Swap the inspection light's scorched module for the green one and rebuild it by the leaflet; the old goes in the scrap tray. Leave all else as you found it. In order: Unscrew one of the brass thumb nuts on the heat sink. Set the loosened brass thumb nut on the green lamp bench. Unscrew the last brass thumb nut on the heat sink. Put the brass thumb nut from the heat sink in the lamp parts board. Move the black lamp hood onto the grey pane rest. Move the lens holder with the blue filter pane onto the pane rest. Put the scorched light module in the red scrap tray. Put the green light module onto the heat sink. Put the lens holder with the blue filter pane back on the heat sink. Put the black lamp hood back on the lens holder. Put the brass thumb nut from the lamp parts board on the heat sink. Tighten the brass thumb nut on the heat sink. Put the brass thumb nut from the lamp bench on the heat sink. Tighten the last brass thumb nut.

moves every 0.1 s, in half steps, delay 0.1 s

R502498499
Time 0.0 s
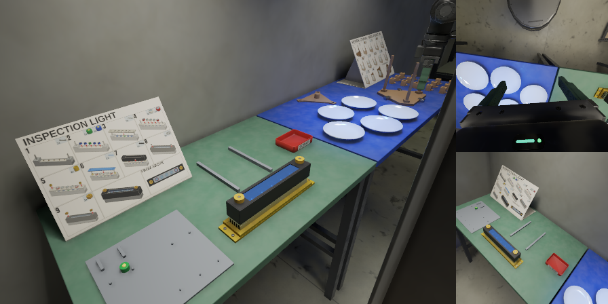C531 R663580481500600500442500419110e723488419

B501502500
R501500498 B504506500
B507512500
B511518500
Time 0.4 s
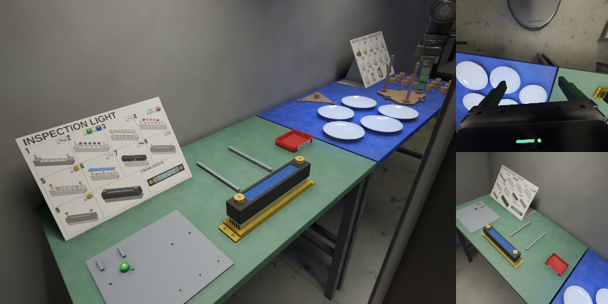C531 R662580481500600500442500419110e722488419

B515525500
B518531500
B521536500
B524540500
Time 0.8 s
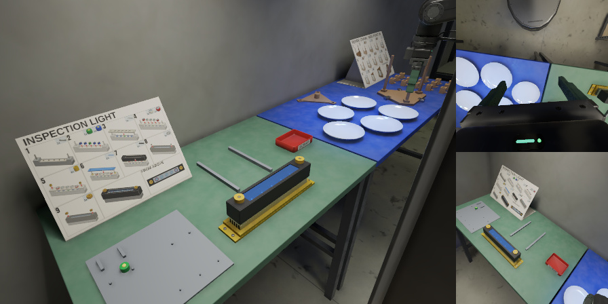C531 R649580475500600500442500419110e711488414

B527544500
B529549500
B531553500
B533556500
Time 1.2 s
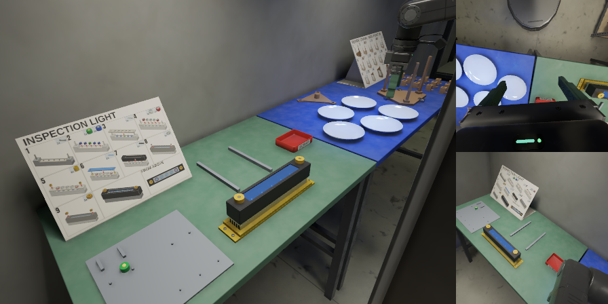C531 R628580466500600500442500419110e691488405

B535558500
B536560500
B537561500
B537562500
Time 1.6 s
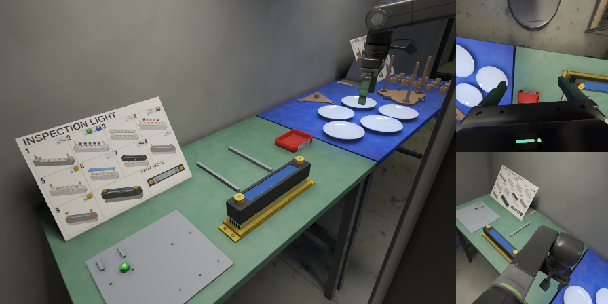C531 R601580454500600500442500419110e664488393

B537563500
B537562500
B537560500
B535559500
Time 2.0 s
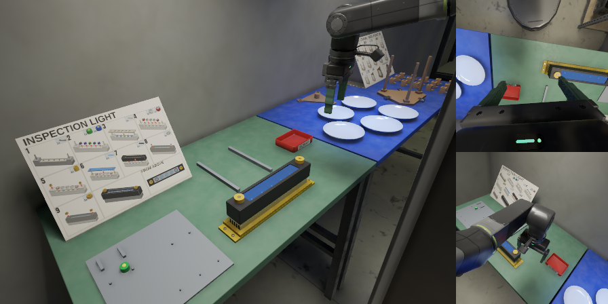C531 R572580441500600500442500419110e635488381

B533557500
R502498499 B532553500
B530549500
B528546499
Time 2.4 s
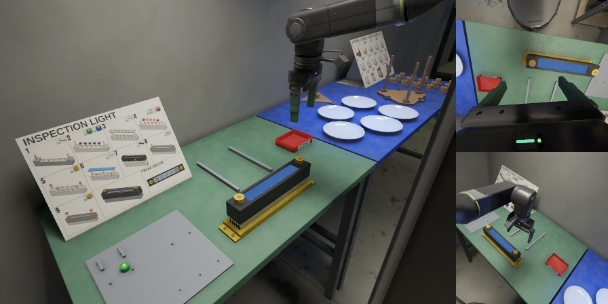C531 R546580430500600500442500419110e609488369

B525542499
B522536500
B518531501
B515526500
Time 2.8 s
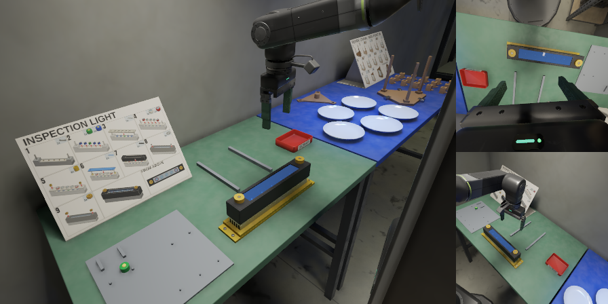C531 R527580422500600500442500419110e589488361

B512520500
B508513500
B504507500
hold
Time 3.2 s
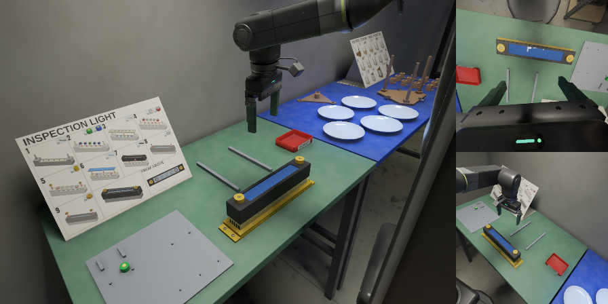C531 R519580419500600500442500419110e580488357

hold
hold
hold
hold
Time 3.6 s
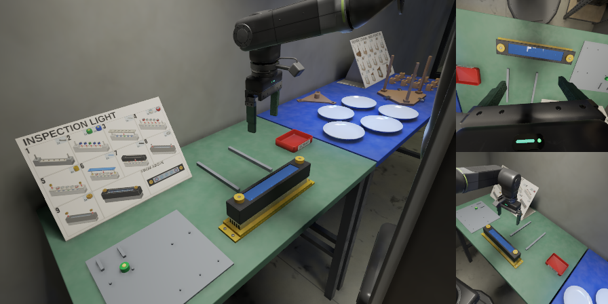C531 R519580419500600500442500419110e579488357

R506496493500512500460
R510494486500526500460
R514492479500540500460
R517490476500548500500
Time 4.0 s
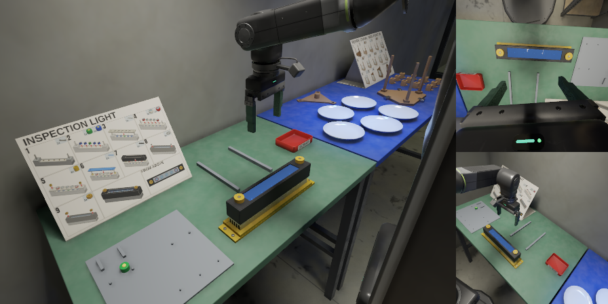C531 R521580417500600500432500427110e580487356

R516490480500542500460
R512494485500532500460
R507496491500518500472
hold
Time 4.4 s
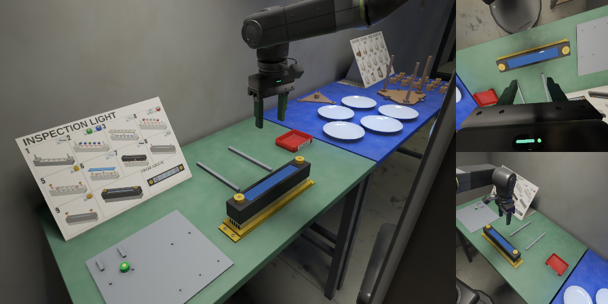C531 R523578413500600500414500449051e584486352

hold
hold
hold
R509510505500522500500
R522522512500550500500
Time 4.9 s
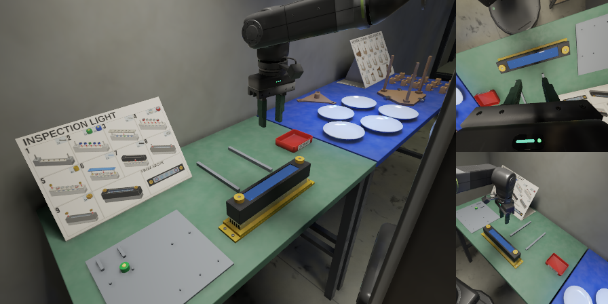C531 R524578413500600500412500452042e584486352

R534536520500580500500
R544544527502602501500
R548546530502612501500
R550546530500616500500
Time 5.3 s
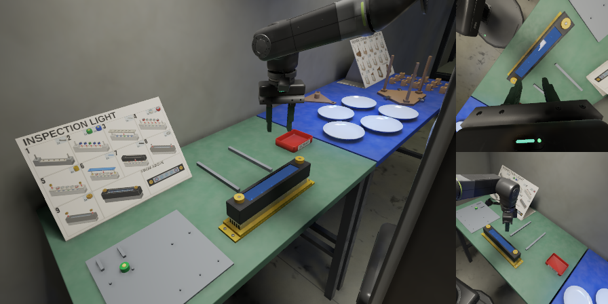C531 R531587418500600500401500514042e584487354

R550548530500618500500
R548550530502616501500
R546552529502616501500
R543554526500616500500
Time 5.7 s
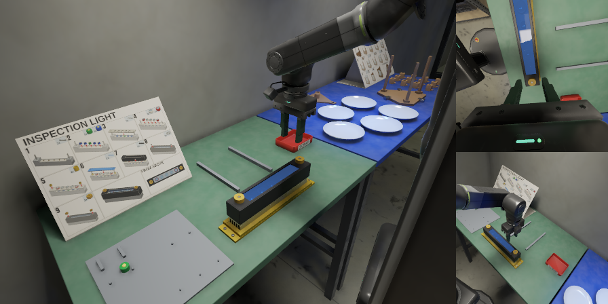C531 R542598425500600500447500585042e583487359

R537558523500616500500
R532560519501610498500
R520552512501586498500
R510540503502558501500
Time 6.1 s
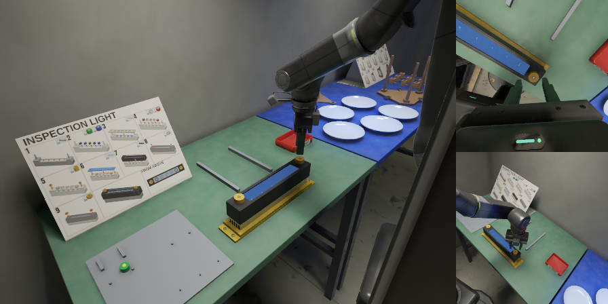C531 R549610430500600499527501596042e579490367

R504522499502530501500
hold
hold
hold
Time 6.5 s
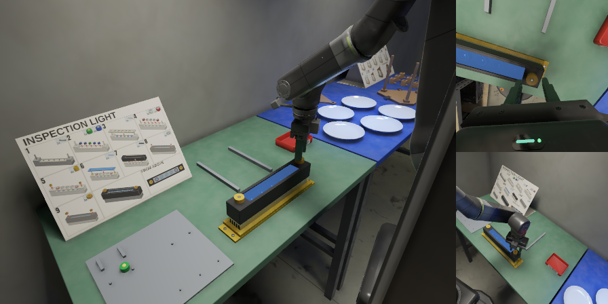C531 R550615430500600500545500589042e577491370

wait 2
R501498496
hold
R501498498
hold
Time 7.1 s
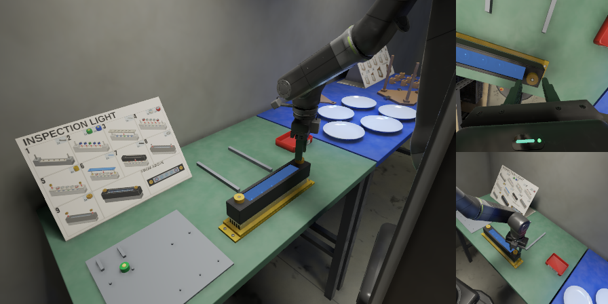C531 R550614430500600500545500589042e578491370

hold
R501506498
R500514500
R500518500
R501516498
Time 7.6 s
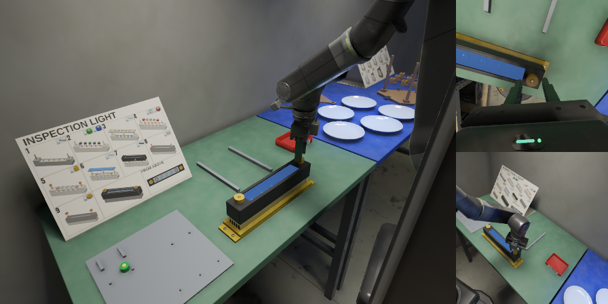C531 R550616430500600500545500589042e577491371

R501516498
R501514498500500500460
R502510501500500500460
R500504500500500500460
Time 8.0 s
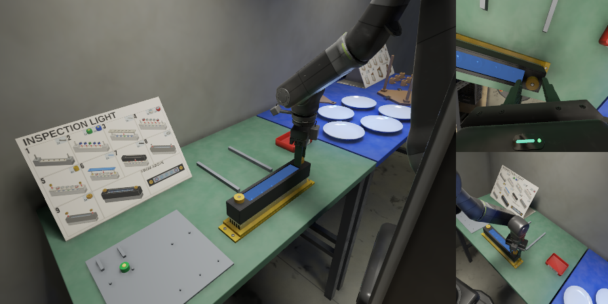C531 R550620430500600500545500589042e575493373

R501500498
R501498498502500501473
hold
hold
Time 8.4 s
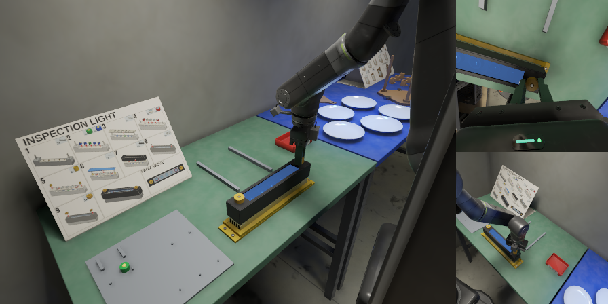C531 R550620430500600500545500589025e575493373

R501498498500500500500
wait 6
R501498498500452500500
R501498498500404500500
R501498498500386500500
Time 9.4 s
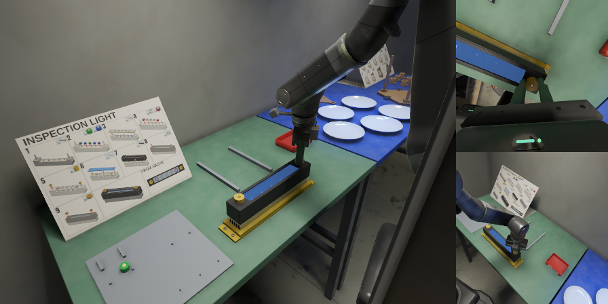C531 R550620430500600500522500598025e575493373

R501498498500384500500
R501498498500384500500
R501498498500384500500
R501498498500384500500
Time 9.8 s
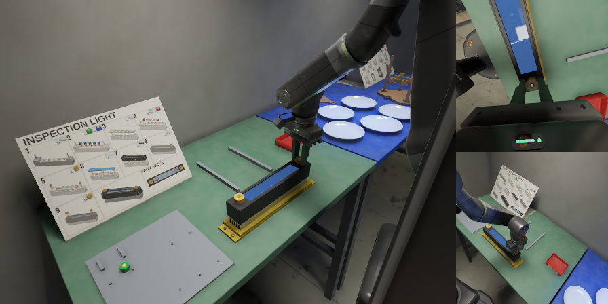C531 R550620430500600500440500580025e575493373

R501498498500384500500
R501498498500384500500
R501498498500384500500
R501498498500384500500
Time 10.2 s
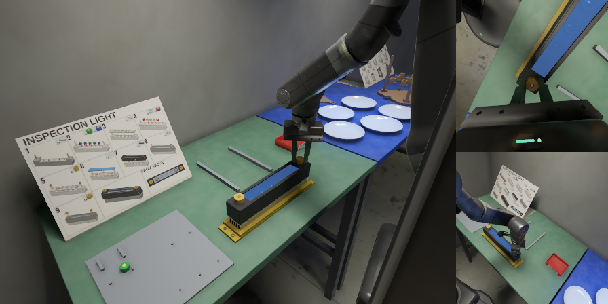C531 R550620430500600500400500506025e575493373

R501498498500384500500
R501498498500384500500
R501498498500384500500
R501498498500384500500
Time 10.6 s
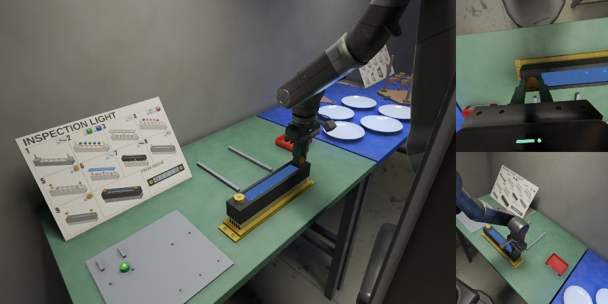C531 R550620430500600500431500428025e575493373

R501498498500384500500
R501498498500382500500
R501498498500382500500
R501498498500384500500
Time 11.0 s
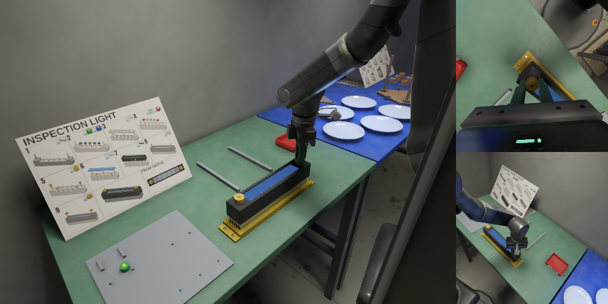C531 R550620430500600500511500401025e575493373

R501498498500384500500
R501498498500384500500
R501498498500384500500
R501498498500384500500
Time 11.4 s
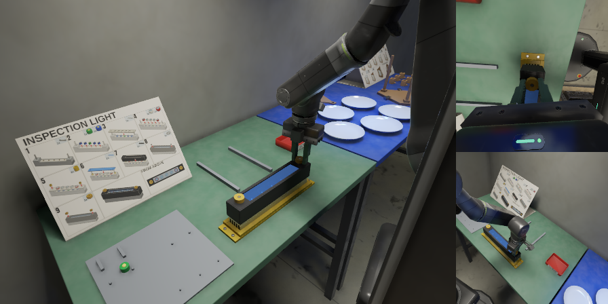C531 R550620430500600500583500444025e575493373

R501498498500384500500
R501498498500384500500
R501498498500392500510
R501498498500430500500
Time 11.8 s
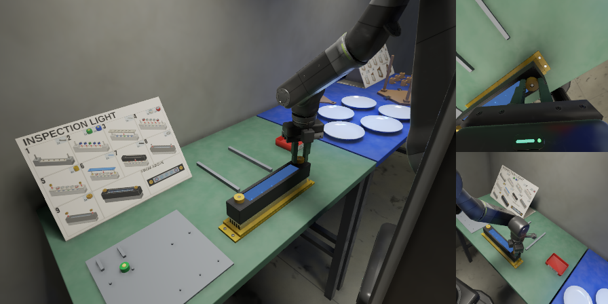C531 R550620430500600500596500527025e575493373

R501498498500472500500
hold
hold
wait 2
R501500498502546501500
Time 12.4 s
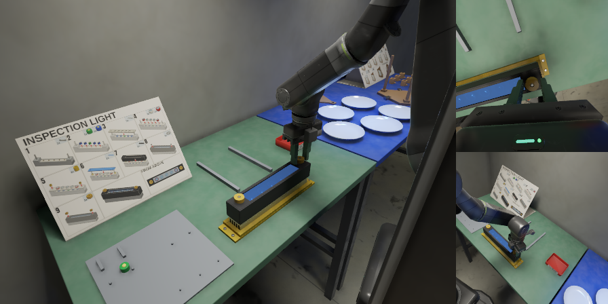C531 R550620430500600500588500547035e575493373

R501500498502594501500
R502500499500614500500
R502500499500614500500
R501500498500614500500
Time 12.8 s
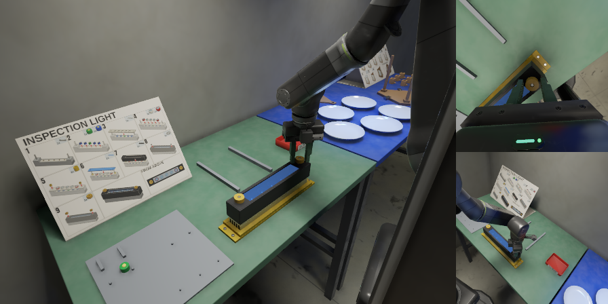C531 R550620430500600500600500493035e575493373

R501498498500614500500
R501498498500614500500
R501498498500614500500
R501500498500614500500
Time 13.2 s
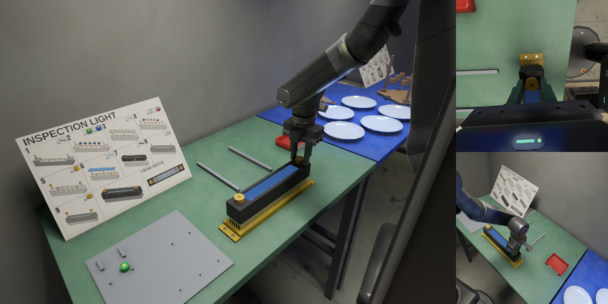C531 R550620430500600500561500420035e575493373

R501500498500614500500
R501498498500614500500
R501498498500614500500
R500498500500614500500
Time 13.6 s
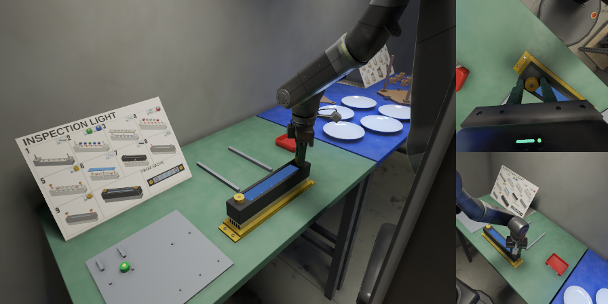C531 R550620430500600500480500402035e575493373

R500500500500612500500
R501500498500612500500
R501500498500614500500
R502498499500614500500
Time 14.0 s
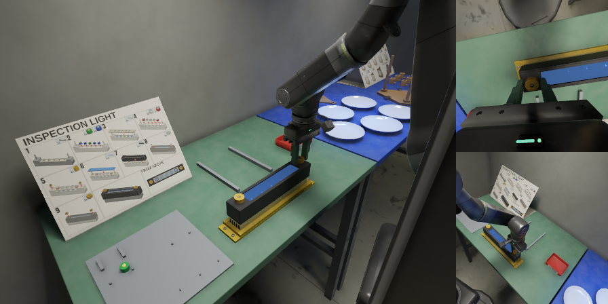C531 R550620430500600500413500450035e575493373

R502498499500614500500
R501498498500614500500
R501500498500614500500
R501500498502614501500
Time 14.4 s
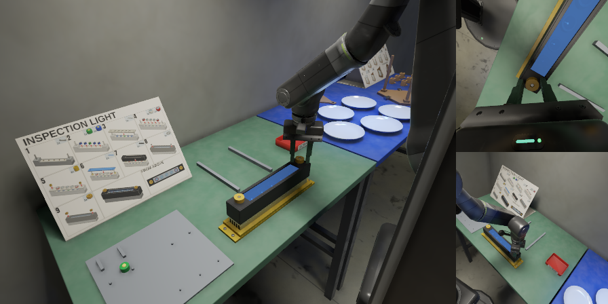C531 R550620430500600499406500533035e575493373

R501498498502606501465
R501498498500568500500
R500500500500528500500
R500500500
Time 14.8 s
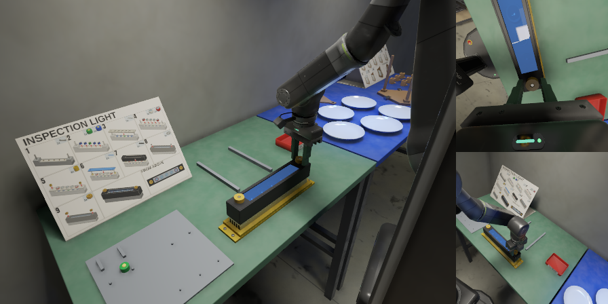C531 R550620430500600500450500587035e575493373

hold
hold
hold
hold
R501498498500452500500
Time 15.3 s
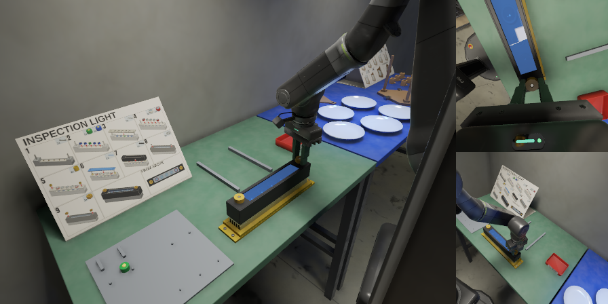C531 R550620430500600500453500588025e575493373

R501498498500406500500
R501498498500388500500
R501498498500386500500
R501498498500386500500
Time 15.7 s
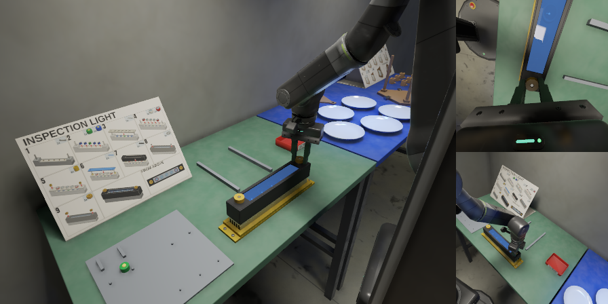C531 R550620430500600500409500540025e575493373

R501498498500386500500
R501498498500386500500
R501498498500386500500
R501498498500386500500
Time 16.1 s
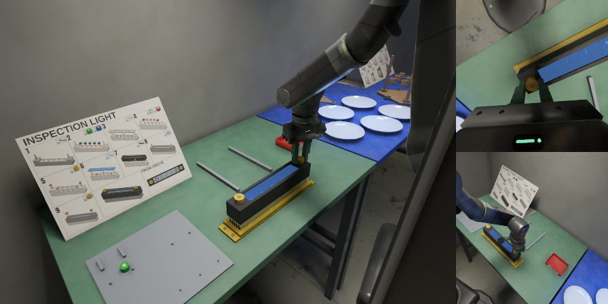C531 R550620430500600500409500458025e575493373

R501498498500386500500
R501498498500386500500
R501498498500386500500
R501498498500386500500
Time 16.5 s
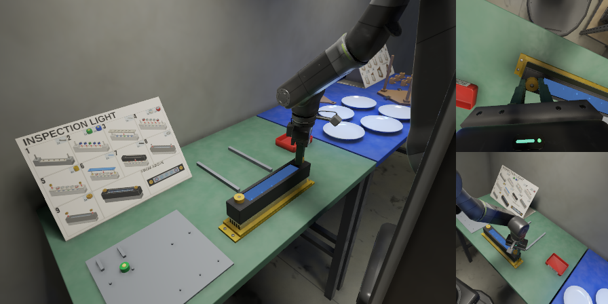C531 R550620430500600500472500404025e575493373

R501498498500386500500
R501498498500386500500
R501498498500386500500
R501498498500386500500
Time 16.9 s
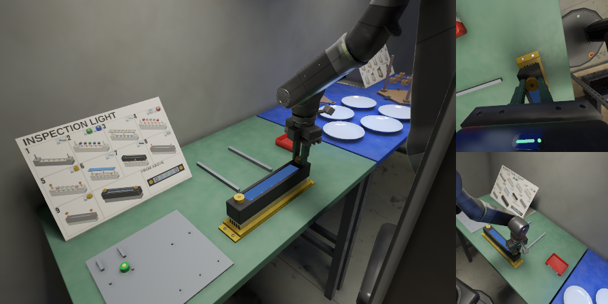C531 R550620430500600500554500416025e575493373

R501498498500386500500
R501498498500386500500
R501498498500386500500
R501498498500386500500
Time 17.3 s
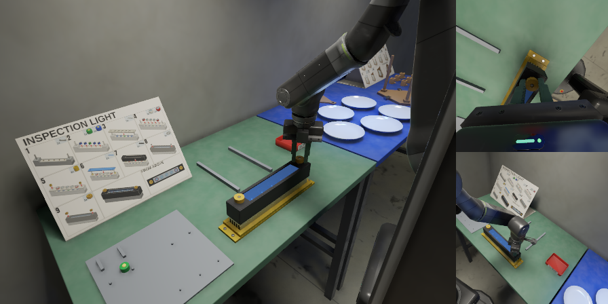C531 R550620430500600500599500486025e575493373

R501498498500394500510
R501498498500432500500
R501498498500472500500
hold
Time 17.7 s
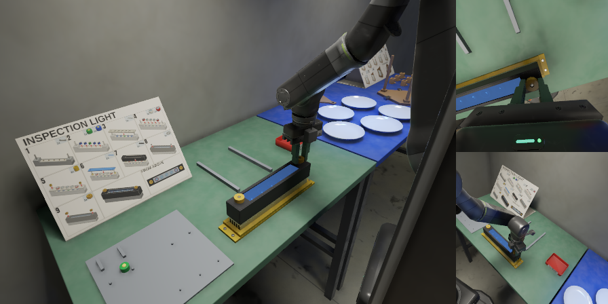C531 R550620430500600500589500546034e575493373

hold
hold
hold
R502498499502548501500
R502498499502596501500
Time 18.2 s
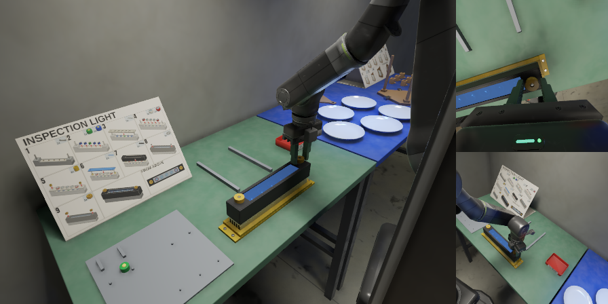C531 R550620430500600500590500543035e575493373

R501498498500612500500
R501500498500612500500
R501500498500614500500
R501500498500614500500
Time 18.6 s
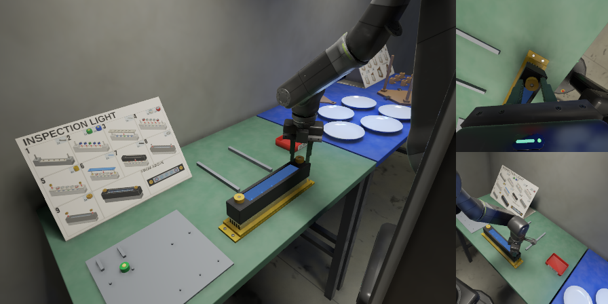C531 R550620430500600500593500463035e575493373

R501498498500614500500
R501498498500614500500
R500498500500614500500
R500500500500614500500
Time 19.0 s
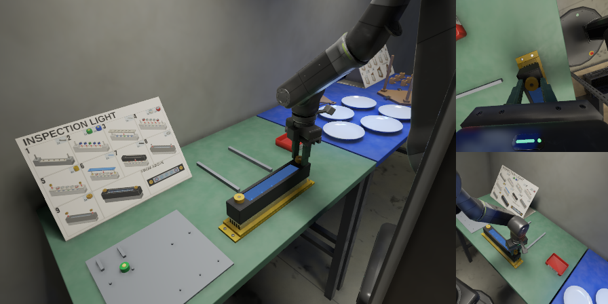C531 R550620430500600500533500405035e575493373

R502500499500614500500
R502500499500614500500
R501498498500614500500
R501498498500614500500
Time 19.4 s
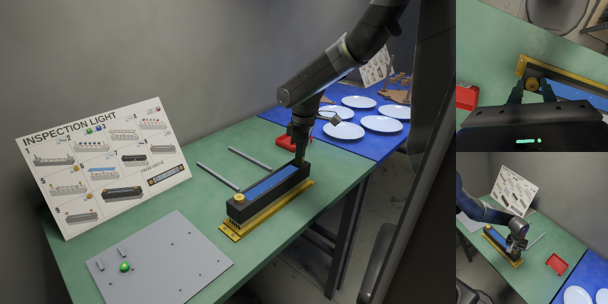C531 R550620430500600500450500413035e575493373

R501498498500614500500
R501500498500614500500
R501500498500614500500
R501498498500614500500
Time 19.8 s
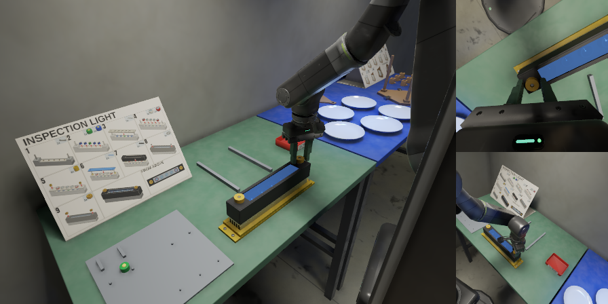C531 R550620430500600499402500481035e575493373

R501498498500614500500
R500498500500614500500
R500500500502614501500
R501500498502606501465
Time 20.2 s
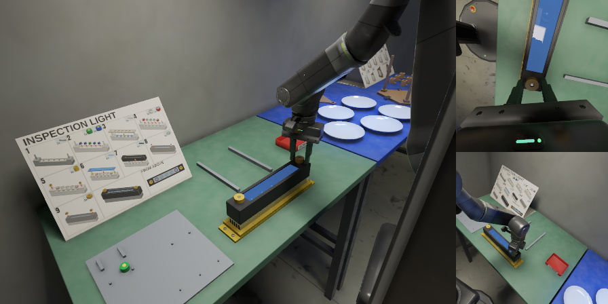C531 R550620430500600499421500562035e575493373

R501498498500568500500
R501498498500526500500
R501500498500506500500
hold
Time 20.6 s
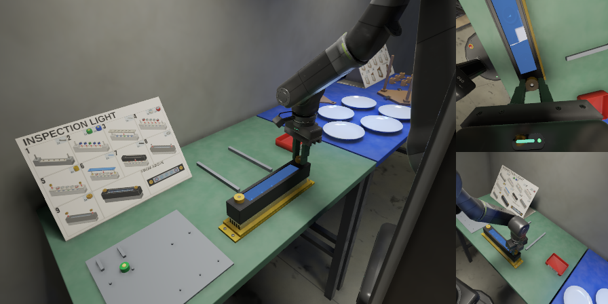C531 R550620430500600500453500588025e575493373

hold
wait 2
R501500498500452500500
R501500498500404500500
R501500498500388500500
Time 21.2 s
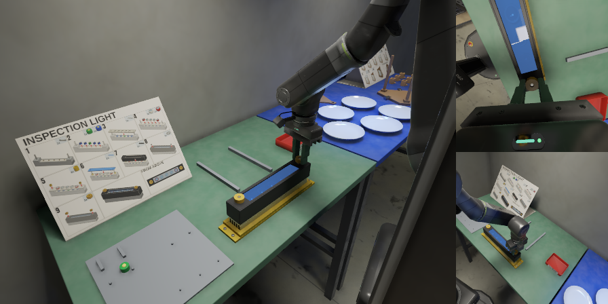C531 R550620430500600500441500581025e575493373

R501500498500388500500
R501500498500386500500
R501500498500386500500
R501500498500386500500
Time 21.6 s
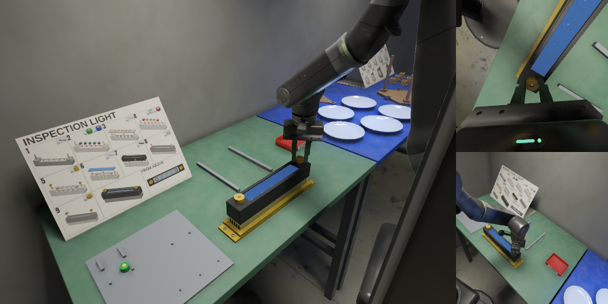C531 R550620430500600500400500510025e575493373

R501500498500386500500
R501500498500386500500
R501500498500386500500
R501500498500386500500
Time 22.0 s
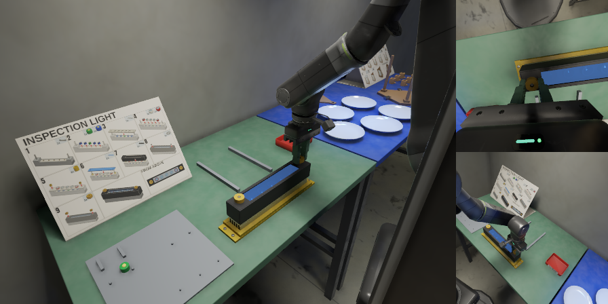C531 R550620430500600500427500432025e575493373

R501500498500386500500
R501500498500386500500
R501498498500386500500
R501498498500386500500
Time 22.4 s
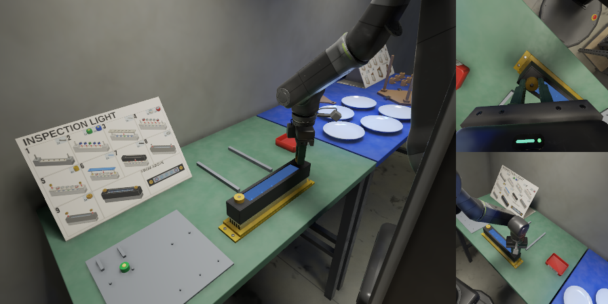C531 R550620430500600500504500400025e575493373

R501498498500386500500
R501498498500386500500
R501498498500386500500
R501498498500386500500
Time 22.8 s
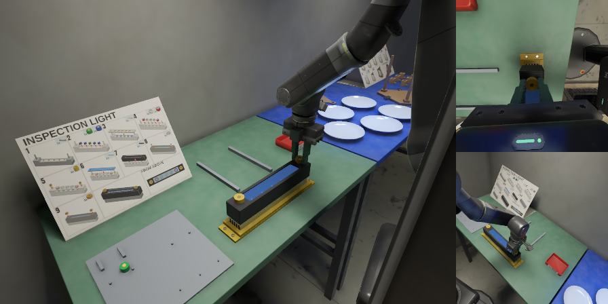C531 R550620430500600500578500437025e575492373

R501498498500386500500
R501498498500386500500
R501498498500394500510
R501498498500432500500
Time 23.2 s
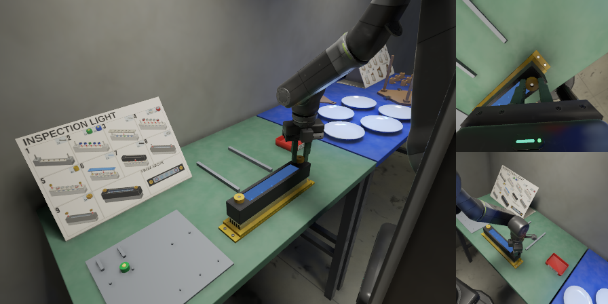C531 R550620430500600500599500517025e575492373

R501500498500472500500
hold
hold
hold
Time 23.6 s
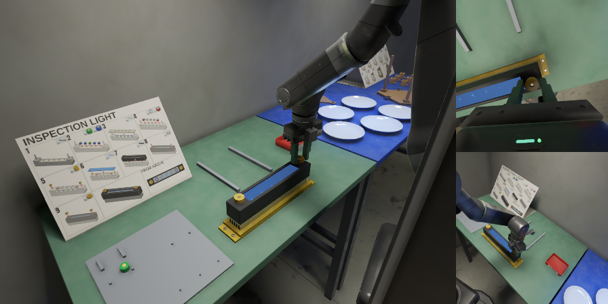C531 R550620430500600500588500547035e575493373

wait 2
R502498499500546500500
R502498501500592500500
R500498500502610501500
R501498498500612500500
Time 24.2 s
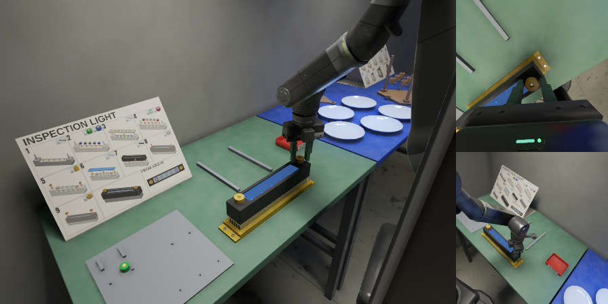C531 R550620430500600500600500505035e575492373

R501498498500614500500
R501500498500614500500
R501500498500612500500
R501498498500612500500
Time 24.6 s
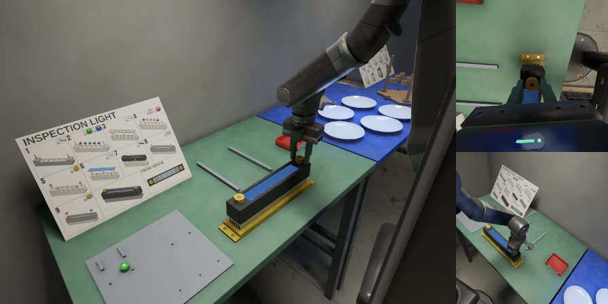C531 R550620430500600500570500428035e575492373

R501498498500612500500
R501500498500612500500
R501500498500612500500
R501498498500612500500
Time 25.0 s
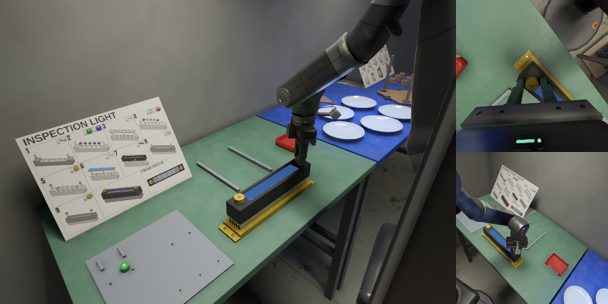C531 R550620430500600500493500400035e575492373

R501498498500612500500
R502500499500612500500
R502500499500612500500
R501498498500614500500
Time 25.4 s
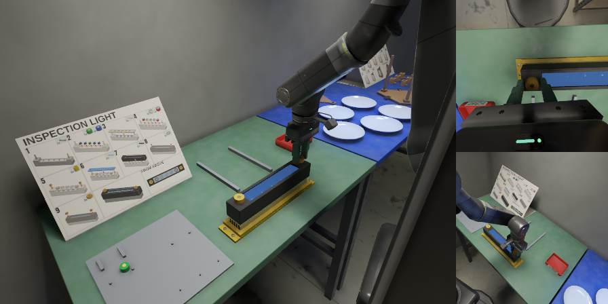C531 R550620430500600500421500438035e575492373

R500498500500614500500
R500500500500612500500
R501500498499612502500
R501498498499612502500
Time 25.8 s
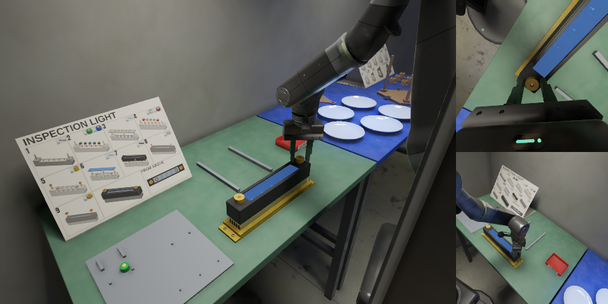C531 R550620430500600500402500518035e575493373

R501498498500612500500
R501498498500612500500
R501500498500612500500
R502500499500612500500
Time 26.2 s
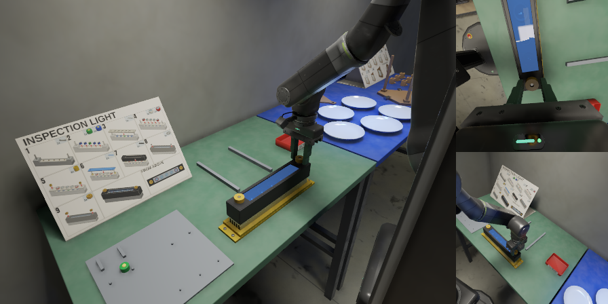C531 R550619430499600500448500585035e575492373

R500500500500612500500
R500498500500606500465
R501498498500568500500
R501498498500526500500
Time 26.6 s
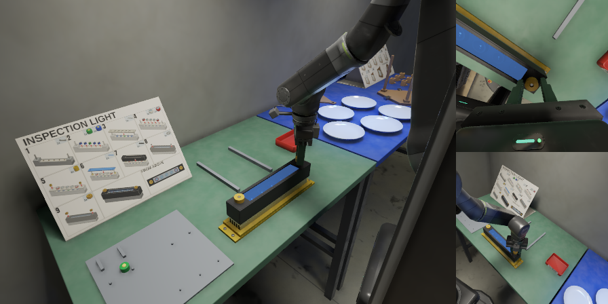C531 R550620430499600500524501597035e575493373

R501498498502506501500
hold
R501500498500500500500
hold
hold
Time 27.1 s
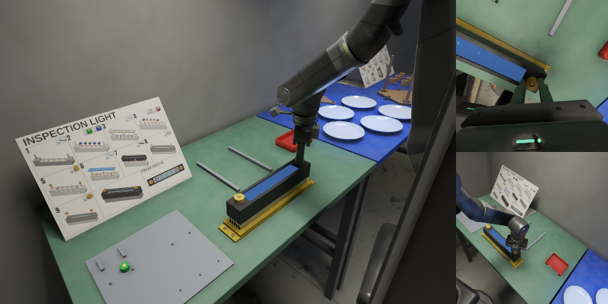C531 R550620430499600500529500596025e575492373

hold
R501500498500454500500
R501498498500406500500
R501498498500388500500
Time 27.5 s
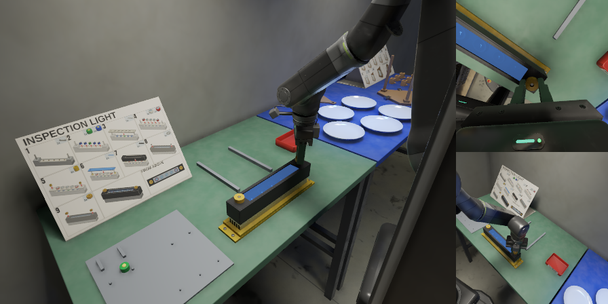C531 R550619430499600500506500600025e575492373

R501498498500388500500
R501498498500388500500
R501498498500388500500
R501498498500388500500
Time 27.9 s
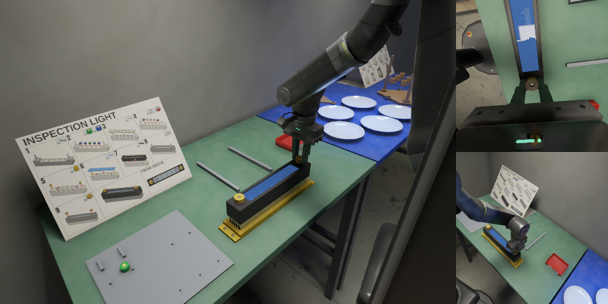C531 R550619430500600499430500571025e575492373

R501498498500386500500
R501498498500386500500
R501498498500388500500
R501498498500388500500
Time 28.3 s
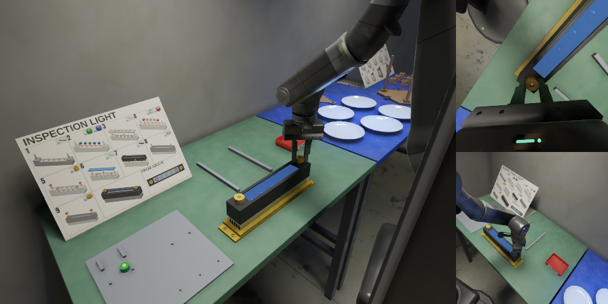C531 R550619430500600499400500494025e575493373

R501498498500388500500
R501498498500388500500
R501498498500388500500
R502498499500386500500
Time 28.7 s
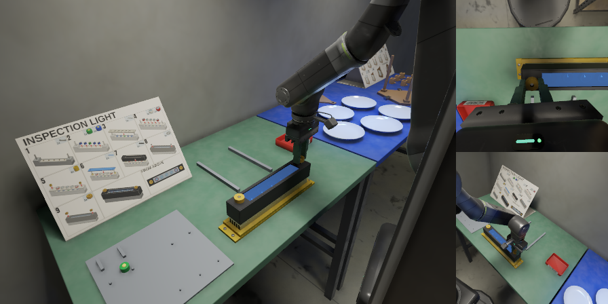C531 R550619430501600500437500422025e575493373

R502498499500386500500
R502498499500388500500
R501498498500388500500
R501498498500388500500
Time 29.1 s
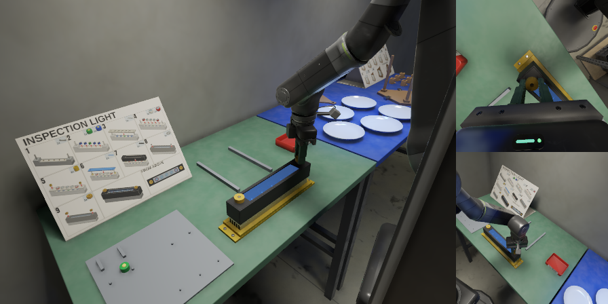C531 R550619430501600500517500401025e575492373

R501498498500388500500
R502498499500388500500
R502498499500386500500
R502498499500386500500
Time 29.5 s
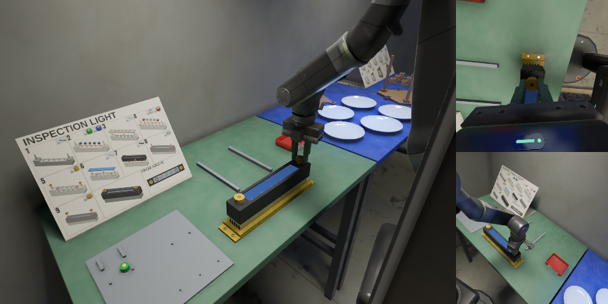C531 R550619430500600501585500447025e575492373

R501498498500388500500
R501498498500388500500
R501498498500394500510
R501498498500432500500
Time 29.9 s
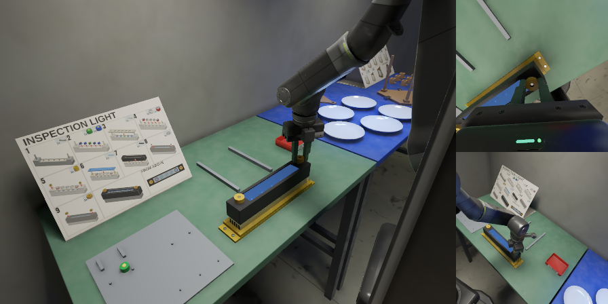C531 R550619430500600501596500528025e575492372

R501498498500474500500
R502498501500494500500
R502500501
R501500498
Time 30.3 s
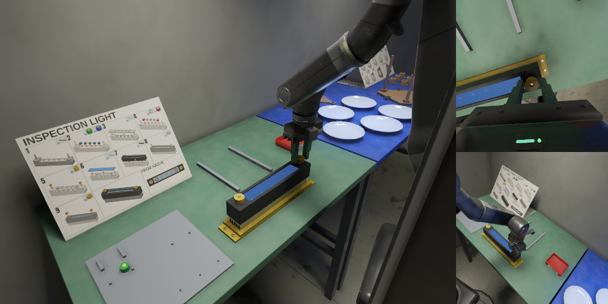C531 R550619430500600500588500548035e575492372

hold
hold
hold
R501500498500548500500
R501500498500594500500
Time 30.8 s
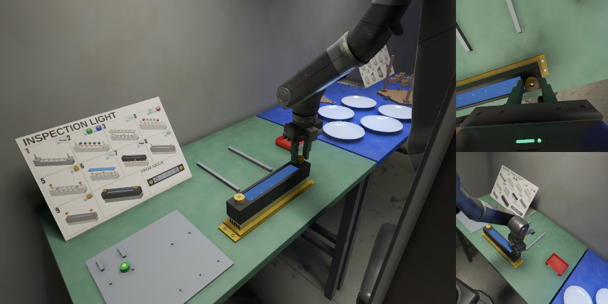C531 R550619430500600500588500547035e575492372

R501500498500612500500
R501500498500612500500
R501498498500612500500
R500498500500612500500
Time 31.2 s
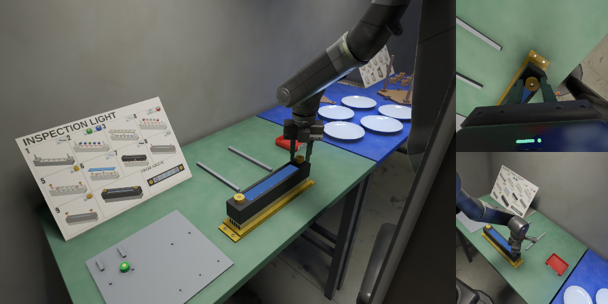C531 R550619430500600500596500473035e575492373

R500498500500612500500
R502500499500612500500
R502500499500612500500
R501498498500614500500
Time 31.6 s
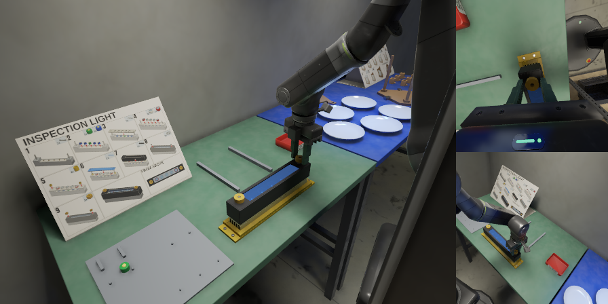C531 R550619430500600500544500410035e575492373

R501498498500614500500
R501498498500612500500
R501500498500612500500
R501500498500612500500
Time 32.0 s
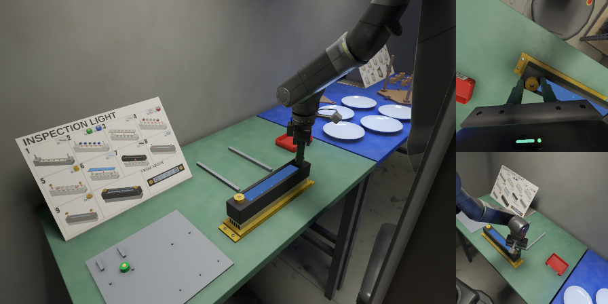C531 R550619430500600500462500407035e575492373

R501500498500612500500
R501498498500612500500
R500498500500612500500
R500498500502612501500
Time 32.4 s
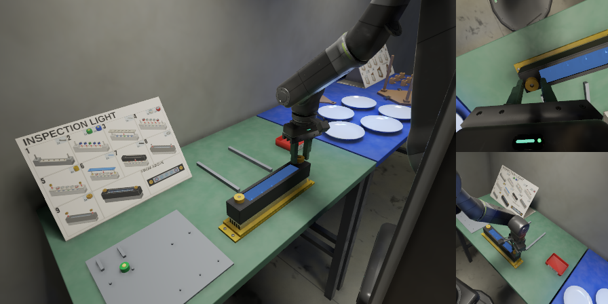C531 R550619430500600500406500466035e575492373

R501500498502612501500
R501500498500612500500
R501498498499614502500
R502498499499614502500
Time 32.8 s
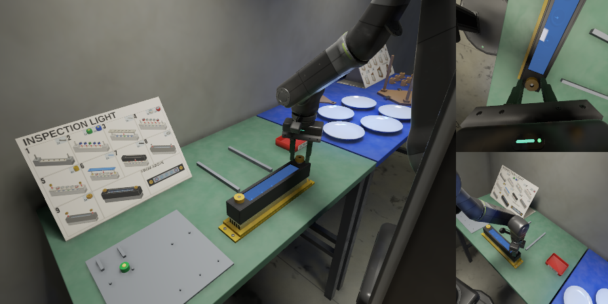C531 R550619430500600500412500548035e575493373

R502498499500612500500
R501500498500612500500
R501500498500612500500
R501498498500604500465
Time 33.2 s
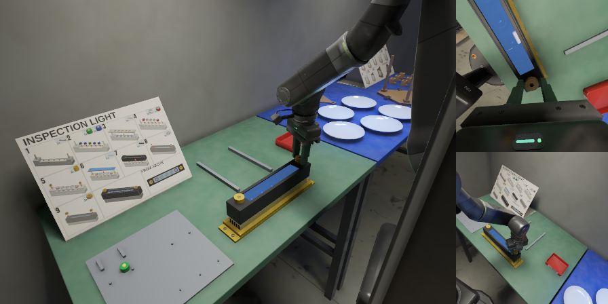C531 R550619430500600500478500597035e575492373

R500498500500568500500
R501498498500528500500
R501500498
hold
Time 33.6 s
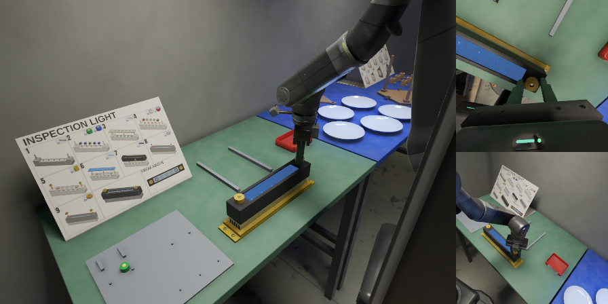C531 R550619430500600500529500596032e575492373

hold
hold
hold
R501498498502454501500
R501498498502406501500
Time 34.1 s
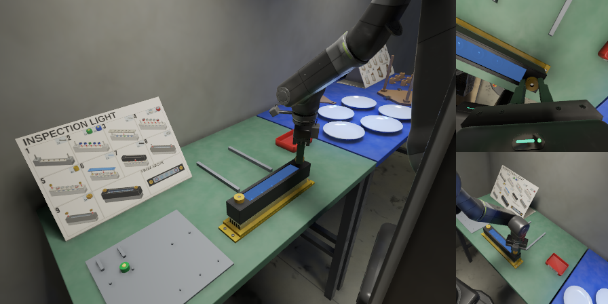C531 R550619430500600500525500597025e575492373

R501498498500390500500
R501498498500388500500
R501498498502388501500
R501496498500388500500
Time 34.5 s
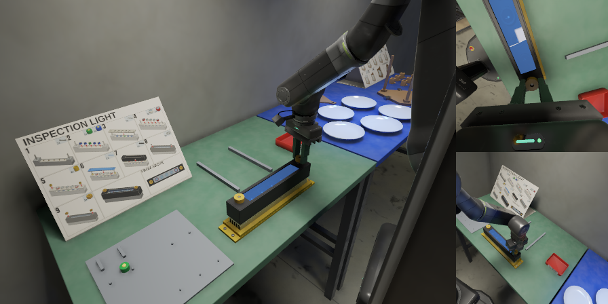C531 R550619430500600500446500584025e575492373

R501496498500388500500
R501496498502388501500
R501496498500388500500
R501496498500388500500
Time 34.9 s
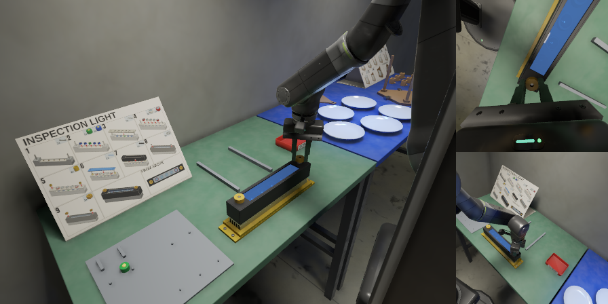C531 R550619430500600500401500517025e575492373

R501496498500388500500
R501496498500388500500
R501496498499388502500
R501496498500388500500
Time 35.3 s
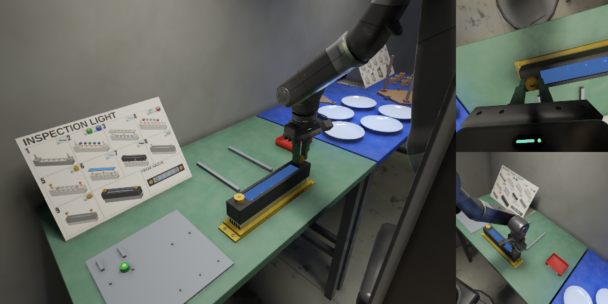C531 R550619430500600500422500438025e575492373

R501494498500388500500
R501494498500388500500
R501494498500388500500
R501494498500388500500
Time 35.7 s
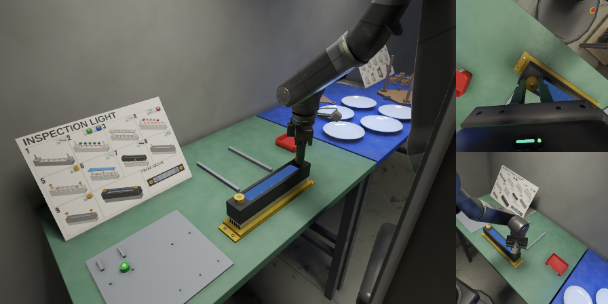C531 R550619430500600500494500400025e575492372

R501494498500388500500
R501494498500388500500
R501494498500388500500
R501494498500388500500
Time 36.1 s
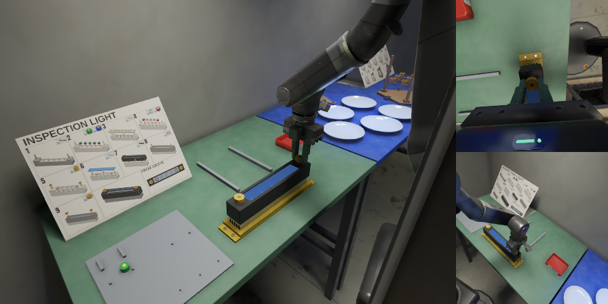C531 R550619430500600500570500429025e575492372

R501494498500388500500
R501494498500396500500
R502494499500436500500
R502498499500476500500
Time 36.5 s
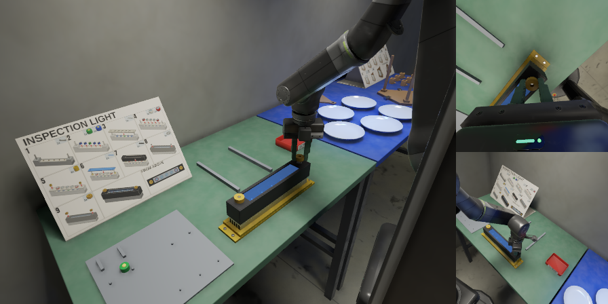C531 R550618430500600500600500498025e576492372

hold
hold
R501484496500504500500
R502472499500510500500
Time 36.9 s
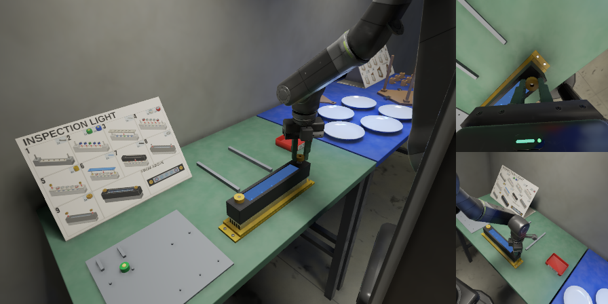C531 R550618430500600500600500502025e576492372

R514478510500530500500
R525494523500554500500
R536514537500580500500
R542530543500600500500
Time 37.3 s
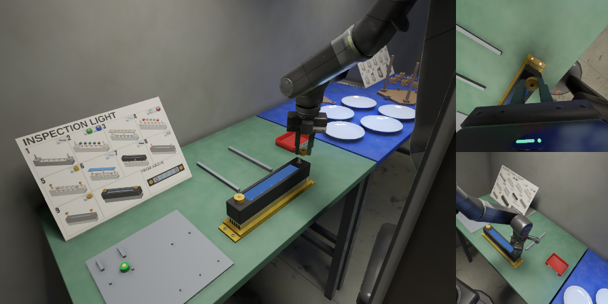C531 R553615434500600500596500473025e578491371

R544542545500610500500
R544546543501612498500
R543550541501612498500
R539552538500612500500
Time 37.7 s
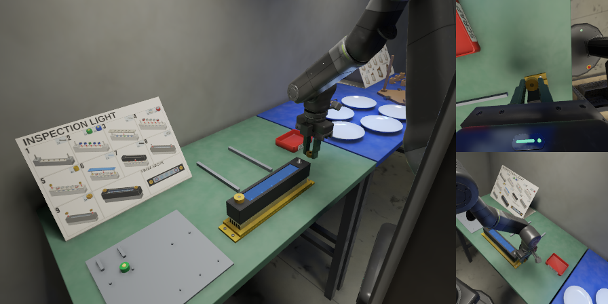C531 R563624443500600500546500411025e577495382

R534556534500612500500
R529558529501608498500
R522554518502592499500
R512544510502570501500
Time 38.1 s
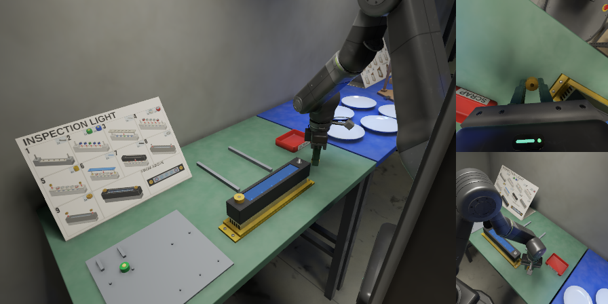C531 R570637451500600499467499406025e576502396

R505532504500540500500
R501522498500514500519
hold
R501500496
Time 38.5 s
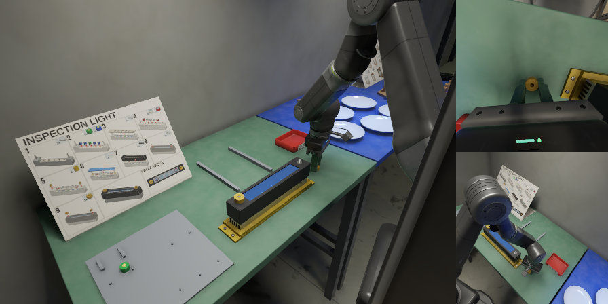C531 R571644452500600500444500417025e575507402

R501500498
hold
hold
hold
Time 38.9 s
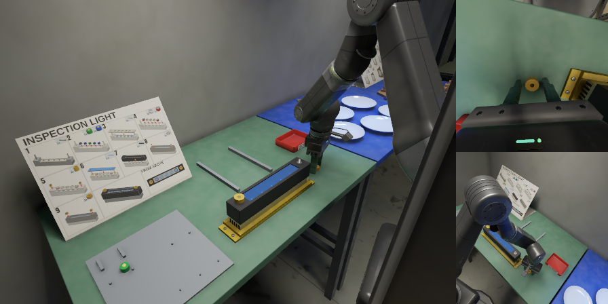C531 R571644452500600500444500417044e575507402

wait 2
R501476496500502500500
R497450495500508500497
R487426486502528501500
R474416472500548500500
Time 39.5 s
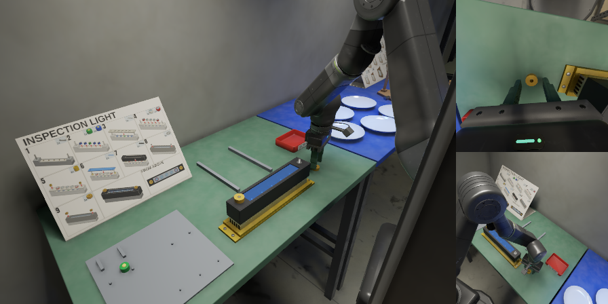C531 R570637451500600500440500420044e576504399

R458418457500558500500
R445428445500562500500
R437440437500564500500
R431450433498564499500
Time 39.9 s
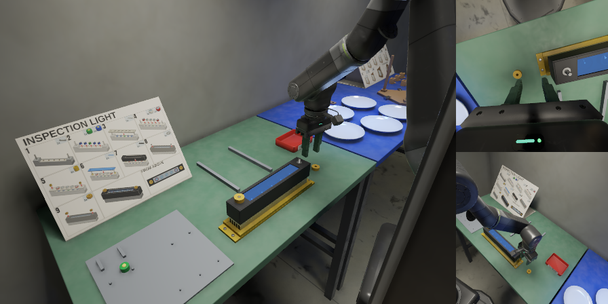C531 R560620442500600501412500453041e578495382

R428458430498562499500
R427466428500562500500
R425472427499564502500
R423476427499564502500
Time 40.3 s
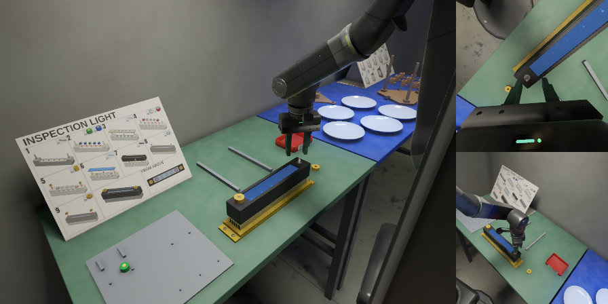C531 R545612427501600501400501499041e577491368

R421480426499562502500
R421486426499562502500
R421490426498564501500
R421494426498564501500
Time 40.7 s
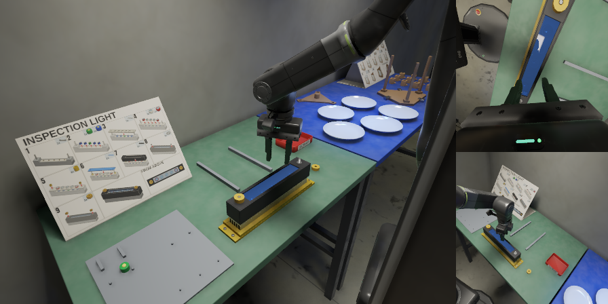C531 R527608412501600501410500545041e575489360

R421500426499562502500
R421506426499562502500
R422514429499562502500
R431524433498560499500
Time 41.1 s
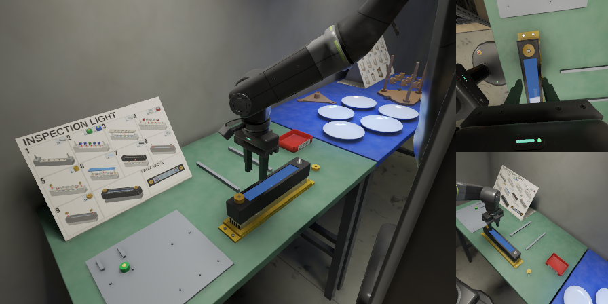C531 R510608396500600500440500580041e569490355

R451538453498546499500
R472546474499532502500
R489542489499516502500
R499534498499504502460
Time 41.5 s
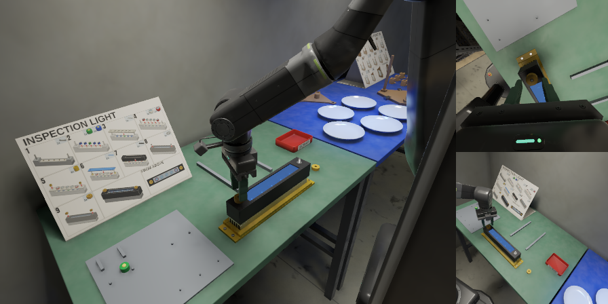C531 R501616387501600500468500595041e559493353

R502520501
R502508501
hold
hold
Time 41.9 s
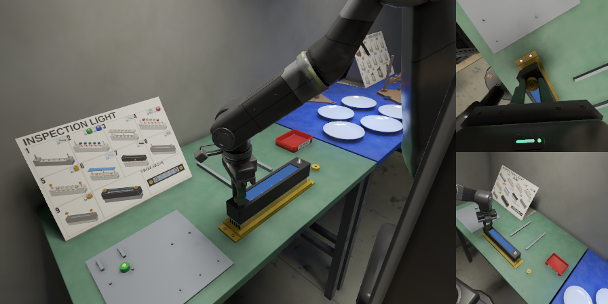C531 R500620387500600500468500595025e556495354

R502500499
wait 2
R502500499500454500500
R502500499500408500500
R502500499500388500500
R502500499500388500500
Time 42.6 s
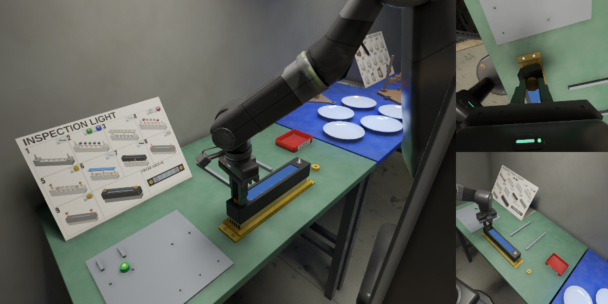C531 R500620387500600500439500579025e556495354

R502500501500388500500
R502500501500388500500
R500500500500388500500
R500500500500386500500
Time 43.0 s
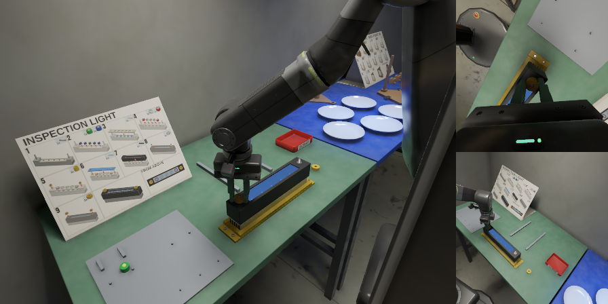C531 R501620387500600500400500507025e556495354

R500500500500386500500
R500500500500388500500
R500500500500388500500
R498500499500388500500
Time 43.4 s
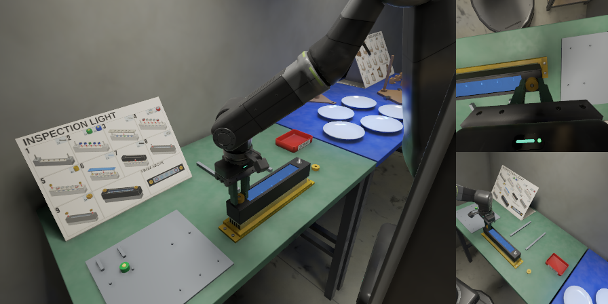C531 R501620387500600500428500430025e556495354

R498500499500388500500
R498500499500388500500
R498500499500388500500
R499500498500388500500
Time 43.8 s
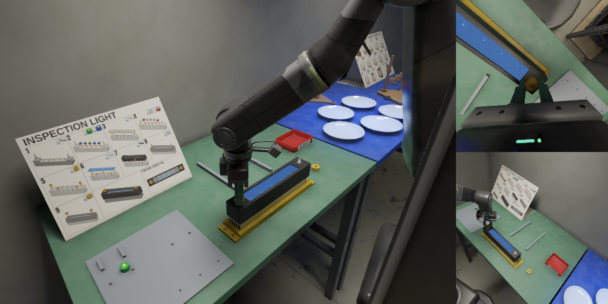C531 R501620387500600500504500400025e556495354

R499500498500388500500
R499500498500386500500
R499500498500386500500
R499500498500388500500
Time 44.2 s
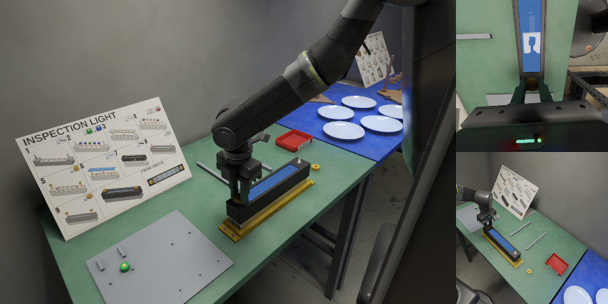C531 R501620388500600500577500437025e556495354

R499500496500388500500
R499500496500388500500
R501500496500388500500
R501500496500388500500
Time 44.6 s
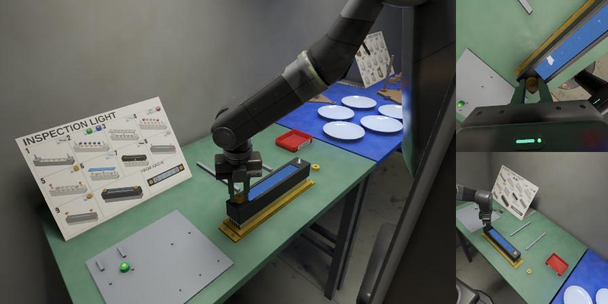C531 R501620388500600500599500515025e556495354

R501500496500388500500
R501500496500394500510
R501500496500432500500
R503500497500474500500
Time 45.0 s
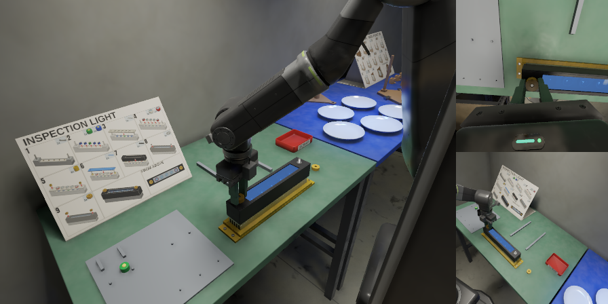C531 R500620388500600500556500583025e556495354

R503500497500494500500
hold
hold
hold
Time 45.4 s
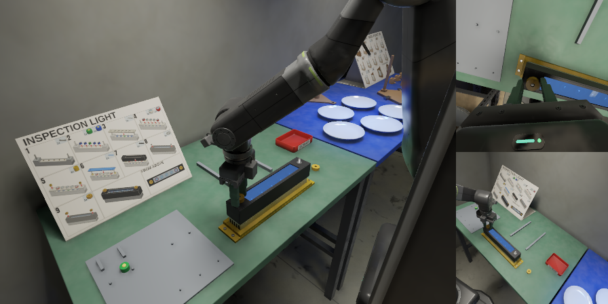C531 R501620387500600500545500589035e556495354

hold
R500498500
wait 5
R504498501
hold
hold
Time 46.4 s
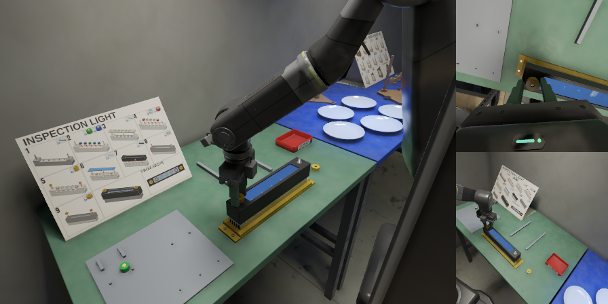C531 R501620387500600500546500589035e556495354

hold
R502500501500548500500
R502502501500594500500
R502500501500612500500
R502500501500614500500
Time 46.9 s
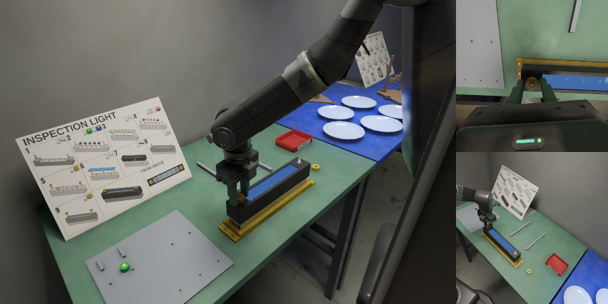C531 R501620387500600500573500568035e556495354

R502498499500614500500
R502498499500614500500
R502498501500614500500
R502500501500614500500
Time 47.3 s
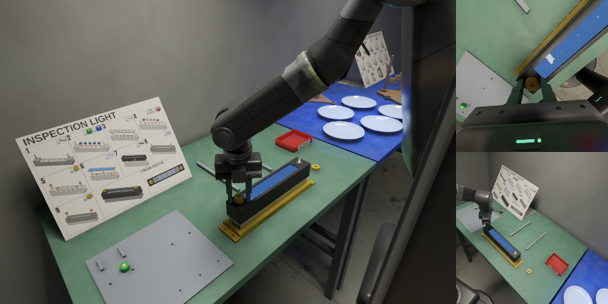C531 R501620387500600500599500490035e556495354

R502500501500614500500
R502498499500614500500
R502498499500614500500
R502498499500614500500
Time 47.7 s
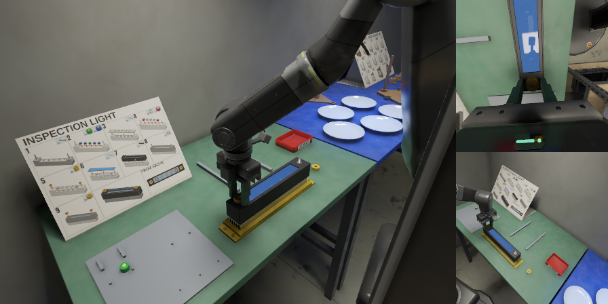C531 R501620388500600500558500418035e556495354

R502500501500614500500
R502500501500614500500
R502500501500614500500
R501498498500614500500
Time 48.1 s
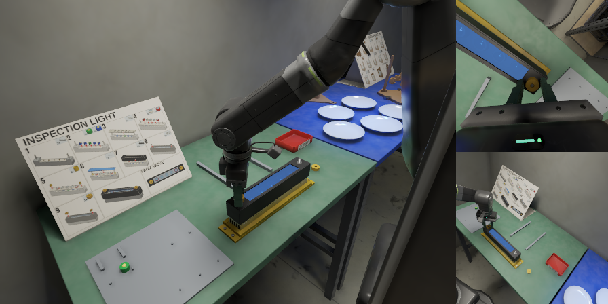C531 R501620388500600500476500403035e556495354

R501498498500614500500
R502498501500614500500
R502498501500614500500
R502500499500612500500
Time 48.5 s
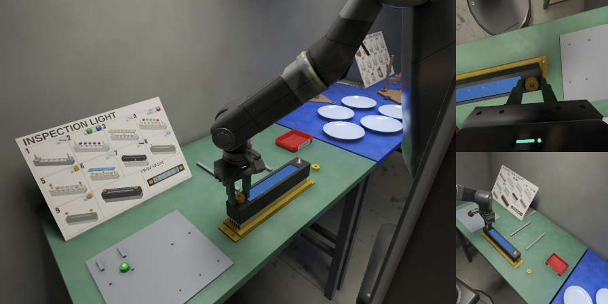C531 R501620388500600500411500454035e556495354

R502500499500612500500
R502498501500606500465
R502498501500570500500
R502498499500528500500
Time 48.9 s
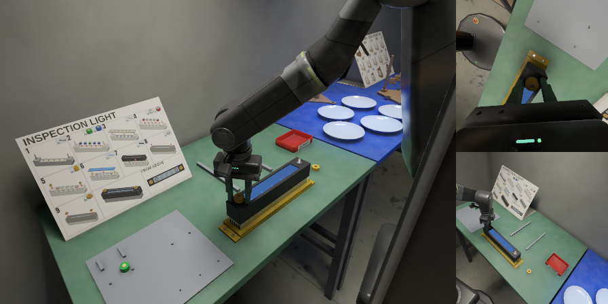C531 R501620388501600500406501534035e556495354

hold
hold
hold
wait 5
R502498499499454502500
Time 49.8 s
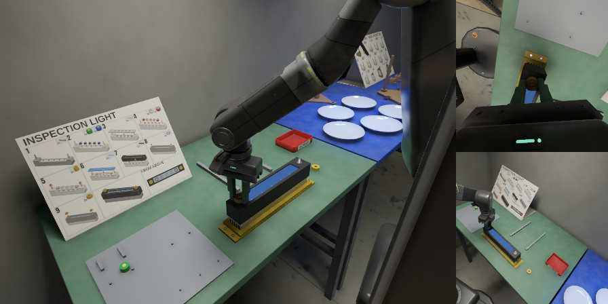C531 R501620388501600500411501546025e556495354

R502498499499406502500
R502498499499388502500
R502498499499386502500
R502498499499386502500
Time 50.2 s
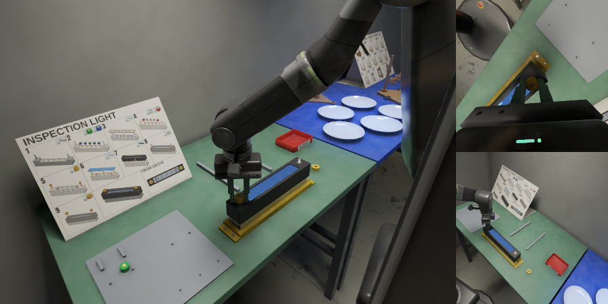C531 R501620388501600500400501492025e556495354

R502498499499386502500
R502498499499386502500
R502498499500386500500
R502498499500386500500
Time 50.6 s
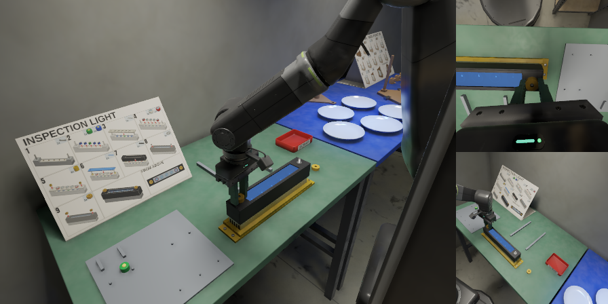C531 R501620387500600500440501420025e556495354

R502498499500386500500
R502498499500386500500
R502498499500386500500
R502498499500386500500
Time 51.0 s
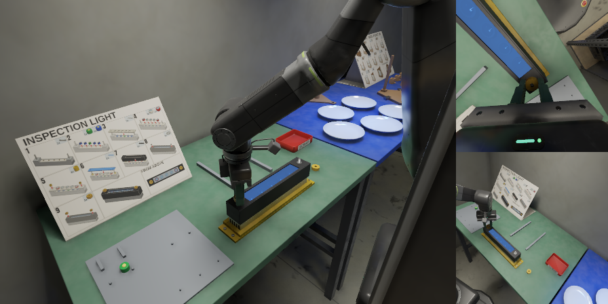C531 R501620387500600501521501402025e556495354

R502498499500386500500
R502498499500386500500
R502498499500386500500
R502498499500386500500
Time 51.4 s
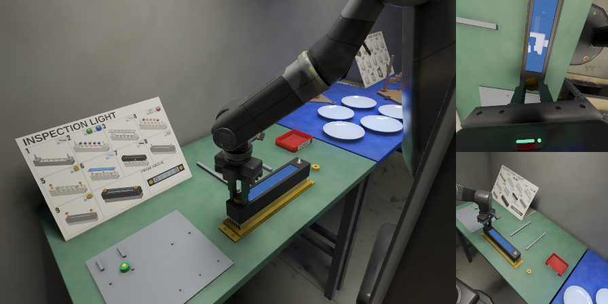C531 R501620387500600500588500452025e556495354

R502498499500386500500
R502498499500386500500
R502498501500386500500
R502498501500386500500
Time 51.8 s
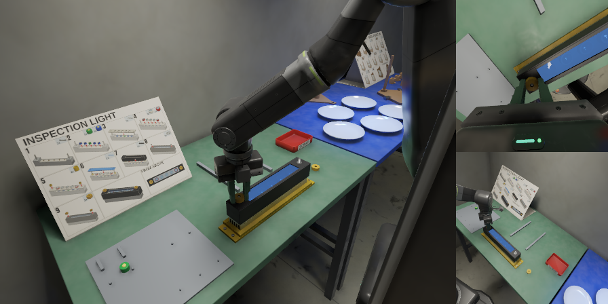C531 R501620387500600500594500534025e556495354

R502498499500394500510
R502498499500432500500
R502498499500472500500
hold
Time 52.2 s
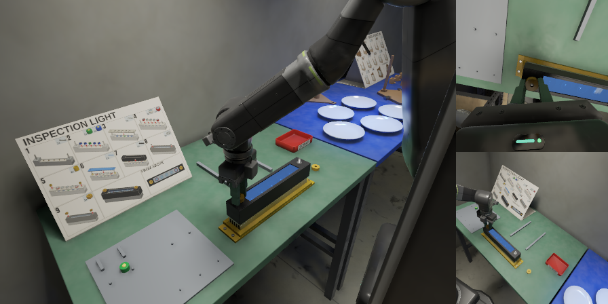C531 R501620387500600500549500587025e556495354

hold
hold
hold
hold
R502498501500546500500
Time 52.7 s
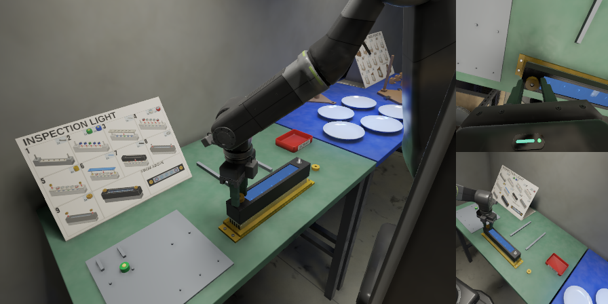C531 R501620387500600500546500589035e556495354

R499498502500594500500
R500498500501612498500
R502500501501614498500
R502500501502614501500
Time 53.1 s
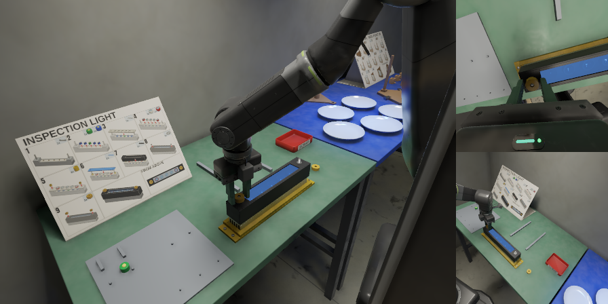C531 R501620387501600500591500542035e556495354

R502498499502614501500
R502498499500614500500
R502498501500614500500
R502500501500614500500
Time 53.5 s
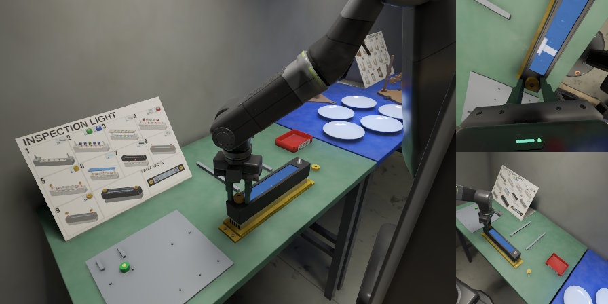C531 R501620387500600500591500459035e556495354

R502500499500614500500
R502498499500614500500
R502498501500614500500
R502498501500614500500
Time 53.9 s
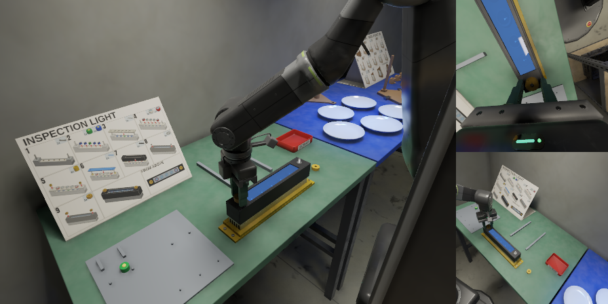C531 R501620387500600500529500404035e556495354

R502500499500614500500
R501498498500614500500
R502498501500612500500
R502500501500612500500
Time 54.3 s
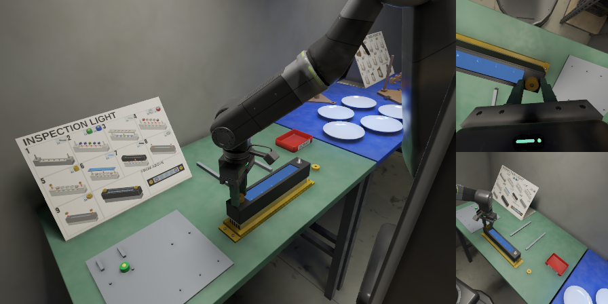C531 R501620387500600500447500415035e556495354

R502500499500614500500
R502498499500614500500
R502498501502614501500
R502498501502614501500
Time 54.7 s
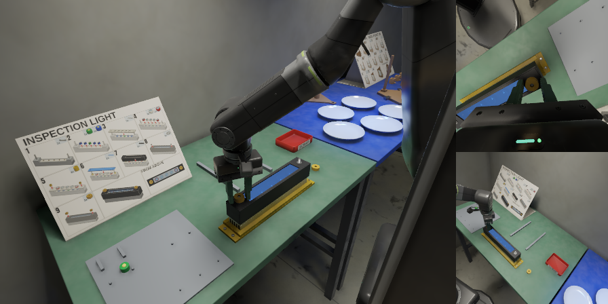C531 R501620387500600500401500484035e556495354

R502500499499606502465
R502500499499568502500
R502498501500528500500
hold
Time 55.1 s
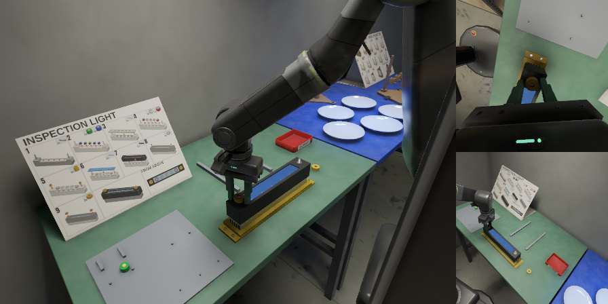C531 R501620387500600500410500544035e556495354

hold
hold
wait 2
R502500499500452500500
R502500499500406500500
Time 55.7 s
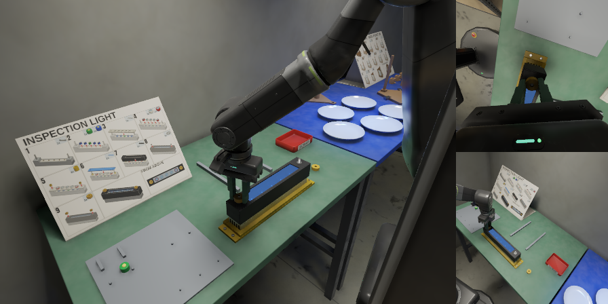C531 R501620387500600500411500545025e556495354

R502500499500388500500
R502500499500386500500
R502500499500386500500
R502500499500386500500
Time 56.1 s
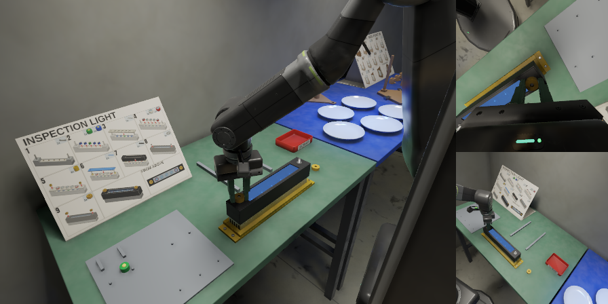C531 R501620387500600500404500471025e556495354

R502500499500386500500
R502500499500386500500
R502500499500386500500
R502500501500386500500
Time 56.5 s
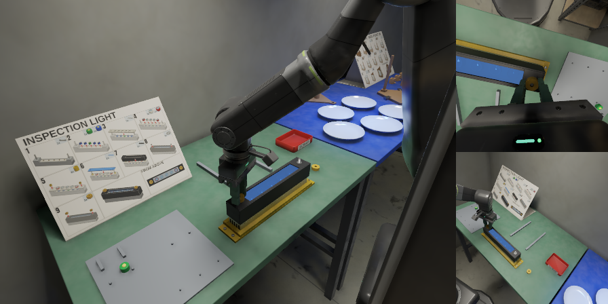C531 R501620387500600500459500409025e556495354

R502500501500386500500
R502500501500386500500
R502500501500386500500
R502500501500386500500
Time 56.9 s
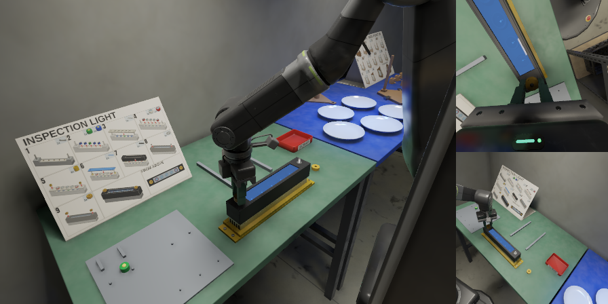C531 R501620387500600500542500409025e556495354

R502500501500386500500
R502500501500386500500
R502500501500386500500
R502500501500386500500
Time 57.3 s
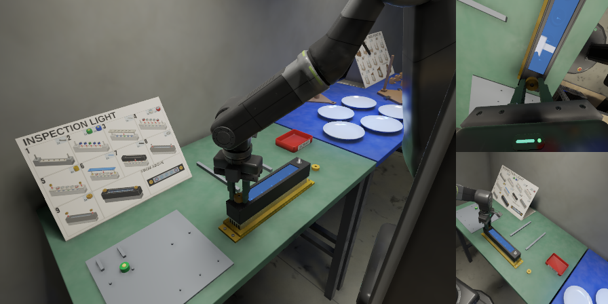C531 R501620387500600500596500472025e556495354

R502500501500386500500
R502500501500386500500
R502500501500386500500
R502500501500394500510
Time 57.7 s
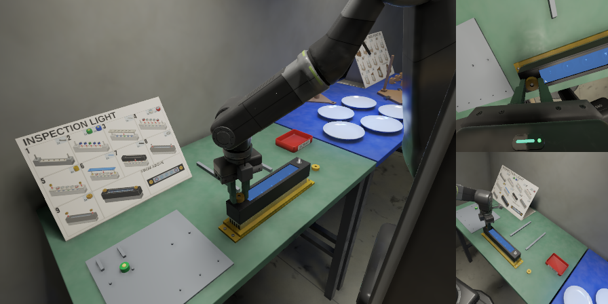C531 R501620387500600500584500554025e556495354

R502500501500432500500
R502500501500472500500
hold
hold
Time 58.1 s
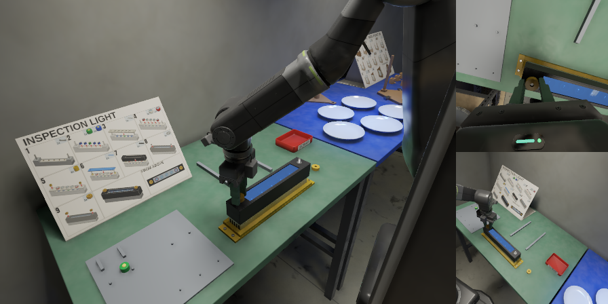C531 R501620387500600500546500589035e556495354

hold
hold
hold
R501498498500546500500
R501498498500594500500
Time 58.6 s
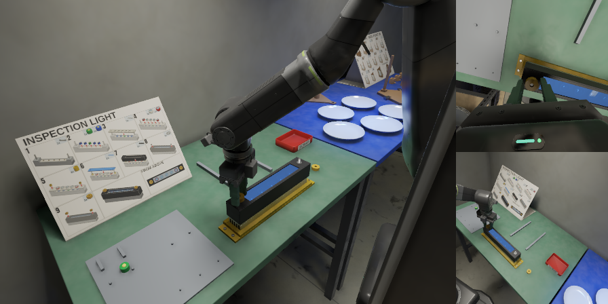C531 R501620387500600500549500587035e556495354

R502498501500612500500
R502498501502612501500
R502498501502612501500
R502500499500612500500
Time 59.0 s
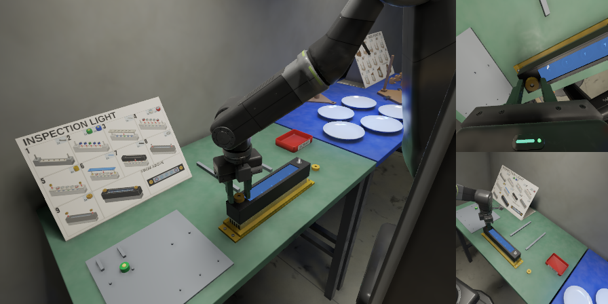C531 R501619387500600500597500523035e556495354

R502500499500612500500
R502498501500612500500
R502498501500612500500
R502498501500614500500
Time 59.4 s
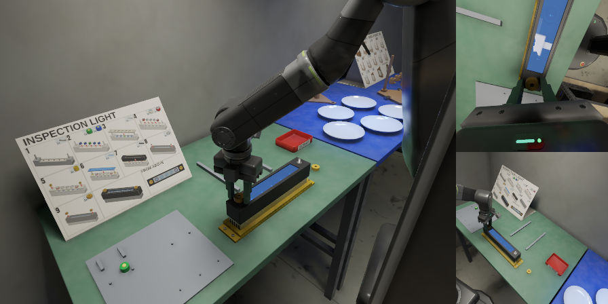C531 R501619388500600500582500443035e556495354

R502500499500614500500
R502500499500612500500
R502498499500612500500
R502498501500612500500
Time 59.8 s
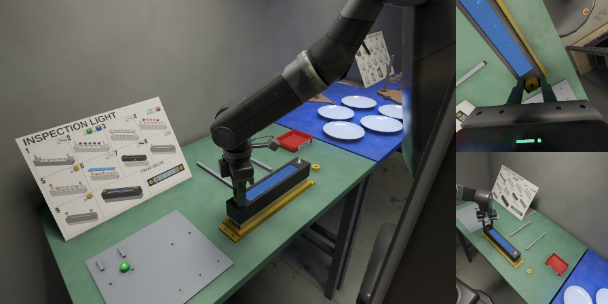C531 R501620387500600500512500401035e556495354

R502498501500612500500
R501500498500612500500
R501500498500612500500
R502500501500612500500
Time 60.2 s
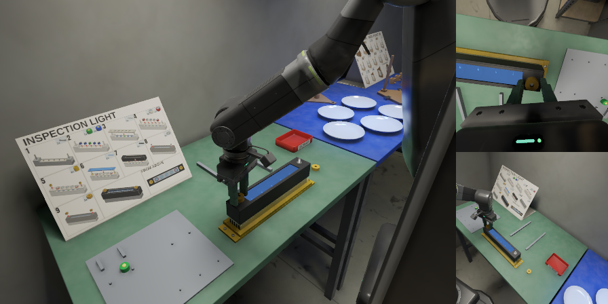C531 R501620387500600500434500425035e556495354

R502498501500612500500
R502498499500614500500
R502498499500614500500
R502498501500612500500
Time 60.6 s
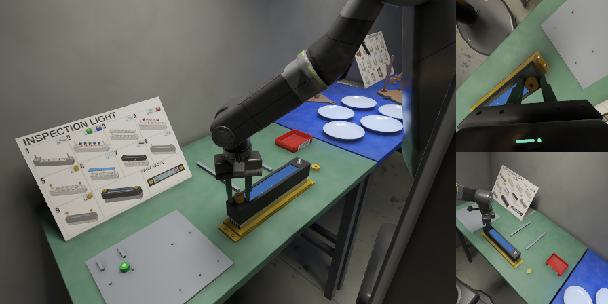C531 R501620387500600500400500500035e556495354

R502498501502612501500
R502500501502612501500
R502500499500612500500
R502500499499604502465
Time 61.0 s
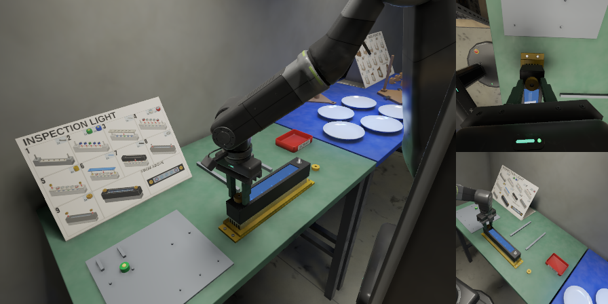C531 R501620387500600500433500575035e556495354

R502498501499568502500
R502498501500528500500
hold
hold
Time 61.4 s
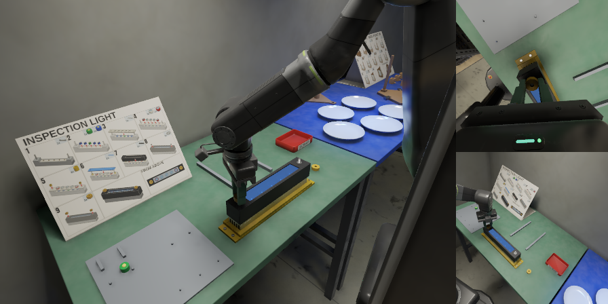C531 R501620387500600500470500595025e557495354

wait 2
R501498498500452500500
R501498498500406500500
R501498498500390500500
R502498499500388500500
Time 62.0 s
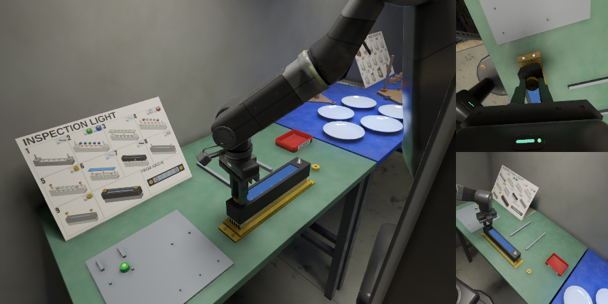C531 R501620387500600500439500580025e557495354

R502498499500386500500
R502498499500386500500
R502498499500388500500
R502498499500388500500
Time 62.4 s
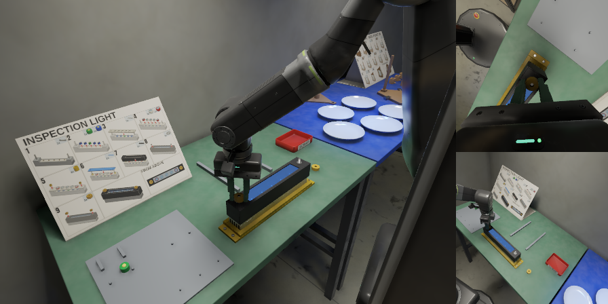C531 R501619388500600500400500508025e557495354

R502498499500388500500
R502498499500388500500
R502498499500388500500
R502498499500386500500
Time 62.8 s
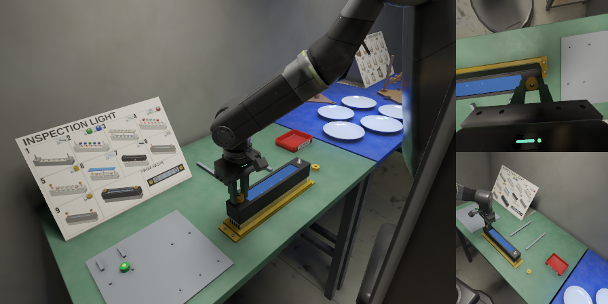C531 R501619387500600500428500431025e556495354

R502498499500386500500
R502498499500388500500
R502498499500388500500
R502498499500388500500
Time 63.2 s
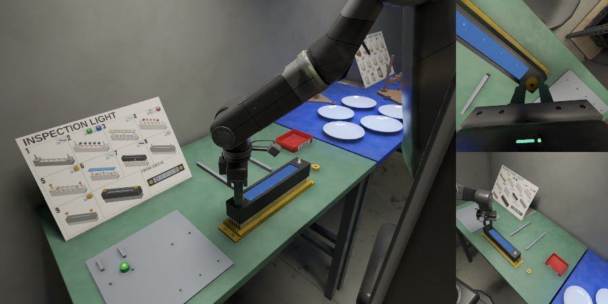C531 R501619387500600500504500400025e556495354

R502498499500388500500
R502498499500388500500
R502498501500386500500
R502498501500386500500
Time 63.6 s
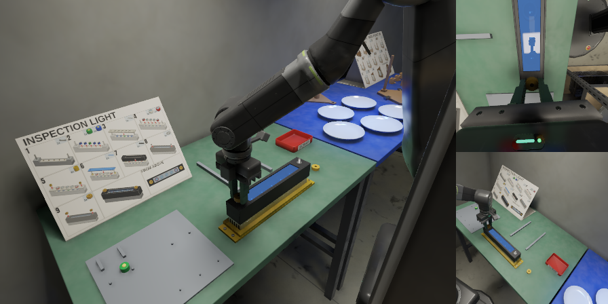C531 R501619387500600500577500436025e556495354

R502498501500388500500
R502498501500388500500
R502498501500388500500
R502498501500388500500
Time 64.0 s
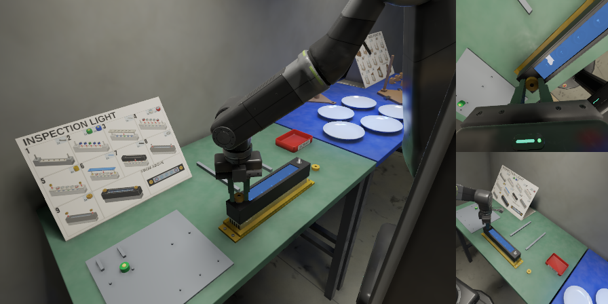C531 R501619387500600500599500515025e557495354

R502498501500388500500
R502498501500394500510
R502498501500432500500
R502498501500472500500
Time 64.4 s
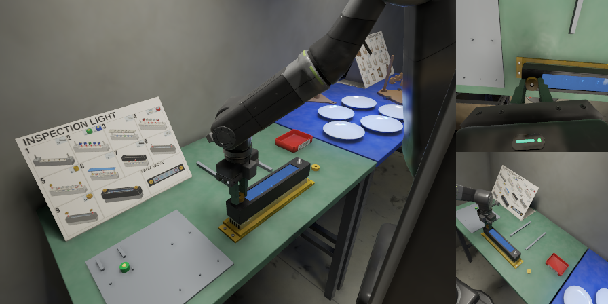C531 R501619387500600500556500583025e557495354

hold
hold
hold
hold
R501500498500548500500
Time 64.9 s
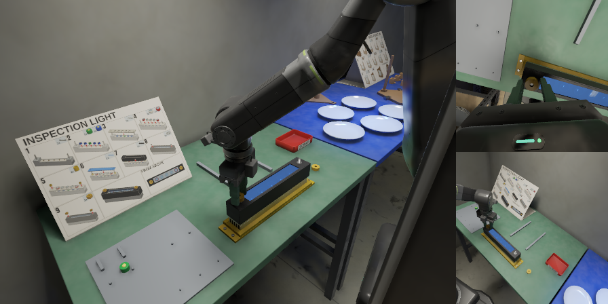C531 R501619388500600500546500589035e557495354

R501500498500594500500
R502500499500610500500
R502500499500612500500
R502498499500614500500
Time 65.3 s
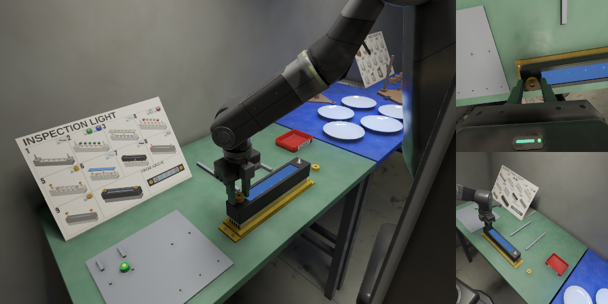C531 R501619387500600500585500552035e556495354

R502498501500612500500
R502498501500612500500
R502500501500612500500
R502500499500612500500
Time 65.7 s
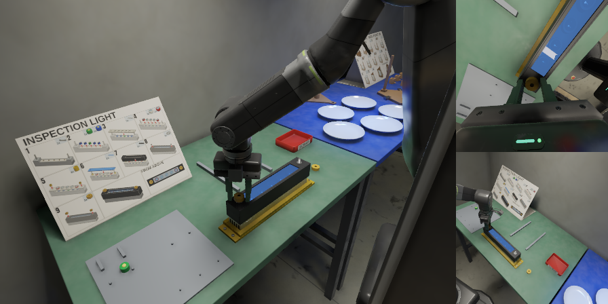C531 R501619387500600500596500471035e557495354

R502498499500612500500
R502498501500614500500
R502498501500614500500
R502500501500612500500
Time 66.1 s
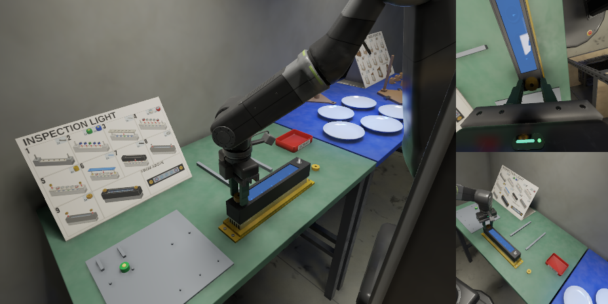C531 R501619387500600500542500409035e557495354

R501498498500612500500
R502498499500612500500
R502498499500612500500
R502500501500612500500
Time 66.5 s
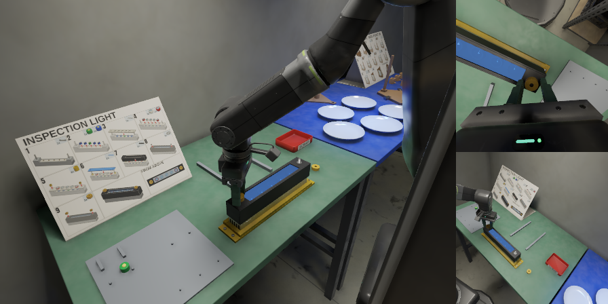C531 R501619387500600500460500408035e557495354

R502500501500612500500
R502498501500612500500
R502498499500612500500
R502498499500612500500
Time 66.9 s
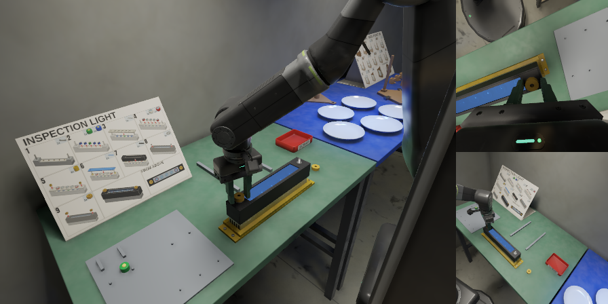C531 R501619387500600500405500469035e556495354

R502500499500614500500
R500500500500614500500
R500500500500612500500
R502498501502612501500
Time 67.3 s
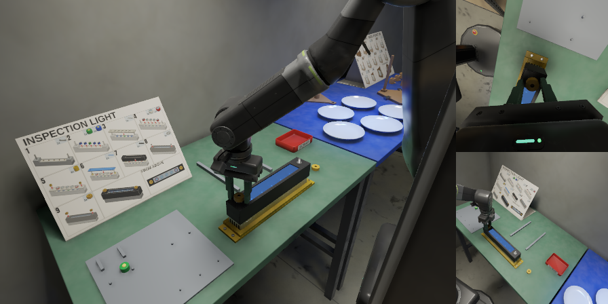C531 R501619387500600500414501551035e556495354

R502498499502604501465
R502498499499568502500
R502498501499528502500
R502498501500506500500
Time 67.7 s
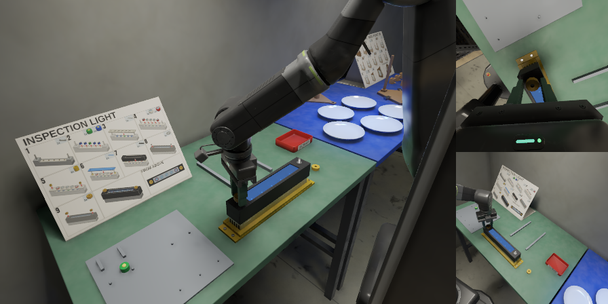C531 R501619387500600500467500594035e557495354

hold
hold
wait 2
R502498499500452500500
R502498499500404500500
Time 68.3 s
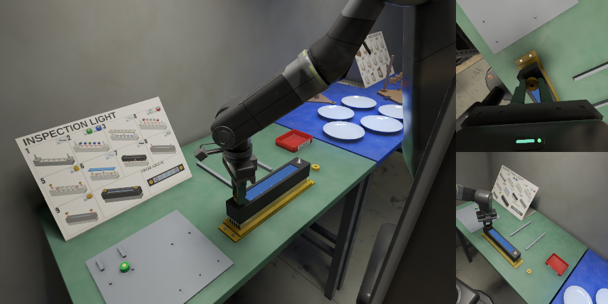C531 R501619387500600500470500595025e557495354

R502496499500386500500
R502496499500384500500
R502496499500384500500
R502496499500384500500
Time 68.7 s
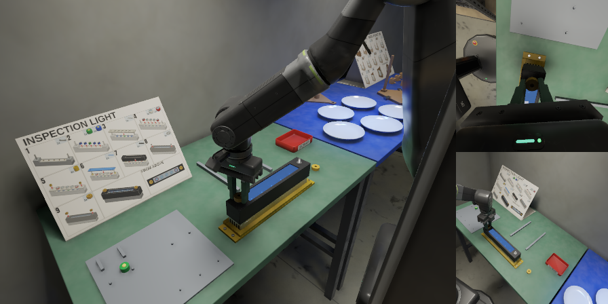C531 R501619387500600500411500546025e557495354

R502496499500384500500
R502496501500384500500
R502496501500384500500
R502496499500384500500
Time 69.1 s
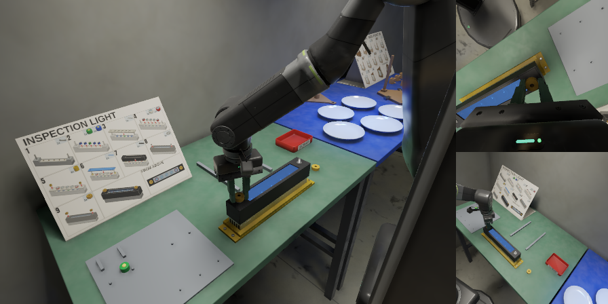C531 R501619387500600500407500462025e557495354

R501496498500384500500
R501494498500384500500
R501494498500384500500
R501494498500384500500
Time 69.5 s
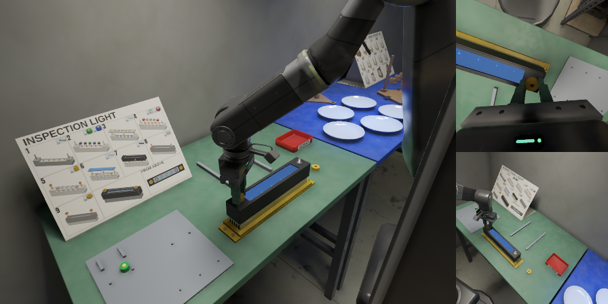C531 R501619387500600500469500405025e557495354

R502494499500384500500
R502494499500384500500
R502494499500384500500
R501494498500382500500
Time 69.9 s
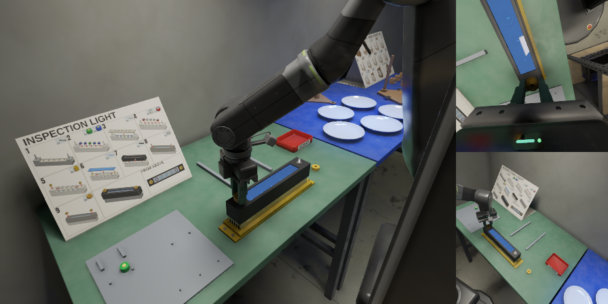C531 R501619387500600500552500415025e557495354

R501494498500382500500
R502494499500384500500
R502494499500384500500
R502492499500384500500
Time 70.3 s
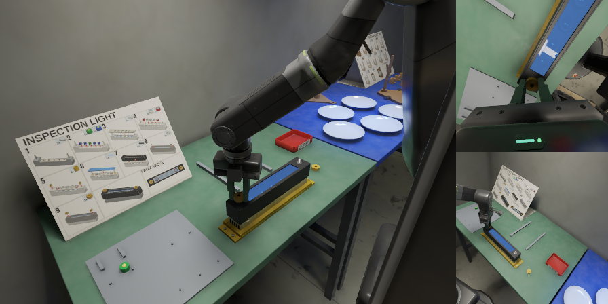C531 R501619387500600500599500486025e557495354

R502492499500384500500
R502492499500392500500
R502494499500432500500
hold
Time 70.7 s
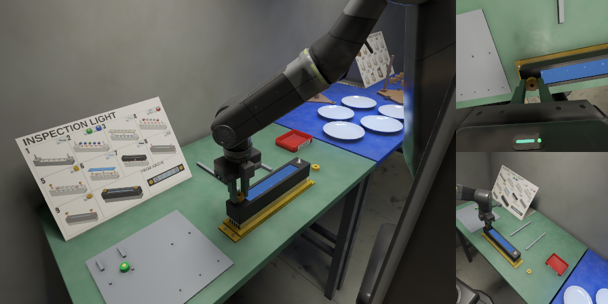C531 R501618387500600500576500565025e557494354

hold
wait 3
R502500501
hold
hold
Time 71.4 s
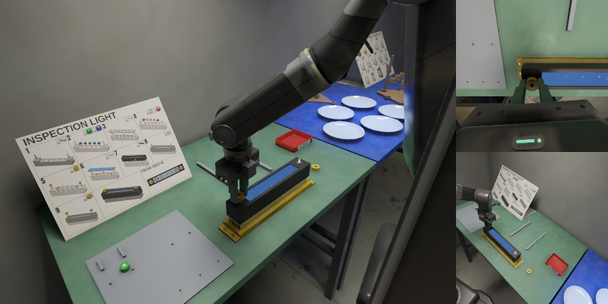C531 R501618387500600500569500572025e557494354

R502498501
hold
R502496501
R502482499
R499470498
R485476488500508500500
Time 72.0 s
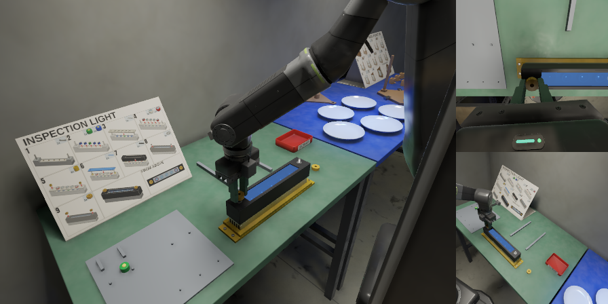C531 R501617388500600500569500572025e558494354

R468492473498516499500
R447516458500524500500
R435534449500530500500
R432550446500532500500
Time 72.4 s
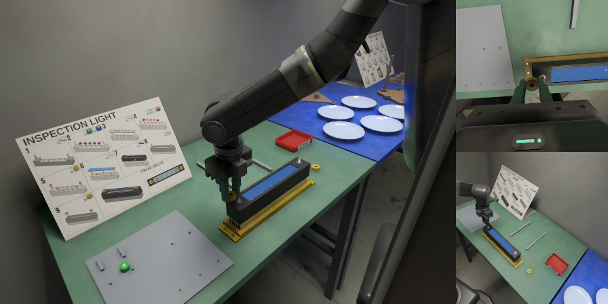C531 R494616382500600500577500564025e555495352

R433560448499532502500
R440568454499532502500
R449572461499532502500
R466566472499528502500
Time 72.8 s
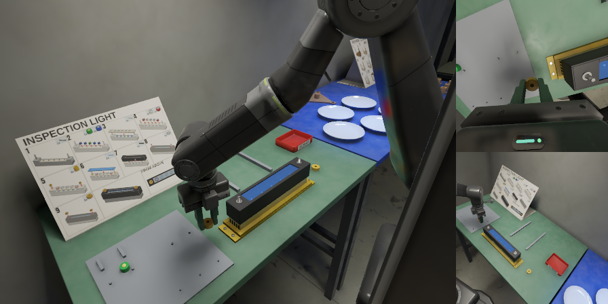C531 R479629371501600500590499544025e539504348

R482556483499520502500
R493538494499512502500
R500524500500504500519
R504510501
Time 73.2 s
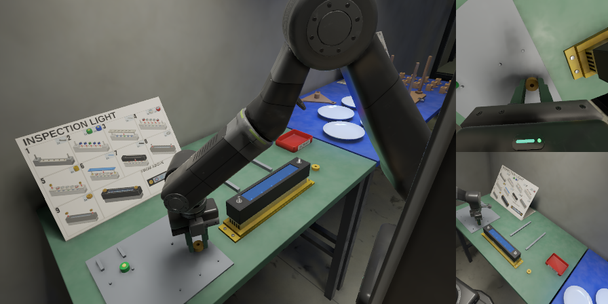C531 R473641367500600500596500529025e529511347

hold
hold
R504500501
hold
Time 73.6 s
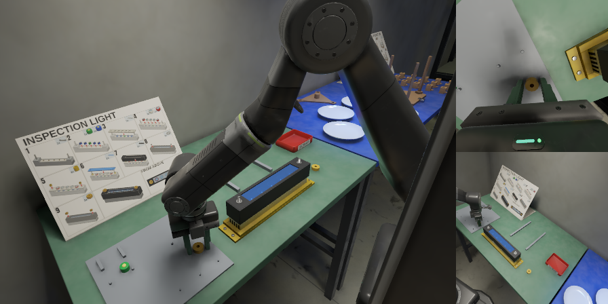C531 R473643367500600500596500529044e528512347

hold
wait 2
R502474501499502502500
R505448504499508502528
R522426517500522500500
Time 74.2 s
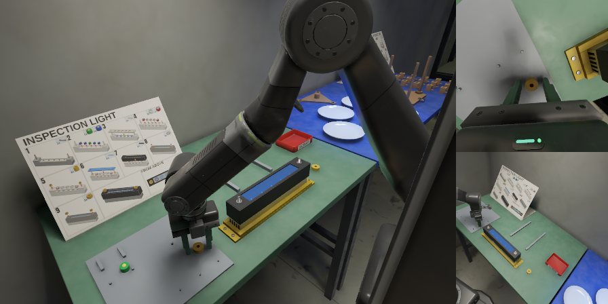C531 R473641367500600500596500529044e530511347

R541418532500536500500
R558424547500542500500
R571436557500542500500
R578448563500544500500
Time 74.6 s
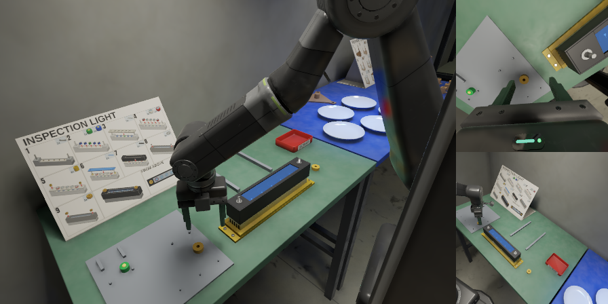C531 R481625373499600500600501506072e543501349

R584456565500544500500
R585464567501544498500
R587470570501544498500
R587478570501544498500
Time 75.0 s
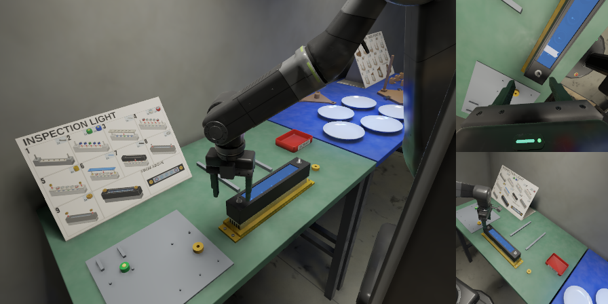C531 R498615387499600500596501473072e558494353

R589486570500542500500
R588494572500542500500
R586502571501544498500
R575518560501540498500
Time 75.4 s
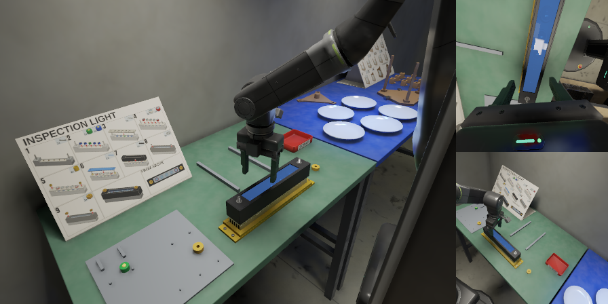C531 R517611402499600500583501444072e569490358

R558534547502532499500
R534556526502520499500
R512570510501510498500
R502564501
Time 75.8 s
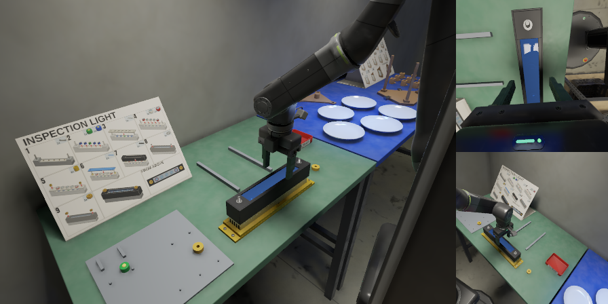C531 R530619413500600500567500425072e569492364

R500548500502500501460
R501526498502500501460
R501510498500500500460
R501500498500500500460
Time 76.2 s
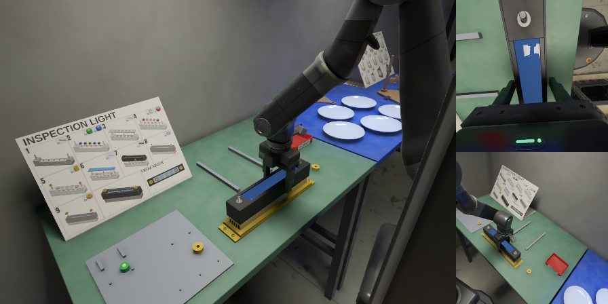C531 R530630413500600500565500424069e562496369

R502498499499500502490
R502498499499500502490
R501500498500500500490
R500500500
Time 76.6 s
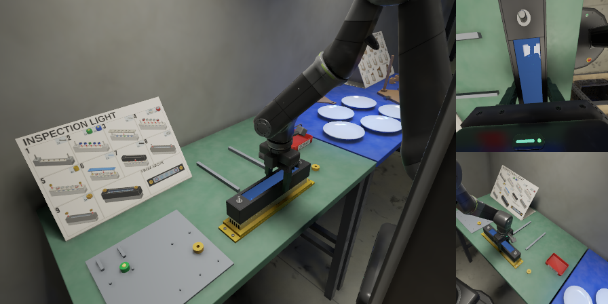C531 R530630413500600500565500424054e562496369

hold
hold
hold
R501488498
R501476498
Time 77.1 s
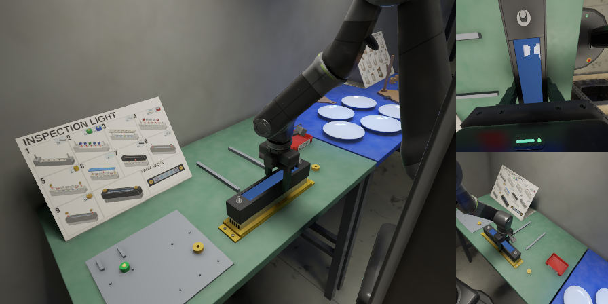C531 R530630413500600500565500424054e562496370

R502458499
R502444499
R502432499
R501426498
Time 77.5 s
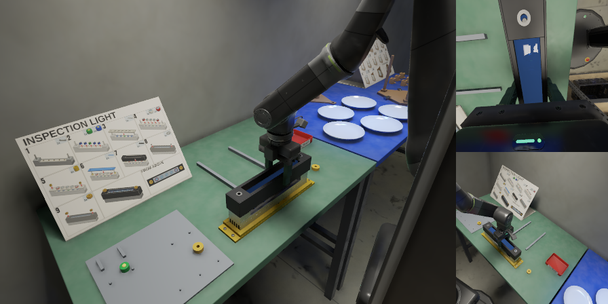C531 R530622413500600500565500424054e567493366

R499436502
R495452511
R487468532
R477478552
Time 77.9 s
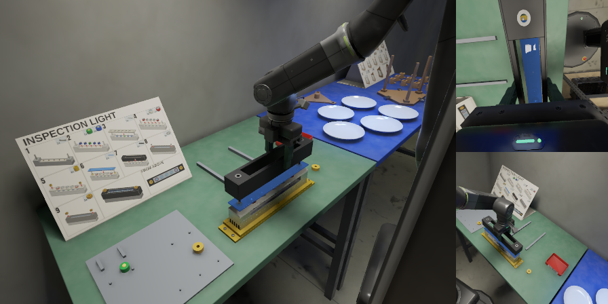C531 R529609414500600500565500424054e575490360

R469492568
R464502579
R463512583
R464518584
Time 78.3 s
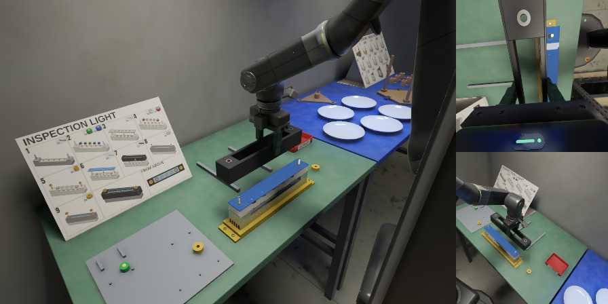C531 R523607428500600500565500424054e568493369

R465522582
R466526580
R467532576
R467538574
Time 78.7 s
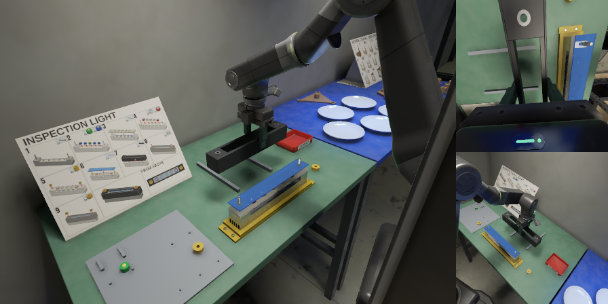C531 R515612446500600500565499424054e558502382

R468546570
R469552566
R476560556
R483562541
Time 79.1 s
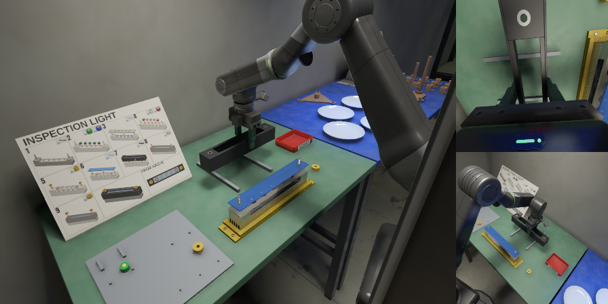C531 R508622462500600500565499424054e549514395

R490554522
R495542509
R499530502
R501520498500500500518
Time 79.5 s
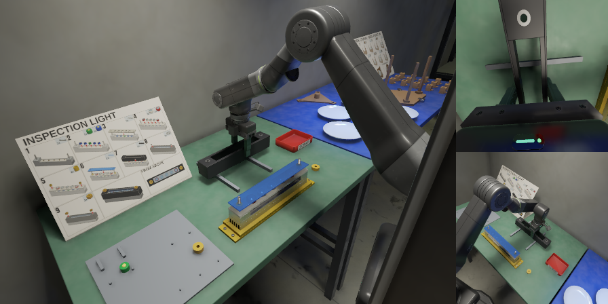C531 R506634468500600500565500424054e544523402

R501508498
hold
hold
hold
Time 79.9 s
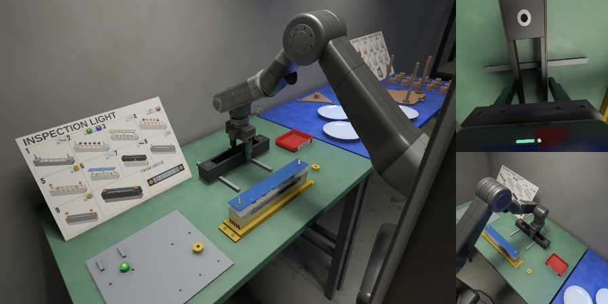C531 R505637469500600500565500424072e543525403

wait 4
R501498496
hold
R499498496
hold
R501498498
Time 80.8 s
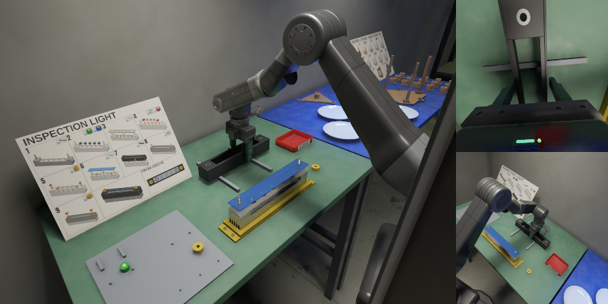C531 R505637468500600500565500424072e543525403

R502494499
R502478499
R501458498501500502491
R501442496
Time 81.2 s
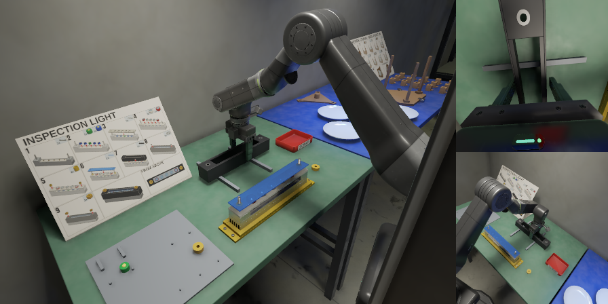C531 R505635468500600500565500424072e544524402

R505434491
R511432468
R520436443
R528444423
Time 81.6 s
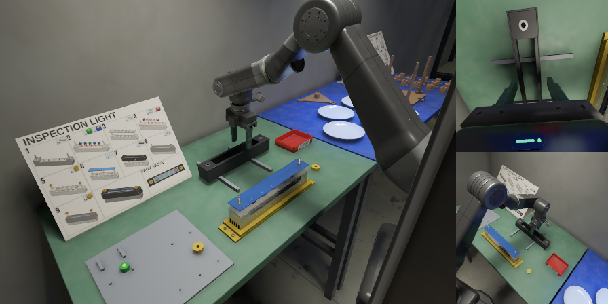C531 R506622466499600500565501424063e548516397

R530456413
R532466407
R532474405
R532482405
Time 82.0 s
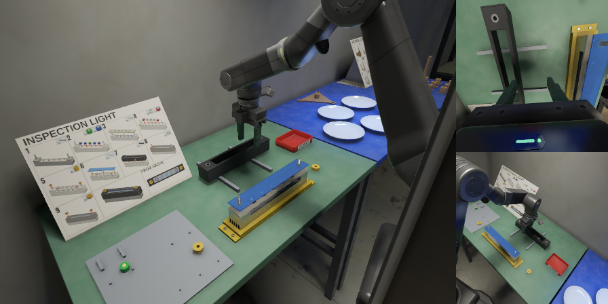C531 R512612448499600501565501424063e557503383

R533490403
R533500403
R535510404
R533528410
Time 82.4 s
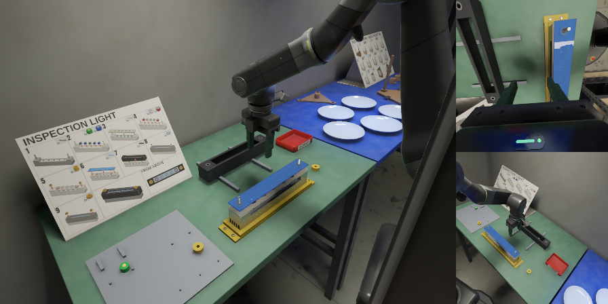C531 R519610427499600501565501424063e565495369

R528546421
R520564443
R513572466
R506560485
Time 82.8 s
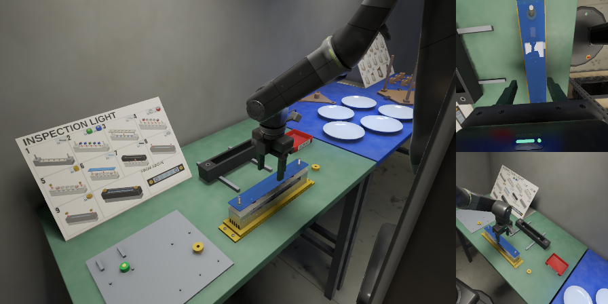C531 R525620410499600501565501424063e566493364

R502540494
R501520498
R502508501500500500460
R502502501500500500460
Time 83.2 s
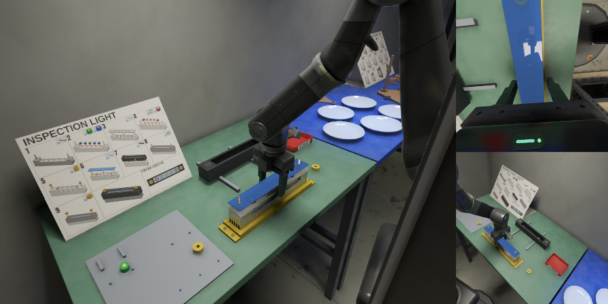C531 R525630409499600500565501424063e560496367

R502502499500500500460
R501500498
R501498498500500500460
R502498501500500500460
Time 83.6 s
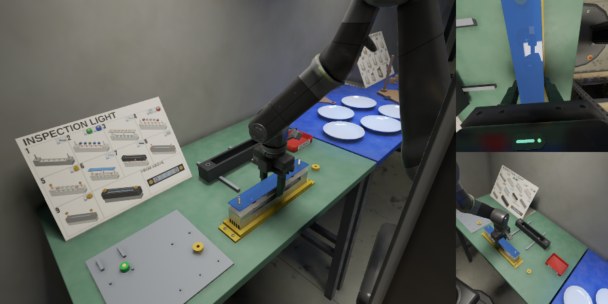C531 R525630409500600500565501424046e560496367

R502498501500500500490
R501498498500500500490
R501498498500500500490
hold
hold
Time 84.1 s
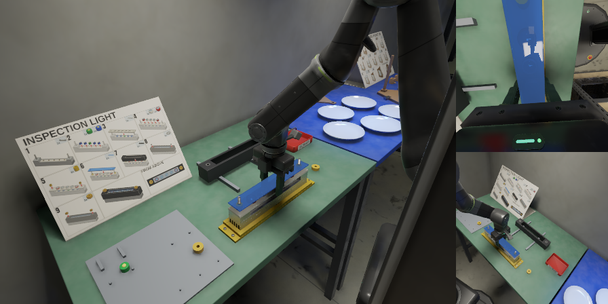C531 R525630409500600500565500424045e560496367

hold
R502490499
R502478499
R502460499
R502448499
R500444500
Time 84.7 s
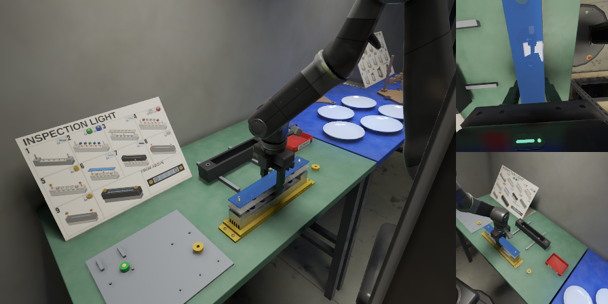C531 R525626409500600500565500424045e563494365

R499448504
R491464516
R483484533
R472506550
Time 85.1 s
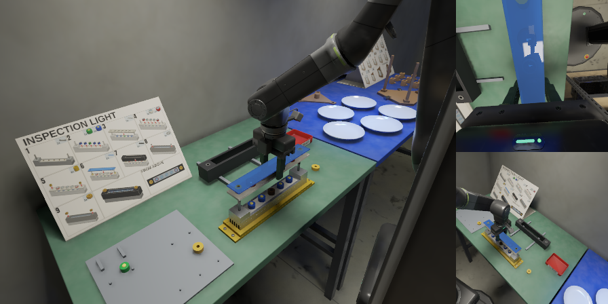C531 R524616410500600500565500424045e569491362

R466522563
R462532568
R463540567
R466546563
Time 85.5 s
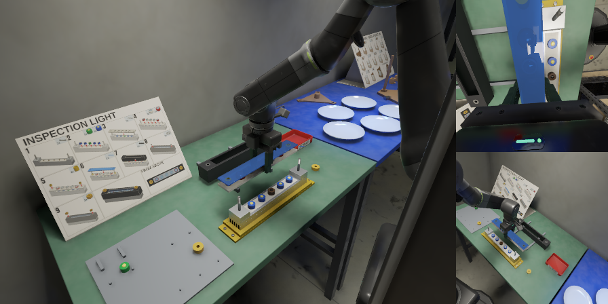C531 R517620423500600500565500424045e560497371

R469552560
R474556551
R479558540
R487550523
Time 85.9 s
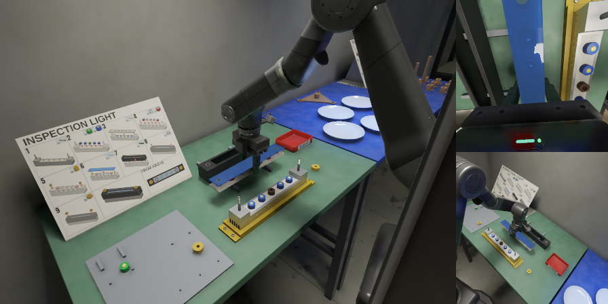C531 R510632436500600500565500424045e549507383

R493538511
R499526502
R501516498
R501508498
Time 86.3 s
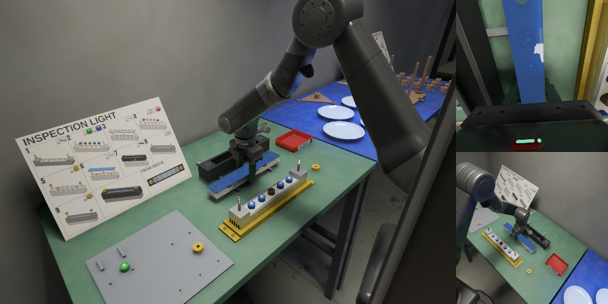C531 R508641440500600500565500424045e544513389

R501504498500500500518
R502500499
R502498499
hold
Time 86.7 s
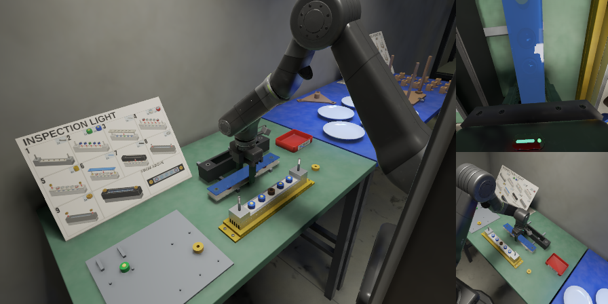C531 R508642440500600500565500424049e544514389

hold
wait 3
R501480498
R501460498
R502444499
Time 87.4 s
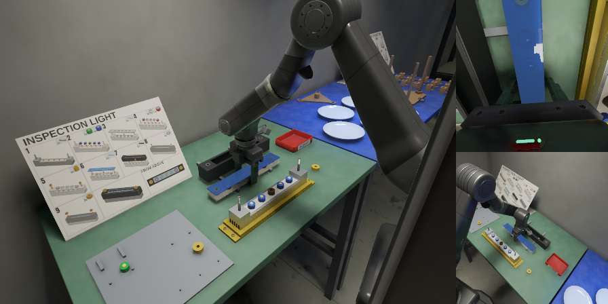C531 R508641440500600500565500424063e544513388

R503440497500498500474
R509446484
R518456465
R533466441
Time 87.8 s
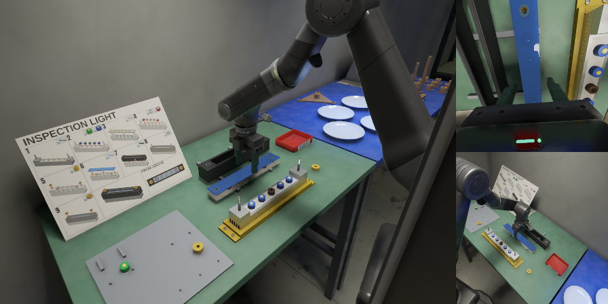C531 R509629438500600500566500425063e550507384

R544472423
R548480416
R548490416
R545502421
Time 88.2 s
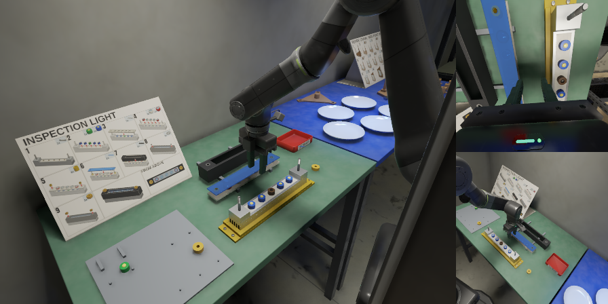C531 R517623423499600500566501425037e558498373

R538512432
R525526455
R512536478
R504536493
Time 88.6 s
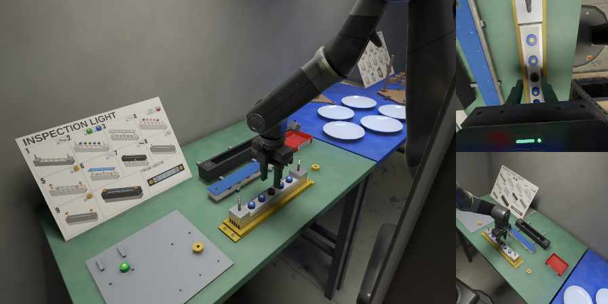C531 R525626409499600501566501425037e562495366

R502530499500500500463
R502518501
R502508501
hold
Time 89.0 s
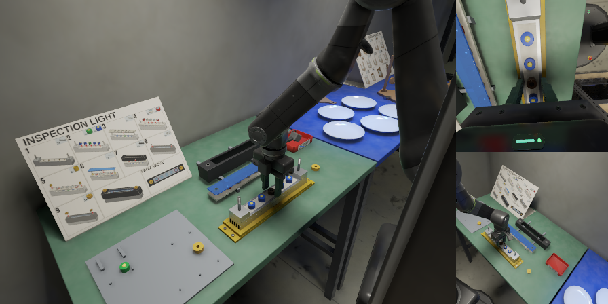C531 R525632409500600500566500425029e558497368

hold
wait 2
R501492498
R501482498
R501466498
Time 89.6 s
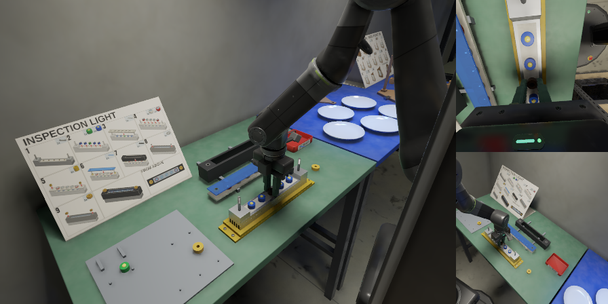C531 R525632409500600500566500425021e558497368

R501456502
R509460519
R518466540
R528472566
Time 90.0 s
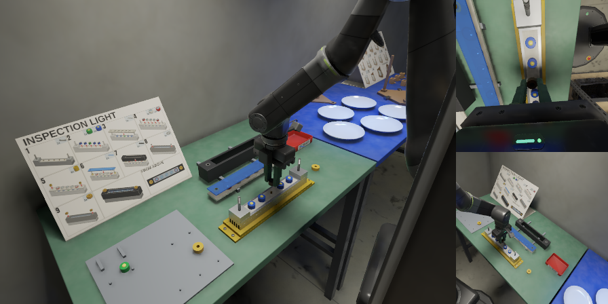C531 R526624412500600500566501425021e563494366

R535478584
R538484596
R540490596
R540494596
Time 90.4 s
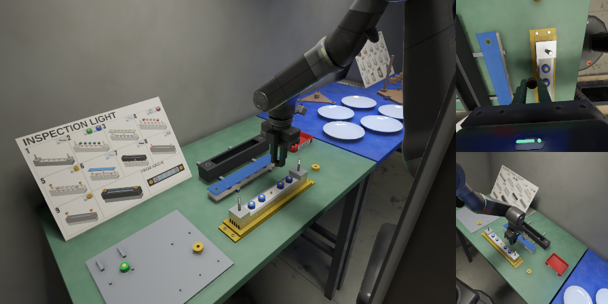C531 R534620430499600500566500425021e567495373

R540496596
R540498596
R540500596
R538502596
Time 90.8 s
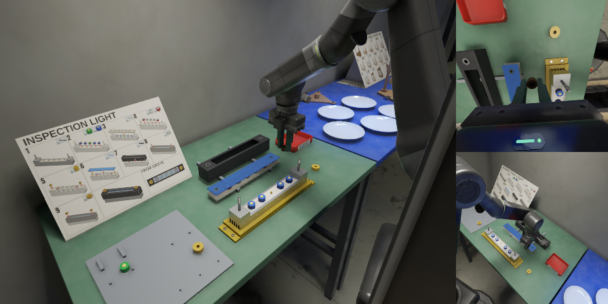C531 R542619451499600500566500425021e568499385

R538502596
R538504594
R538508594
R538510594
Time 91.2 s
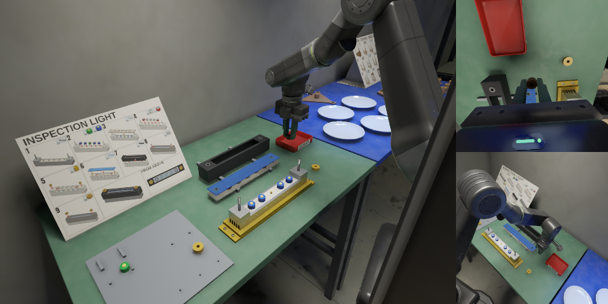C531 R551620472500600500566500425021e570506398

R538512594
R538518589
R533524582
R525528561
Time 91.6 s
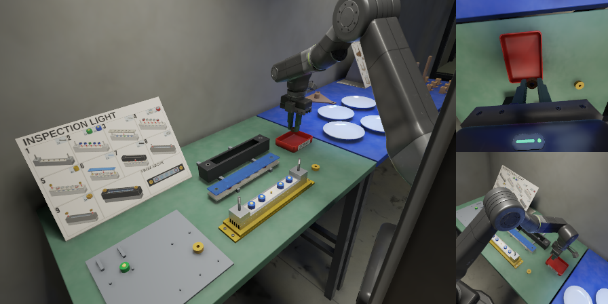C531 R559624493500600500566500425021e572516412

R517528538
R508516517
hold
hold
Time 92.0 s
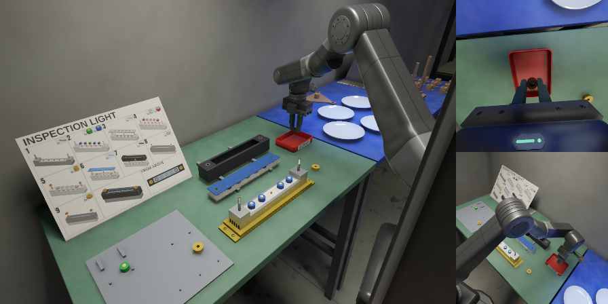C531 R562629500500600500566500425021e573524420

hold
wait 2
R501518496
R501540496500502500500
R499552496
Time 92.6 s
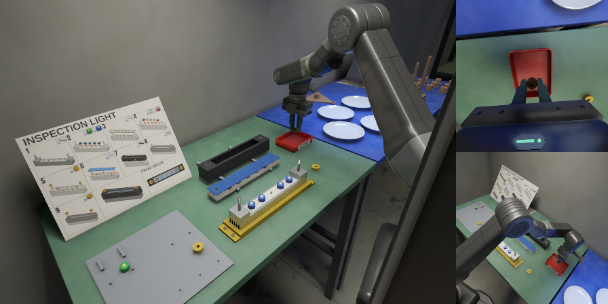C531 R562630500500600500566501425021e573525421

R499552498
R501540496
R501524498500500500515
R501508498
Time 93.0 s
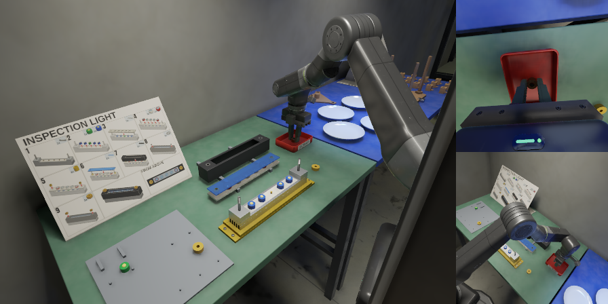C531 R562641500500600500565500424021e571530424

hold
hold
hold
hold
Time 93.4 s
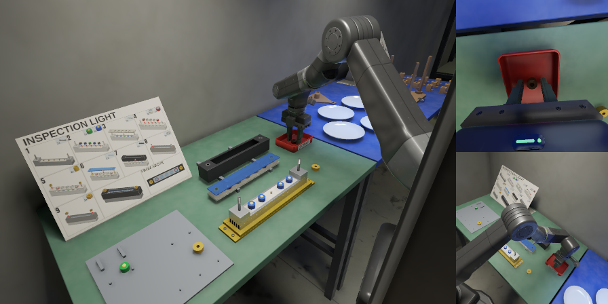C531 R562643500500600500565500424036e571530425

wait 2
R501476496
R501454496
R499442496
R494446492501500498500
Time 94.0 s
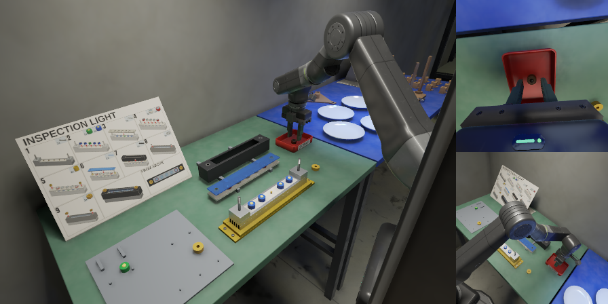C531 R562637500500600500565500424036e572528423

R478458473501502498500
R458472451500504500500
R439478429500506500500
R426482415500508500500
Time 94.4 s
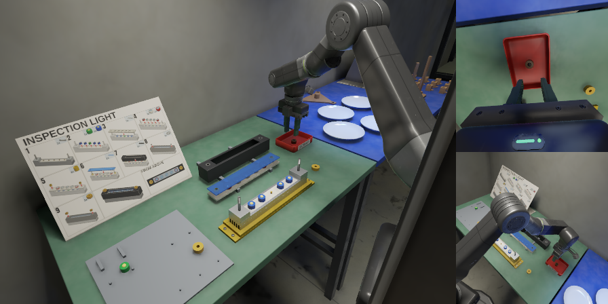C531 R555629493500600500564500423036e570521417

R422486408500508500500
R420490407500508500500
R420494407500508500500
R420494407499508502500
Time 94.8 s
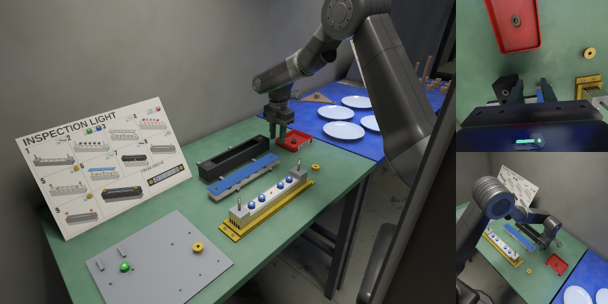C531 R538626474501600501559500419036e563513404

R420494407499508502500
R420496407498508499500
R418498407498508499500
R420500407500508500500
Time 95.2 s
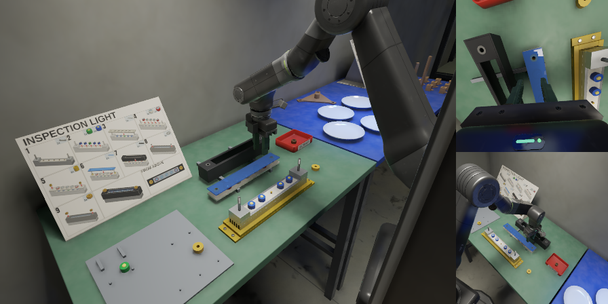C531 R520626454501600500554500416036e556509393

R420498407499508502500
R420498407499508502500
R420500407499508502500
R420502407500508500500
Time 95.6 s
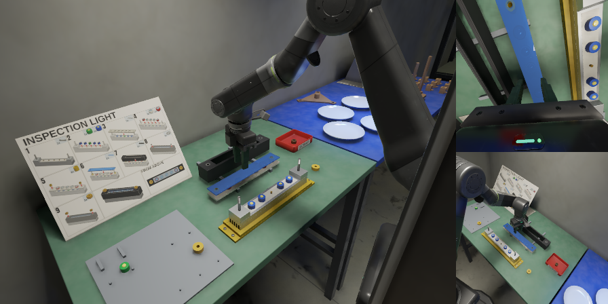C531 R502626434500600501548500412036e548507382

R421502410498508499500
R421504410498508501500
R421504410499508502500
R420504407500508500500
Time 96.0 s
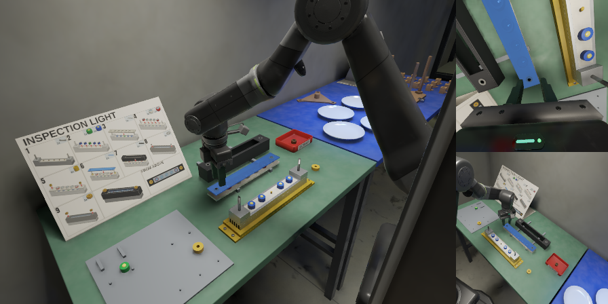C531 R484627415501600500543500410036e540508372

R420504407500508500500
R421506410499510502500
R421506410499510502500
R421508410498508501500
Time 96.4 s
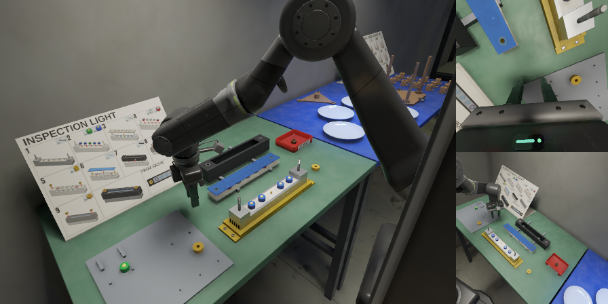C531 R466628395501600501536500407036e532512362

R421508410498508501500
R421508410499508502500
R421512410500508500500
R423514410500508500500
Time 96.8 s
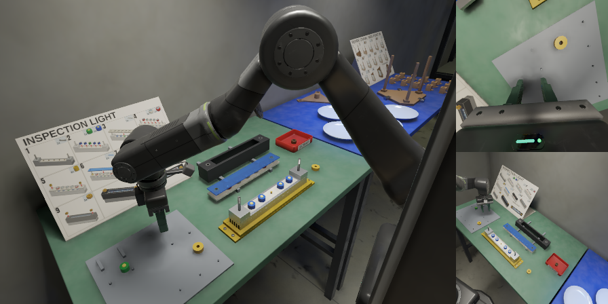C531 R448630376501600500531500405036e522519352

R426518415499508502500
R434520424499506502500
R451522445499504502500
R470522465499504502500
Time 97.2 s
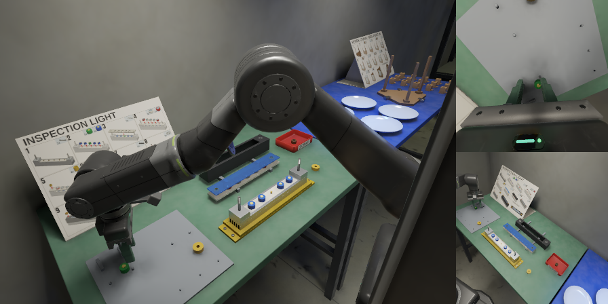C531 R433635358501600501526500403036e513530342

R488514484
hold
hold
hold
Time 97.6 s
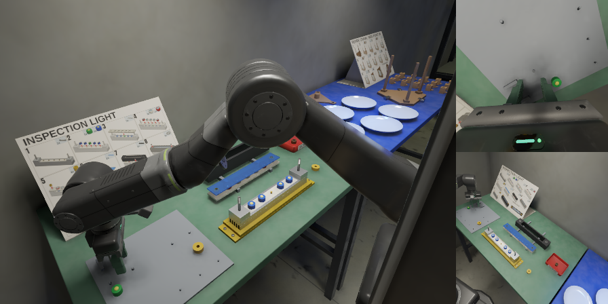C531 R430638355500600500524500403036e510534340

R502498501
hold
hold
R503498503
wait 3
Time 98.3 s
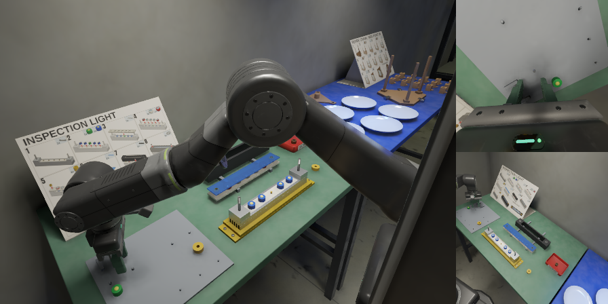C531 R430638355500600500524500403036e510534340

R504494485
R506492464498500499500
R505488445
R504490439
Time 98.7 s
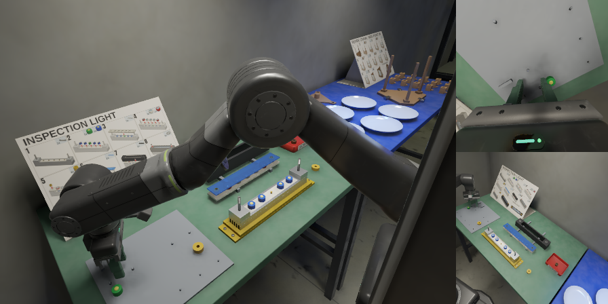C531 R430637350501600500524500403036e510533338

R504498449
R503508468
R502508486
hold
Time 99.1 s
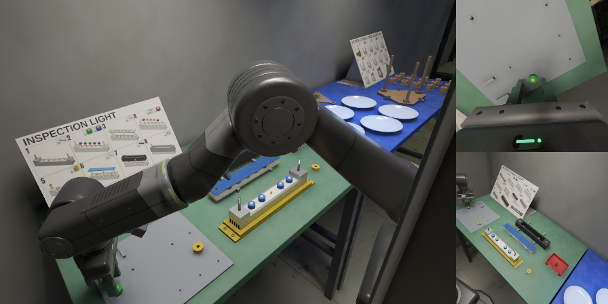C531 R430637341501600500524500403036e511533333

hold
hold
R504508499
R506516500
R506520500
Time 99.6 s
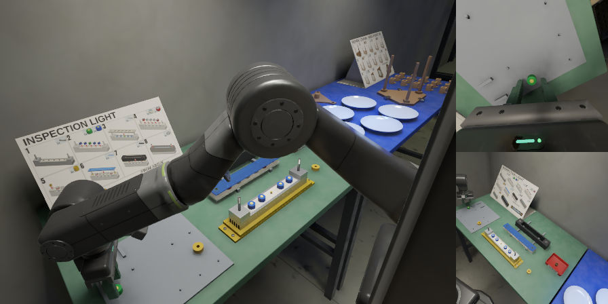C531 R430639341500600500524499403036e510534332

R504516501502500501464
R502510501
hold
hold
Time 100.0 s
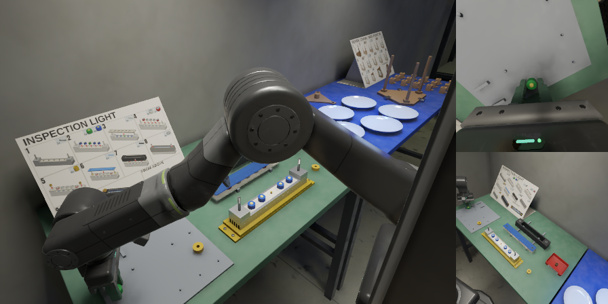C531 R430642341500600500524500403021e509535332

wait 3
R505478504
R512458508499498502500
R533444522499494502500
R556440538500490500500
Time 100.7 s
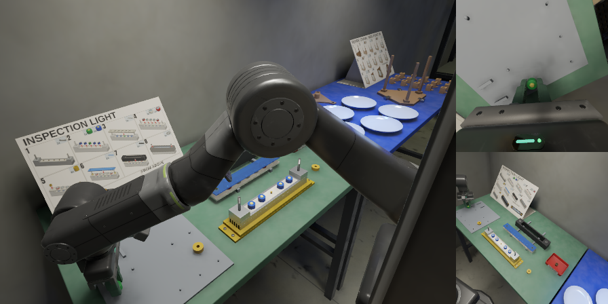C531 R431638341500600500525500403021e511532333

R571444551500488500500
R578454557501488498500
R580462557501490498500
R581466560501490498500
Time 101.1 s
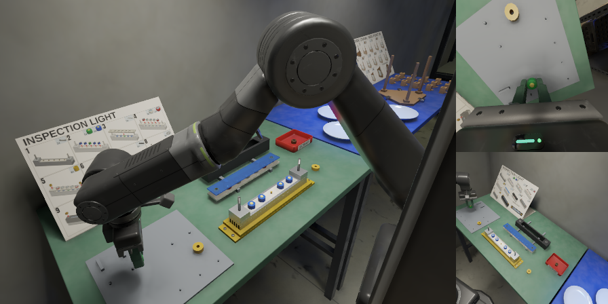C531 R445627351500600500533500405021e522518338

R583470560500488500500
R585472561500488500500
R585476561500490500500
R585478561501490498500
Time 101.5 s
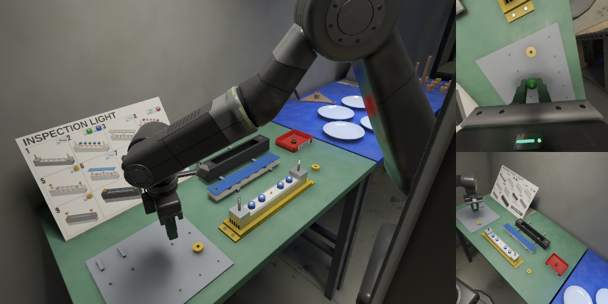C531 R463620364499600500540500409021e535507344

R585480561501490498500
R585482561500490500500
R585486561500488500500
R587488561501488498500
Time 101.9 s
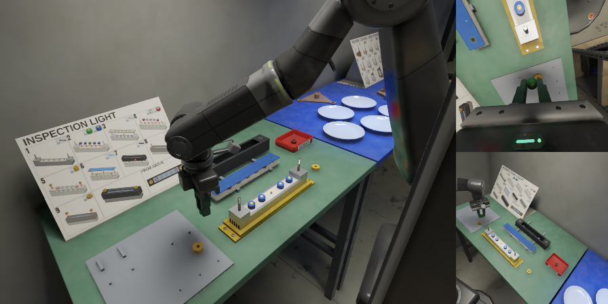C531 R481616377500600500547500412021e547499350

R587492561502490499500
R585494561502490501500
R585498561500488500500
R587504561501488498500
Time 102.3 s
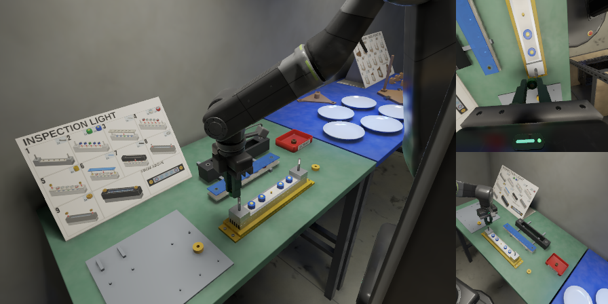C531 R499615390500600500555500416021e558494355

R585512561501490498500
R581520560500490500500
R571534553502490501500
R559546541502490499500
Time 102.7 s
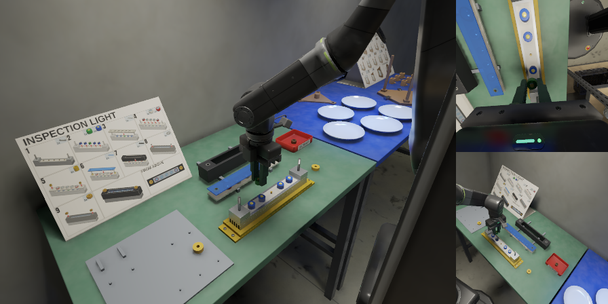C531 R517618403500600499561499421021e565492360

R535550524
R514546508500496500500
R502528501
hold
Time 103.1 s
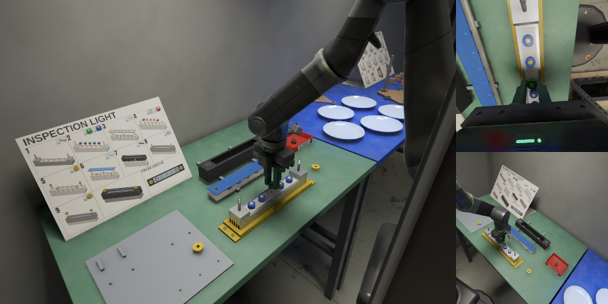C531 R525628409500600500565500424021e561495367

hold
hold
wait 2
R501500496
hold
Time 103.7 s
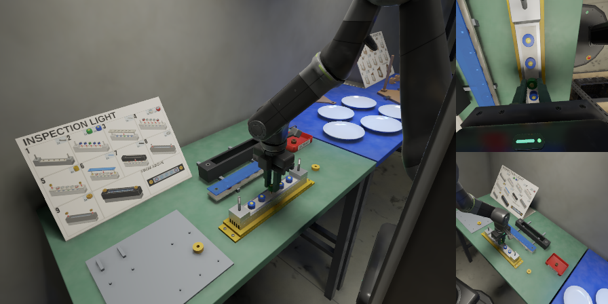C531 R525629409500600500566500425021e561496367

hold
hold
R502502501
R502506501
R502512501
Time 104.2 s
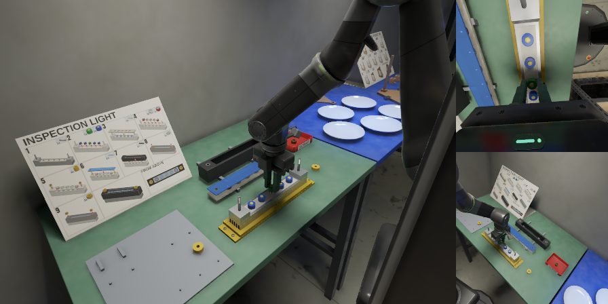C531 R525629409500600500566500425021e560496367

R502514499
R501514498502500501500
R502514499
R502518499
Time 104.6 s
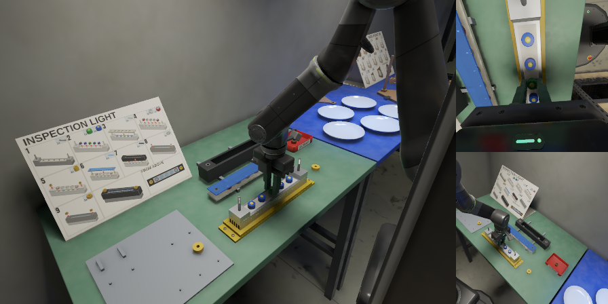C531 R525632409500600500566500425021e559497368

R502520499
R502518499
hold
hold
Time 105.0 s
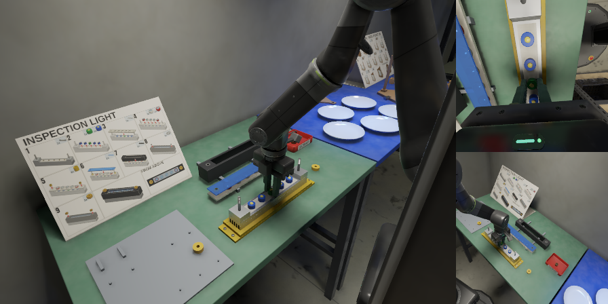C531 R525633409499600501566501425021e558497369

R502510499
R502504499
R502500499
R502498499
R502496499
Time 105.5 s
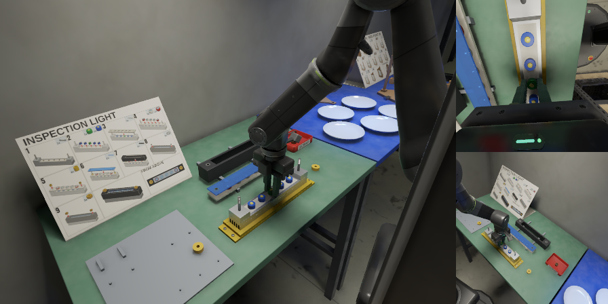C531 R525633409500600500566501425021e558497368

hold
hold
R502496499500500500516
hold
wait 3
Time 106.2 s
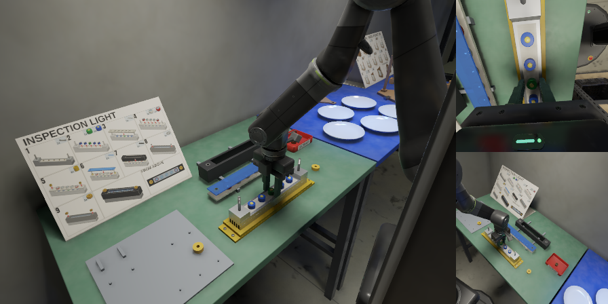C531 R525632409500600500566500425037e558497368

hold
R500490500
R502474501
R499464504500500500526
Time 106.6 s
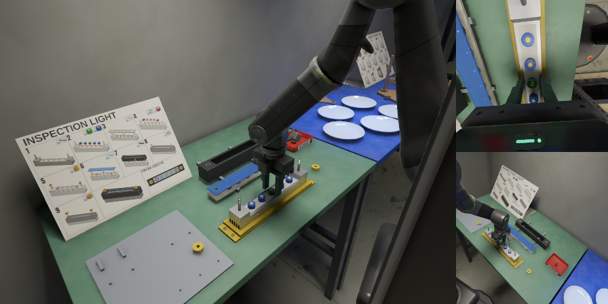C531 R525631409500600500566500425037e559497368

R494464513
R482472535
R467484559
R458498576
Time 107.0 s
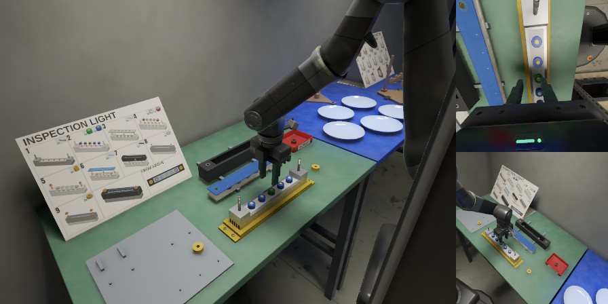C531 R523624414500600500566500425047e562495367

R455510581
R457518581
R458526578
R466530561
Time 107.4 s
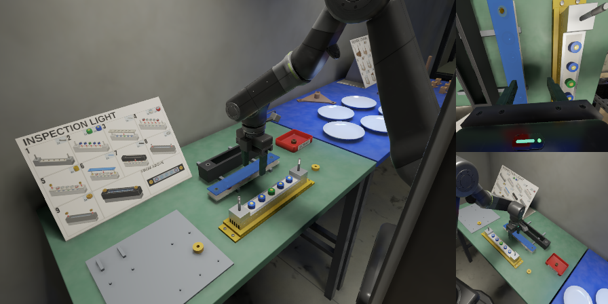C531 R513627432500600500566500425063e554502378

R479532540
R491524518
hold
hold
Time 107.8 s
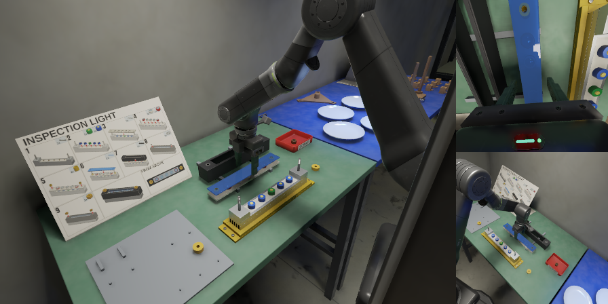C531 R509633440500600500566500425063e548509386

R501498498
hold
R501512498
R501530498
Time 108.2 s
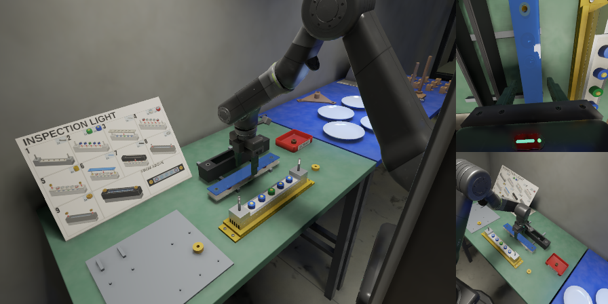C531 R509633440500600500566500425063e548510386

R501540498
R502538501
R502526499
hold
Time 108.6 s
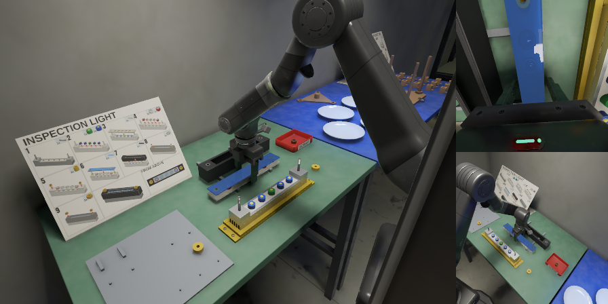C531 R509641440500600500566500425063e544513388

R501502498500502500460
R501500498500502500460
R501502498500500500460
R502500499
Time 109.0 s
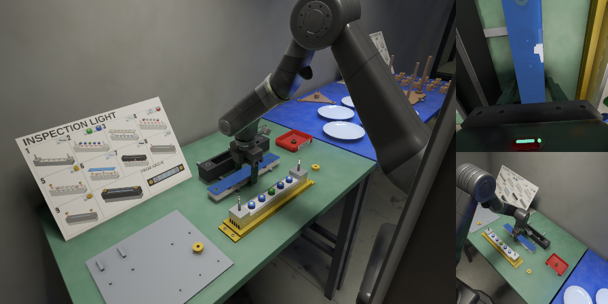C531 R508642440500600500565500424063e544514389

hold
R502498499500500500460
R501498498500500500490
R500498500500500500490
R500498500500500500490
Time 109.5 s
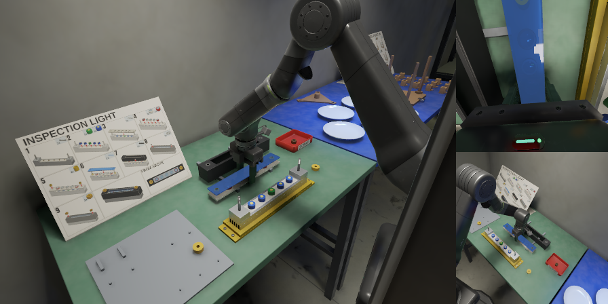C531 R509642440500600500565500424046e543514389

hold
hold
hold
R502486499
R503474497
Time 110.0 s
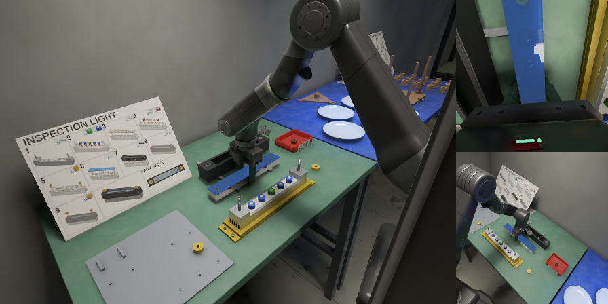C531 R508642440500600500565500424046e543514389

R505458489
R510448480
R520438466
R528436452
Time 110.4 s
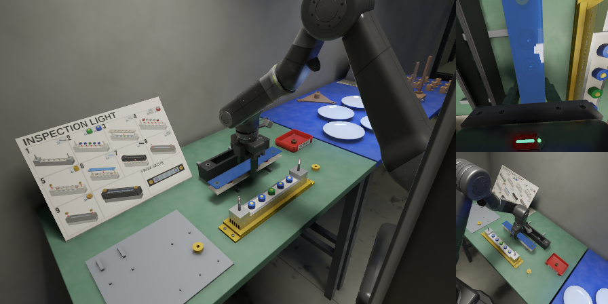C531 R510633437500600500565500424046e547509385

R533440441
R534446437
R537452433
R538458430
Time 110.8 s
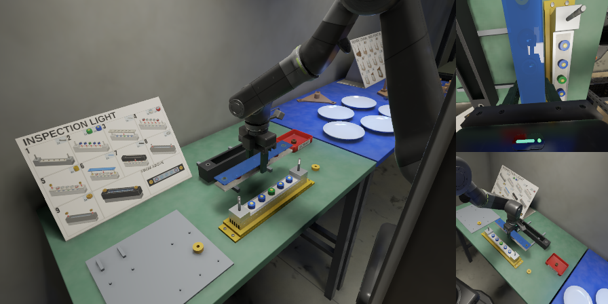C531 R517621424500600500565500424046e557499374

R537470433
R533482441
R524496457
R516506473
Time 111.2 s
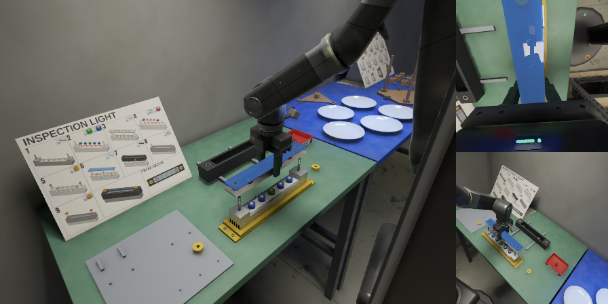C531 R524616411500600500565500424046e567492363

R508508488
hold
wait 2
R502500501
R502504501
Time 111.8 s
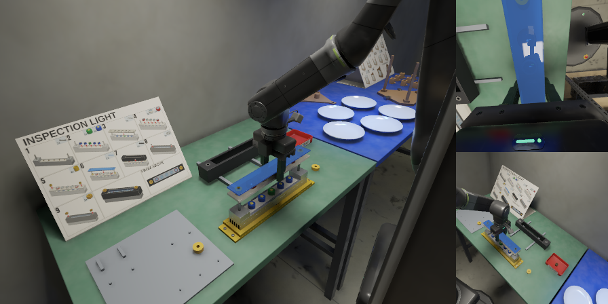C531 R525617409500600500565500424046e568491362

R500508500
R501512498
R502514499
R502512499
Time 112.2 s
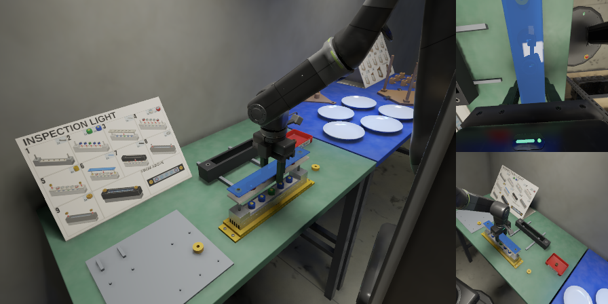C531 R525619409500600500565500424046e567492363

R502506499
hold
hold
R500498500
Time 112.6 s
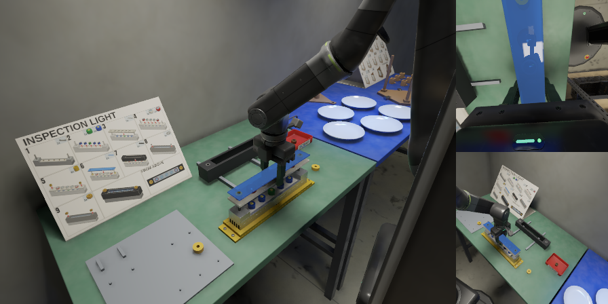C531 R525621409500600500565500424046e566493364

hold
R501504498
R502512499
R502516499
R500516500
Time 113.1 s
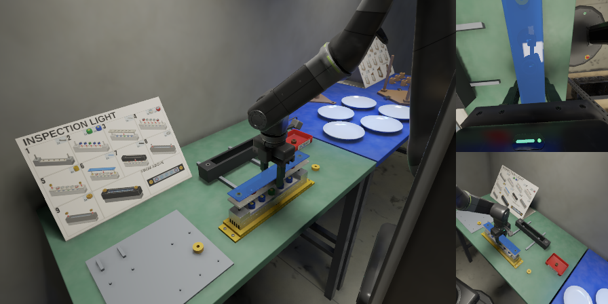C531 R525623409500600500565500424046e565493364

R500514500
R501514498
R502516499
R502516499
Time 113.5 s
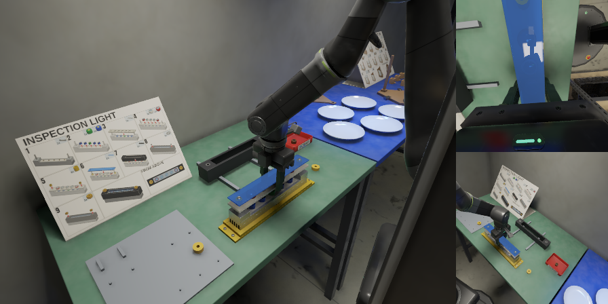C531 R525627409500600500565500424046e562495366

R500514500
R501514498500500500518
hold
hold
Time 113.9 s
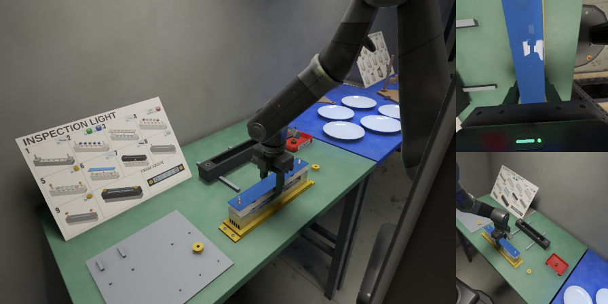C531 R525630409501600500565500424046e559496367

hold
hold
hold
hold
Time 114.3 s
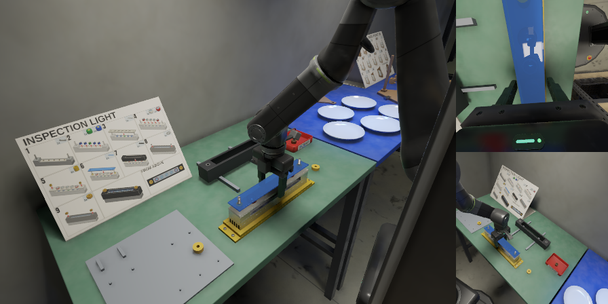C531 R525631409501600500565500424064e559496368

hold
hold
hold
R502478501
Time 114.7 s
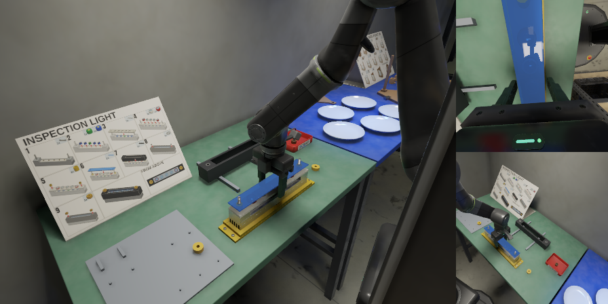C531 R525631409500600500565500424064e559496368

R502458501
R502446501499498502500
R498444506499498502509
R493450527
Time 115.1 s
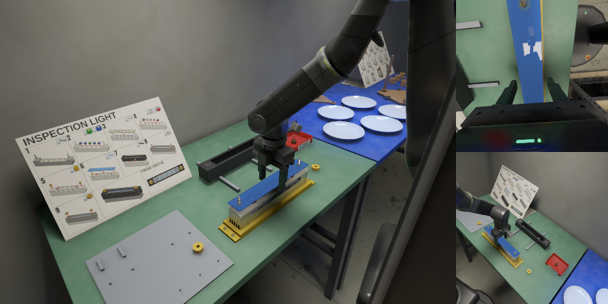C531 R525623409500600500566500425064e564494365

R484462552
R475478576
R469488589
R468496595
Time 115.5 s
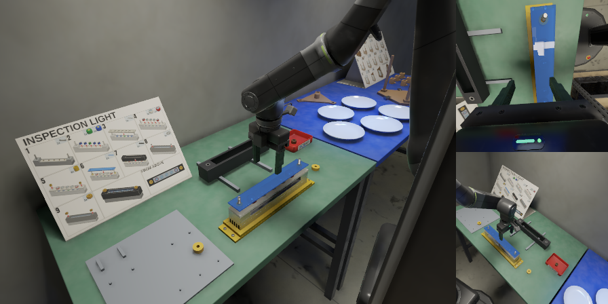C531 R522615419499600500566500425073e566494367

R468502593
R468506593
R468510593
R471516591
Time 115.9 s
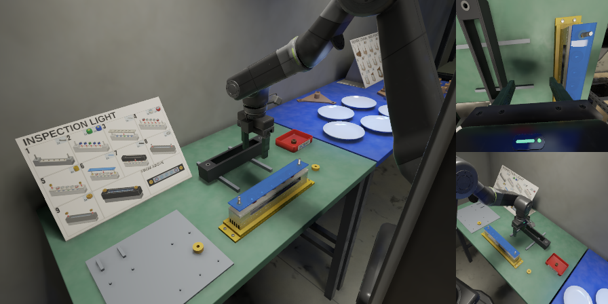C531 R515615440500600499566500425073e558501380

R471520590
R470526585
R472532577
R483536555
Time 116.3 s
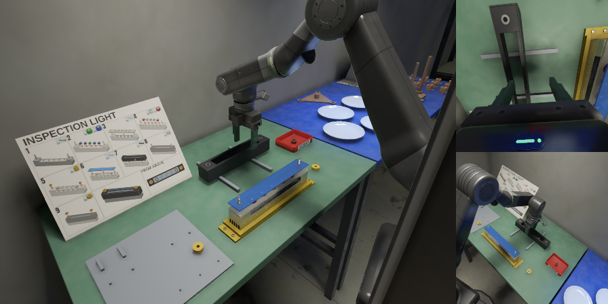C531 R508620460500600499566500425073e550512393

R490534528
R495518509
R499504502
hold
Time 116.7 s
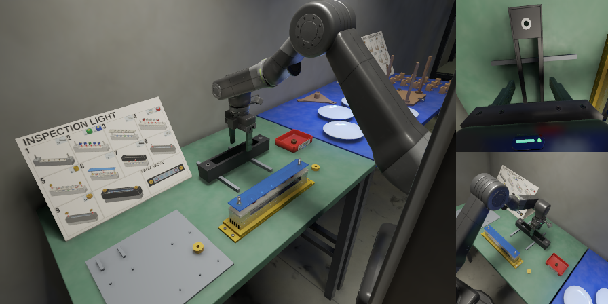C531 R505627468500600499566500425073e546520400

hold
R501512496502502499500
R501526496
R501536496
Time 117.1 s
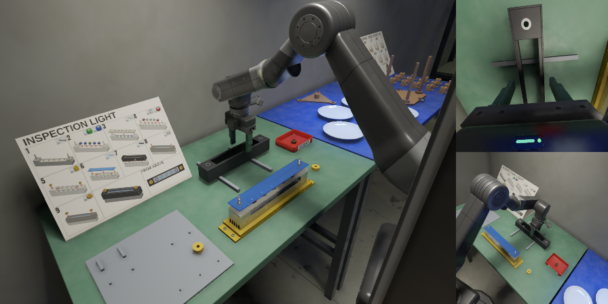C531 R505629468500600500565500424073e546520400

R501536498
R501530498
R501520498500500500460
R501512498500500500460
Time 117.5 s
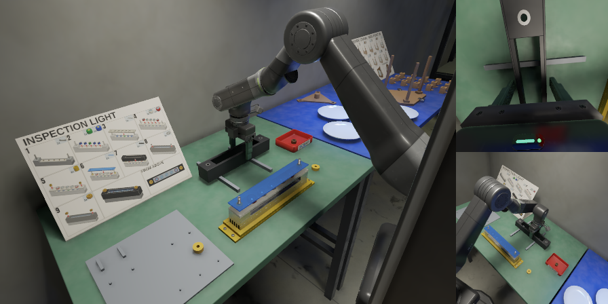C531 R505636468500600500565500424073e544524402

R501504498500500500460
R501500498500500500460
R501498498500500500490
R501498498500500500490
R501498498499500502490
hold
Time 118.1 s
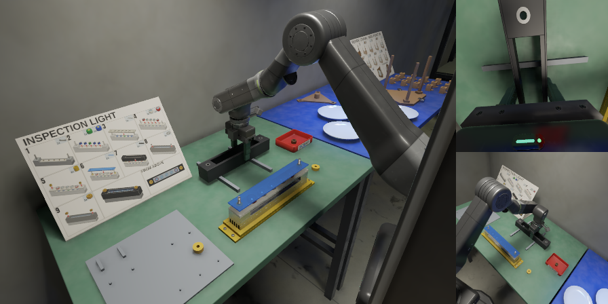C531 R505637468500600500565500424054e543525403

hold
hold
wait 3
R501488498
R501474496
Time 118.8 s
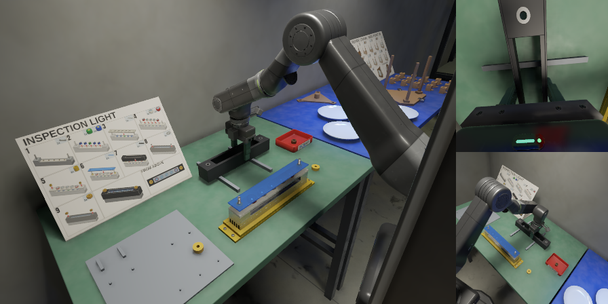C531 R505637468500600500565500424054e543524403

R505456491
R509444484
R515436467
R522436450
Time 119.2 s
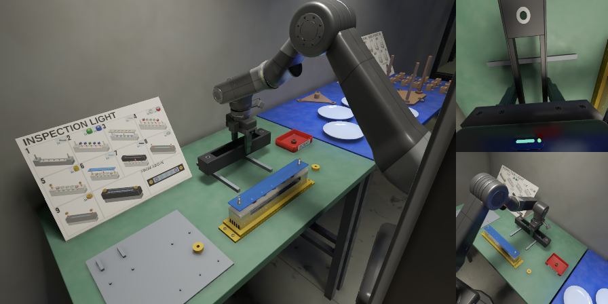C531 R506627466500600500565500424054e546520400

R527440439
R531446434
R532454428
R533460424
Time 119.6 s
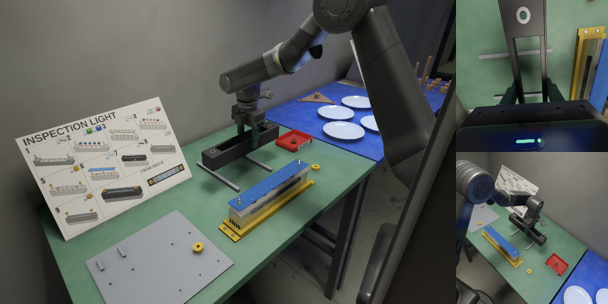C531 R512615453499600500565501424054e554508389

R536466423
R538470421
R537476419
R537480419
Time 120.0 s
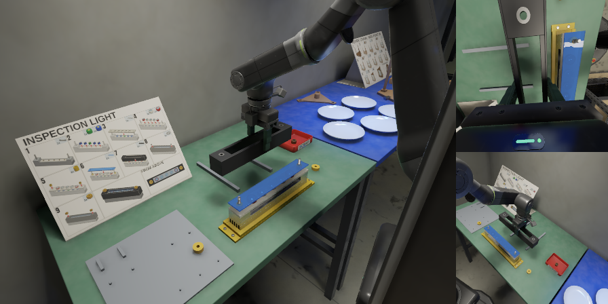C531 R519609436500600500565501424054e563497376

R537486419
R536494421
R532504430
R528514443
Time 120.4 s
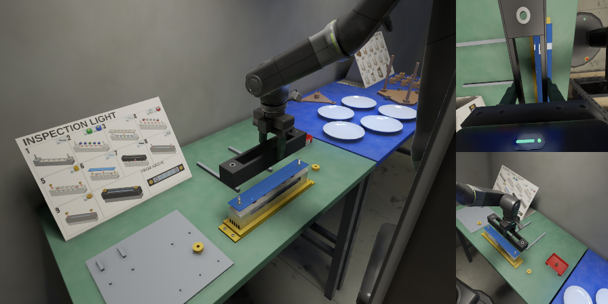C531 R527607419500600500565501424054e572491364

R516526465
R506536485
R501536496
R502530499
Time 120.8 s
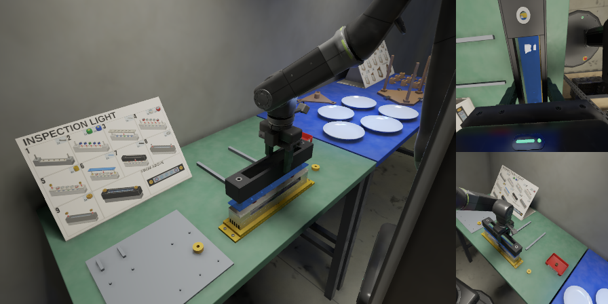C531 R530614413500600500565500424054e573490361

R502516499
hold
hold
hold
R501500498
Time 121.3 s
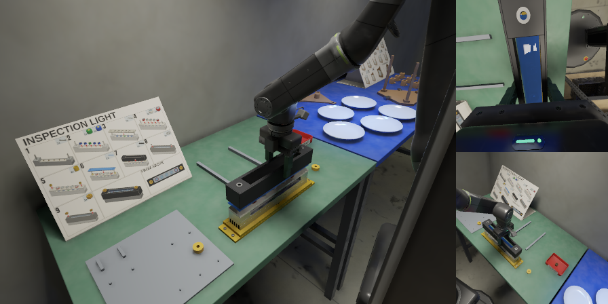C531 R530617413500600500565500424054e570491363

R499504498
R499510498
R501512498
R501514498
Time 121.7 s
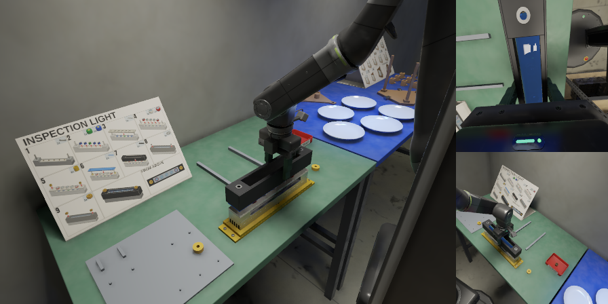C531 R529619412500600500565500424054e569492364

R501514498
R502514499
R502514501
R500514500
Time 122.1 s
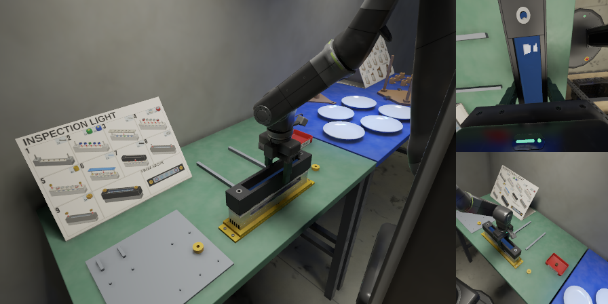C531 R530622412500600500565500424054e567493365

R501514498
R501512498
R502510499
hold
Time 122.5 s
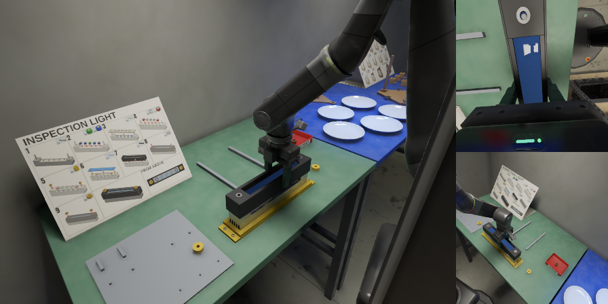C531 R529625412500600500565500424054e565494367

R502500499
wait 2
R501506498
R501516498
R500520500
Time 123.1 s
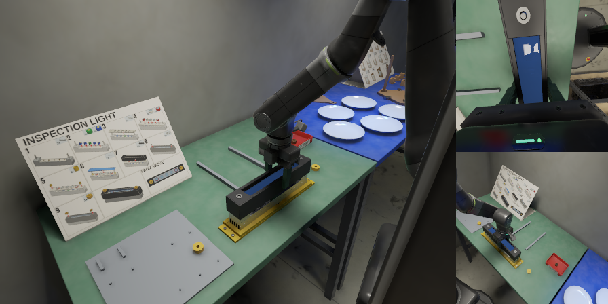C531 R529627412500600500565500424054e564494368

R502518501500500500518
R502508499
hold
hold
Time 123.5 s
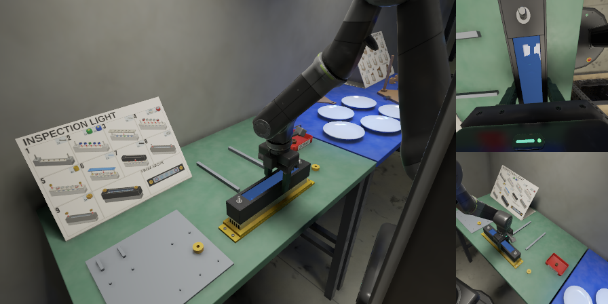C531 R529630412500600500565500424054e561496369

R501498498500500500500
hold
hold
hold
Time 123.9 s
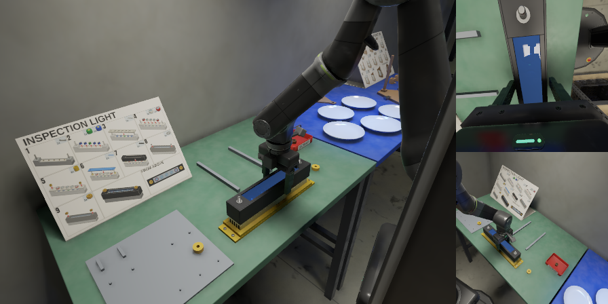C531 R529630412500600500565500424072e561496369

hold
R502478501
R502454501500498500500
R502430499500496500500
R497422495500490500472
R479430480500472500500
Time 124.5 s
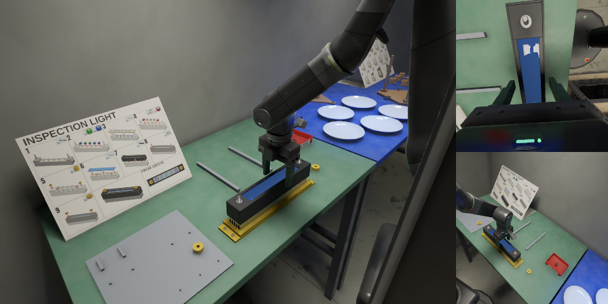C531 R529621412500600500566500425072e567493365

R456448463500454500500
R436468447500440500500
R422484435500434500500
R418498430500430500500
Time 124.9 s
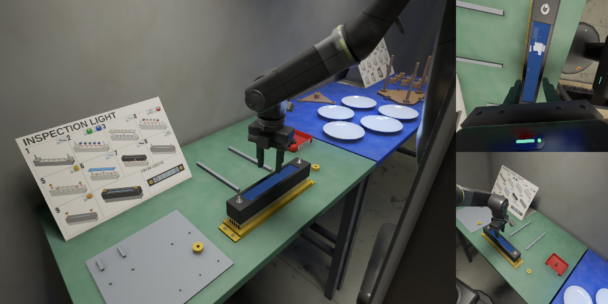C531 R521610405500600500586500449044e572490358

R416508429500430500500
R417516432499430502500
R419524432498430501500
R421532433498430499500
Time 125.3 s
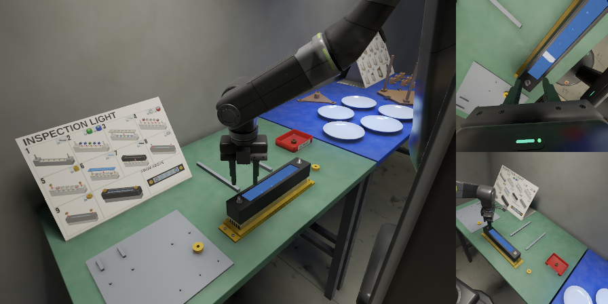C531 R502611391500600501600500499044e563492354

R421538435499430502500
R424546438499430502500
R429556441499430502500
R439568450499432502500
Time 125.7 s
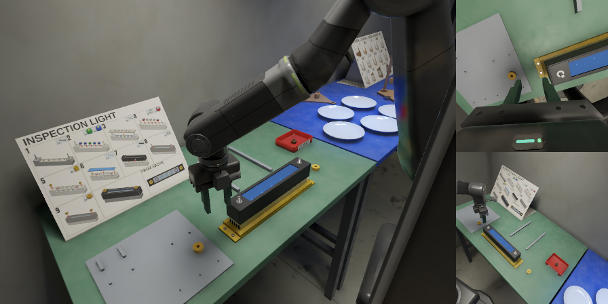C531 R485619377500600500587499550044e549498350

R451574460499436502500
R470568473498448501500
R487554488498462501500
R499530498499480502500
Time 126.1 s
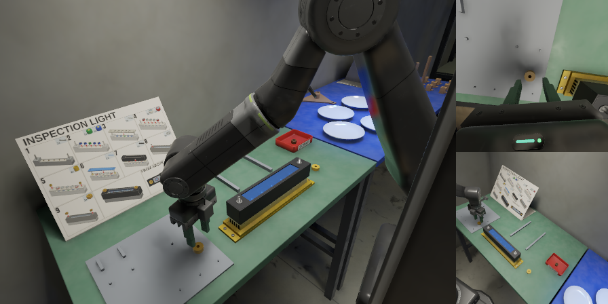C531 R474634367500600500555500584044e534508346

hold
hold
R502498501500500500500
hold
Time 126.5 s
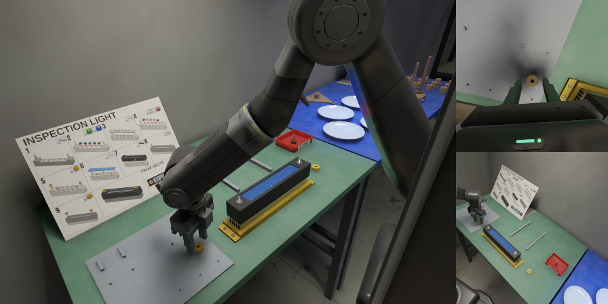C531 R473638367500600500547500588044e532510346

R502500501
R504508501
R503516503
R501518502
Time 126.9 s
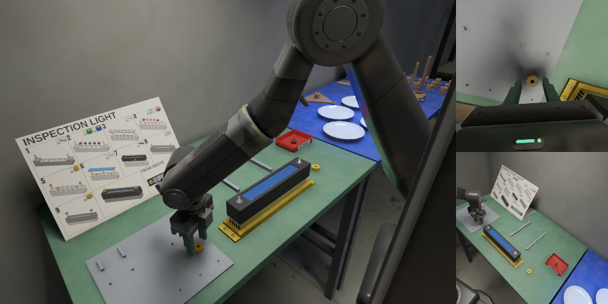C531 R473639367500600500547500588044e531510347

R502514501500500500460
R504508499500500500460
R504504499500500500460
R502500501
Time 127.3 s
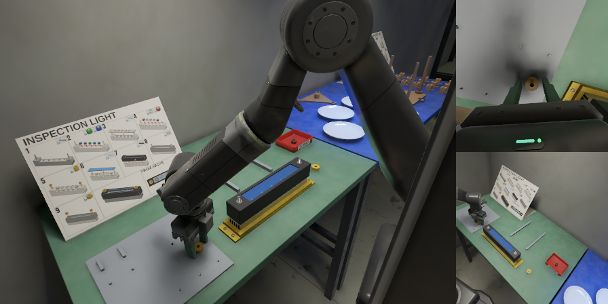C531 R473642367500600500547500588044e529512347

R502498501500500500471
R502498501
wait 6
R503498503
hold
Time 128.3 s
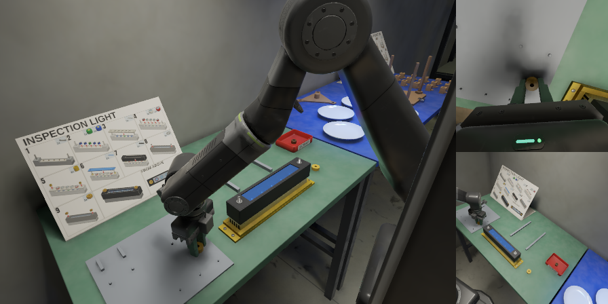C531 R473642367500600500547500588025e529512347

hold
hold
R504480501
R507458504
R521440514
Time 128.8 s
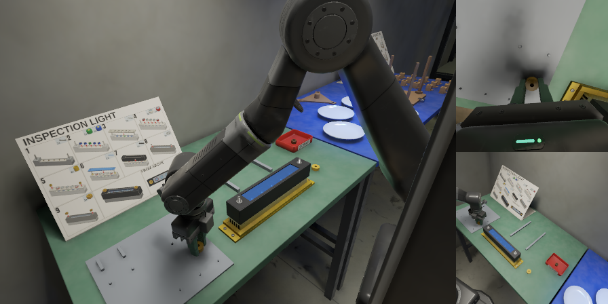C531 R473641367500600500547500588025e530511347

R535430524
R547428534
R557434541
R562440546
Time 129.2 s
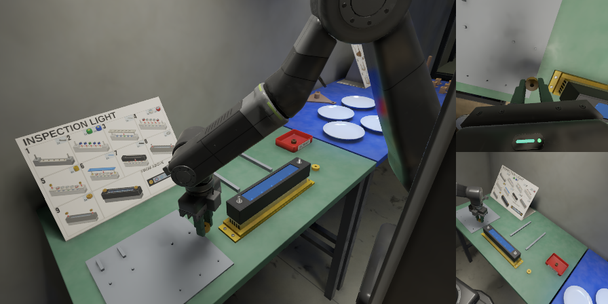C531 R480627372500600500547500588025e541503349

R565446549
R568456548
R562468544
R549488534
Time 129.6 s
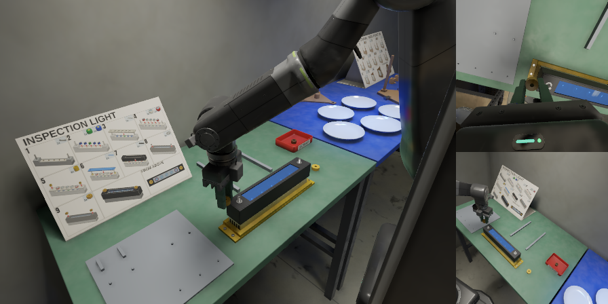C531 R494616382500600500547500588025e555495352

R531504523
R515506512
hold
hold
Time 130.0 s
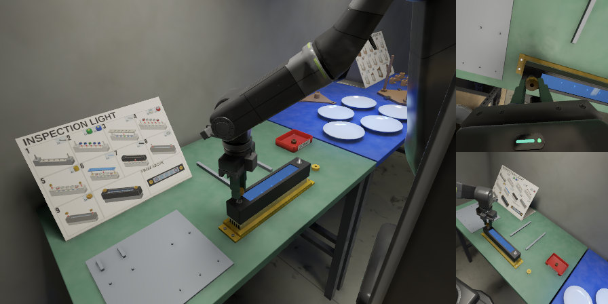C531 R501615388500600500547500588025e559493354

hold
hold
hold
R501500498
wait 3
R502502499
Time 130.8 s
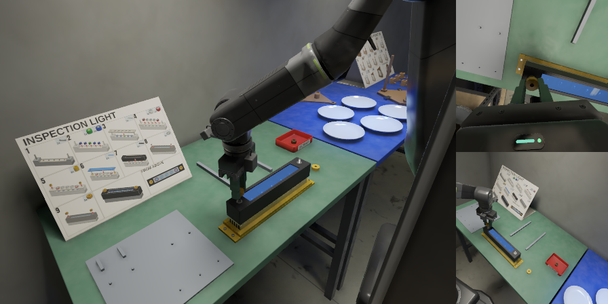C531 R501615388500600500547500588025e559494354

R502506499
R502510499
R502514499
R502516499
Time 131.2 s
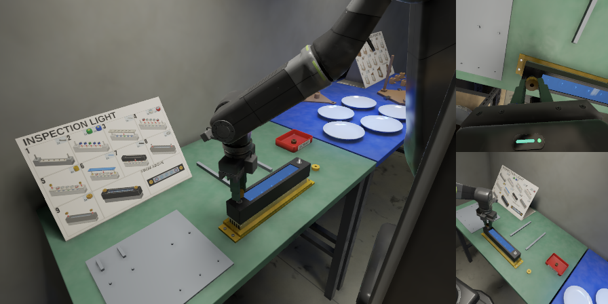C531 R501617387500600500547500588025e558494354

R500514500
hold
R502502501
hold
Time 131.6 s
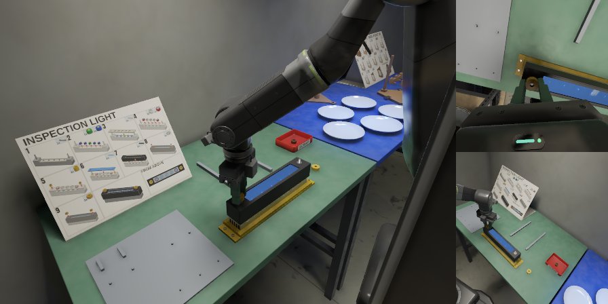C531 R501619387500600500547500588025e557495354

hold
R502502501500548500500
R502502501502594501500
R502502501502612501500
R502502501500612500500
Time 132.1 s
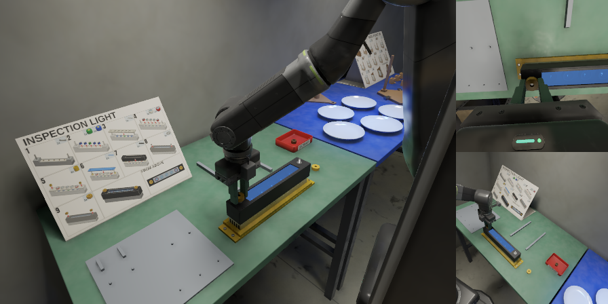C531 R501619387500600500580500560025e557495354

R502502501500612500500
R502502501500614500500
R502502501500614500500
R502502501500614500500
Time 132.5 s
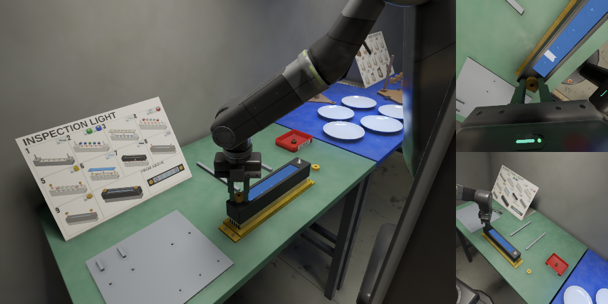C531 R501619387500600500598500481025e557495354

R504502501500612500500
R504502501500612500500
R504502501500614500500
R504502501500614500500
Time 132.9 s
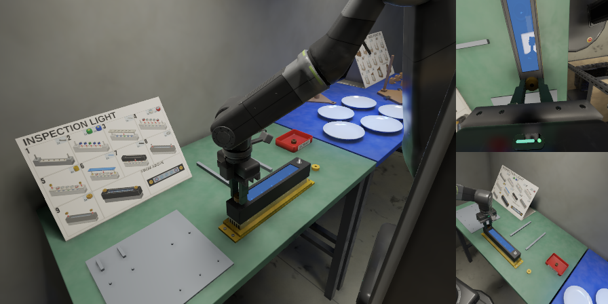C531 R500619387500600500552500414025e557495354

R504502501500614500500
R504502501500614500500
R504504501500614500500
R504504499500612500500
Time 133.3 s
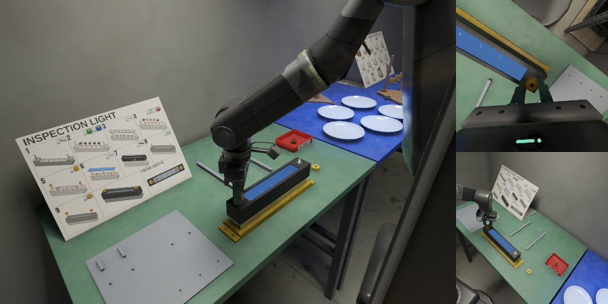C531 R500619387500600500470500405025e557495354

R504504499500612500500
R504504499498614499500
R502504499498614499500
R502504499500614500500
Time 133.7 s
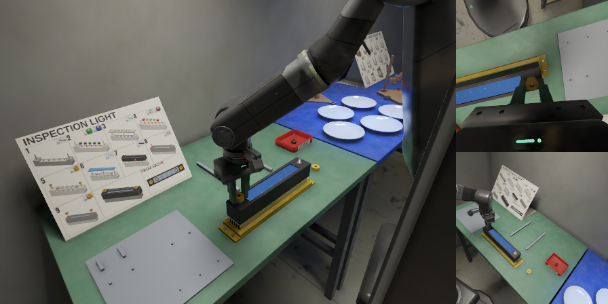C531 R501619388500600500409500458025e556495354

R502504499500614500500
R502504499500614500500
R502504499500612500500
R502504499500612500500
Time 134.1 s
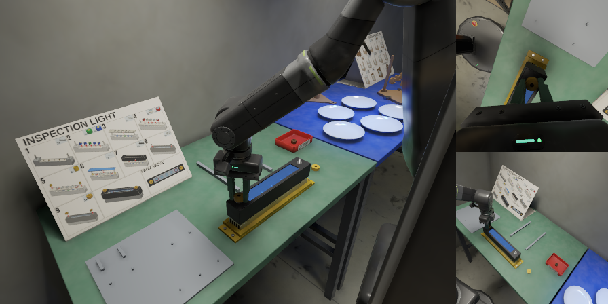C531 R501619388500600500408500540025e556495354

R502504499500614500500
R502504499499614502500
R502504501499614502500
R502504501500606500510
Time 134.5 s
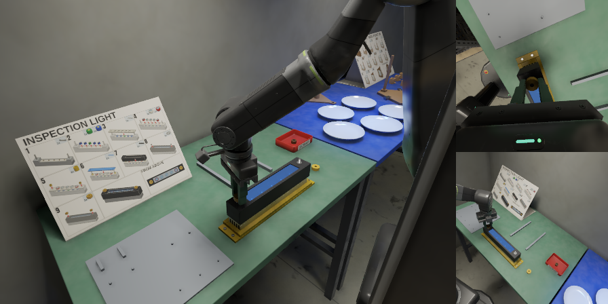C531 R501620387500600500468500595025e557495354

R502502501500568500500
R502500501500528500500
hold
hold
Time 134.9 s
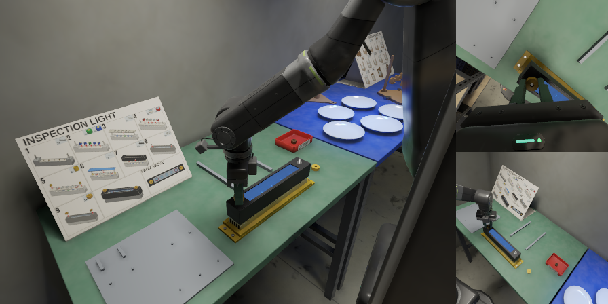C531 R501620387500600500509500600033e557495354

hold
hold
R501498498
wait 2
R502498501
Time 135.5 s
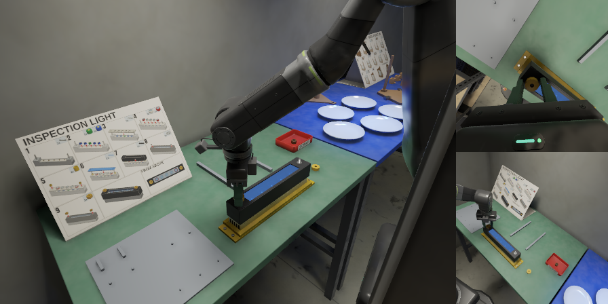C531 R501620387500600500509500600035e556495354

hold
R502498501499476502500
R502498501499430502500
R502498499500398500500
R502500499500388500500
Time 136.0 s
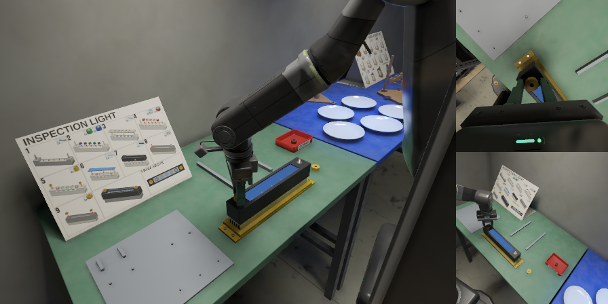C531 R501619388499600500475500597035e557495354

R502500501500386500500
R502500501500386500500
R502498501500386500500
R502498499500386500500
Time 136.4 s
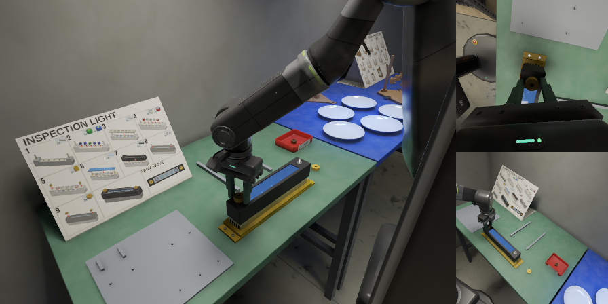C531 R501620388500600500411500545035e556495354

R502498499500386500500
R502500499500386500500
R502500501500386500500
R502498501500386500500
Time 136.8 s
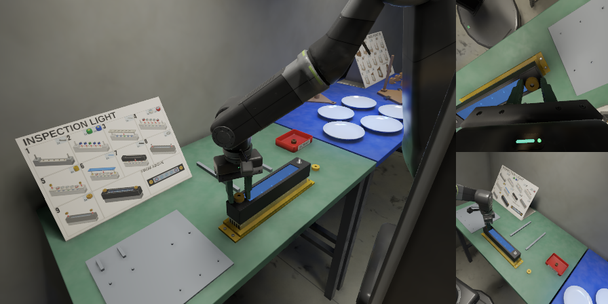C531 R501620387500600500407500462035e556495354

R502498501500386500500
R502498499500386500500
R502500499500386500500
R502500501500386500500
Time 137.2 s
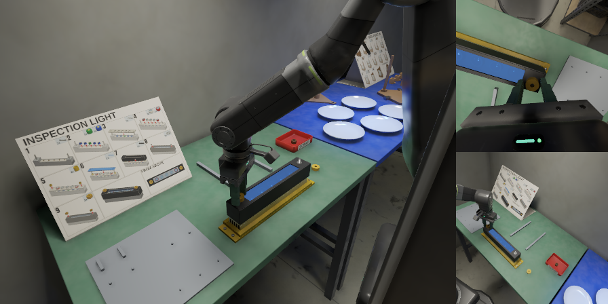C531 R501619387500600500468500405035e556495354

R502498501500386500500
R502498501500388500500
R502498499500388500500
R502500499500386500500
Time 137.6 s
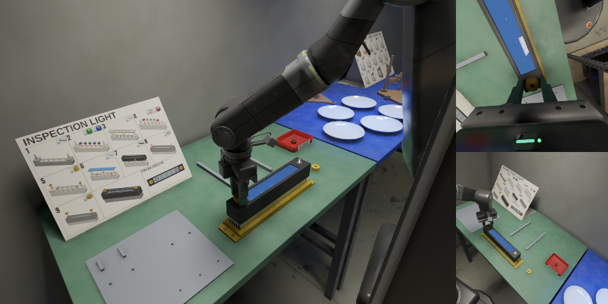C531 R501619388501600500549500413035e556495354

R500500500500386500500
R500498500500386500500
R502498501500410500465
R502498499499454502500
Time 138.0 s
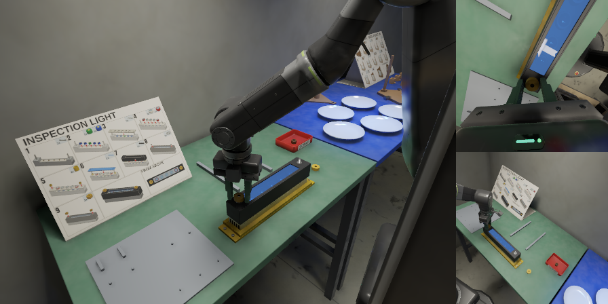C531 R501619388501600500598499478035e556495354

R502500499499486502500
hold
R502498501
hold
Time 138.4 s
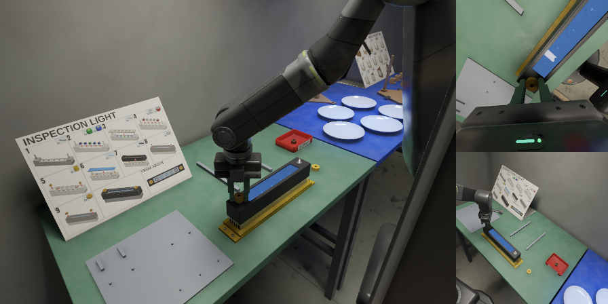C531 R501620387500600500600500490025e557495354

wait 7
R502498501500548500500
R502498501500594500500
R502498501500612500500
R504498501500614500500
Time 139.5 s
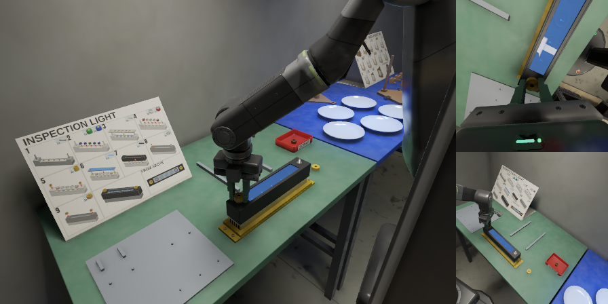C531 R501620387500600500590500457025e556495354

R504498501500614500500
R502498501500614500500
R502498501500614500500
R502498501500614500500
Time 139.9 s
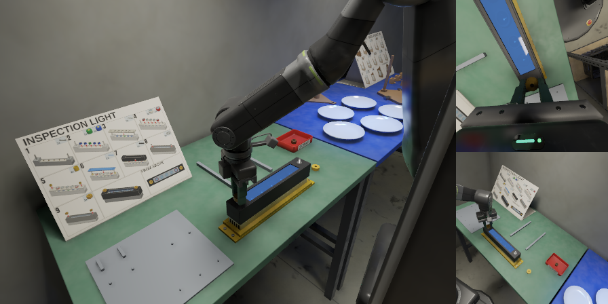C531 R501620387500600500527500404025e556495354

R502498501500614500500
R502498501500614500500
R502498501500614500500
R502498501500614500500
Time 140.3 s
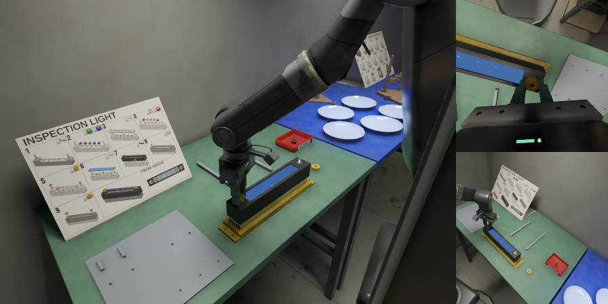C531 R501620387500600500446500416025e556495354

R502498501500614500500
R502498501500614500500
R502498501500614500500
R502498501500614500500
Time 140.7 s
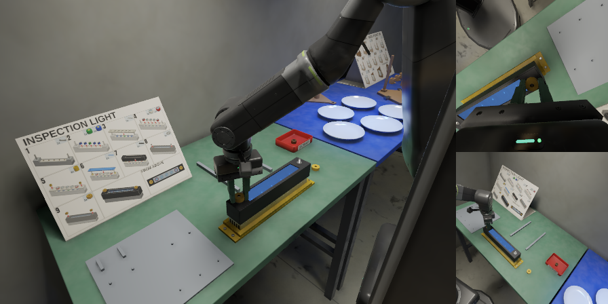C531 R501620387500600500401500486025e556495354

R502498501500614500500
R502498501500614500500
R502498501500614500500
R502498501500614500500
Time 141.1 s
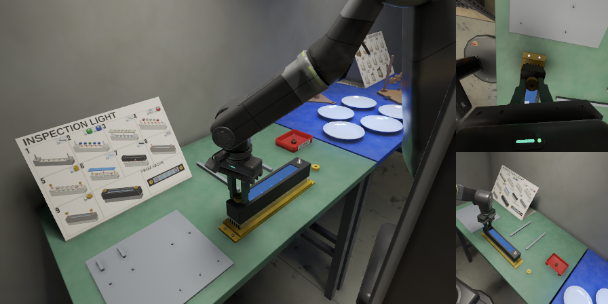C531 R501620387500600500424500565025e556495354

R502498501500614500500
R502498501500606500510
R502498501500568500500
R502498501500528500500
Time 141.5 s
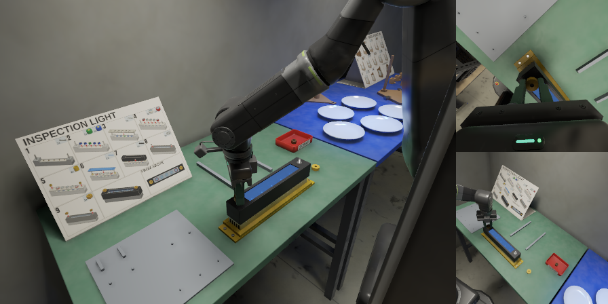C531 R501620387500600500497500600025e556495354

hold
hold
hold
hold
hold
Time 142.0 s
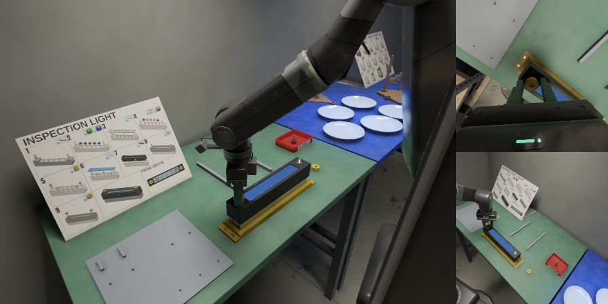C531 R501620387500600500509500600035e556495354

hold
hold
R502500499
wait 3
R502498501501452502500
R502498501501406502500
R502498499500388500500
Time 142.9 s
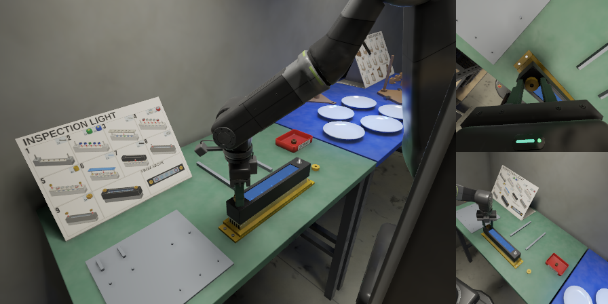C531 R501620388499600500485500599035e556495354

R502498499500386500500
R502500501500386500500
R502500501500386500500
R502498501500386500500
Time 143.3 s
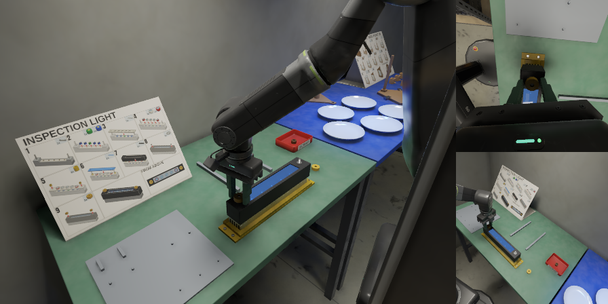C531 R501620387500600500416500554035e557495354

R502498499500386500500
R502498499500386500500
R502500499500386500500
R502500501500386500500
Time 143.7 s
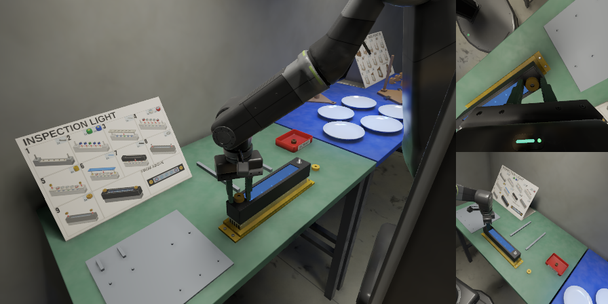C531 R501620387500600499404500472035e556495354

R502498501500386500500
R502498501500386500500
R502498501500386500500
R502498501500386500500
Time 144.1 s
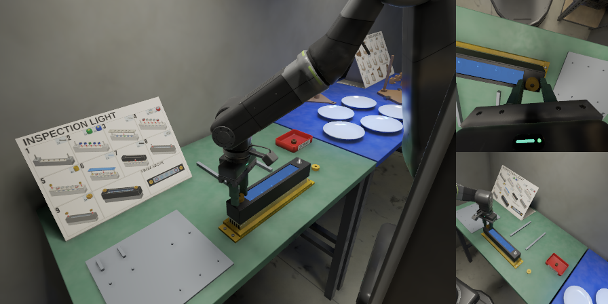C531 R501620387500600499458500409035e556495354

R502498499500386500500
R502500499500386500500
R502500499500386500500
R500498500500388500500
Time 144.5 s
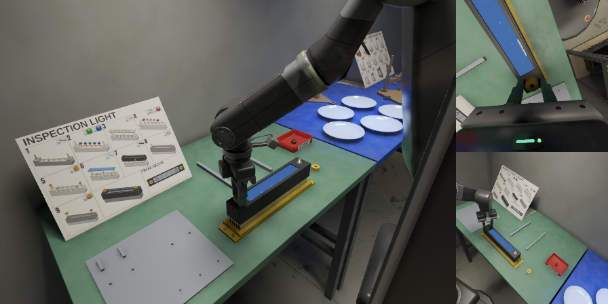C531 R501620387501600500541499409035e556495354

R500498500500388500500
R502498501500386500500
R502500499499392502465
R502498499499432502500
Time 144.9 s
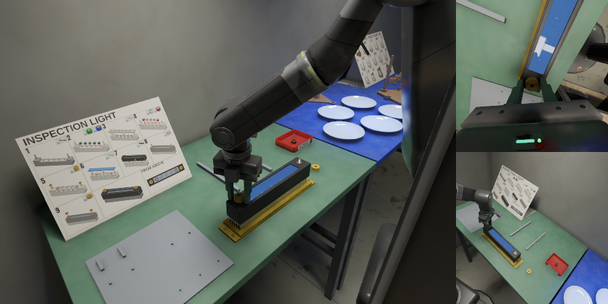C531 R501620388501600500595499470035e556495354

R502498501500474500500
R502498501502494501500
hold
R502500501500500500500
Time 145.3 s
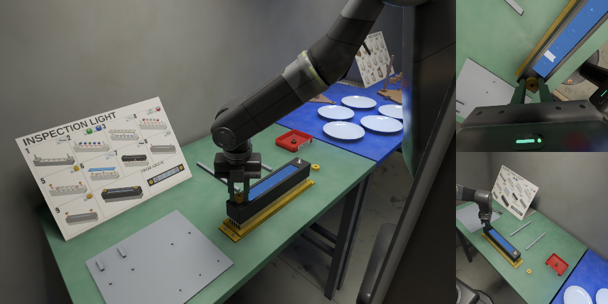C531 R501620387500600501600500491025e556495354

hold
hold
hold
R502500501500548500500
R502500501500594500500
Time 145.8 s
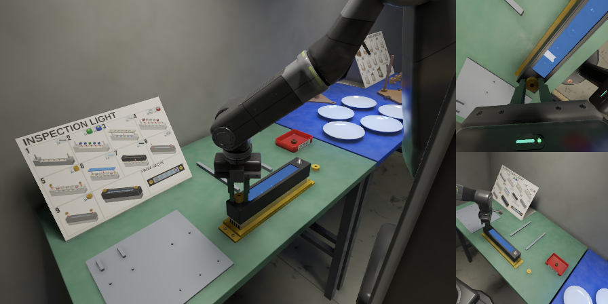C531 R501620387500600500600500491025e556495354

R502500501500612500500
R502500501500614500500
R502500501500614500500
R502500501500614500500
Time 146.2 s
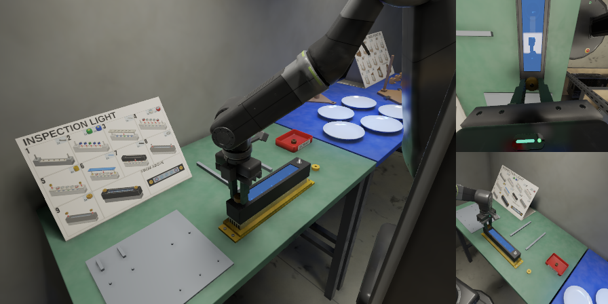C531 R501620387501600500565500424025e556495354

R502500501500614500500
R502500501500614500500
R502500501500614500500
R502500501500614500500
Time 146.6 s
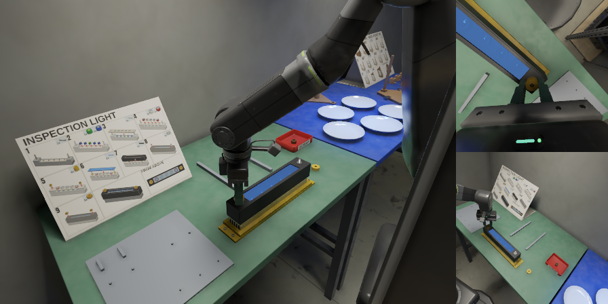C531 R501620387500600500486500401025e556495354

R502500501500614500500
R502500501500614500500
R502500501500614500500
R502500501500614500500
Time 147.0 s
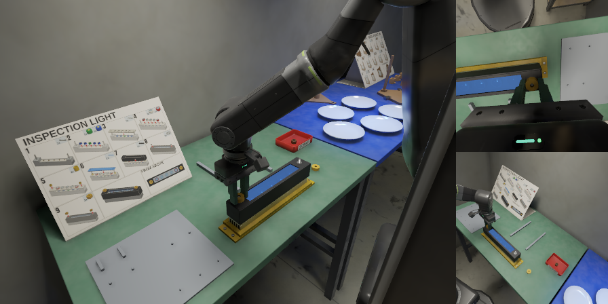C531 R501620387500600499416500446025e556495354

R502500501500614500500
R502500501500614500500
R502500501500614500500
R502500501500614500500
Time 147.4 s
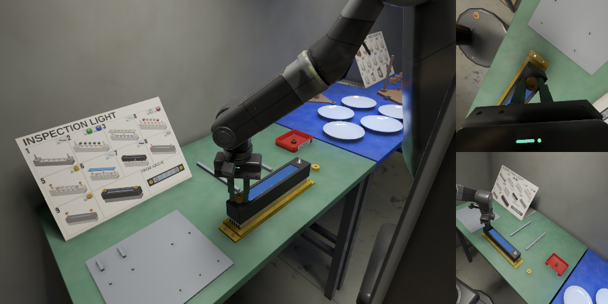C531 R501620387500600500404500528025e556495354

R502500501500614500500
R502500501500614500500
R502500501500614500500
R502500501500606500510
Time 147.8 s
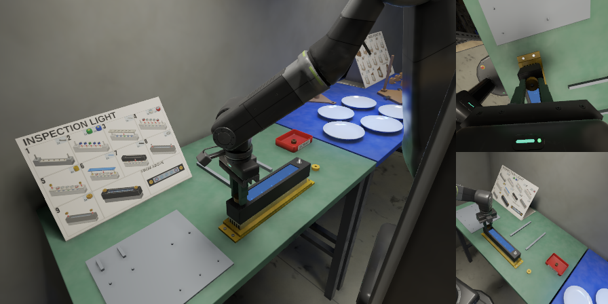C531 R501620387500600500458500591025e556495354

R502500501500568500500
R502500501500528500500
hold
hold
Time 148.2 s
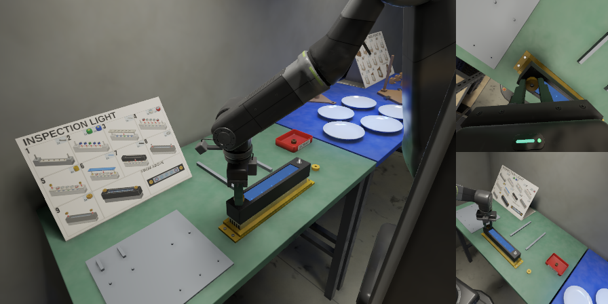C531 R501620387500600500509500600025e556495354

hold
hold
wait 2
R502498499500454500500
R502498499500406500500
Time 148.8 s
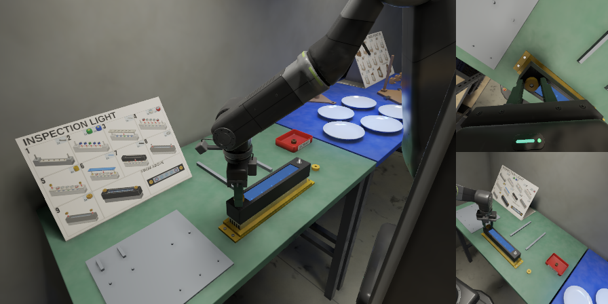C531 R501620388500600500509500600035e556495354

R502498499500388500500
R502498499500388500500
R502498499500388500500
R502500501500388500500
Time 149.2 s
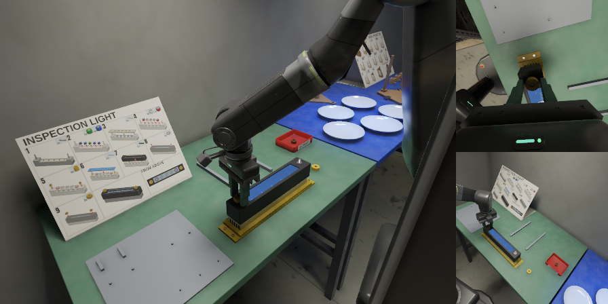C531 R501620387500600500438500578035e556495354

R500500500500388500500
R500500500498388499500
R502498499500388500500
R502498501500388500500
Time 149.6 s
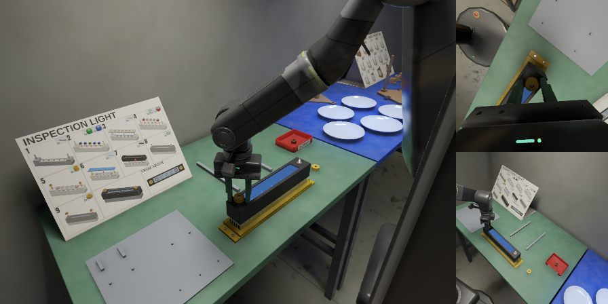C531 R501620387500600500400500506035e556495354

R502498499500388500500
R502500501500388500500
R502498501500386500500
R502498501500386500500
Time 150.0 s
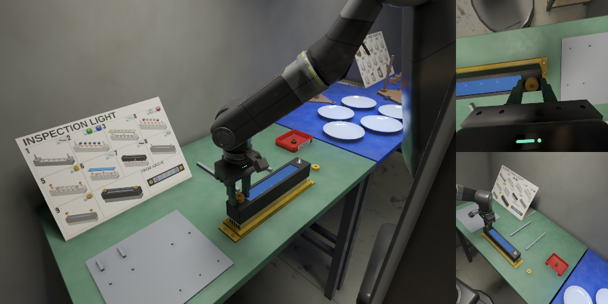C531 R501620387500600500429500430035e556495354

R502498499500388500500
R502500499500388500500
R502500501500388500500
R502498501500388500500
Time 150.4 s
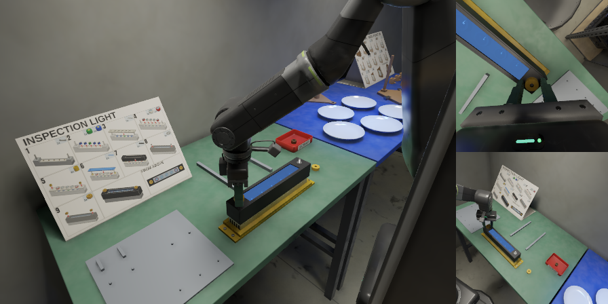C531 R501620387500600500506500400035e556495354

R502498501500388500500
R502498499500388500500
R502500499500388500500
R502498501500388500500
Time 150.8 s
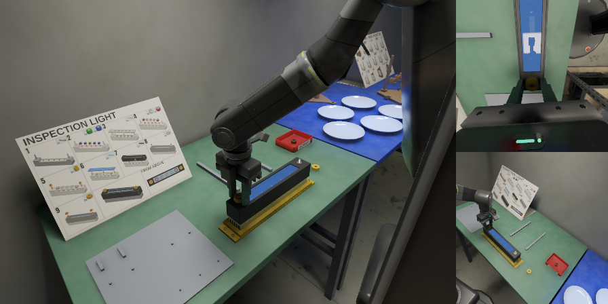C531 R501620387501600500578499437035e556495354

R502498501500388500500
R502498501499388502500
R502500499499386502500
R502500499500394500465
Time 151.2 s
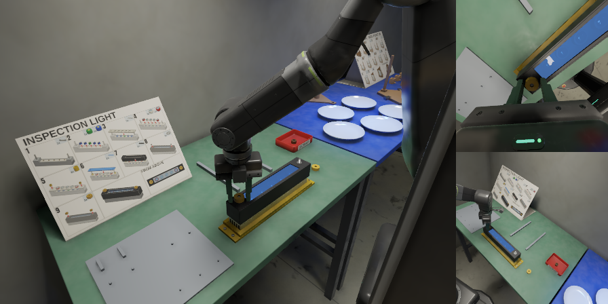C531 R501620387500600500599500516035e556495354

R500500500500432500500
R500498500500474500500
R502498501500494500500
hold
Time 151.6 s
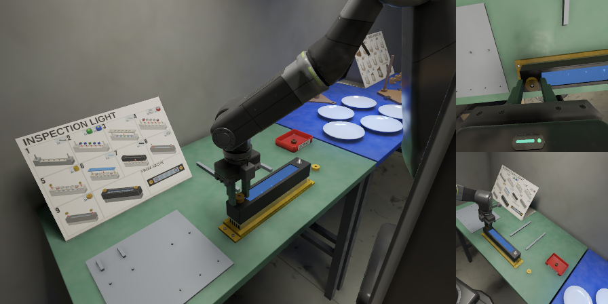C531 R501620387500600500577500563027e556495354

hold
hold
hold
R502498499500548500500
R502498499500594500500
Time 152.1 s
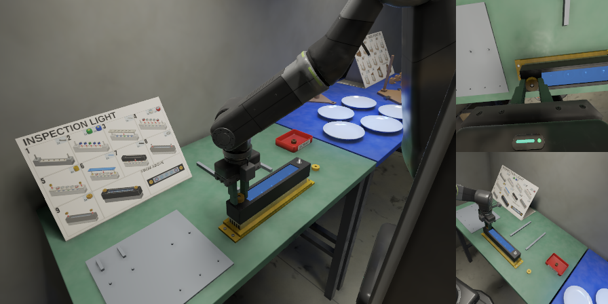C531 R501620387500600500579500561025e556495354

R502498499500610500500
R502498499502612501500
R502498499502614501500
R502498499500612500500
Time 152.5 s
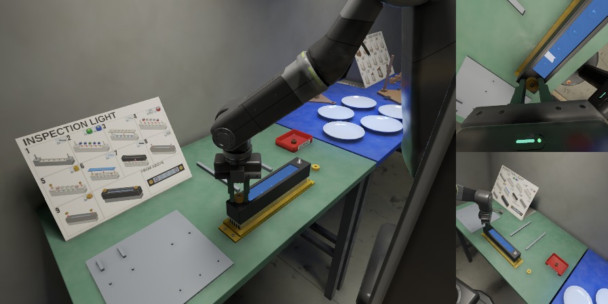C531 R501620387500600500598500483025e556495354

R502498501500612500500
R502498499500612500500
R502498499500612500500
R502498499500614500500
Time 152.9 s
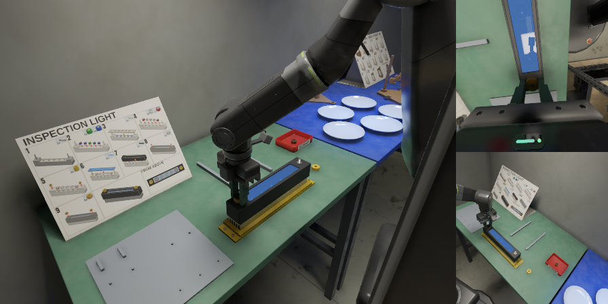C531 R501620387501600500553500415025e556495354

R502498499500614500500
R502498499500612500500
R502498499500612500500
R502498499500612500500
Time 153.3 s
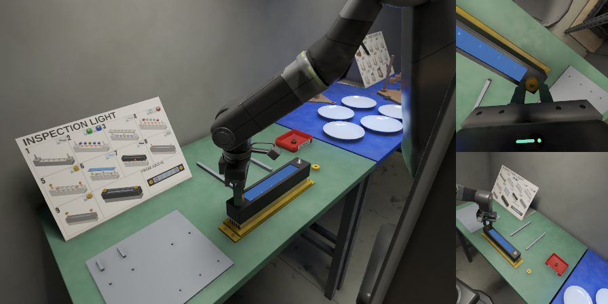C531 R501620387500600500472500404025e556495354

R502498499500612500500
R502498499500612500500
R502498499500614500500
R502498499500614500500
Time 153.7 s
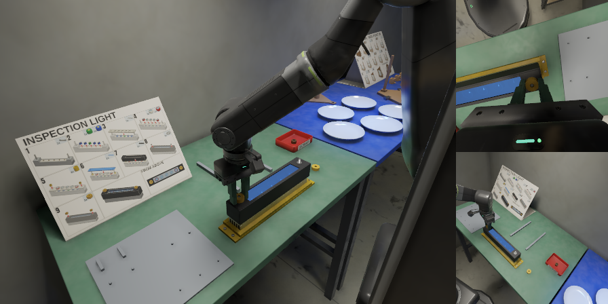C531 R501620387500600500410500457025e556495354

R502498499500612500500
R502498499500612500500
R502498499500612500500
R502498499500612500500
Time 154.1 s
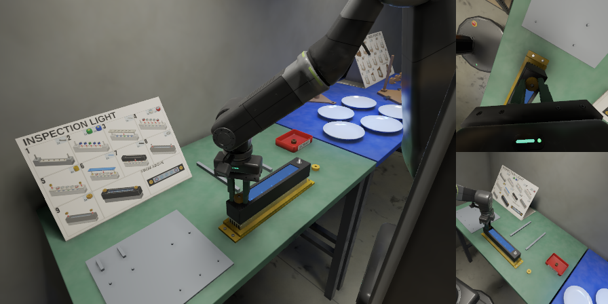C531 R501620387500600500408500539025e556495354

R502498499500612500500
R502498499500614500500
R502498499500614500500
R502498499500604500510
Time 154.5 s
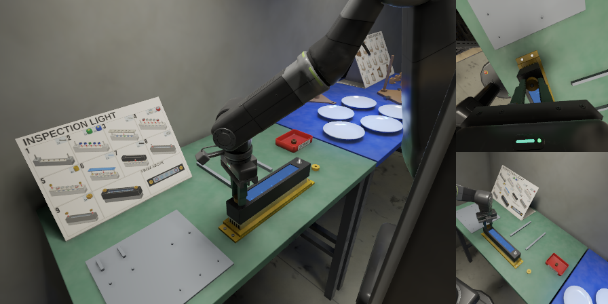C531 R501620387500600500468500595025e556495354

R502498499500568500500
R502498499500528500500
hold
hold
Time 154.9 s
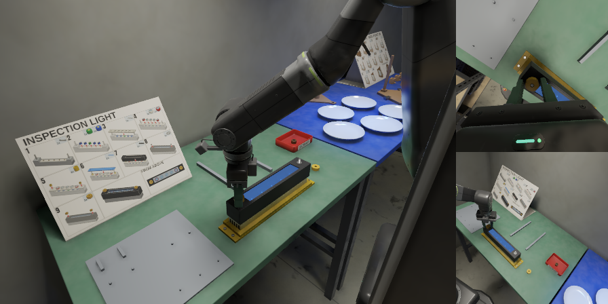C531 R501620387500600500510500600035e556495354

hold
hold
R502500501
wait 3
R502498501500454500500
R502498501500406500500
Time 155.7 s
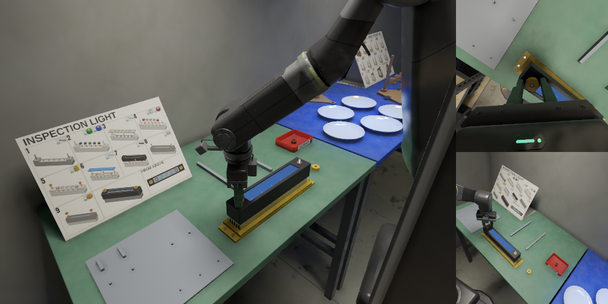C531 R501620387500600500509500600035e556495354

R502498501500388500500
R502498499498388499500
R501498498498388499500
R500500500500388500500
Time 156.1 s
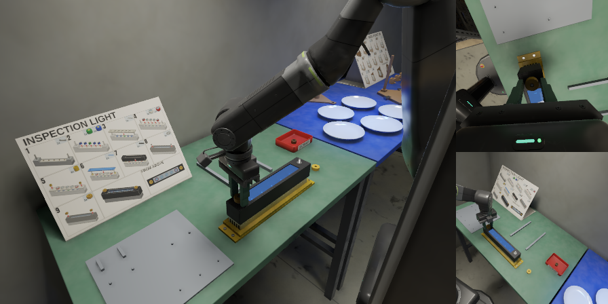C531 R501620387500600500438500579035e556495354

R502500501500388500500
R502498499500388500500
R502498501499388502500
R502498501500388500500
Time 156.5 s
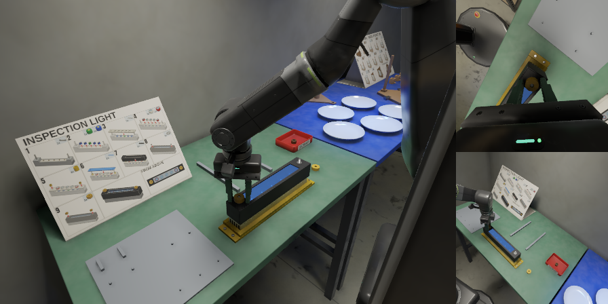C531 R501620387501600500400501506035e556495354

R502498501500388500500
R502498499500386500500
R502500499500386500500
R502500501500388500500
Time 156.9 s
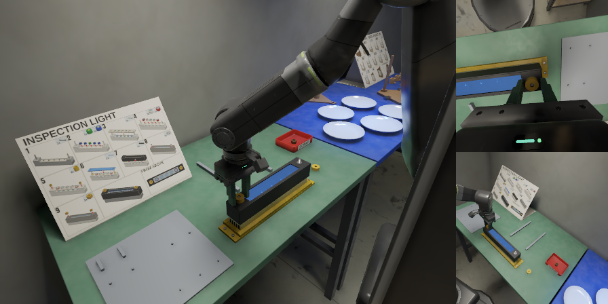C531 R501620387500600500429500429035e556495354

R502498501500388500500
R502498501500388500500
R502498499500388500500
R502500499500388500500
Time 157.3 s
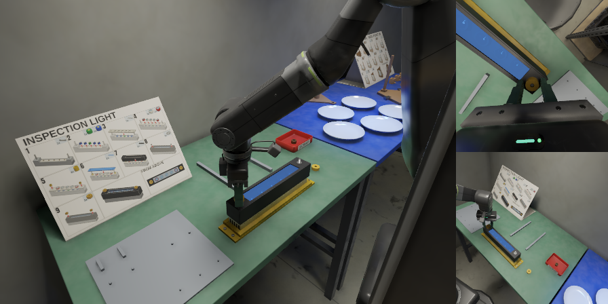C531 R501620388500600500505500400035e556495354

R502500501500388500500
R502498501500388500500
R500498500500388500500
R501498498500386500500
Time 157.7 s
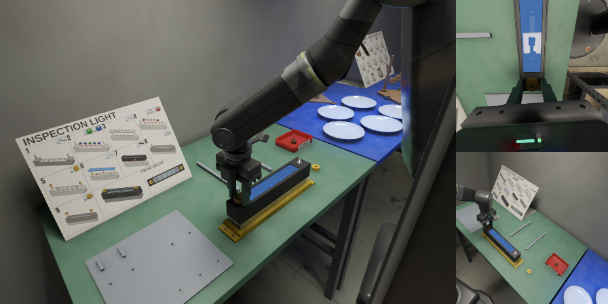C531 R501620388501600500578500437035e556495354

R502500499499386502500
R502498501499388502500
R502498501500388500500
R502498501500396500492
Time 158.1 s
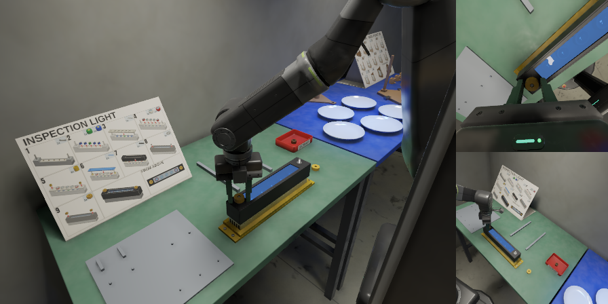C531 R501620387500600500599500517035e556495354

R502500499500432500500
R502500499500472500500
hold
R502498501
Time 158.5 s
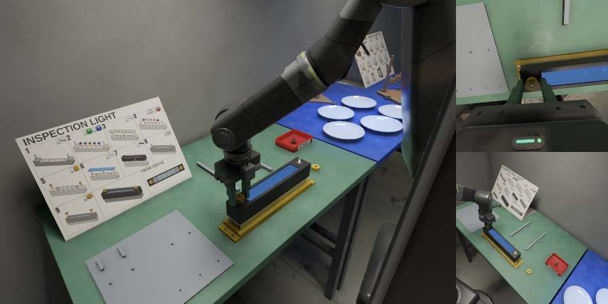C531 R501620387500600500577500564034e556495354

R502498501499500502492
hold
hold
hold
R502498501500548500492
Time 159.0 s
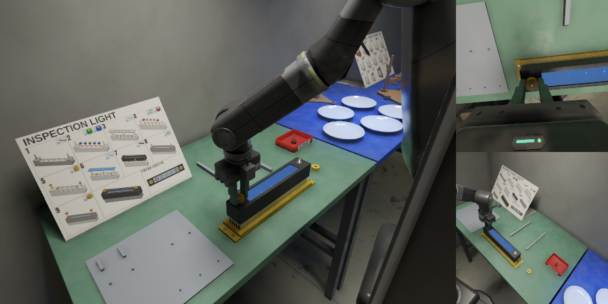C531 R501620387500600500577500564025e556495354

R502498501500596500500
R502498501500612500500
R502498501500612500500
R502498501500614500500
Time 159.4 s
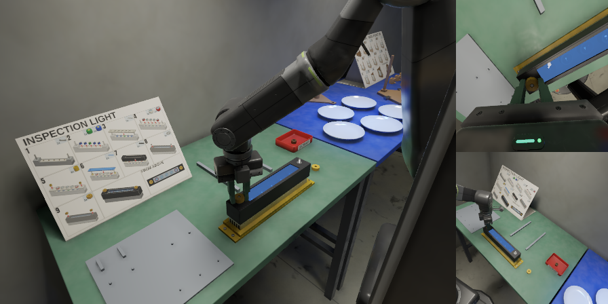C531 R501620387500600500599500514025e556495354

R502498501500614500500
R502498501500614500500
R502498501500612500500
R502498501500612500500
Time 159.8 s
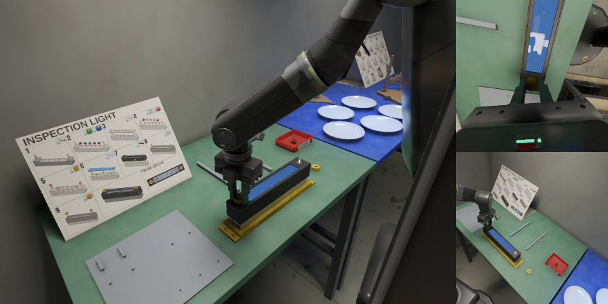C531 R501620387500600500576500435025e556495354

R502498501500614500500
R502498501500614500500
R502498501500614500500
R502498501500614500500
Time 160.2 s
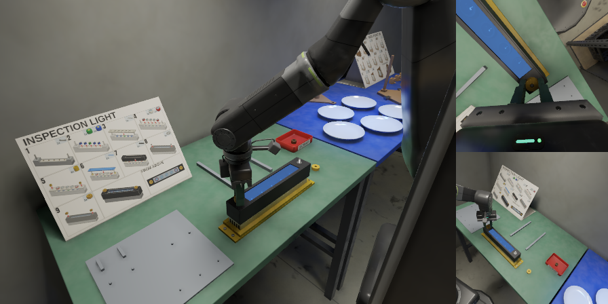C531 R501620387500600500501500400025e556495354

R502498501500614500500
R502498501500612500500
R502498501500612500500
R502498501500614500500
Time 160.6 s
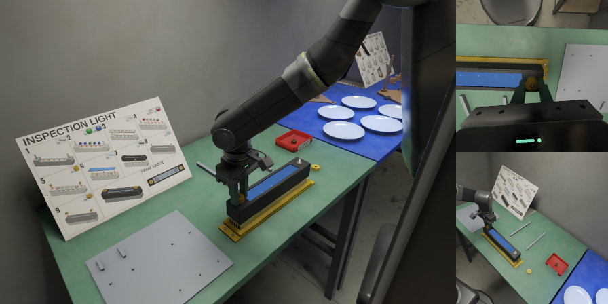C531 R501620387500600500426500433025e556495354

R502498501500614500500
R502498501500614500500
R502498501500614500500
R502498501500614500500
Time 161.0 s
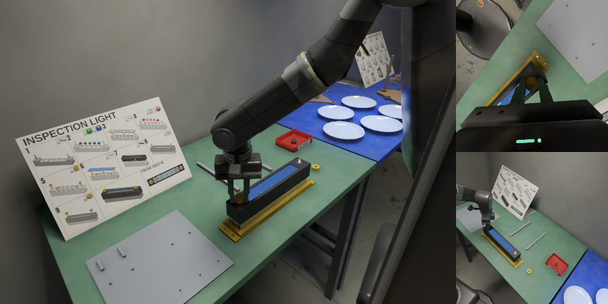C531 R501620387500600500401500512025e556495354

R502498501500614500500
R502498501500614500500
R502498501500606500500
R502498499500568500500
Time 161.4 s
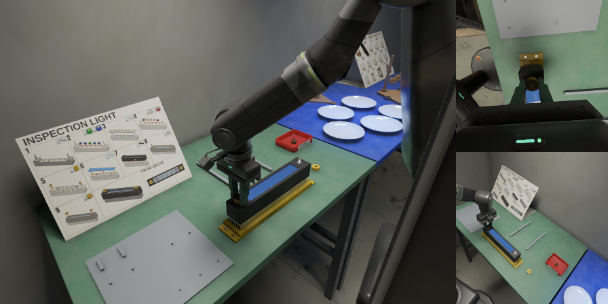C531 R501620387500600500443500582025e556495354

R502498499499528502500
hold
R502498499500504500500
hold
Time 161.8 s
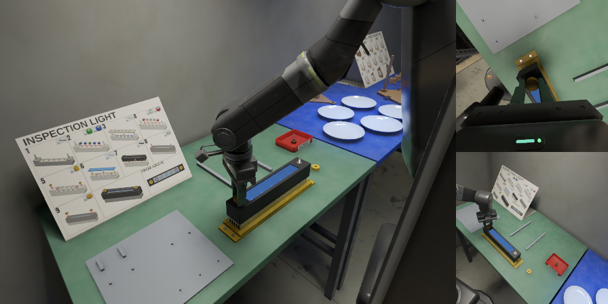C531 R501620387500600500469500595026e556495354

R502498499500508500500
R502498499500534500500
R502498499500556500500
R502498499500544500500
hold
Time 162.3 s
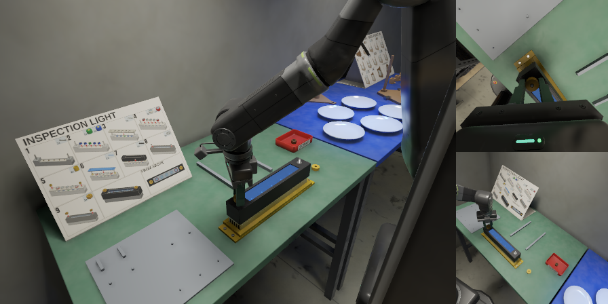C531 R500620387500600500489500599028e556495354

hold
hold
R502500499500502500515
hold
hold
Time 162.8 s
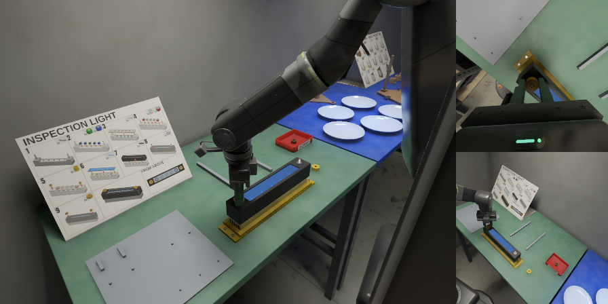C531 R500620387500600500496500600027e556495354

hold
R502498501
hold
R502488501
R502470499
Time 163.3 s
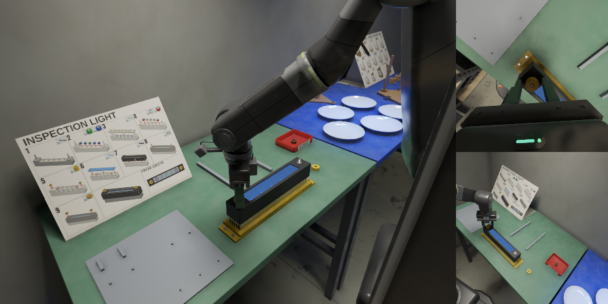C531 R501620387500600500497500600042e556495354

R509458507500480500503
R522456518500448500500
R538462533500418500500
R555472548500398500500
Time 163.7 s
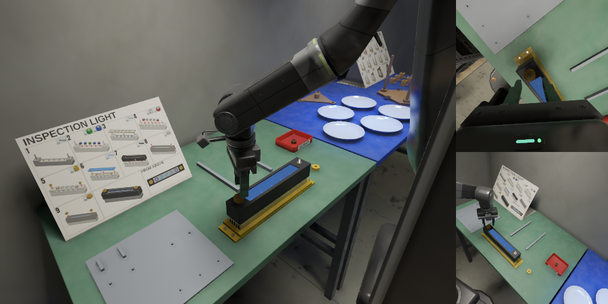C531 R503612390500600500471500596045e562493354

R565482557500388500500
R566490560500388500500
R565496559501388498500
R563498559501388498500
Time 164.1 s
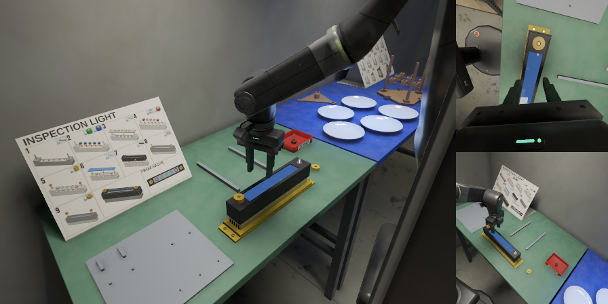C531 R517609402499600499411500545045e570490356

R565502559500388500500
R565506557502388501500
R565508557502388501500
R563510557502388499500
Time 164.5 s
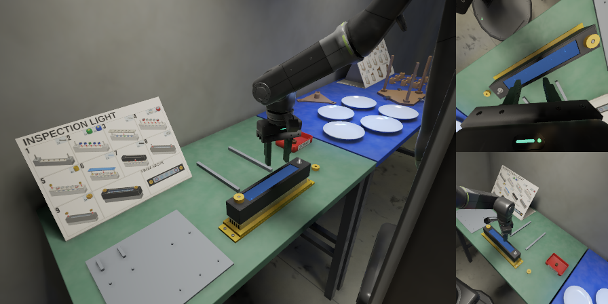C531 R531610415499600499407499464045e574490361

R563514559502390499500
R563516557501390498500
R561518556501388498500
R561522556502388501500
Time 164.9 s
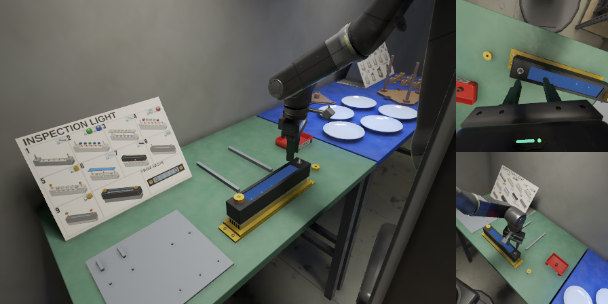C531 R544613427500600499464499407045e576491367

R560526554502388501500
R560530554502386499500
R560536554502384499500
R558542553500384500500
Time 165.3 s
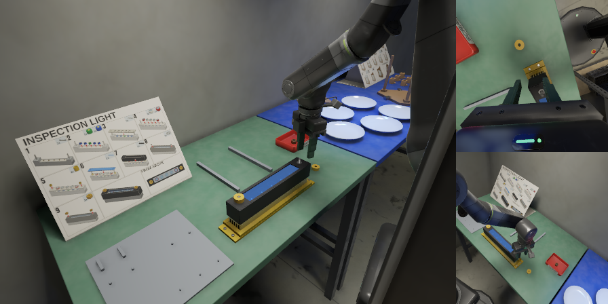C531 R558619439500600500546500411045e577493377

R555548550500384500500
R548558542502384499500
R538564533502388499500
R523558521502408501500
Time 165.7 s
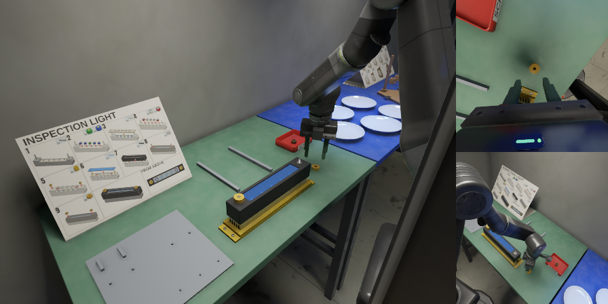C531 R569631450500600500597500477045e577499390

R512546510502432501500
R504526501502462501500
hold
hold
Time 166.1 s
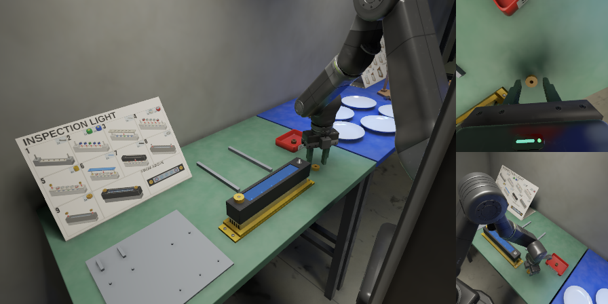C531 R571639452500600500598500519045e576505399

R501498496500500500500
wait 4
R499498498
R497498497
hold
hold
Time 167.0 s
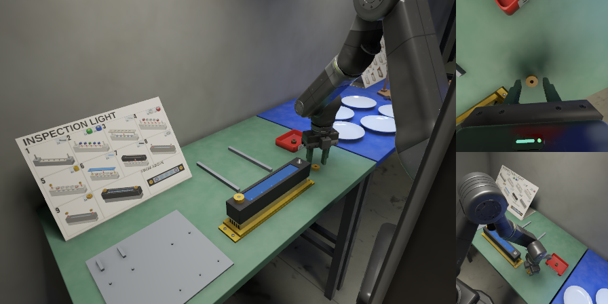C531 R571639452500600500598500519045e576505399

hold
R501506496
R501514496
R501518496
R501516498500500500460
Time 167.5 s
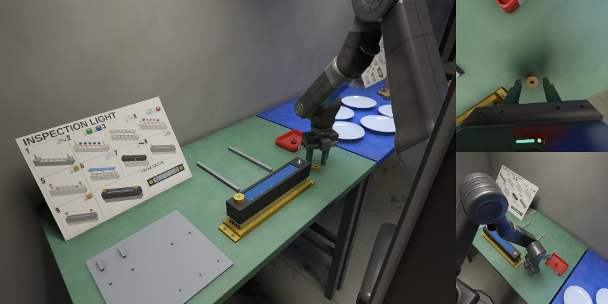C531 R571641452500600500598500519045e575505400

R501510498500500500460
R501504498500500500460
hold
R501498496502500501461
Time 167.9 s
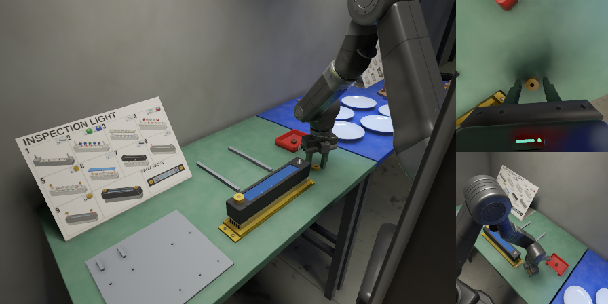C531 R571644452500600500598500519039e575507402

hold
R501498498
hold
hold
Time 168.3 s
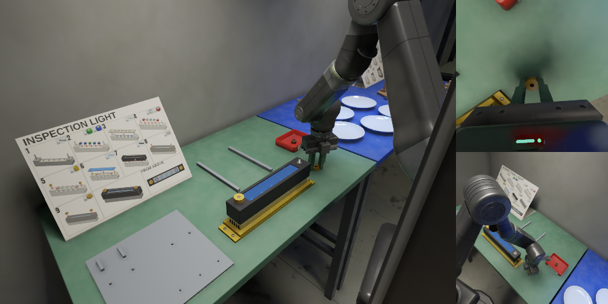C531 R571644452500600500598500519025e575507402

hold
R499476496
R494452490
R480430476
R464418459
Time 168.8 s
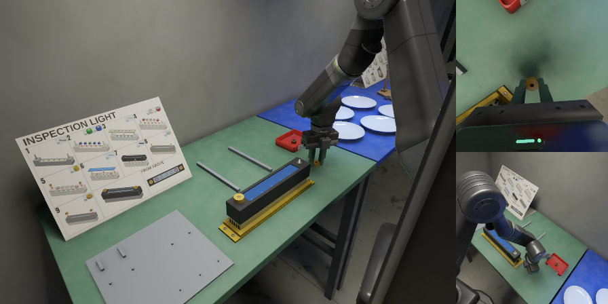C531 R570637451499600501598500519025e576504398

R452416447
R446422441
R443434437498500499500
R443446437
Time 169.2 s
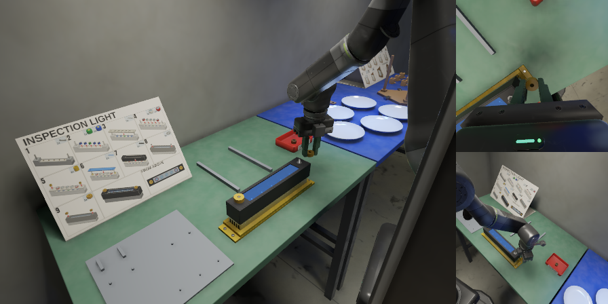C531 R559620440500600501598500519025e577495380

R452470449
R466490464
R484500481
R496500493
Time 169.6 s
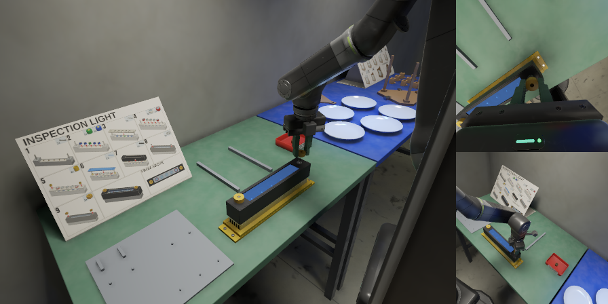C531 R550615430500600500598500519025e578491370

hold
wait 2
R500500500
hold
hold
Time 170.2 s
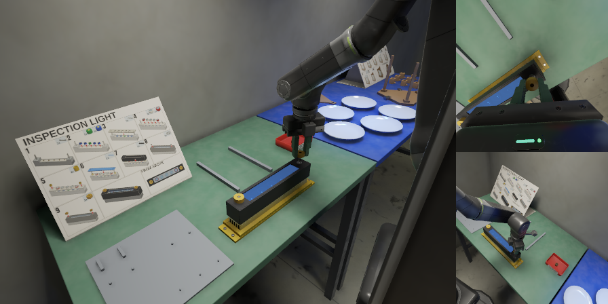C531 R550615430500600500598500519025e577491370

hold
R502504501
R502508501
R501512498
R501514498
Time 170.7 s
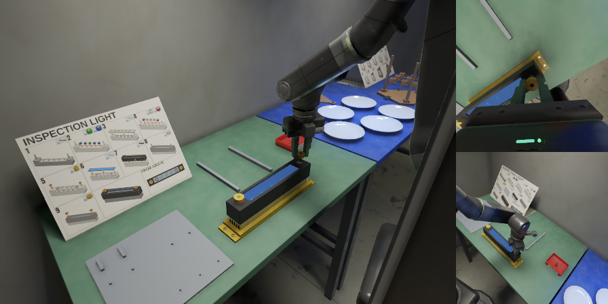C531 R550616430500600500598500519025e577491371

R501514498
R501514498
R501508498
hold
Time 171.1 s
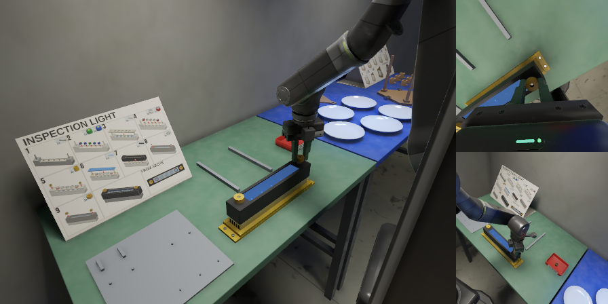C531 R550619430500600500598500519025e575492373

hold
R501502498500546500500
R501504498500594500500
R502504499500614500500
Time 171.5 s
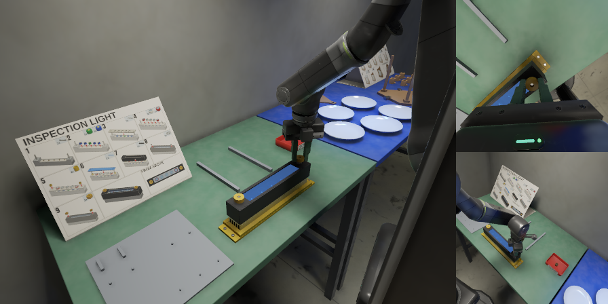C531 R550619430500600500600500496025e575492373

R501504498500616500500
R501504498500616500500
R501504498500616500500
R501504498500616500500
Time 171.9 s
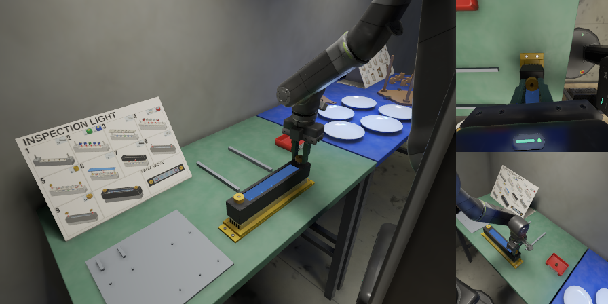C531 R550619430500600500563500422025e575492373

R501504498500616500500
R501504498500616500500
R501504498500616500500
R501504498500618500500
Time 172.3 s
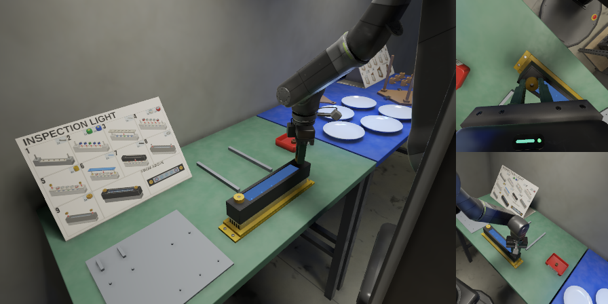C531 R550619430500600500482500402025e575492373

R501504498500618500500
R501504498500616500500
R501504498500616500500
R501504498500616500500
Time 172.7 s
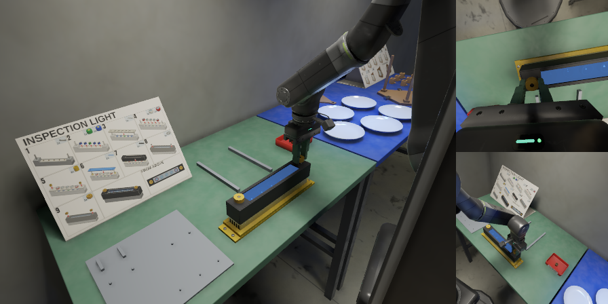C531 R550619430500600500414500450025e575492373

R501504498500616500500
R501504498499616502500
R501504498499616502500
R501504498500616500500
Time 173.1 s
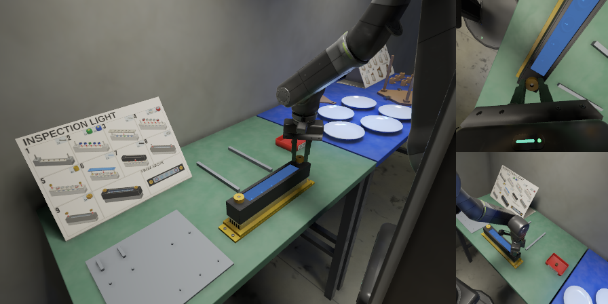C531 R550619430500600500405500532025e575492373

R501504498500616500500
R501504498499616502500
R501504498500616500500
R502504499500616500500
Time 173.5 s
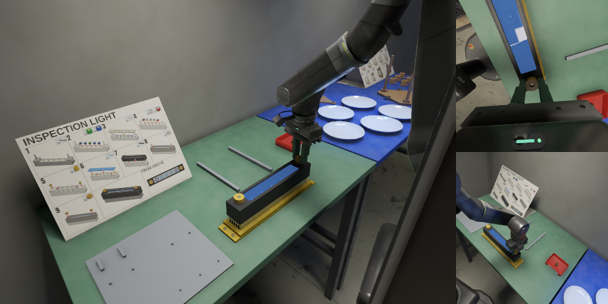C531 R550619430500600500463500593025e575492373

R502504499500616500500
R502504499500616500500
R501504498500610500510
R501502498500572500500
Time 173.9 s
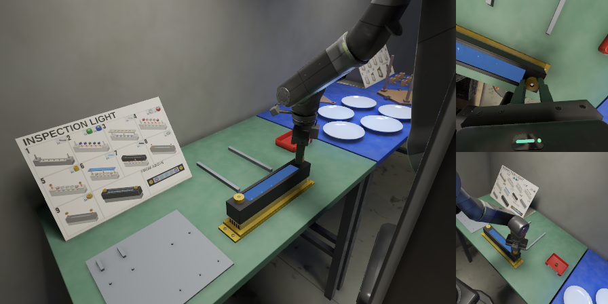C531 R550619430500600500545500589025e575492373

R501500498500530500500
hold
hold
hold
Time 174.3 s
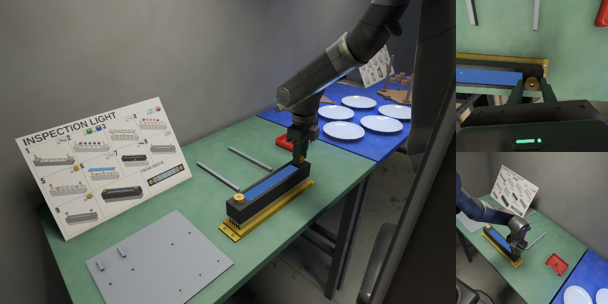C531 R550619430500600500564500577035e575492373

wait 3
R502498501502452501500
R502498501502406501500
R501498498500388500500
R501498498500386500500
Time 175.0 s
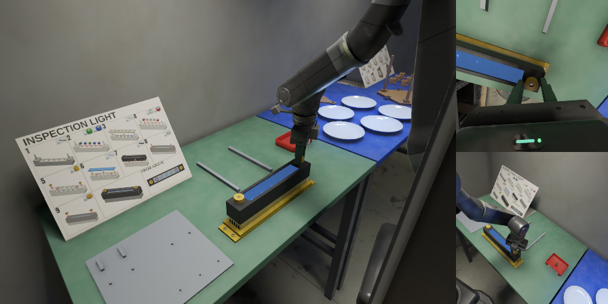C531 R550619430500600501535500594035e575492373

R501498498500386500500
R501500498500386500500
R501500498500386500500
R501500498500386500500
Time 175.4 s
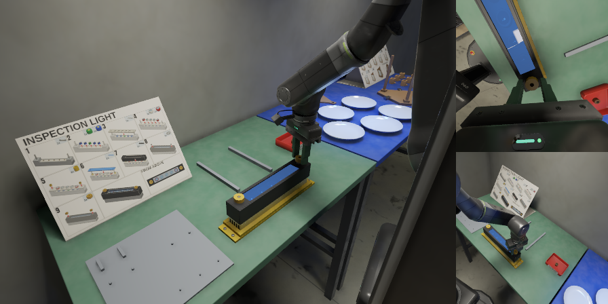C531 R550619430500600500452500588035e575492373

R501498498500386500500
R501498498500386500500
R501498498500386500500
R502500499500386500500
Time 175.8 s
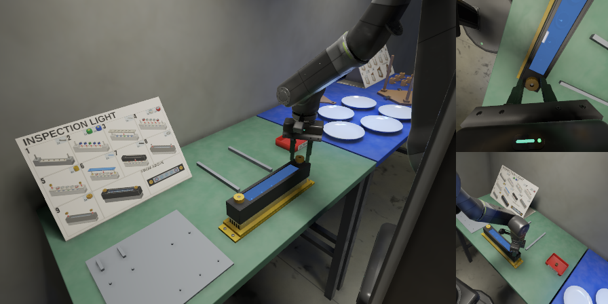C531 R550619430500600500402500521035e575492373

R502500499500386500500
R501500498500386500500
R500498500500386500500
R500498500500386500500
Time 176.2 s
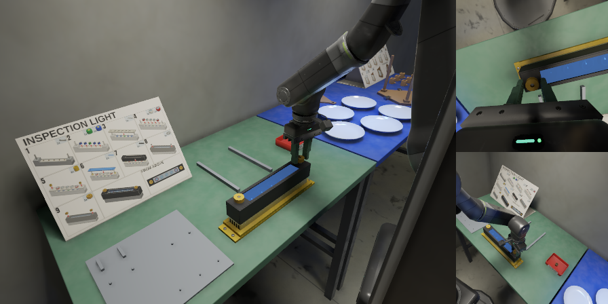C531 R550619430500600499420499440035e575492373

R501500498500386500500
R501500498500386500500
R502498499502386501500
R502498499502388501500
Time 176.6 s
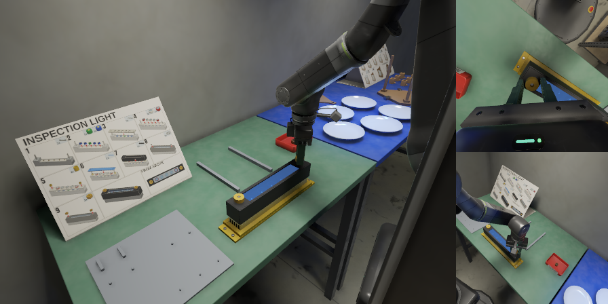C531 R550619430500600499492499400035e575493373

R501500498500388500500
R501500498500394500465
R501498498500430500500
R501498498502472501500
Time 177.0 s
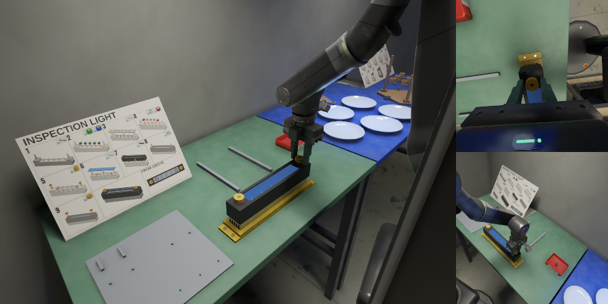C531 R550619430500600500568500427035e575492373

hold
R501500498500500500500
hold
hold
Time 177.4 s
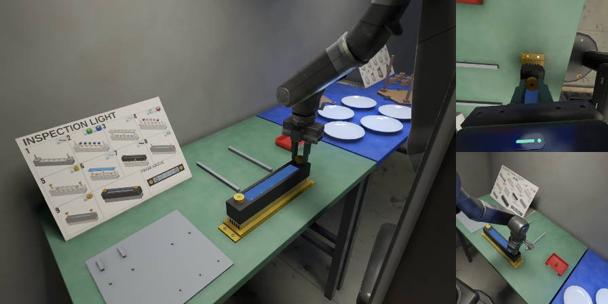C531 R550619430500600500577500436025e575492373

hold
hold
R501500498500548500500
R501500498500594500500
R501500498500612500500
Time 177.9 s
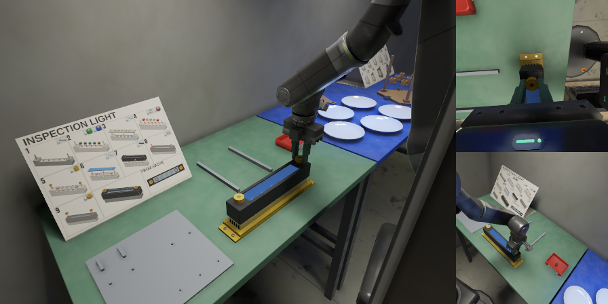C531 R550619430500600500559500419025e575492373

R501500498500614500500
R501500498500614500500
R501500498500614500500
R501500498500614500500
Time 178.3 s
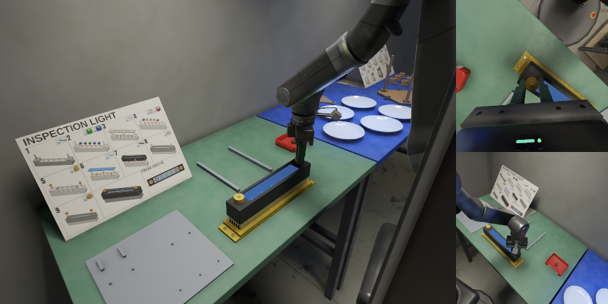C531 R550619430500600500479500402025e575492373

R501500498500614500500
R501500498500614500500
R500500500500614500500
R500500500500614500500
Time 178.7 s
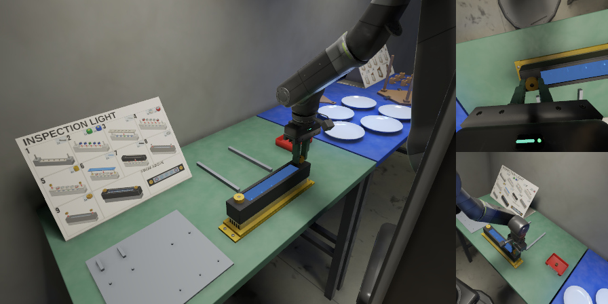C531 R550619430500600500412500452025e575492373

R500500500500614500500
R500500500500614500500
R500500500500614500500
R500500500500614500500
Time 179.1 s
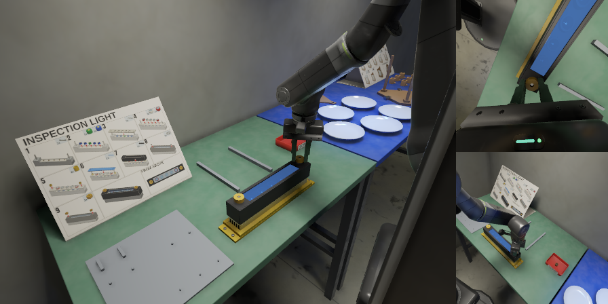C531 R550619430500600499406500534025e575493373

R500500500500614500500
R502500501500614500500
R502500499500614500500
R502500499500614500500
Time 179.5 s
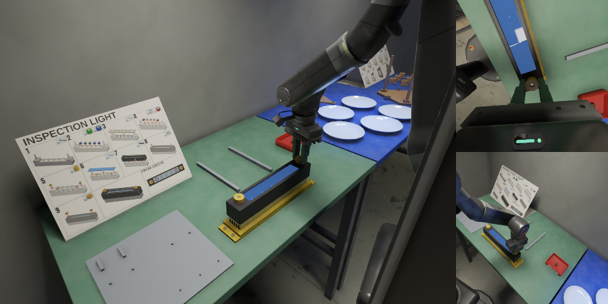C531 R550619430500600500464500593025e575492373

R502500499500614500500
R502500499500614500500
R502500499500606500510
R502500499500568500500
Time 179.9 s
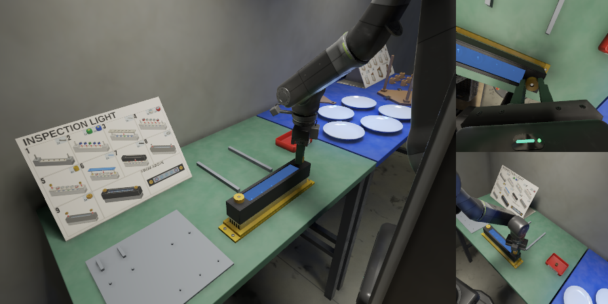C531 R550619430500600500546500589025e575492373

R501500498500528500500
hold
hold
hold
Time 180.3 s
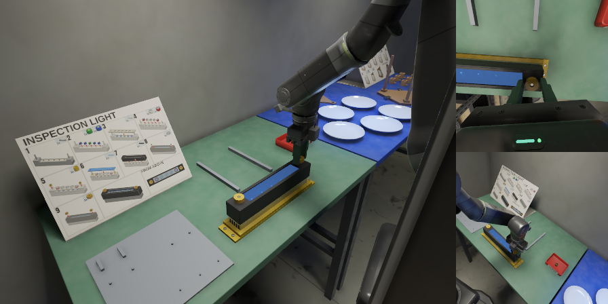C531 R550620430500600500564500577035e575492373

hold
hold
R502498501500452500500
R502498501500406500500
R501498498500388500500
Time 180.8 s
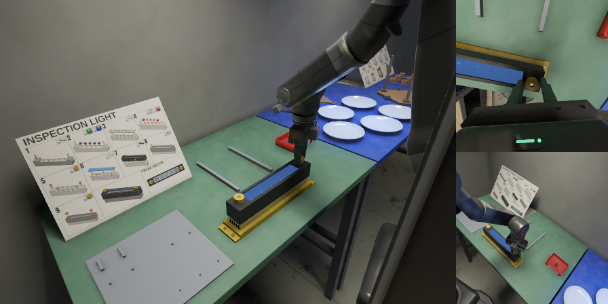C531 R550619430500600500544500590035e575492373

R501498498500386500500
R501498498500386500500
R501500498500386500500
R501500498500386500500
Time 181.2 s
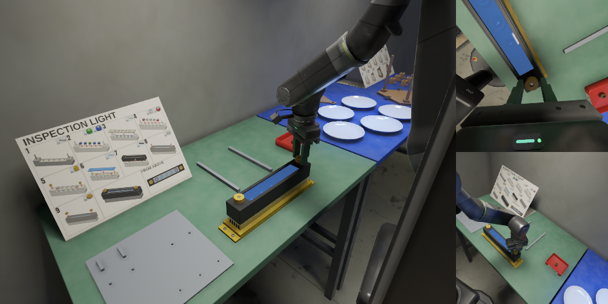C531 R550619430500600500462500592035e575492373

R501500498500386500500
R501498498500386500500
R501498498500386500500
R501498498500386500500
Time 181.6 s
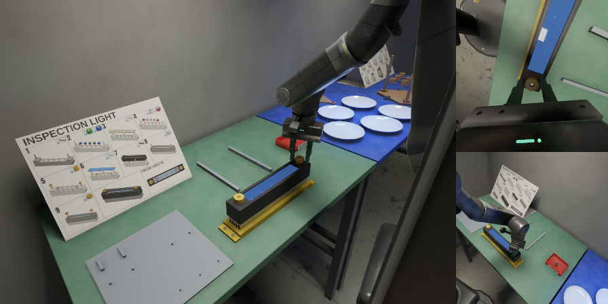C531 R550619430500600500405500532035e575492373

R501500498500386500500
R501500498500386500500
R502500501500386500500
R502498501500386500500
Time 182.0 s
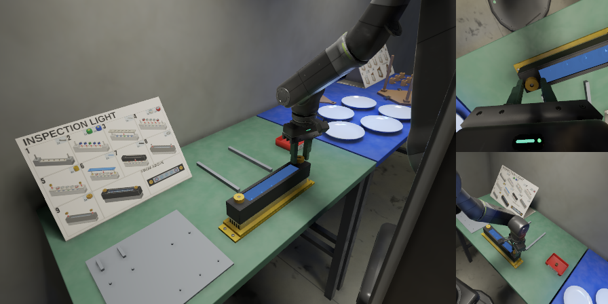C531 R550620430500600500414500449035e575492373

R501498498500386500500
R501498498500388500500
R501500498500388500500
R501500498500386500500
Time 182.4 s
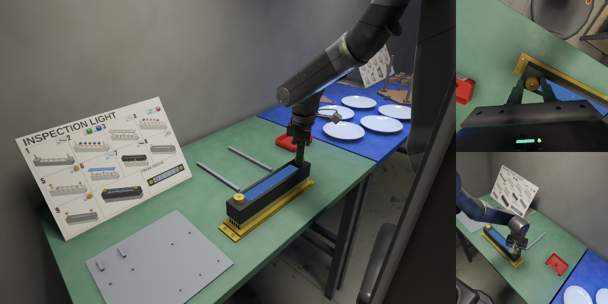C531 R550619430500600500481500402035e575493373

R501498498500386500500
R501498498500386500500
R501498498500394500465
R501500498500432500500
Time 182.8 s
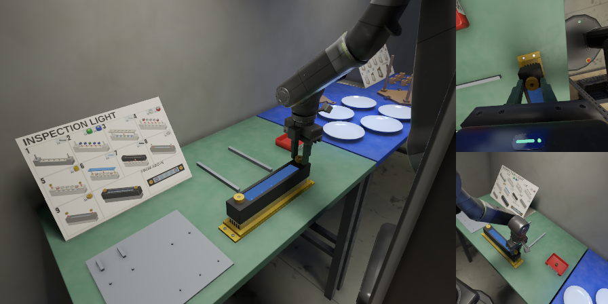C531 R550619430500600500561499421035e575493373

R502500499500472500500
hold
hold
hold
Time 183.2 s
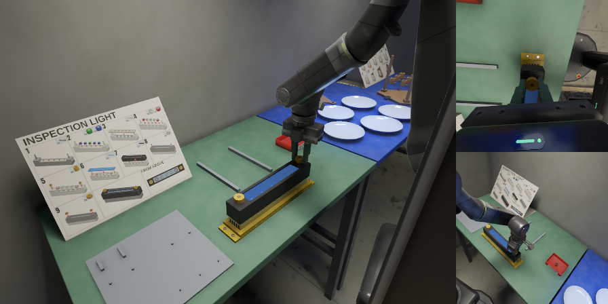C531 R550620430501600500577499436025e575493373

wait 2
R501498498502548501500
R501498498502594501500
R501498498500612500500
R500498500500614500500
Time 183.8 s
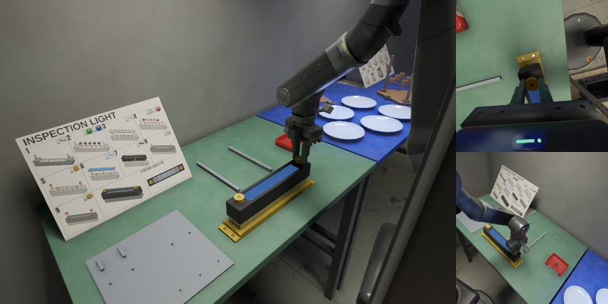C531 R550620430500600500541499409025e575493373

R500498500502614501500
R500498500500614500500
R500498500500614500500
R501498498502614501500
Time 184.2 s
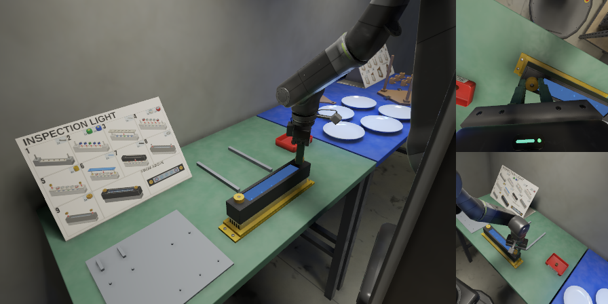C531 R550620430500600499458499409025e575493373

R501498498500614500500
R501498498500614500500
R501498498500614500500
R500498500500614500500
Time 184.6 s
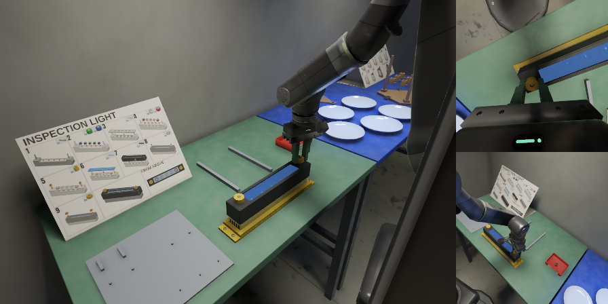C531 R550620430500600500404500472025e575493373

R500498500500614500500
R500498500500614500500
R501498498500614500500
R501498498500614500500
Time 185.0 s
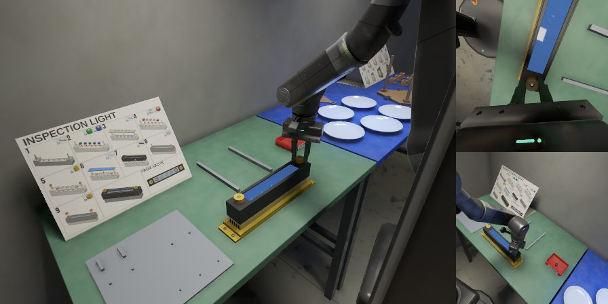C531 R550620430500600500416500554025e575493373

R501498498500614500500
R502498499500614500500
R502498499500614500500
R502498499500614500500
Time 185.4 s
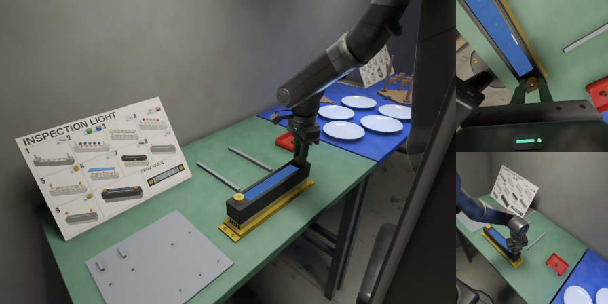C531 R550620430500600500485500599025e575492373

R501498498500614500500
R501498498500606500510
R501498498500568500500
R501498498500528500500
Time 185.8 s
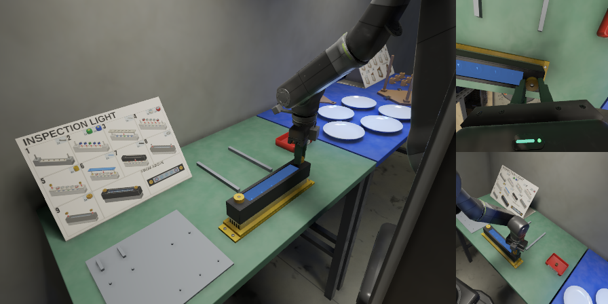C531 R550620430500600500559500580025e575492373

hold
hold
hold
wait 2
R502500499500454500500
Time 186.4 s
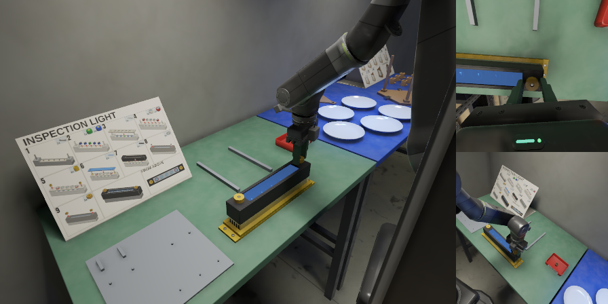C531 R550620430500600500564500577035e575492373

R502500499500406500500
R501500498498388499500
R501500498498388499500
R500500500500388500500
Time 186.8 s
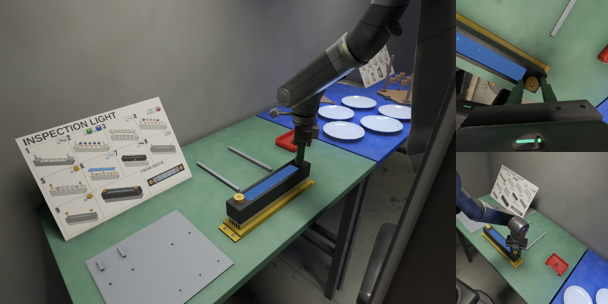C531 R550620430500600500514500599035e575493373

R500498500499388502500
R501498498500388500500
R502500499500388500500
R501500498500386500500
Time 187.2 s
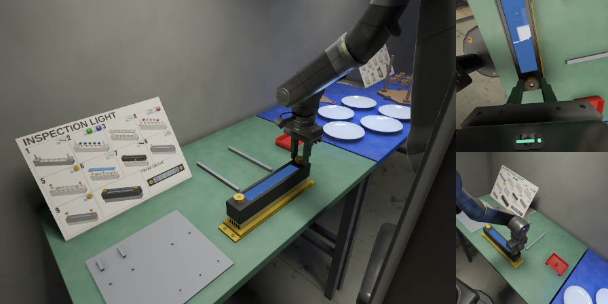C531 R550620430500600500436500577035e575493373

R501498498500388500500
R501498498500388500500
R501498498500388500500
R500500500500388500500
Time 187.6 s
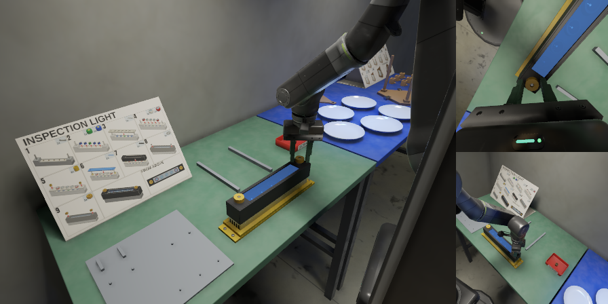C531 R550620430500600500400500503035e575493373

R501500498500388500500
R502498499500386500500
R502498499500386500500
R501498498500388500500
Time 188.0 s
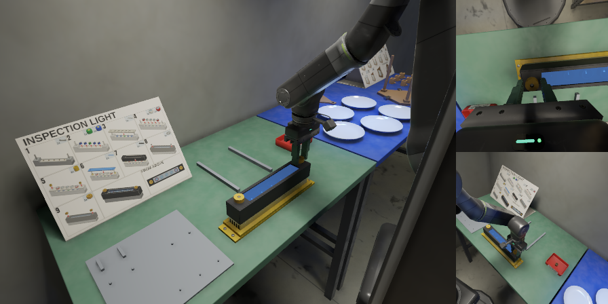C531 R550620430500600500431500427035e575493373

R501500498500388500500
R500500500500388500500
R500500500500388500500
R501498498500388500500
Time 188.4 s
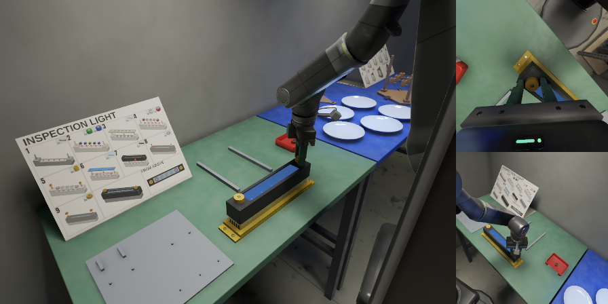C531 R550620430500600500509500400035e575493373

R501498498502388501500
R501498498502388501500
R501498498500388500500
R501500498500388500500
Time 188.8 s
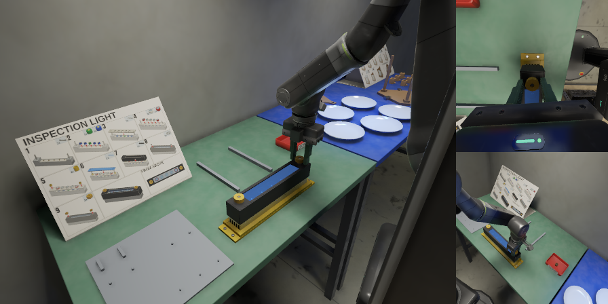C531 R550620430500600500580500440035e575493373

R502500499500394500465
R502498499500432500500
R501498498500472500500
hold
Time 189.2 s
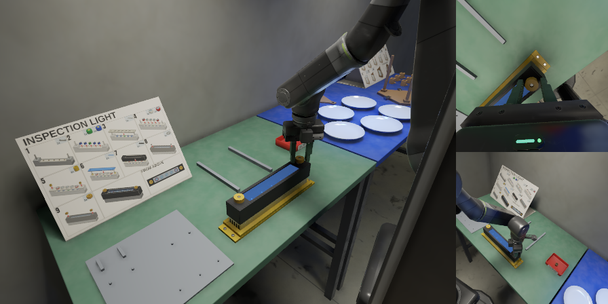C531 R550620430500600500600500506035e575493373

hold
hold
hold
hold
R501500498500548500500
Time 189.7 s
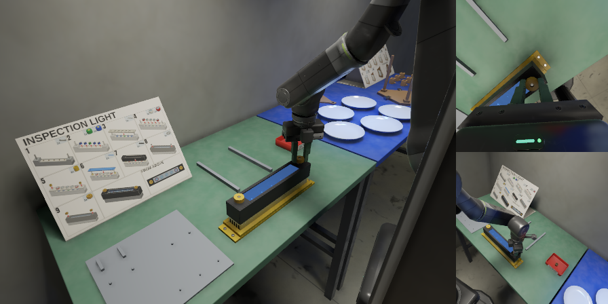C531 R550620430500600500600500509025e575493373

R501500498500594500500
R501500498500610500500
R501500498500612500500
R501500498500614500500
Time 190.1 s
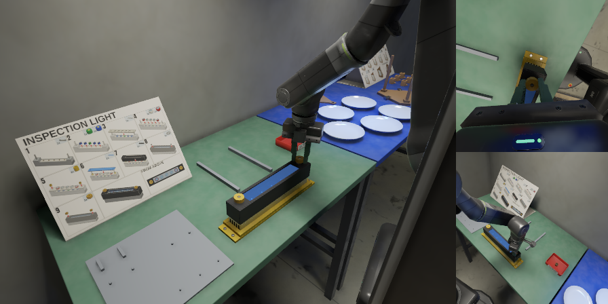C531 R550620430500600500585500447025e575493373

R501500498500612500500
R501500498500612500500
R501500498500612500500
R501500498500612500500
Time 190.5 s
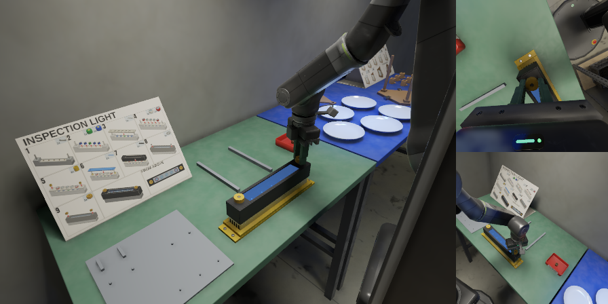C531 R550620430500600500516500401025e575493373

R501500498500612500500
R501500498500614500500
R501500498500614500500
R501500498500612500500
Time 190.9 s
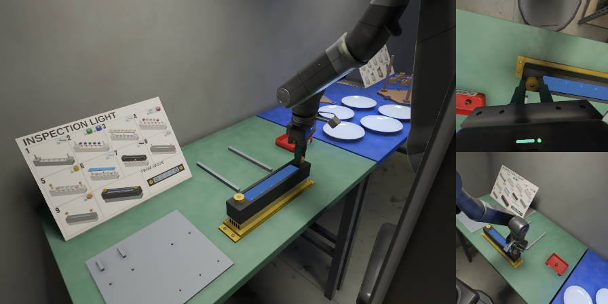C531 R550620430500600500437500422025e575493373

R501500498500612500500
R501500498500612500500
R501500498500612500500
R501500498500614500500
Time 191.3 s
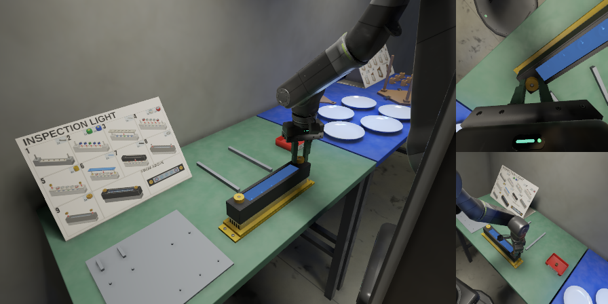C531 R550620430500600500400500495025e575493373

R501500498500614500500
R501500498500612500500
R501500498500612500500
R501500498500612500500
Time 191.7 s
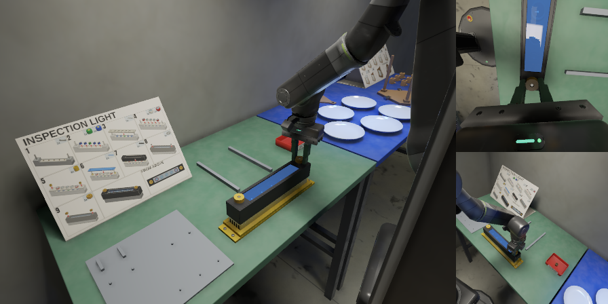C531 R550620430500600500430500571025e575493373

R501500498500612500500
R501500498500612500500
R501500498500614500500
R501500498500614500500
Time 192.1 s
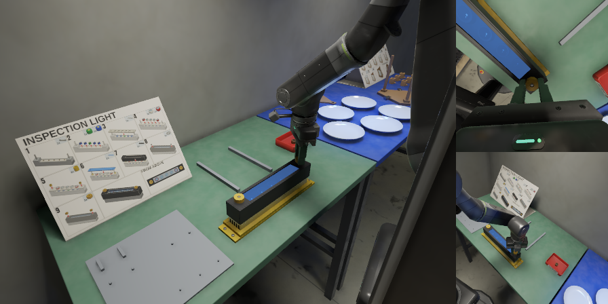C531 R550620430500600500506500600025e575493373

R501500498500606500510
R501500498500568500500
R501500498500526500500
hold
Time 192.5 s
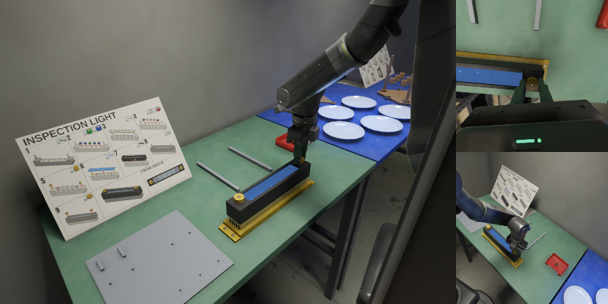C531 R550620430500600500563500577034e575493373

hold
R502498501500500500500
hold
hold
R501500498
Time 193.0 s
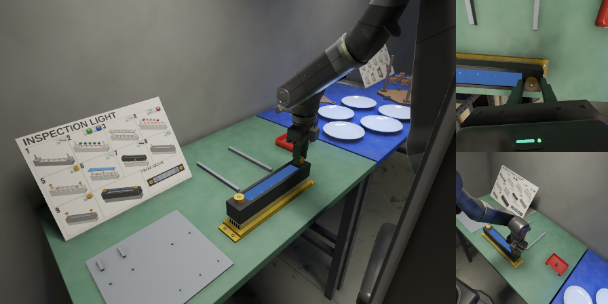C531 R550620430500600500564500577035e575493373

hold
R501498498500492500500
R501498498500454500500
R499498498500412500500
R499498498500392500500
R501500498500388500500
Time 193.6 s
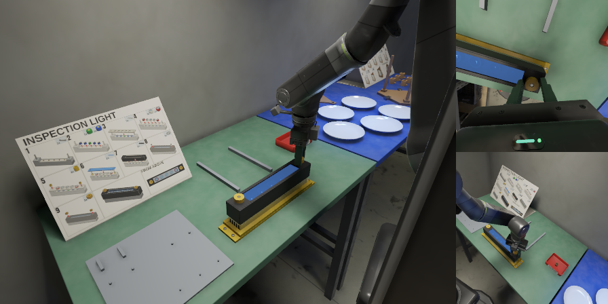C531 R550620430500600500535500594035e575493373

R502500499499388502500
R501498498499388502500
R501498498500386500500
R501500498500386500500
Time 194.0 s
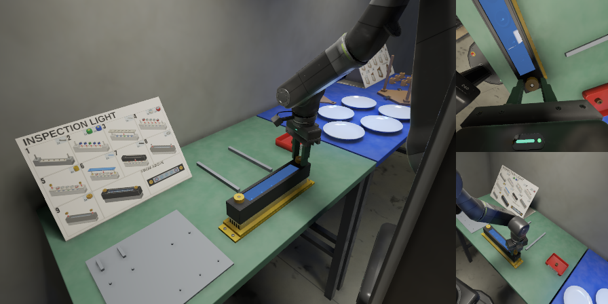C531 R550620430500600500454500589035e575493373

R501500498500388500500
R502498499500388500500
R502498499500388500500
R501498498500388500500
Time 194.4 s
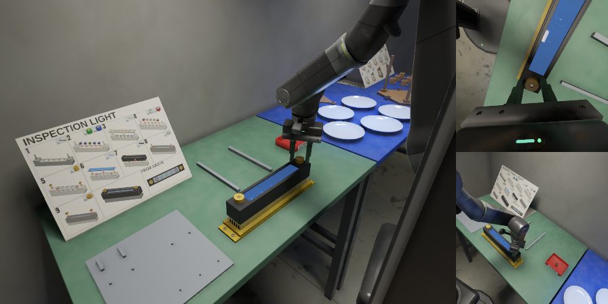C531 R550620430500600500403500524035e575493373

R500500500500388500500
R500500500500388500500
R501500498500388500500
R501498498500388500500
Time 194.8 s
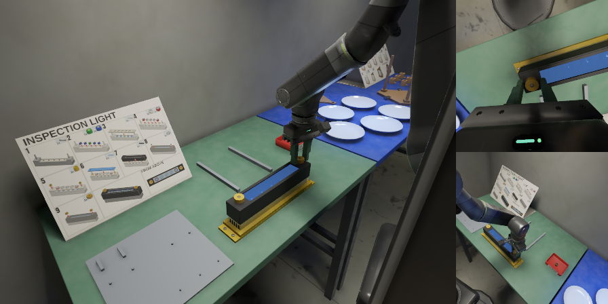C531 R550620430500600500417500444035e575493373

R501498498500386500500
R501498498500386500500
R501500498500388500500
R501500498500388500500
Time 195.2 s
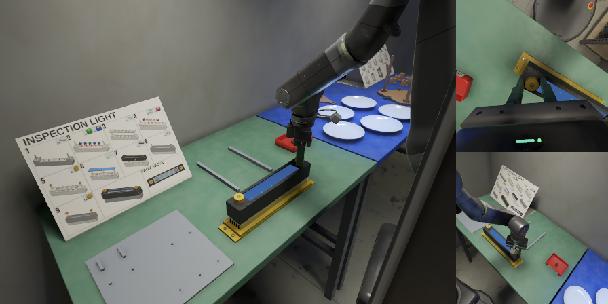C531 R550620430500600500488500401035e575493373

R501498498500388500500
R502498499500388500500
R502498499500388500500
R500500500499388502500
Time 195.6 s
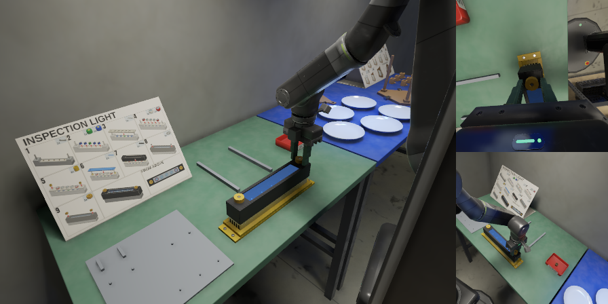C531 R550620430501600500566500425035e575493373

R500500500499388502500
R501500498502394501492
R501498498502432501500
R501498498500474500500
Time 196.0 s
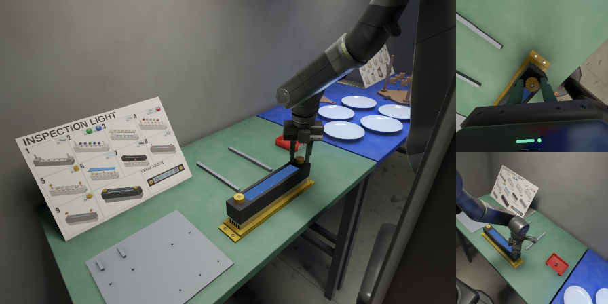C531 R550620430500600500600500497035e575493373

R502498499500494500500
R501500498500498500492
hold
hold
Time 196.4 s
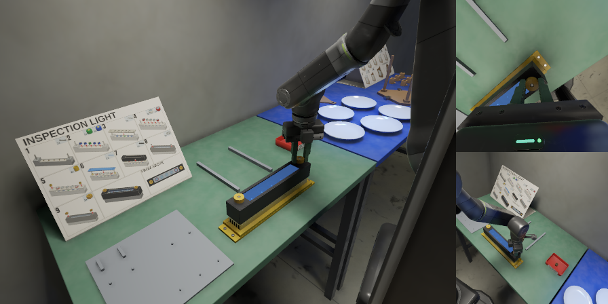C531 R550620430500600500600500509026e575493373

hold
R501500498500502500492
hold
R501500498500500500500
hold
R501500498500524500500
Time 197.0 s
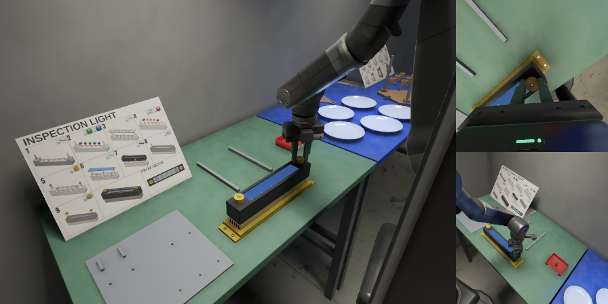C531 R550620430500600500600500509025e575493373

R501500498500568500500
R501500498500600500500
R501500498500610500500
R501500498500610500500
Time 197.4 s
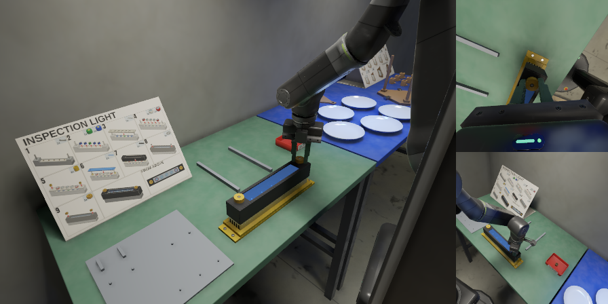C531 R550620430500600500590500456025e575493373

R501500498500610500500
R501500498500610500500
R501500498500610500500
R501500498500610500500
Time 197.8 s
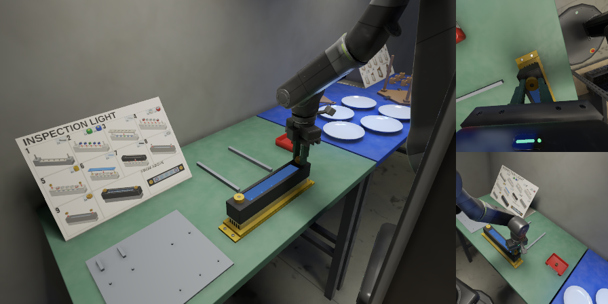C531 R550620430500600500529500404025e575493373

R501500498500610500500
R501500498500610500500
R501500498500610500500
R501500498500610500500
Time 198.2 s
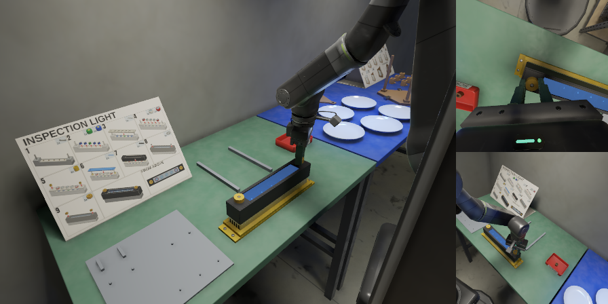C531 R550620430500600500450500414025e575493373

R501500498500612500500
R501500498500612500500
R501500498500610500500
R501500498500610500500
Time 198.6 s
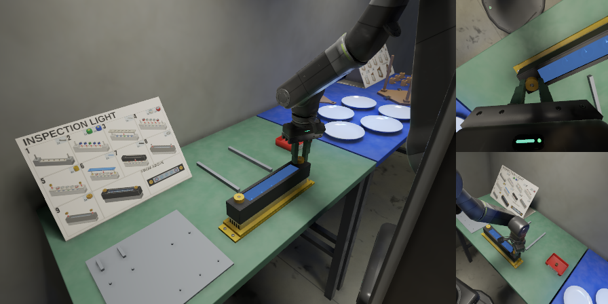C531 R550620430500600500402500479025e575493373

R501500498500610500500
R501500498500610500500
R501500498500610500500
R501500498500610500500
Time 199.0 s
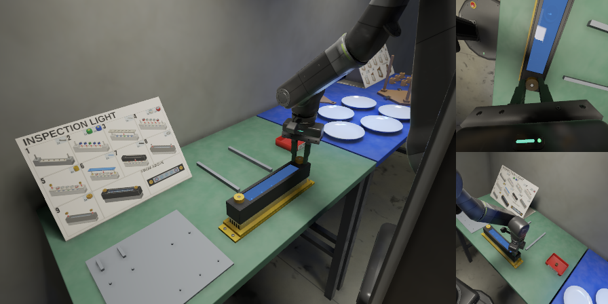C531 R550620430500600500418500558025e575493373

R501500498500610500500
R501500498500610500500
R501500498500612500500
R501500498500612500500
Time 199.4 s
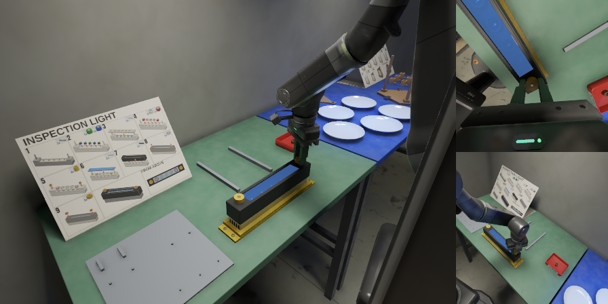C531 R550620430500600500487500599025e575493373

R501500498500610500500
R501500498500586500500
R501500498500544500500
R501500498500516500500
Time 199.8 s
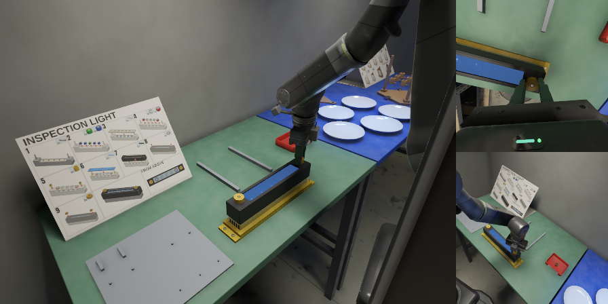C531 R550620430500600500551500586026e575493373

hold
hold
R501500498500502500516
hold
hold
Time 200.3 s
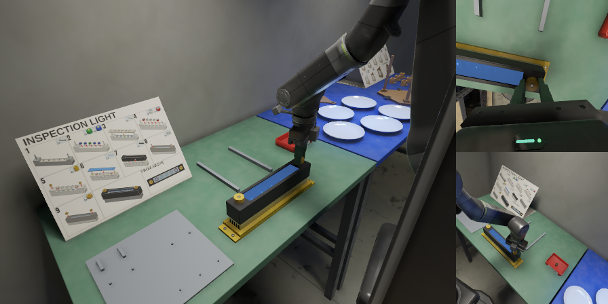C531 R550620430500600500553500585026e575493373

hold
hold
hold
R501490498
R501476498
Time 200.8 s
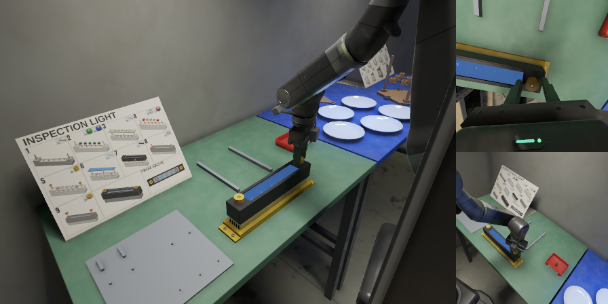C531 R550621430500600500554500584042e575493373

R502462494500500500528
R501454488
R498446479
R497440466
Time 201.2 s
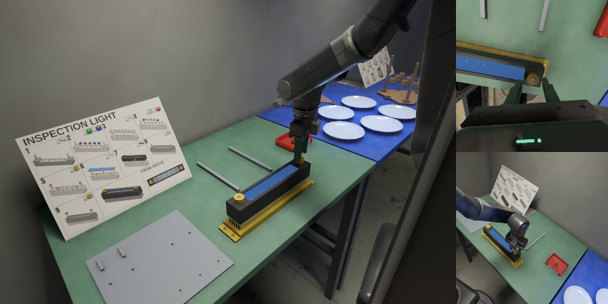C531 R550613429500600500554500584050e578490369

R498448462
R499464466
R500482479
R500494492
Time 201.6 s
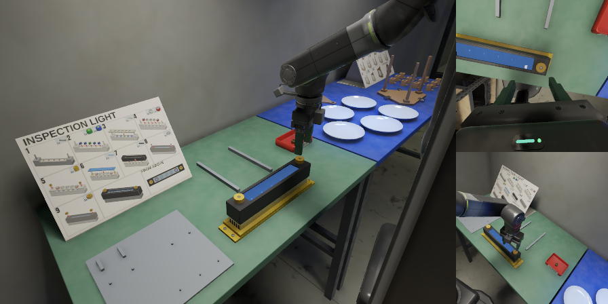C531 R549603422500600500554500584070e585487358

hold
hold
hold
R501498498
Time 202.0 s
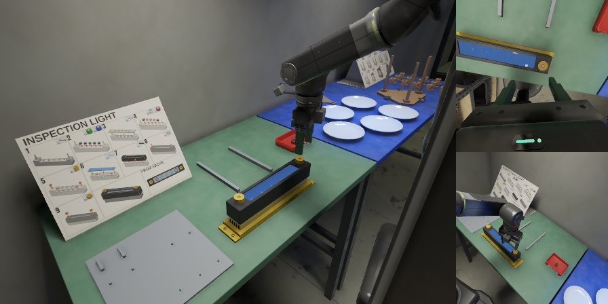C531 R549602421500600500554500584070e586487358

hold
hold
hold
hold
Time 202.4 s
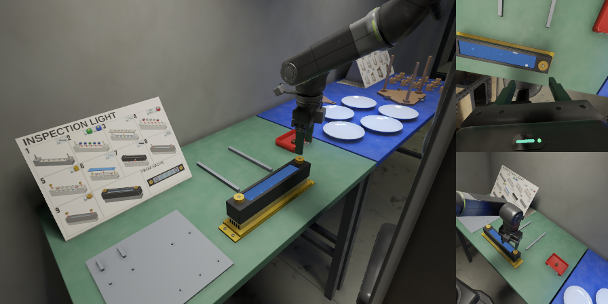C531 R549602421500600500554500584070e586487357

hold
hold
hold
hold
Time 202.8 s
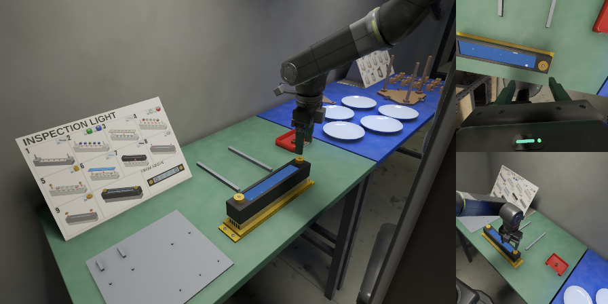C531 R549602421500600500554500584070e586487357

done
